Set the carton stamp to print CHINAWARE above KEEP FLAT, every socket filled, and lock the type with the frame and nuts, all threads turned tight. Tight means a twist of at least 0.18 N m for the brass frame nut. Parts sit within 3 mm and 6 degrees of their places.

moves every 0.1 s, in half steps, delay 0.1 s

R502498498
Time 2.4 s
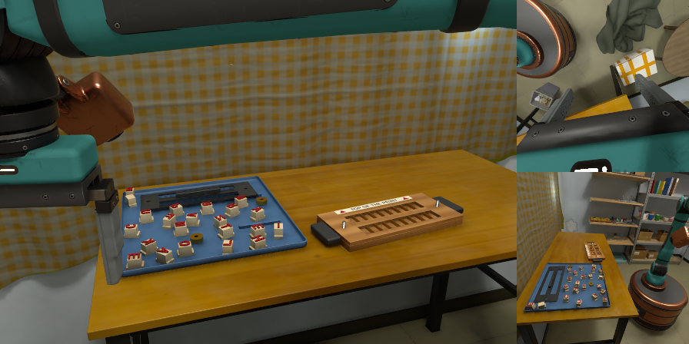C521 R449558331500600500400500497110

B504502500
B515508500
B529516500
B541523500
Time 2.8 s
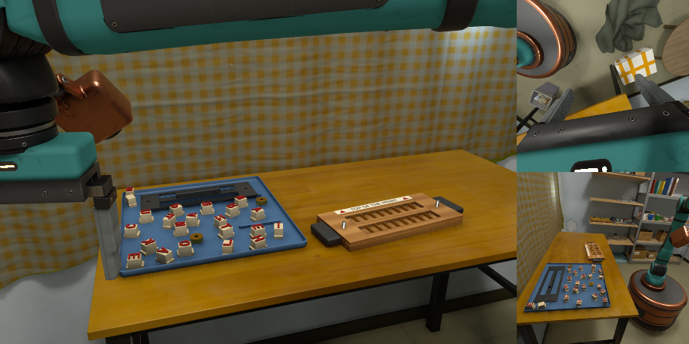C521 R447558334500600500400500497110

B548526500
B551527500
B547526500
B539521500
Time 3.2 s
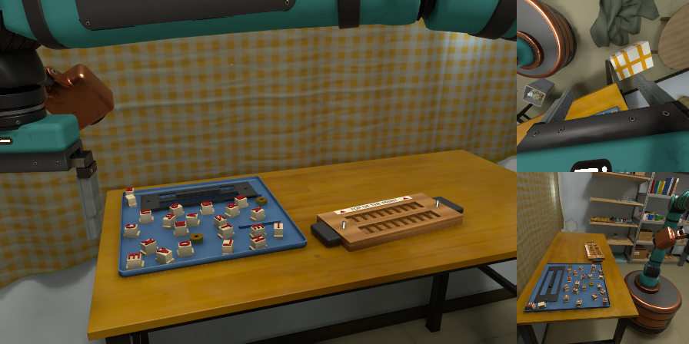C521 R435559354500600500400500497110

B526514500
B512506500
hold
hold
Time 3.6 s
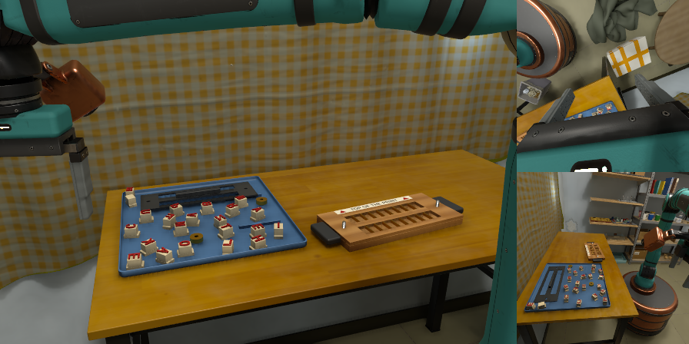C521 R430559363500600500400500497110

hold
hold
hold
hold
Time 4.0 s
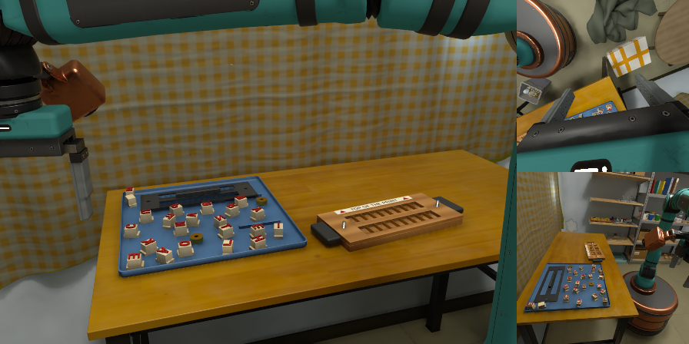C521 R430559362500600500400500497110

hold
R504498512
R505498532500500500460
R510500568500500500460
R513500602500500500460
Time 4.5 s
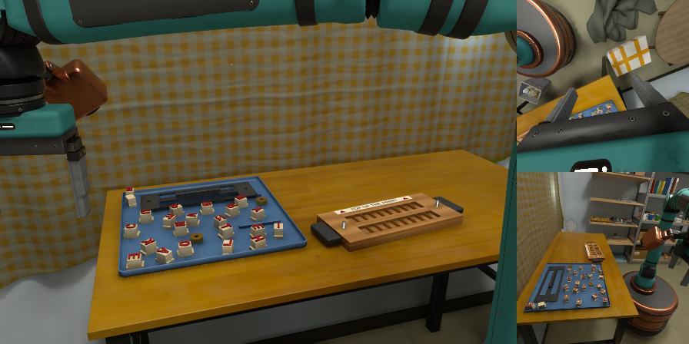C521 R430559365500600500400500497087

R518502635500500500462
R521502657
R523502669
R524502673
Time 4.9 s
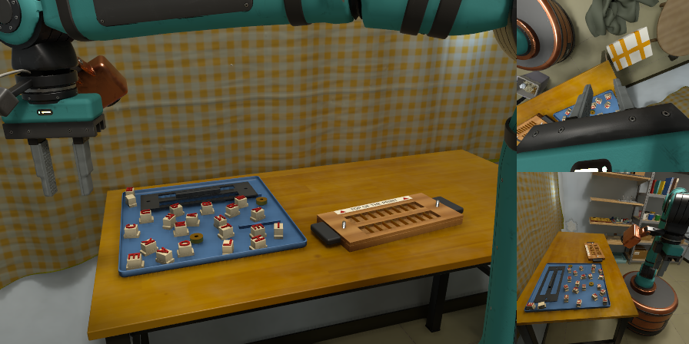C521 R433559385500600499400500497038

R524502675
R524502677
R524502677
R524502677
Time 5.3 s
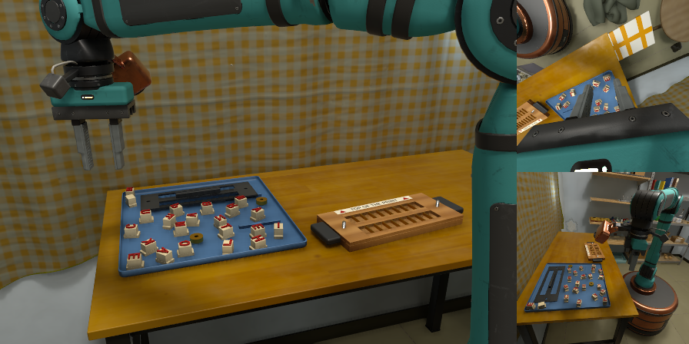C521 R435560411500600499400500497038

R524502677
R526502675
R523502667
R521502653
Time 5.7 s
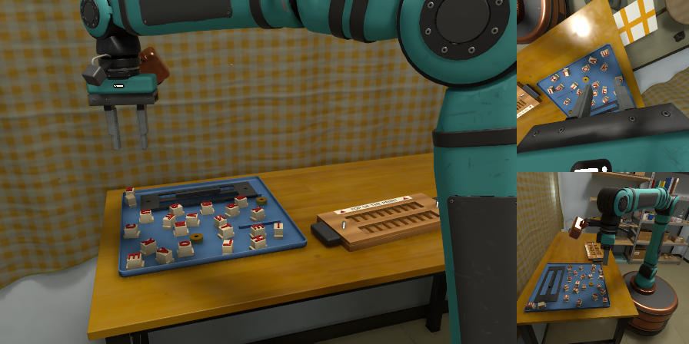C521 R439560438500600499400500497038

R518500623
R513500590
R510498552
hold
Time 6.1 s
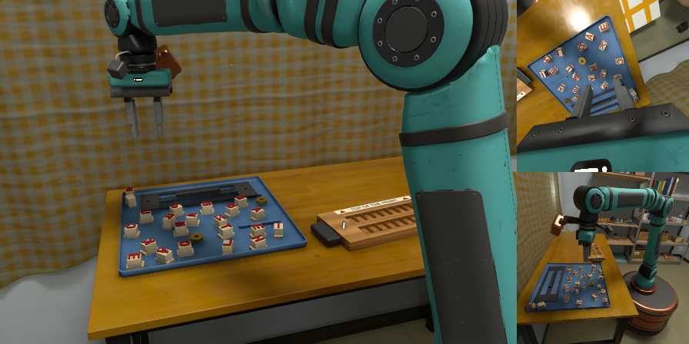C521 R441561457500600499400500497038

R504498508502500500500
hold
hold
hold
hold
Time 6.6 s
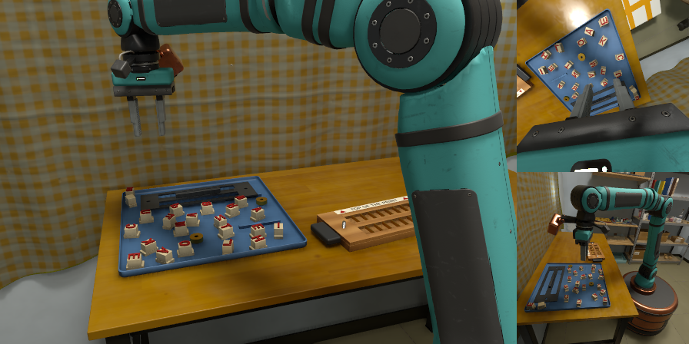C521 R441561459500600500400500497038

hold
R502494496
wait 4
R498508498
R492524498
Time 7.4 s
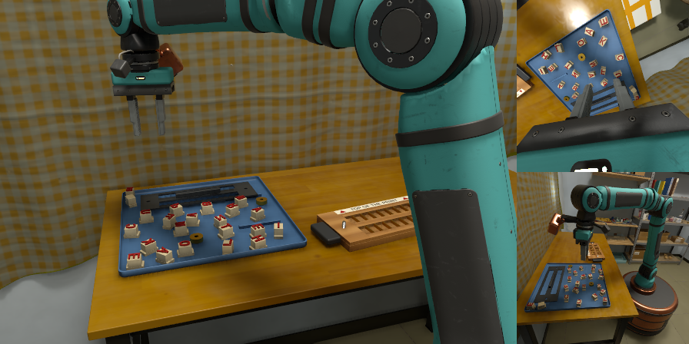C521 R441561459500600500400500497038

R478554499
R464582499
R452610500500498500500
R444630500
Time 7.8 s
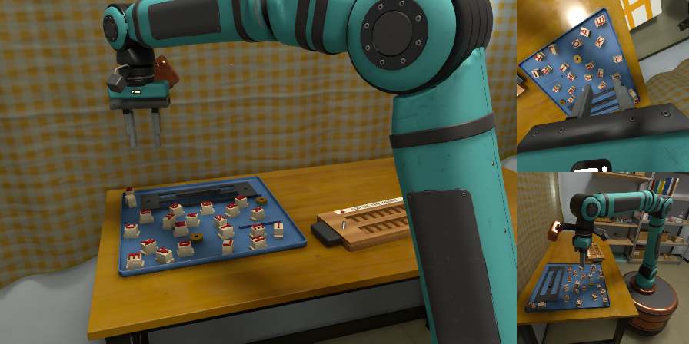C521 R438569459500600500400500497038

R442644500
R444648500500498502500
R452642500
R464630499500498502500
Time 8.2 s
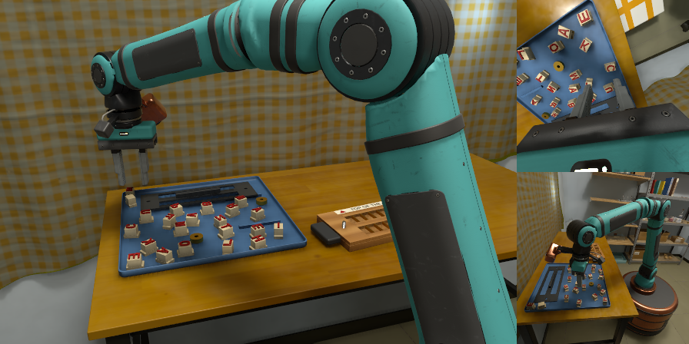C521 R429591459500600500400500496038

R478602499
R490574498
R496540498
hold
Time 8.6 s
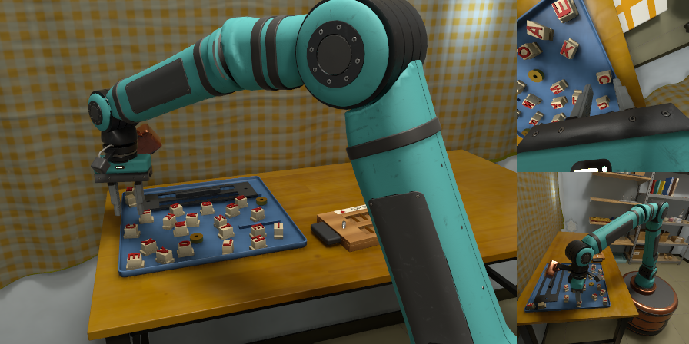C521 R425607459500600500400500495038

hold
hold
hold
R502518500502498500500
R500538502
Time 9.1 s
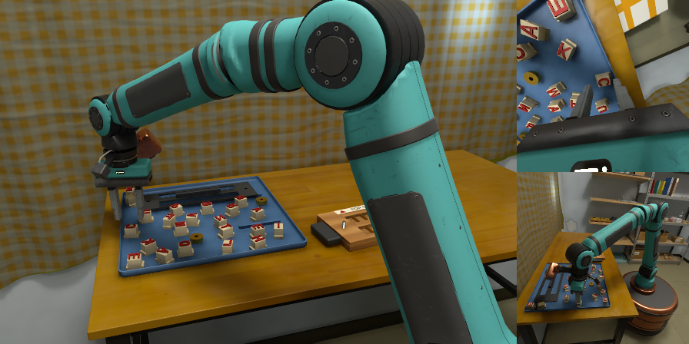C521 R425609459500600500400500495038

R500550502
R500546500
R502528498
R502512498500500500477
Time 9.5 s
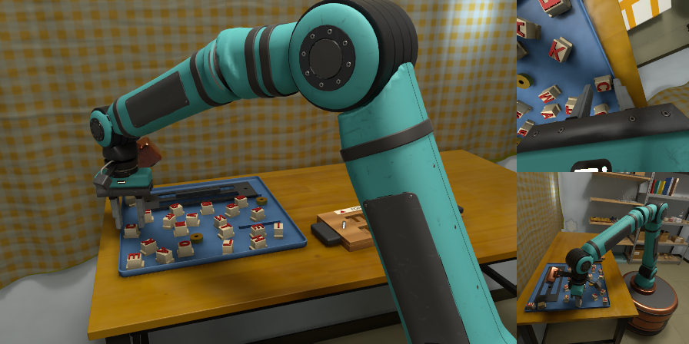C521 R424615460500600500400500494038

hold
hold
hold
R502496500
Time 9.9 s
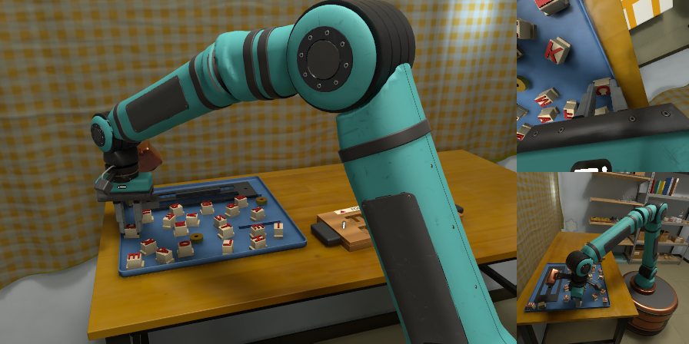C521 R425617460500600500400500494025

R502484500
R502466500
R508438500
R520416499500498500500
R556414504500492500500
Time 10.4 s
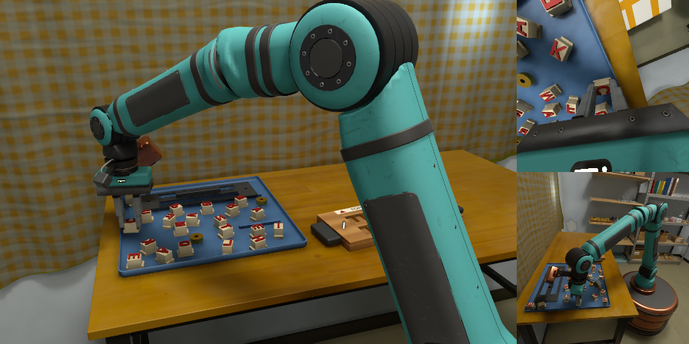C521 R425612460500600500400500494025

R594428511500484500500
R633452518500472500500
R657472521500460500500
R669486521500450500500
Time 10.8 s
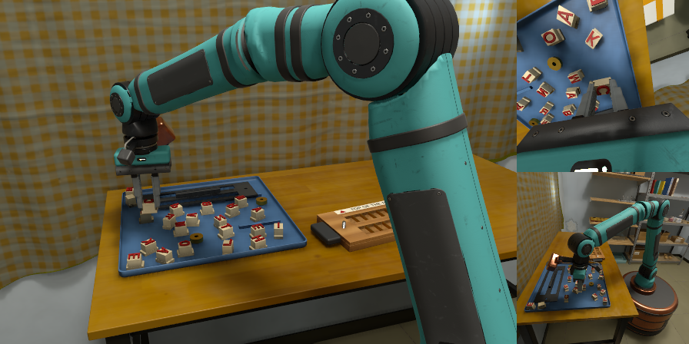C521 R439602462500600500401500485025

R675494520500442500500
R677496520500438500500
R677496522502436500500
R677496522502434500500
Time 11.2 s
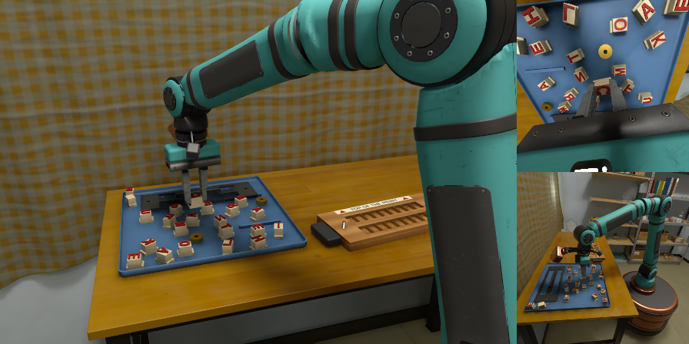C521 R464601465499600500410499457025

R677496522502434500500
R677498520500434498500
R677498520500436498500
R677496522500436498500
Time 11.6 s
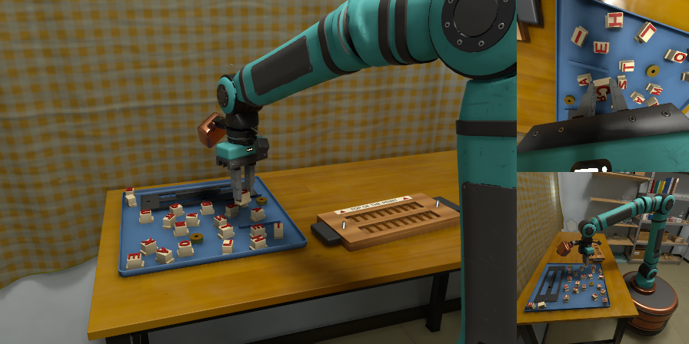C521 R491601469499600500430499428025

R677496522500434498500
R679496522500434500500
R679498522500434500500
R679498522500436500500
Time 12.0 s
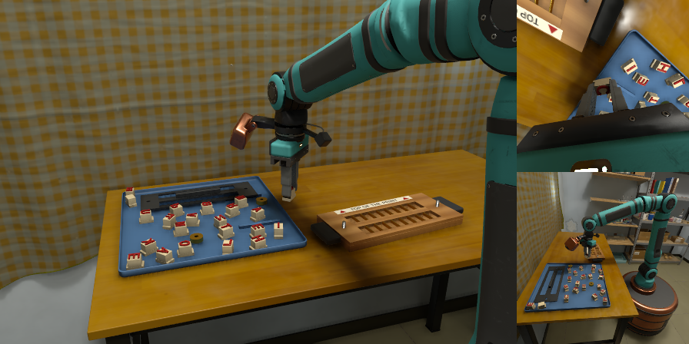C521 R518601473499600500458499409025

R677498522502436498500
R677496522502434498500
R677498522502434498500
R677498522500434498500
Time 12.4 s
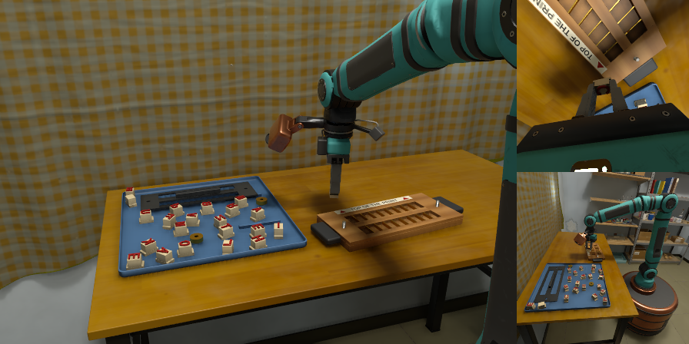C521 R544601476499600500492500400025

R677498522500436498500
R677498522500442498500
R675500522500450498500
R663504521500464498500
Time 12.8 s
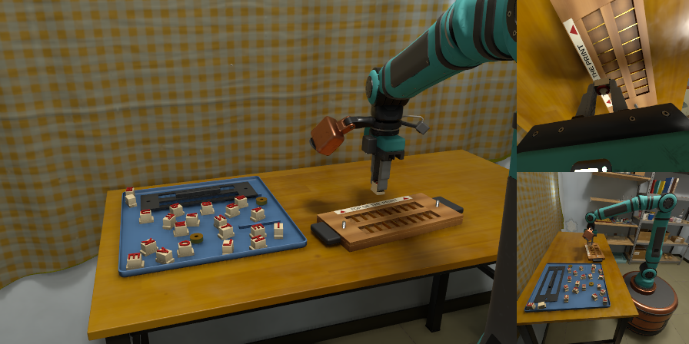C521 R571601480499600500524500403025

R641512517500478498500
R602520513500488498500
R562526508
R530520505
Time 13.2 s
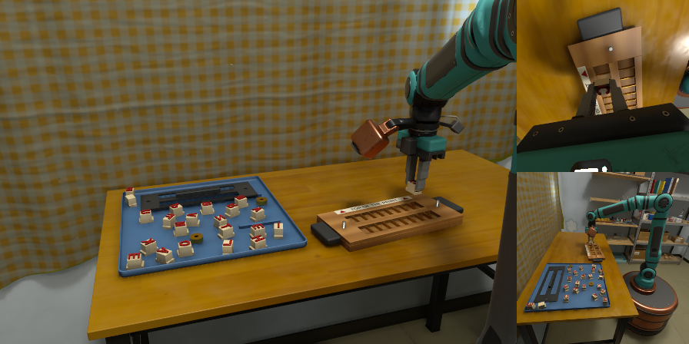C521 R591603482499600500537500407025

hold
hold
hold
hold
hold
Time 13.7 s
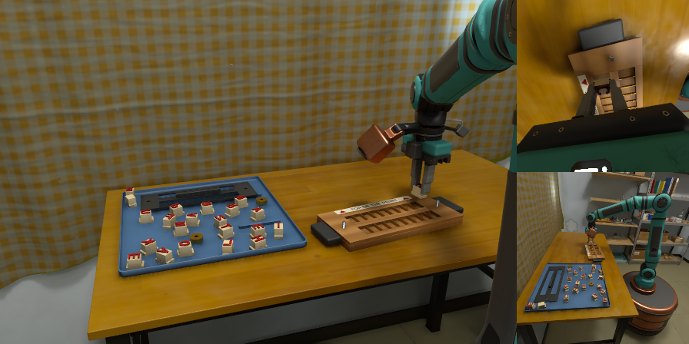C521 R594606483499600500537500407025

hold
R498498498
R496498500
hold
hold
R500498498
R500498498
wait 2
R500514498
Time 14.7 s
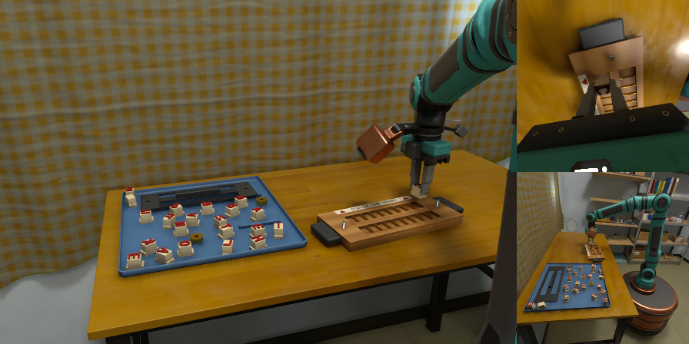C521 R593606483499600500537500407025

R500530498
R500540498
R500538498
R500532498
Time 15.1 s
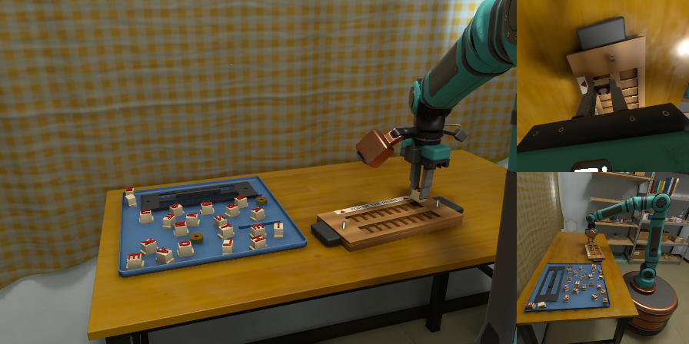C521 R593609483499600500537500407025

R500524498
hold
R500512498
R500504498
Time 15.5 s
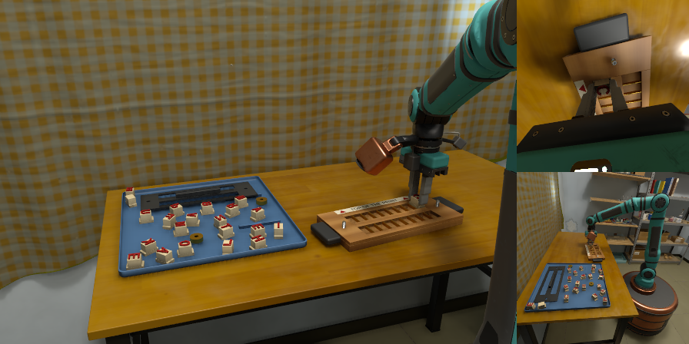C521 R593614483499600500537500407025

hold
hold
R500500498500500498513
hold
hold
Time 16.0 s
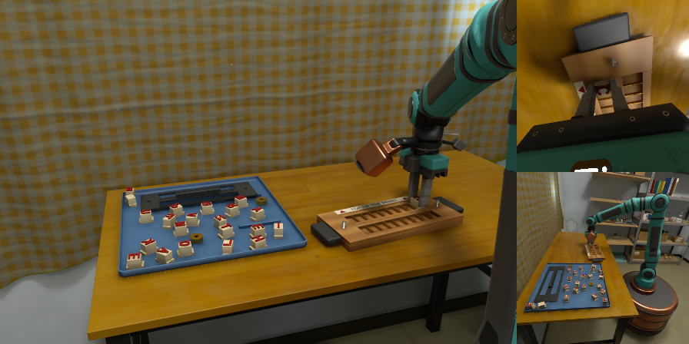C521 R593614483500600500537500407037

hold
R498488498
R498474498
R488458494
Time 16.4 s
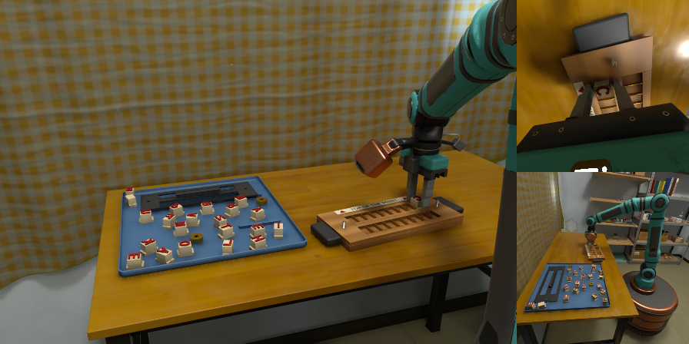C521 R593614483500600500537500407038

R472448487500502500500
R437450472500514500500
R397460455500530500500
R362476442500548500500
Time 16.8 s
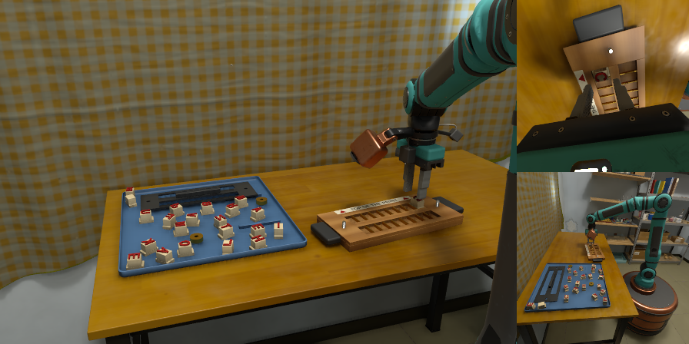C521 R588607481500600500534500406038

R340486433500564500500
R330494429500574502500
R326496428500580502500
R326498426500582502500
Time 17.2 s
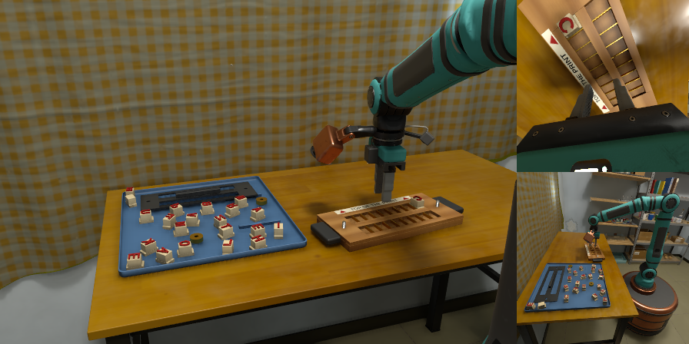C521 R565605472501600500503500400038

R326498426500584502500
R326498426500584502500
R324498426500584502500
R324498426500584502500
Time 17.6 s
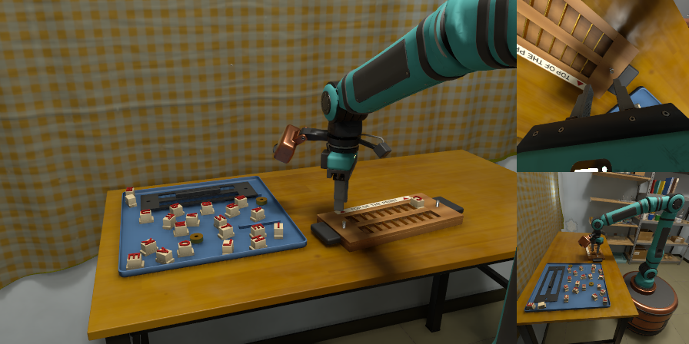C521 R539605461501600500460500408038

R323500424500584502500
R330504425500576502500
R338508429500564502500
R362516440500546502500
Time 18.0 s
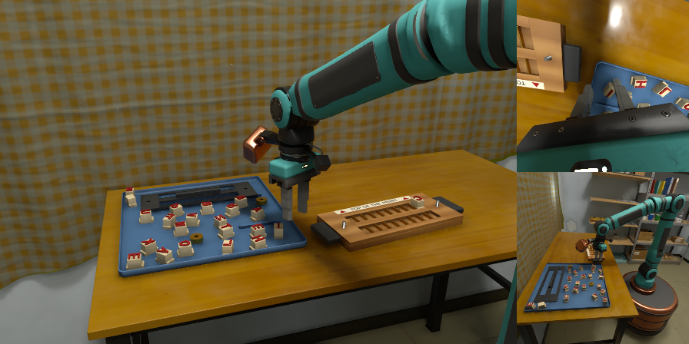C521 R513605450500600500426500433038

R399524457500528502500
R437524472
R468518485
hold
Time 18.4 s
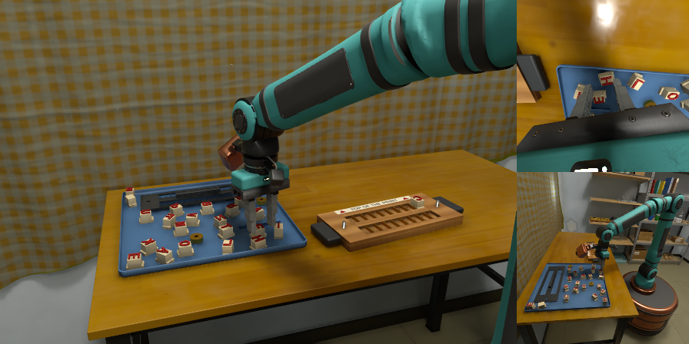C521 R497609444500600500416500446038

hold
R500500498500500500500
hold
hold
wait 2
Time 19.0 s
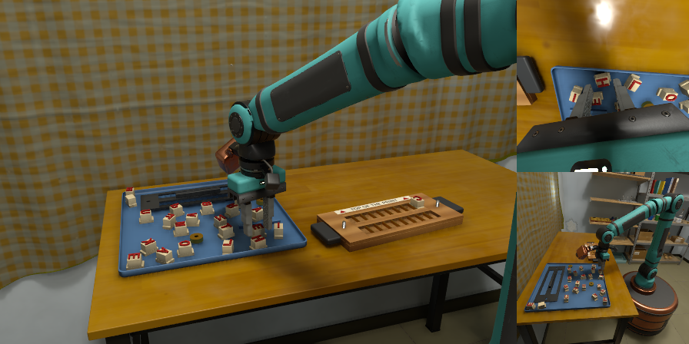C521 R496610443500600500416500446038

hold
R504496498
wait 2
R502518500
R502536502500498500500
R500546502
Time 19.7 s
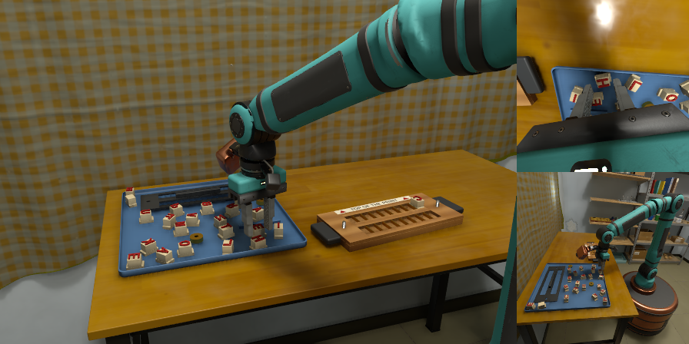C521 R496610443500600500416500446038

R500542502
R502528500
R502514498500500500477
hold
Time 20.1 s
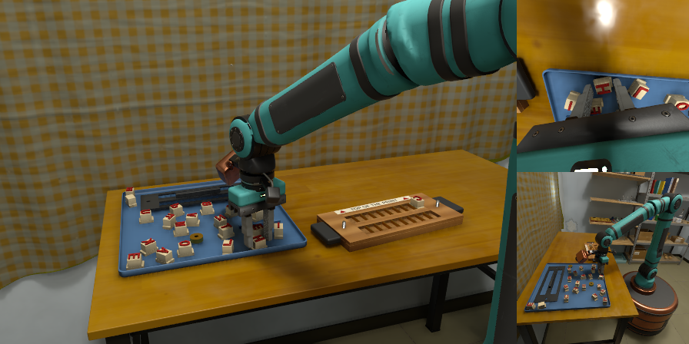C521 R496617444500600500416500445038

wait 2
R502496498
R502482498
R502464500
R510434502
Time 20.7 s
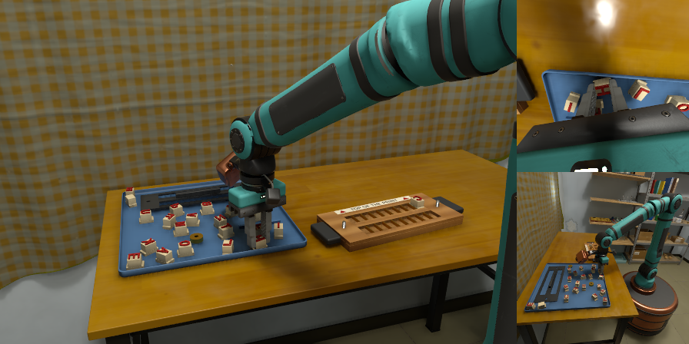C521 R496617444500600500416500445025

R526414509500494502500
R565414524500480502500
R605430541500462500500
R640456556500444500500
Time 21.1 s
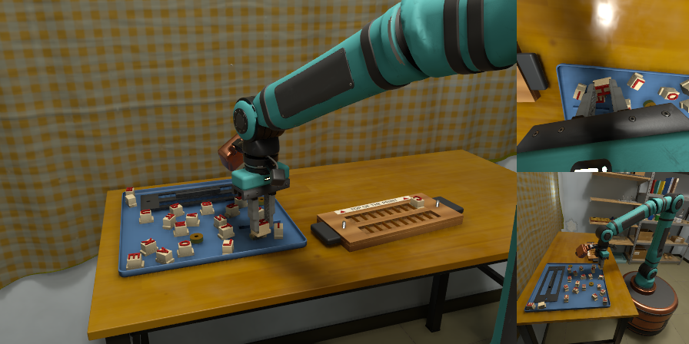C521 R499607445500600500418500443025

R662476563502430500500
R672490567502420500500
R676496568502416498500
R678498568502414498500
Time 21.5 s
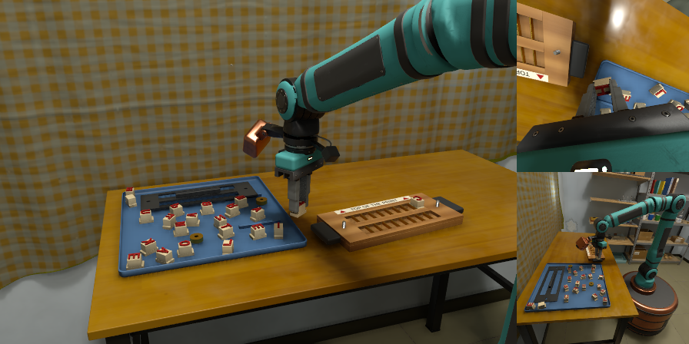C521 R521601454499600500440499420025

R678498570502414498500
R678500568500414498500
R678500568500414498500
R678500570500414498500
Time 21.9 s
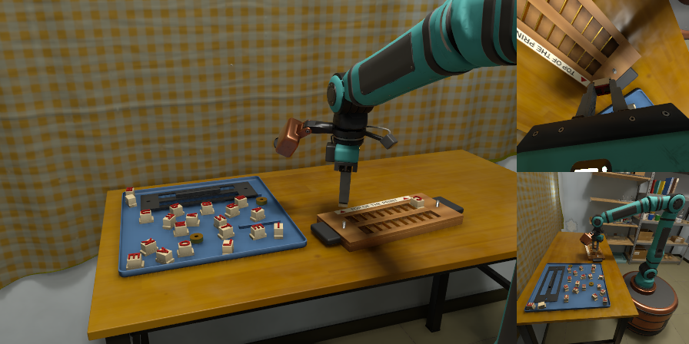C521 R547601465499600500481500402025

R676500570502416498500
R666506565502432498500
R648514557500450498500
R609524541500470496500
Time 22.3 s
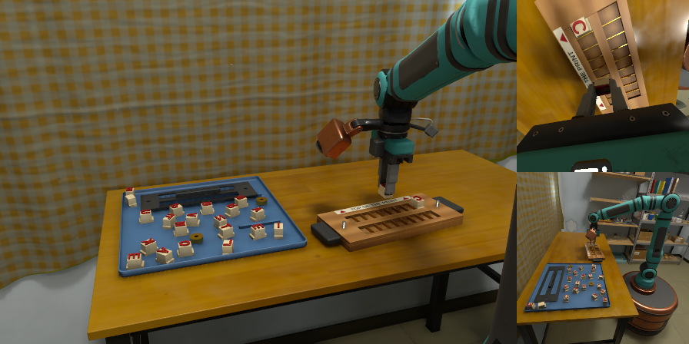C521 R573601475499600500525500403025

R571530526
R534524513
hold
R504504500
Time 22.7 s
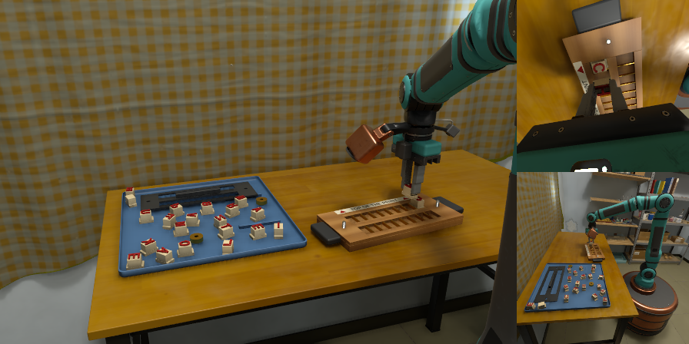C521 R587605481500600500537500407025

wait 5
R498498498
hold
hold
R498514500
R500528500
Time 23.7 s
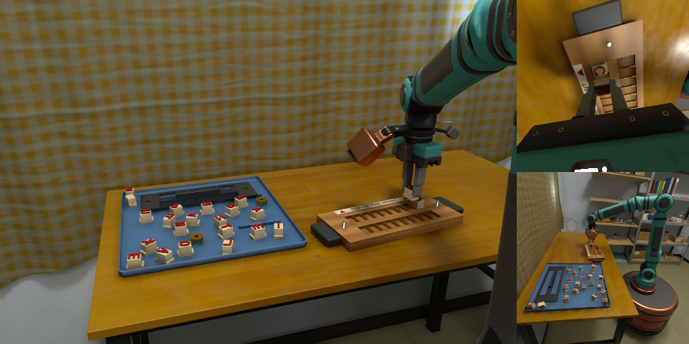C521 R588606481500600500537500407025

R500538500
R500536500
R500532498
R500526498
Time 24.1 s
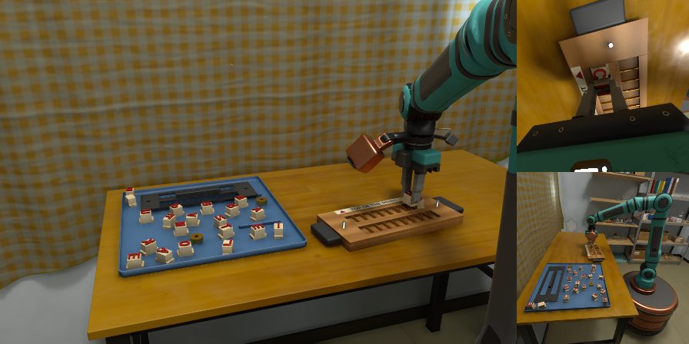C521 R588611481500600500537500407025

hold
hold
R500502498
hold
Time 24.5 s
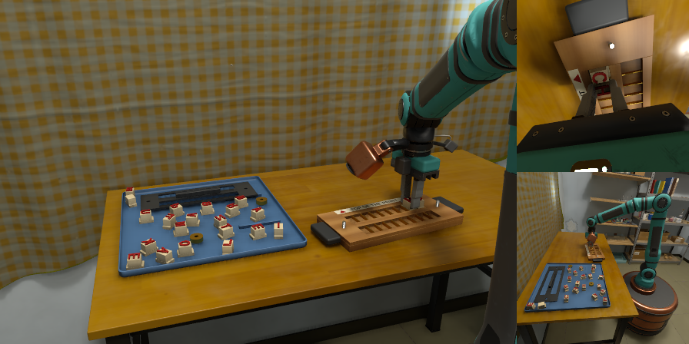C521 R588614481500600500537500407025

hold
R500500498500500500513
hold
hold
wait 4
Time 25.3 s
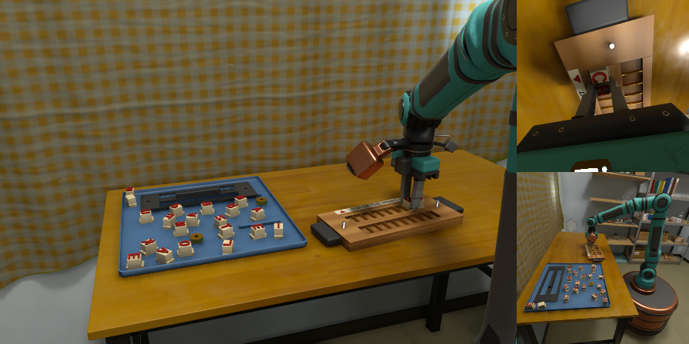C521 R588614481500600500537500407035

hold
R500490498
R500476498
R492460496
R476448491
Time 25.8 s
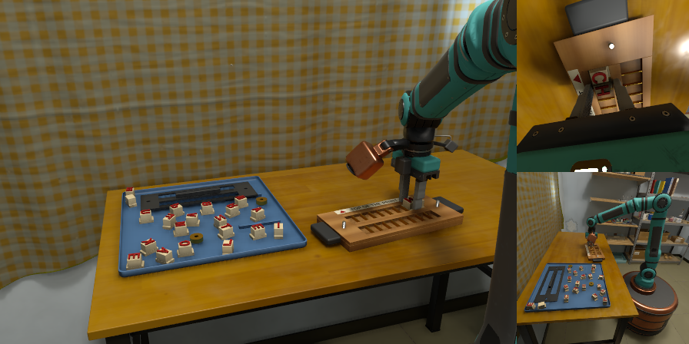C521 R588614481500600500537500407038

R445450482500504500500
R405460471500510500500
R371472460500518500500
R346484455500524502500
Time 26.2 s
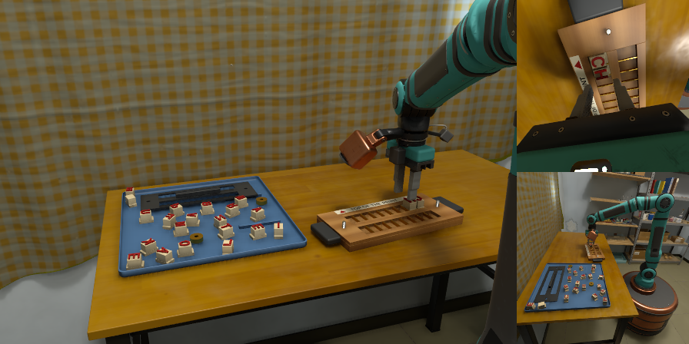C521 R582607479500600500535500406038

R336492451500528502500
R330496449500530502500
R328498447500532502500
R328498445500532502500
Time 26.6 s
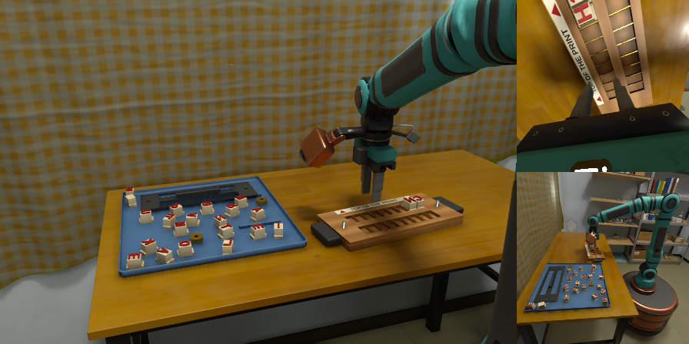C521 R558605473501600500523500403038

R328498445500532502500
R328498447500530502500
R332502449500528502500
R342508451500524502500
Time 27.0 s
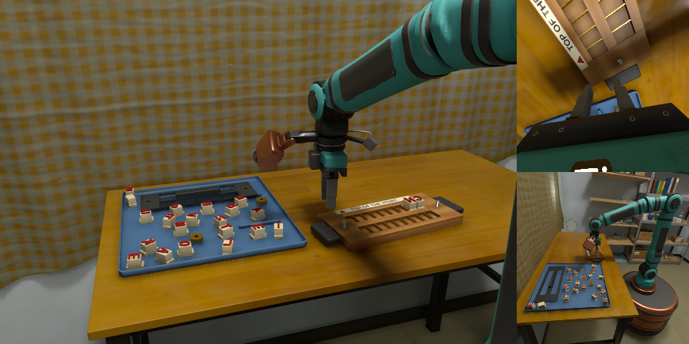C521 R532605465501600500506500400038

R369516458500518502500
R405524469
R441524482
hold
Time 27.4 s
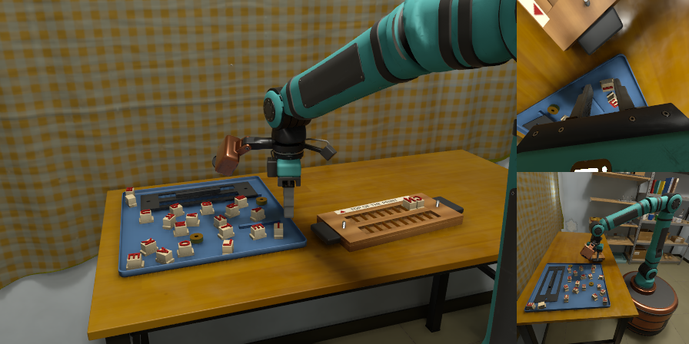C521 R511607458501600500495500400038

hold
hold
hold
hold
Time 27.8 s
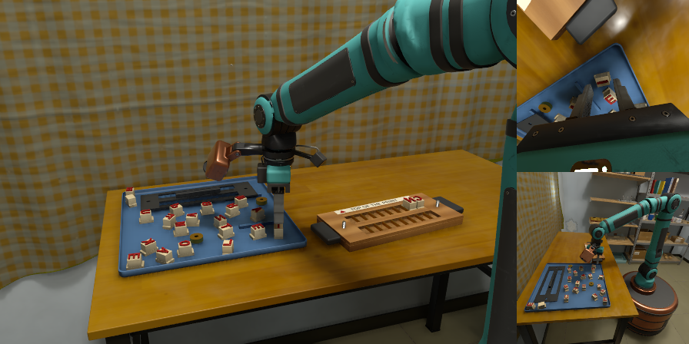C521 R507609457500600500494500400038

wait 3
R502498498
hold
hold
R502518500
R500536500500498500500
R500546500
R500542500
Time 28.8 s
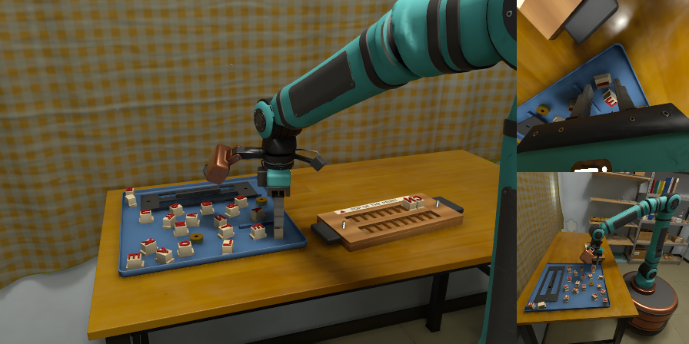C521 R507613458500600500495500400038

R502526498
R502514498500498500477
R502504498
hold
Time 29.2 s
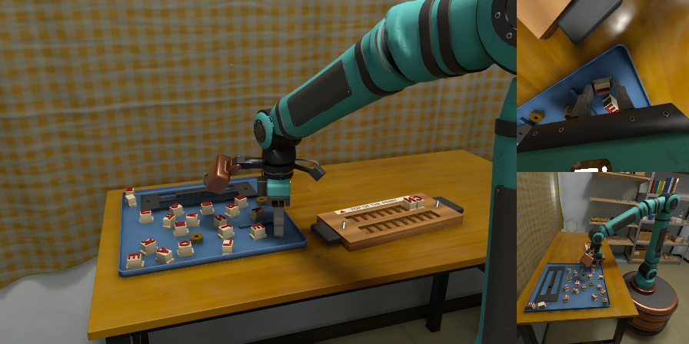C521 R507617458500600500496500400027

hold
R500496498
R500484498
R502468498
R508438500
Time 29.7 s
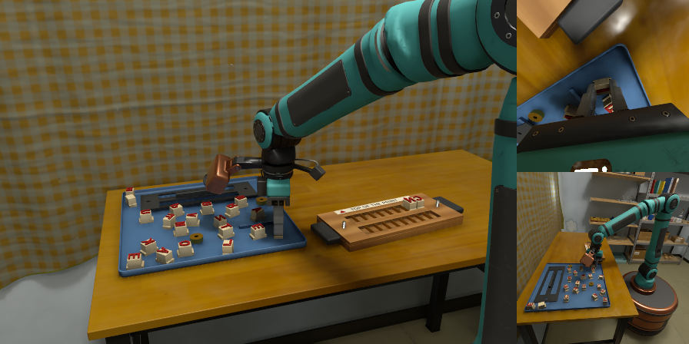C521 R507617458500600500496500400025

R520418505
R556414514502494502500
R595428525500486500500
R633452536500478500500
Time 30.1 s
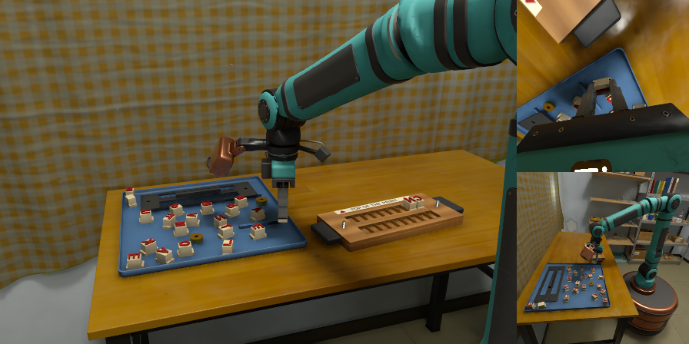C521 R511606459500600500497500400025

R655474541500474500500
R668488545500472500500
R674496546500470498500
R676498546502468498500
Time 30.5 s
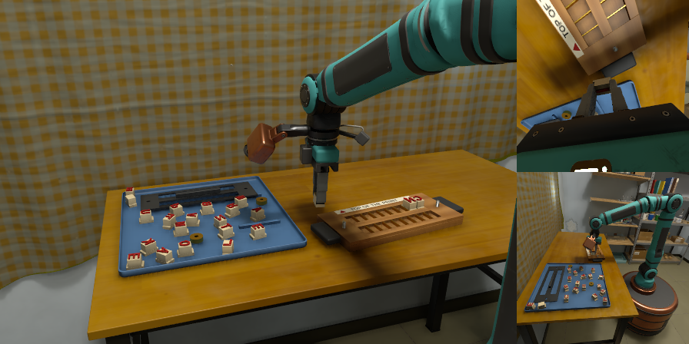C521 R533601465499600500511500401025

R676500546502468498500
R676500546502468498500
R674502546500470498500
R661506543500476496500
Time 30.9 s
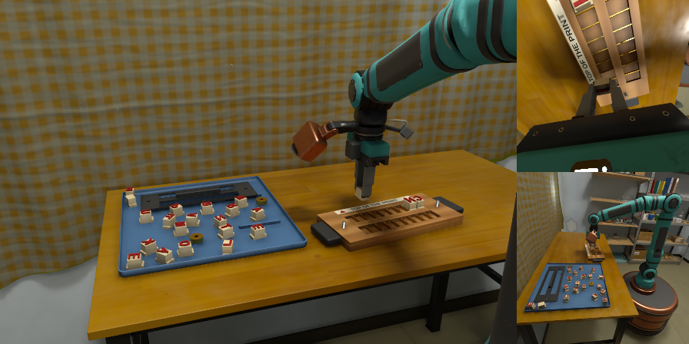C521 R559601473499600500527500404025

R641512537500482496500
R603522525
R565528516500494498500
R532522507
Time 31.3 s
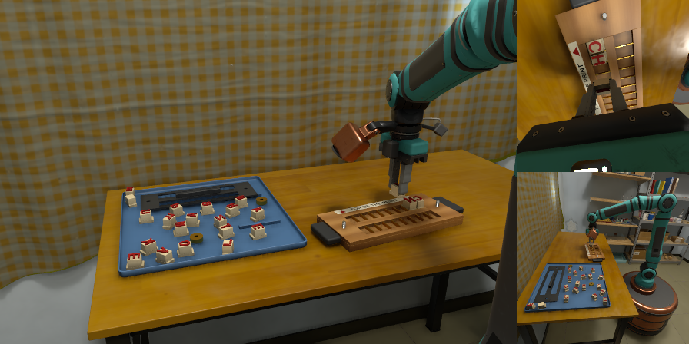C521 R580604478499600500536500407025

R512514502
hold
hold
hold
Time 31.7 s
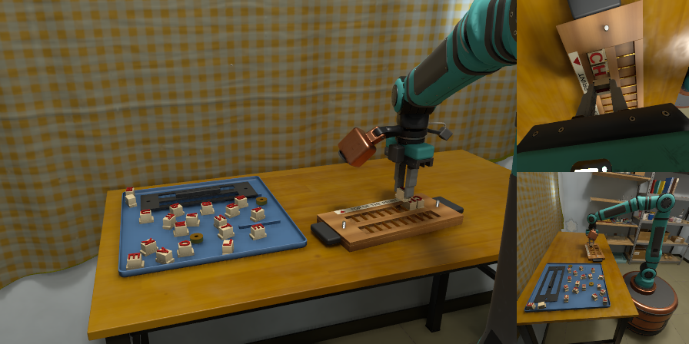C521 R582606479500600500537500407025

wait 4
R498498498
hold
hold
R500514498
R502530498
R502538498
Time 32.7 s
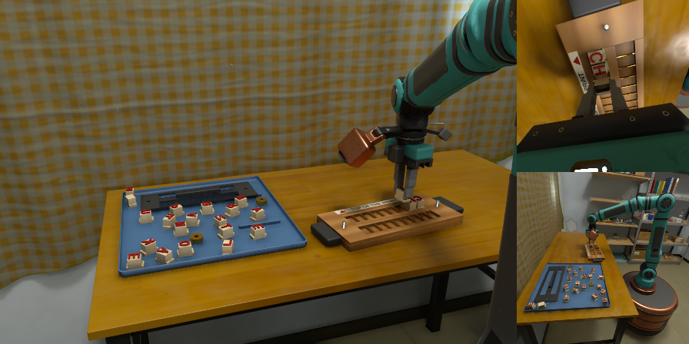C521 R582606479500600500537500407025

R502536498
R500530498
R500524498
hold
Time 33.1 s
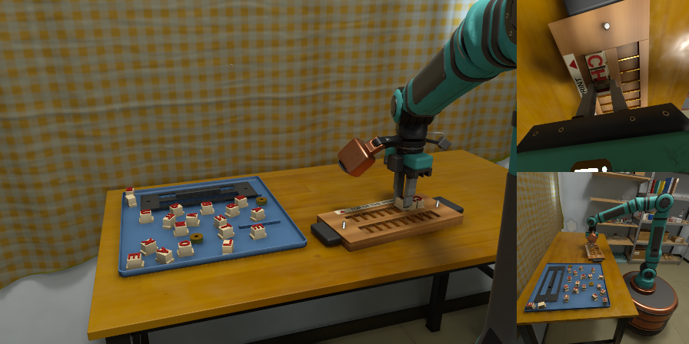C521 R582612479500600500537500407025

R500512496
R500504498500500500500
hold
hold
hold
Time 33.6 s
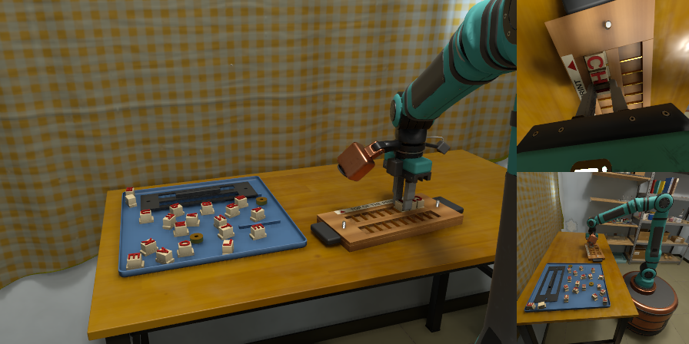C521 R582614479500600500537500407025

R500498498
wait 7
R500498498500500500513
hold
hold
hold
hold
hold
hold
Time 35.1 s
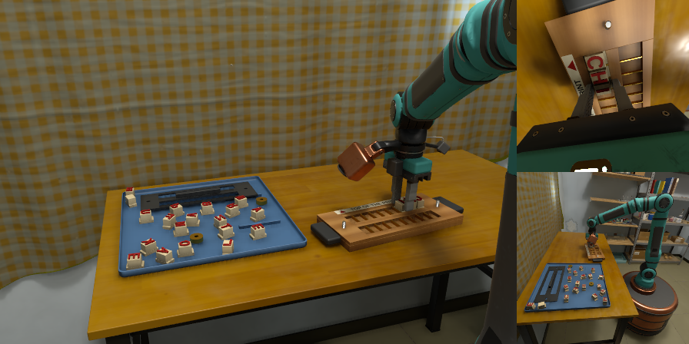C521 R582614479500600500537500407038

hold
R500494498
R500484498
R496470496
R484456497
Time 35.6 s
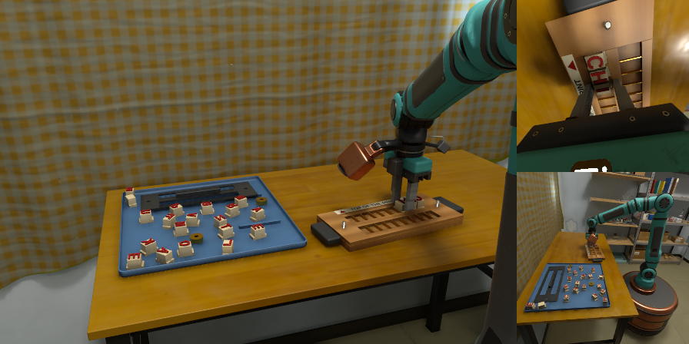C521 R582613479500600500537500407038

R462448493
R422454491500498500500
R384466488500494500500
R353482485500490500500
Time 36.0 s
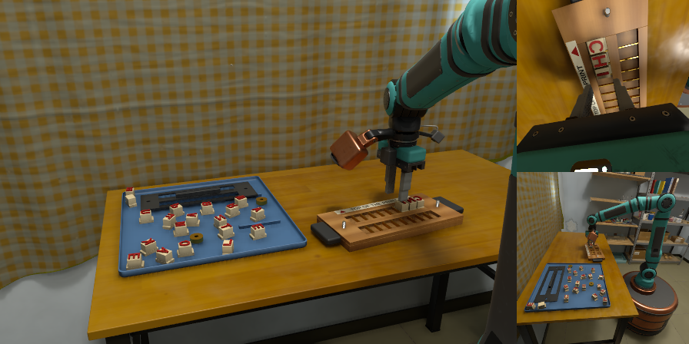C521 R576607478500600500537500407038

R337490481500488500500
R329496479500486500500
R325496480500486502500
R323498480500486502500
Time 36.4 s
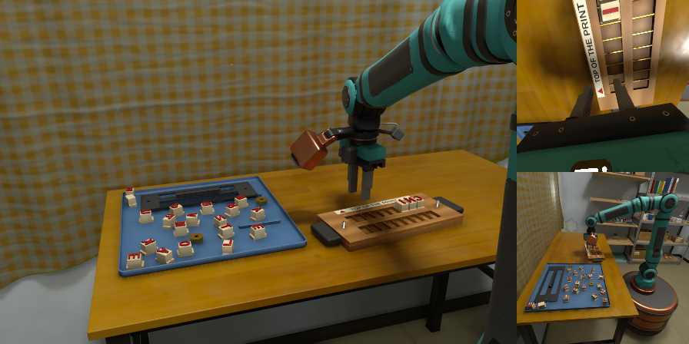C521 R552605476501600500543500410038

R323498480500486502500
R323498480500486502500
R323498480500484502500
R323498480500484502500
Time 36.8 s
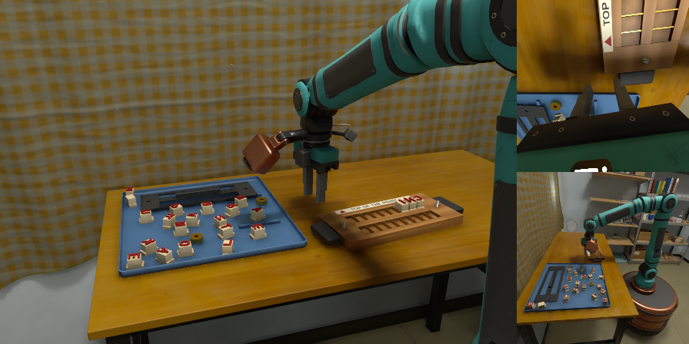C521 R525605473501600500549500413038

R323500480500484502500
R323500480500486502500
R325502480500486502500
R335506479
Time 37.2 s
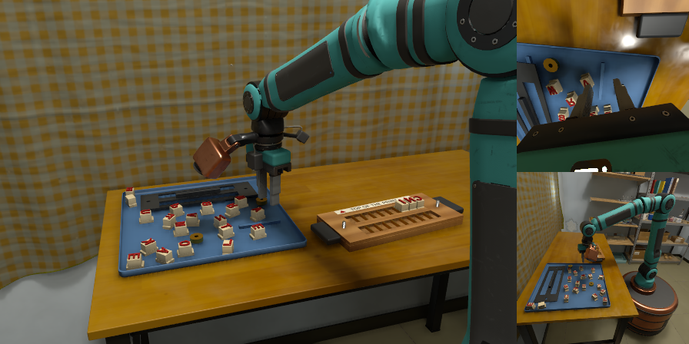C521 R499605470501600500556500417038

R353514483500492502500
R390520488
R428524490
R462518495500498502500
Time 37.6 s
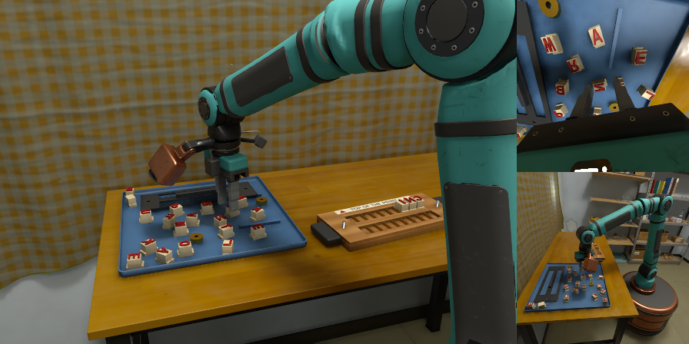C521 R477608468501600500559500419038

hold
hold
hold
hold
R502498498
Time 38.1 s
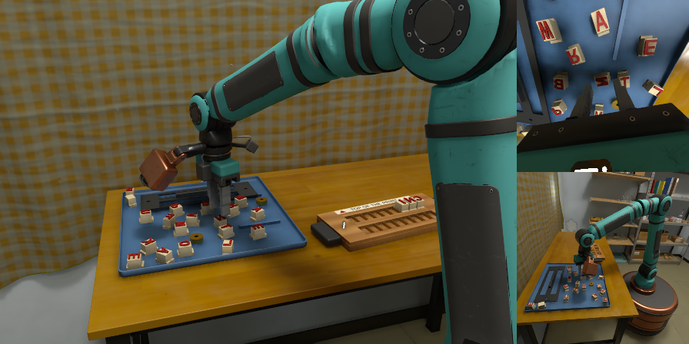C521 R474610468500600500560500420038

hold
R504498498
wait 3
R502500498
R502516500500502500500
R500534500500504500500
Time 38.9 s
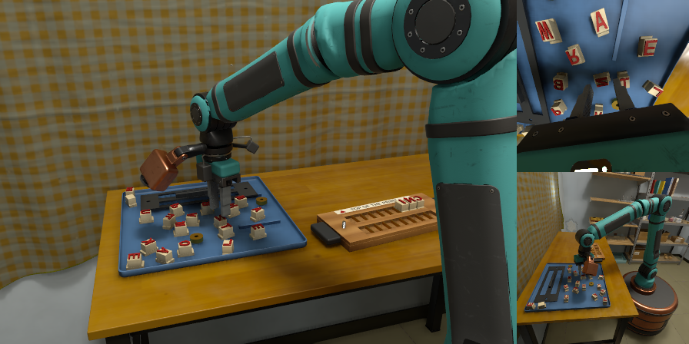C521 R474610468500600500560500420038

R500542500
R500540500
R502528498
R502514498500500500477
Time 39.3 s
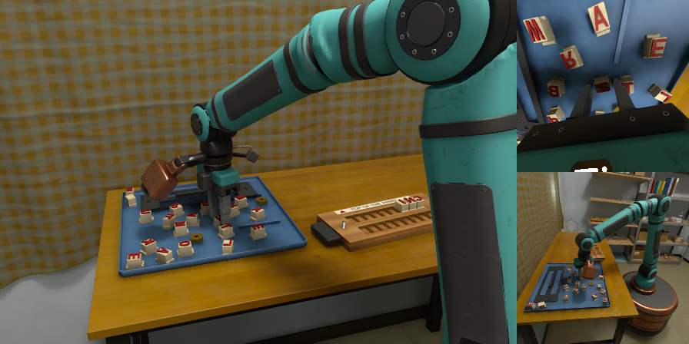C521 R474616468500600500558500419038

hold
hold
hold
R502496498
R502484500
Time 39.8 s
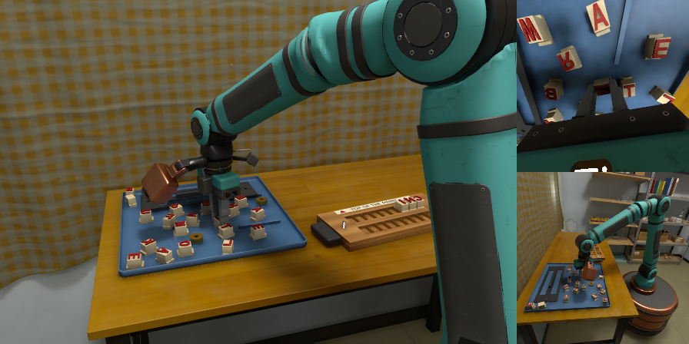C521 R474617468500600500559500419025

R502466500
R508438500
R520418499
R556416502500502500500
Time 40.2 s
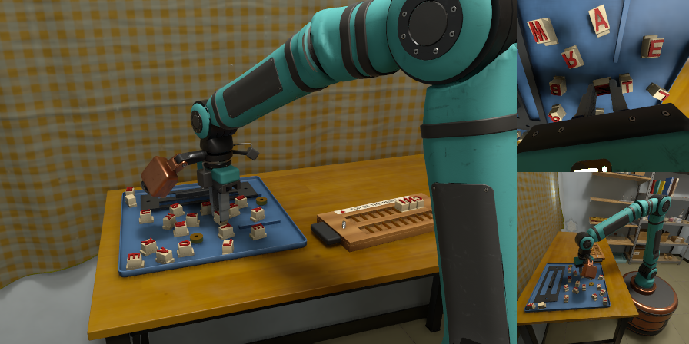C521 R474612468500600500559500419025

R594428505500506500500
R632450510500508500500
R656472511500512500500
R670486513500512500500
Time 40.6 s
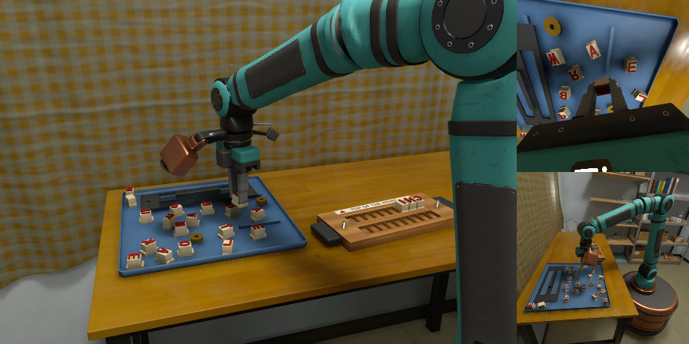C521 R488602469500600500556500417025

R676494512500514500500
R678496512500514498500
R678498512500514498500
R678498512500514498500
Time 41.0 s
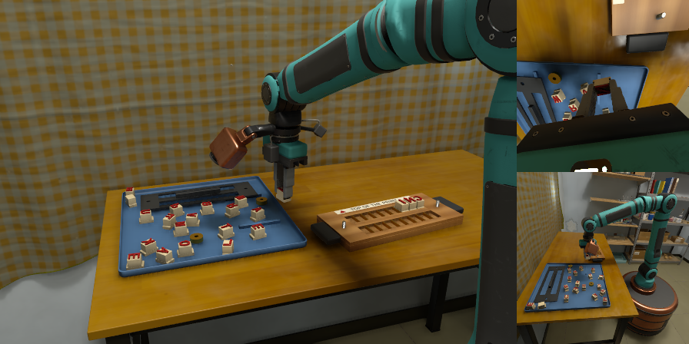C521 R514601471499600500550500414025

R680498512502514498500
R680498512502514498500
R680498512502514498500
R678498512500514498500
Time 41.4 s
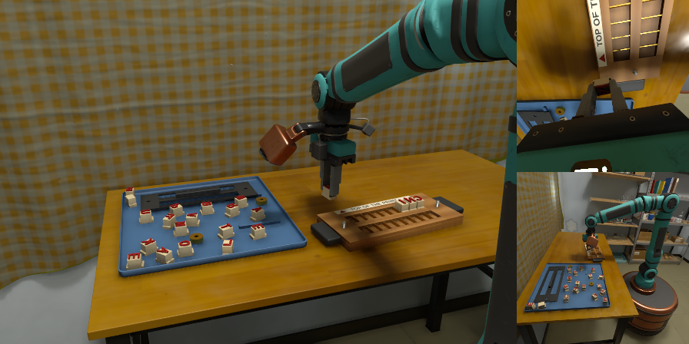C521 R541601474499600500544500410025

R677502514500514498500
R662508513
R642514509500508498500
R602522507
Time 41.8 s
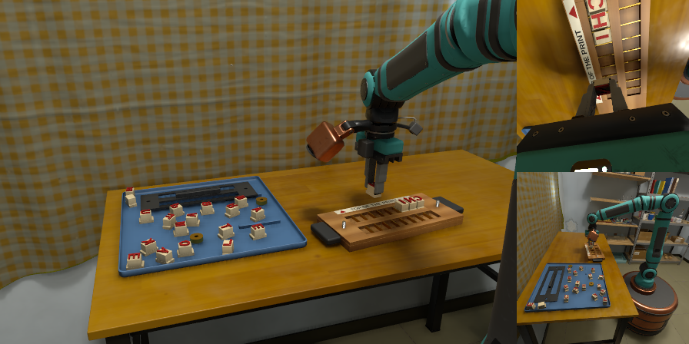C521 R566602476499600500538500408025

R564526504
R530522501
R512514500
hold
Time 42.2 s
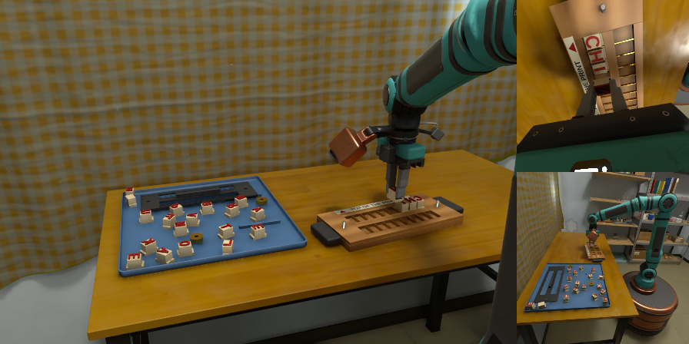C521 R577606477499600500537500407025

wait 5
R498498498
hold
hold
R500514500
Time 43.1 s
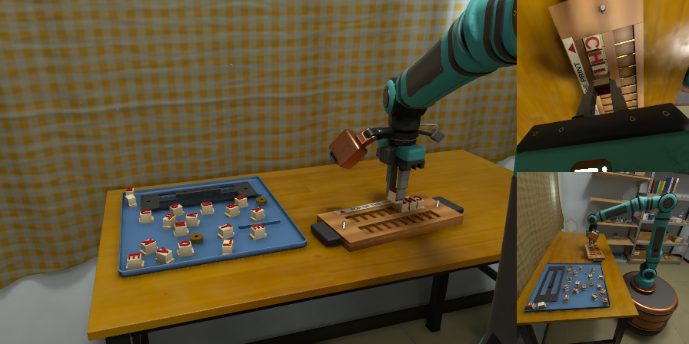C521 R577606477500600500537500407025

R500528500
R500538500
R500536498
R500532498
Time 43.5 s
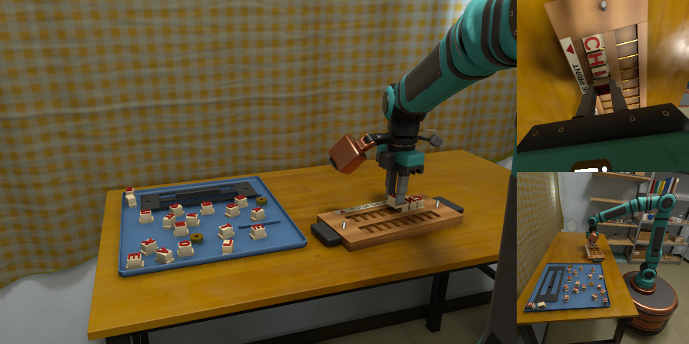C521 R577610477500600500537500407025

R500526498
hold
R500508498
hold
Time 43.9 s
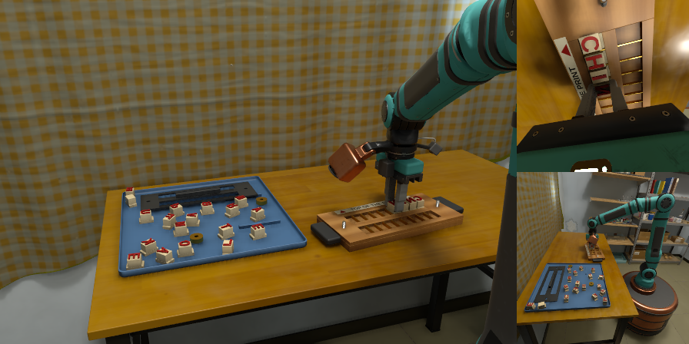C521 R577614477500600500537500407025

hold
R500498498500500500513
hold
hold
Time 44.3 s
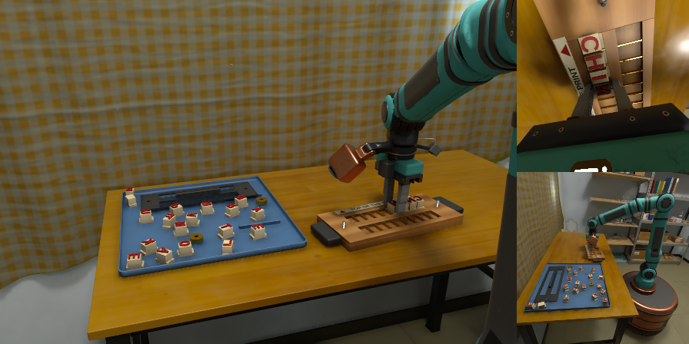C521 R577614477500600500537500407038

hold
R500496498
R500484498
R498470498
R486454498
R466448499500504500500
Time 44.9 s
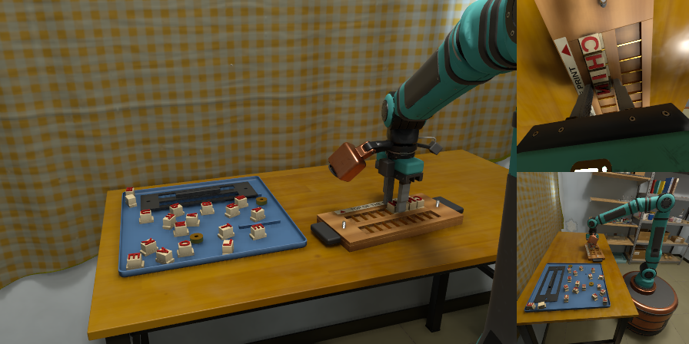C521 R577613477500600500537500407038

R428454500500520498500
R390466500500538498500
R358478501500558500500
R338488501502572500500
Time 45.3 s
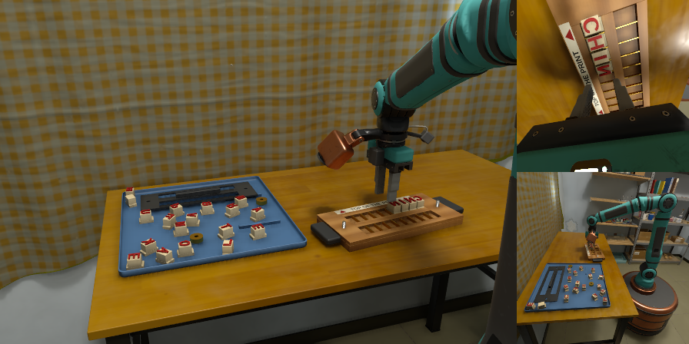C521 R569606477500600500530500404038

R330494501502582502500
R324496500500586502500
R324498500500588502500
R324498500500588502500
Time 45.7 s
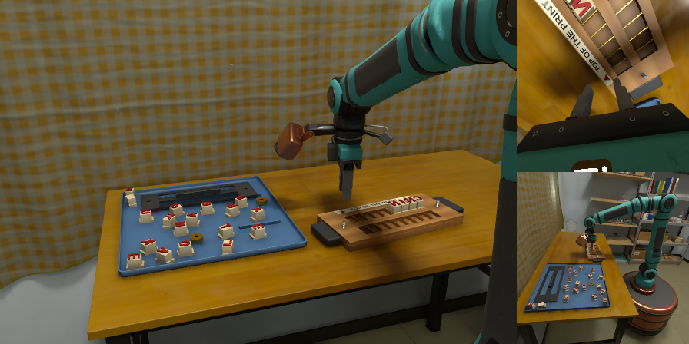C521 R544605477501600500490500400038

R324500500500588500500
R326500500500586502500
R334506499500576502500
R350512499502562502500
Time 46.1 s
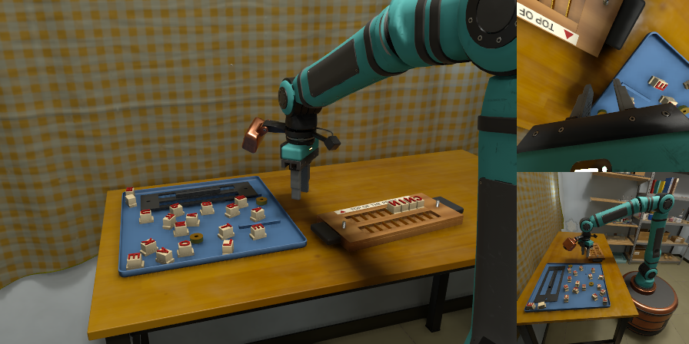C521 R518605478501600499447500415038

R386520500502540502500
R422524499
R460520499500510502500
hold
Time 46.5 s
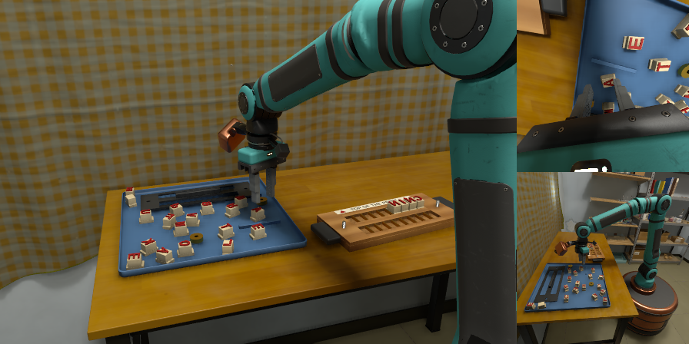C521 R498608478501600500427500432038

hold
R498500498500500500500
hold
hold
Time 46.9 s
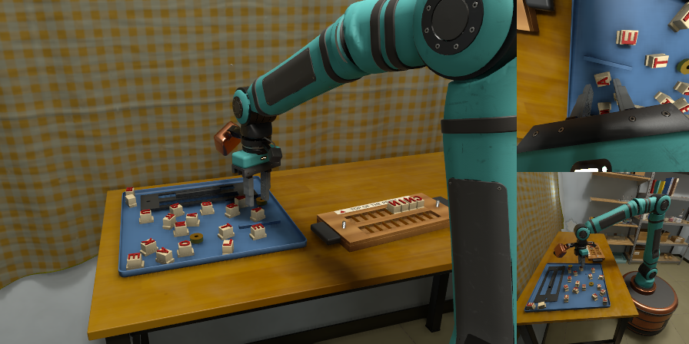C521 R495609478500600500425500434038

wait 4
R504496498
hold
hold
R504518500
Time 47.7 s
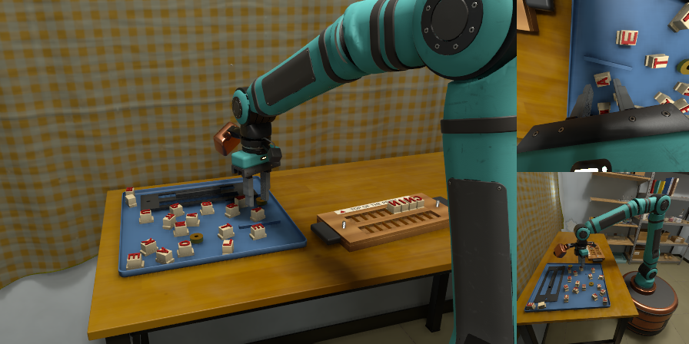C521 R495609478500600500425500433038

R502536502
R502546502
R502542500
R502526498
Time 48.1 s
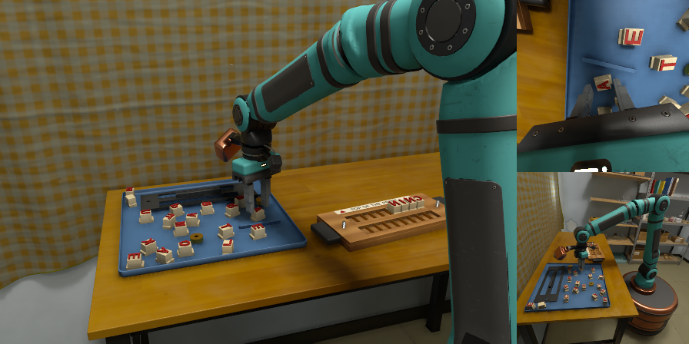C521 R496615478500600500425500433038

R502514498500500500477
hold
hold
hold
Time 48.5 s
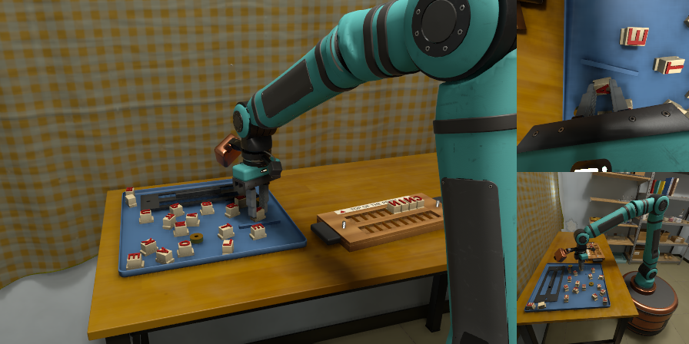C521 R496617478501600500425500433025

R502496498
R502486498
R502468498
R508440498500498502500
R520418497500494502500
R554414496502480502500
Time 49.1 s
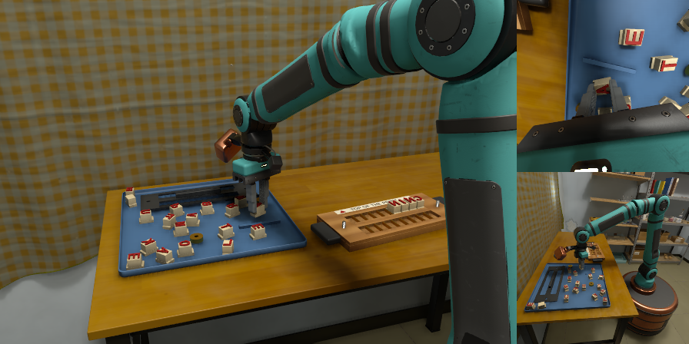C521 R496612478500600500426500433025

R594426495500462500500
R634450492500440500500
R658472491500424500500
R670486491500414500500
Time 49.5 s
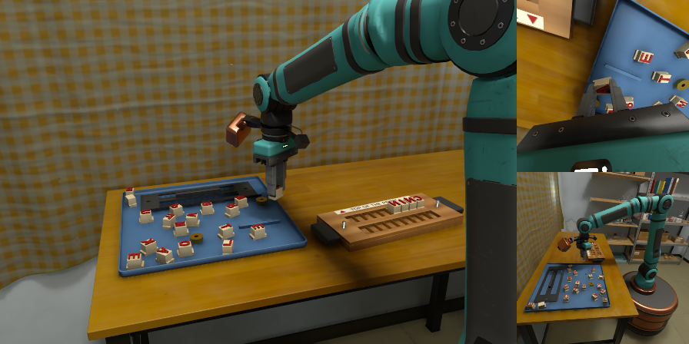C521 R510602478500600500441500419025

R674494490500410498500
R676496488500410498500
R678498488500408498500
R678498488500408498500
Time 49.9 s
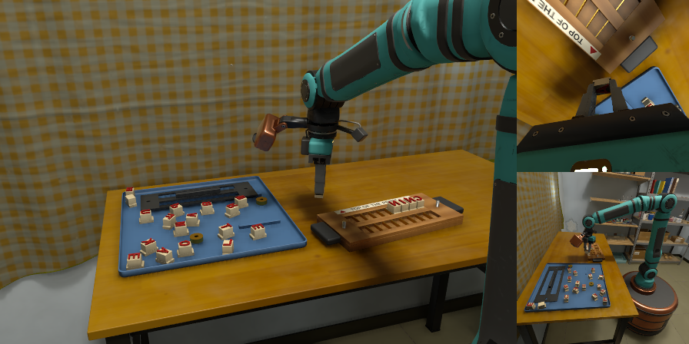C521 R535601476499600500484500401025

R676500488500412498500
R662506491500428498500
R642512491500448498500
R602522495500468498500
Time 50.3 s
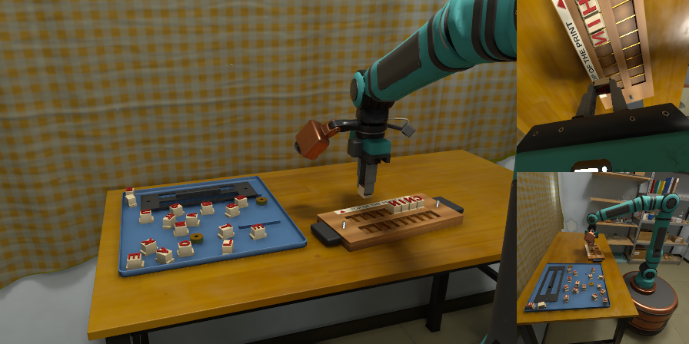C521 R561602475499600500527500404025

R562528496
R530522497
R512514498
hold
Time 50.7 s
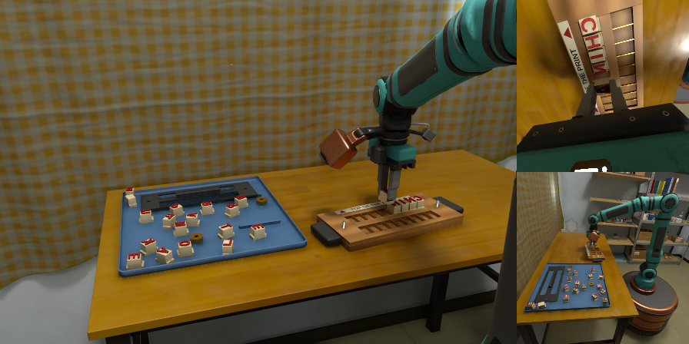C521 R571605475500600500537500407025

hold
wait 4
R498498500
hold
hold
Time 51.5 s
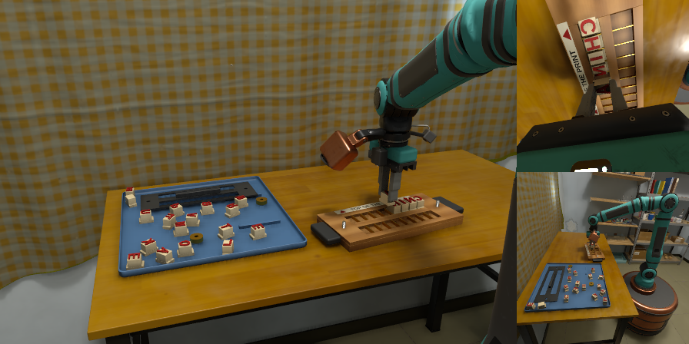C521 R572606475500600500537500407025

R500514498
R500530498
R500540498
R500538498
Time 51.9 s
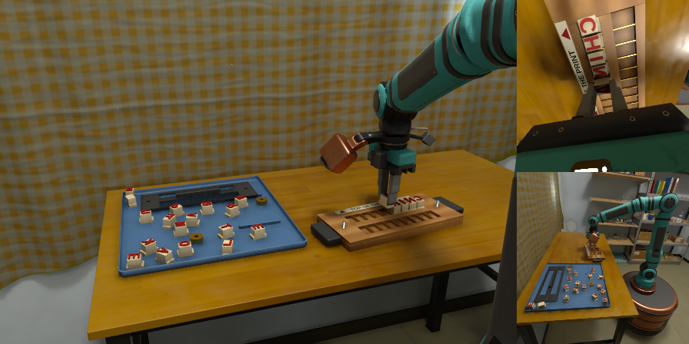C521 R572609475500600500537500407025

R500530498
R500524498
hold
R500508498
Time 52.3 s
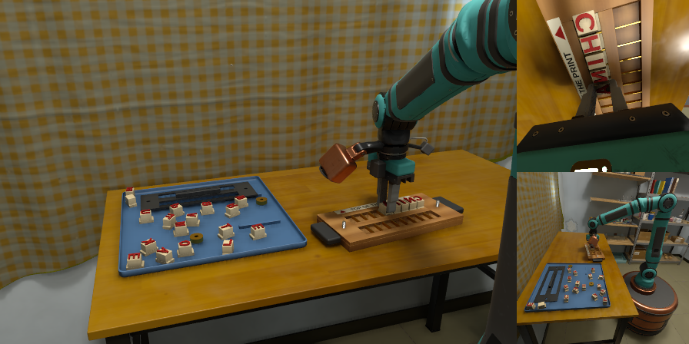C521 R572614475500600500537500407025

hold
hold
R500498498
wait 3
R500498498500500500513
hold
hold
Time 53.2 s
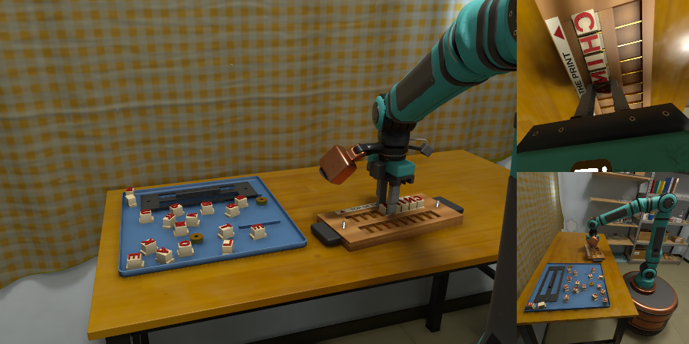C521 R571614475500600500537500407038

hold
R500492500
R500480500
R494464500
R476452503500504500500
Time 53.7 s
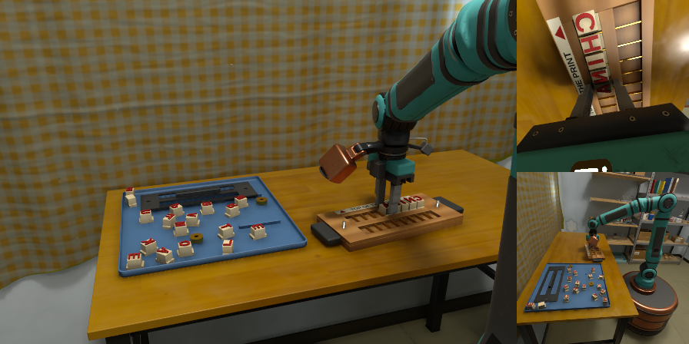C521 R571613475500600500537500407038

R446450510500512500500
R403458523500532500500
R365472532500554500500
R339486539500574500500
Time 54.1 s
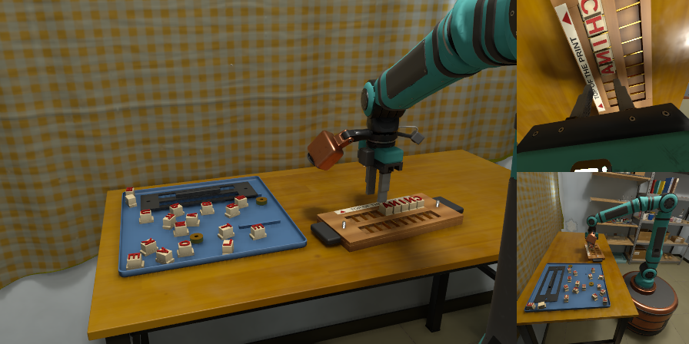C521 R563606477500600500529500404038

R325492540500588502500
R319496542502594502500
R317498540502596502500
R317498542502598502500
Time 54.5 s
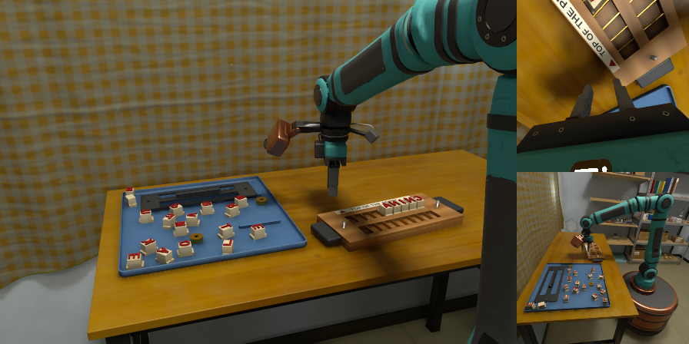C521 R537605483501600500485500401038

R317498542500598502500
R317500542500598502500
R321502542500592502500
R329508540502580500500
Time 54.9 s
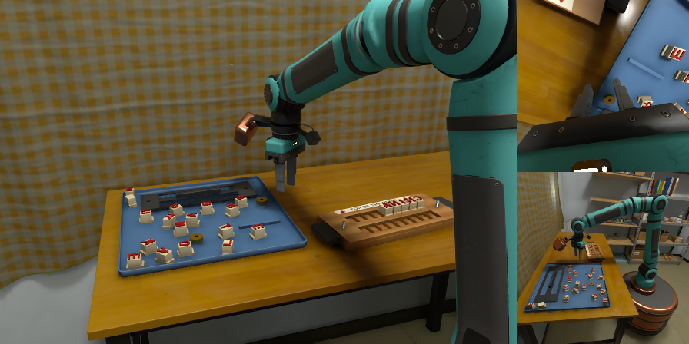C521 R510605490500600500438500421038

R351514533502562500500
R389522524502540502500
R428524514
R464518507500508502500
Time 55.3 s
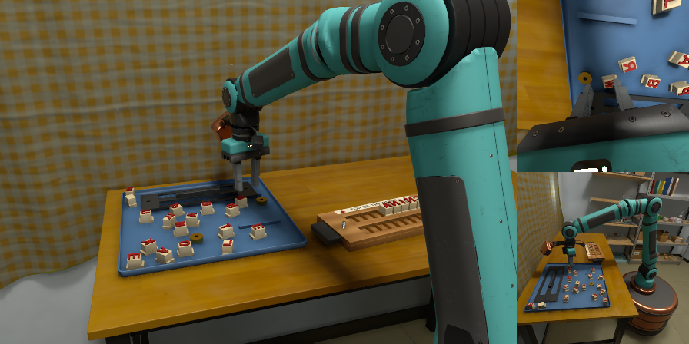C521 R488608495501600500416501445038

hold
hold
hold
hold
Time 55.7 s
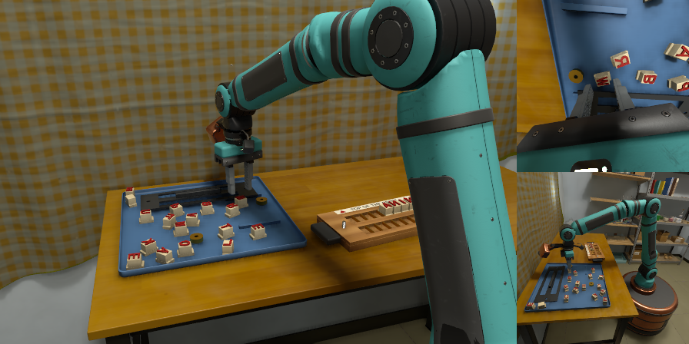C521 R484610496500600500415500447038

hold
hold
hold
R504496498
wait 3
R502518498
R502536498
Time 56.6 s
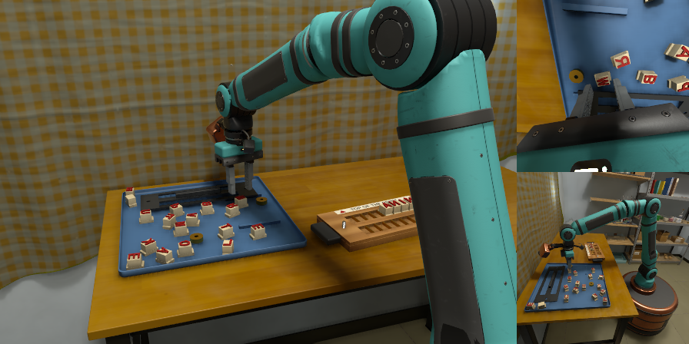C521 R485610496500600500415500447038

R502546500
R502542500
R502526498
R502512498500498500477
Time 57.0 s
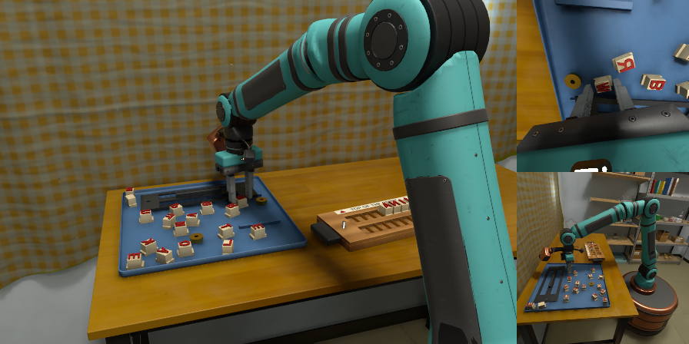C521 R485616496500600500415500447038

hold
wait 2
R502496498
R502484498
R504464498
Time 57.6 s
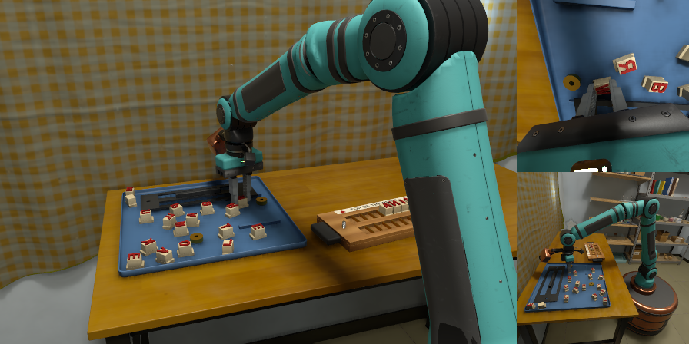C521 R485617496500600500416500446025

R510434496502504500500
R526412491502510500500
R567414480500534500500
R609430468500560500500
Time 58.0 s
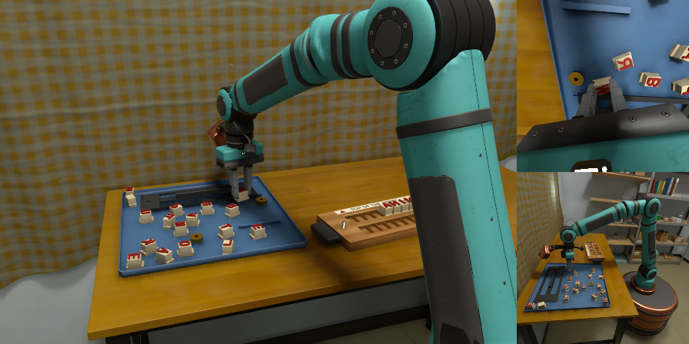C521 R486610495500600500415500448025

R647456457500590500500
R668476451500610500500
R676488446500620500500
R682496446500626498500
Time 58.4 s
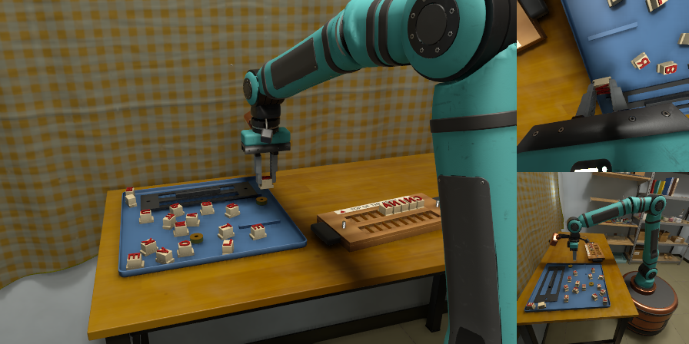C521 R504602490500600500401500483025

R682498446500628498500
R684498446500628498500
R684498444500628498500
R682500444500624498500
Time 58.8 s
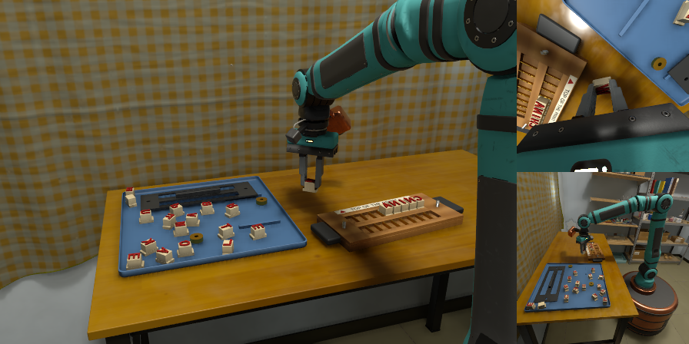C521 R531601483499600500412499548025

R670506448498606498500
R651512455498580498500
R611522466498548498500
R571528478
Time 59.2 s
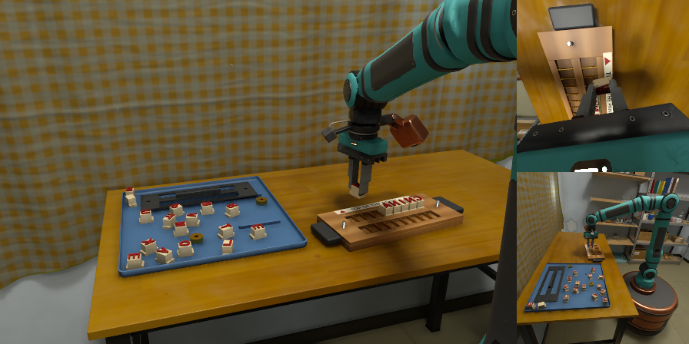C521 R557602475499600500453499588025

R538524489500510498500
hold
hold
hold
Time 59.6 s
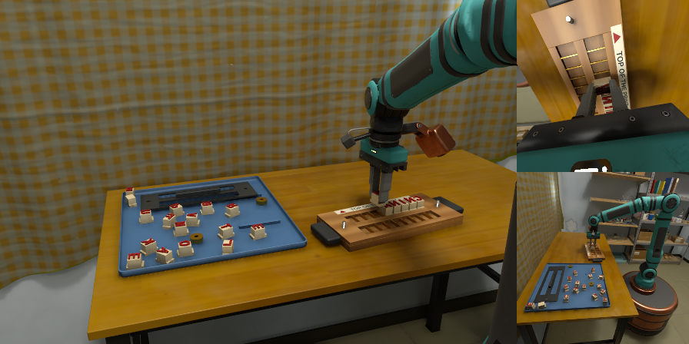C521 R566606473500600500463500593025

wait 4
R498498498
hold
hold
R498514498
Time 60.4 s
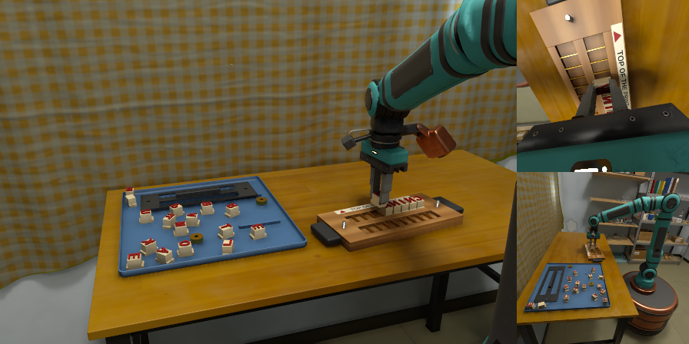C521 R566606472500600500463500593025

R498530498
R498538498
R498538498
R498532498
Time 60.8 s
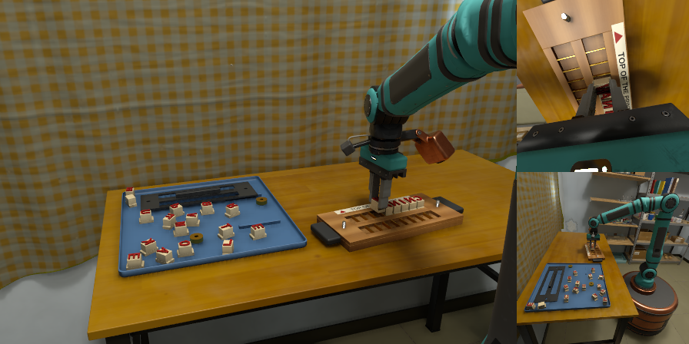C521 R566610473500600500463500593025

R500526498
hold
hold
hold
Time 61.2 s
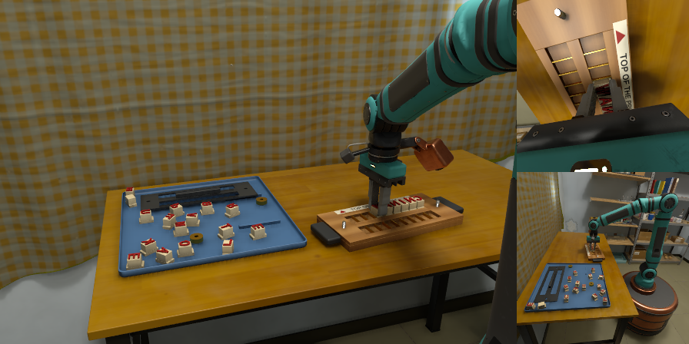C521 R566614473500600500463500593025

hold
R498500498500500500513
hold
hold
hold
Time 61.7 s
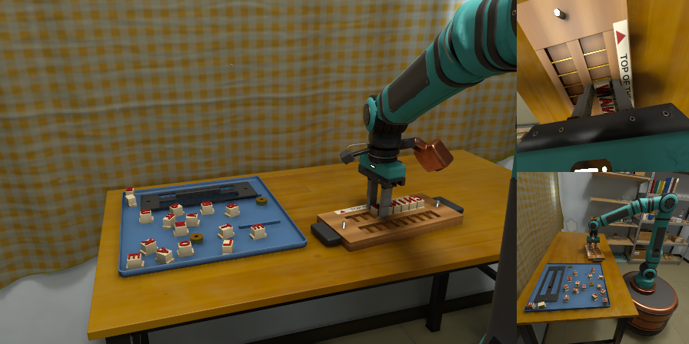C521 R566615472500600500463500593038

R500490500
R500476500
R492460498
R478448499
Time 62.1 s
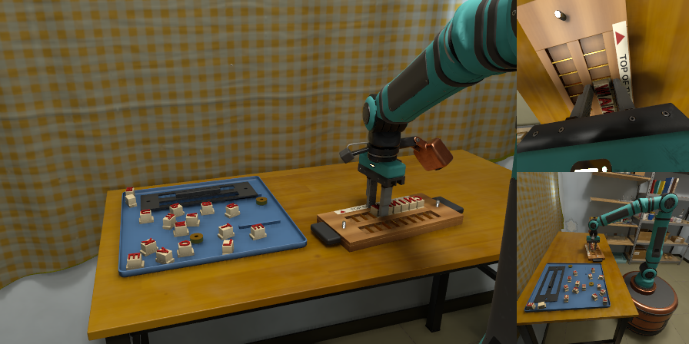C521 R566613473500600500463500593038

R446450498500492500500
R406460499500482500500
R370474498500468500500
R344484497500454500500
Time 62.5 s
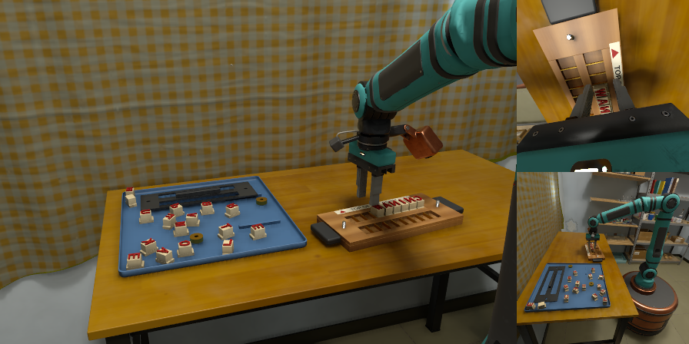C521 R557606473500600500459500591038

R330492497500442500500
R324496498500436500500
R322498498500434502500
R322498496500434502500
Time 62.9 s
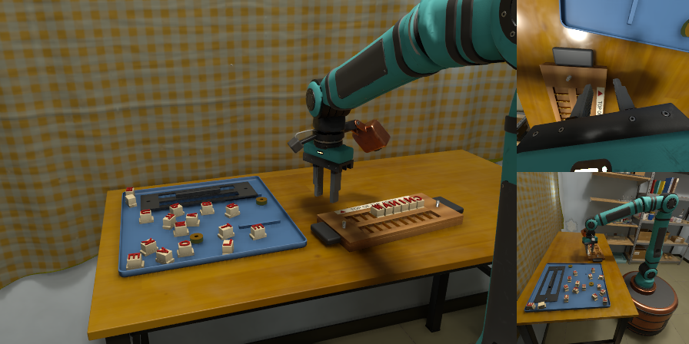C521 R532605473501600500435501576038

R322500496500434502500
R322498496500434502500
R322498498500434502500
R322498498500432502500
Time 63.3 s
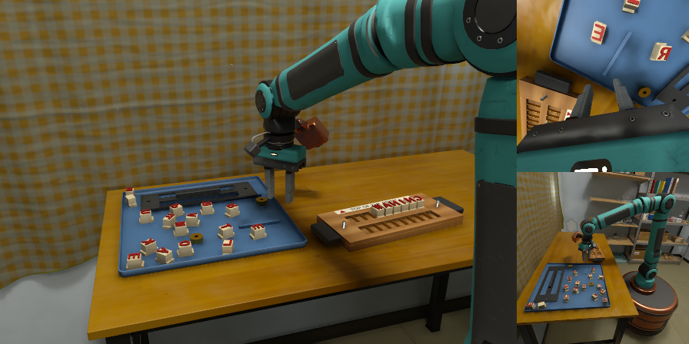C521 R505605472501600500413501549038

R322498498500432502500
R322500498500434502500
R328504498500440502500
R340510497500452502500
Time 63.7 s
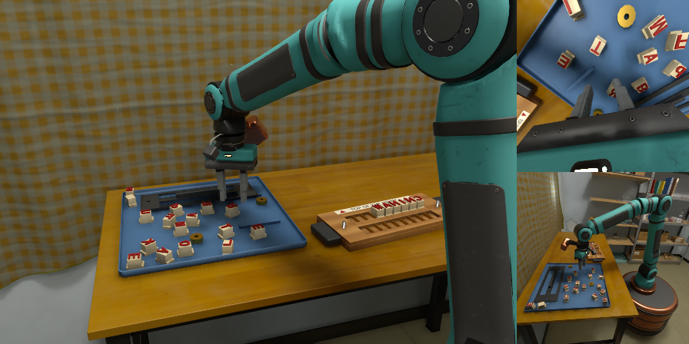C521 R478605472501600500401501516038

R366516496500466502500
R404524497
R442522498
R472516499
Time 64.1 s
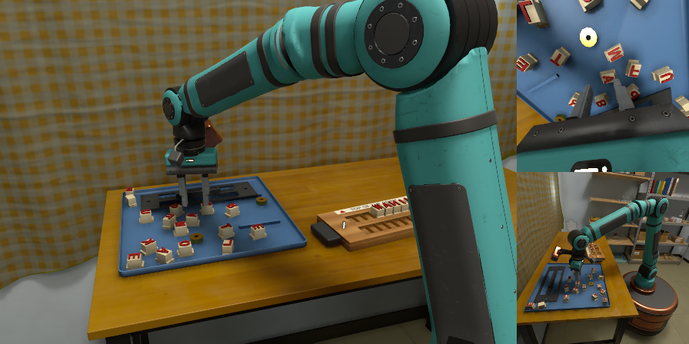C521 R458608472501600500400501498038

hold
hold
hold
hold
hold
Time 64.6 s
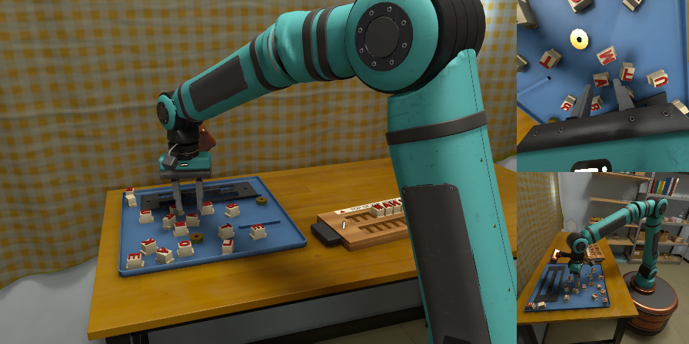C521 R456610472500600500400500497038

hold
R504496498
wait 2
R506516500
R506534502
R506544502
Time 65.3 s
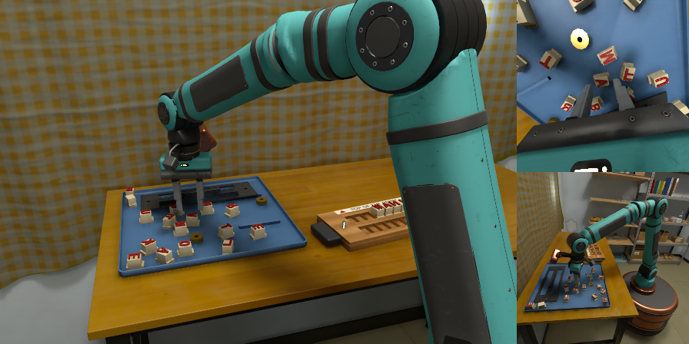C521 R456611472500600500400500497038

R506542500
R504528498
R504514498500500500477
hold
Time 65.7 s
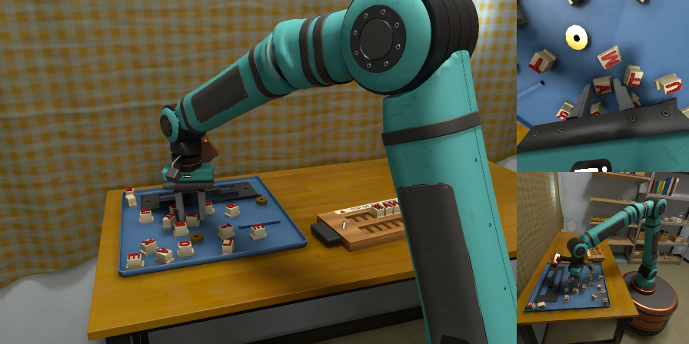C521 R457617472500600500400500497037

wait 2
R502496498
R500484498
R502468498
R508438498
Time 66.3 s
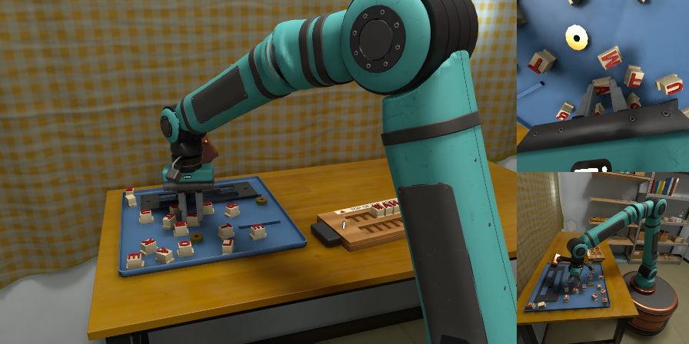C521 R457617472500600500400500497025

R520416497500502502500
R556414498500512502500
R596426497500524500500
R634452496500540500500
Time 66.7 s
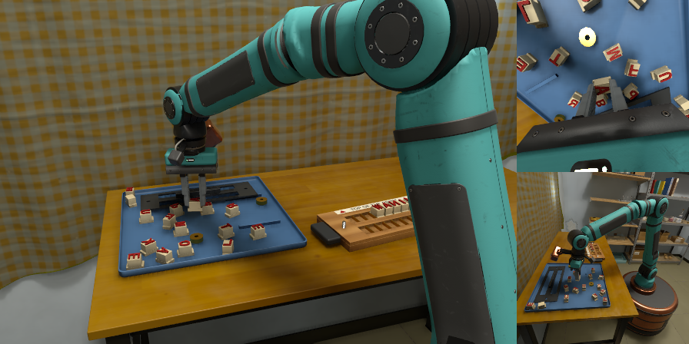C521 R461606472500600500400500500025

R660472495500552500500
R672486494500562500500
R678494494500566498500
R678496494500568498500
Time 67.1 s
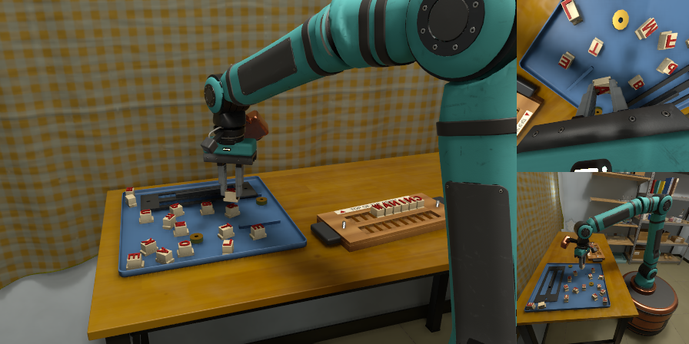C521 R484601472499600500404499527025

R680498494500568498500
R680498494500570498500
R680498494500570498500
R680498494500570498500
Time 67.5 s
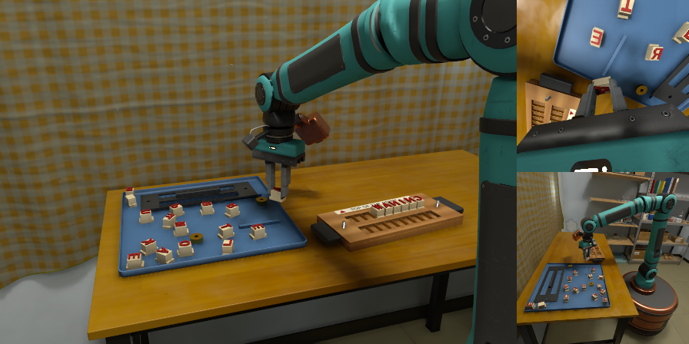C521 R511601472499600500419499559025

R680498494500568498500
R680498494500566498500
R678500494500562498500
R664506495500550498500
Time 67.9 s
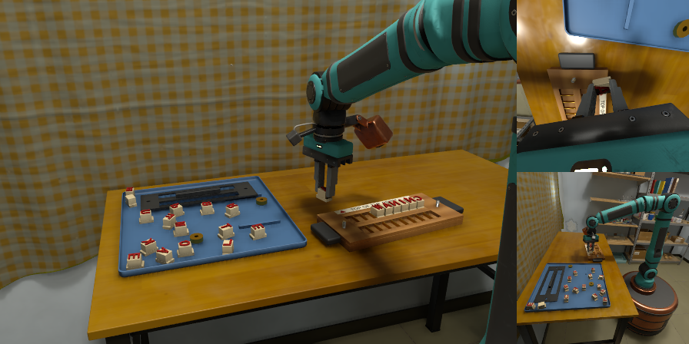C521 R538601471499600500445499584025

R644512495500536498500
R604520497
R564526498
R532524497500504498500
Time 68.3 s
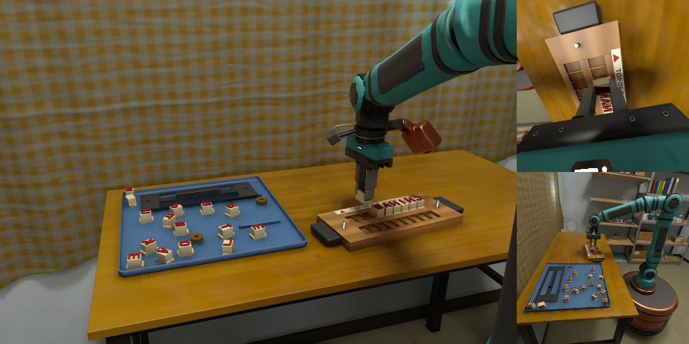C521 R558603470499600500462499593025

hold
hold
hold
hold
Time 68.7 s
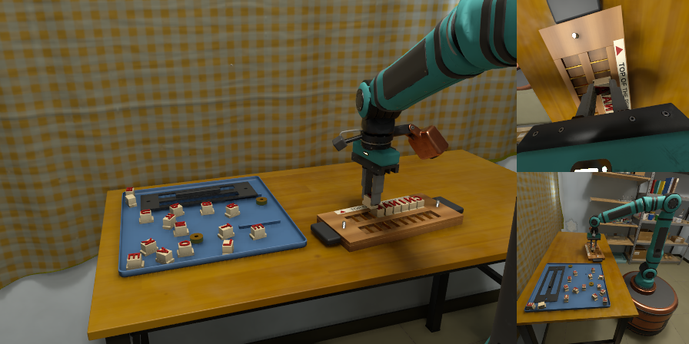C521 R561606470500600500463500593025

hold
hold
R498498500
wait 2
R498514498
R498530498
R498540498
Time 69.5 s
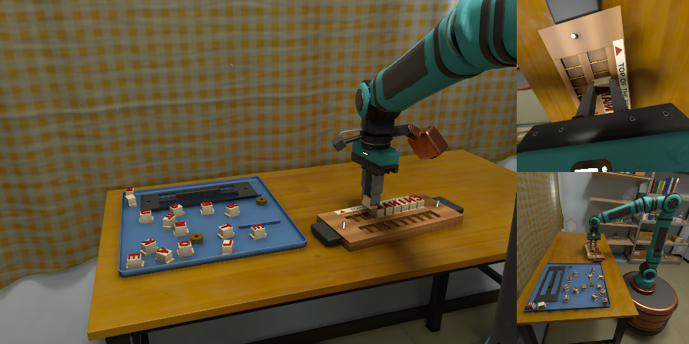C521 R561606471500600500463500593025

R500538498
R500532498
R500524498
R500516498
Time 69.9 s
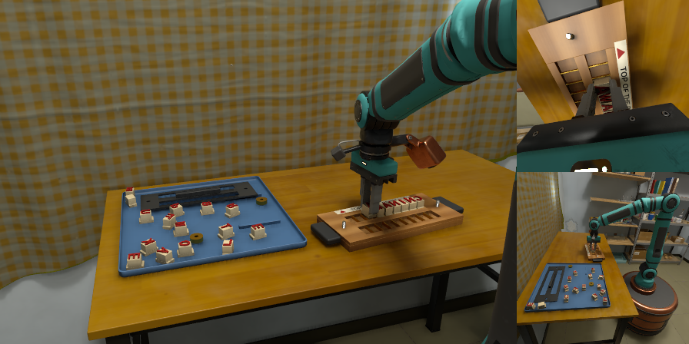C521 R560612471500600500463500593025

hold
hold
hold
R500500498500500500513
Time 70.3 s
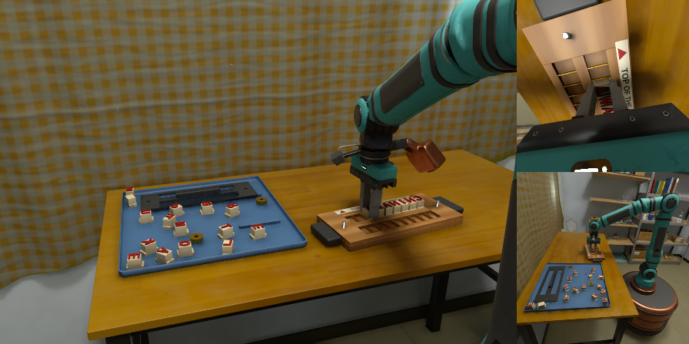C521 R561614471500600500463500593025

hold
R500500498
hold
R500490498
R500474498
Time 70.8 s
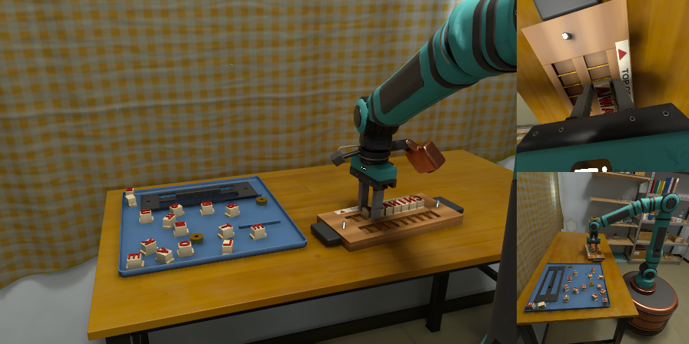C521 R560615470500600500463500593038

R490458500500498500500
R470446503500494500500
R436450510500476500500
R397460517500446500500
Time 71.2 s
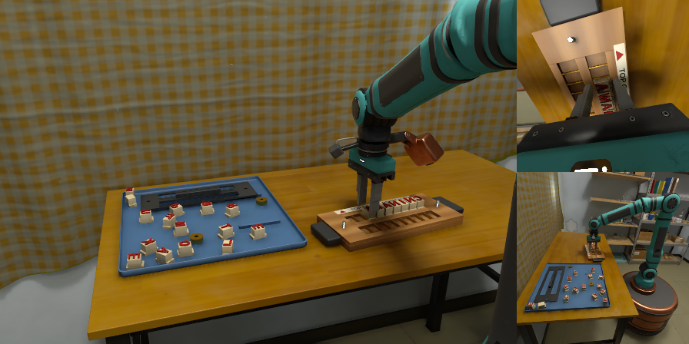C521 R558609471500600500462500592038

R367476520500416500500
R347486523500392500500
R341494523500380500500
R337496525500374502500
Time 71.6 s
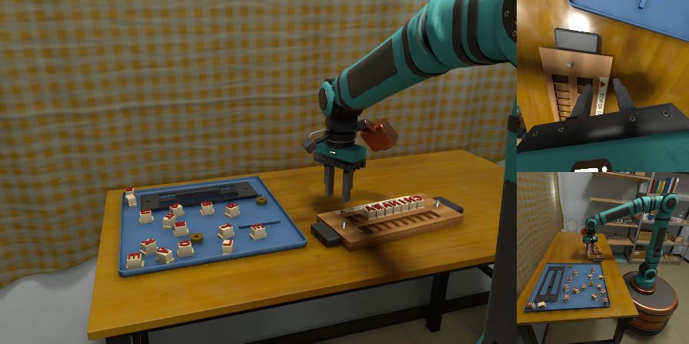C521 R539605474501600500427501569038

R337498525500372502500
R337498525500372502500
R337498525500372502500
R337500523500372502500
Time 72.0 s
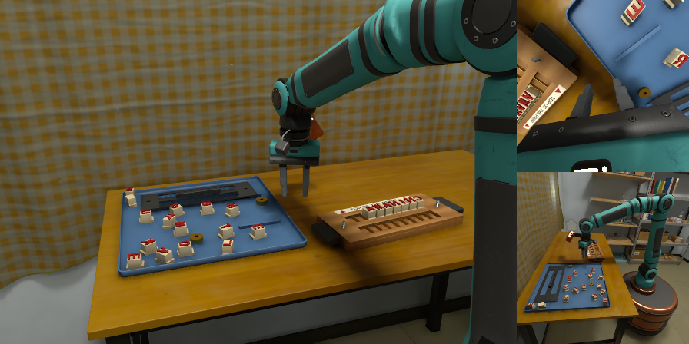C521 R515605478501600500400501509038

R339504523500378502500
R343508523500392502500
R365516520500416504500
R398524515500446504500
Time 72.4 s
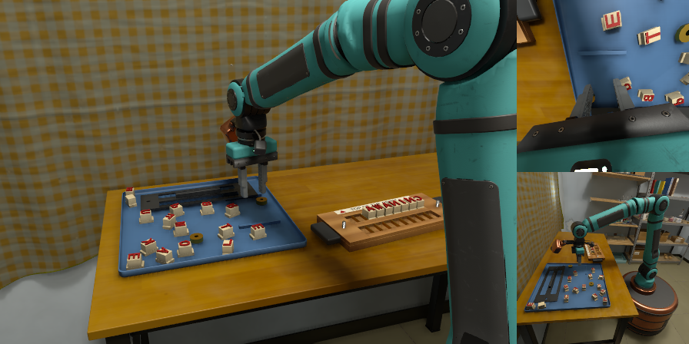C521 R490606482501600500414501449038

R438524510
R470516505
hold
hold
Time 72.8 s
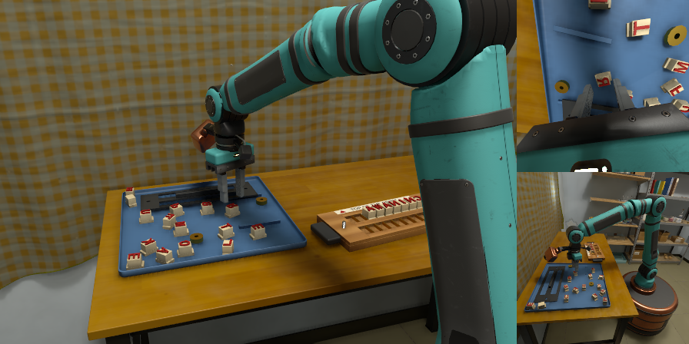C521 R480609484500600500424500435038

R500498498500500500500
hold
hold
hold
hold
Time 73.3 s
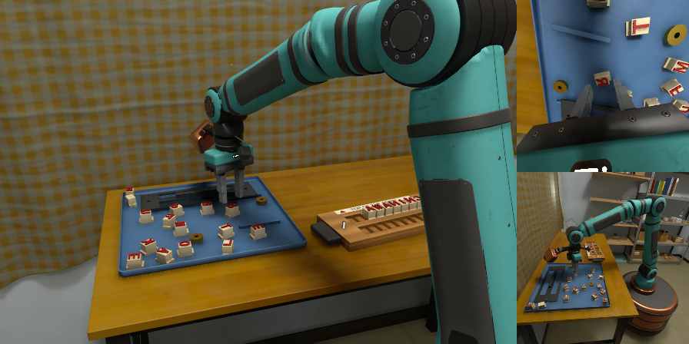C521 R480610484500600500424500435038

hold
R504496498
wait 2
R502516498
R502534500500498500500
R502544500
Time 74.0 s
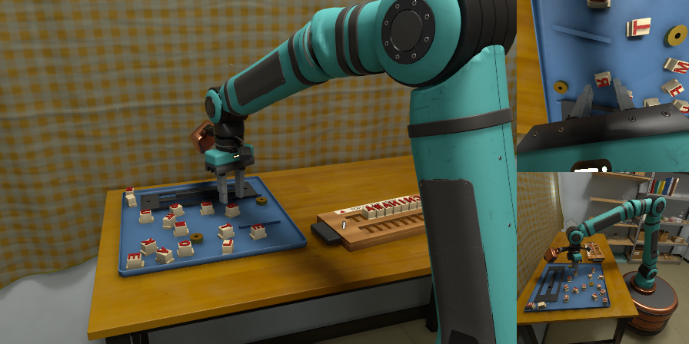C521 R480611484500600500424500435038

R502542500
R502526498
R502514498500500500477
hold
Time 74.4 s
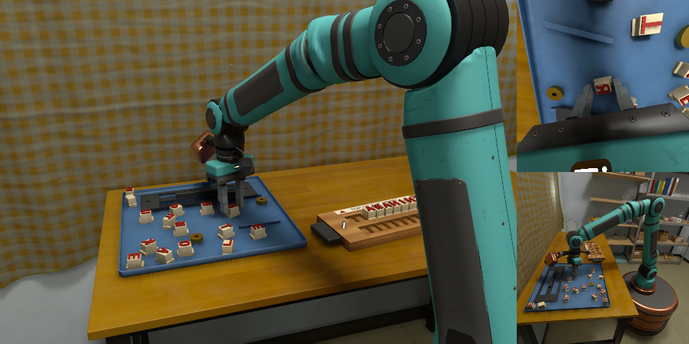C521 R480617484500600500425500434038

R502500498
hold
R502498498
R502486498
R502468498
R508440498
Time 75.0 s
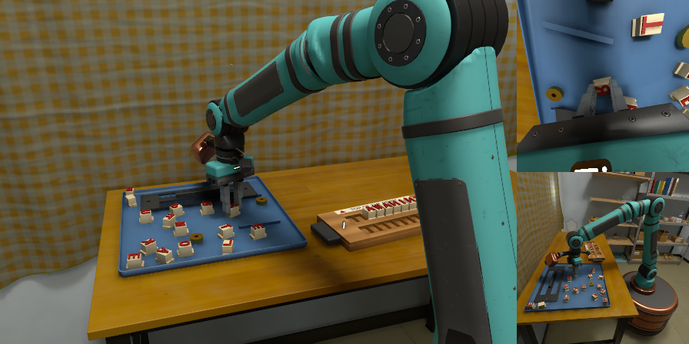C521 R480617484500600500425500434025

R518418495500506500500
R550416488500528500500
R583426481500552500500
R615450474500580500500
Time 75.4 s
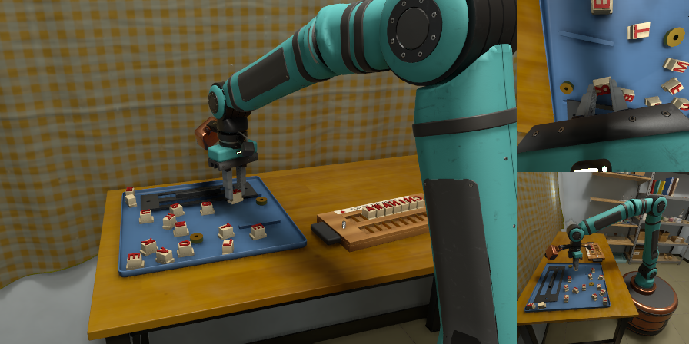C521 R483606483500600500420500439025

R633470472500598500500
R641486469500610500500
R643494469500616498500
R645496467500618498500
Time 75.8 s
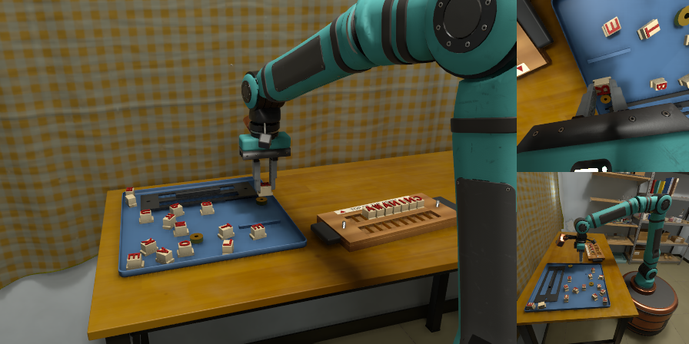C521 R503601479499600500401499485025

R645498467500618498500
R645498467500618498500
R645498467500618498500
R645498469500620498500
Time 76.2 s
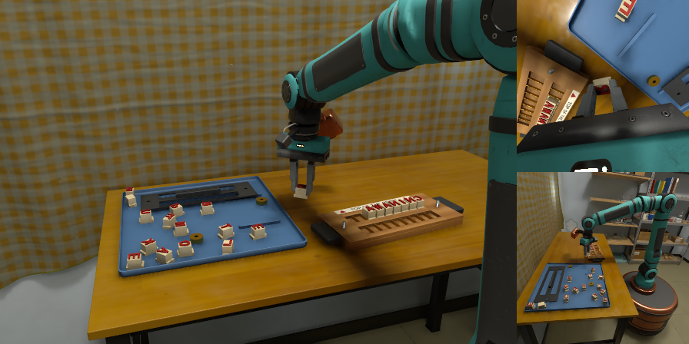C521 R524601475499600500411499546025

R645500469500616498500
R639506470500596498500
R625512472500572498500
R593520479500542498500
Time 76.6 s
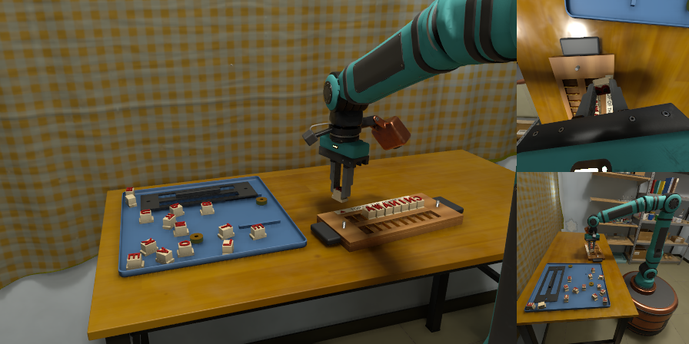C521 R546602470499600500451499587025

R560526486
R530522493
hold
R504504498500502498500
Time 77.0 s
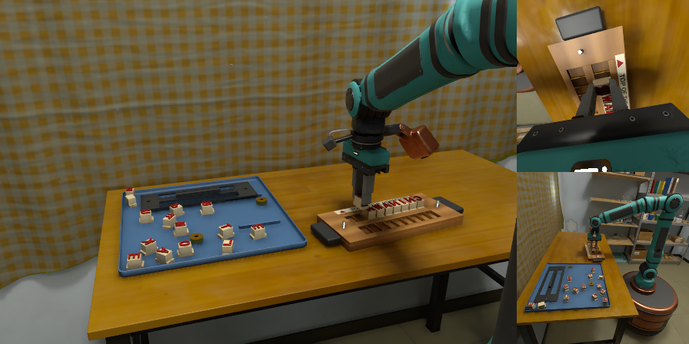C521 R555605468500600500463500593025

hold
hold
hold
R500516500
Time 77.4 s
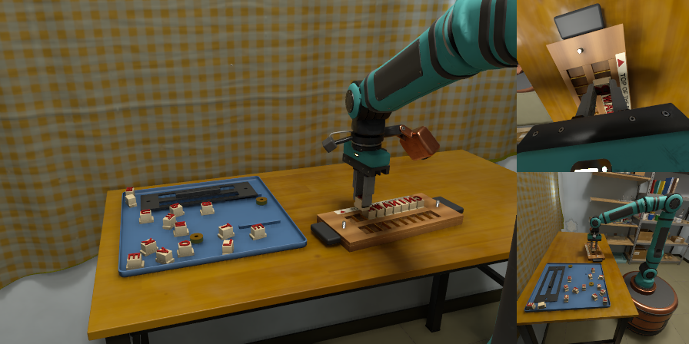C521 R555606468500600500463500593025

R500532500
R500542500
R500538498
R500530498
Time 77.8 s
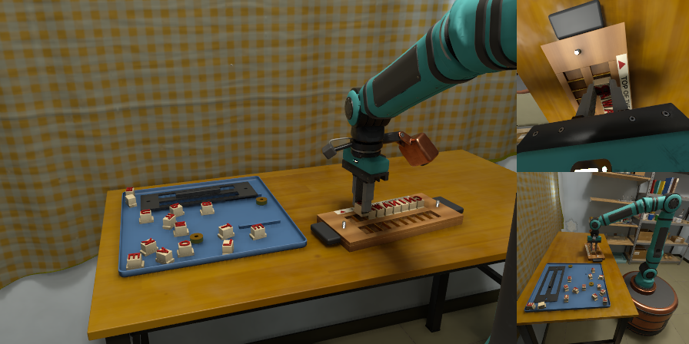C521 R555610468500600500463500593025

R500524498
R500516498
hold
hold
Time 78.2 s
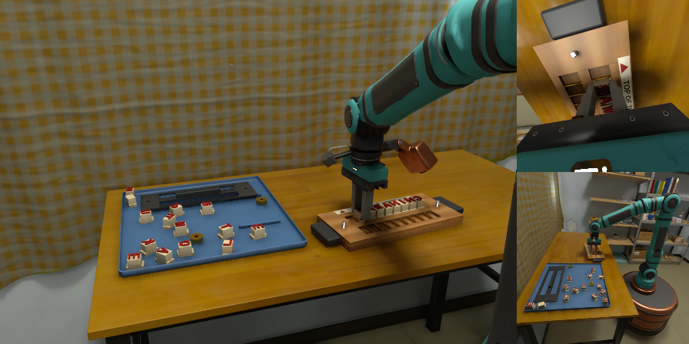C521 R555614468500600500463500593025

hold
R500498498
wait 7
R500498498500500500513
hold
hold
hold
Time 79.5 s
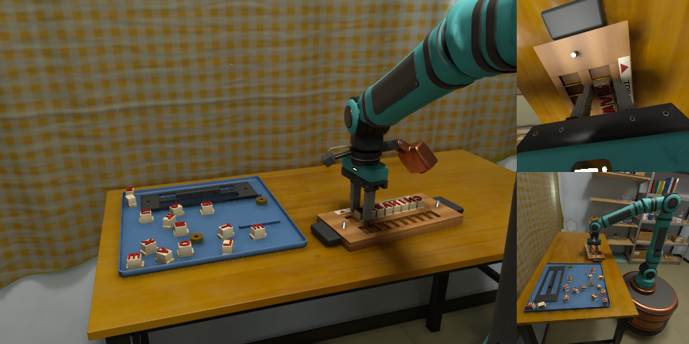C521 R555614468500600500463500593038

R500494500
R500482500
R496468498500498502500
R480454495500494502500
R456450487500482500500
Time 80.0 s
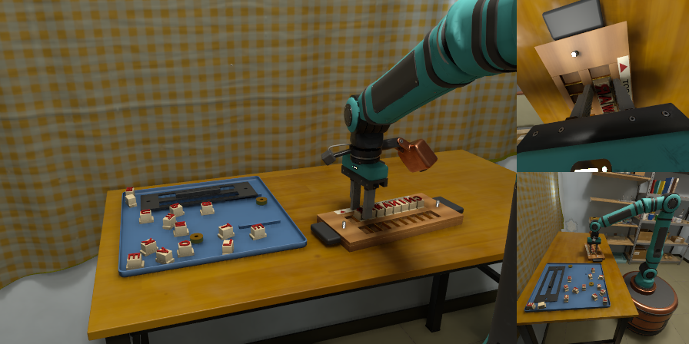C521 R555612468500600500463500593038

R421458483500452500500
R393470477500420500500
R373482474500394500500
R365492470500380500500
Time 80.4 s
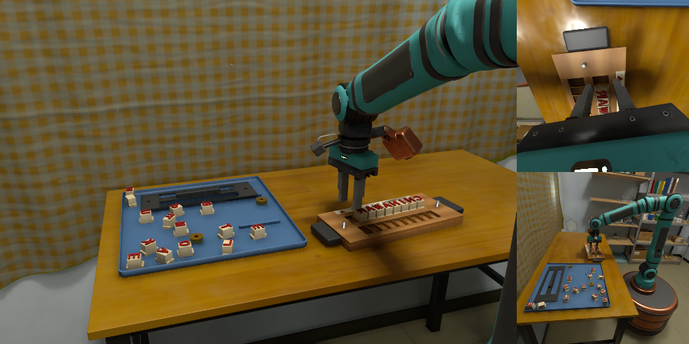C521 R546606466500600500446500584038

R363496470500374502500
R363498470500372502500
R363498470500372502500
R363500470500374502500
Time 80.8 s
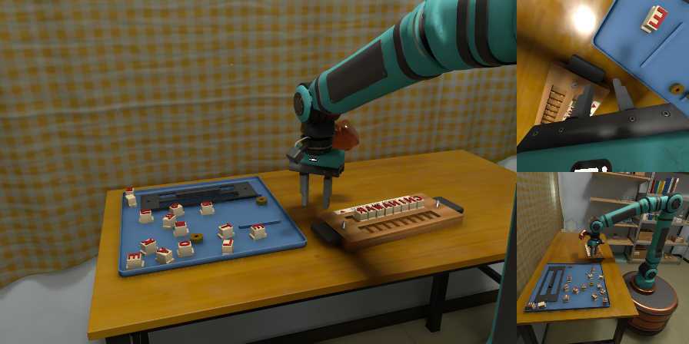C521 R526605462501600500407501536038

R363506470500382502500
R371512472498396502500
R397522477498428502500
R429526484500458502500
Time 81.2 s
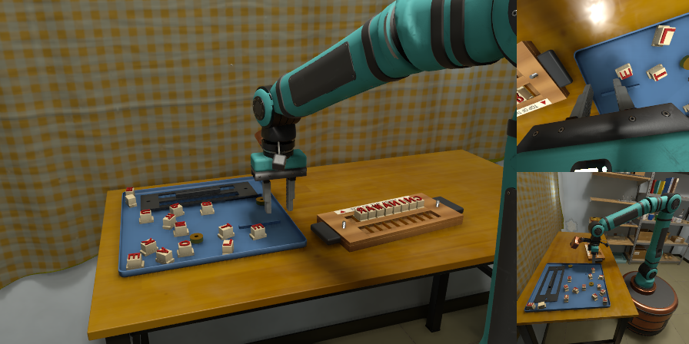C521 R505606458501600500404501473038

R462520489
hold
R494502496500498502500
hold
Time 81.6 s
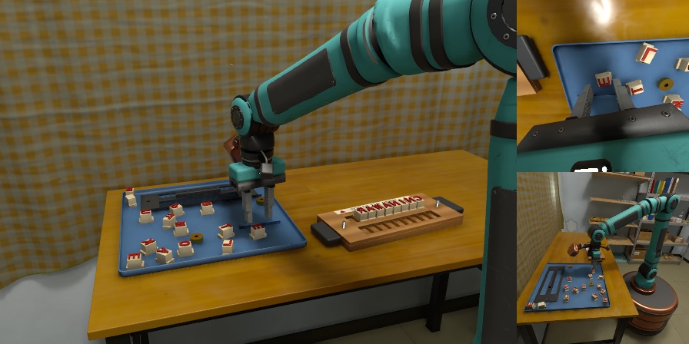C521 R496609456501600500410501456038

hold
hold
R502518500500498500500
R502536502
R502548502
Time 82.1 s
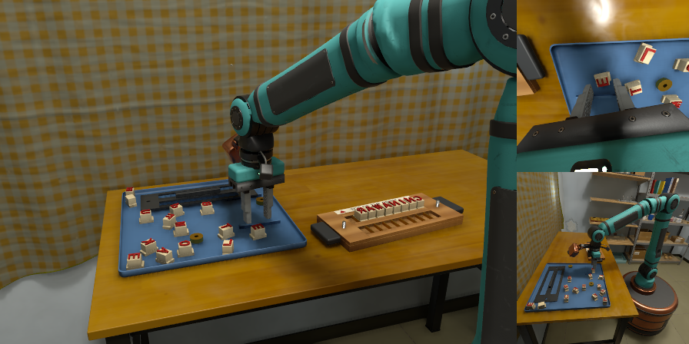C521 R496610456500600500410500456038

R502544500
R502528498
R502512498500500500477
hold
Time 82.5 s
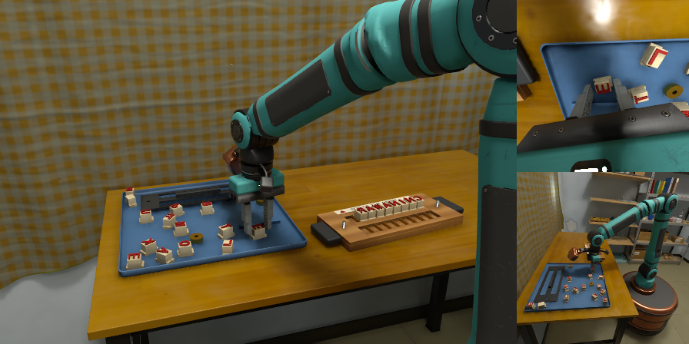C521 R496617457500600500411500455038

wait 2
R500496498
R500486498
R502468498
R506442500
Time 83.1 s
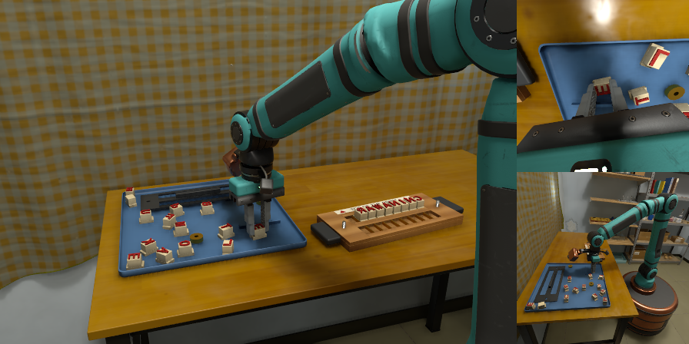C521 R496617457500600500411500455025

R516420501500508502500
R542418507500532500500
R572428510500560500500
R597450515500586500500
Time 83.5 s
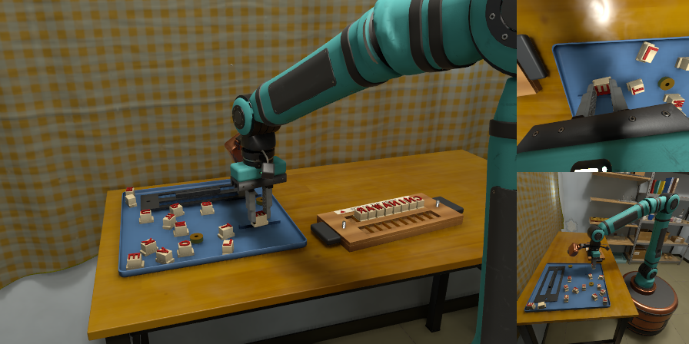C521 R497608457500600500409500459025

R611470516500602500500
R617484518500612498500
R619492520500616498500
R621496520500616498500
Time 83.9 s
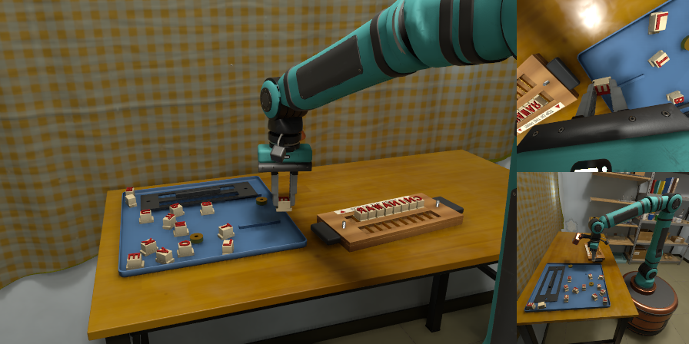C521 R512602460499600499400499506025

R621498518500616498500
R621500518500616498500
R621502518500614498500
R617506518500600498500
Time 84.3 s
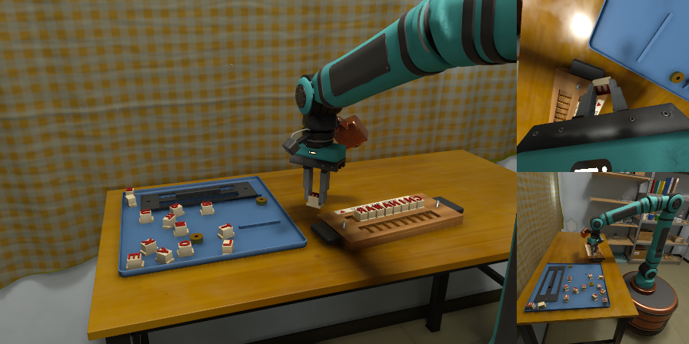C521 R530601463499600500422499562025

R611512516500580498500
R584522513500552498500
R554526508
R528522503
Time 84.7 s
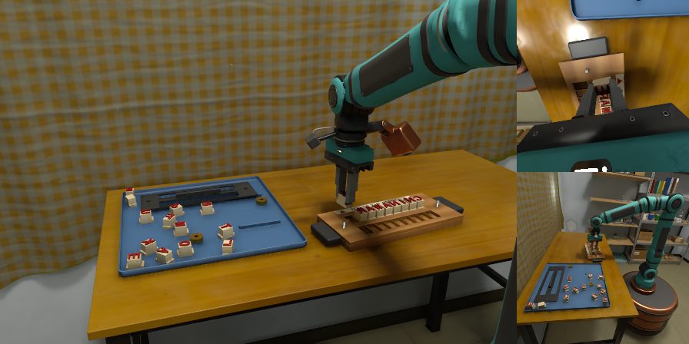C521 R546603466499600500458500591025

hold
hold
hold
hold
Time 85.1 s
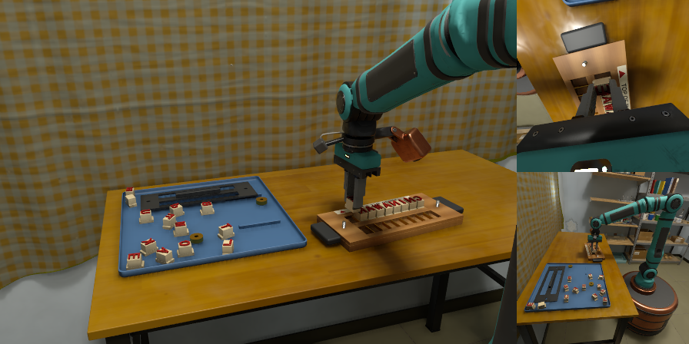C521 R550606466500600500463500593025

hold
hold
R498500498
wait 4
R500514500
R500528500
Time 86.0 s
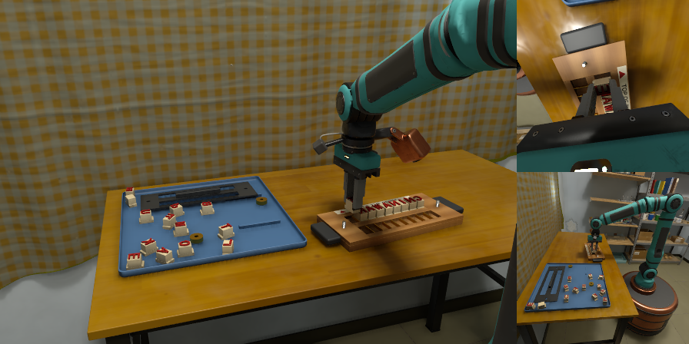C521 R550606466500600500463500593025

R500538498
R500538498
R500532498
R500526498
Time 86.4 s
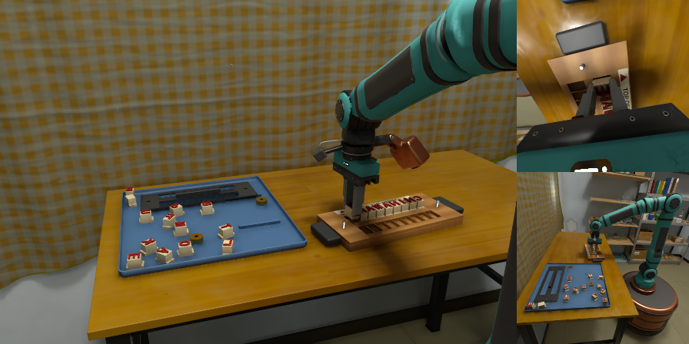C521 R550611466500600500463500593025

hold
hold
R498502498500500500500
hold
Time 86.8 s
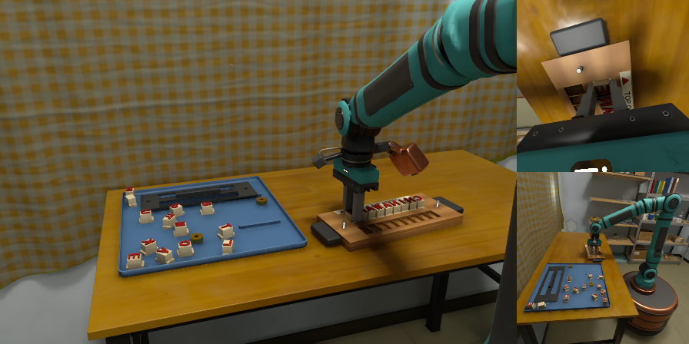C521 R550614466500600500463500593025

hold
hold
R500498498
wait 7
R500498498500500500513
hold
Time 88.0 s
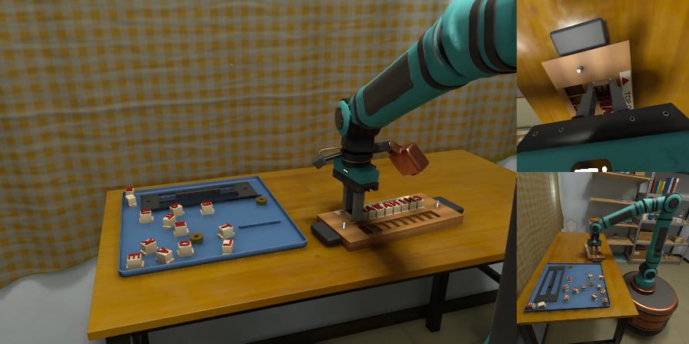C521 R550614466500600500463500593025

hold
hold
R500494498
R500482498
R496468498
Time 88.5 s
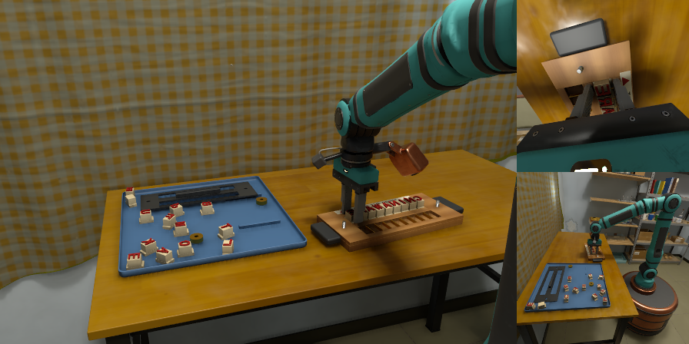C521 R550614466500600500463500593038

R482454495
R458448489500494500500
R417456481500476500500
R379468474500456500500
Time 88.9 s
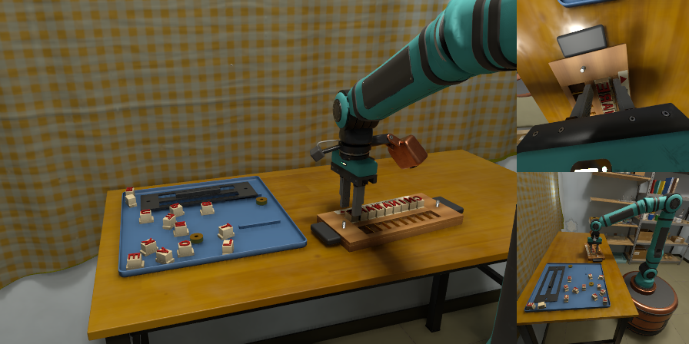C521 R548609466500600500463500593038

R349482467500432500500
R333490463500412502500
R325496460500400502500
R323498460500394502500
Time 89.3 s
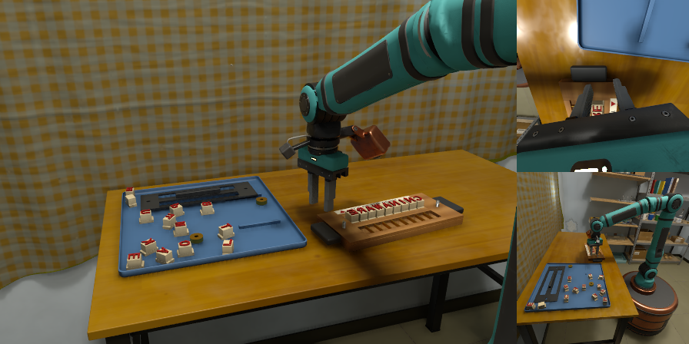C521 R528605462501600500438501578038

R321498460500394502500
R321498460500394502500
R321498460500392502500
R321498460498392502500
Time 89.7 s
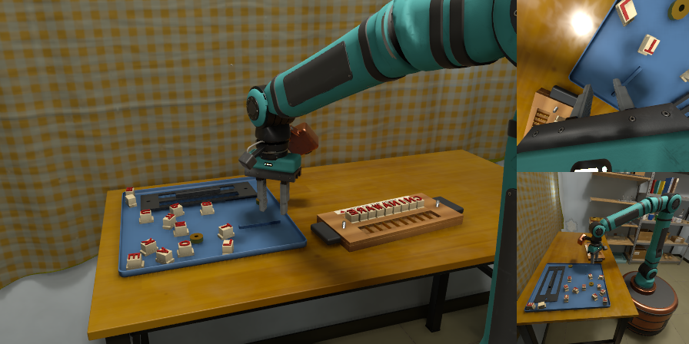C521 R501605456501600500406501534038

R321498460498392502500
R321500460498392502500
R321500460500394502500
R325500460500398504500
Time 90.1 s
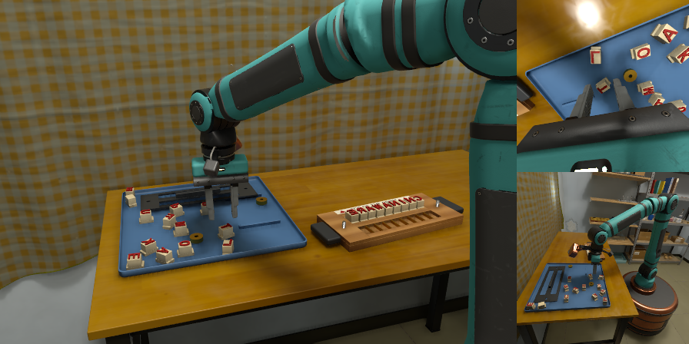C521 R474605450501600500402501478038

R333506461500414504500
R349512465498434502500
R385522474498460502500
R423526482
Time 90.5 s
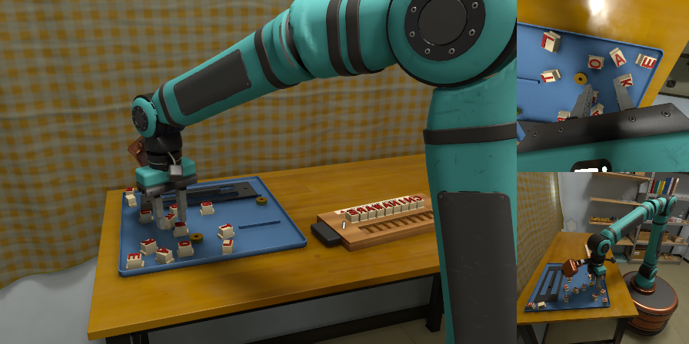C521 R448606445501600500424501435038

R460520489500492502500
hold
hold
hold
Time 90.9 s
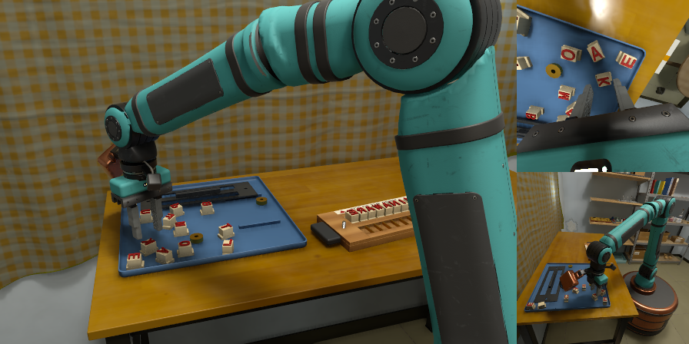C521 R438609443501600500430500429038

hold
R500502500
R500518500
R500536500500498500500
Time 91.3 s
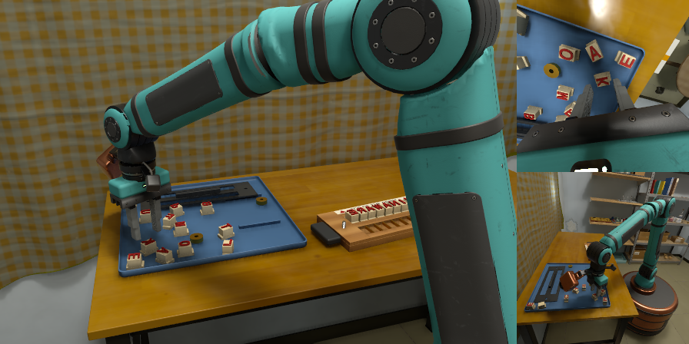C521 R438610443500600500430500429038

R502544500
R502540500
R502526498
R502512498500500502477
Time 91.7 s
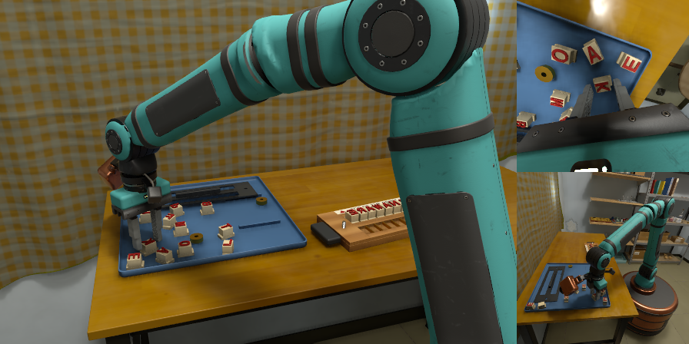C521 R438616443500600500430500428038

hold
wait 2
R502496498
R502484498
R502466498
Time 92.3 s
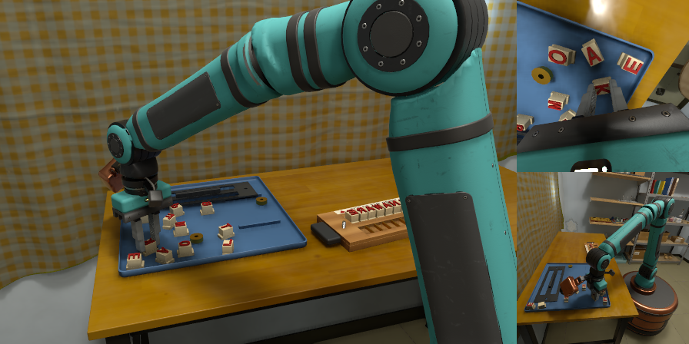C521 R438617443500600500430500428025

R508436500
R522416503500498500500
R560414510500494500500
R603430517500490500500
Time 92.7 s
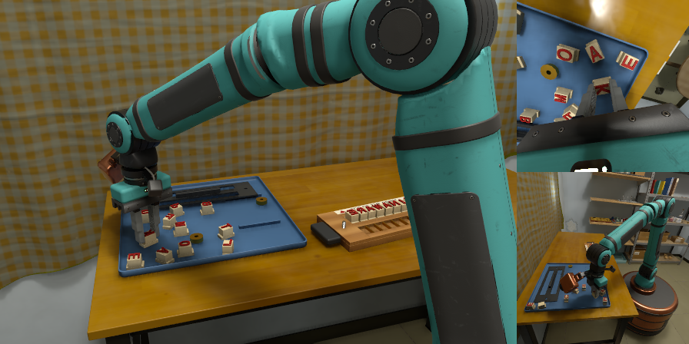C521 R439611443500600500431500428025

R639452522500480500500
R663472525500472500500
R673486526500464498500
R679494528500460498500
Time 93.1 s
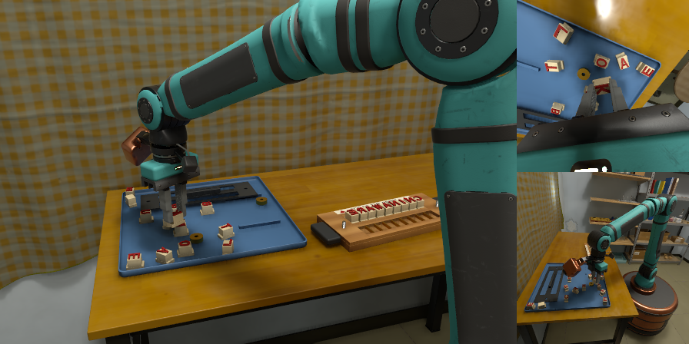C521 R456602446499600500437499422025

R681498528502458498500
R681498528502458498500
R681498530502458500500
R681496530500458500500
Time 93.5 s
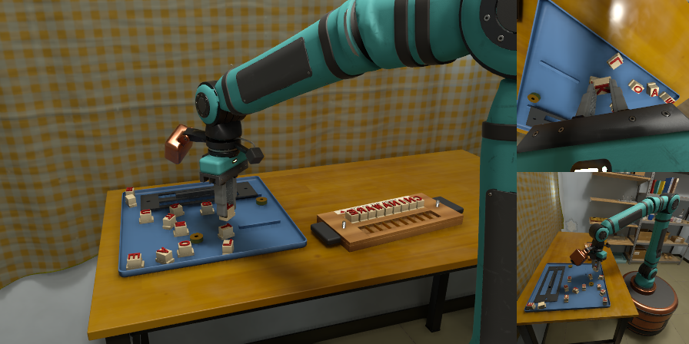C521 R483602451499600500455499411025

R681498530500458498500
R681498530500458498500
R681498528502458498500
R681498528500456498500
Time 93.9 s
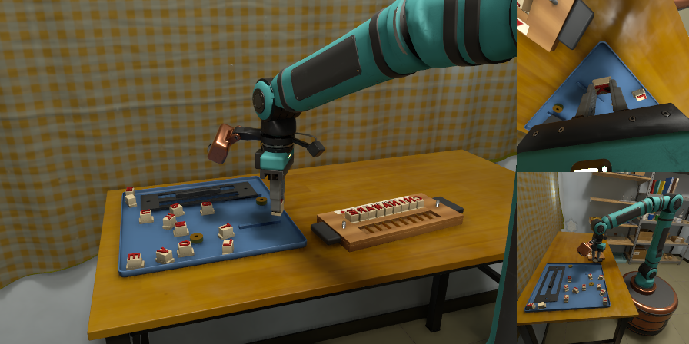C521 R510601456499600500475499403025

R683498528502456498500
R683498530500456498500
R683500530500458498500
R681498530500458498500
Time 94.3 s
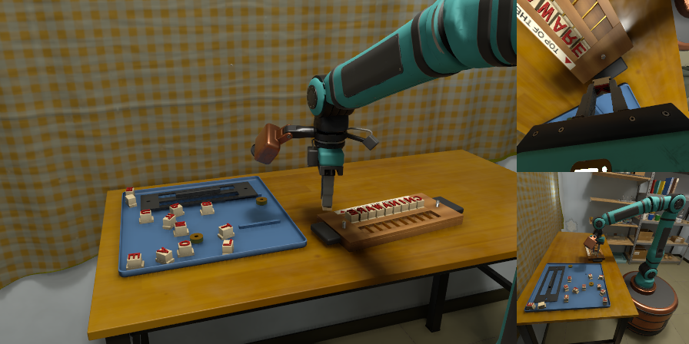C521 R537601460499600500498500400025

R681498530502458498500
R681498530502458498500
R681498530502460498500
R679500530500466498500
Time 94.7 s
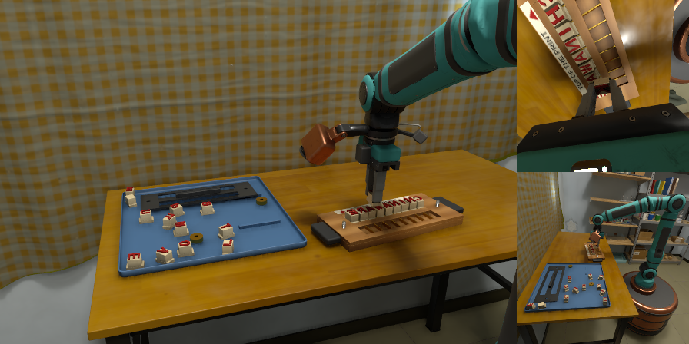C521 R564601465499600500520500402025

R667506529500474498500
R647512525500484496500
R607520519500490496500
R568526510
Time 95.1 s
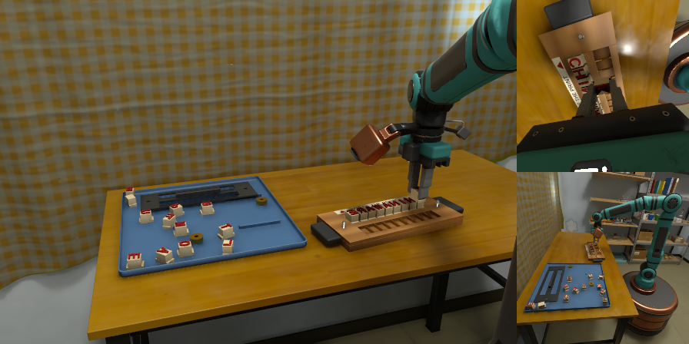C521 R589602469499600500535500406025

R534522505500498498500
R514514502
hold
hold
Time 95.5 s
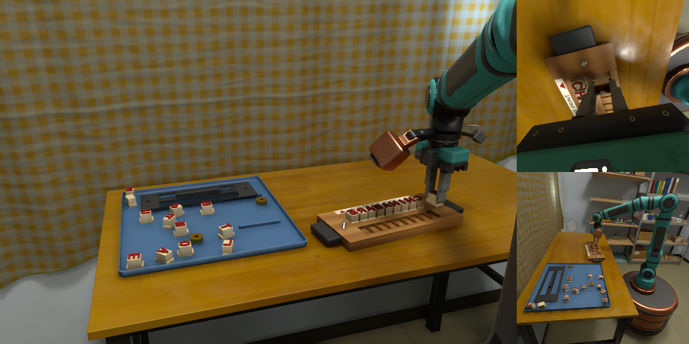C521 R598606471500600500537500407025

hold
hold
R498514498
R498530498
R498540498
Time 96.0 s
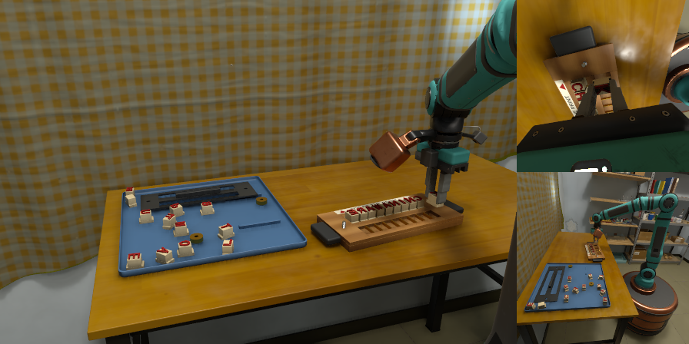C521 R598606471500600500537500407025

R500538498
R500530498
R500524498
R500516498
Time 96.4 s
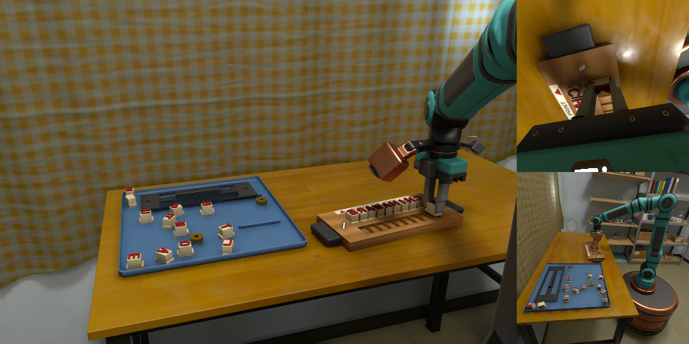C521 R598612471500600500537500407025

hold
hold
hold
R500498498500500500513
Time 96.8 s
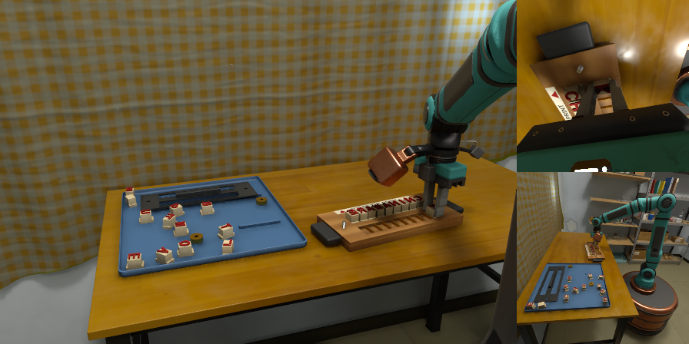C521 R598615471500600500537500407025

hold
R500498498
hold
R500490500
R500476500
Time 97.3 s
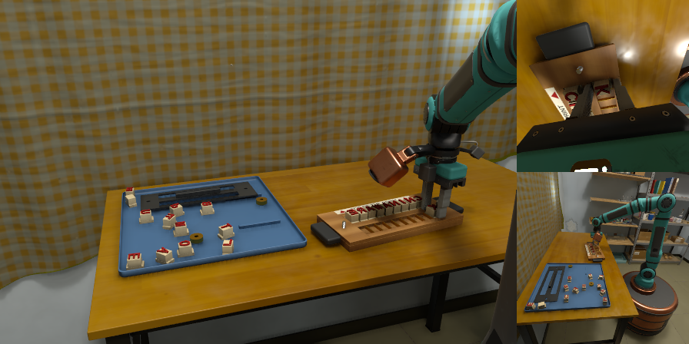C521 R598615471500600499537500407038

R490458496
R476446493
R441448484500506500500
R403460473500512500500
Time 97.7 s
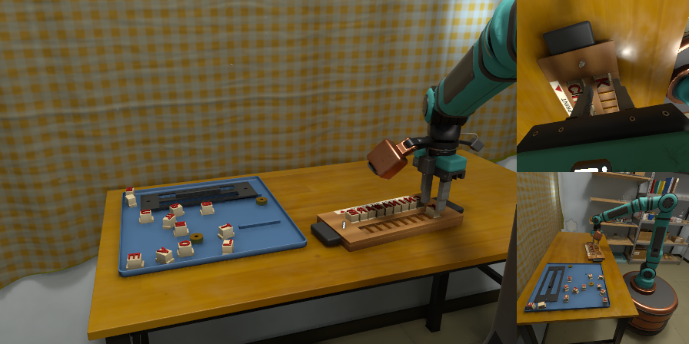C521 R596609470500600500537500407038

R367474464500524500500
R343484457502538500500
R330494453500550500500
R324496454500558500500
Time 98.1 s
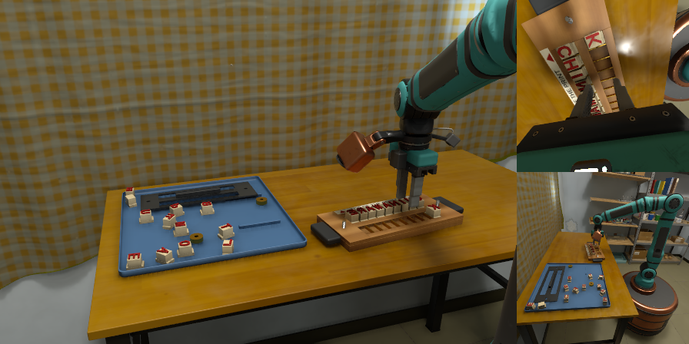C521 R577605466500600500524500403038

R322498452500560502500
R322498452500562502500
R322498452502564502500
R322498452500564502500
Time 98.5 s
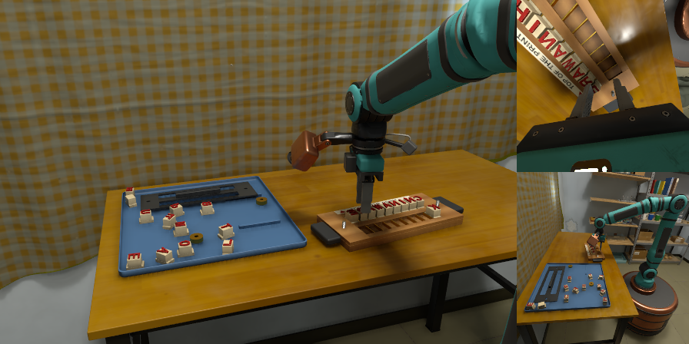C521 R551605459501600500493500400038

R320500452500564502500
R320500452500564502500
R322500452500564502500
R322498452500566502500
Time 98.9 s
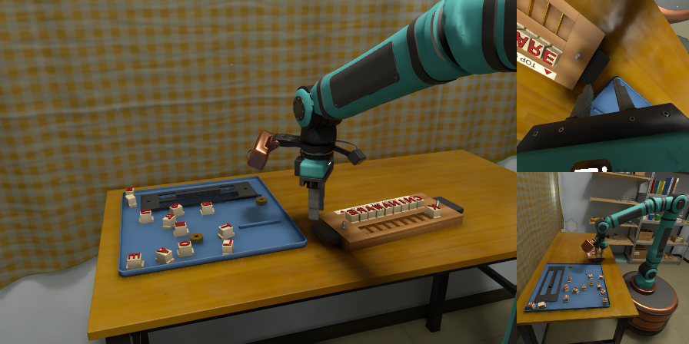C521 R524605452501600500461500408038

R322498452500566502500
R322498452500564502500
R322500452500564502500
R320498452500564502500
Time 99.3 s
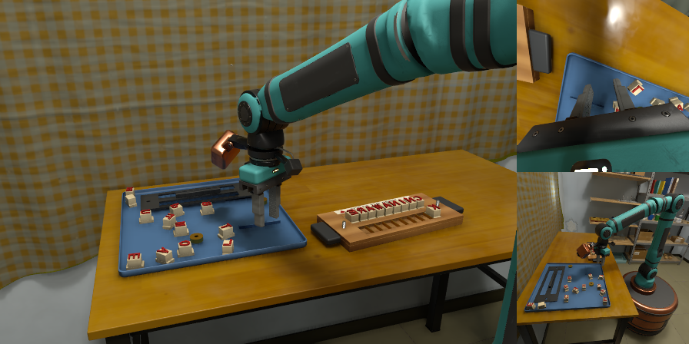C521 R497605445501600500432501427038

R322498452500564502500
R320498452500564502500
R322500452500564502500
R322500452500560502500
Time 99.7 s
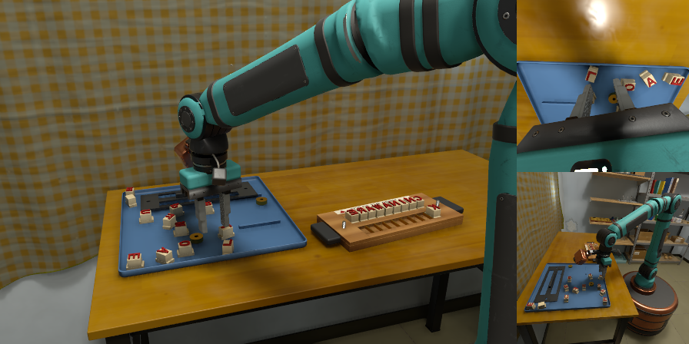C521 R470605438501600500412501453038

R328504453500552502500
R336508455500538502500
R363516462500526502500
R401524471
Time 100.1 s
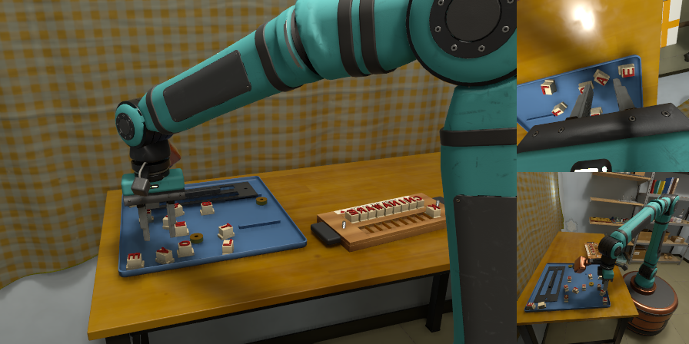C521 R445606431501600500403501478038

R441524482
R472516491
hold
hold
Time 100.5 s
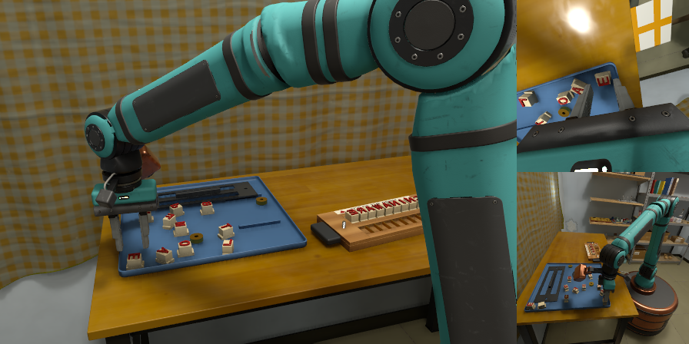C521 R435609429500600500402500482038

hold
hold
R502518500500498500500
R504536500
R504546500
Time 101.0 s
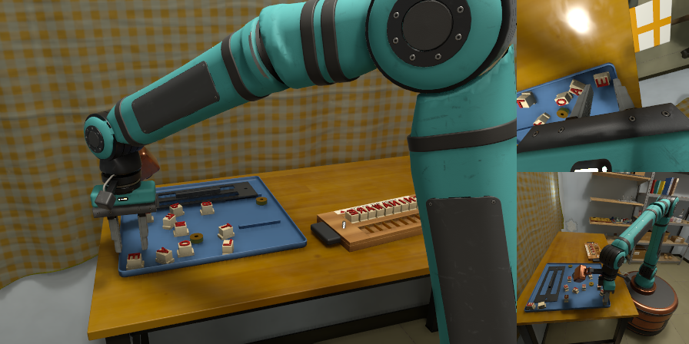C521 R434611429500600500402500481038

R502542498
R502526498
R502514498500500500477
hold
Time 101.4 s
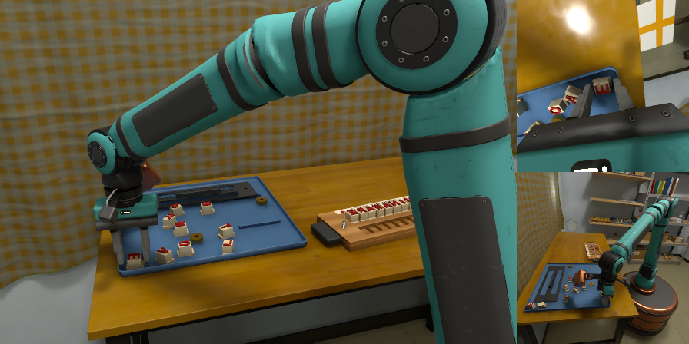C521 R434617429500600500402500481038

hold
hold
hold
hold
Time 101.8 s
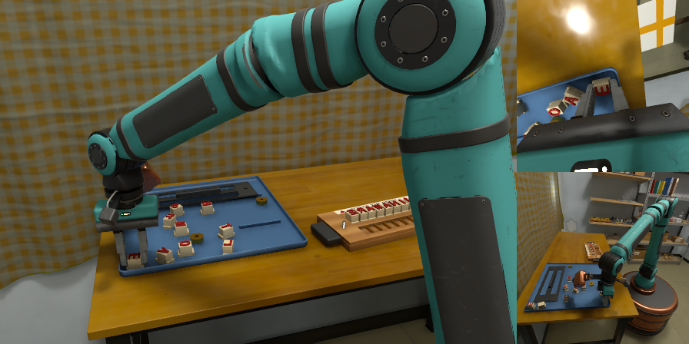C521 R434618429500600500402500481025

R502494498
R502482498
R502464500
R508436500
R522416503
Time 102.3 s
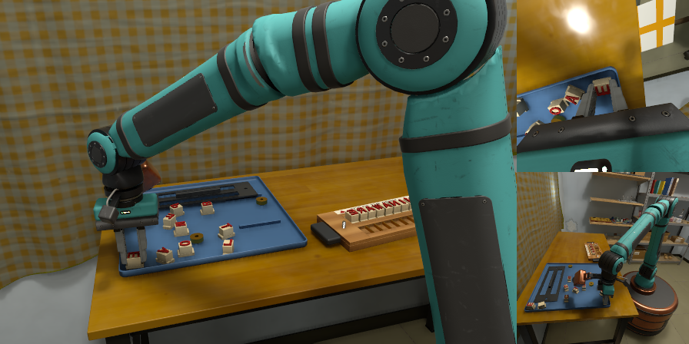C521 R435616429500600500402500481025

R558416512500506500500
R599428523500512500500
R637454534500524500500
R661474539500534500500
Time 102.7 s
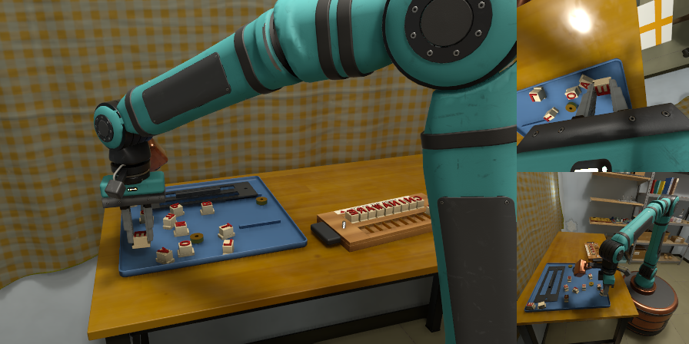C521 R441604430500600500401500483025

R673488540500542500500
R677494542500548498500
R679496542502550498500
R679498542502552498500
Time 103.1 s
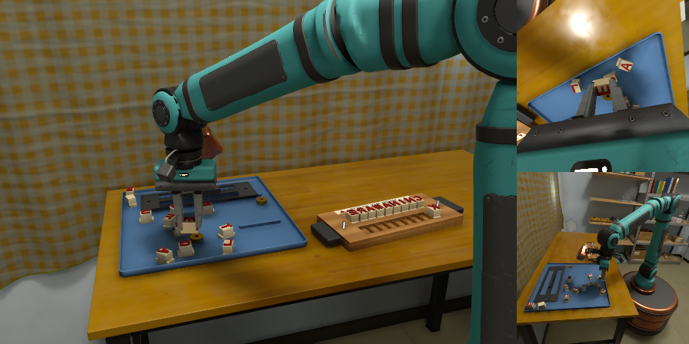C521 R465601437499600499400499503025

R679498542502552498500
R679498542500552498500
R679498542500552498500
R679498542500552498500
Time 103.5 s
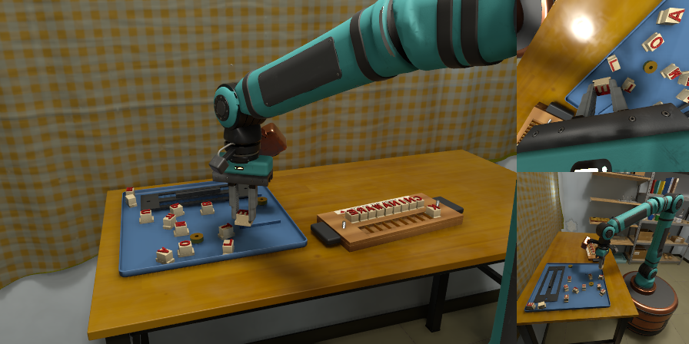C521 R492601443499600500404499530025

R679498542502552498500
R679498542502552498500
R680498544502550498500
R682498544500550496500
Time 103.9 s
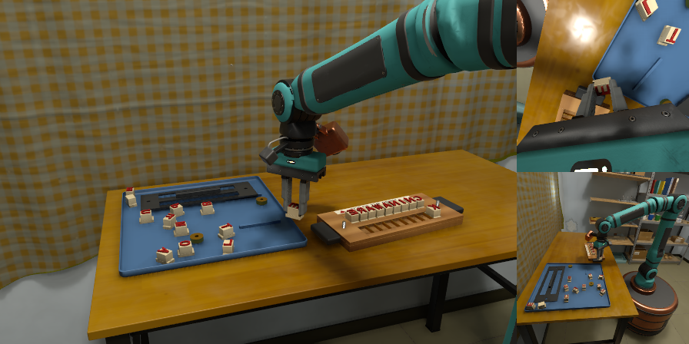C521 R519601450499600500416499554025

R682500544500552496500
R681498542500552496500
R679498542500552498500
R679498542500550498500
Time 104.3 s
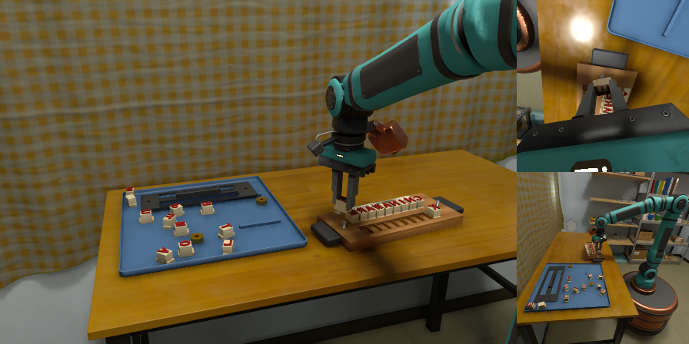C521 R546601457499600499434500575025

R680498544500548498500
R677500542500542496500
R665506541502532496500
R647512535502520496500
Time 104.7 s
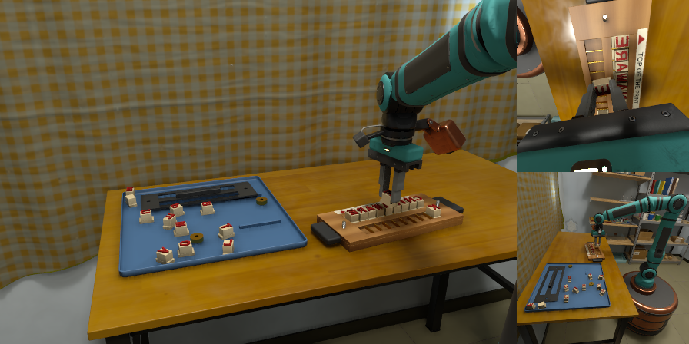C521 R572601463499600499454500589025

R607522525502512498500
R567528516
R532522507500502498500
hold
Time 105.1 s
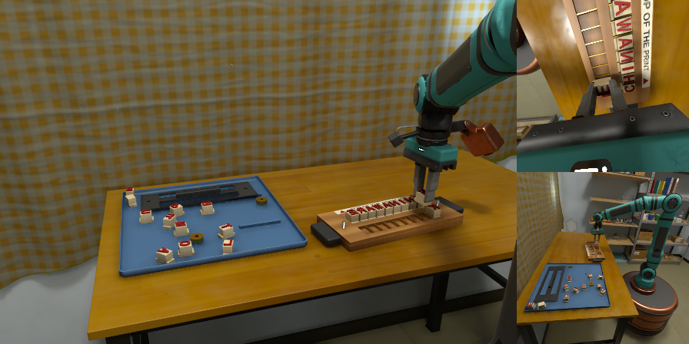C521 R591604468499600500463500593025

hold
R502500500
hold
hold
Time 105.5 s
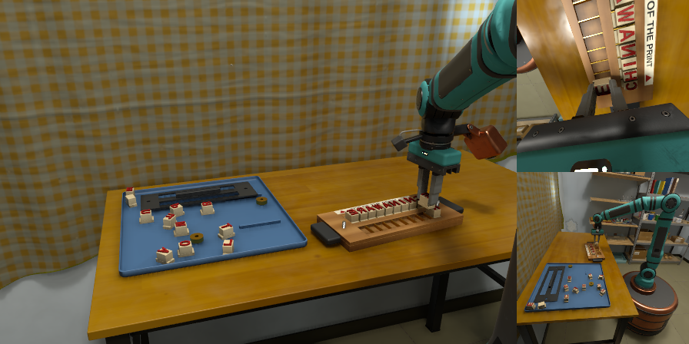C521 R593606468500600500463500593025

R498516498
R496532498
R496540498
R498538498
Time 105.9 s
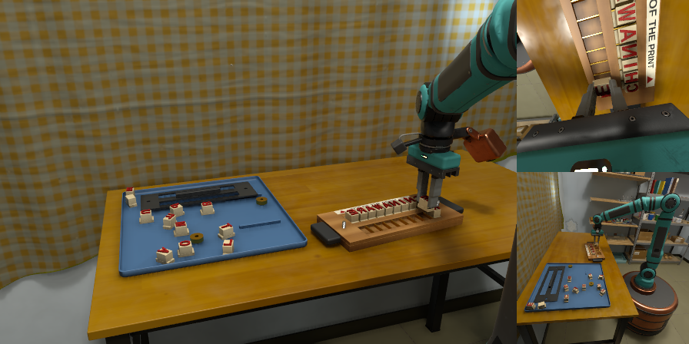C521 R592609469500600500463500593025

R500530498
R500524498
R500516498
hold
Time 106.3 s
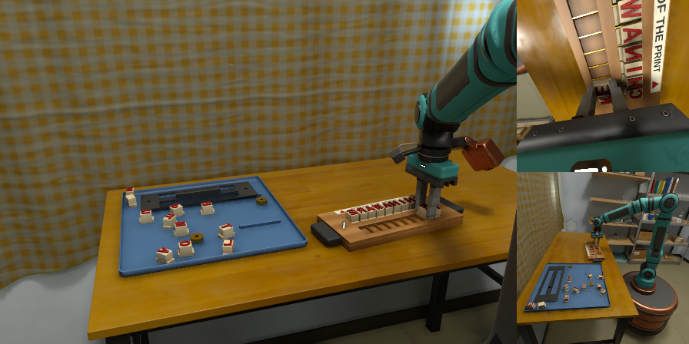C521 R592614469500600500463500593025

hold
hold
hold
R498498498500500500513
hold
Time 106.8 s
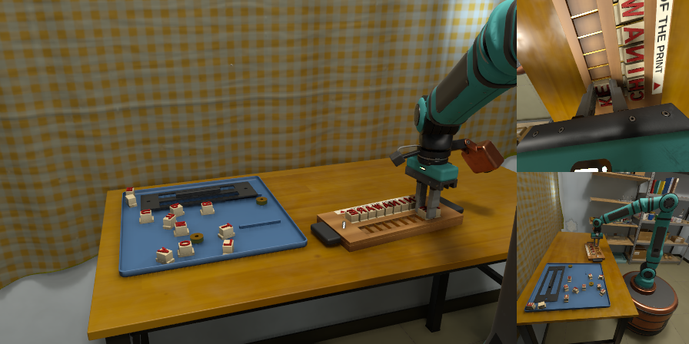C521 R592615469500600500463500593025

hold
hold
R500490498
R500474498
R490458500
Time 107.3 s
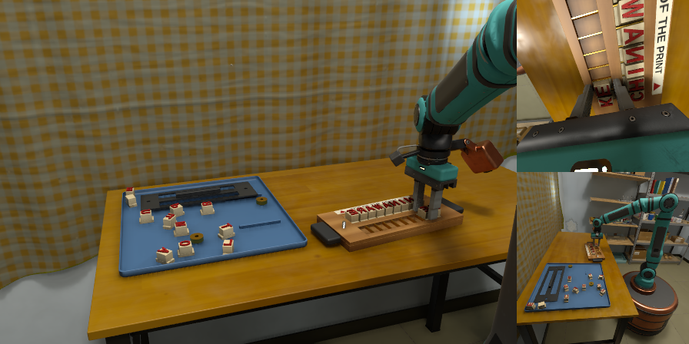C521 R592614469500600500463500593038

R472446505
R438450512500502500495
R397460523
R359474533500504500500
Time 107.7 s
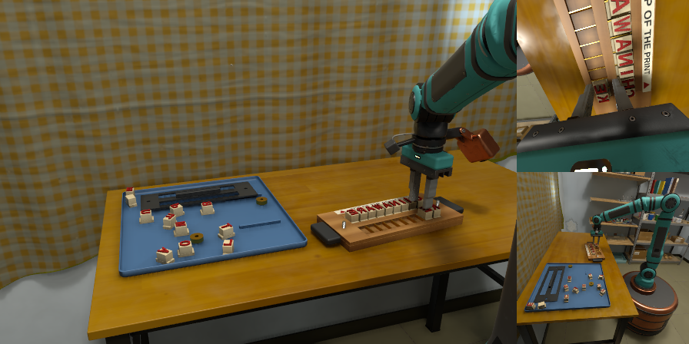C521 R587607470500600500463500593033

R335486537500504502500
R323492540500506502500
R319496540500508502500
R317498540500508502500
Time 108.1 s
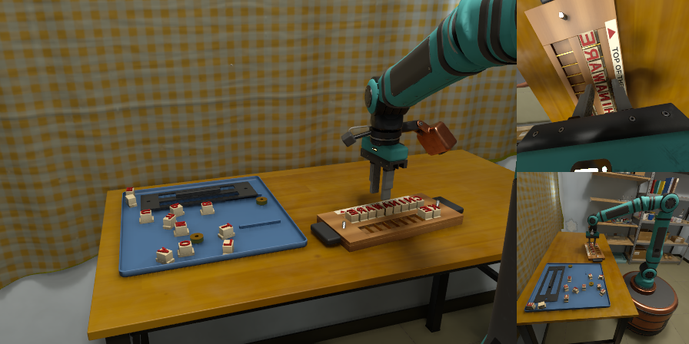C521 R564605475501600500466500594033

R315500542500508502500
R315500542500508502500
R315500542500508502500
R315498542500510502500
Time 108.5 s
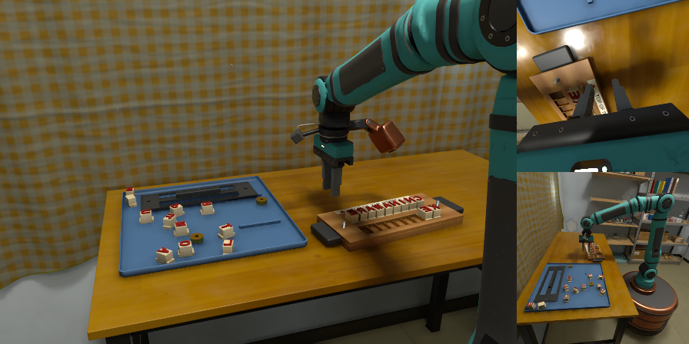C521 R536605482501600500470500595033

R317498540500510502500
R317500540500510502500
R317500540500508502500
R317500542500508502500
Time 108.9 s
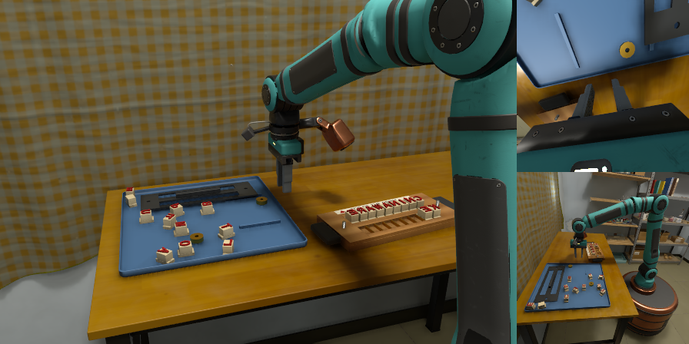C521 R509605488501600500475500597033

R317498542500508502500
R317498542500508502500
R317498542500508502500
R317500542500508502500
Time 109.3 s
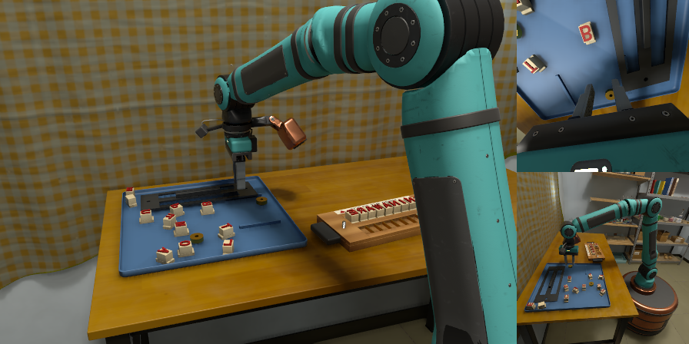C521 R481605495501600500479500598033

R317500542500508502500
R317500542500510502500
R319498542500510502500
R319498542502510502500
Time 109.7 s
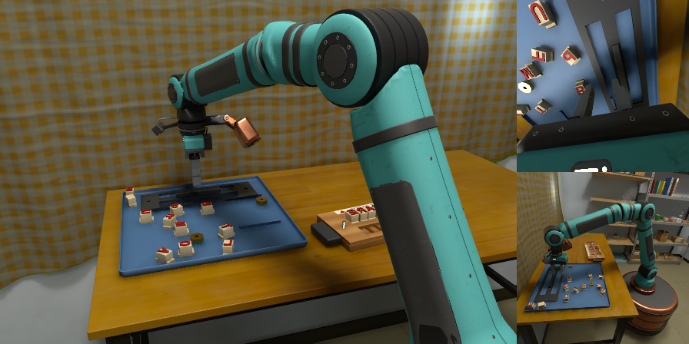C521 R453605501501600500483501599033

R319498540502508502500
R325502540
R333508537500504502500
R361516530
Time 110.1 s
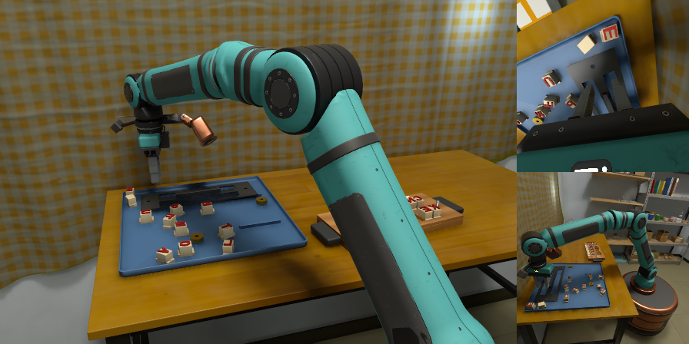C521 R426605508501600500487500599033

R399524521
R438524512
hold
hold
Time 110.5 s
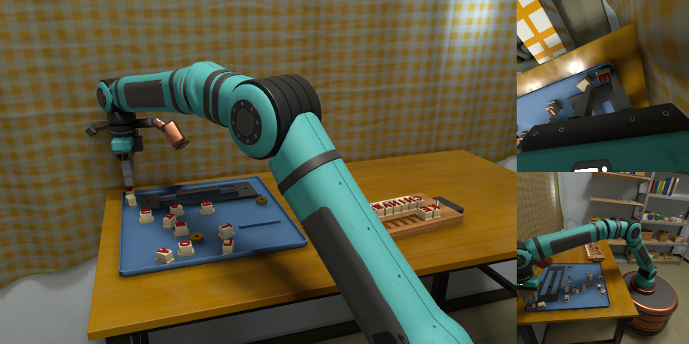C521 R410609511501600500488500599033

hold
hold
hold
hold
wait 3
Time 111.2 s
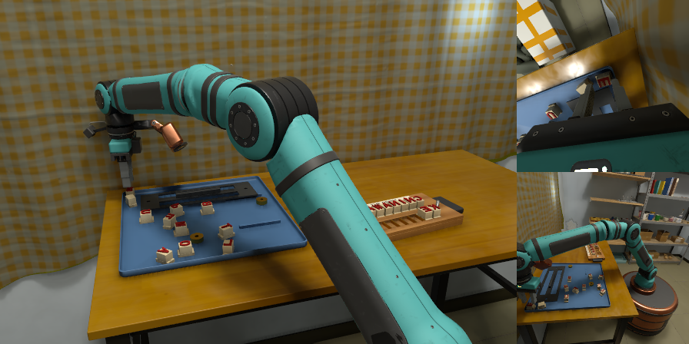C521 R409610512500600500488500599033

R504496500
hold
R504494498
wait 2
R502506500500492500500
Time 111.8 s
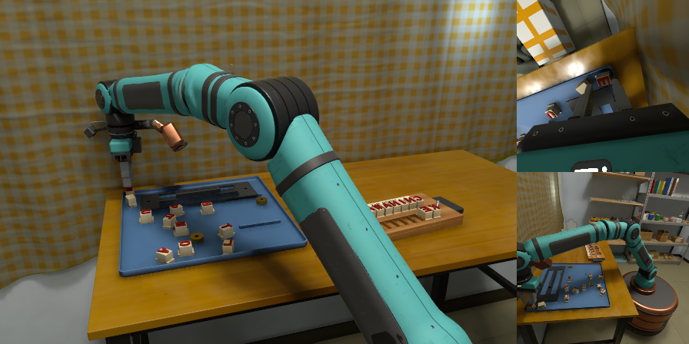C521 R409610512500600500488500599033

R502516502500484500500
R502526502
R502530502
R502530500
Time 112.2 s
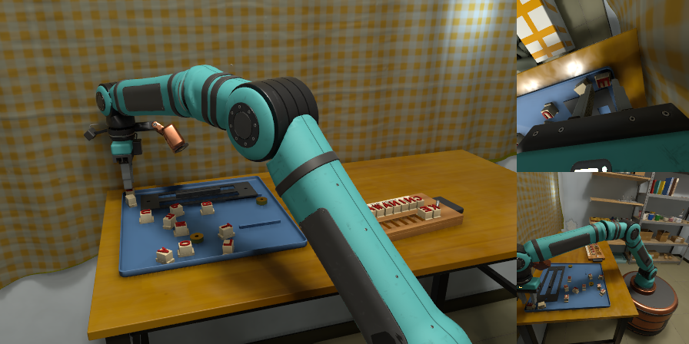C521 R409612512500600500483500598033

R502528498
R502520498
R502512498500498500482
hold
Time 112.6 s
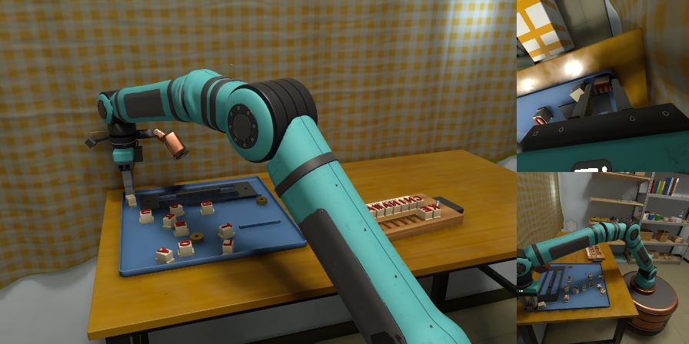C521 R409617512500600500481500598033

hold
hold
R502496498
R502486498
R502468498
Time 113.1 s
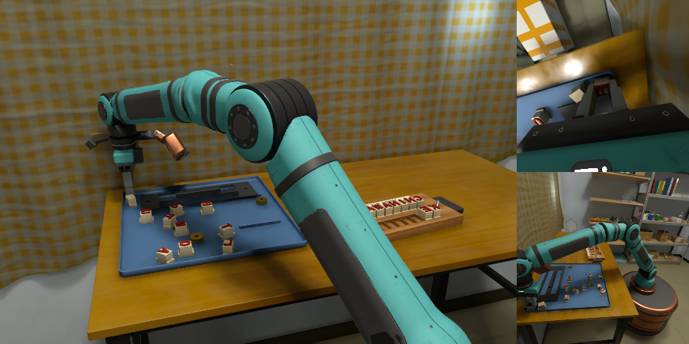C521 R409617512500600500480500598025

R508438498
R520416493502498500500
R554414484502490502500
R593426475500478502500
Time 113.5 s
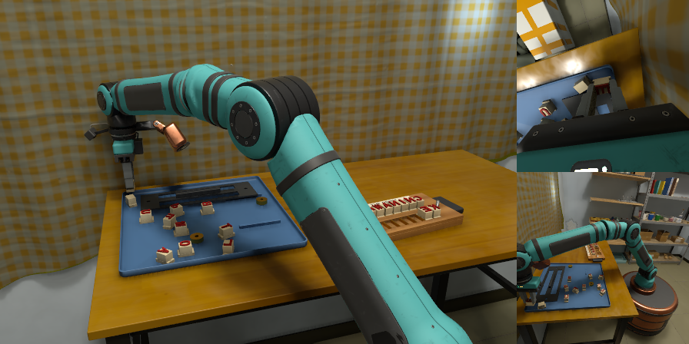C521 R411609512500600500480500598025

R631448466500458502500
R655470461500440500500
R665486455500420498500
R671492454500408498500
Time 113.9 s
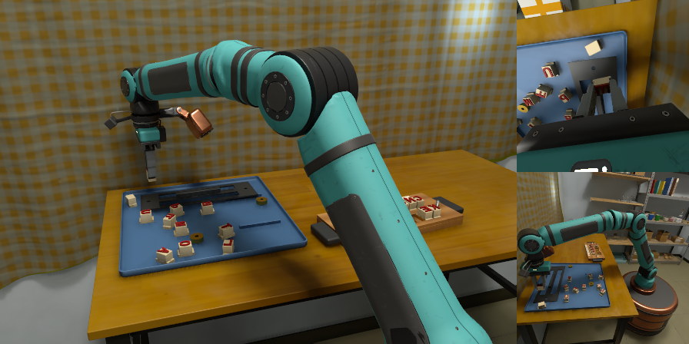C521 R429602507499600500459500591025

R673494452500398498500
R673496452500396500500
R673496452502394500500
R673496452502394500500
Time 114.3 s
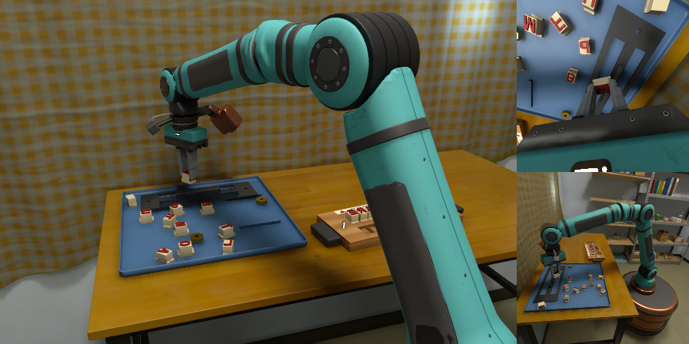C521 R455601500500600499419500558025

R673496454502394500500
R673496452500392500500
R673496452500392500500
R673496452500392500500
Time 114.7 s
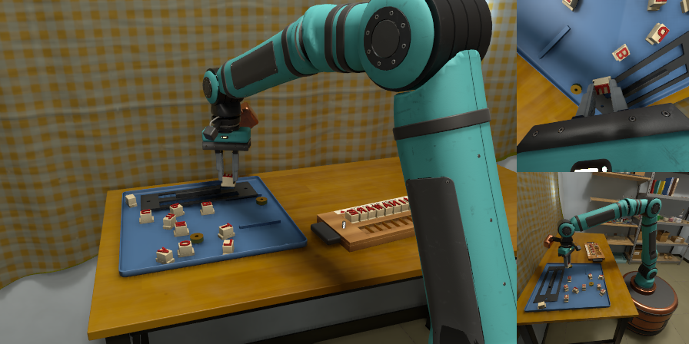C521 R481601494500600500400500506025

R673496454502394500500
R673496454500394500500
R673498452500394498500
R673498452500394498500
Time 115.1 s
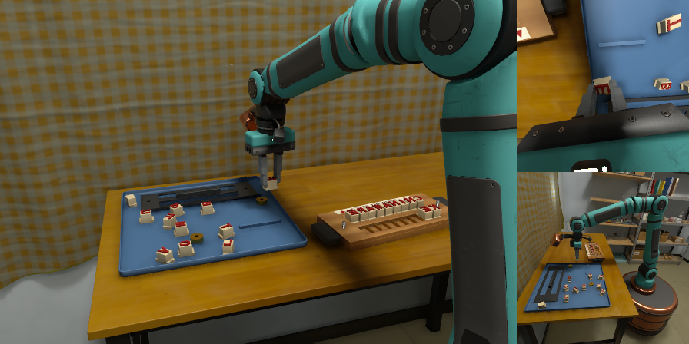C521 R507601487499600500412499452025

R673498452500392498500
R673496452500392500500
R673496452500392500500
R673498454500394500500
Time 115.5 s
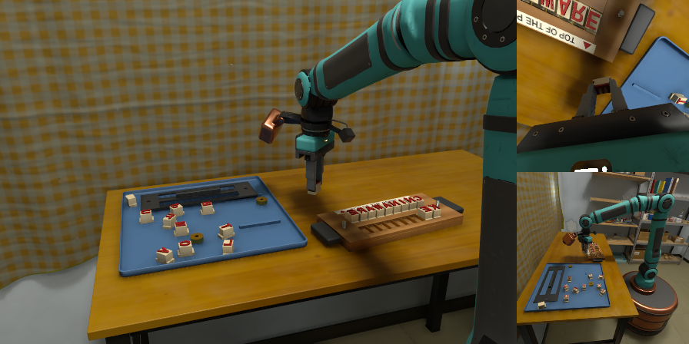C521 R533601480500600500452500412025

R671498454500394498500
R671498454500398498500
R671498454500408498500
R669500455500422498500
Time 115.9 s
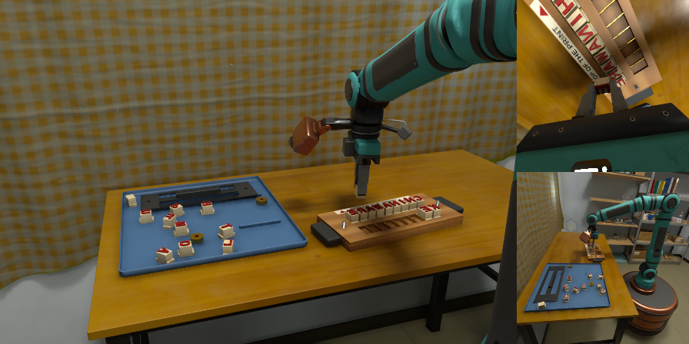C521 R559601474499600500505500400025

R657504459500444498500
R637512464500464498500
R597520473
R560524484
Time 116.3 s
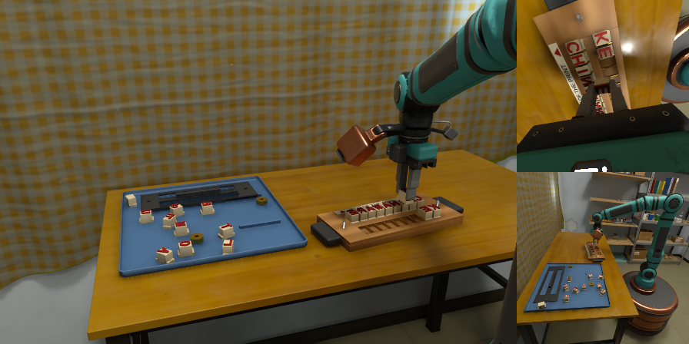C521 R582602468499600500535501406025

R528520491
hold
R504504498
R502500498500498500500
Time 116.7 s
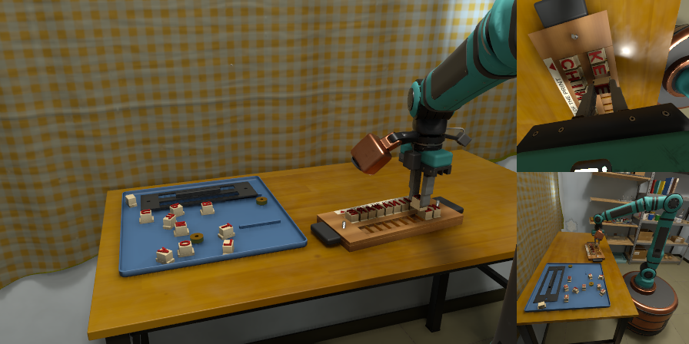C521 R587606466500600500536500407025

hold
hold
R500496500500500500500
R500500500
R498514500
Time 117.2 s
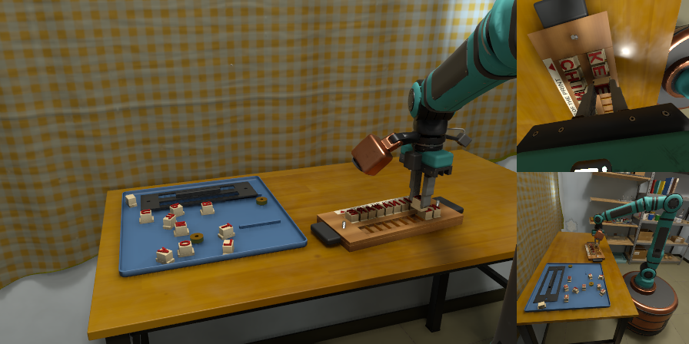C521 R587606466500600500537500407025

R498530500
R498538498
R498538498
R498532498
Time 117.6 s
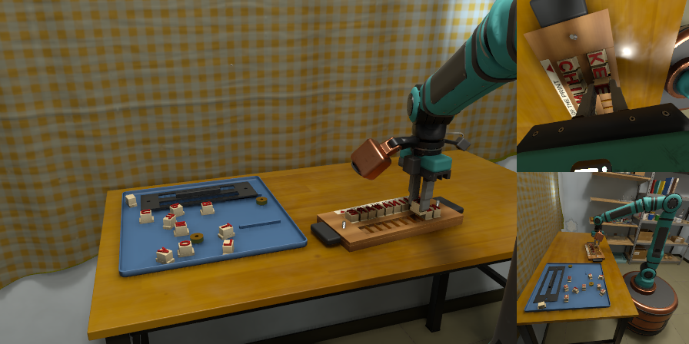C521 R587609467500600500537500407025

R498526498
hold
hold
hold
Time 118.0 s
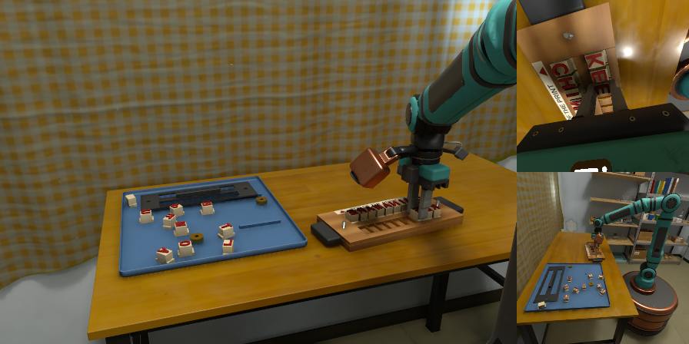C521 R587614466500600500537500407025

hold
hold
R500500498500500500513
hold
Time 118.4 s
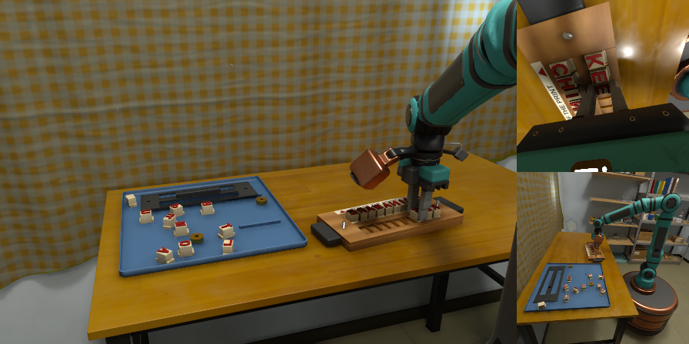C521 R587614466500600500537500407026

hold
hold
R500494498
R500482500
R498466500
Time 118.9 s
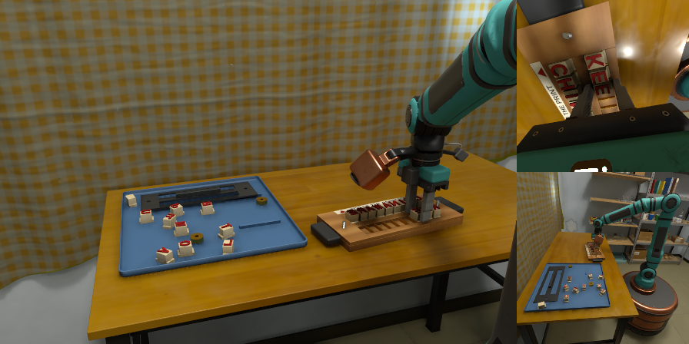C521 R587614466500600500537500407038

R482454503
R458448503500502500500
R416454509500510500500
R376468514500518500500
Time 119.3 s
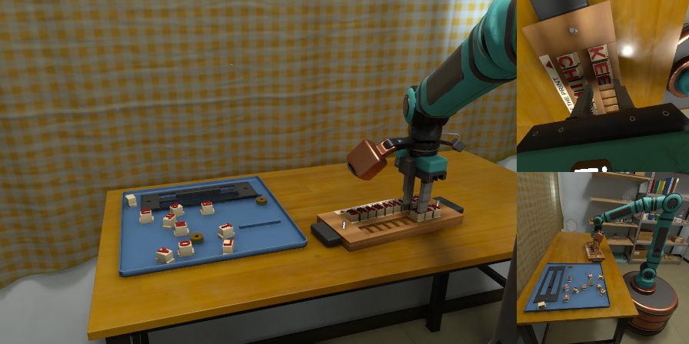C521 R584608467500600500536500407038

R345480519500532500500
R329490522500542500500
R321494522500550500500
R317498522500552502500
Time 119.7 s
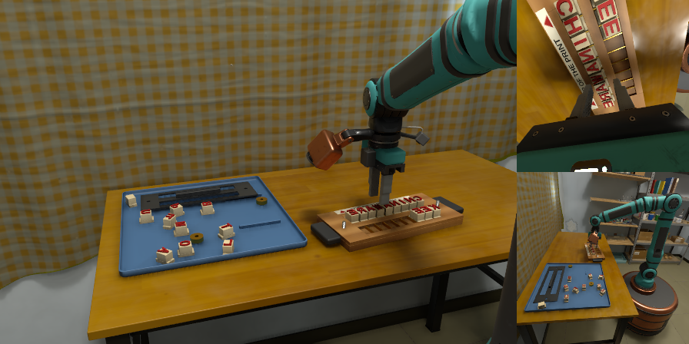C521 R562605470501600500521500402038

R315498522500554502500
R315498520502554502500
R317500520502556502500
R317498520502556502500
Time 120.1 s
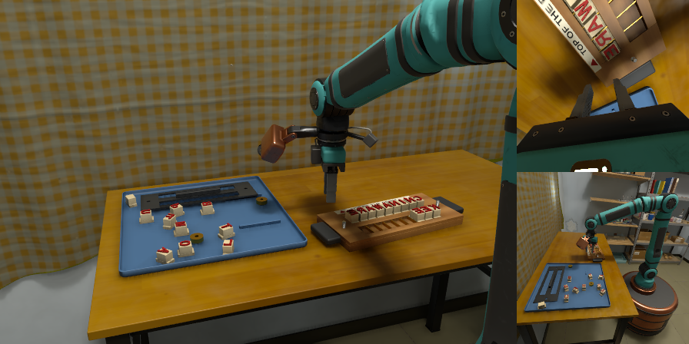C521 R534605474501600500493500400038

R317500522500556502500
R317498522500556502500
R315500522500556502500
R315498522500556502500
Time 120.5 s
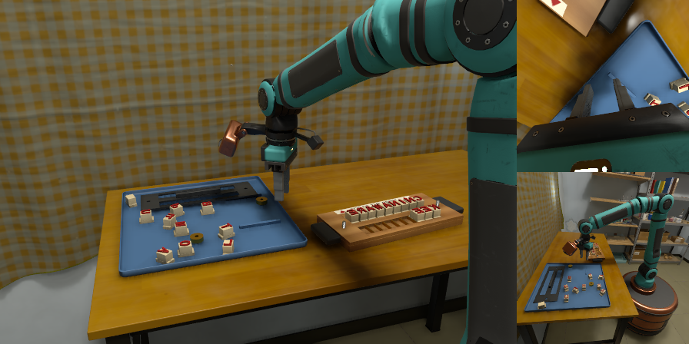C521 R507605477501600500464500407038

R315498522500556502500
R317498522500554502500
R317500522502554502500
R319500522502550502500
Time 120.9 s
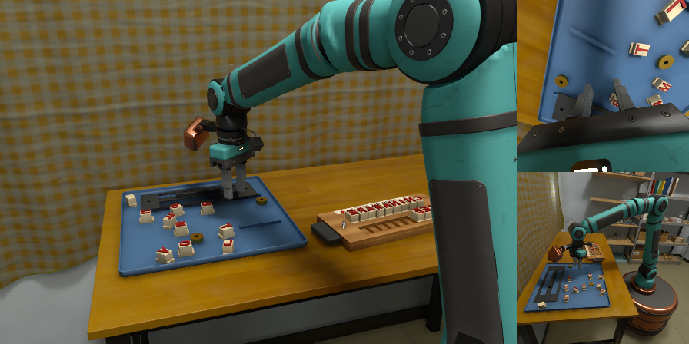C521 R479605481501600499439500421038

R327506522502542502500
R343512519500532502500
R378520514
R418524509
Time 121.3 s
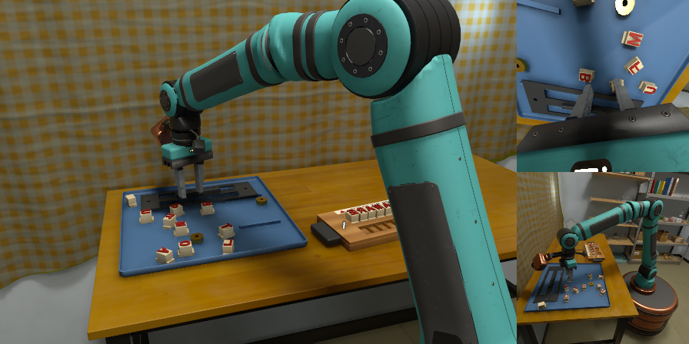C521 R453606484501600500423500436038

R456518503
hold
R494502500
hold
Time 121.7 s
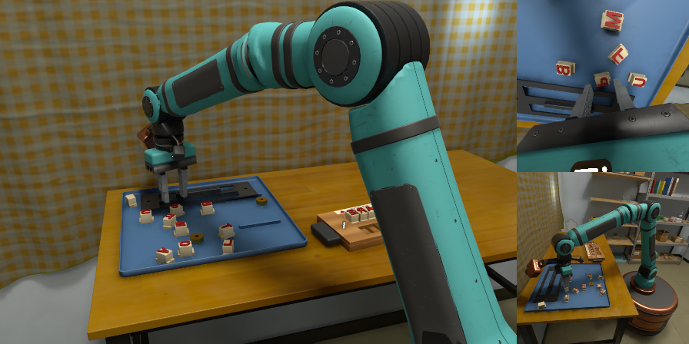C521 R445609485500600500422500438038

hold
hold
hold
R504518500
R506536500500502500500
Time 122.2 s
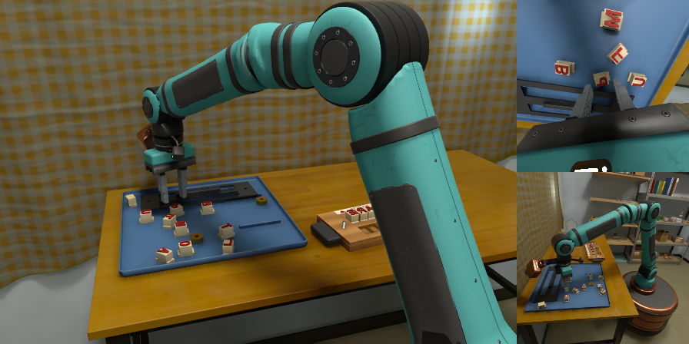C521 R445610485500600500422500438038

R506546500
R504542500
R504526498
R502512498500500500477
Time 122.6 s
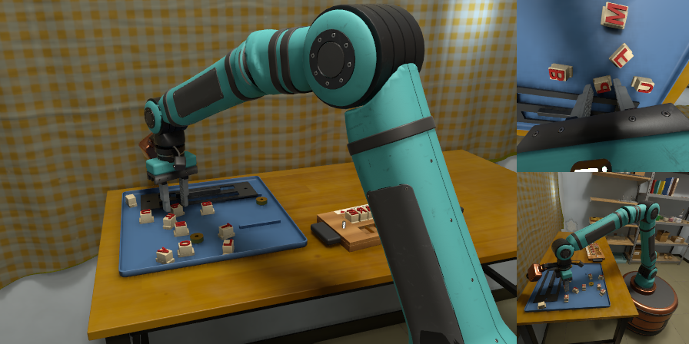C521 R445616485500600499421500439038

hold
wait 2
R502496500
R502482500
R504464500
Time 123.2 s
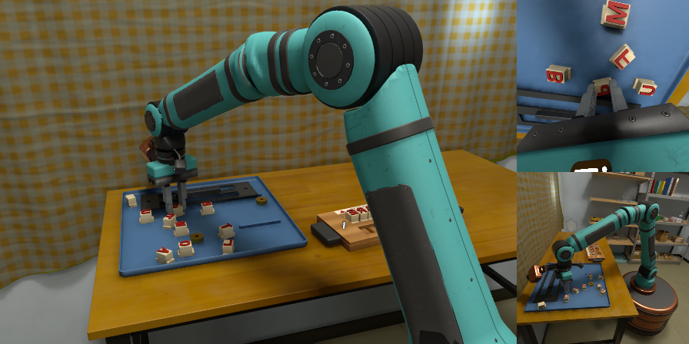C521 R445617485500600499421500438025

R510434498
R526414493502504500500
R564416488502512500500
R605430483500526500500
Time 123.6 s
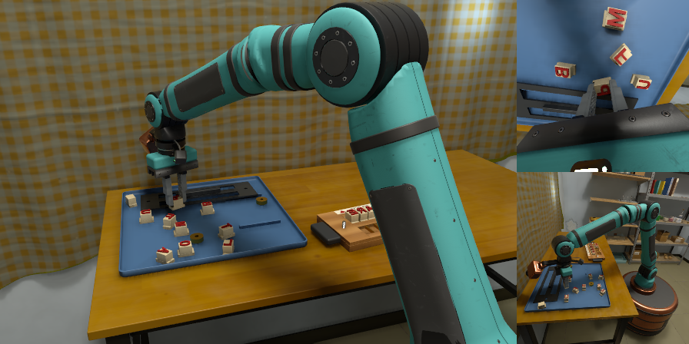C521 R446610485500600500421500439025

R645454477500544500500
R667474473500560500500
R677488470500572498500
R681494468500578498500
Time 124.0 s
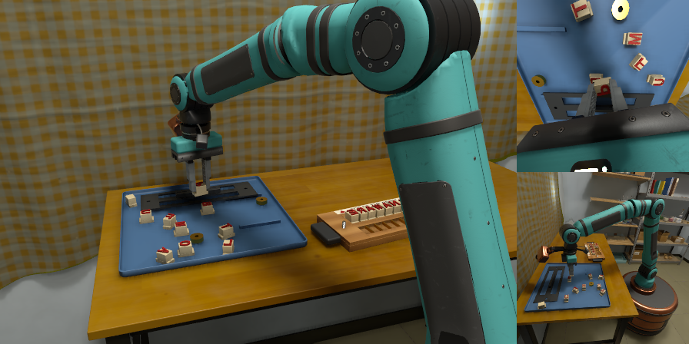C521 R464602483499600500411499454025

R683496468500582498500
R685498468500582498500
R685498470500584498500
R685498470500582498500
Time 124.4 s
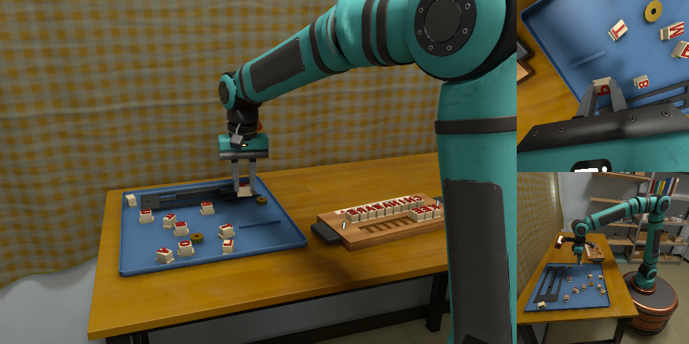C521 R491601478499600500400499495025

R685498470500582498500
R687498468500582498500
R687498468500582498500
R685498470500582498500
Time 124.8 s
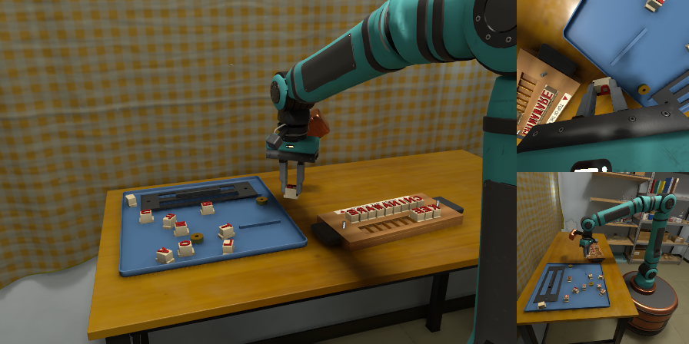C521 R519601474499600500407499537025

R685498470500582498500
R685498470500582498500
R685498470500580498500
R683498470500572498500
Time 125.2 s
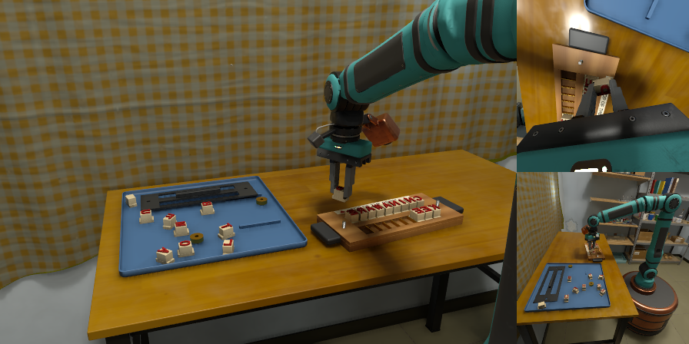C521 R547601470499600500431499573025

R671504472498556496500
R651512475500538496500
R611522482500522496500
R570528488
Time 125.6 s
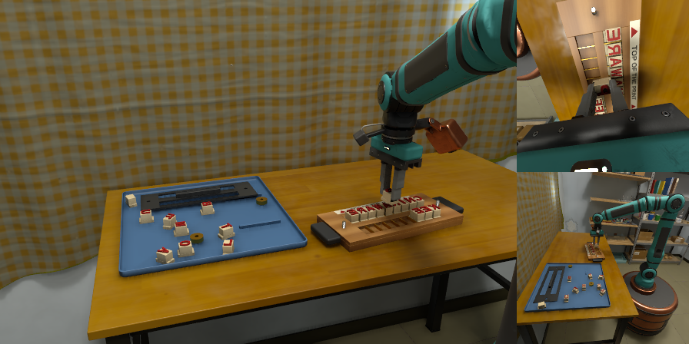C521 R573602466499600500459500591025

R534522493500504498500
hold
hold
hold
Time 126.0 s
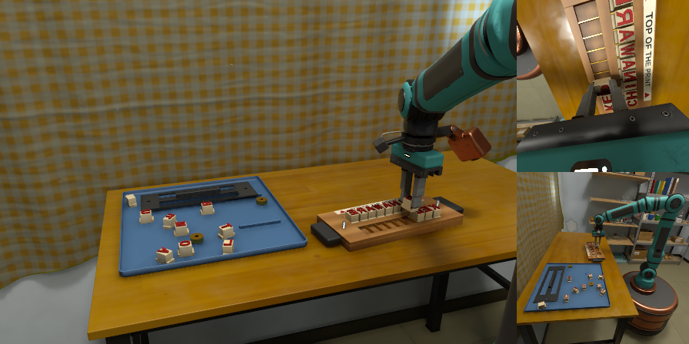C521 R582606464500600500463500593025

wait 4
R498500500
hold
hold
R498514498
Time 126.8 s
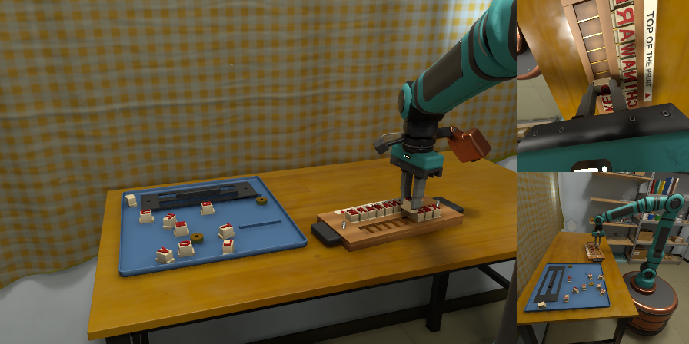C521 R582606464500600500463500593025

R498530498
R498540498
R500538498
R500530498
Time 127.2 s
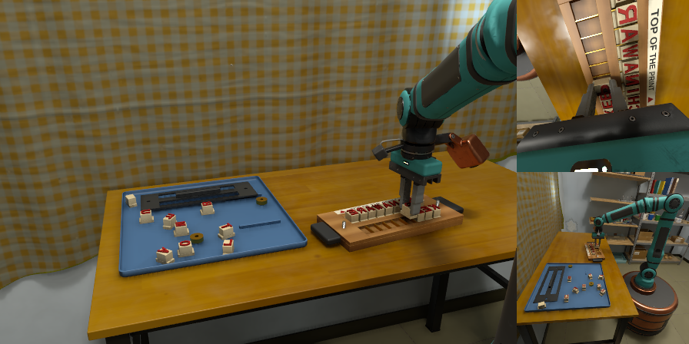C521 R581611464500600500463500593025

R500524498
R500516498
hold
hold
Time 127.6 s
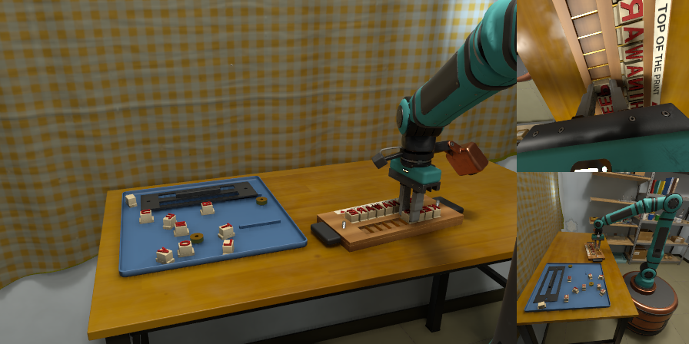C521 R582614464500600500463500593025

hold
R500498498
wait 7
R500498498500500500513
hold
hold
hold
hold
hold
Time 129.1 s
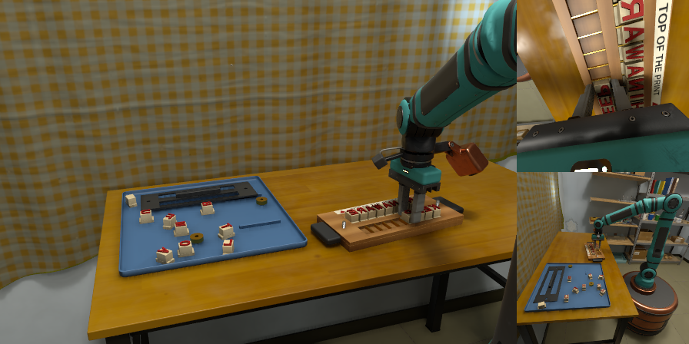C521 R582614464500600500463500593038

R500494498
R498482498
R494468500
R478454503
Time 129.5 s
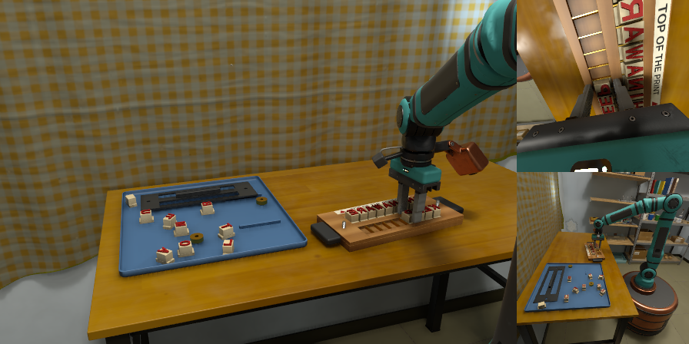C521 R581613464500600500463500593038

R454448509
R412456517
R375468526500498500500
R345482531
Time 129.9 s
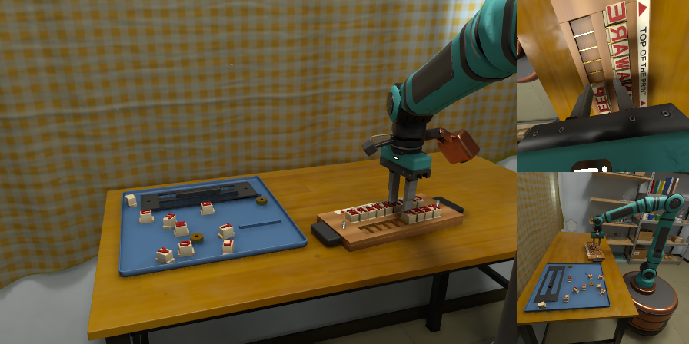C521 R574606466500600500463500593038

R329490536500494502500
R321496536500494502500
R317498536500492502500
R315498538
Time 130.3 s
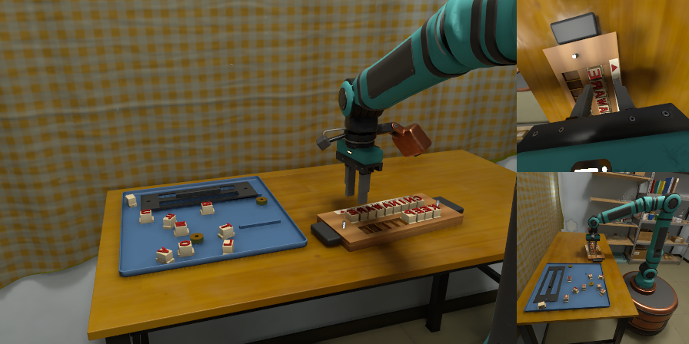C521 R549605472501600500461500592038

R315498538500494502500
R317500538500494502500
R317500536500492502500
R317500536500492502500
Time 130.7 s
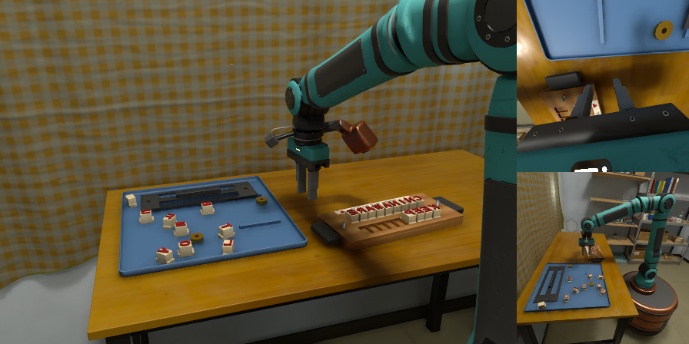C521 R521605478501600500458500591038

R317500536500492502500
R317500538500494502500
R317500538500494502500
R317498538500494502500
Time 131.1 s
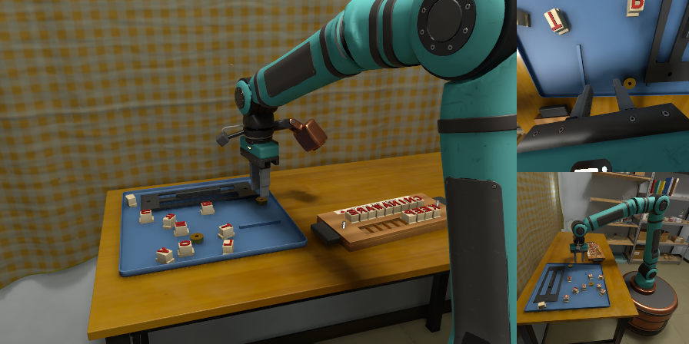C521 R494605483501600500454500589038

R317498538500492502500
R317498538500492502500
R317500538500492502500
R319500538500494502500
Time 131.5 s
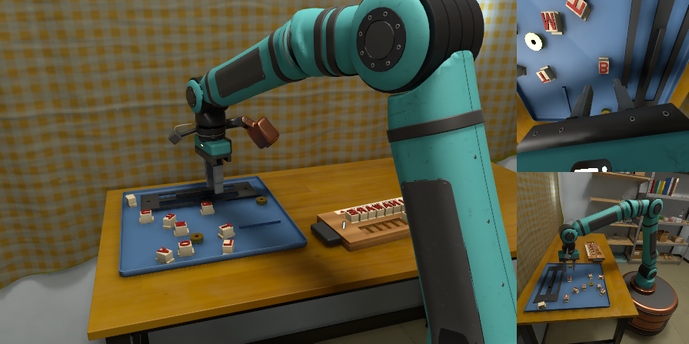C521 R466605489501600500451501587038

R319500538500494502500
R319498538500494502500
R321500536500494502500
R329506534
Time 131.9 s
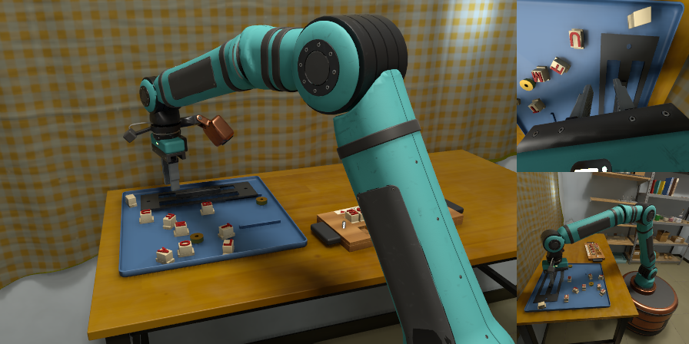C521 R438605495501600500448501585038

R347512531500496502500
R383522524
R422524514
R460518507
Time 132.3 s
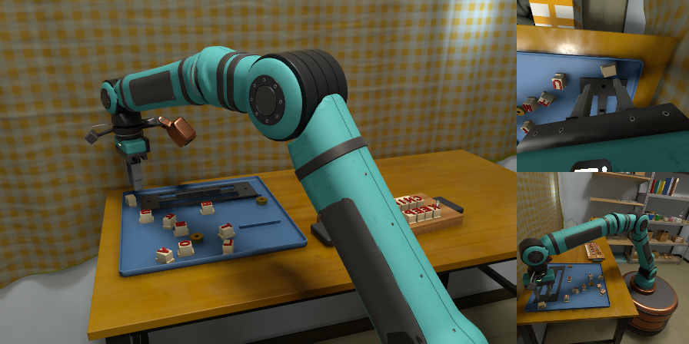C521 R416608500501600499446501584038

R484508503
hold
hold
hold
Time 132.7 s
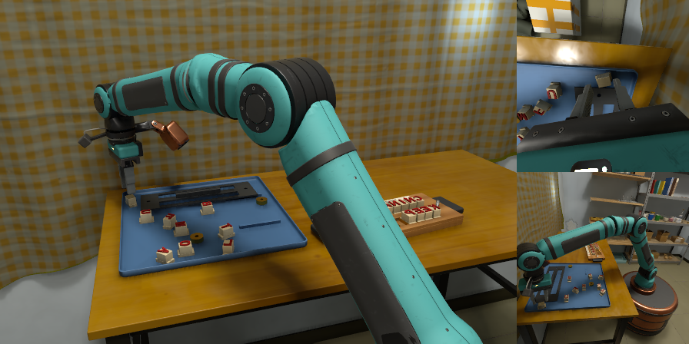C521 R412610500500600500446500584038

hold
hold
hold
R504494498
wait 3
R502500500
R502518502500498500500
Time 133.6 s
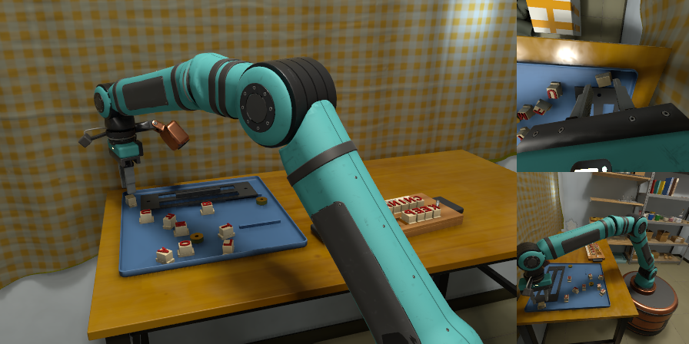C521 R412609500500600500446500584038

R502536502500496500500
R504544502
R504540500
R504526500
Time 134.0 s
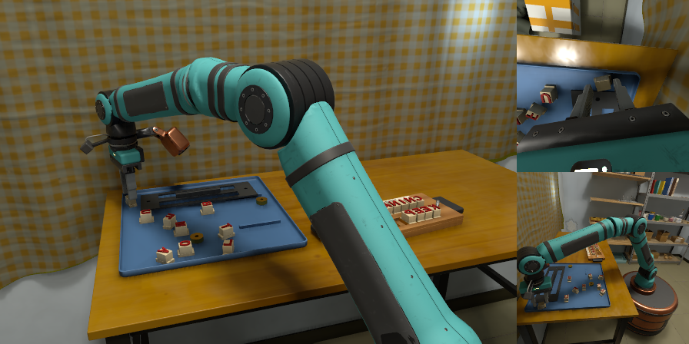C521 R413615501500600499445501583038

R502512500502498500477
hold
hold
hold
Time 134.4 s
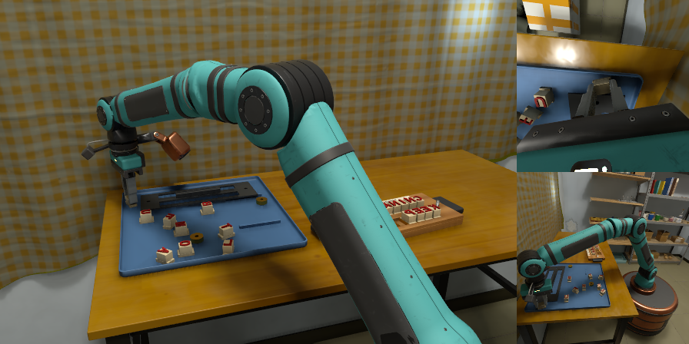C521 R413617501500600500444500583025

R502496498
R502482498
R502464498
R510434496
R526412491500502502500
R566412484
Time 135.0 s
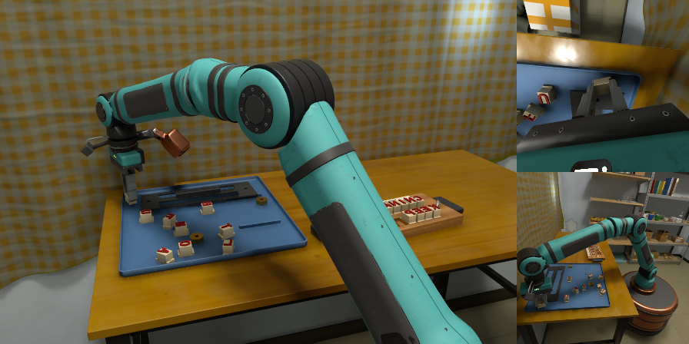C521 R413614501501600500444500583025

R607428473
R645454465500504500500
R667474459500506500500
R677488456
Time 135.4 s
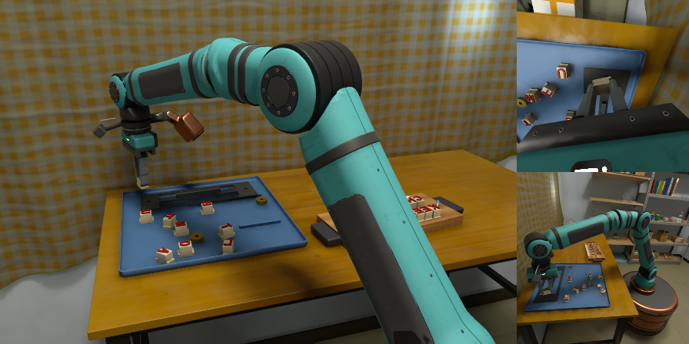C521 R425603498499600500445499584025

R681494454500508498500
R683496454500508498500
R683496452500508498500
R685496454500508498500
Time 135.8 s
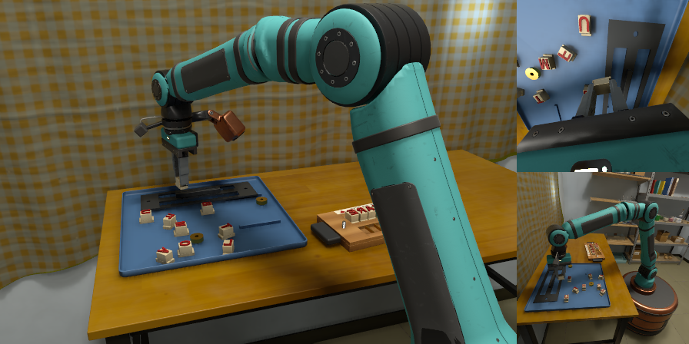C521 R452601492499600500448500586025

R685496454500508498500
R683496454500508498500
R683496454500508498500
R683496454500508498500
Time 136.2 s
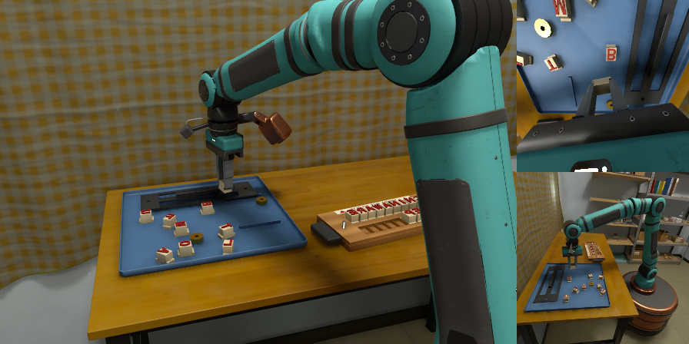C521 R480601485499600500452500588025

R683498454500508500500
R683498454500508500500
R683498454
R683496454500506498500
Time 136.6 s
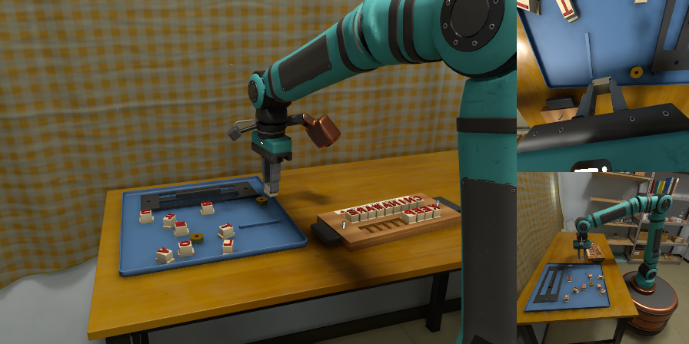C521 R507601479499600500456500590025

R683496456500508498500
R685496456500508498500
R685496456500508498500
R685496456500506498500
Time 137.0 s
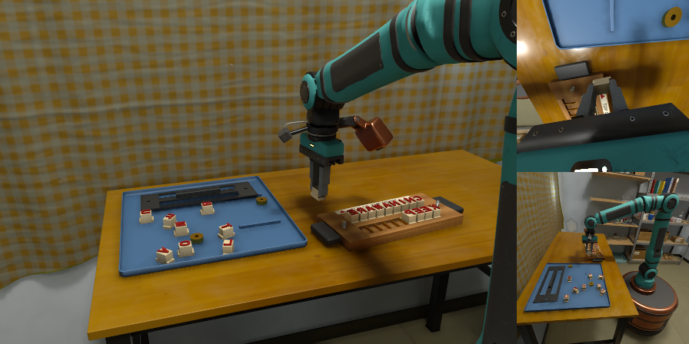C521 R535601472499600500459500591025

R681498456500506498500
R669504459
R649510463500504496500
R609520472
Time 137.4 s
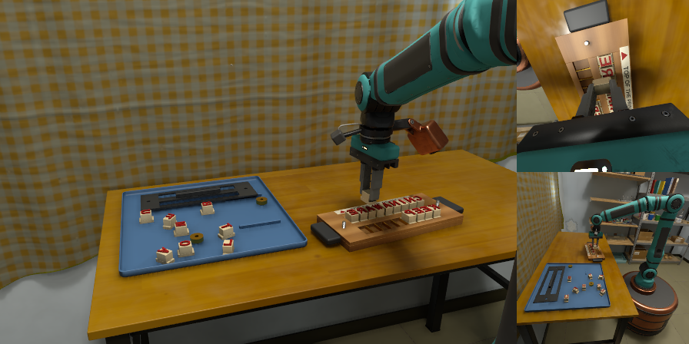C521 R562602466498600500462500593025

R570526484
R536520493
hold
hold
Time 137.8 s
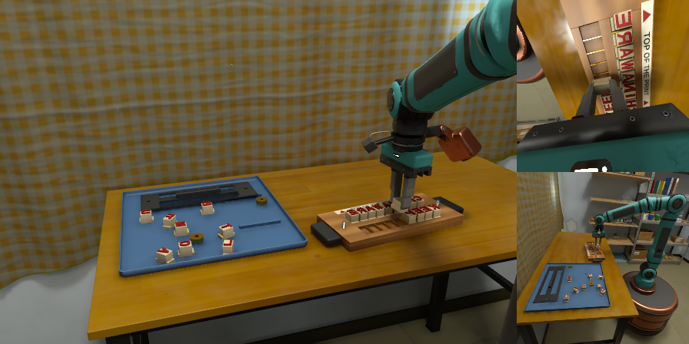C521 R576605462500600500463500593025

hold
R500498498
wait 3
R498498498
R498500498
hold
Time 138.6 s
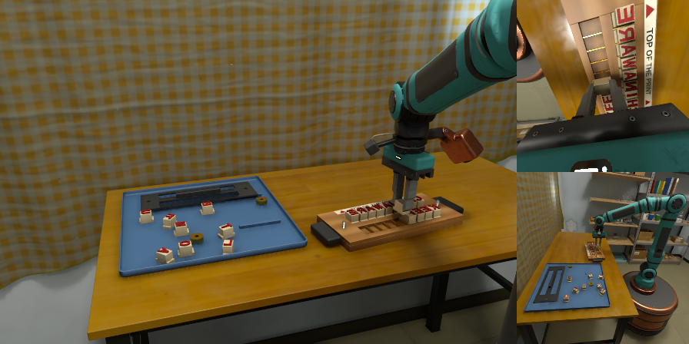C521 R576606462500600500463501593025

hold
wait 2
R500514500
R500530500
R500538500
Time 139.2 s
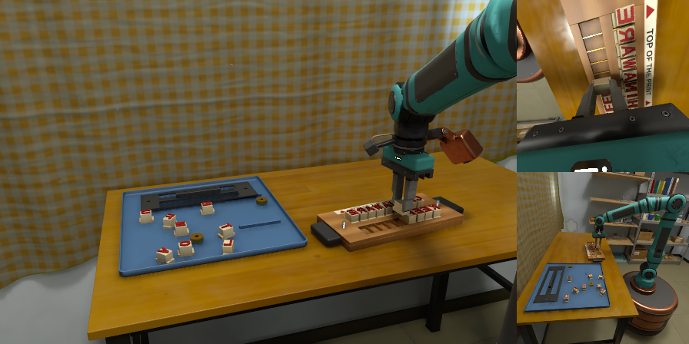C521 R576606462500600500463500593025

R500538498
R500532498
R500526498502500502500
R500516498
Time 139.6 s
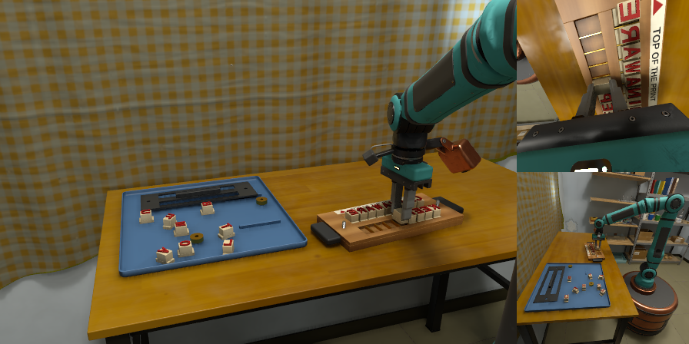C521 R576612462500600500463500593025

hold
hold
R498500498500500500500
hold
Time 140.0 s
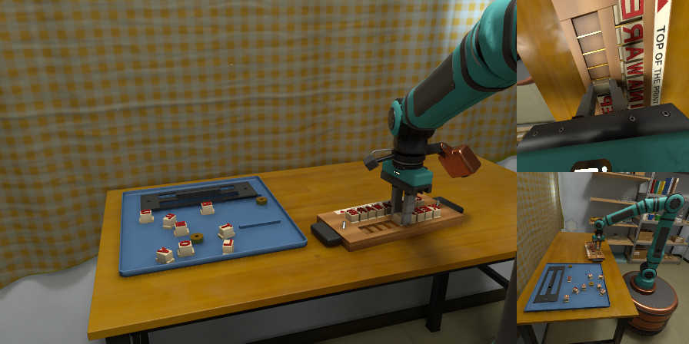C521 R576614462500600500463499593025

hold
R498500498500500500513
hold
hold
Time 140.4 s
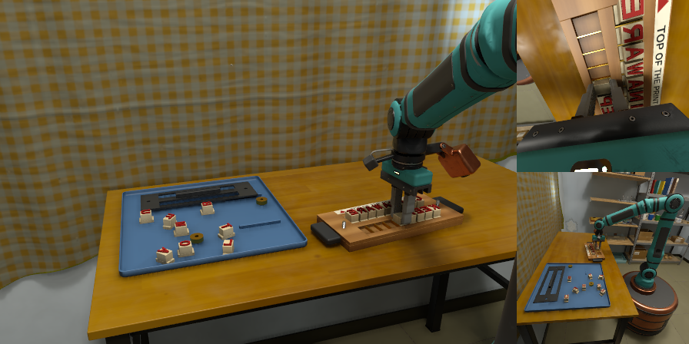C521 R576615462500600500463500593037

hold
R500494498
R500480498
R498464498
R482452499
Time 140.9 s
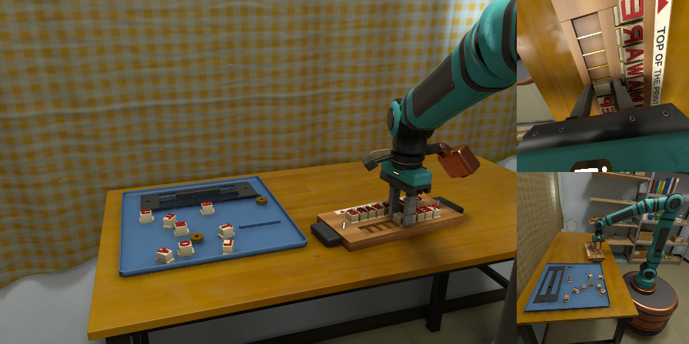C521 R576614462500600500463500593038

R456446501500502500500
R412454505500506500500
R372466508500512500500
R340482509500520500500
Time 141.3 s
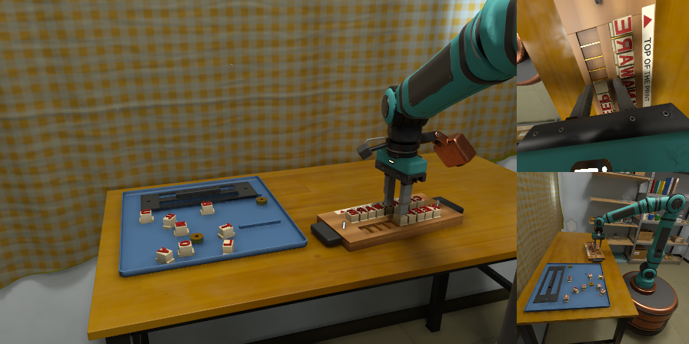C521 R571607463500600500464500593038

R322490510500526502500
R314496510500530502500
R312498510500532502500
R310498510500534502500
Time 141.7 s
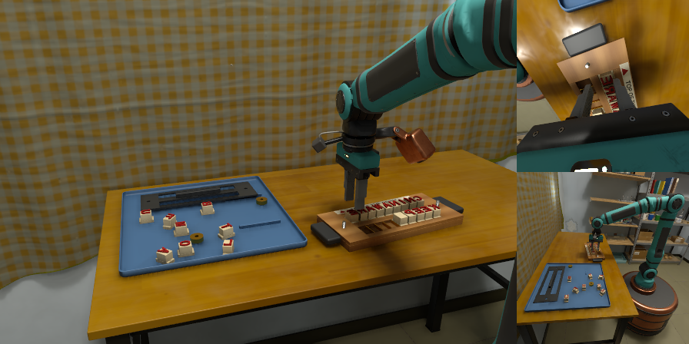C521 R546605464501600500475500597038

R310498510500534502500
R310500510500534502500
R310500510500534502500
R310500510500534502500
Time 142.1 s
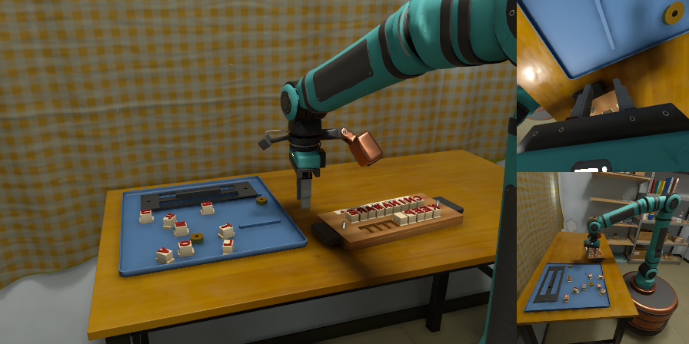C521 R518605466501600500492500600038

R310498510500534502500
R310498510500534502500
R310498510500532502500
R310500510500532502500
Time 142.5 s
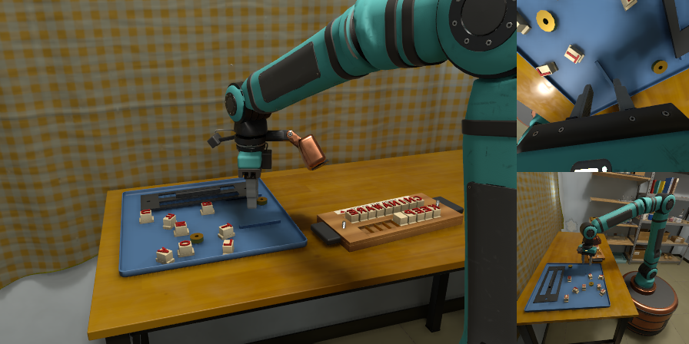C521 R489605468501600501510499599038

R312500510500532502500
R320506510500526502500
R334512509498520502500
R372522508
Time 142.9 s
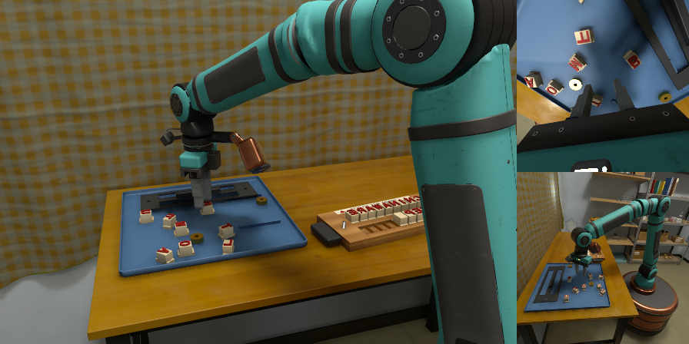C521 R461605470501600501527499596038

R412526505500506504500
R454520501
R478510501
hold
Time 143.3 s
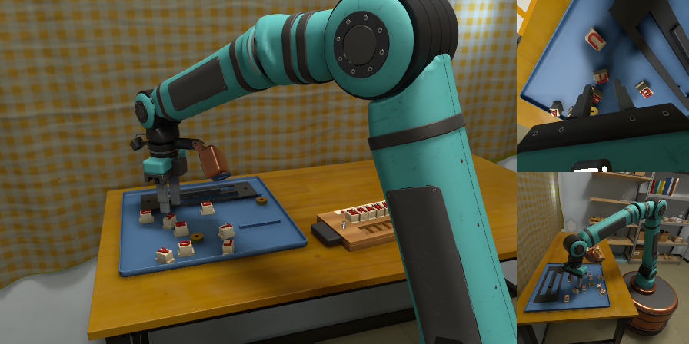C521 R444609471501600500532500595038

R498500500
hold
hold
hold
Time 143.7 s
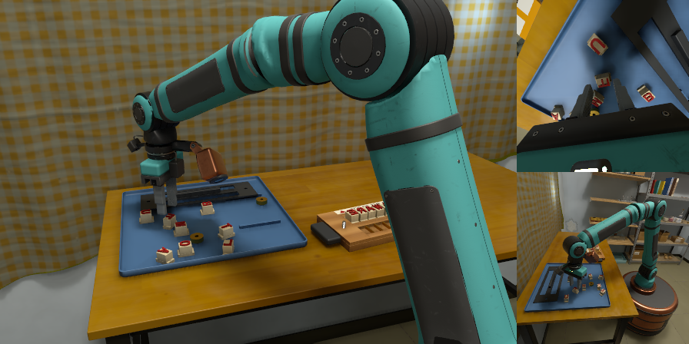C521 R443610471500600500532500595038

hold
hold
R504496500
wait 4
R504516498
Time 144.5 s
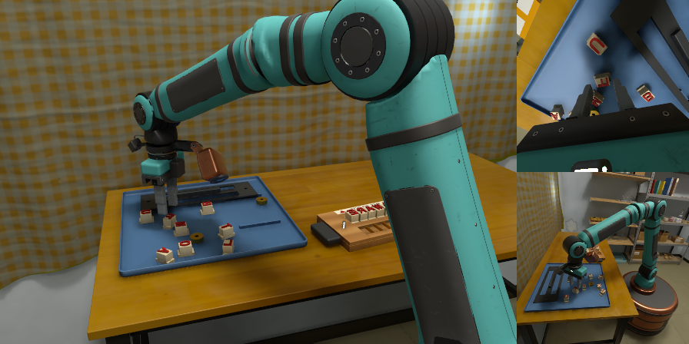C521 R444609471500600500532500595038

R506536496500502500500
R506546496
R504542498
R502528498
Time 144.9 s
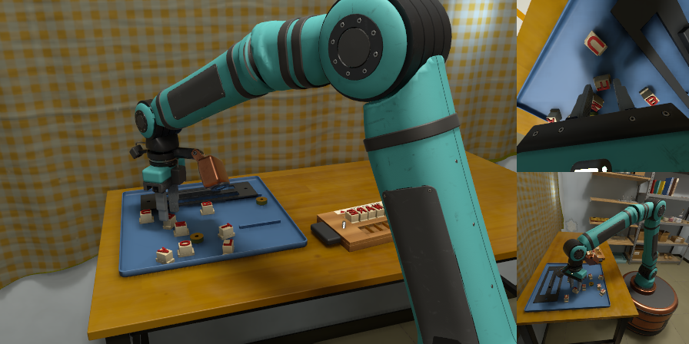C521 R444615471500600500532500595038

R502514498500500500477
hold
R502498498
hold
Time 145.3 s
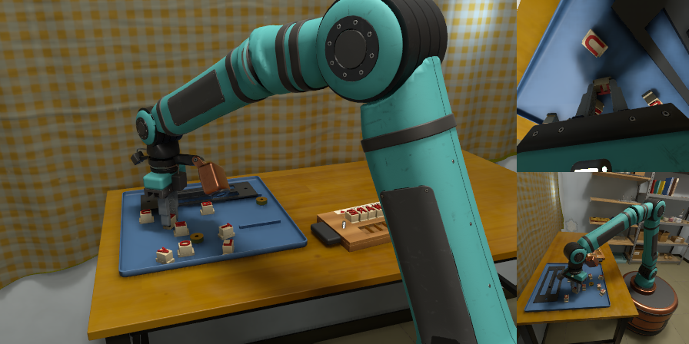C521 R444617471500600500532500595025

R502494498
R502482498
R502462498
R510434498
R526412497500498500500
R570414494500494500500
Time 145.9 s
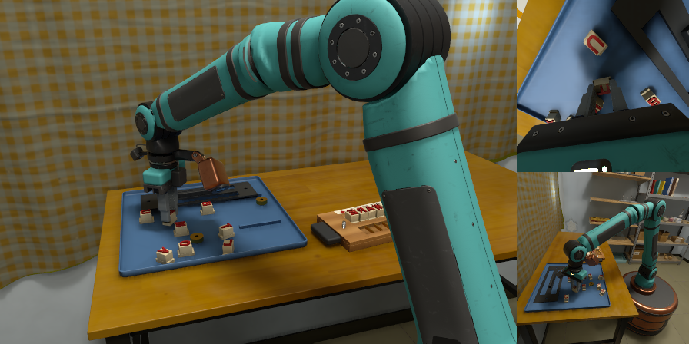C521 R444613471500600500532500595025

R614430488500488500500
R652454485500480500500
R674476482500474500500
R684490482500468498500
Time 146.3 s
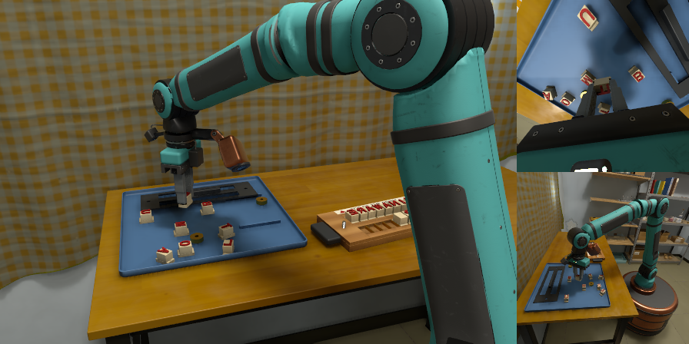C521 R457602470499600500527500596025

R688496482500466498500
R690498482500466498500
R690498482502466498500
R691498480502466498500
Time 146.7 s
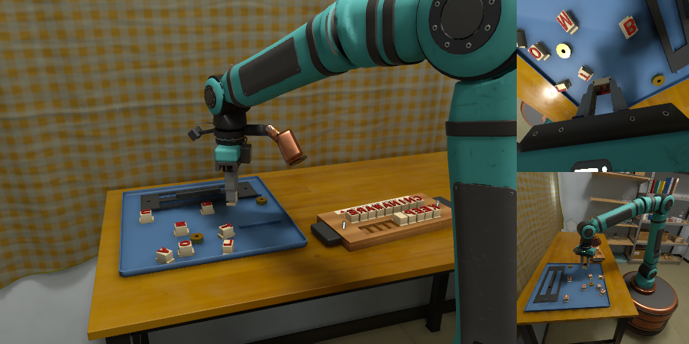C521 R485601468499600500511501599025

R691498480502466498500
R692498482500466498500
R692498482500464498500
R692498482500464498500
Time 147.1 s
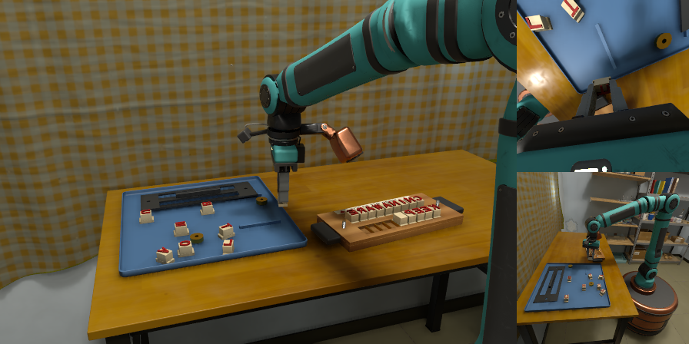C521 R513601465499600500493500600025

R692498482500466498500
R692498482502466498500
R690500482502470498500
R678506482502474498500
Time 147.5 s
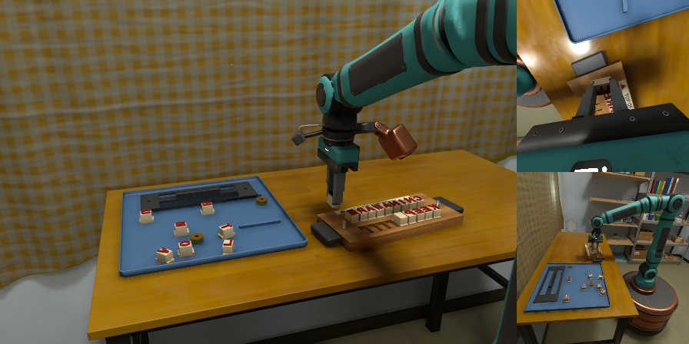C521 R542601463499600500475500597025

R658512485
R616520488500490498500
R574526492
R538522495
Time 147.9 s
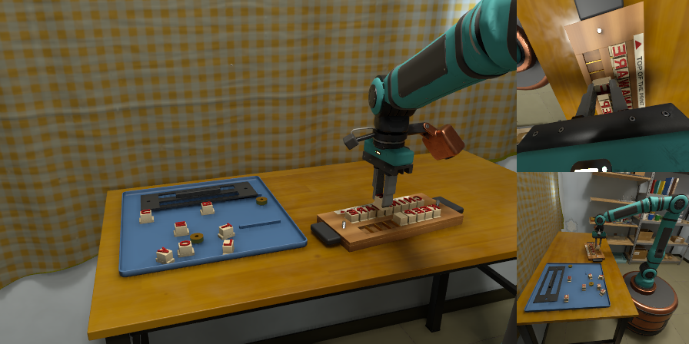C521 R566603460499600500464499593025

R516514497
hold
hold
hold
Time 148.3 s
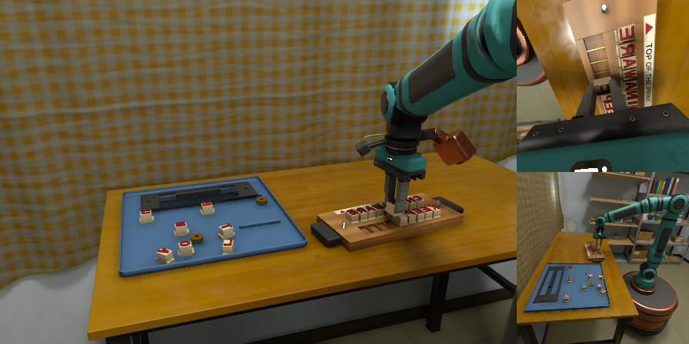C521 R571606460500600500463500593025

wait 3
R498498498
hold
hold
R498516498
R498532500
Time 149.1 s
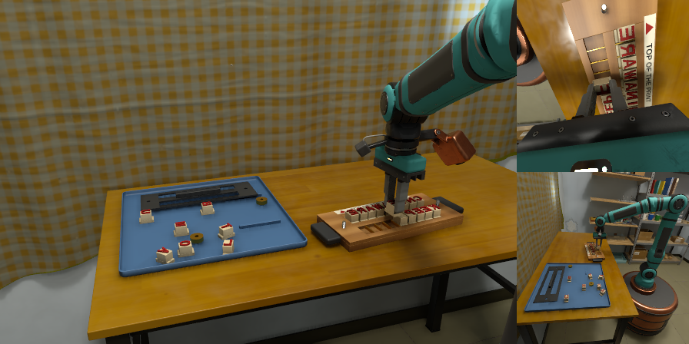C521 R571606460500600500463500593025

R498540500
R500538500
R500530498
R500524498
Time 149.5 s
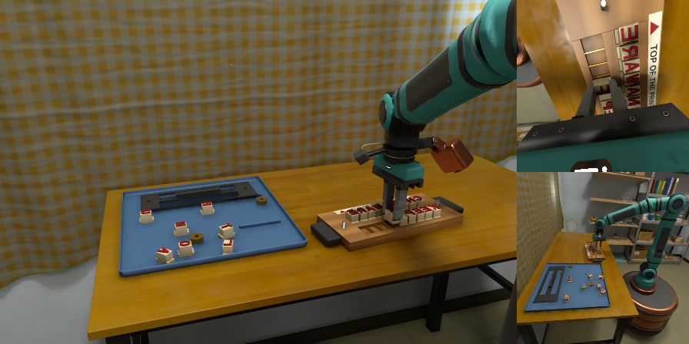C521 R571611460500600500463500593025

R500516496
hold
hold
hold
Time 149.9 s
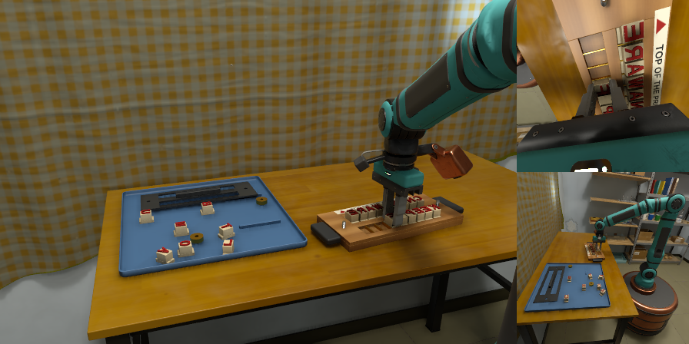C521 R571614460500600500463500593025

R500498498500500500500
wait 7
R500498498500500500513
hold
hold
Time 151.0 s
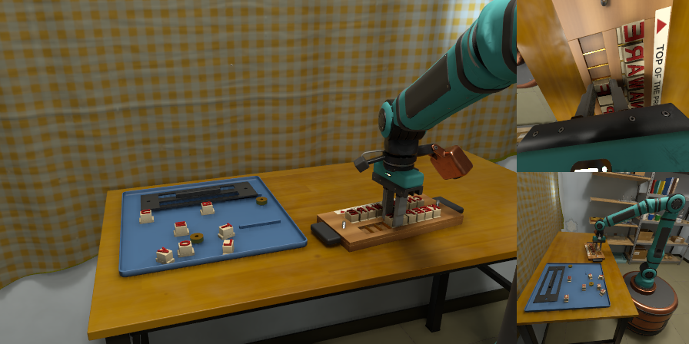C521 R571614460500600500463500593037

R500490498
R498478500
R490462498
R478450495
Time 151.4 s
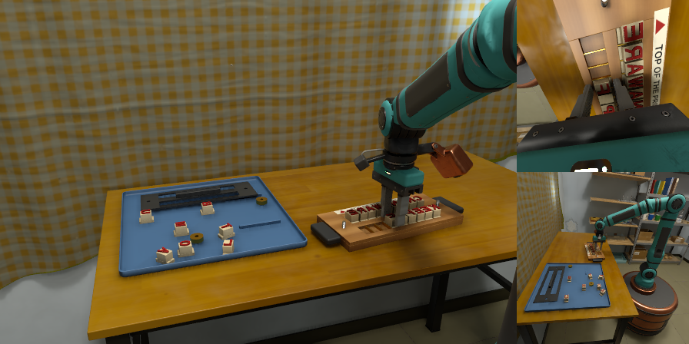C521 R571613460500600500463500593038

R448450486500504500500
R409458479500508500500
R373472470500514500500
R351484467500520500500
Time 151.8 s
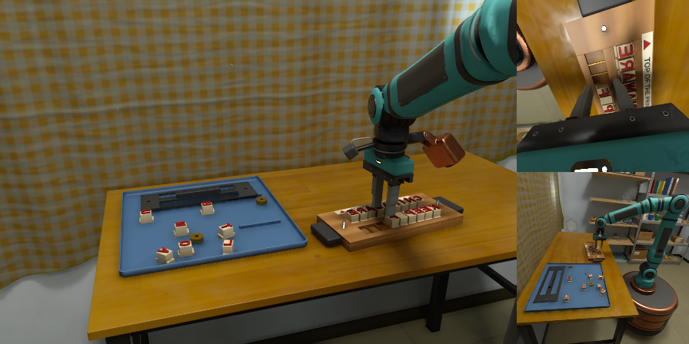C521 R562606458500600500465500594038

R339492463500524500500
R333496461500528502500
R331498459500528502500
R329498459500528502500
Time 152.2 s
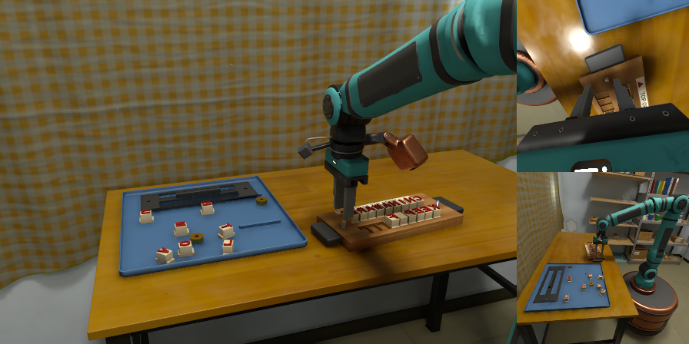C521 R539605453501600500477500597038

R329498459500528502500
R329500459500528502500
R329500459500528502500
R331500459498528502500
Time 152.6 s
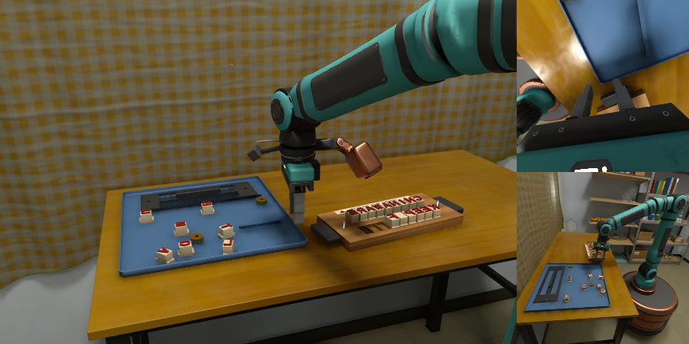C521 R513605447501600501492500600038

R337504461498524502500
R347510465498520502500
R375518470500514502500
R411526479
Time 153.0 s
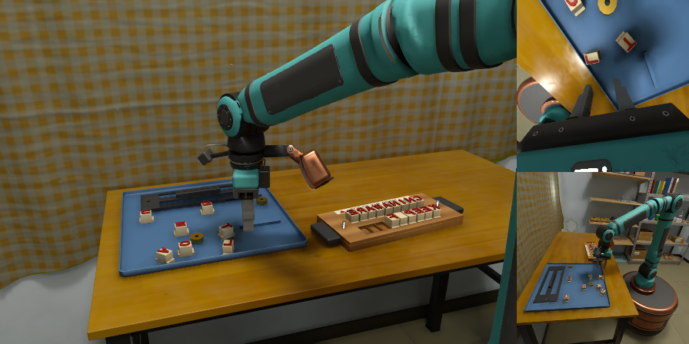C521 R489606442501600500505500600038

R450522486
R476516493
hold
hold
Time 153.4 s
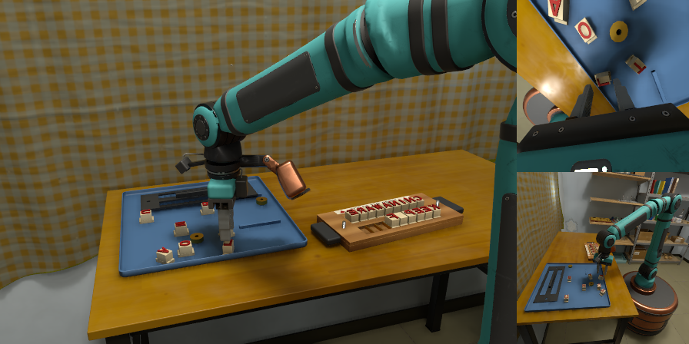C521 R480609440501600500507500600038

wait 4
R504496500
hold
hold
hold
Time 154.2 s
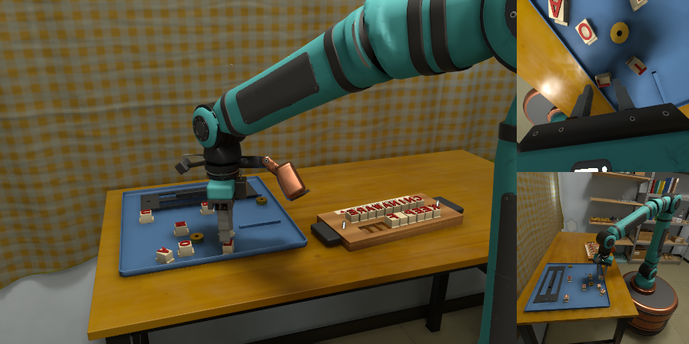C521 R480610440500600500507500600038

R502500498
R504516498500498500500
R506536500
R506544500500496500500
R504542500
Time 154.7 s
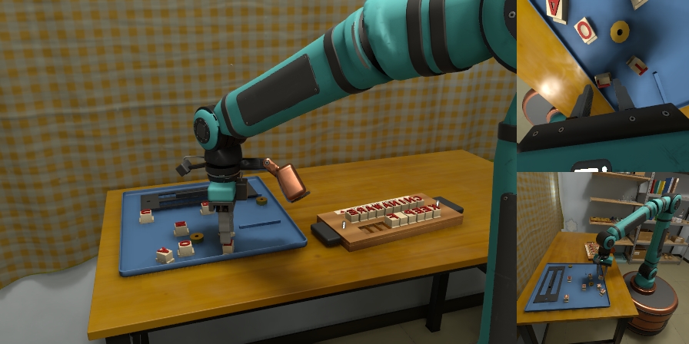C521 R480612440500600500507500600038

R504528498
R502514498500500502477
hold
hold
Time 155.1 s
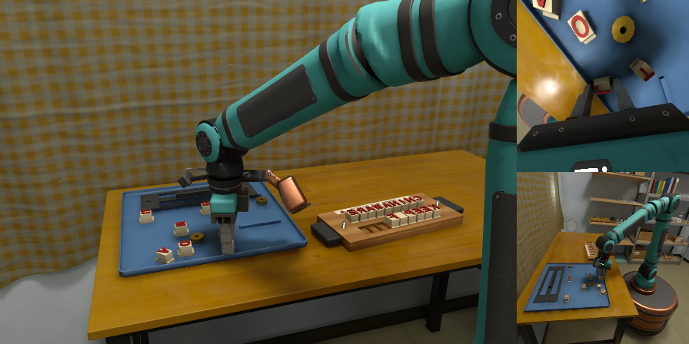C521 R480617440500600500505500600038

R502498498500500500500
R502496498
R502484498
R502468498
R506440500
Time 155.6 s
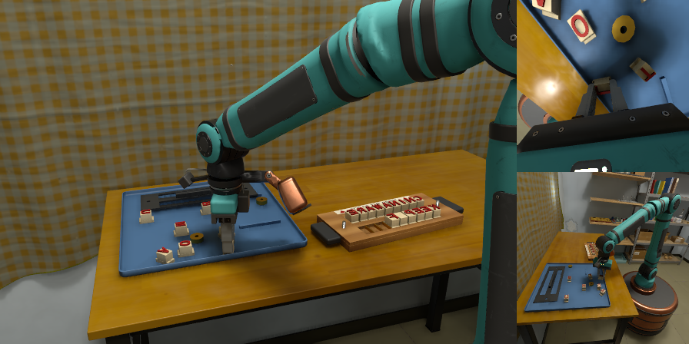C521 R480617440500600500505500600025

R516420501
R550416508500496500500
R589426515500490500500
R625450524500482500500
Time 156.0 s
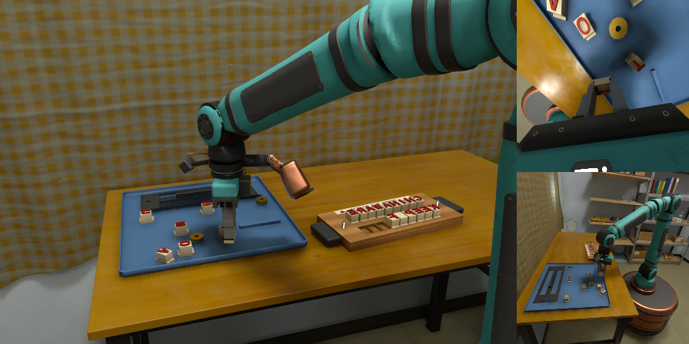C521 R482607441500600500505500600025

R649470529500478500500
R663486533500474500500
R669494533502472498500
R673498532502472498500
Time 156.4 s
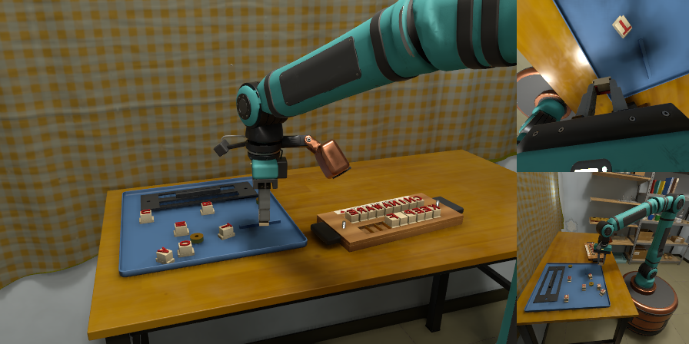C521 R502601445499600499495501600025

R673498532502472498500
R673498532502472498500
R673498532502472498500
R673500532502472498500
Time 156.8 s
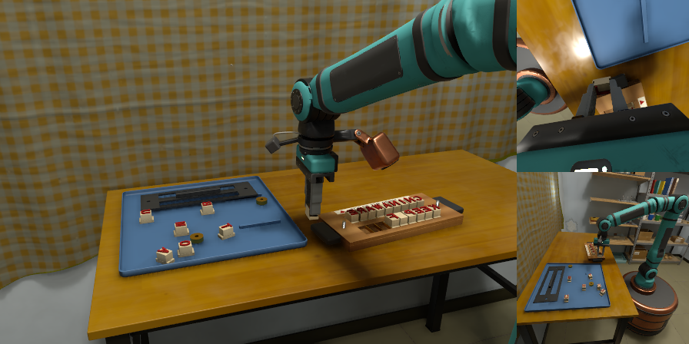C521 R528601450499600499480500598025

R669502533502474498500
R655508529500478498500
R635514526
R597522517
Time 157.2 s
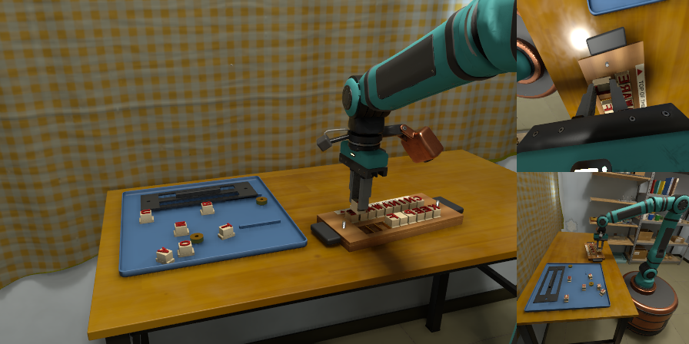C521 R553601455499600500467500594025

R560526510502496498500
R530522505
hold
hold
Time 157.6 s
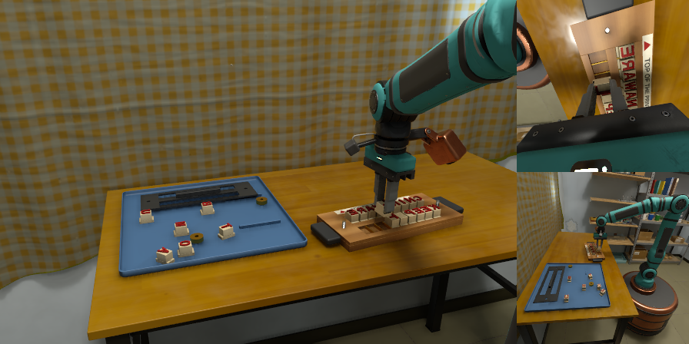C521 R565605458499600500463500593025

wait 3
R500498498
R498498498
hold
hold
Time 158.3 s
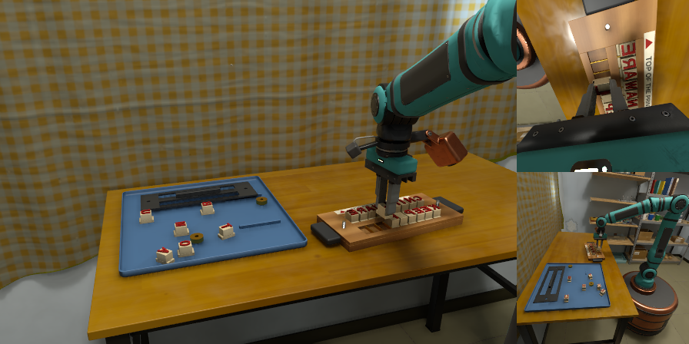C521 R566606458500600500463500593025

hold
R500516498
R500532498
R500540498
R500538498
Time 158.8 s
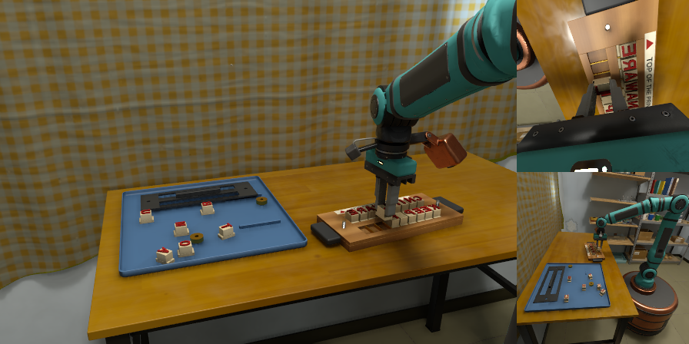C521 R565608458500600500463500593025

R500532498
R500526498
hold
R498512498
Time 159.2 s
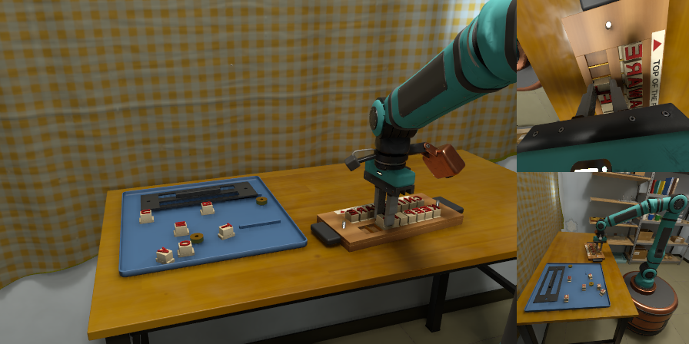C521 R566613458500600500463500593025

R498506498500500500500
hold
R498500498
hold
R500498498500500500500
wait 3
R500498498500500500513
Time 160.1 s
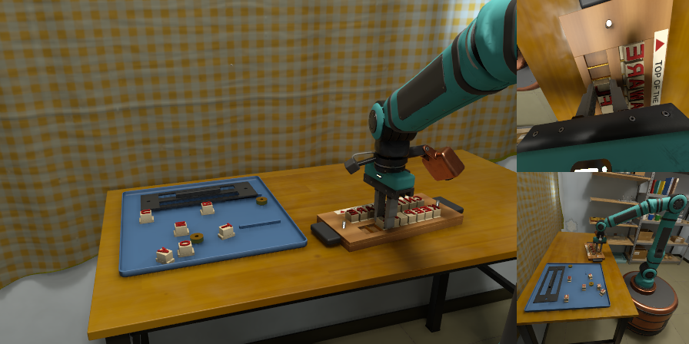C521 R566614458500600500463500593025

hold
hold
R498488498
R498474498
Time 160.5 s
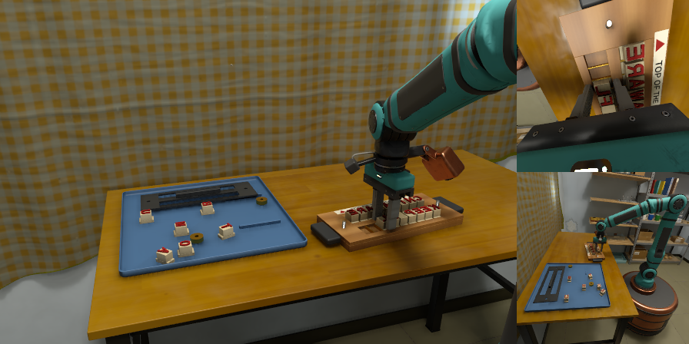C521 R566614458500600500463500593038

R488458496
R474448493
R438452486500496500500
R401462477500492500500
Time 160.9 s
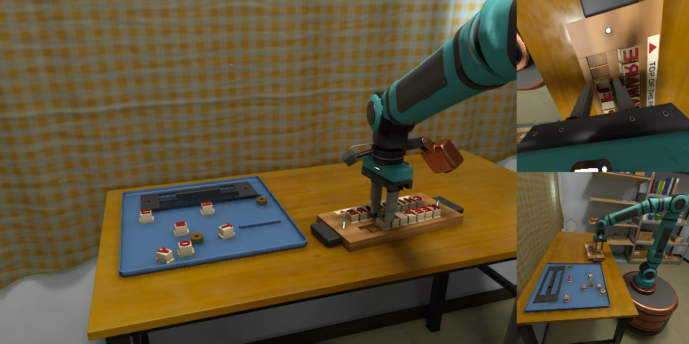C521 R563609457500600500463500593038

R369476470498484500500
R347486467498478500500
R337494465500472502500
R331496463500470502500
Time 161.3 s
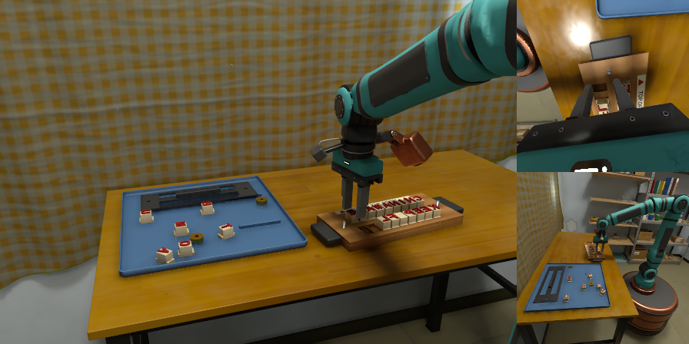C521 R544605454501600500456501590038

R331498461500468502500
R329498461500468502500
R329498461500468502500
R329498459498468502500
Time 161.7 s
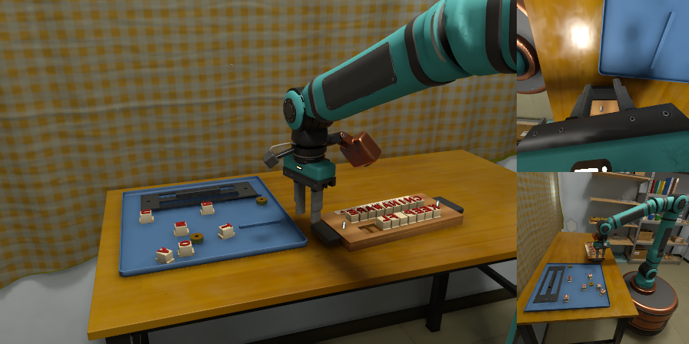C521 R519605448501600500442500581038

R329500461498468502500
R329500461498468502500
R329500461500468502500
R329498461500468502500
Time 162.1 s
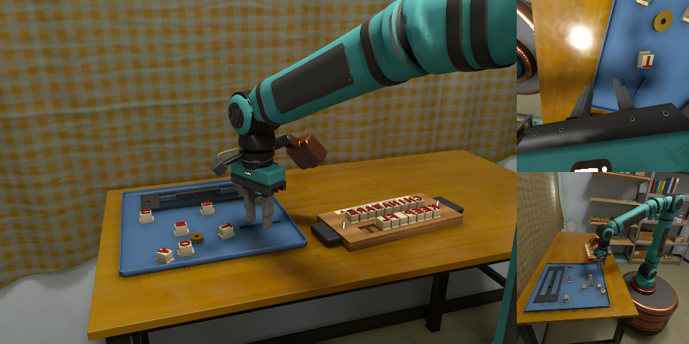C521 R493605443501600500429501570038

R329498461500468502500
R331500461500470502500
R339506463498474502500
R351512465498480502500
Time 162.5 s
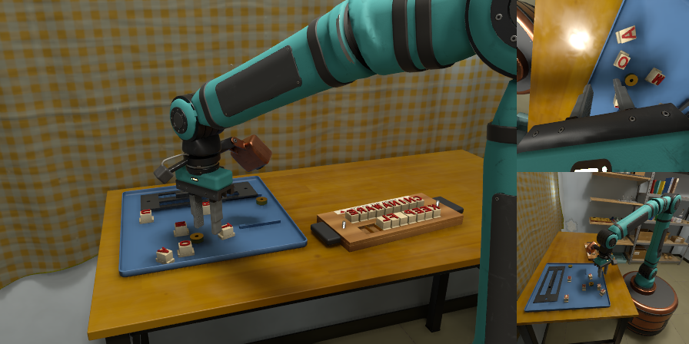C521 R467605437501600500419501558038

R383518472
R419524481
R456520489
hold
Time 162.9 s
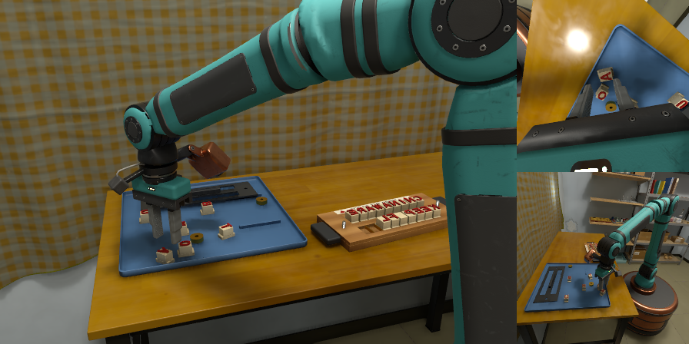C521 R450608433501600500415501552038

hold
hold
R500500498
hold
hold
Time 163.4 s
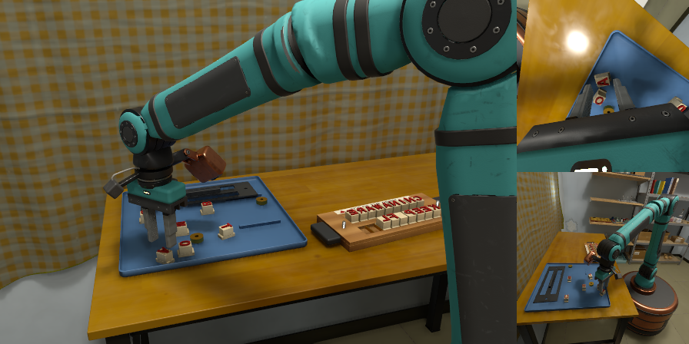C521 R448609433501600499415501552038

hold
hold
hold
R502496498
R504496498
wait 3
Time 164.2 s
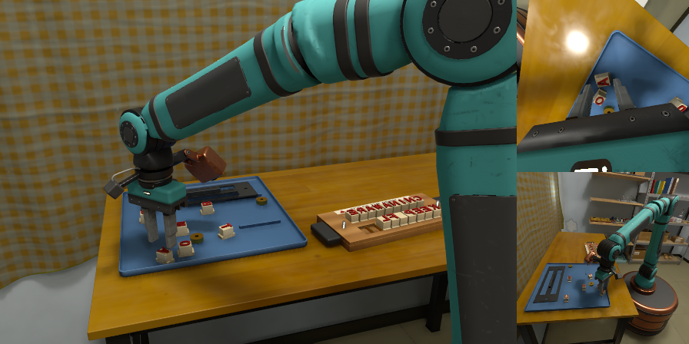C521 R448609433500600499415501552038

R502516500
R504536502
R504546502
R502542500
R502526498502500502500
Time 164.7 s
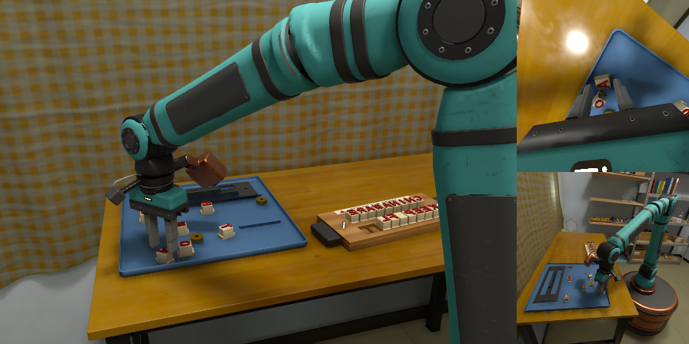C521 R449614433501600499415501552038

R502512498502500502477
hold
hold
hold
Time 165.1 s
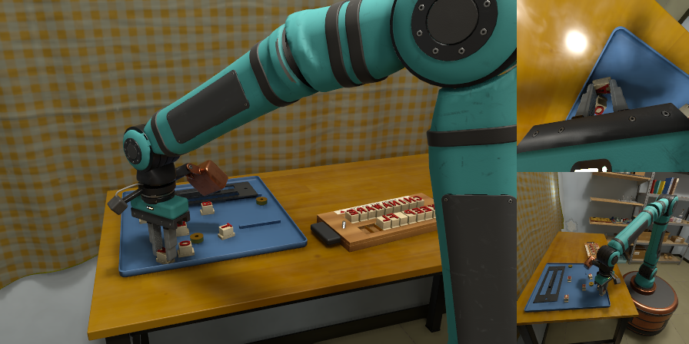C521 R449617433500600500415500552025

R502496500
R502484498
R502466498
R508438500
R520416503500496500500
R558416510500478500500
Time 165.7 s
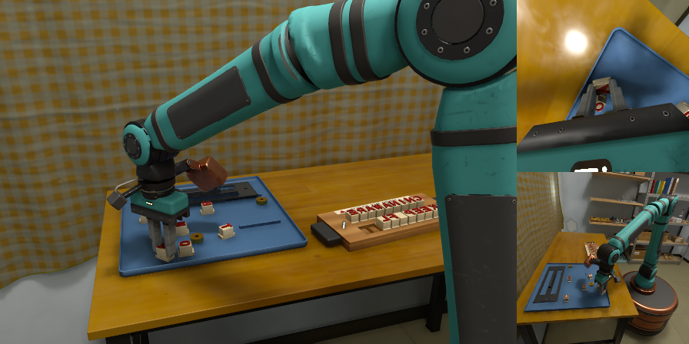C521 R449614433500600500415500552025

R599428517500456500500
R633452524500428500500
R653472527500406500500
R661486531500390498500
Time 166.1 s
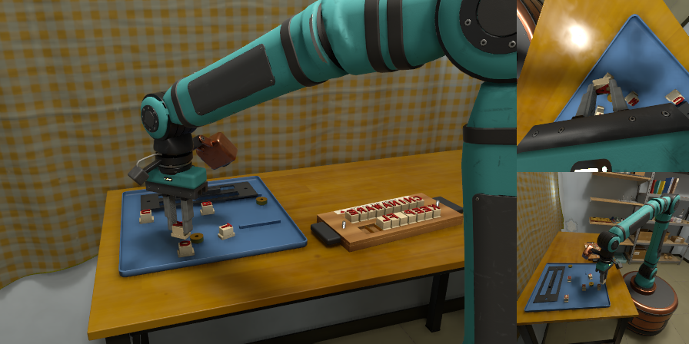C521 R460603436499600500407500536025

R665494531502382498500
R667498531502378500500
R667498531502378500500
R667498531502378500500
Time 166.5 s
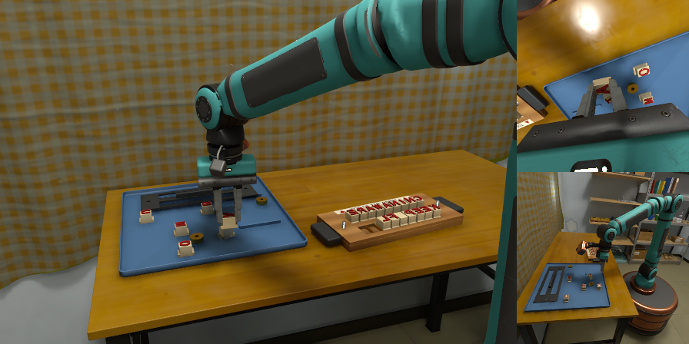C521 R484601441500600500402500478025

R667498531502378500500
R665496531500378500500
R663496531500380498500
R659498529500382498500
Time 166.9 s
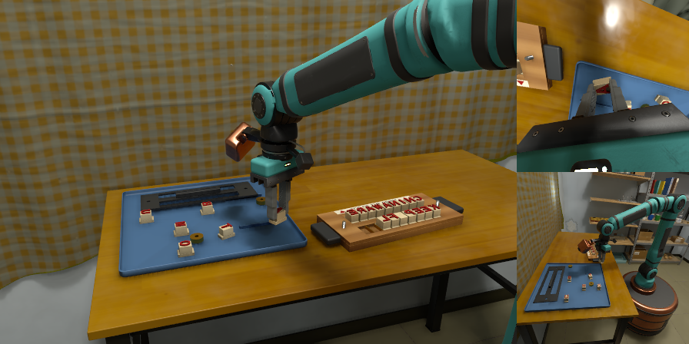C521 R509601446499600500435499424025

R659498529502382498500
R661498529502384500500
R665498531500386500500
R659504531500406498500
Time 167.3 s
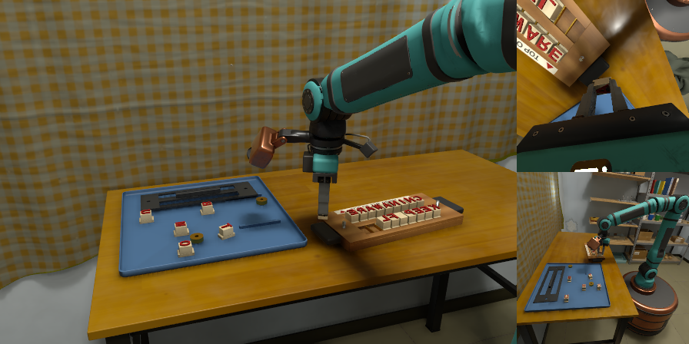C521 R533601450499600500492500400025

R645510527500432498500
R609520521500460498500
R570526512
R536524507
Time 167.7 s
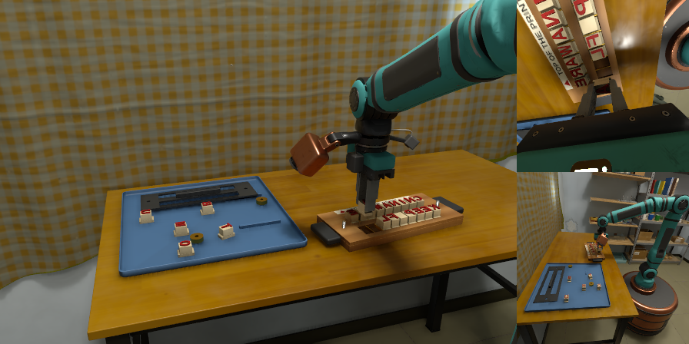C521 R556603455499600500533500406025

R516514503500496498500
hold
hold
hold
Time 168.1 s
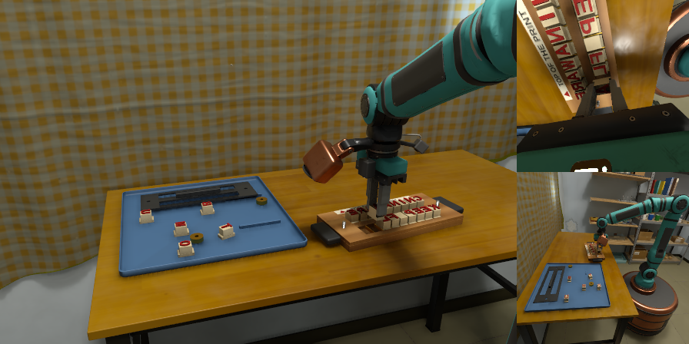C521 R560606456500600500537500407025

R500498498
hold
R498498498
hold
R498500498
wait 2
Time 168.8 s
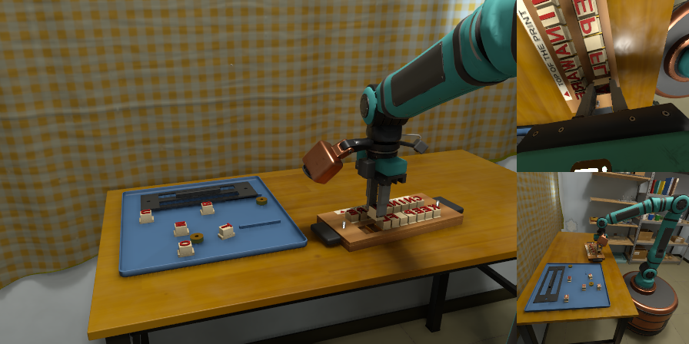C521 R560606456500600500537500407025

R500498498
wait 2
R500514498
R502530498
R502540498
R502538498
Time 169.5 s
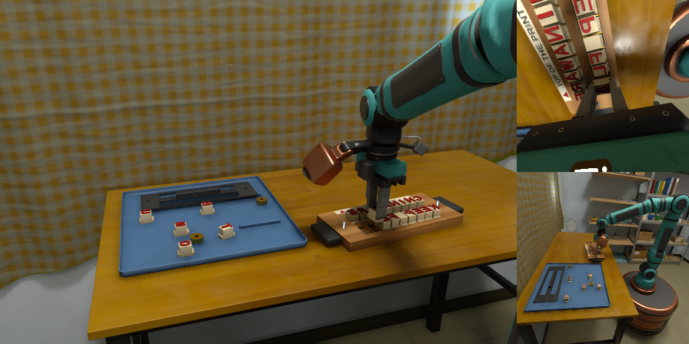C521 R560608456500600500537500407025

R500530498
R500524500502500500500
hold
R500508498
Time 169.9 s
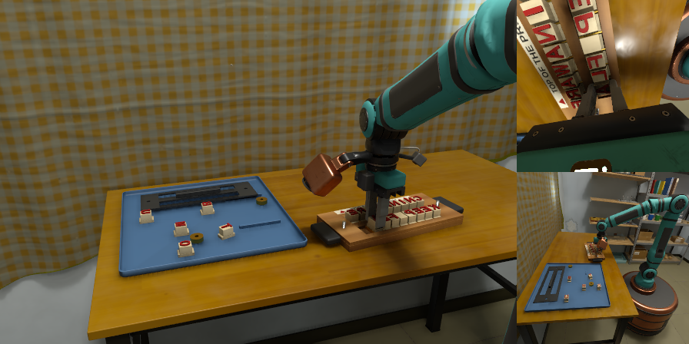C521 R560613456500600500537500407025

hold
R500500498
hold
hold
R500500498500500500513
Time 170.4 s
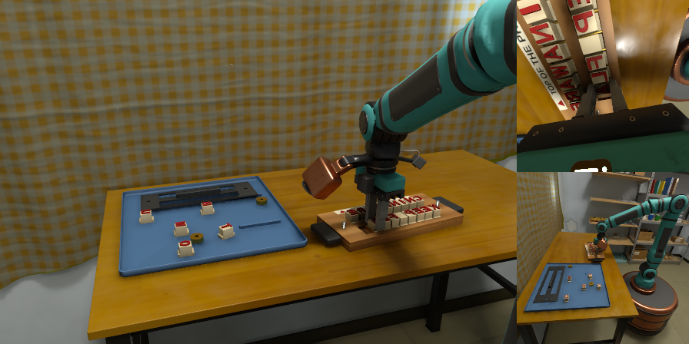C521 R560614456500600500537500407025

hold
hold
hold
R500490498
R500476498
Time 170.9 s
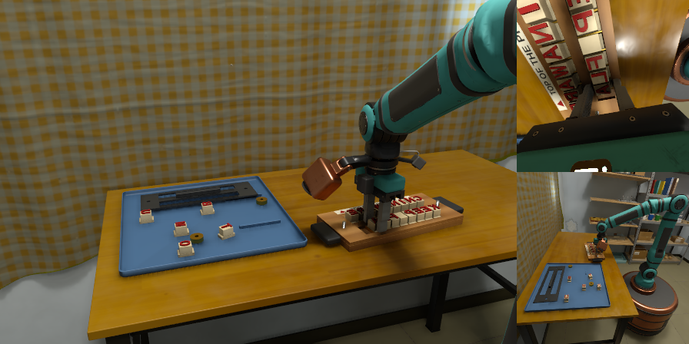C521 R560615456500600500537500407038

R492460498500502500500
R478448499
R446450500500514500500
R406458501500532500500
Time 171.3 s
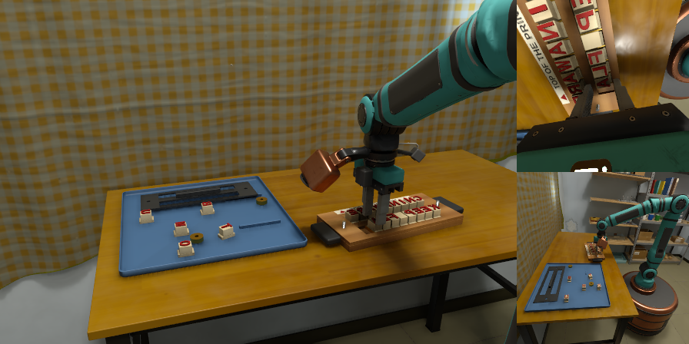C521 R558609456500600500536500407038

R370474502500554500500
R344486503500574500500
R330492501500588500500
R324496502500594502500
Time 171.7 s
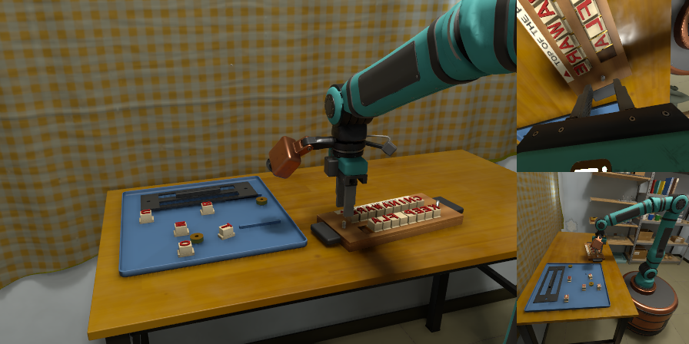C521 R540605456501600500510500400038

R322498500500596502500
R322498500500598502500
R322500500500598502500
R322500502502598502500
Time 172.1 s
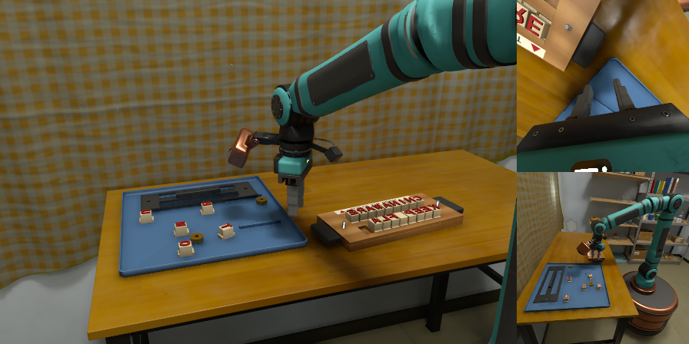C521 R513605457501600500460500408038

R328504502502590502500
R338510501502576502500
R366516500500556502500
R402524499500534502500
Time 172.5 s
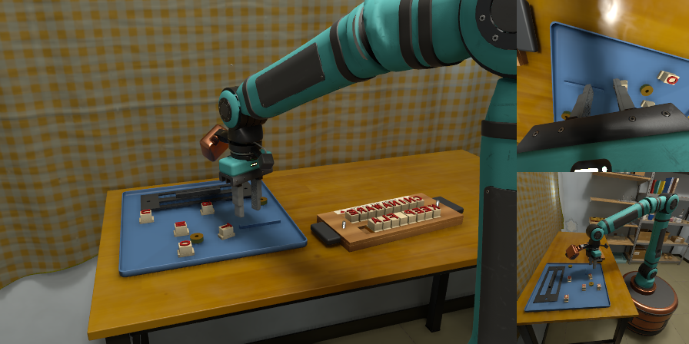C521 R487606457501600500424501436038

R442522500
R472516499
hold
hold
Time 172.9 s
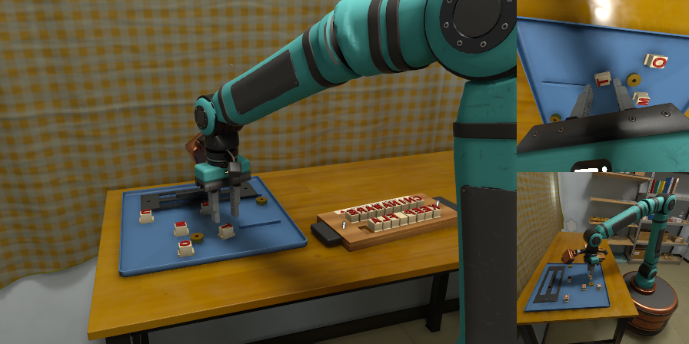C521 R478609457500600500417500444038

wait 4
R504496498
hold
hold
R504516500
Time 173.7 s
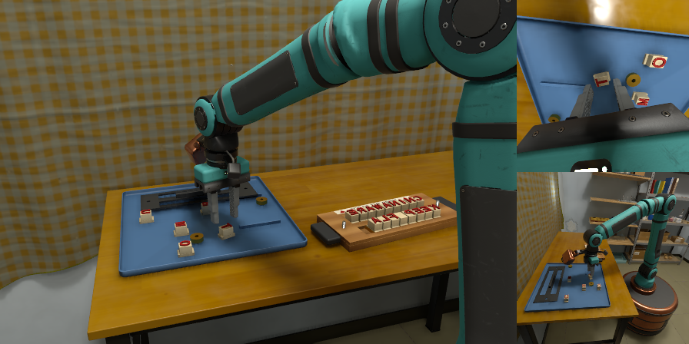C521 R477609457500600500417500444038

R506534502
R506546502
R504542500
R502526498
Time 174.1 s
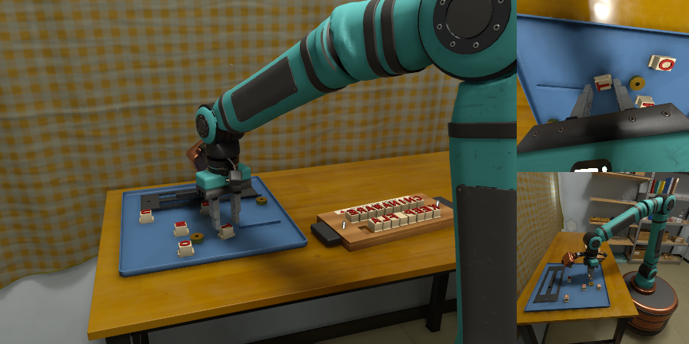C521 R478614458500600500417500444038

R502514498500502500477
hold
hold
R502500498500500500500
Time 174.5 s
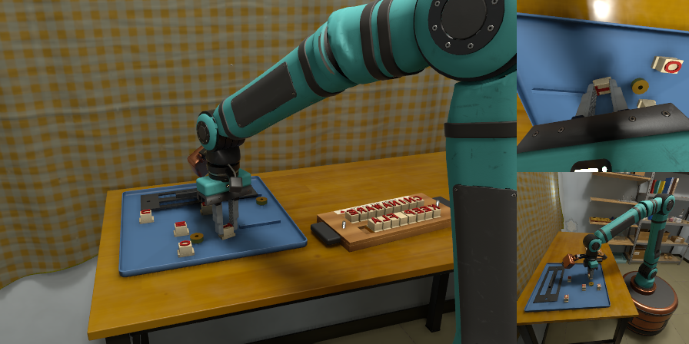C521 R478617458500600500417500445025

R502498498
R502486498
R502468498
R508440498500498500500
R520418497500494500500
R556414496500478500500
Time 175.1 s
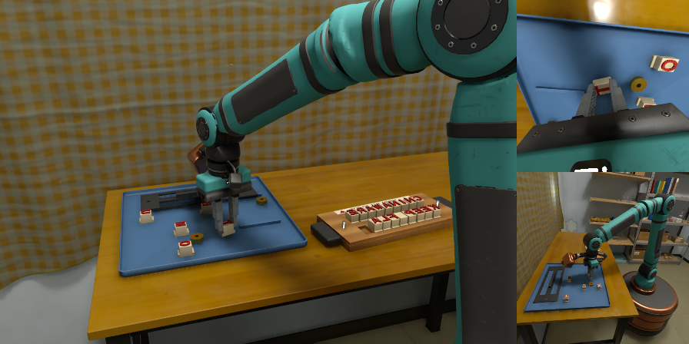C521 R478614458500600500417500444025

R596426495500458500500
R636452492500434500500
R660472489500416500500
R672486488500404500500
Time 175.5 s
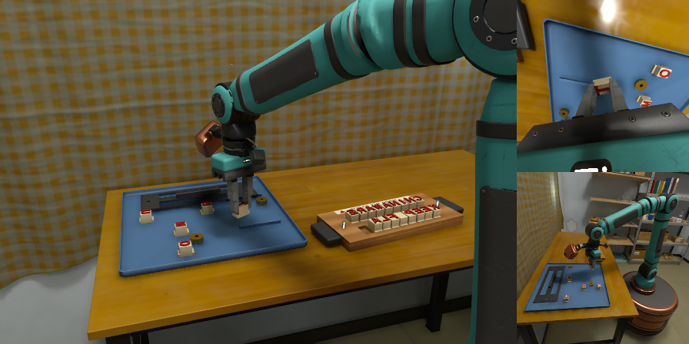C521 R489603457500600500428500431025

R676494488500400500500
R678496488500398500500
R680498488500398500500
R680498488502398498500
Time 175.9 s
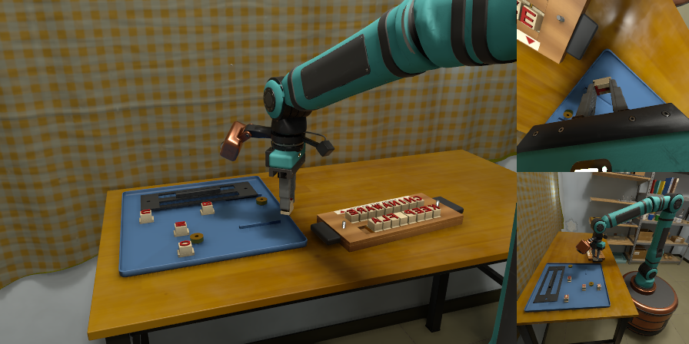C521 R515601456499600500471499404025

R678500488502400498500
R664504489502418498500
R642512489500440498500
R602520493500466498500
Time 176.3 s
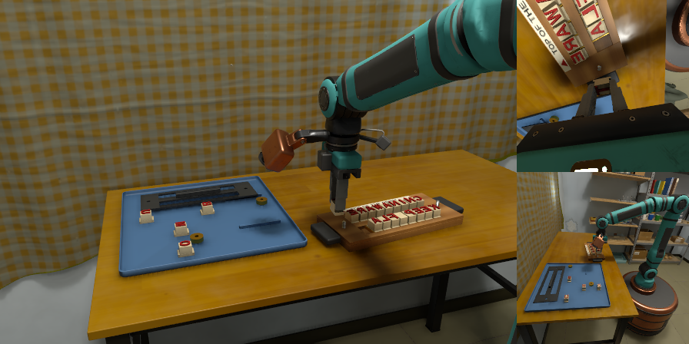C521 R542601454499600500522501403025

R564528494
R532522497
R514514498500498498500
R504504498
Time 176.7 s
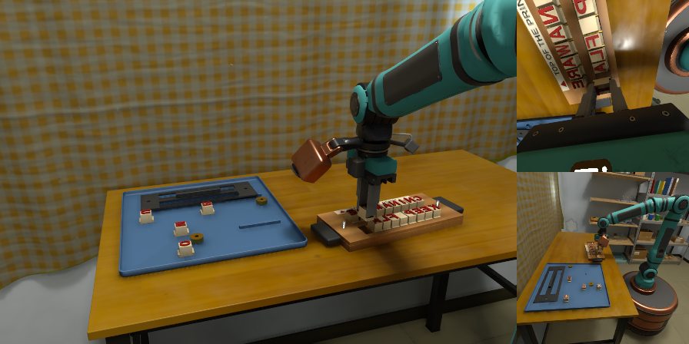C521 R555605454499600500536500407025

hold
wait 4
R498498500
hold
hold
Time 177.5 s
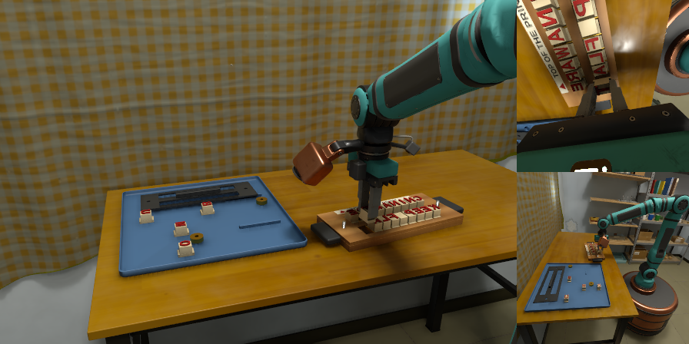C521 R555606454500600500537500407025

R500516498
R500532498500498500500
R500542498
R500538500
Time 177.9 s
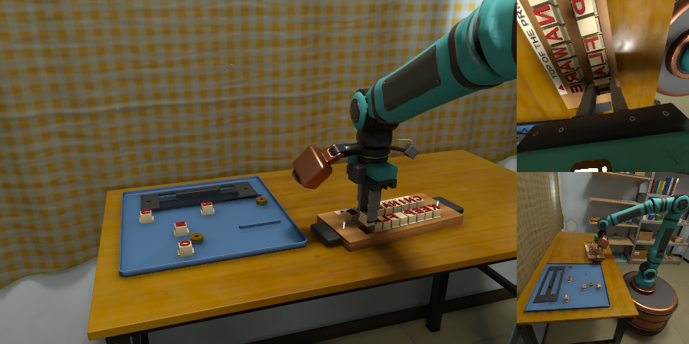C521 R555609454500600500537500407025

R500530500
R500524498
R500516498
hold
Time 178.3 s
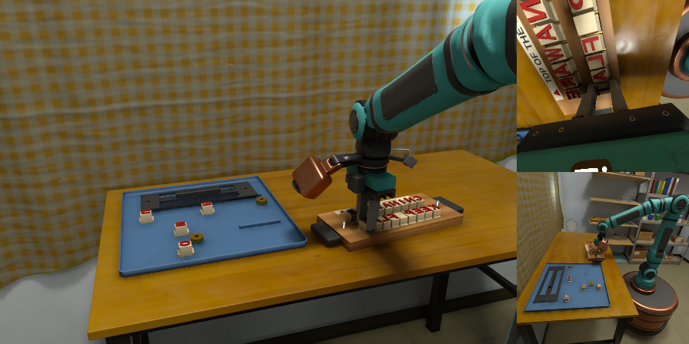C521 R555614454500600500537500407025

hold
hold
R500498498
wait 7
R500498498500500500513
hold
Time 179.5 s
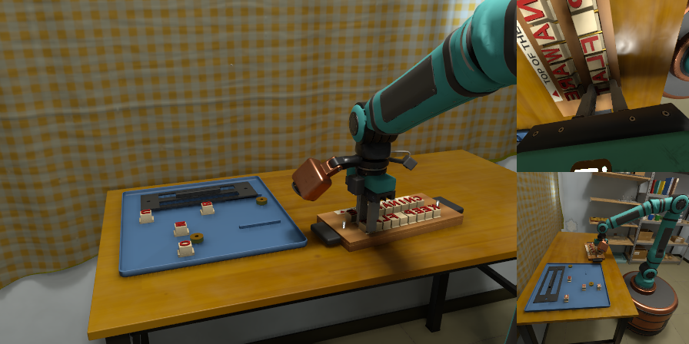C521 R555614454500600500537500407026

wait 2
R500494500
R500482500
R498468502
R482454511
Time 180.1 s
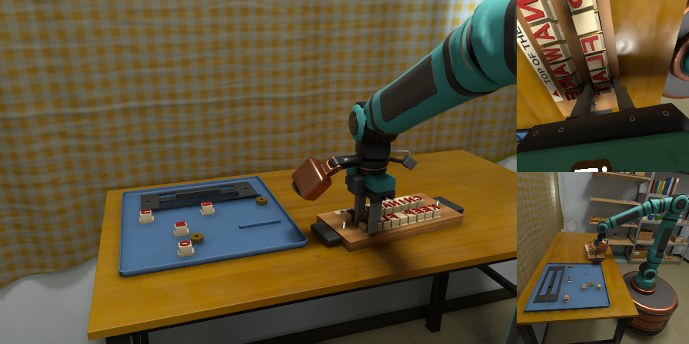C521 R555614454500600500537500407038

R461450527500502500490
R424458552
R392472577498504500500
R367484594498504498500
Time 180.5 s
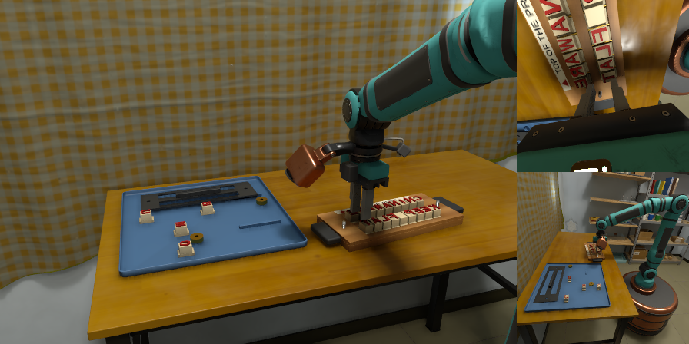C521 R550607457500600500537500407028

R355492603496506498500
R349496605498506498500
R347498605498506500500
R347500605498506500500
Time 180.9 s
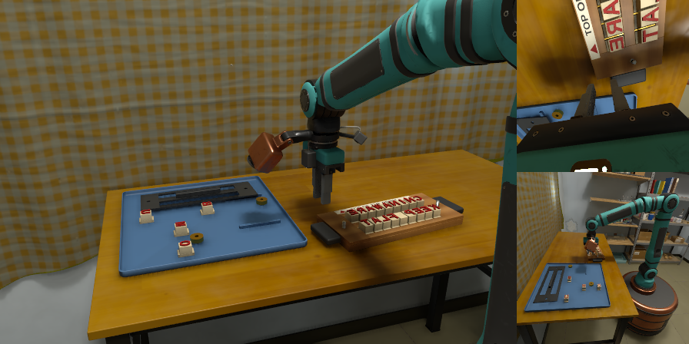C521 R530605472502600498534498406028

R347500607496506500500
R347500607496508500500
R347500607
R347498607498508500500
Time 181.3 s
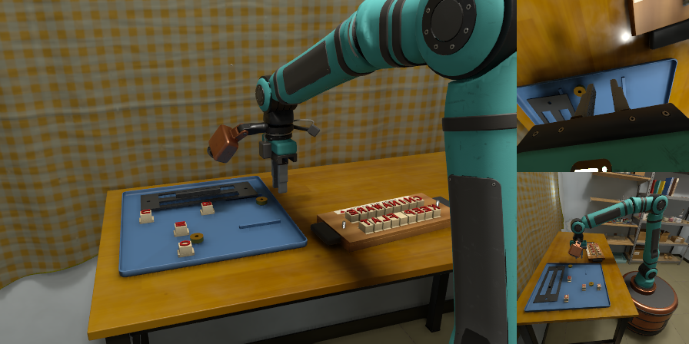C521 R506605488502600496531495405028

R349498605498506500500
R355500603498506500500
R367502592498504500500
R396504573
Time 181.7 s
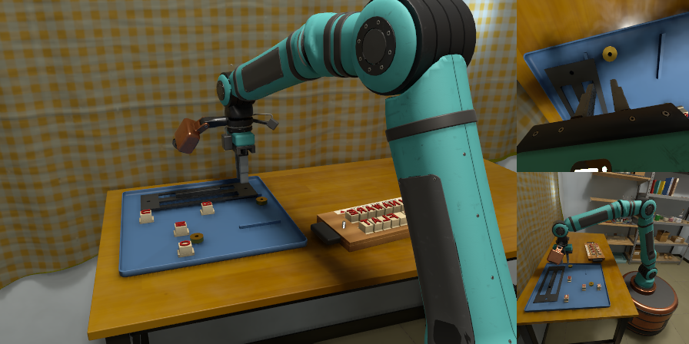C521 R483605505503600494527494404028

R426504550
R459502529
hold
hold
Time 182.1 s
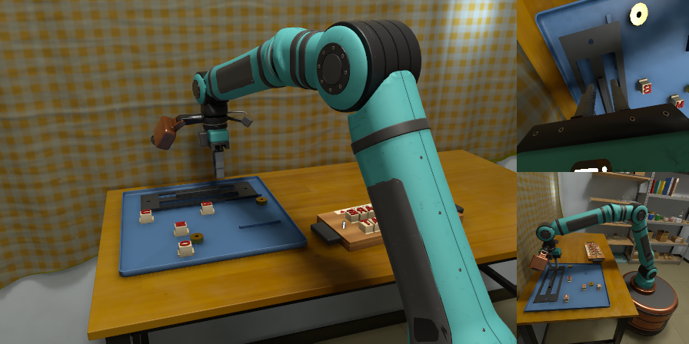C521 R469606514503600493526493404028

hold
hold
R490504494
R480512491
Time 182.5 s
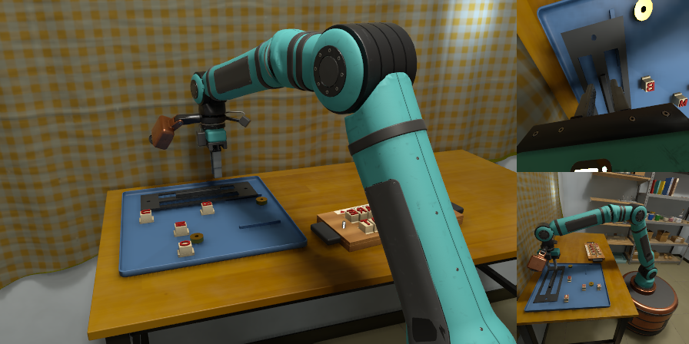C521 R468606515503600494526493404028

R466530485
R457546483
R466552485
R480548489
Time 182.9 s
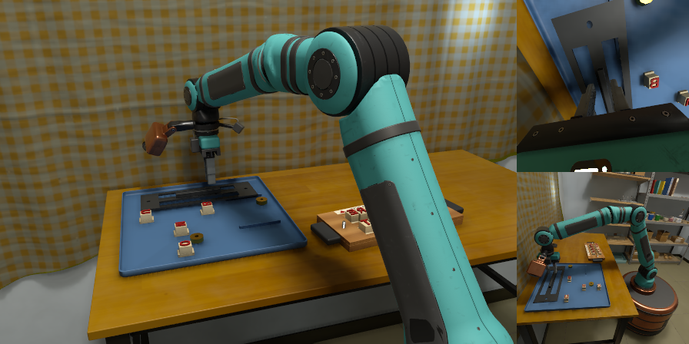C521 R463611513503600494527493404028

R494530494
hold
hold
hold
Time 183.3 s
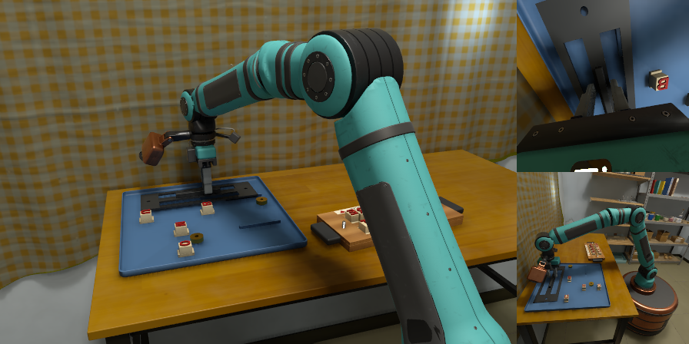C521 R461617513503600494526493404028

R502498498500500500472
hold
hold
hold
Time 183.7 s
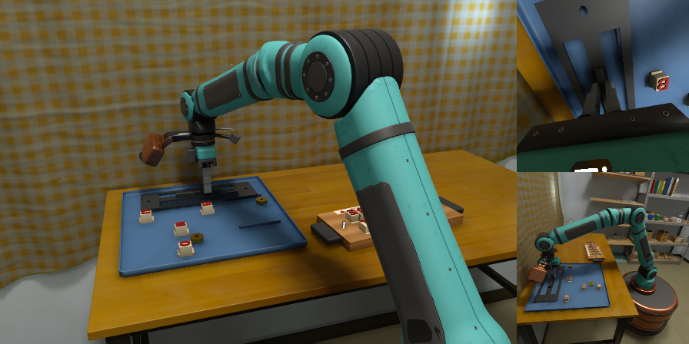C521 R461617512503600494526493404011

R502494498
R502482498
R502466498
R504440498
R512422494
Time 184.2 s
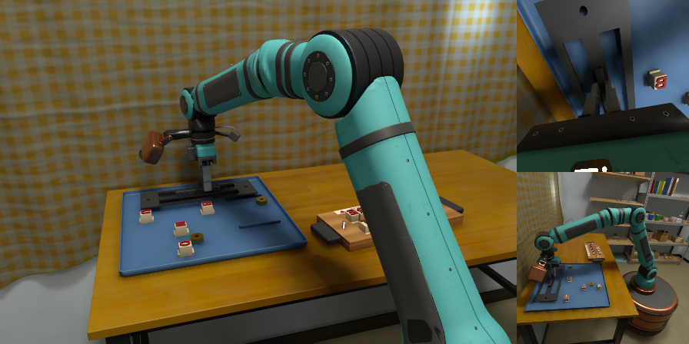C521 R461615512503600494526493404011

R542420485
R573430472
R609452460502500500500
R631470454502498500500
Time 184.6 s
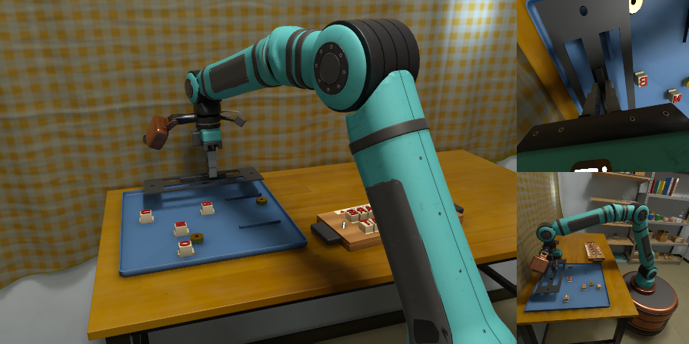C521 R468604510503600494527493404011

R640484449502496500500
R646492447502496500500
R646494447502496502500
R648496445502496502500
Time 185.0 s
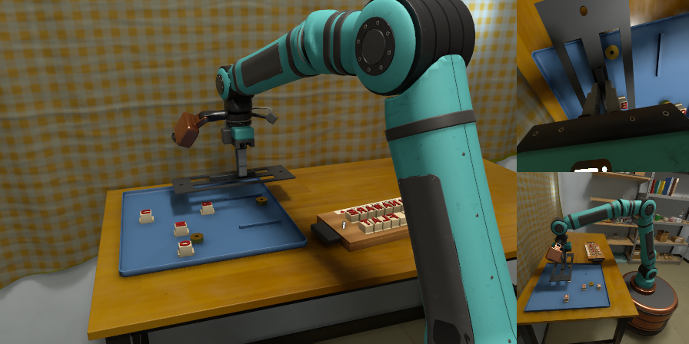C521 R488602503502600495528495404011

R648496445502496502500
R648496445502496500500
R648496445502496500500
R648496447502496500500
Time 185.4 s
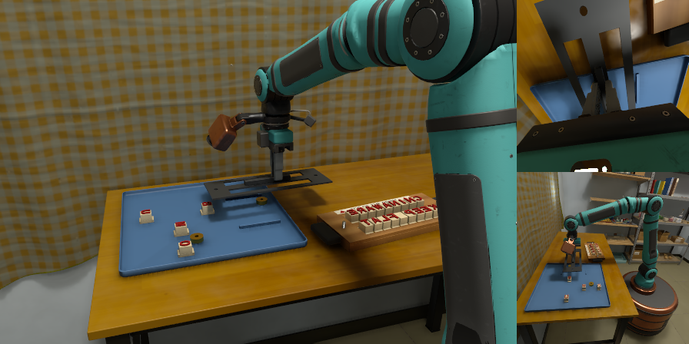C521 R511602495501600496530496405011

R648496445502494500500
R648496447
R646496447502494500500
R646496447502496502500
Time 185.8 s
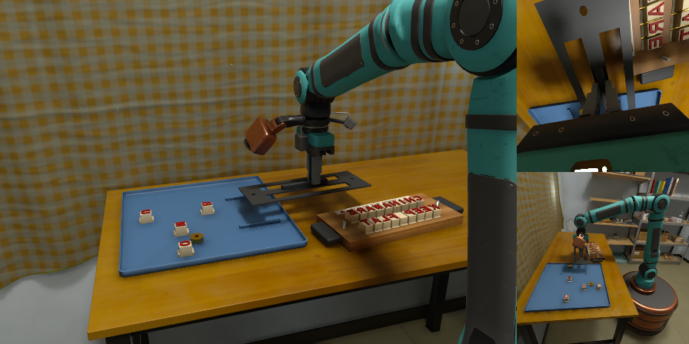C521 R533601487501600498533497406011

R646496445504496502500
R648498445504496502500
R648498445
R646500447502496500500
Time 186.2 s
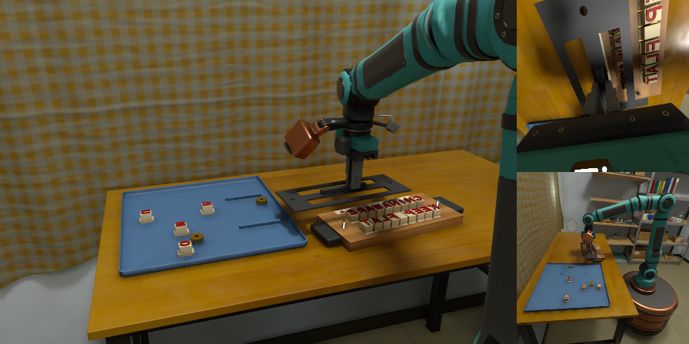C521 R555602479500600499535500407011

R635508452
R617514458
R583524469
R549528482
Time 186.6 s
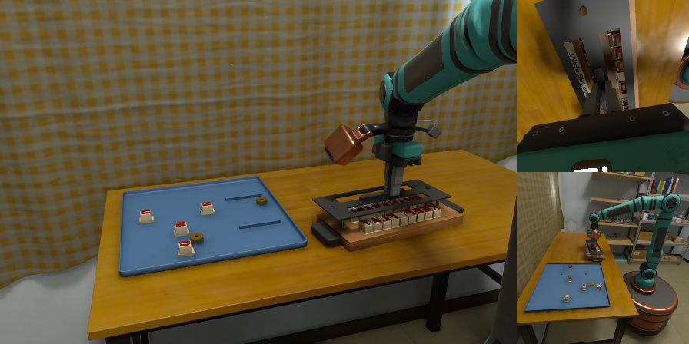C521 R575603472499600500537500407011

R524524491
hold
hold
R500498498
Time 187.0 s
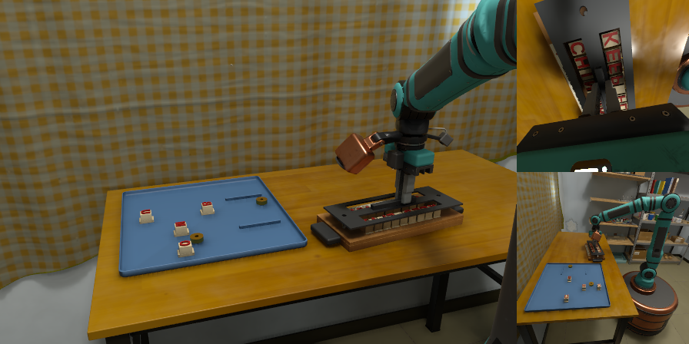C521 R580607471500600500537500407011

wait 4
R500500498
R500504498
R500510498
R500512498
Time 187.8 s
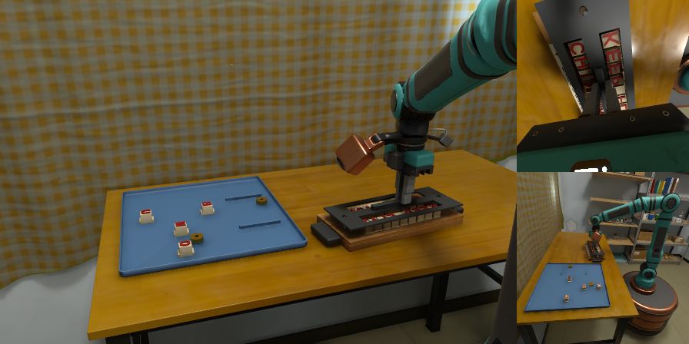C521 R580607471500600500537500407011

R500514498
R500514498
R500510498
hold
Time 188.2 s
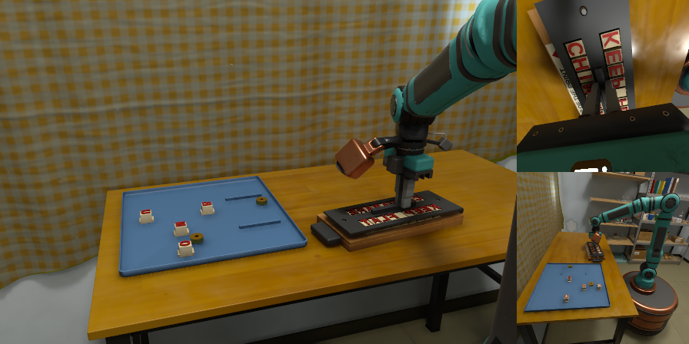C521 R580610471500600500537500407011

hold
hold
R500498498500500500511
hold
hold
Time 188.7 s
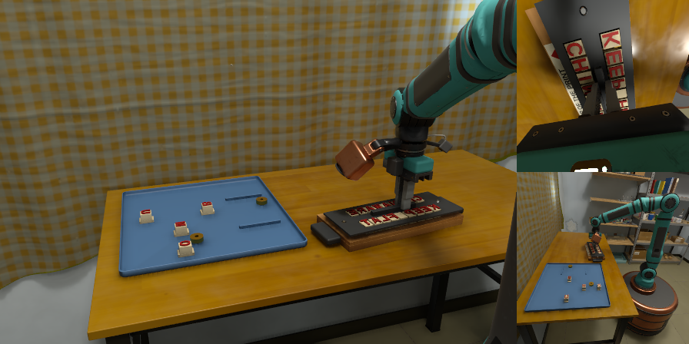C521 R580611471500600500537500407012

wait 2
R494488500
R484476505500498500518
R452466516500492500500
R415464529500482500500
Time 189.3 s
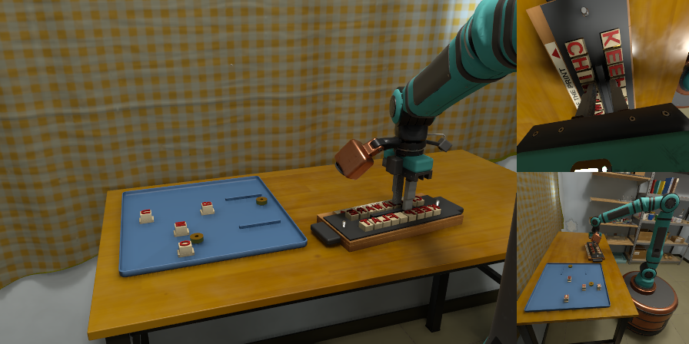C521 R579610471500600500537500407037

R375472542500470500500
R346482551500458500500
R330492556500450500500
R322496558500444500500
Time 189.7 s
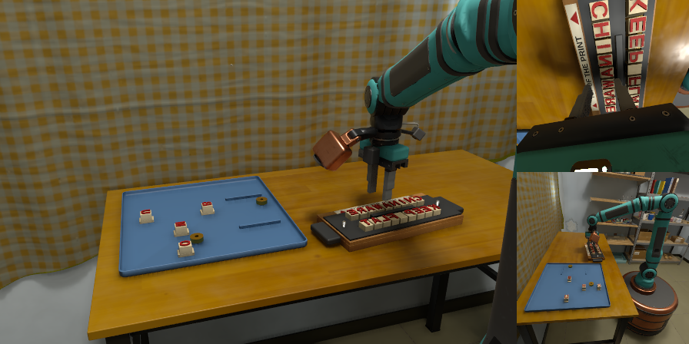C521 R564605477500600500548500412040

R320498560500442502500
R320498560500442502500
R320500560500442502500
R320500560500442502500
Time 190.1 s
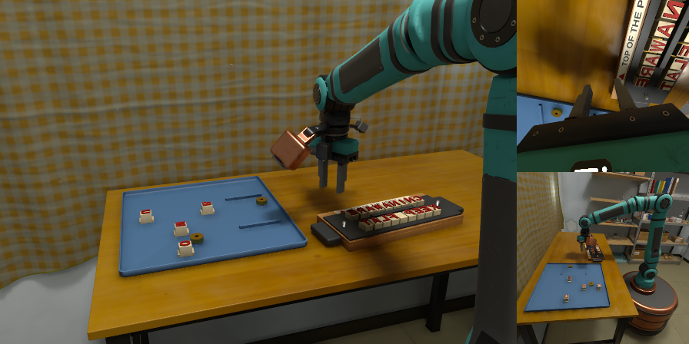C521 R537605486501600500571499430040

R326504558500448502500
R334510555500454502500
R365518544500468502500
R405526531502480502500
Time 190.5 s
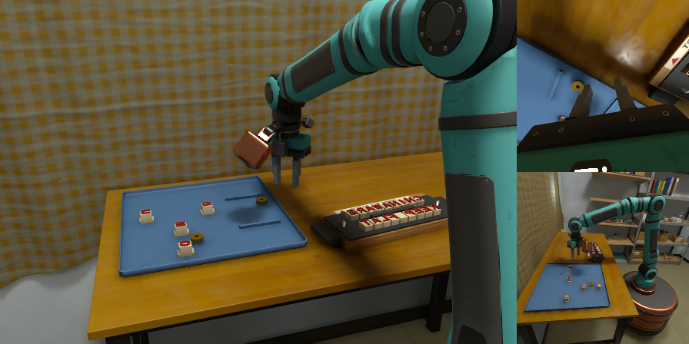C521 R511605495501600500588499453040

R447524518
R474514507
hold
hold
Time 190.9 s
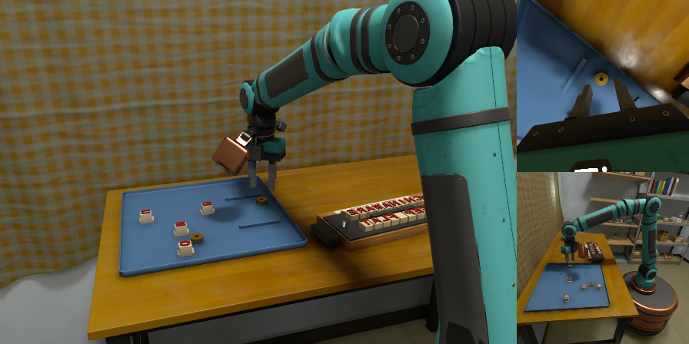C521 R499609499500600500592500460040

R500498500
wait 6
R504496498
hold
hold
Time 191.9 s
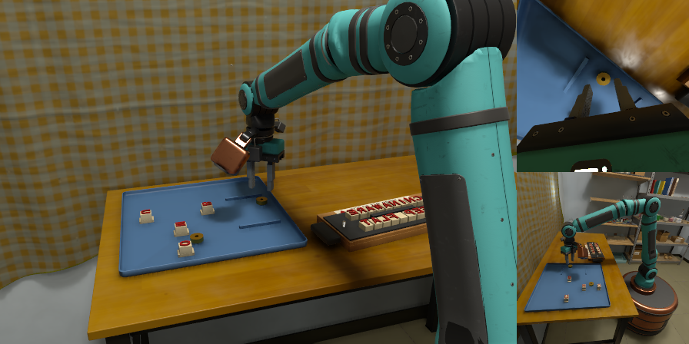C521 R498610499500600500592500460040

hold
R502524498
R502548498
R502562498
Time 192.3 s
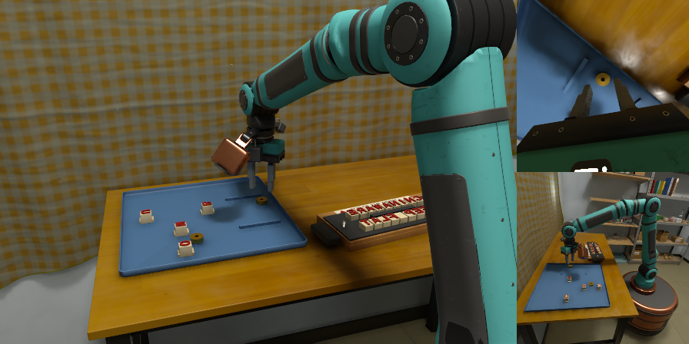C521 R498611499500600500592500460040

R502556498
R502536496
R500518498500500500475
R500506498
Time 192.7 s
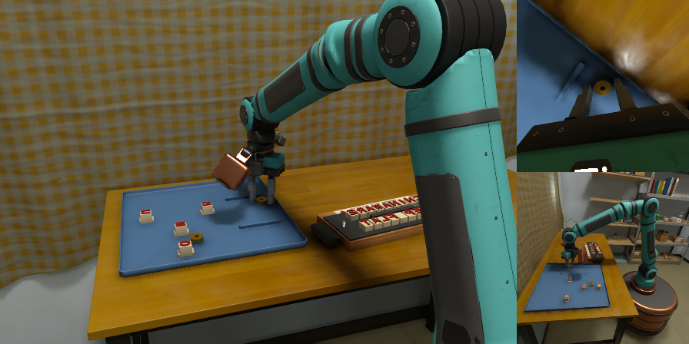C521 R498619499500600500592500460040

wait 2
R502498498
R502486498
R502468498
R506438494
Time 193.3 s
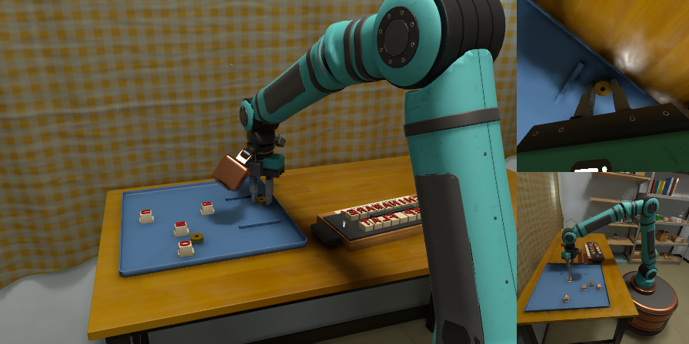C521 R498619499500600500592500460029

R516416485500498500500
R543414459500490500500
R574426432500482500500
R601450405500474500500
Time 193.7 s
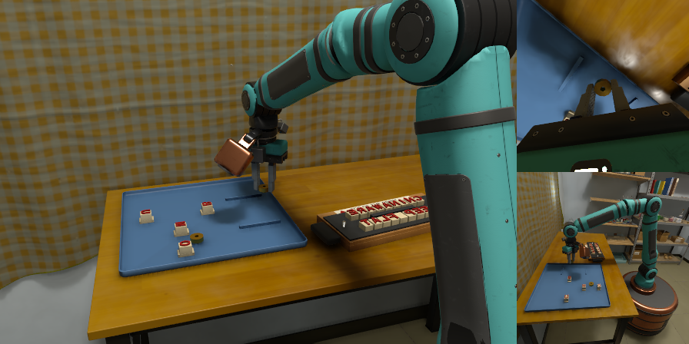C521 R501608496500600500593500463029

R618470388500468500500
R624486380500466500500
R630494376498464500500
R630498376498464498500
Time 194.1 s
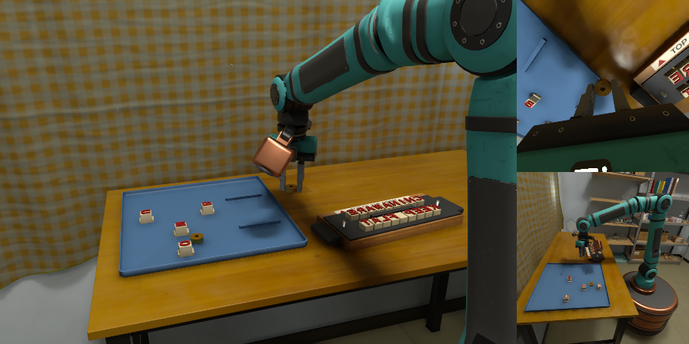C521 R518604480499600501598501478029

R628502378498464498500
R615508390500472498500
R595516407500480498500
R566524436
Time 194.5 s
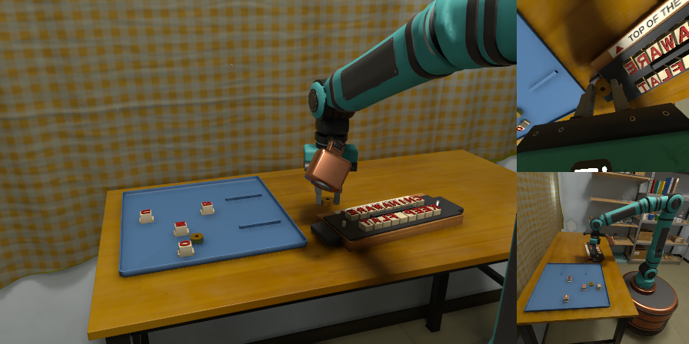C521 R537604462499600500600501496029

R539530463
R517526483
hold
hold
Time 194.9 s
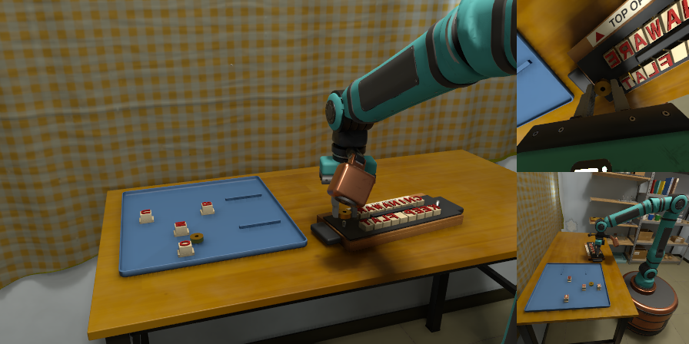C521 R543609456500600500600500499029

hold
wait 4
R498498498
hold
hold
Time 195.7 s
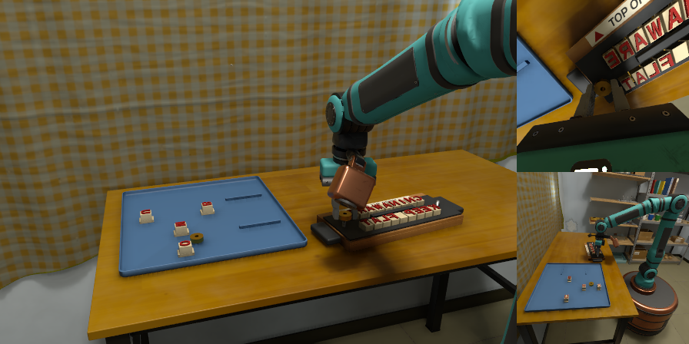C521 R543609456500600500600500499029

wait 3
R502502498
R502506498
R500510498
R500512498
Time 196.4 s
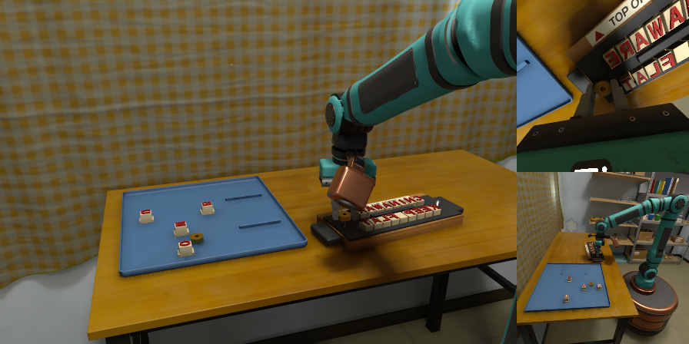C521 R543610456500600500600500499029

R500514498
R500514498
hold
hold
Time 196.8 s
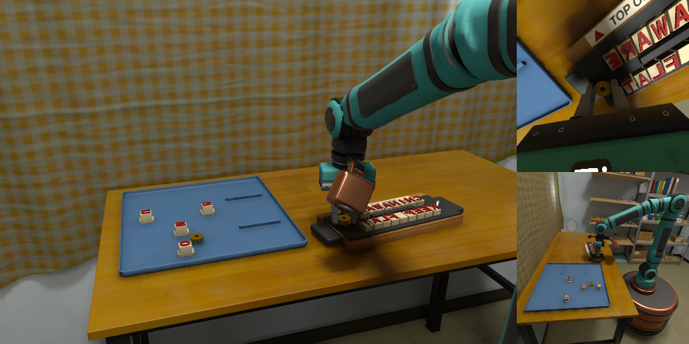C521 R543612456500600500600500499029

R500498498
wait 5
R500498498500544500500
R500498498500590500500
R500498498500628500500
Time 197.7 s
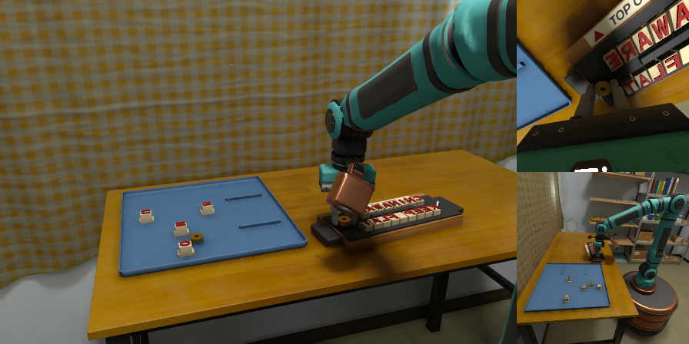C521 R543613456500600500600500496029

R500498498500644500500
R500498498500650500500
R500498498500652500500
R502498498500640500500
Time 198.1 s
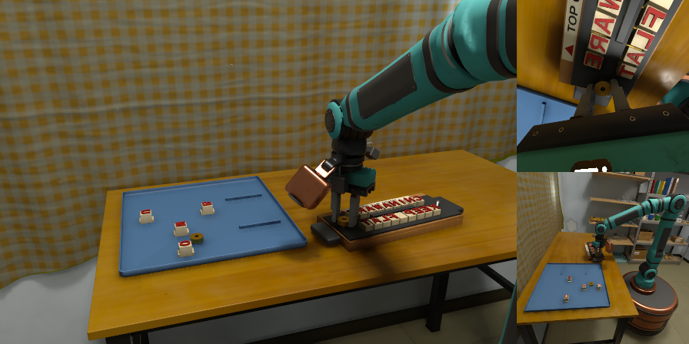C521 R543613456500600500574500432029

R502498498500612500500
R502498498500584500500
R502498498500566500500
R500498498500556500500
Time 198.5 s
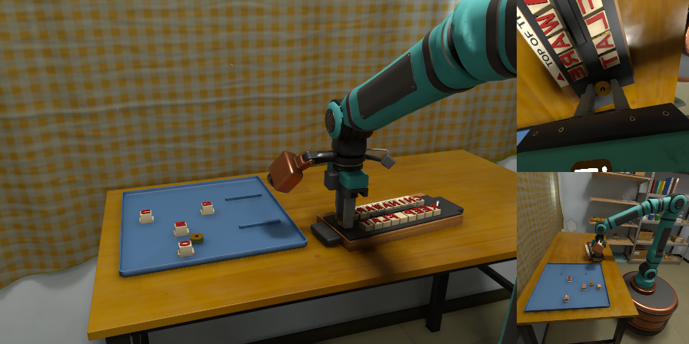C521 R543613456500600500518500402029

R500498498500554500500
R500498498500554500500
R502498498500578500500
R502498498500608500500
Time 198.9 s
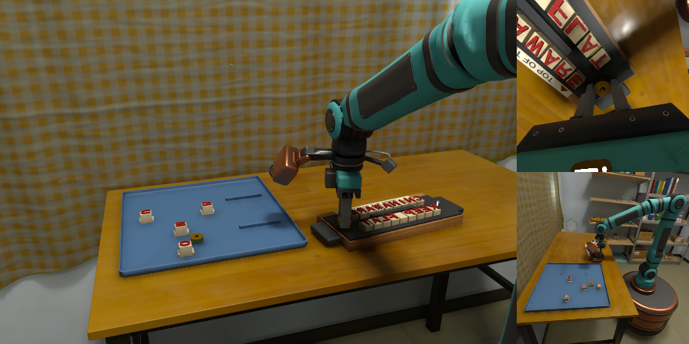C521 R543613456500600500488500401029

R502498498500632500500
R502498498500646500500
R502498498500650500500
R502498498500652500500
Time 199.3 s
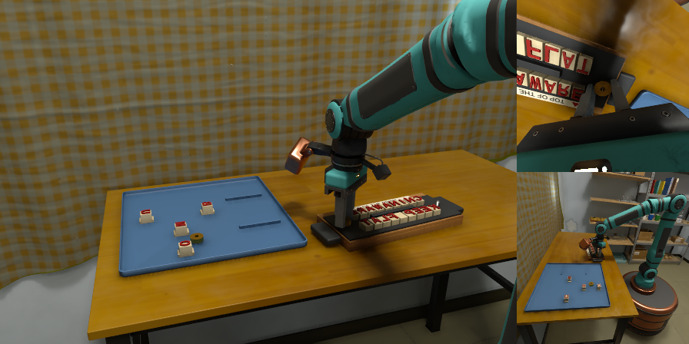C521 R543613456500600500433500426029

R500498498500642500500
R500498498500616500500
R500498498500588500500
R500498498500566500500
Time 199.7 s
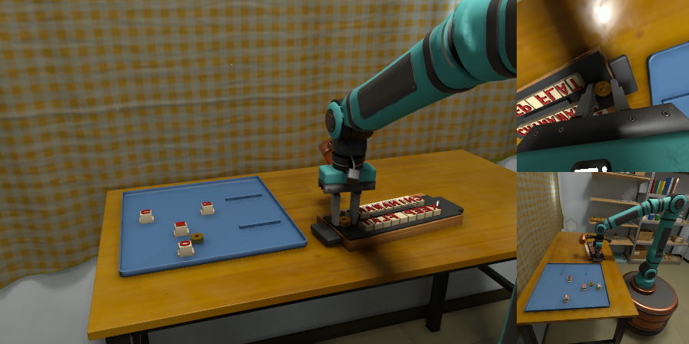C521 R543613456500600500400500492029

R500498498500556500500
R500498498500554500500
R500498498500554500500
R500498498500576500500
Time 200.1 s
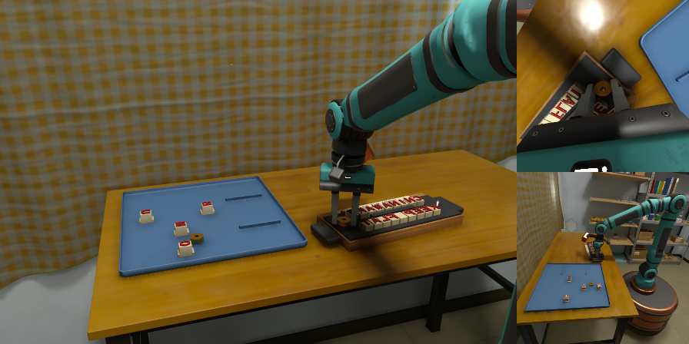C521 R543613456500600500403500525029

R500498498500604500500
R500498498500630500500
R500498498500644500500
R500498498500650500500
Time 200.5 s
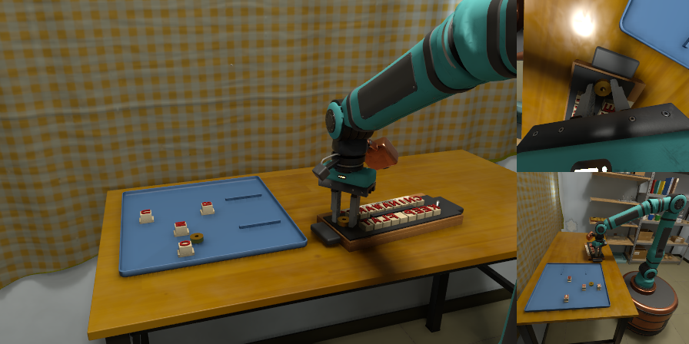C521 R543613456500600500426500567029

R500498498500652500500
R500498498500644500500
R500498498500618500500
R500498498500590500500
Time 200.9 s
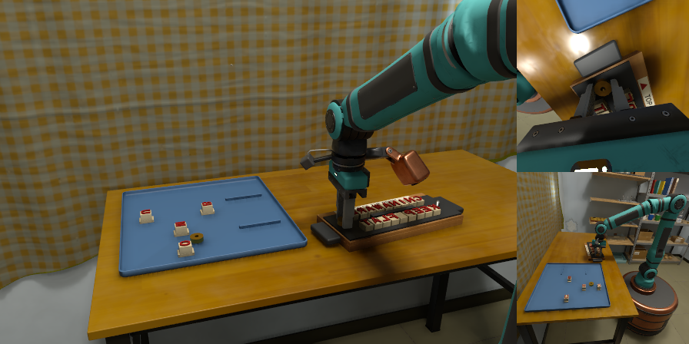C521 R543613456500600500495500600029

R500498498500568500500
R500498498500558500500
R500498498500554500500
R500498498500554500500
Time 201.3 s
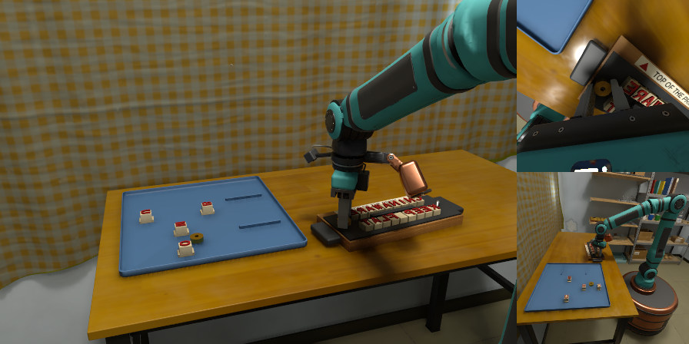C521 R543613456500600500538500593029

R500498498500572500500
R500498498500602500500
R500498498500604500500
R500498498500576500500
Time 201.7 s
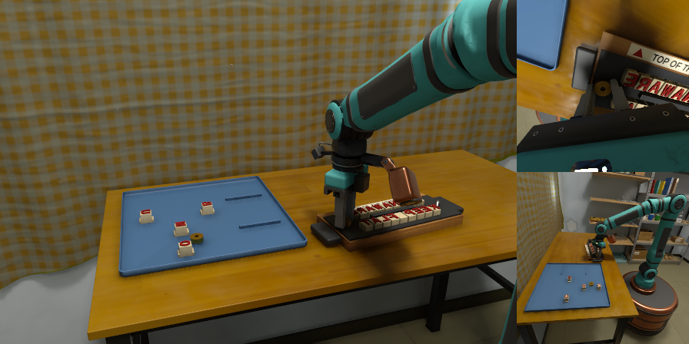C521 R543613456500600500568500573029

R500498498500540500510
R500498498500516500506
hold
hold
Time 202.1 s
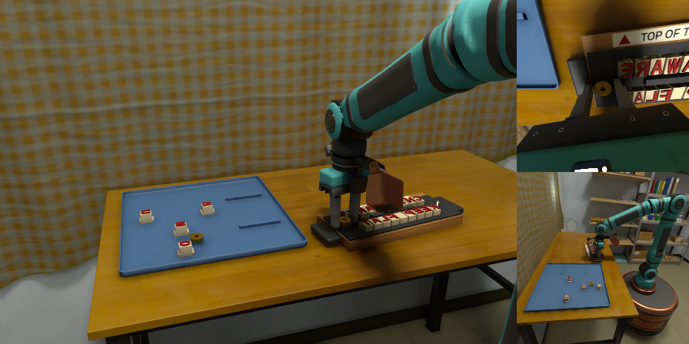C521 R543613456500600500588500547036

R502498498500476500500
R502498498500432500500
R500498498500390500500
R500498498500364500500
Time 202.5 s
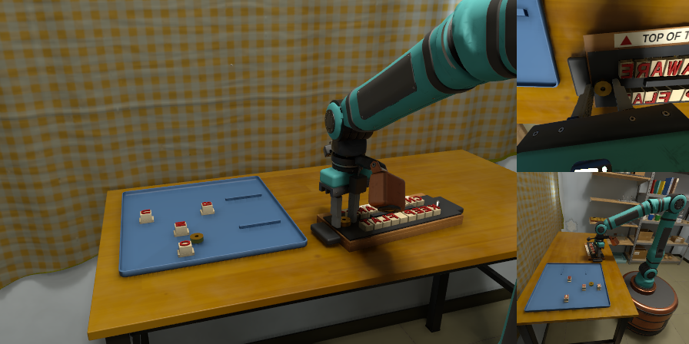C521 R543613456500600500583500555035

R500498498500352500500
R500498498500348500500
R500498498500346500500
R500498500500346500500
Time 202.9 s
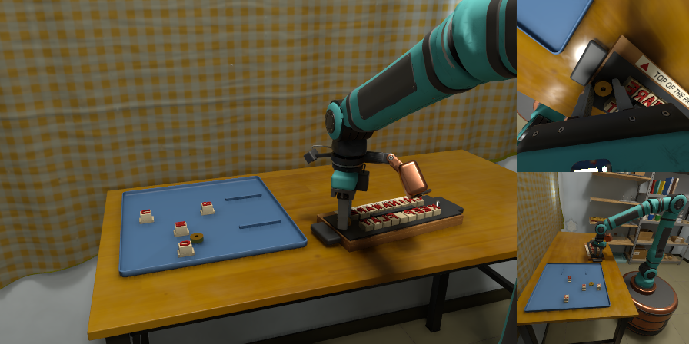C521 R543613456500600500525500597035

R500498500500346500500
R502498498502348500500
R502498498502348500500
R502496498502346502500
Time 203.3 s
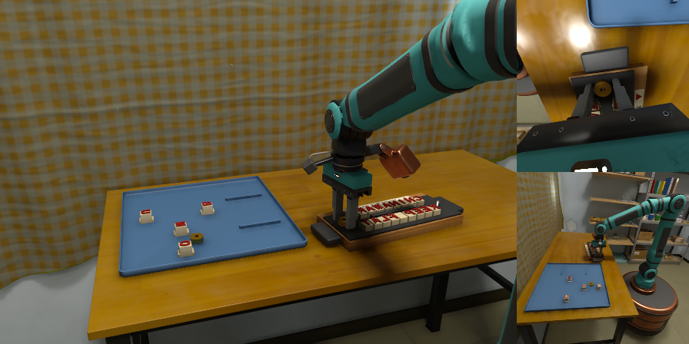C521 R543613456500600499447501585035

R500496498500346502500
R500498498500346500500
R500498498500346500500
R500498498500346500500
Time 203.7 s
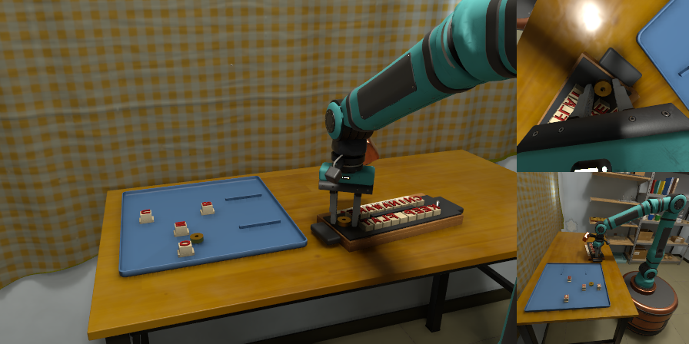C521 R543613456500600500402500520035

R502498498500346502500
R502498498500346502500
R502498498500346502500
R500498500500348502500
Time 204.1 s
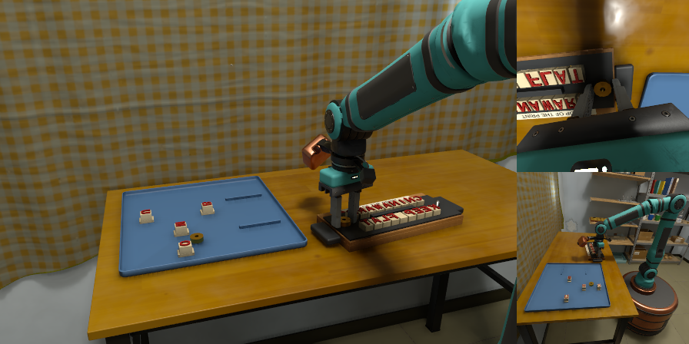C521 R543613456500600500418500442035

R500498500500348502500
R500498500500348500500
R500498498500346500500
R500498498500346500500
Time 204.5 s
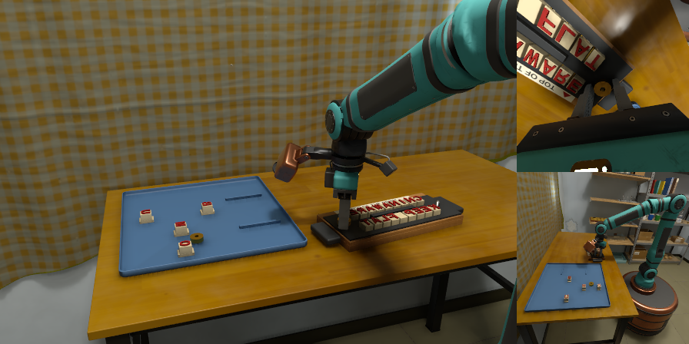C521 R543613456500600500485500401035

R500498498500346500500
R502498498500346500500
R502498498498346500500
R502498500498346500500
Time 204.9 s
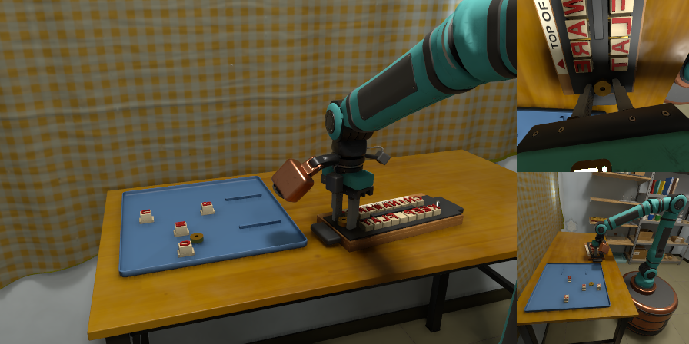C521 R543613456500600501561500421035

R500498500498352500500
R500498500500388500500
R500496498500430500480
hold
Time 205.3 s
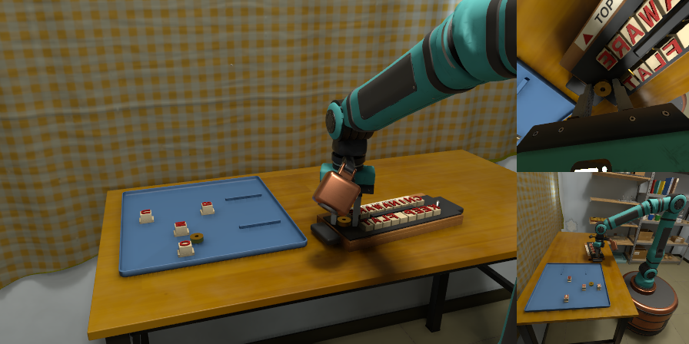C521 R543613456500600500599500486035

hold
hold
hold
hold
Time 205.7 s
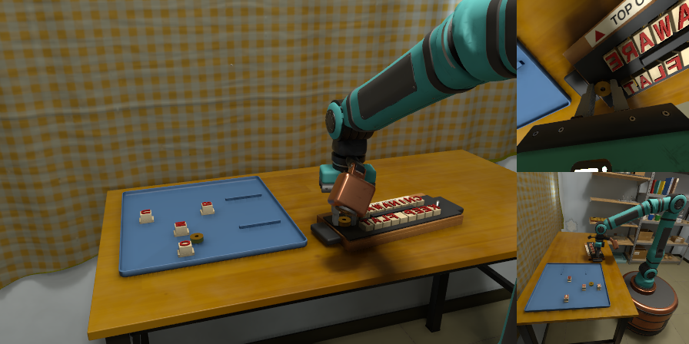C521 R543613456500600500600500500027

R500498498500546500500
R500498498500592500500
R500498498500630500500
R500498498500646500500
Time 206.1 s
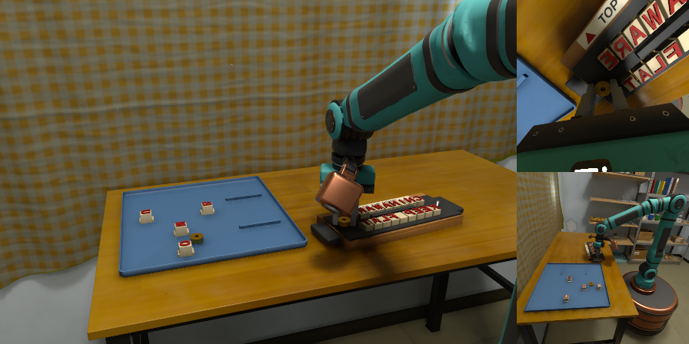C521 R543613456500600500597500475027

R500498498500650500500
R500498498500652500500
R500498498500640500500
R500498498500612500500
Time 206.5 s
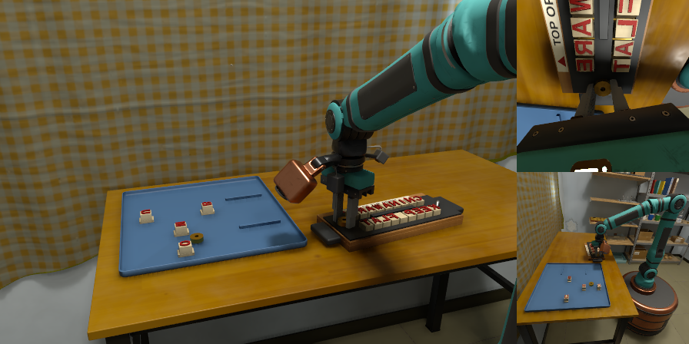C521 R543613456500600500550500414027

R502498498500584500500
R502498498500566500500
R502498498500556500500
R500498498500554500500
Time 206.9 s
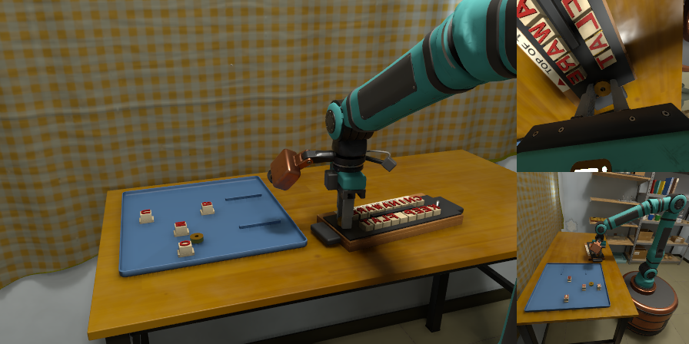C521 R543613456500600500505500400027

R500498498500556500500
R500498498500578500500
R500498498500608500500
R500498498500632500500
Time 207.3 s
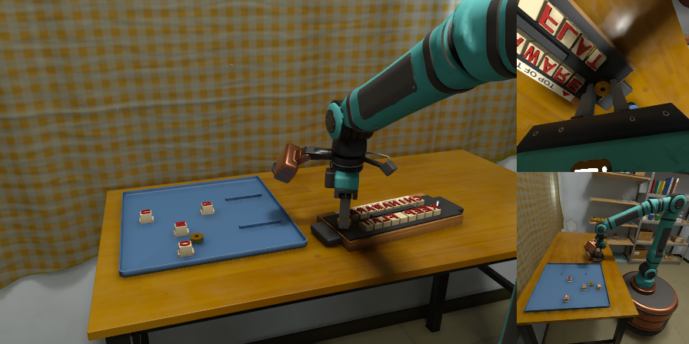C521 R543613456500600500472500404027

R500498498500646500500
R502498498500636500500
R500498498500608500500
R500498498500582500500
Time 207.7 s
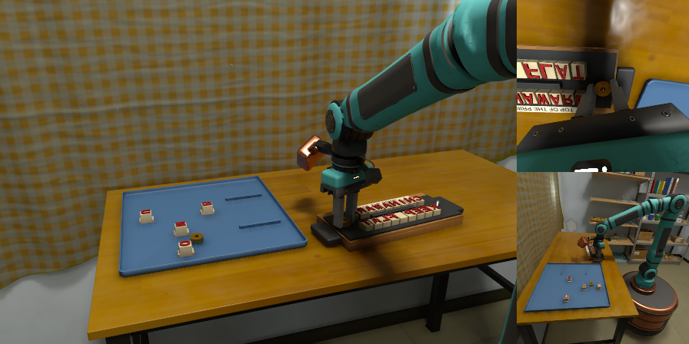C521 R543613456500600500416500446027

R500498498500564500500
R500498498500556500500
R500498498500552500500
R500498498500556500500
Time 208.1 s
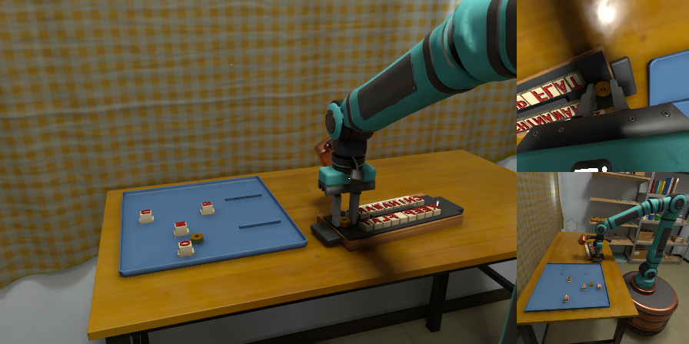C521 R543613456500600500402500480027

R500498498500582500500
R500498498500610500500
R500498498500634500500
R500498498500646500500
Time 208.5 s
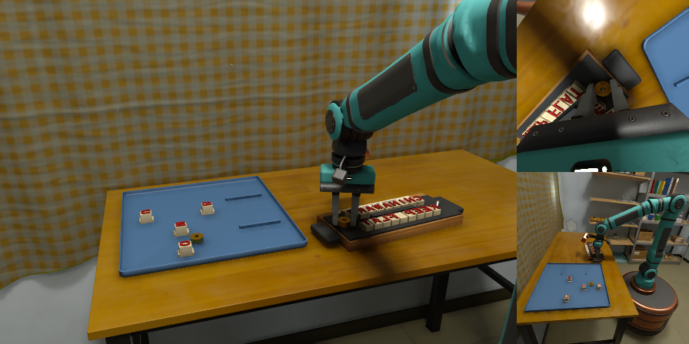C521 R543613456500600500403500523027

R500498498500652500500
R500498498500654500500
R500498498500654500500
R500498498500654500500
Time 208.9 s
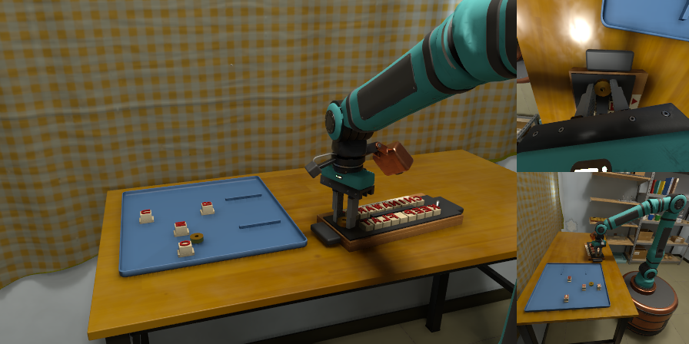C521 R543613456500600500448500586027

R500498498500646500500
R500498498500618500500
R500498498500590500500
R500498498500568502500
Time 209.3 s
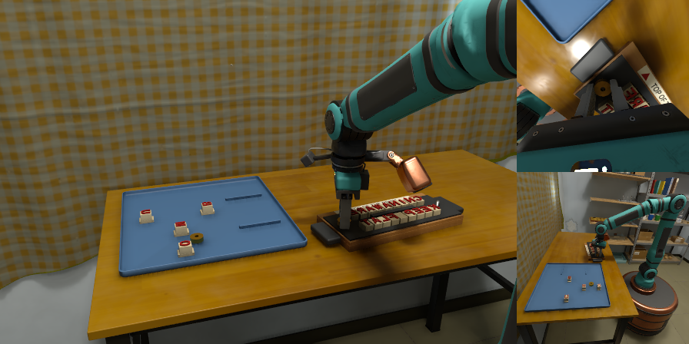C521 R543613456501600500518500598027

R500498498500558502500
R500498498500554502500
R500498498500552500500
R500498498500572500500
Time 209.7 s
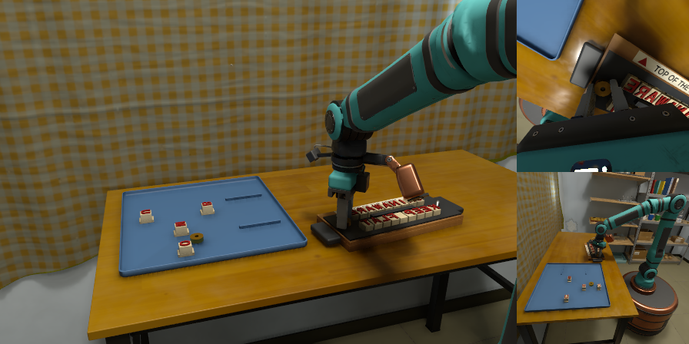C521 R543613456500600500548500587027

R500498498500602500500
R500498498500604500500
R500498498500578500500
R500498498500542500510
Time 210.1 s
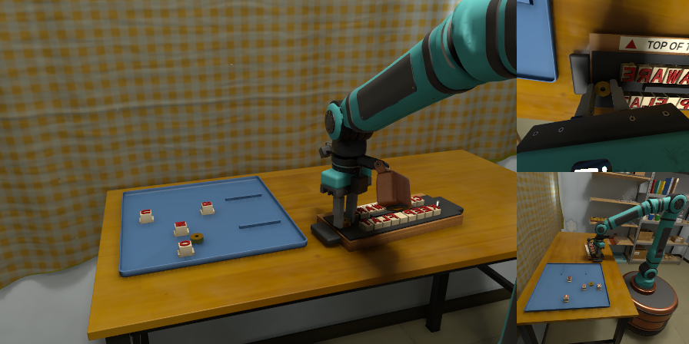C521 R543613456500600500583500556027

R500498498500516500508
hold
hold
R500498498500476500500
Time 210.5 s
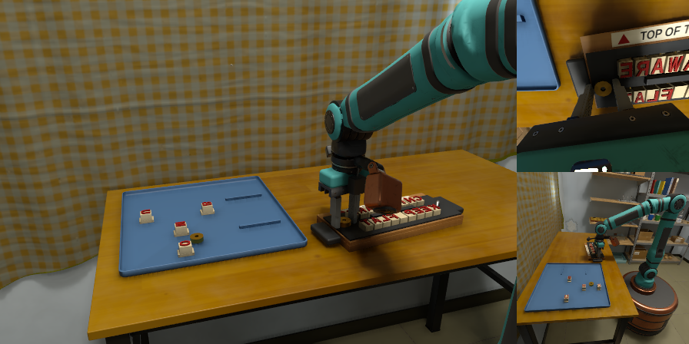C521 R543613456500600500589500546035

R500498498500432500500
R500498498500390502500
R502498498500364502500
R502498500500352500500
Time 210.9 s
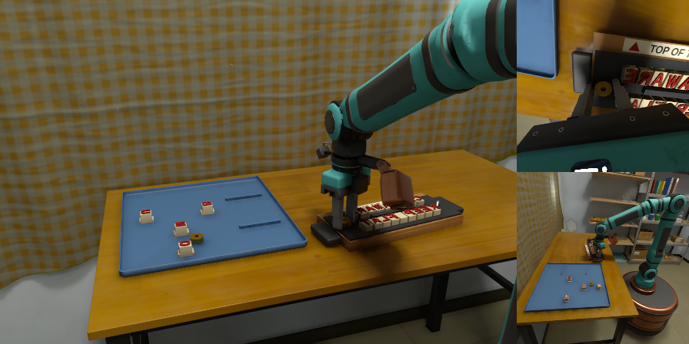C521 R543613456500600500568500573035

R502498500502348500500
R500498498502346500500
R500496498502346500500
R500496498500346500500
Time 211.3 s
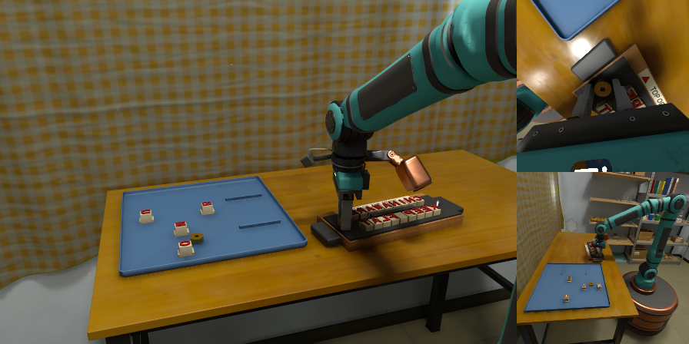C521 R543613456500600500496500600035

R500496498500346500500
R500498498500348500500
R502498498502348500500
R502498498502346500500
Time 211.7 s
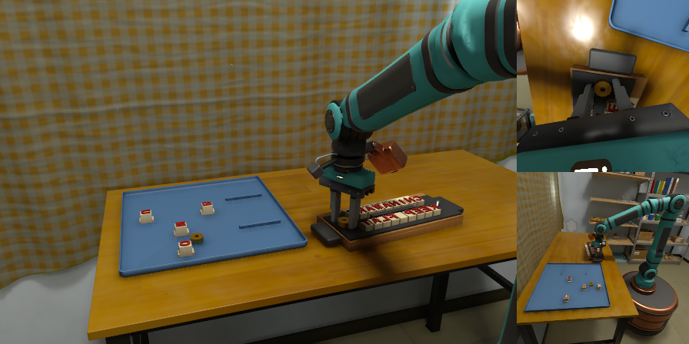C521 R543613456500600499425501566035

R502498498502346502500
R500498498500346502500
R500498498500346502500
R500498500500346500500
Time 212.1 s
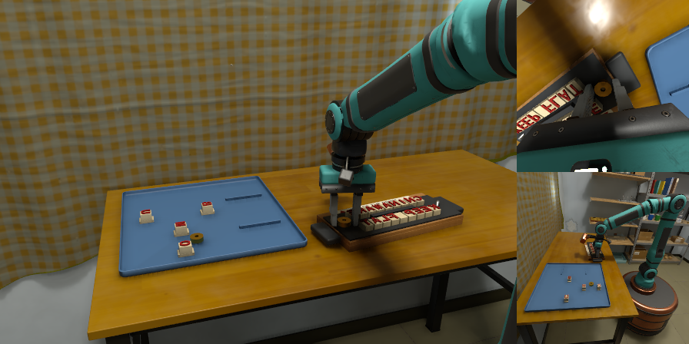C521 R543613456500600500400500491035

R500498500500346500500
R500498498500346500500
R500498498500346502500
R502498498500348502500
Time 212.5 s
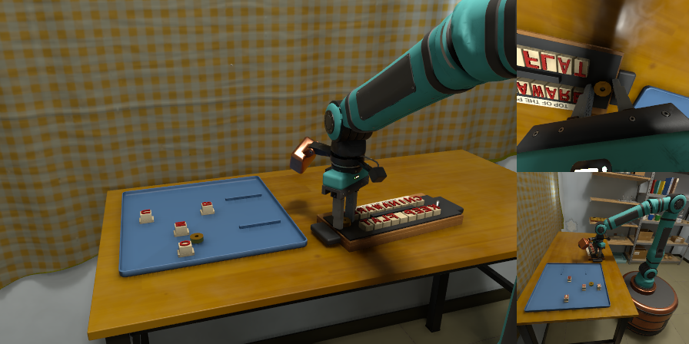C521 R543613456501600500438500421035

R502498498500348502500
R502498500500348500500
R500498500500346500500
R500498500500346500500
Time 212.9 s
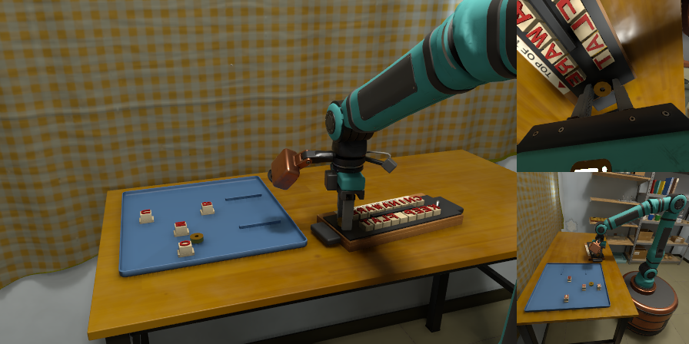C521 R543613456500600500514500401035

R500498498498346500500
R500498498498346500500
R500498498500346500500
R500498498500352500500
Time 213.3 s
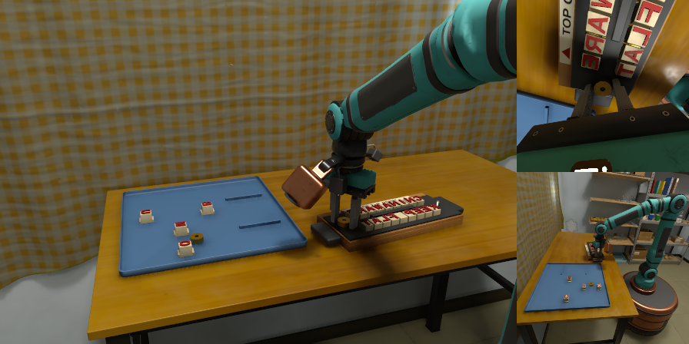C521 R543613456500600500581500442035

R502498498500386500500
R502496498500430500480
hold
hold
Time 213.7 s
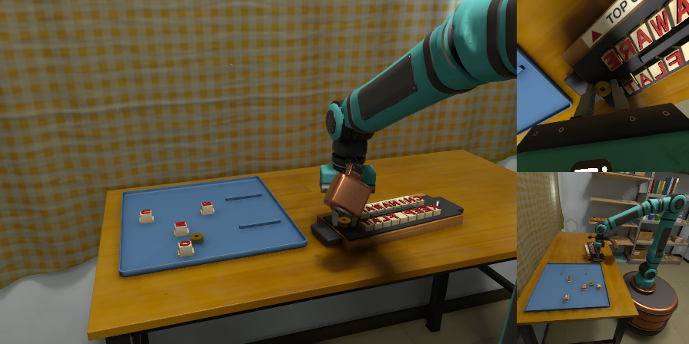C521 R543613456500600500600500496029

hold
hold
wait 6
R500496498500546500500
R500496498500590500500
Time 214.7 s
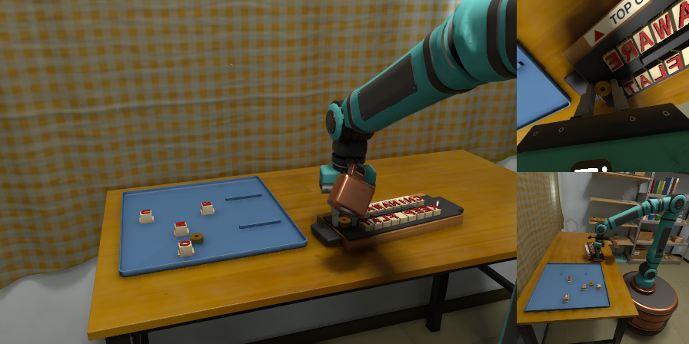C521 R543613456500600500600500499029

R502496498500630500500
R502496498500646500500
R502496498500650500500
R502496498500652500500
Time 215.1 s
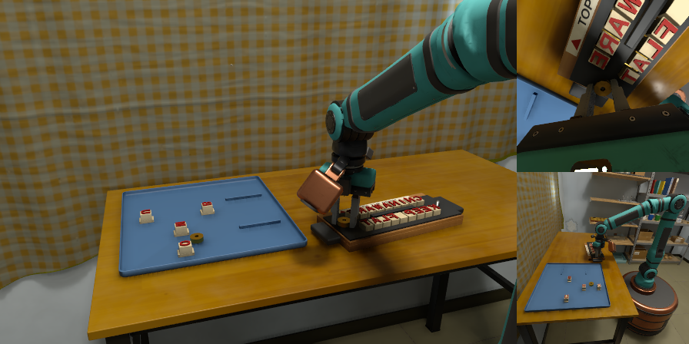C521 R543613456500600500585500448029

R502496498498654500500
R502496498498654500500
R502496498500654500500
R502496498500654500500
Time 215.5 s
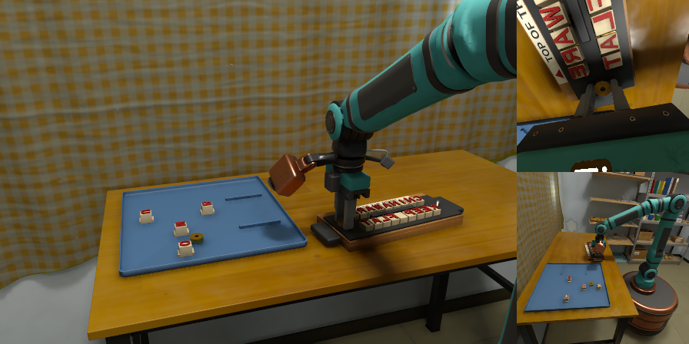C521 R543613456500600500521500402029

R502496498500654498500
R502496498500654500500
R502496498500654500500
R502496498500654500500
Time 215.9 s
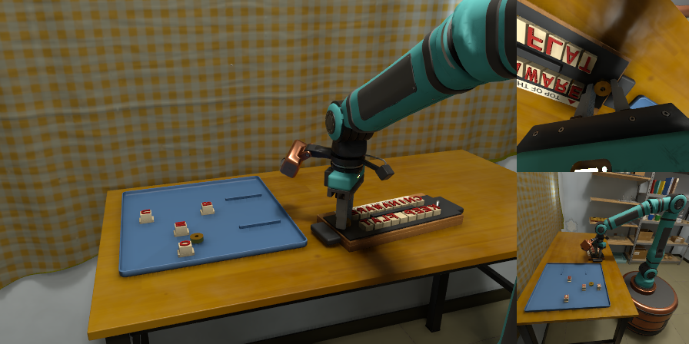C521 R543613456500600500444500417029

R502496496498654500500
R502496496498654500500
R502496496498654500500
R502496496500654500500
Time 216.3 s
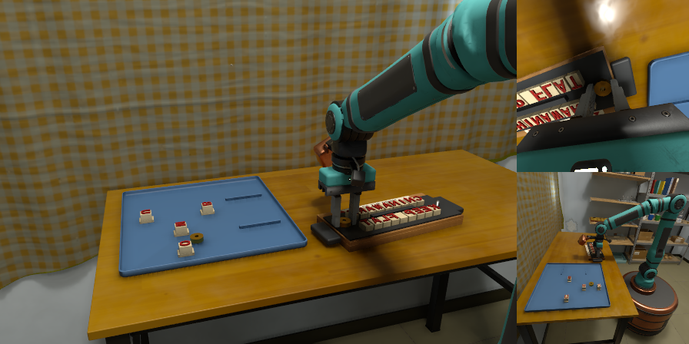C521 R543613456500600500401500484029

R500496498500654500500
R500496498500654500500
R500496498498654500500
R500496498498654500500
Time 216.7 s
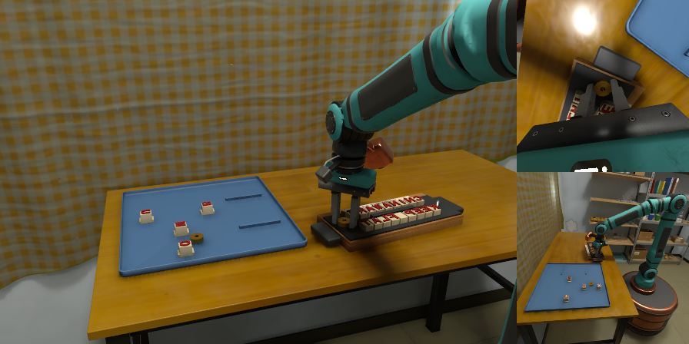C521 R543613456500600500420500561029

R500496498500654500500
R500496498500654500500
R500496498500654500500
R500496498500654500500
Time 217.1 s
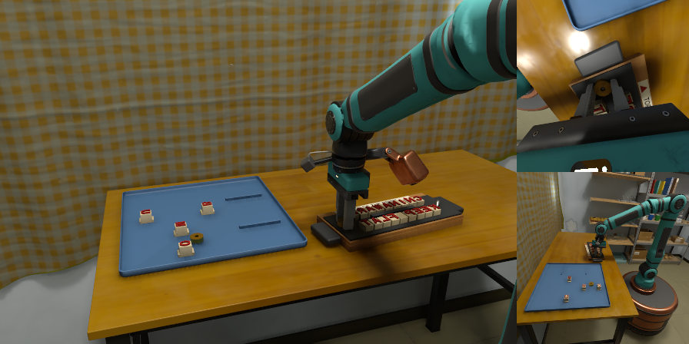C521 R543614456500600500489500599029

R500496498500654500500
R500496498500654500500
R500496500500632502500
R500496500500590502500
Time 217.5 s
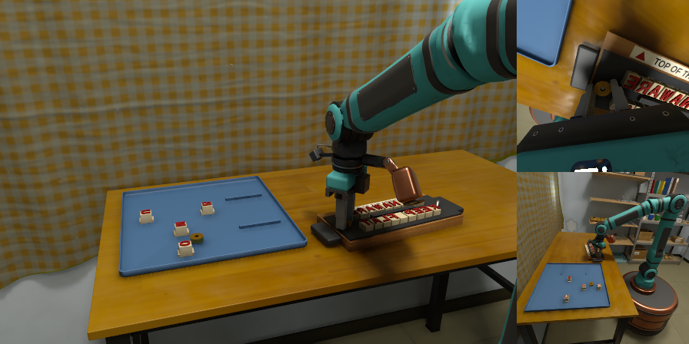C521 R543614456501600500565500576029

R500496500500548502510
R500496500500520500507
hold
hold
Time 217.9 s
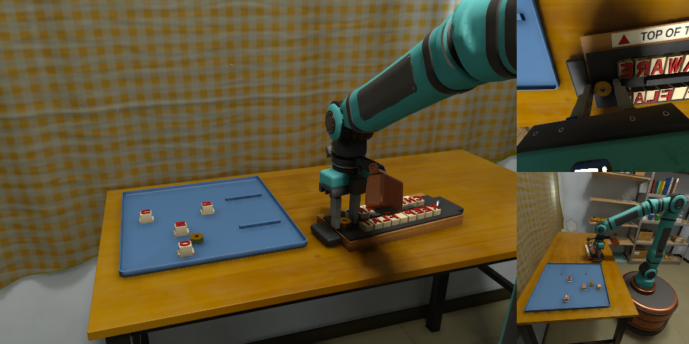C521 R543613456500600500589500546036

R500498498500480500500
R500498498500438502500
R500498498500396502500
R500498498500366500500
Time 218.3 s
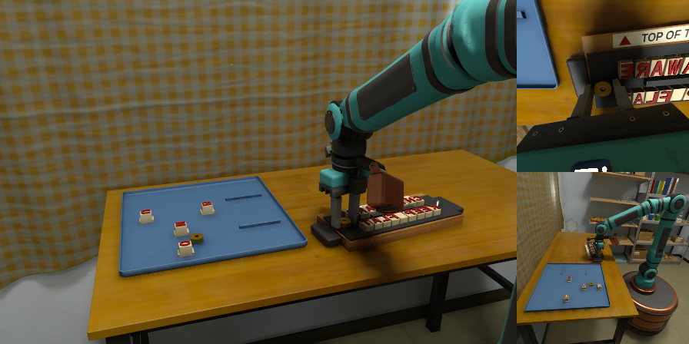C521 R543613456500600500585500553036

R500498498500354500500
R500498498500350500500
R502498498500348500500
R502498498502348500500
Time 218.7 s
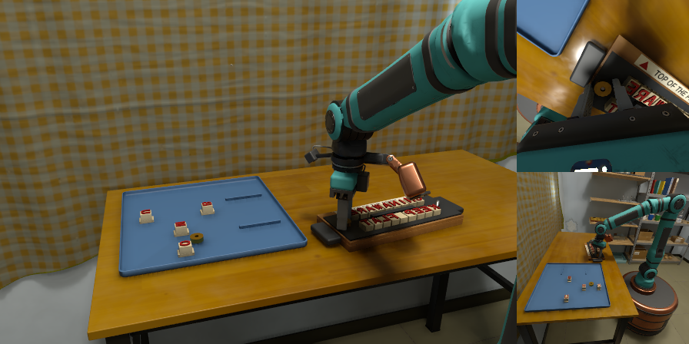C521 R543613456500600499529501596036

R502498498502348500500
R500498498502348500500
R500498498502348500500
R500498498500348500500
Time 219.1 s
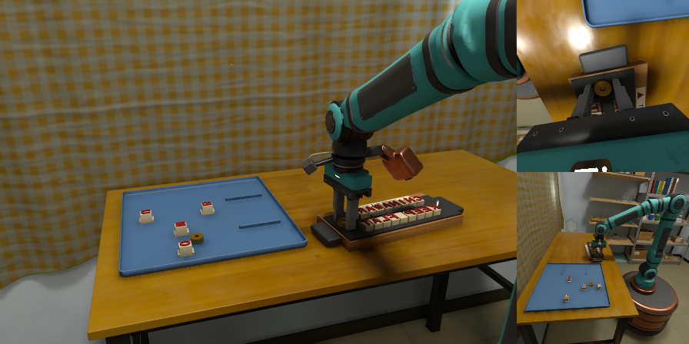C521 R543613456500600500451500587036

R500498498500352500500
R500498498500384500500
R500498498500428502480
hold
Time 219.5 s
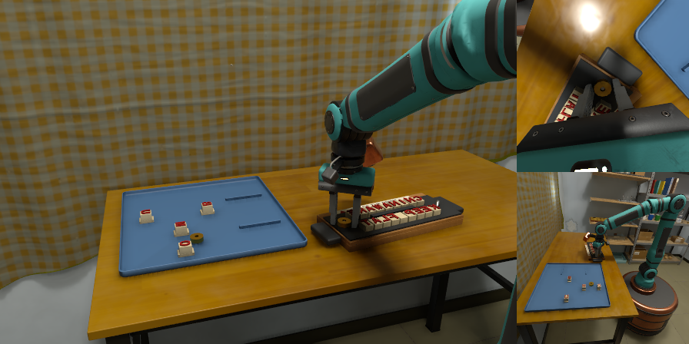C521 R543613456501600500404501529036

hold
hold
hold
hold
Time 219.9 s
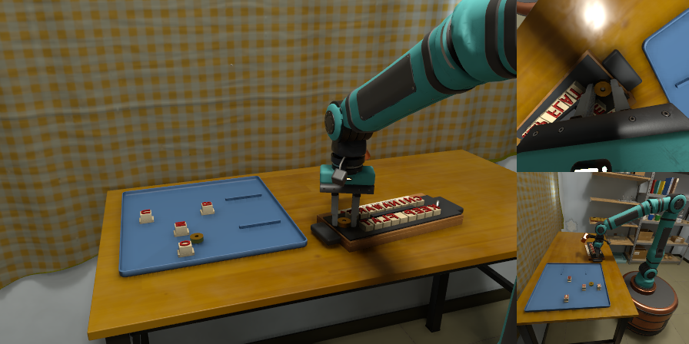C521 R543613456500600500401501515029

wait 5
R500498498502534500500
R500498498502568500500
R500498498502596500500
R500498498500608500500
R500498498500612500500
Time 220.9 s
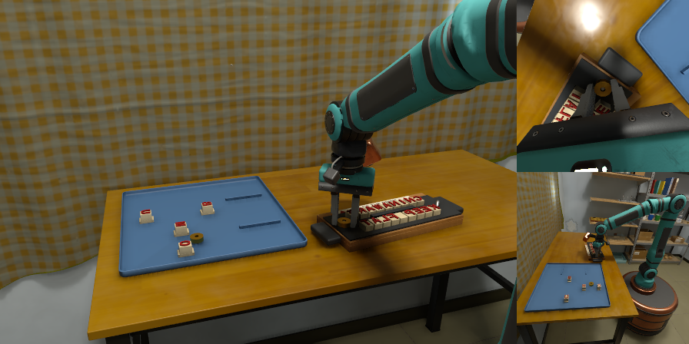C521 R543613456500600500408500540029

R500498498500614500500
R500498498500614500500
R500498498500612500500
R500498498500592500500
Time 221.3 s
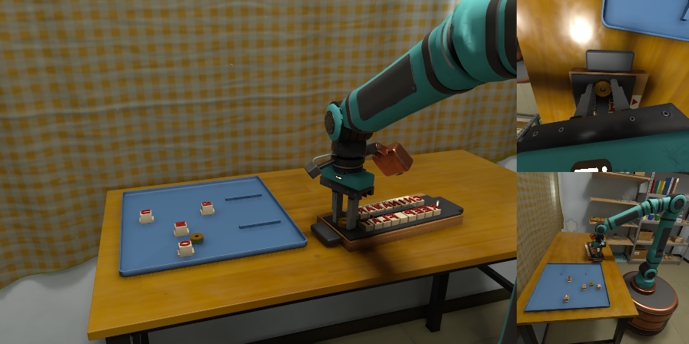C521 R543614456500600500446500584029

R500498498500572500500
R500498498500554500500
R502498498500544500500
R502498498500540500500
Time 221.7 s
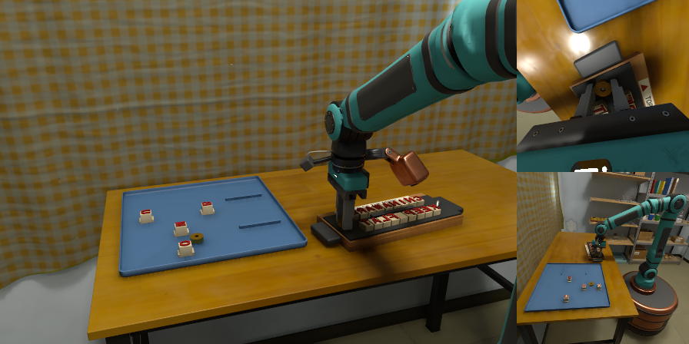C521 R543614456500600500487500599029

R502498498500540500500
R500498498500540500500
R500498498500540500500
R500498498500540500500
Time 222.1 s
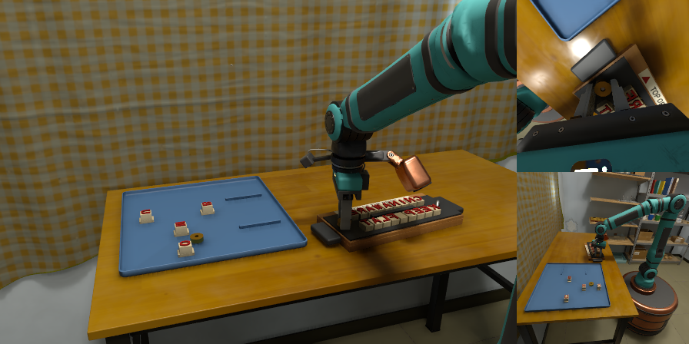C521 R543614456500600500509500600029

R500498498500540500500
R500498498500540500500
R502498498500538500500
R500498498500494500500
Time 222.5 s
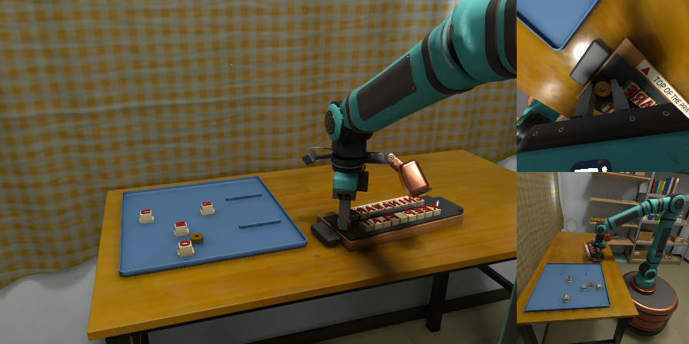C521 R543614456500600500529500596029

hold
hold
hold
hold
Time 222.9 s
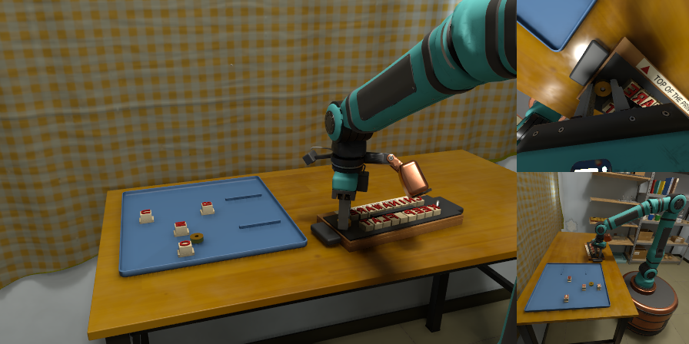C521 R543614456500600500528500596029

R500498498500510500500
R500498498500520500500
R500498498500522500500
hold
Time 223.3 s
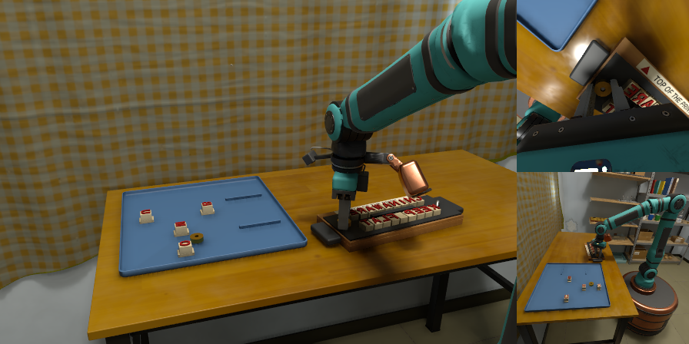C521 R543614456500600500530500595028

hold
hold
hold
hold
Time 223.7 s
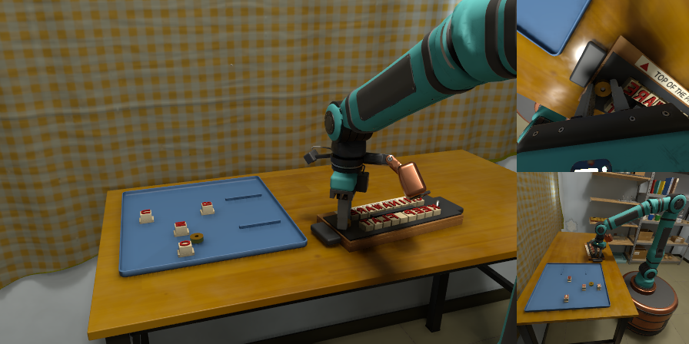C521 R543614456500600500536500593028

R500498498500510500500
R500498498500518500500
R500498498500518500500
hold
hold
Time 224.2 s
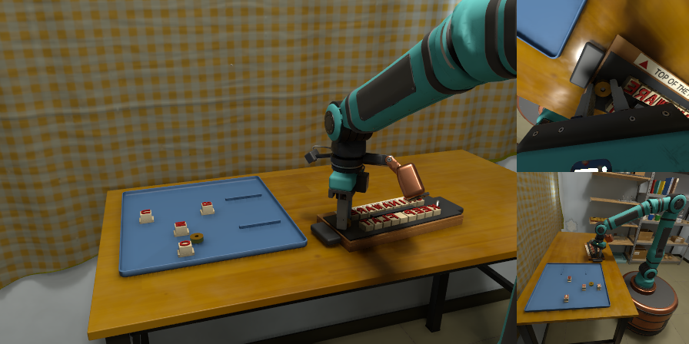C521 R543614456500600500543500590027

hold
hold
R502498498500508500500
R502498498500514500500
hold
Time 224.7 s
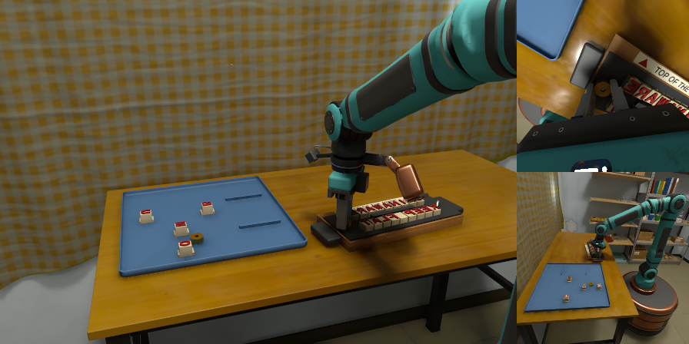C521 R543614456500600500545500589027

R502498498500510500500
hold
hold
hold
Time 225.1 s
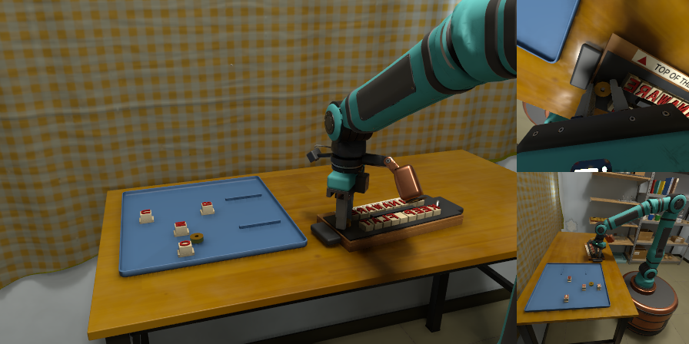C521 R543614456500600500549500587027

hold
R500498498500506500500
R500498498500510500500
hold
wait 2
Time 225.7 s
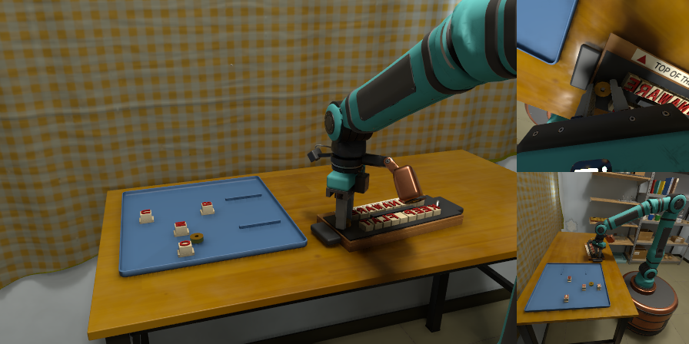C521 R543614456500600500552500585027

hold
R502498498500508500500
R502498498500512500500
hold
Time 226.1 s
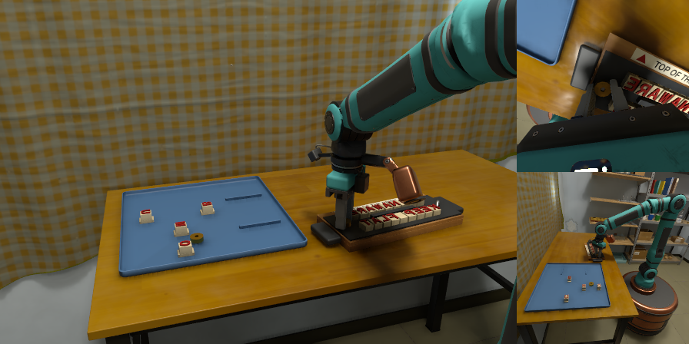C521 R543614456500600500554500584027

hold
hold
hold
R500498498500502500510
R500498498500502500508
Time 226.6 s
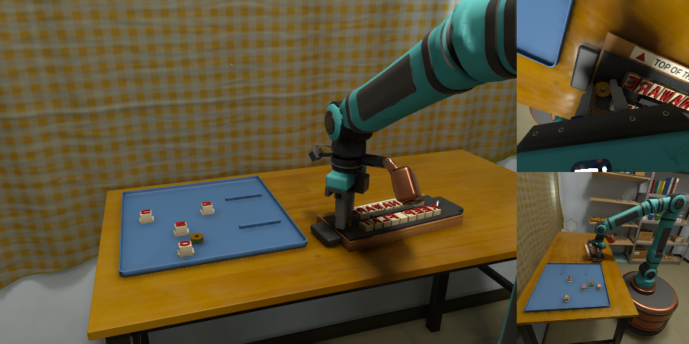C521 R543614456500600500556500583027

hold
hold
R500496498
R500482498
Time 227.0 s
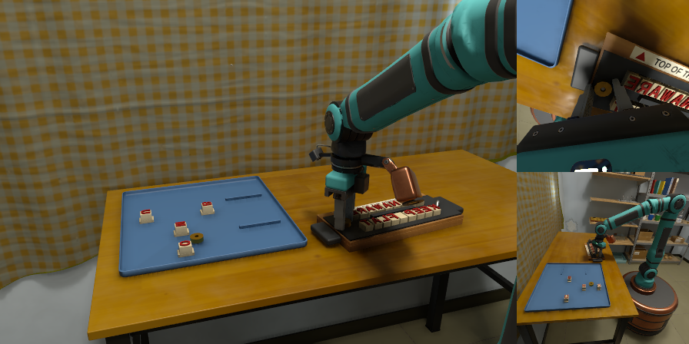C521 R543614456500600500557500582035

R498468498
R482456499500496500500
R458452497500486500505
R426460496500458500500
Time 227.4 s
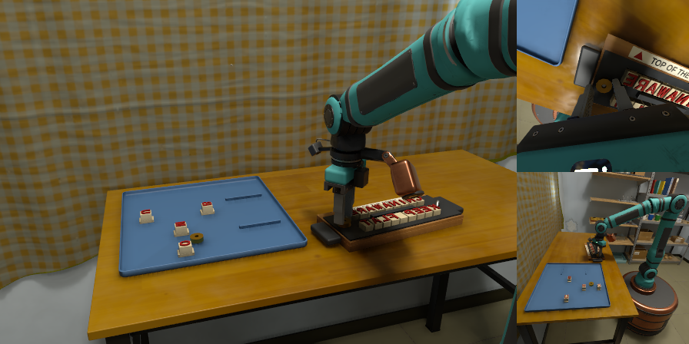C521 R542609456500600500557500582035

R400470493500428500500
R386482492500404502500
R380490492500388502500
R380494492500382502500
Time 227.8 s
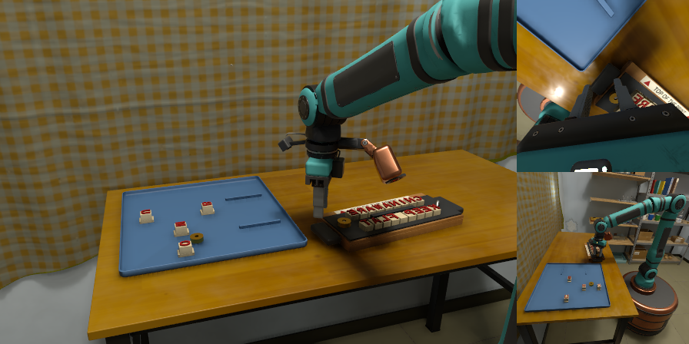C521 R527605455501600500524500597040

R382498492500380502500
R382498494500380502500
R382498494500380502500
R382498492500378502500
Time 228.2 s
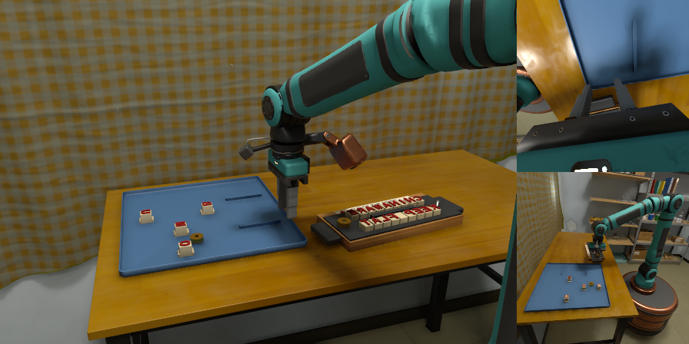C521 R509605455501600500462500592040

R382498492500378502500
R384498492500378502500
R384498494500380502500
R384498494500380502500
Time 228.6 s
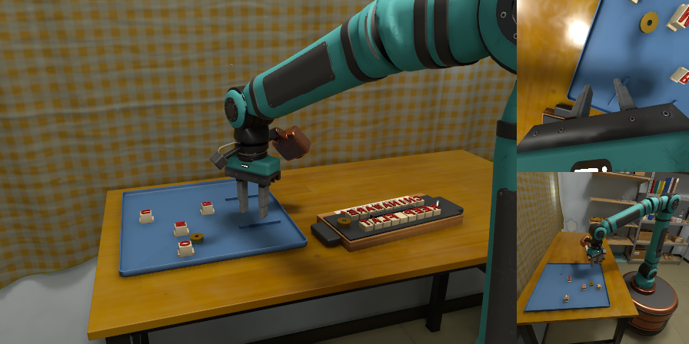C521 R491605454501600500414501551040

R384500494500382502500
R380506492500390502500
R382512494500406502500
R404520493500434502500
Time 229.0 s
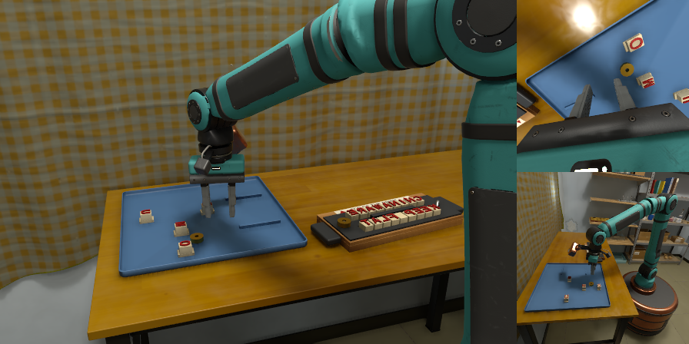C521 R473605453501600500400501492040

R432524496500462502500
R464520497
hold
hold
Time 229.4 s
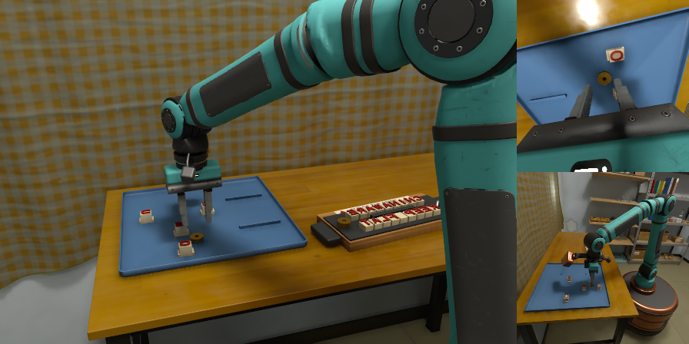C521 R462609452501600500405501470040

hold
hold
R500524500
R500550500
R502562500
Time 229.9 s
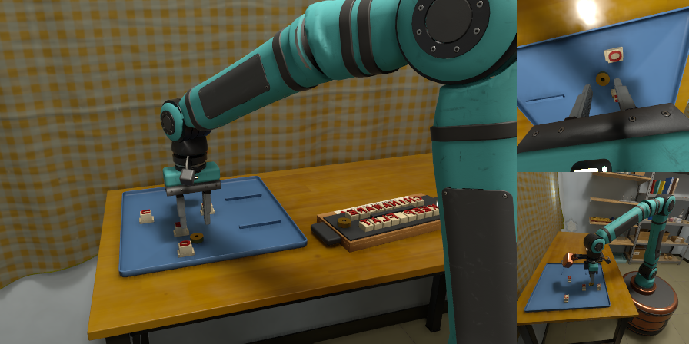C521 R462611452500600500405500470040

R502558498
R502536498
R502518498500500500475
hold
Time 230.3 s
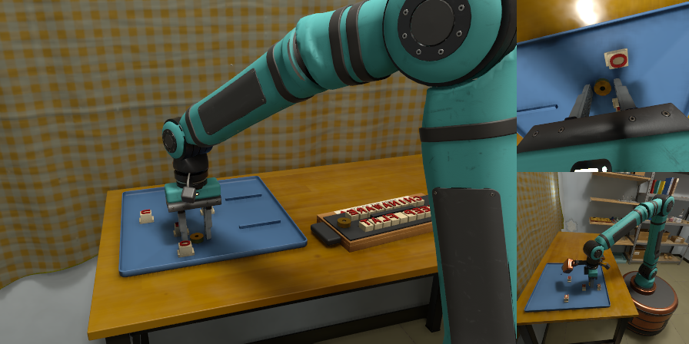C521 R462619453500600500405500470040

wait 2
R502496498
R502484498
R504466498
R510436500
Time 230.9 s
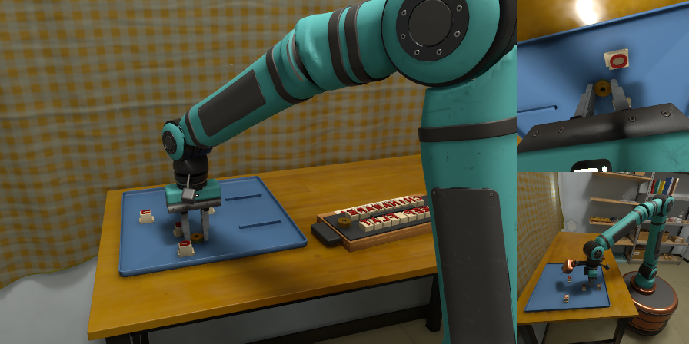C521 R462620453500600500405500470029

R522416503502496500500
R558414510500486500500
R599428517500472500500
R637452526500452500500
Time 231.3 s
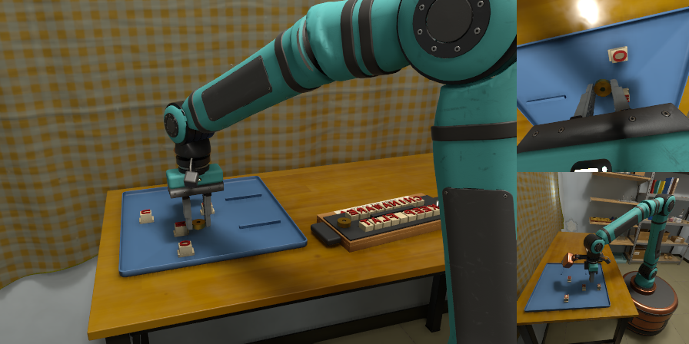C521 R465610453500600500405500468029

R661472529500432500500
R673488530500418500500
R677494532500408500500
R679496532500404500500
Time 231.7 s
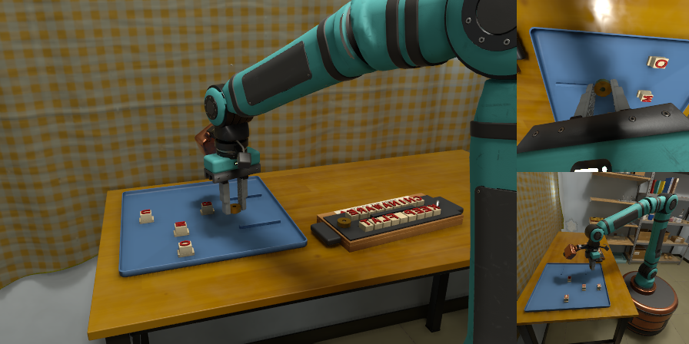C521 R486604457500600500419500441029

R679496532502402500500
R679498532502402500500
R679498532502402498500
R681498532500402498500
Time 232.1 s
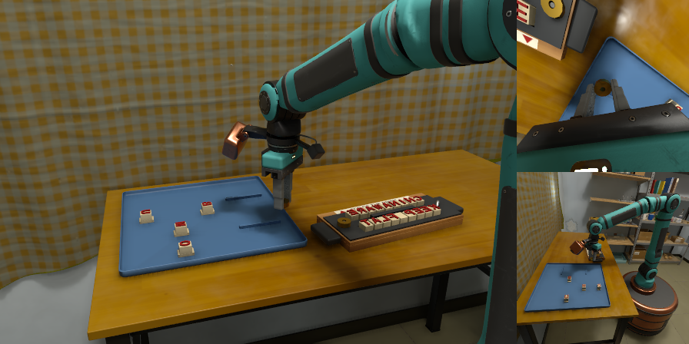C521 R513604463499600500458500409029

R681498534500402498500
R681498532500402498500
R681498532500402498500
R679498532500402498500
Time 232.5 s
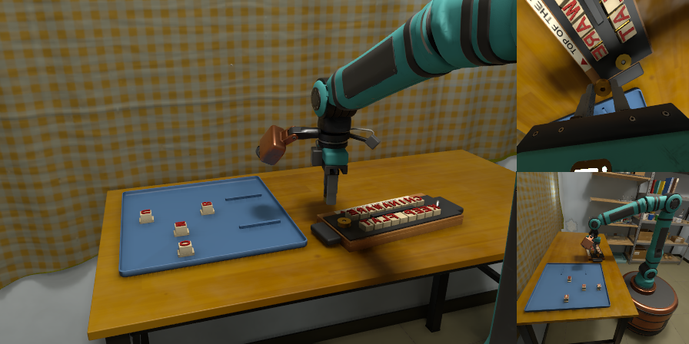C521 R540604468499600500508500400029

R679498534500402498500
R679498534500402498500
R681498534500404498500
R681498532502412498500
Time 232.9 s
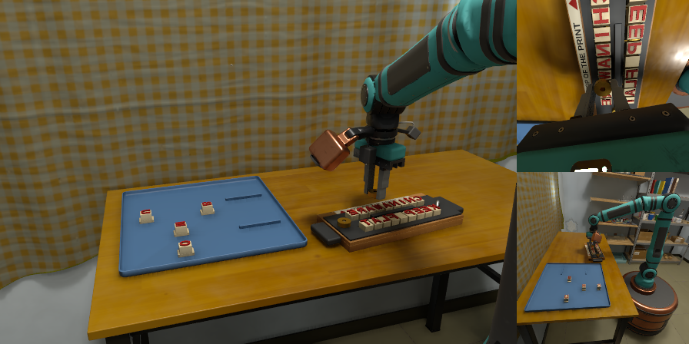C521 R567604473499600500556501417029

R677500532502424498500
R657508529500446498500
R631514524500466496500
R591524517
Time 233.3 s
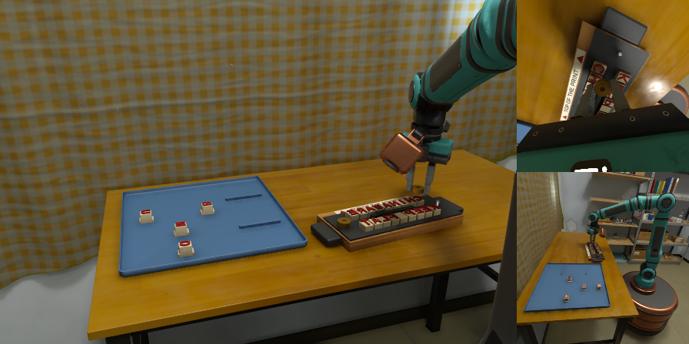C521 R593604478498600500586501448029

R552530508
R522526503
hold
hold
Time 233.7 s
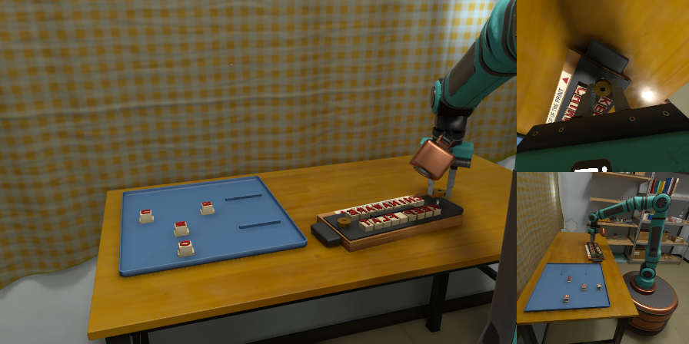C521 R605608480500600500589500454029

hold
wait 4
R498496500
hold
hold
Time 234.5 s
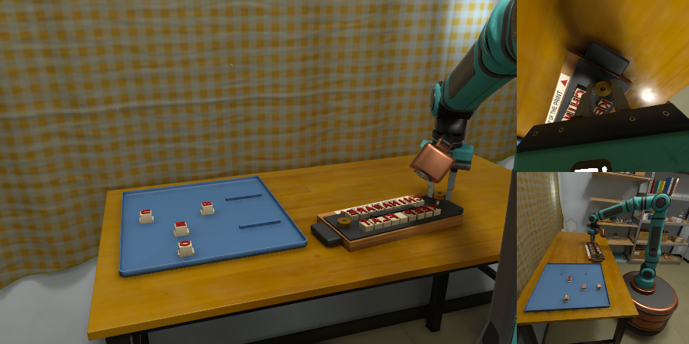C521 R605609481500600500589500454029

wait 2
R498500498
R498502496
R496506496
R498508496
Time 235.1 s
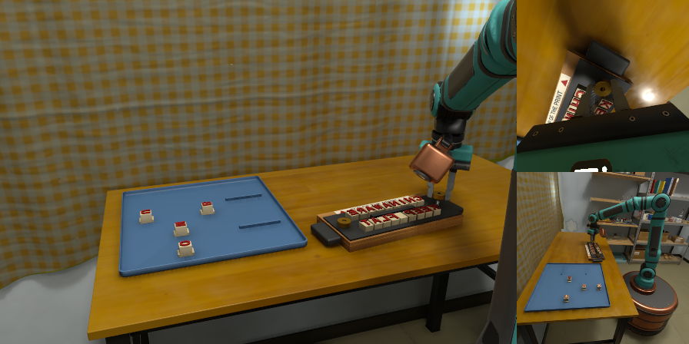C521 R604610481500600500589500454029

R498512498
R500512498
R500514500
R500510498
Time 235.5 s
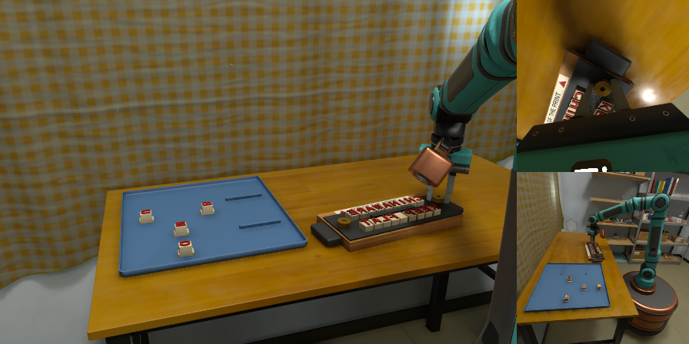C521 R604612480500600500589500454029

hold
R498502498
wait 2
R498500498500544500500
R500500498500588500500
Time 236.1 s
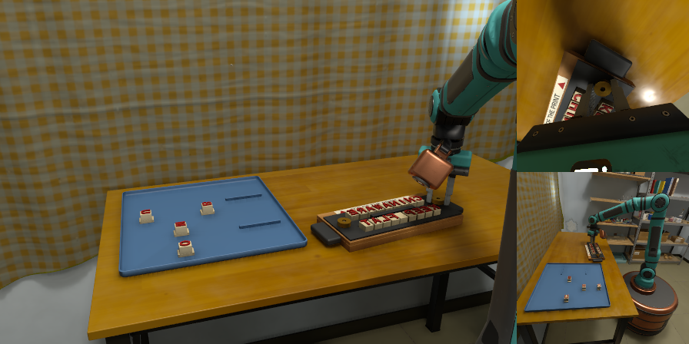C521 R604613481500600500589500454029

R500500498500628500500
R500500498500646500500
R500500498500652500500
R500500498500654500500
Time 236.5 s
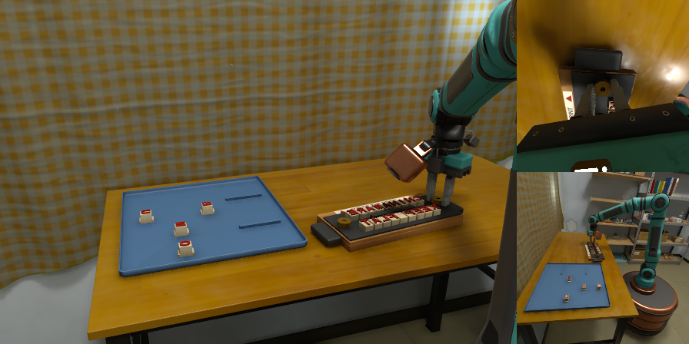C521 R604613481500600500554500416029

R500500498500640500500
R500500498500614500500
R500500498500586500500
R500500498500566500500
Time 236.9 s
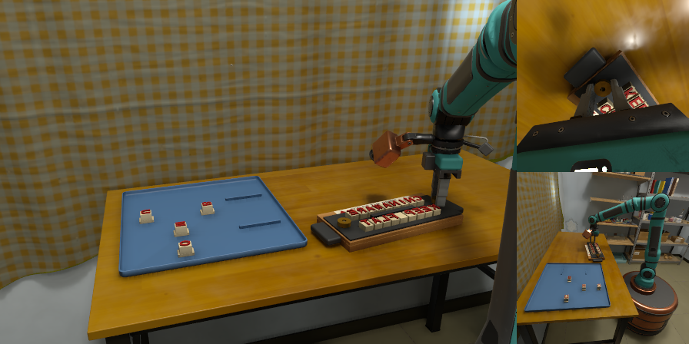C521 R604613481500600500483500401029

R500500498500558500500
R500500498500554500500
R500500496500556500500
R500500496500580500500
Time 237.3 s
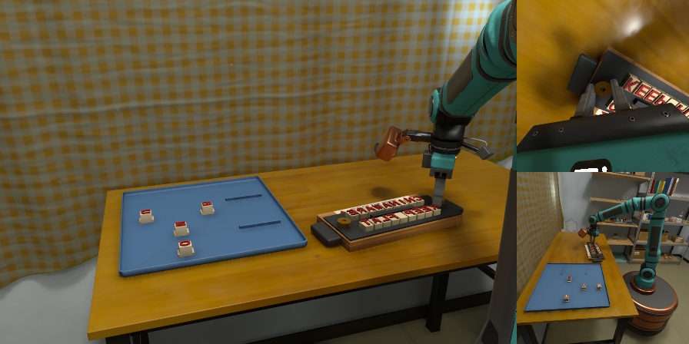C521 R604613481500600500452500413029

R500500496500608500500
R500500496500634500500
R500500496500646500500
R500500496500636500500
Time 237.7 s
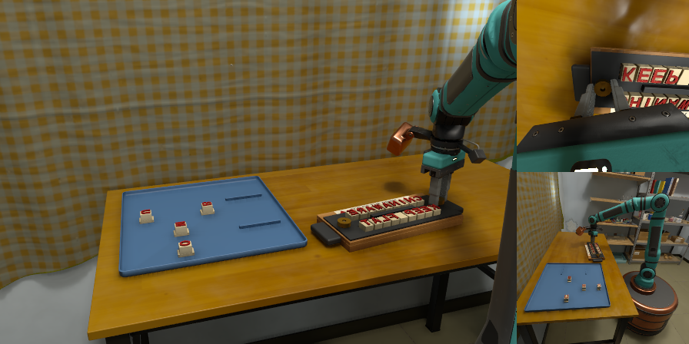C521 R604613481500600500416500445029

R500500496500610500500
R498500496500582500500
R498500496500564500500
R498500496500556500500
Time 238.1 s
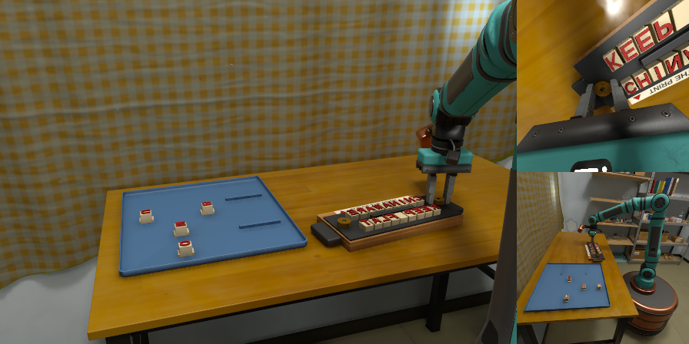C521 R604613481500600500400500505029

R498500496500554500500
R498500496500558500500
R498500496500584500500
R498500496500612500500
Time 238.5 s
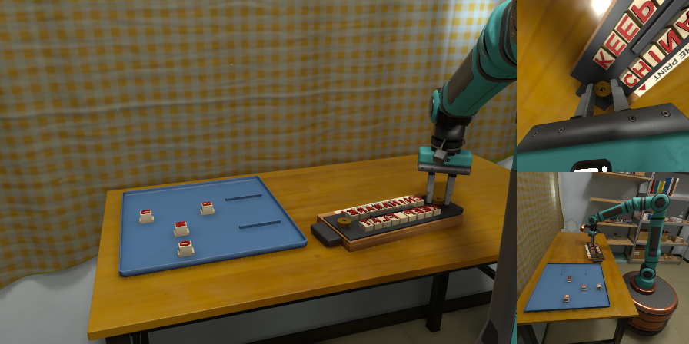C521 R604613481500600500406500534029

R498500496500636500500
R498500496500648500500
R498500496500652500500
R498500496500654500500
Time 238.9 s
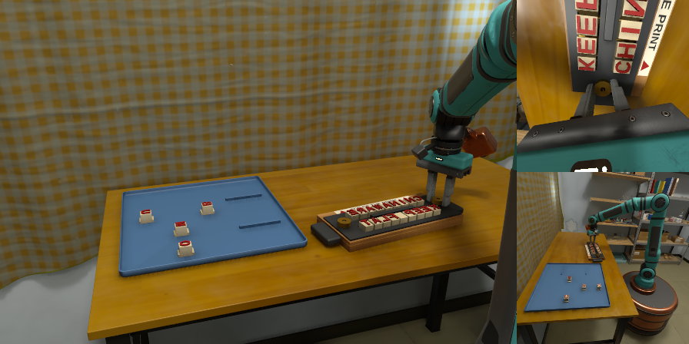C521 R604613481500600500443500582029

R498500496500640500500
R498500496500614500500
R498500498500586500500
R498500498500566500500
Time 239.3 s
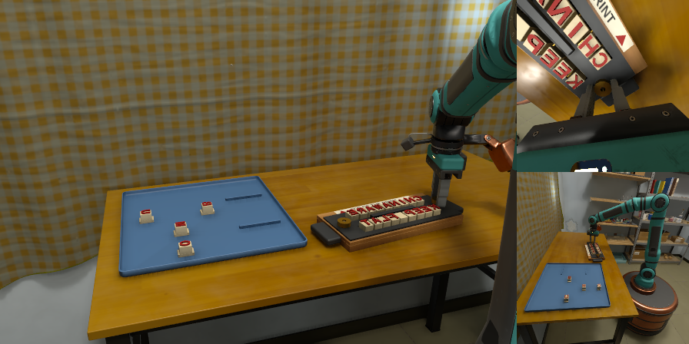C521 R604613481500600500514500599029

R498500498500558500500
R498500498500554502500
R498500498500556502500
R498500498500580500500
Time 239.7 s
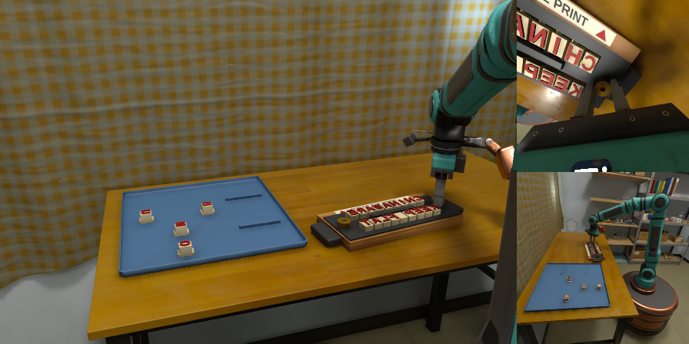C521 R604613481500600500546500589029

R498500498500608500500
R498500498500634500500
R498502498500646500500
R498500498500628500500
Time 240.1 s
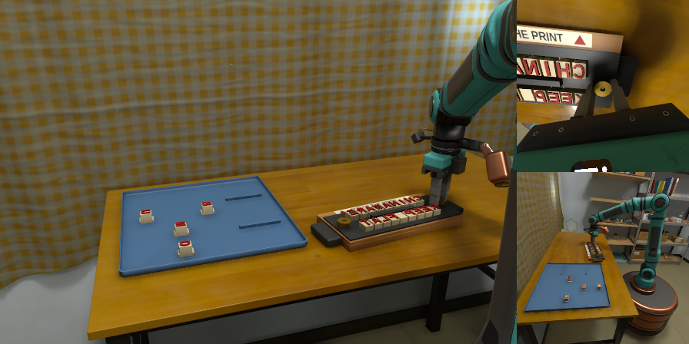C521 R604613481500600500582500557029

R498500498500586500500
R498502498500546500510
R498502498500520500507
hold
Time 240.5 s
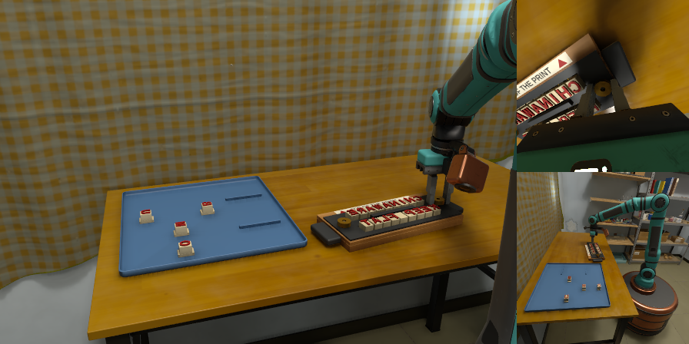C521 R604613481500600500600500506037

hold
R500496498500476500500
R500496498500432500500
R500496498500390500500
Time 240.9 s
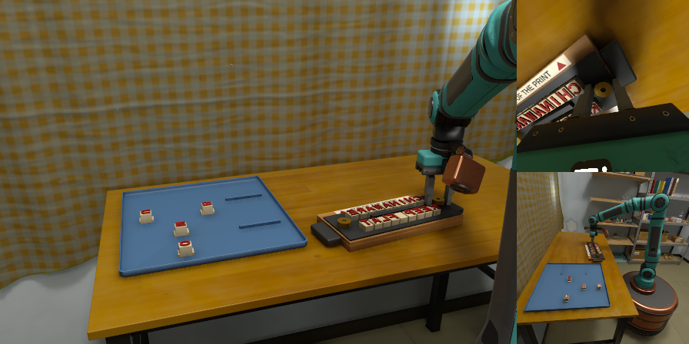C521 R604614481500600500600500504036

R500498498500364500500
R498498498500352500500
R498498498500348500500
R498498498500346500500
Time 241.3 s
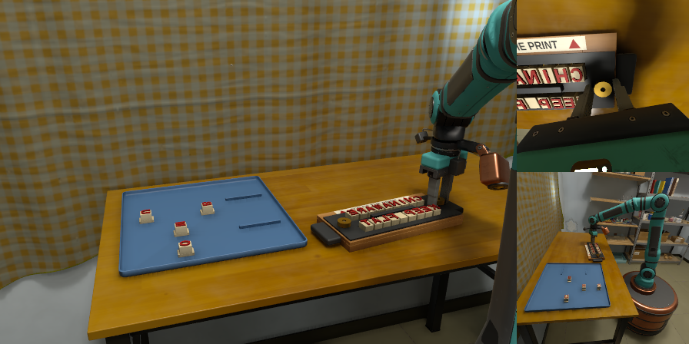C521 R604614480500600500579500562036

R500498498500346500500
R500498498502346500500
R500496498502346500500
R500496498502346500500
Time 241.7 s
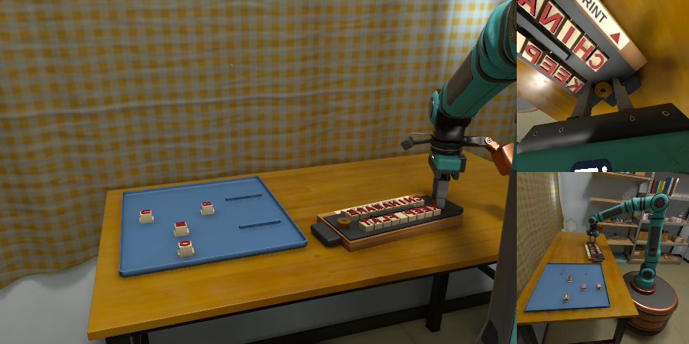C521 R604614480500600499510501600036

R498496498500346500500
R498498498500346500500
R498498498500346500500
R500498500502346500500
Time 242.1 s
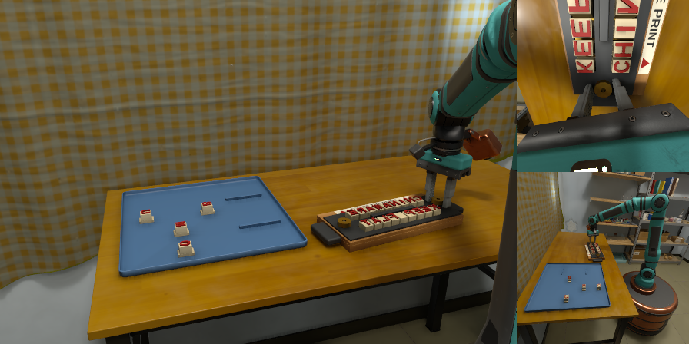C521 R604614480500600499434501575036

R500498498502346500500
R500498498502348502500
R500498498500348502500
R500498498500348502500
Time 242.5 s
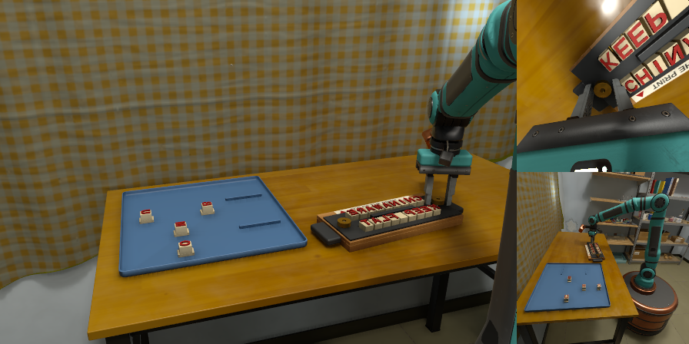C521 R604614480501600500400501504036

R500498500500346500500
R500496498500346500500
R500496498500346500500
R498496498500346500500
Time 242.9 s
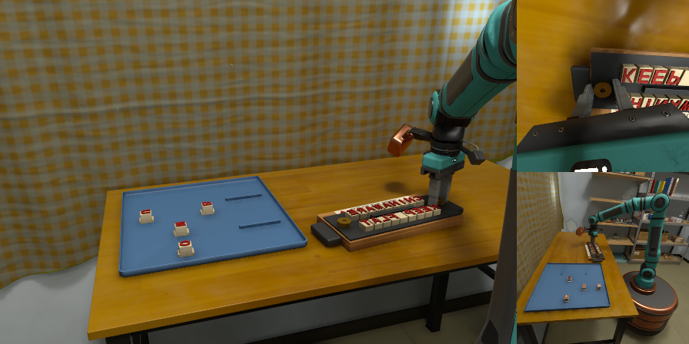C521 R604614481501600500428500431036

R498498498500346502500
R498498500500346502500
R500498500500346500500
R500498500500346500500
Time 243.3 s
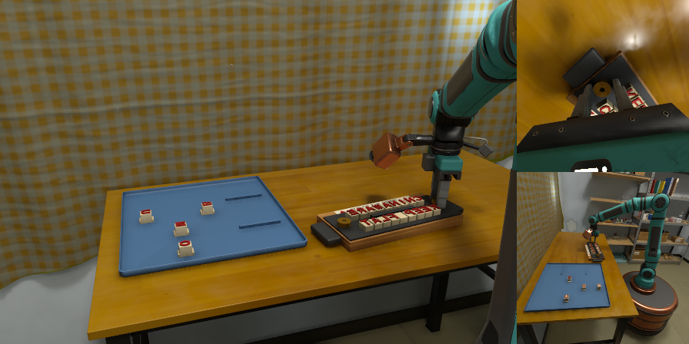C521 R604614480500600500500500400036

R500498498500346500500
R500498498500352500500
R500498498500388500500
R498498498500432498479
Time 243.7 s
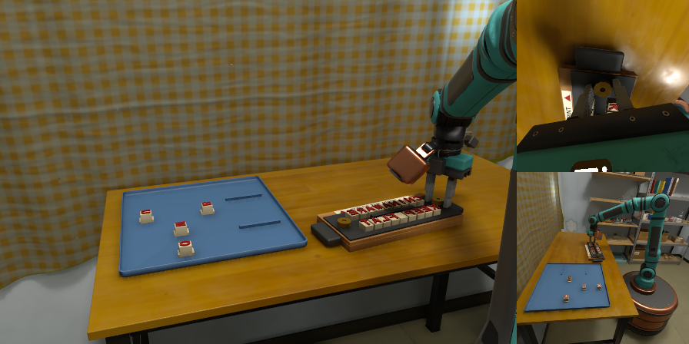C521 R604614481499600501573501431036

hold
hold
hold
hold
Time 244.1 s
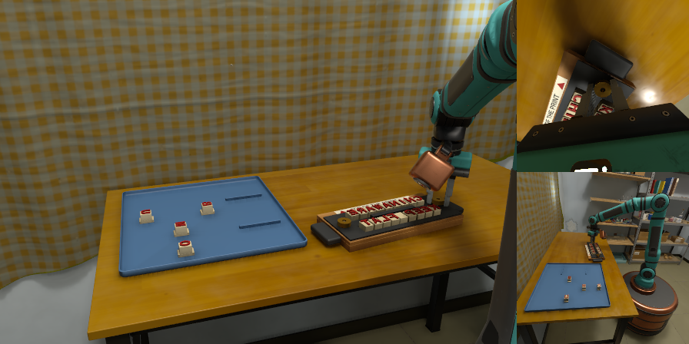C521 R604614481500600501590501455027

R498498498498500500500
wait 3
R498498498500544500500
R498498498500590500500
R498498498500630500500
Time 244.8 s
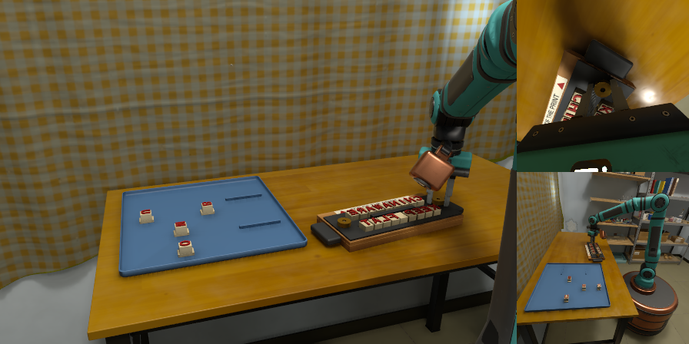C521 R604614481500600500588501453027

R498498498500646500500
R498498498500652500500
R498498498500652500500
R498498498500654500500
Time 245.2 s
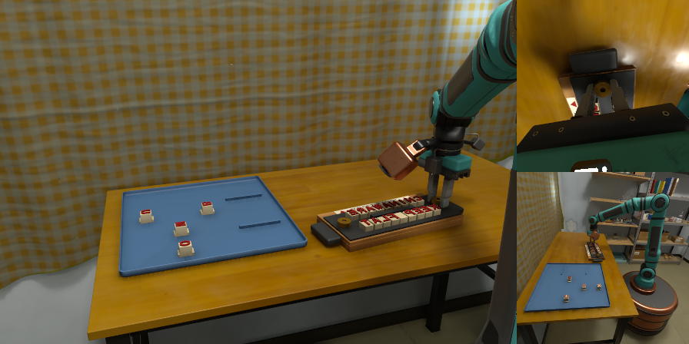C521 R604614481500600501537500407027

R498498498500654500500
R498498498500654500500
R498498498500654500500
R498498498500650500500
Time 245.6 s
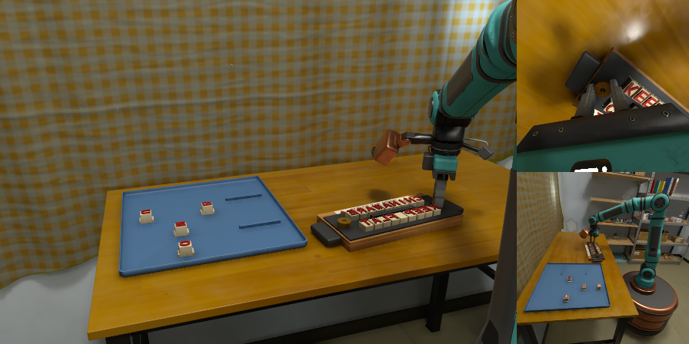C521 R604614481500600500458500409027

R498498498500624500500
R498498498500596500500
R498498498500572500500
R498498498500560500500
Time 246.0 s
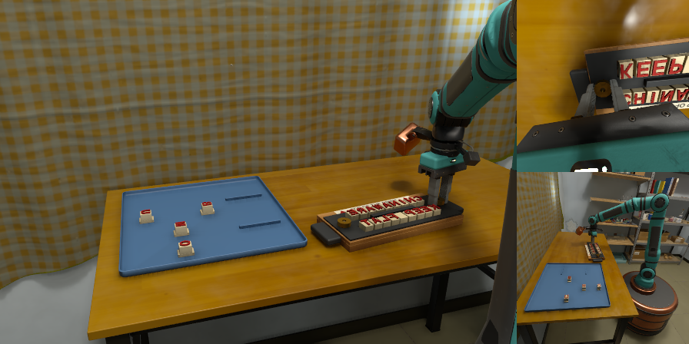C521 R604614481501600500409500457027

R498498498500554500500
R498498498500552500500
R498498498500568500500
R498498498500596500500
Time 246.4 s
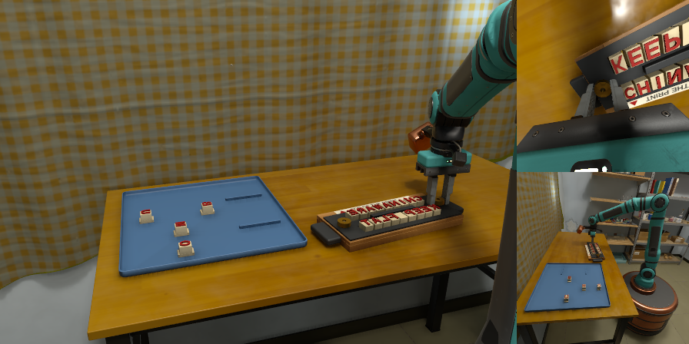C521 R604614481500600500401500487027

R498498498500624500500
R498498498500642500500
R498498498500650500500
R498498498500652500500
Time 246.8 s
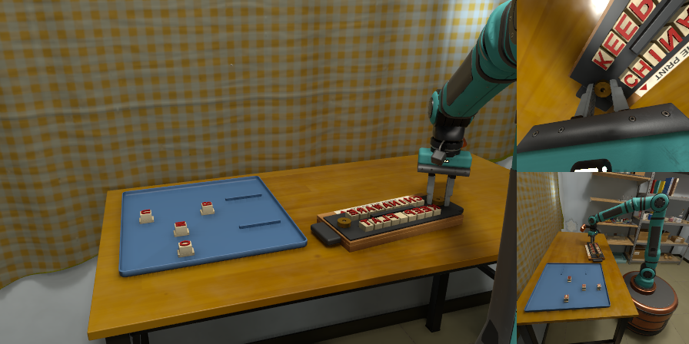C521 R604614481500600500409500542027

R498498498500654500500
R498498498500654500500
R498498498500654500500
R498498498500654500500
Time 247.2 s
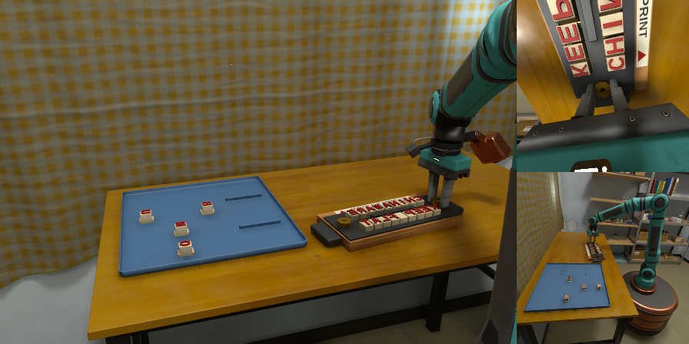C521 R604614481500600500467500595027

R498498498500654500500
R498498498500654500500
R498498498500654500500
R498498498500642500500
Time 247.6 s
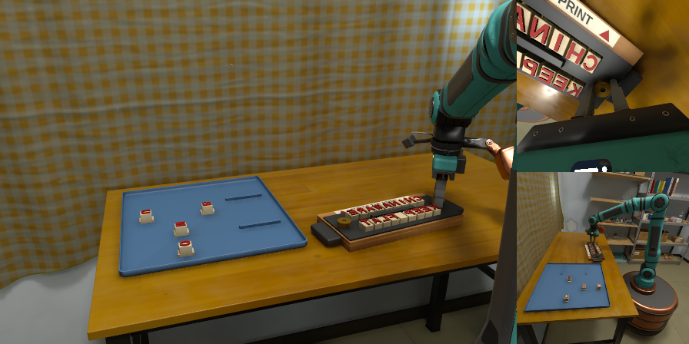C521 R604614481500600500546500589027

R498498498500616500500
R498498498500586500500
R498498498500566500500
R498498498500556500500
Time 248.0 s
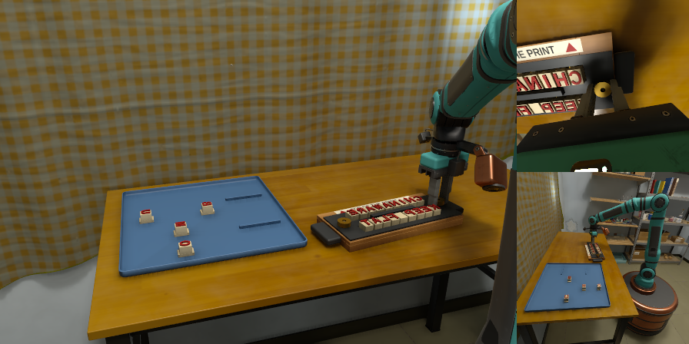C521 R604614481500600500591500541027

R498498498500554500500
R498498498500552500500
R498498498500540500500
R498498498500524500510
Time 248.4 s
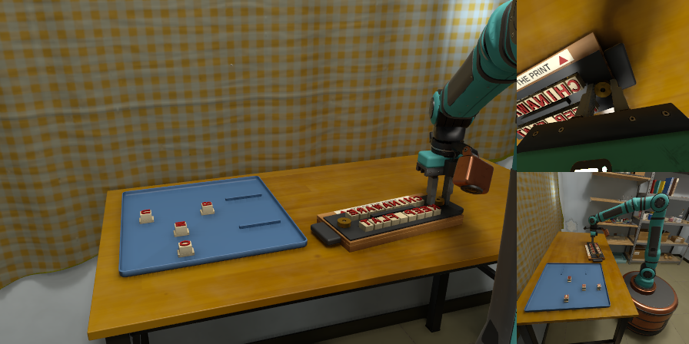C521 R604614481500600500599500513027

R498498498500510500508
hold
hold
R500498498500498500500
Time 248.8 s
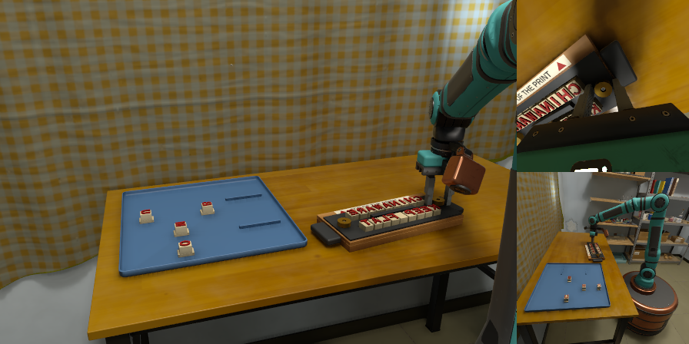C521 R604614481500600500600500502035

R500498498500464500500
R500498498500420500500
R500496498500380500500
R500496498500358500500
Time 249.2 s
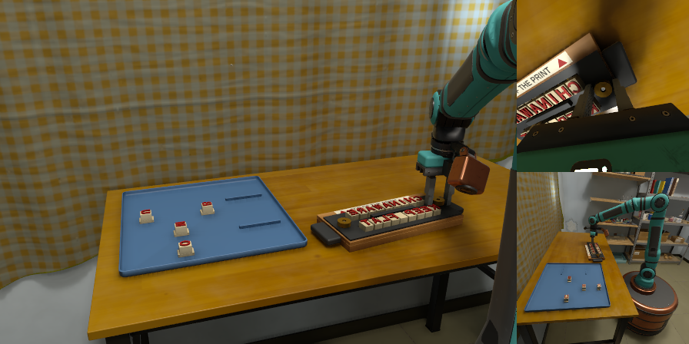C521 R604614480499600500599501516035

R498496498500350500500
R498498498502348498500
R498498500502346498500
R500498498502346500500
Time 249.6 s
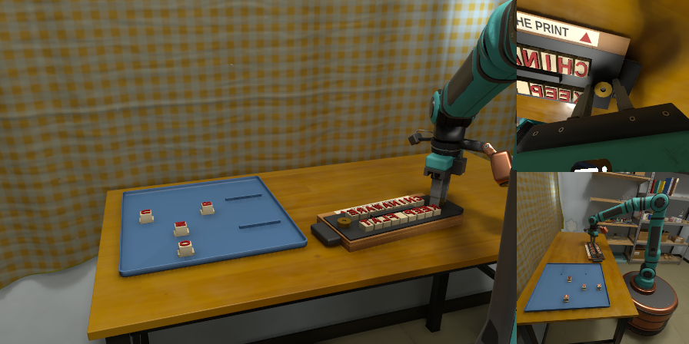C521 R604614480499600499561501579035

R500498498500346500500
R500498498500346500500
R500498498502346500500
R498498498502346500500
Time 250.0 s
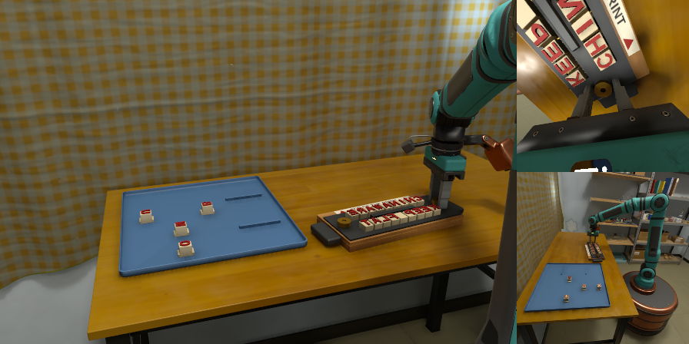C521 R604614480500600499484501599035

R500496498502348500500
R498496498502348500500
R500496498500346500500
R500498498500346500500
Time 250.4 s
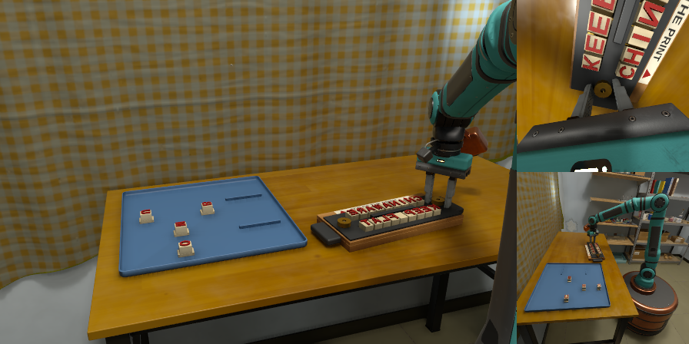C521 R604614480500600500418500557035

R500498498500346500500
R500498500500346502500
R500498498500346502500
R500498498500346502500
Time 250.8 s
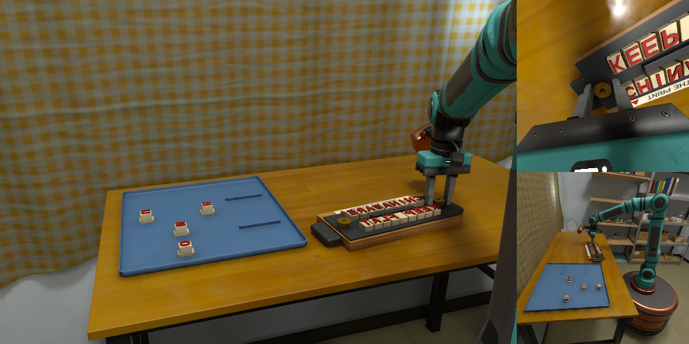C521 R604614480501600500402501479035

R498498498502346502500
R498498498502348500500
R498498500500348500500
R500498500500346500500
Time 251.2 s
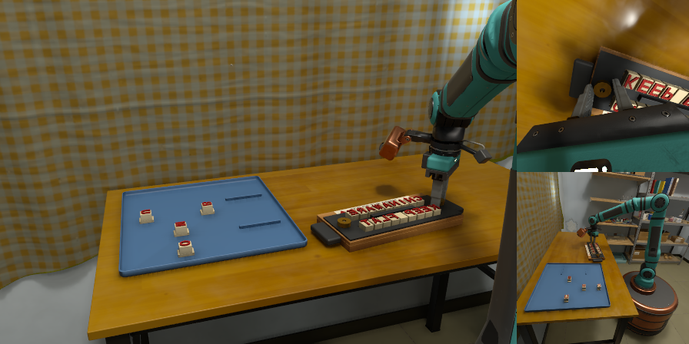C521 R604614480500600500448500415035

R500496500500346500500
R500496498500346500500
R500496498500346500500
R498498498498346500500
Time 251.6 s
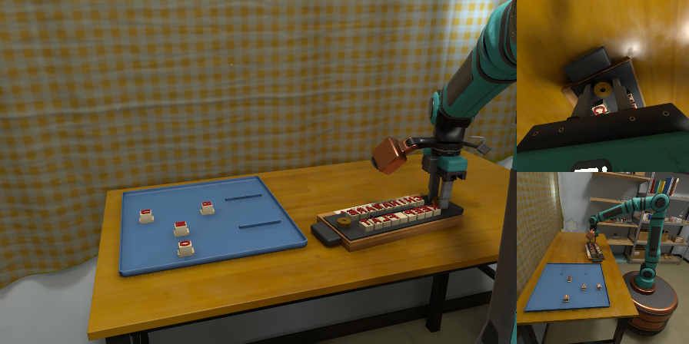C521 R604614481500600501526501403035

R498498498498360500500
R498498498498400500500
R500498498500444500480
hold
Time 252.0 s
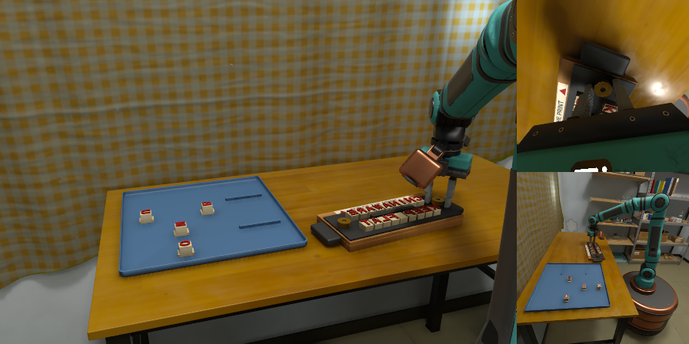C521 R604614481500600500584500446035

hold
hold
hold
hold
R500498498500544500500
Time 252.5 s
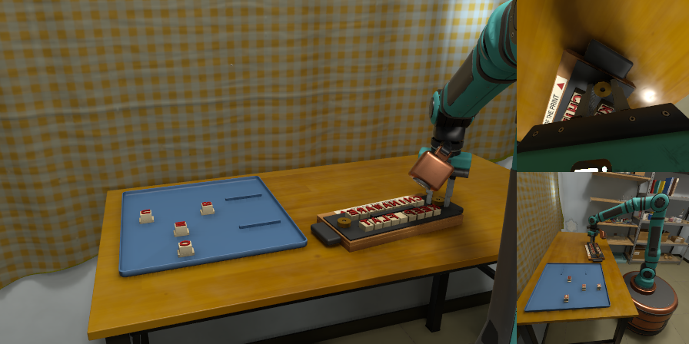C521 R604614480500600500589500455029

R500498498500590500500
R500498498500628500500
R500498498500646500500
R500498498500652500500
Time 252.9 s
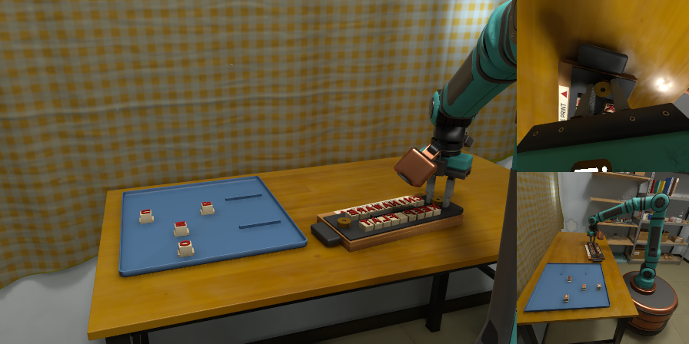C521 R604614481500600500569500428029

R500498498500654500500
R500498498500654500500
R500498498500654500500
R500498498500654500500
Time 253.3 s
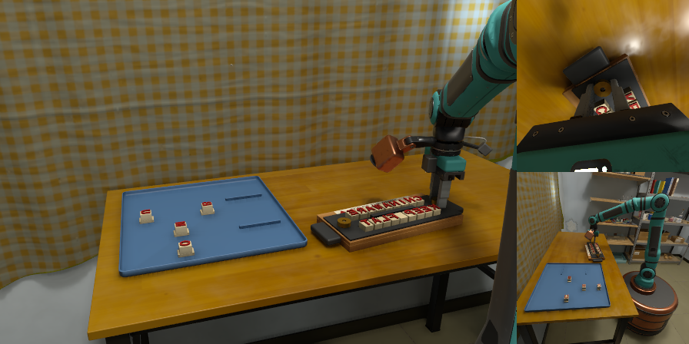C521 R604614481500600500497500400029

R500498498500654500500
R500498496498654500500
R500498496498654500500
R500498496498654500500
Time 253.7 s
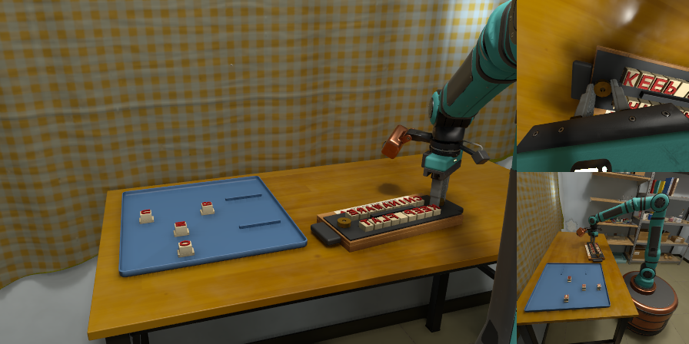C521 R604614481500600501425500433029

R500498496500654500500
R500498496500654500500
R500498496500656500500
R498498496498656500500
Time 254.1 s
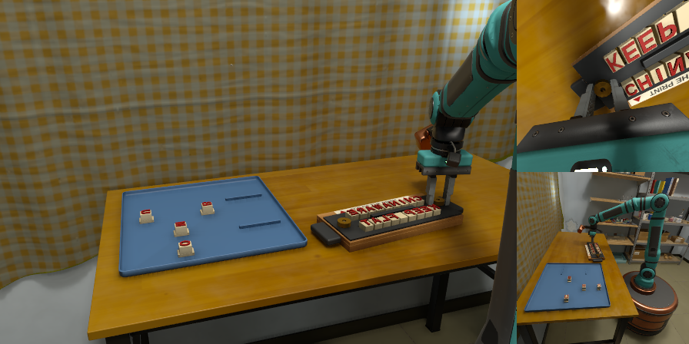C521 R604614481500600500400500508028

R498498496498656500500
R498498496498654500500
R498498496498654500500
R498498496498654500500
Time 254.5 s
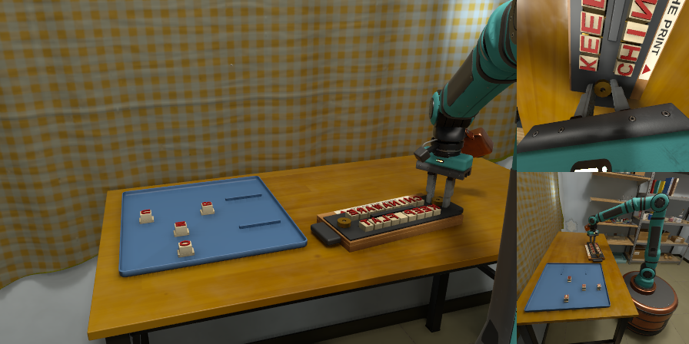C521 R604614481500600500438500578028

R498498496498654500500
R498498496498654500500
R498498498498654500500
R498498498498654500500
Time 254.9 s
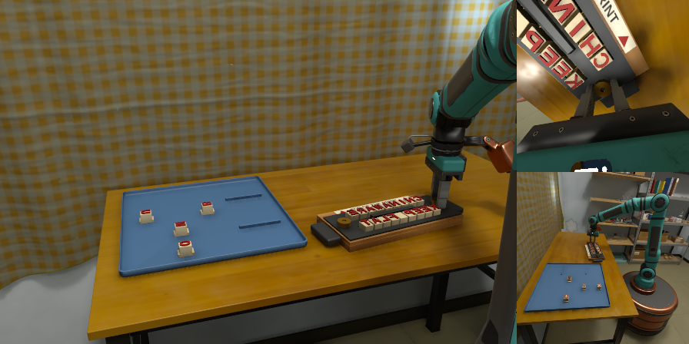C521 R604614481500600500513500599028

R498498498500654502500
R498498498500654502500
R498498498500654502500
R498498498500634502500
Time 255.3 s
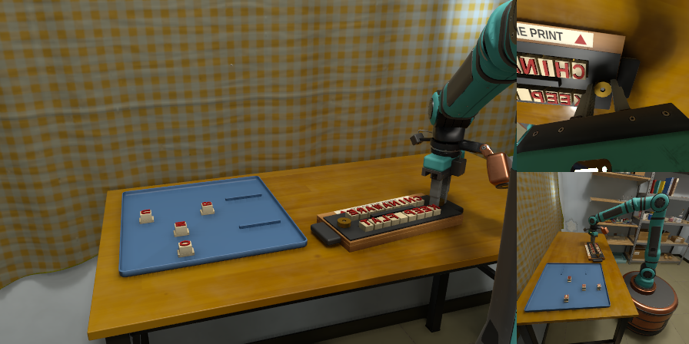C521 R604614481500600500581500559028

R498498498500592502500
R498498498500548502510
R498498498500520502507
hold
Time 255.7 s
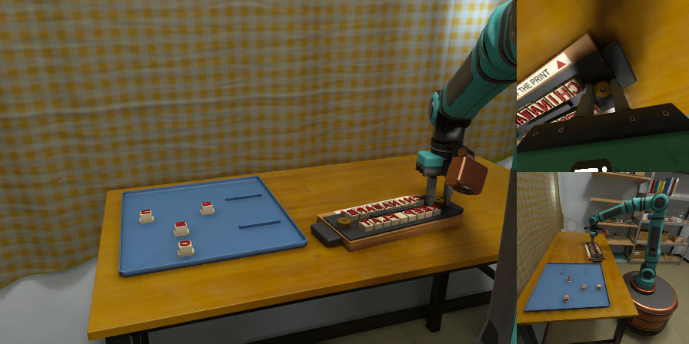C521 R604614481500600500600500505030

hold
R500498498500480500500
R500498498500438500500
R500498498500394500500
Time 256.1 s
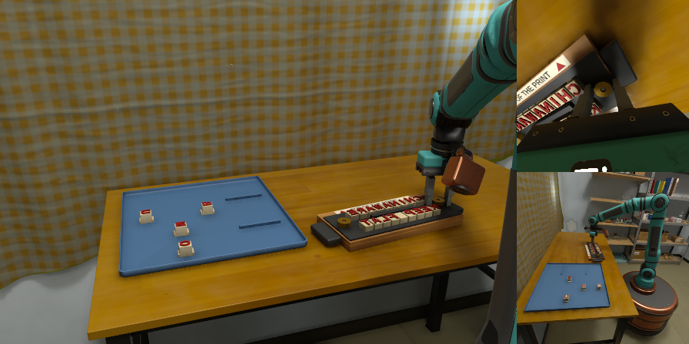C521 R604614480500600500600500503035

R500498498500366500500
R498498498500354500500
R498498498500350498500
R498496498502348498500
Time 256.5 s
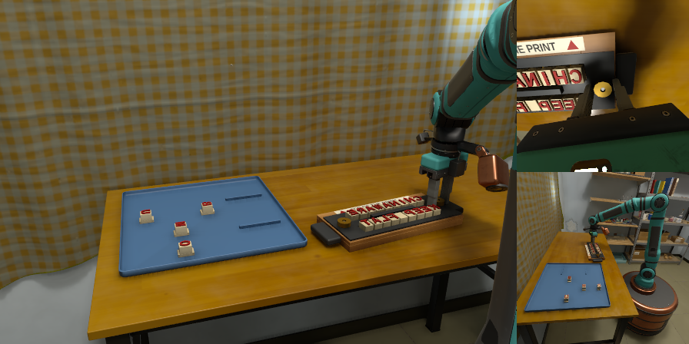C521 R604614480499600500581501559035

R500496498502348500500
R500496498502348500500
R500498500500348500500
R498498500500348500500
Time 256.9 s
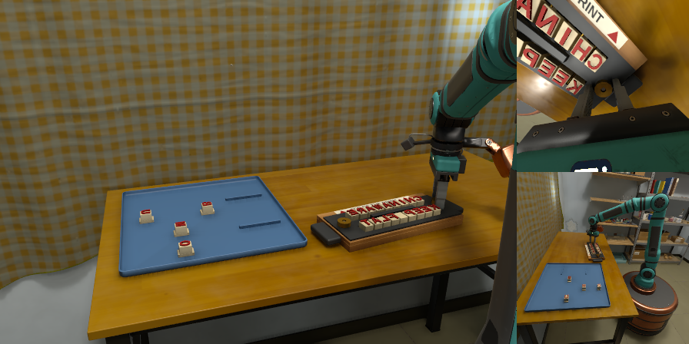C521 R604614480500600500514500599035

R498498498500348500500
R500498498502350500500
R500498498502384500500
R500498498502428500480
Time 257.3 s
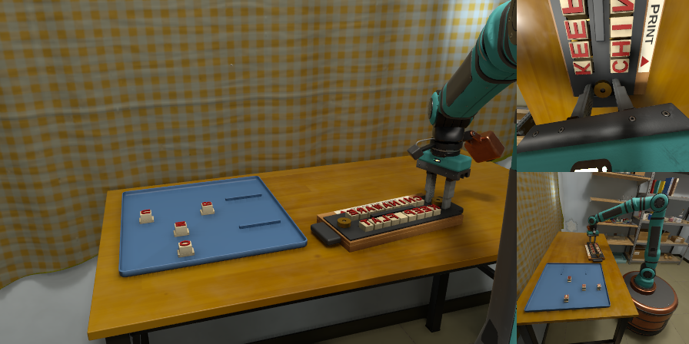C521 R604614481500600499439501579035

hold
hold
hold
hold
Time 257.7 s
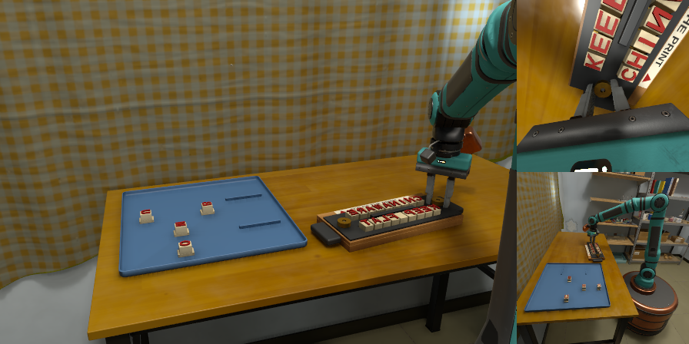C521 R604614481500600500417500556029

hold
R500498498500532500500
R500498498500566500500
R500498498500596500500
R500498498500610500500
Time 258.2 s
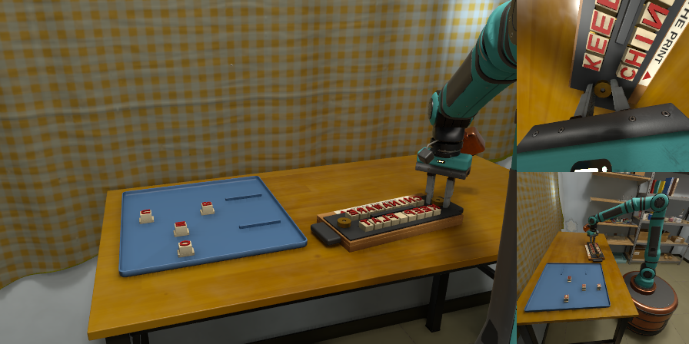C521 R604614481500600500424500566029

R498498498500614500500
R498498498500616500500
R500498498500616500500
R500498498500612500500
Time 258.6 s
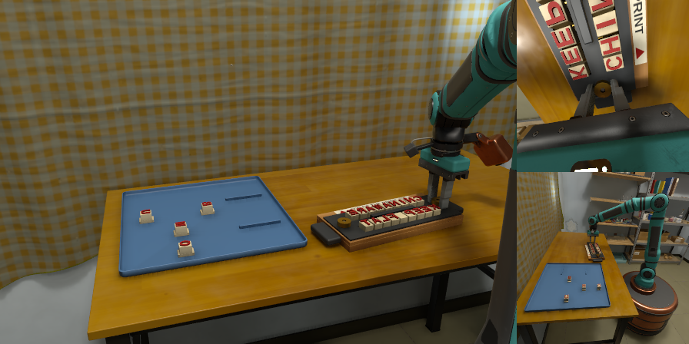C521 R604614481500600500473500596029

R500498498500592500500
R500498498500570500500
R500498498500554500500
R500498498500544500500
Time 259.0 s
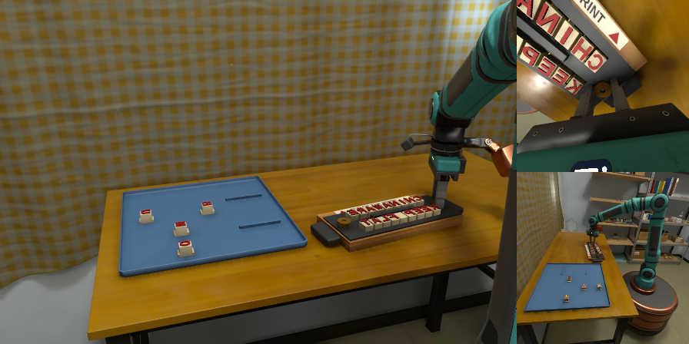C521 R604614481500600500525500597029

R500498498500542500500
R500498498500540500500
R500498498500540500500
R500498498500540500500
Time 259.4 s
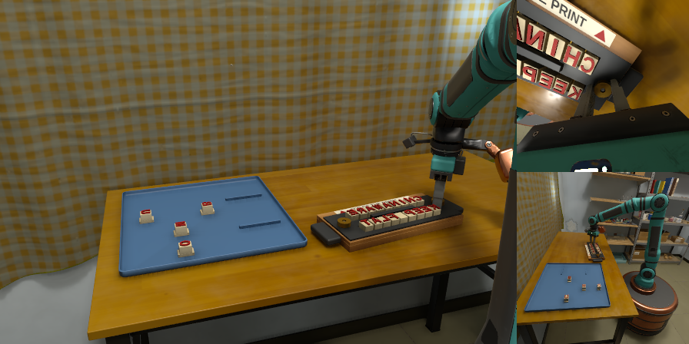C521 R604614481500600500547500588029

R500498498500540500500
R500498498500540500500
R500498498500538500500
R500498498500538500500
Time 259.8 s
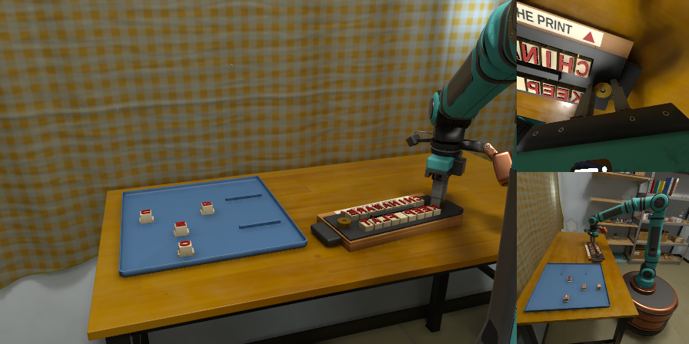C521 R604614481500600500564500577029

R500498498500540500500
R500498498500540500500
R500498498500492500500
R498498500500480500500
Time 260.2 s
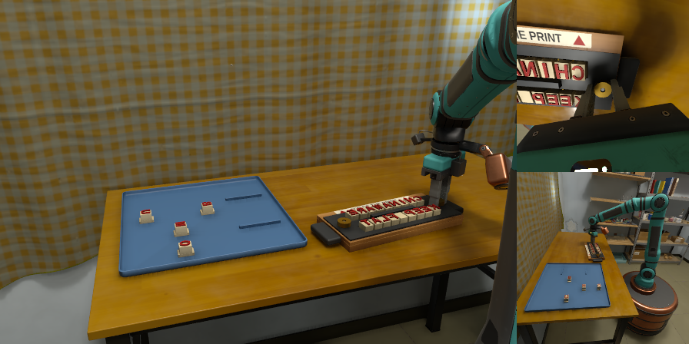C521 R604614481500600500579500562029

hold
hold
hold
R498498500500510500500
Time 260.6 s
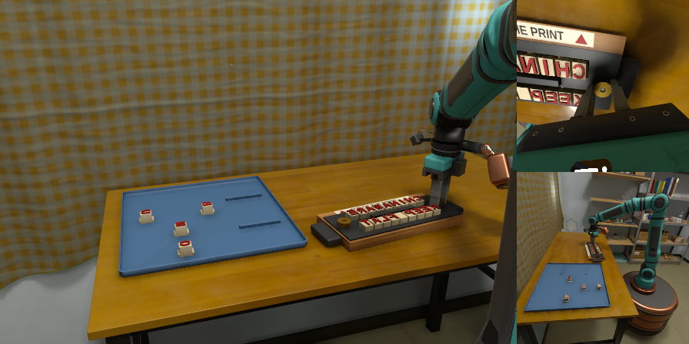C521 R604614481500600500573500568028

R498498500500522500500
R498498500500524500500
R500498498
R500498498
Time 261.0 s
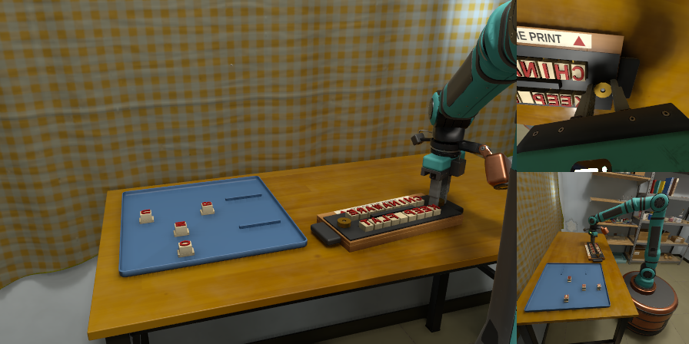C521 R604614481500600500578500562028

hold
hold
hold
R500498498500510500500
R500498498500520500500
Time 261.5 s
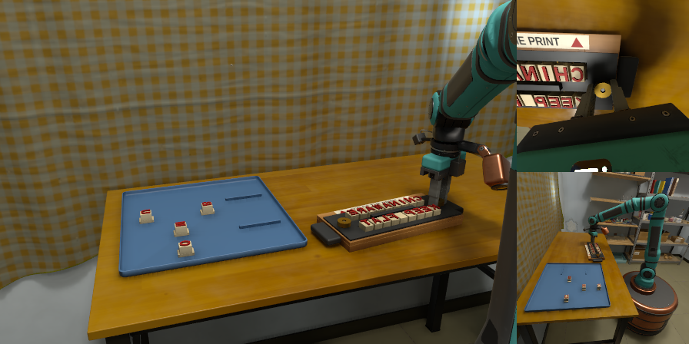C521 R604614481500600500580500560027

R500498498500520500500
hold
hold
hold
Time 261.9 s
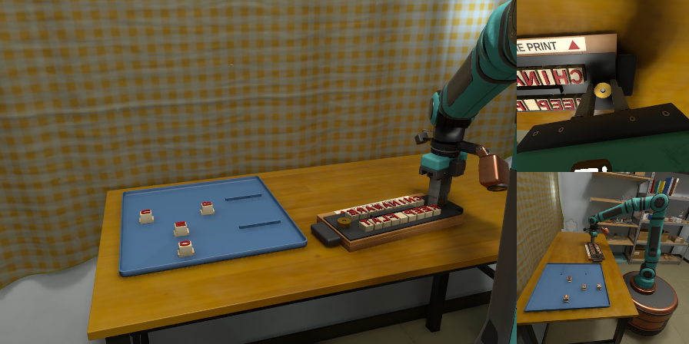C521 R604614481500600500585500553027

hold
R500498498500508500500
R500498498500514500500
R500498498500514500500
hold
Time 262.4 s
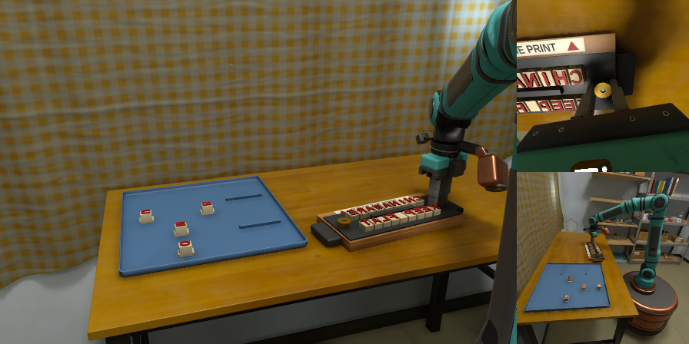C521 R604614481500600500587500550027

hold
hold
hold
R500498498500506500500
R500498498500510500500
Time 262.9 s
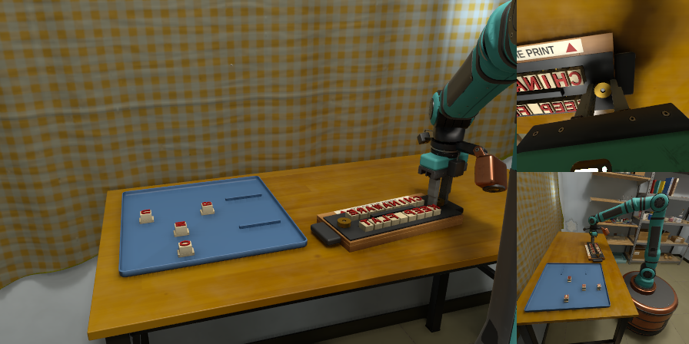C521 R604614481499600500588500547027

R500498498500510500500
R500498498500508500500
hold
hold
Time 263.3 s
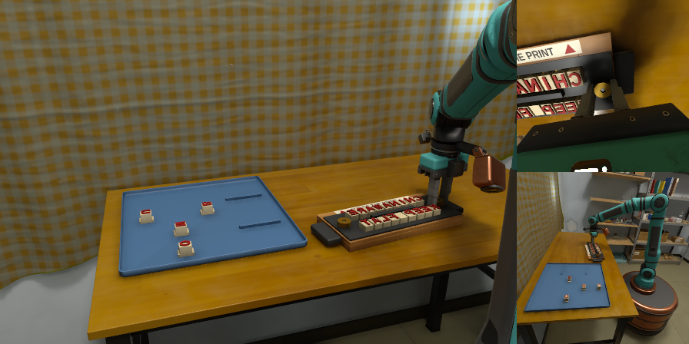C521 R604614481499600500590500544027

hold
R500498498500506500500
R500498498500510500500
R500498498500512500500
hold
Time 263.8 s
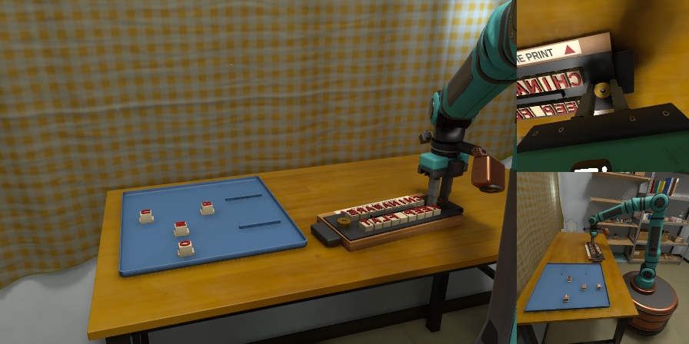C521 R604614481499600500591500542027

hold
hold
hold
R500498498500502500510
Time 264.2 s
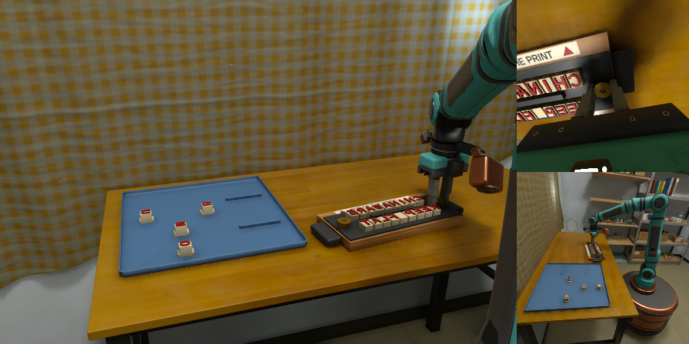C521 R604614481499600500592501539027

R500498498500500500508
hold
hold
R498494498
R498484498
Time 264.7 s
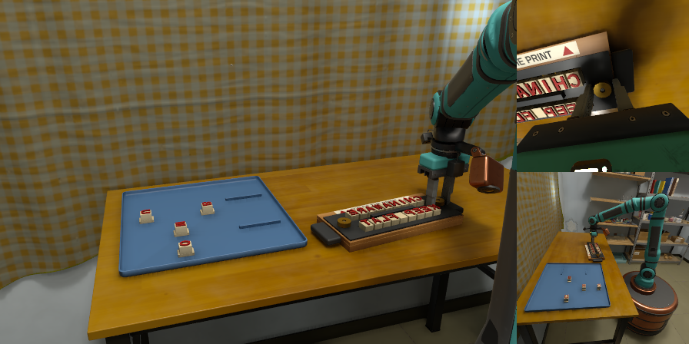C521 R604614481499600500592501539035

R498468498
R498436498
R494404496500500500540
R476378493500500500540
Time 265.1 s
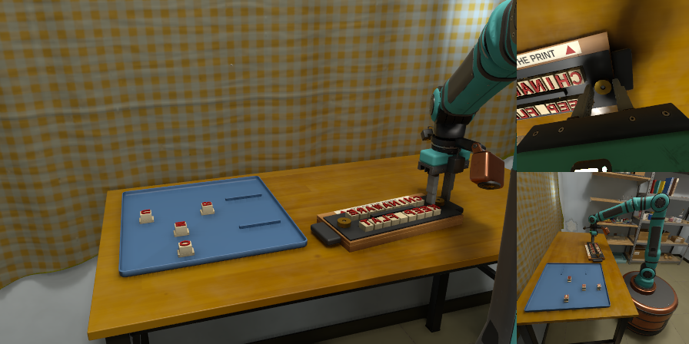C521 R604611481499600500592501539035

R453366483500500500540
R431374478500500500540
R419392473502502500525
R425422474
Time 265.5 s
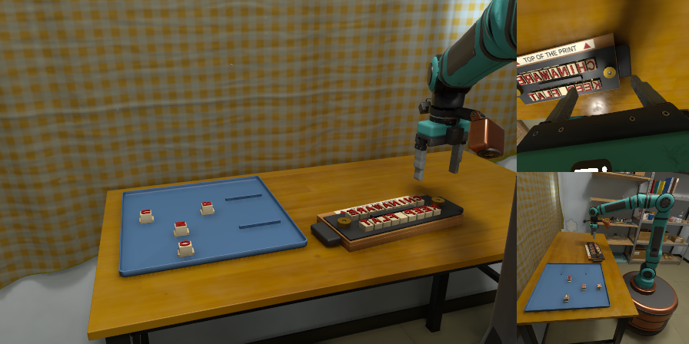C521 R599592479500600500592500539106

R441446480500500500500
R466470487
R482484493
hold
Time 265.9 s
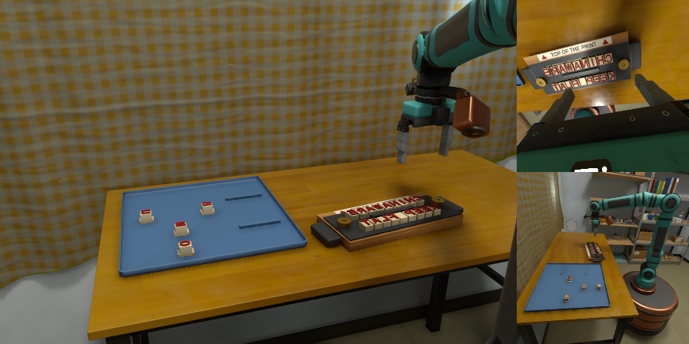C521 R589582476500600500592500538110

hold
hold
hold
hold
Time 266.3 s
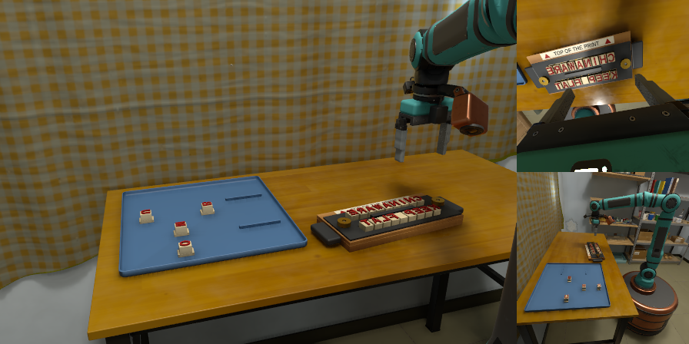C521 R588582476500600500592500538110

hold
hold
hold
hold
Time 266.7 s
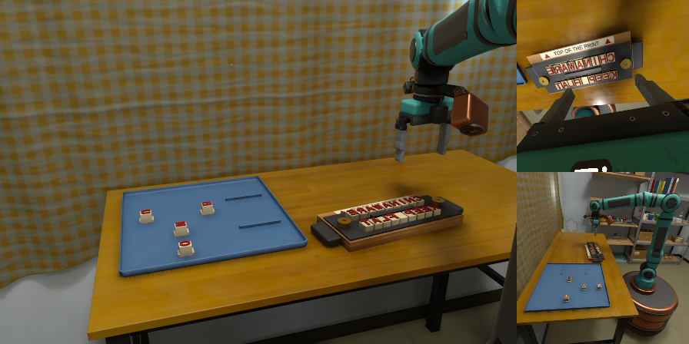C521 R588582476500600500592500538110

hold
hold
hold
hold
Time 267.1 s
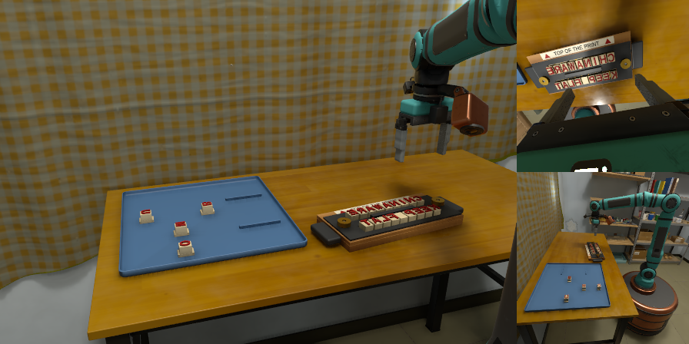C521 R588582476500600500592500538110

done
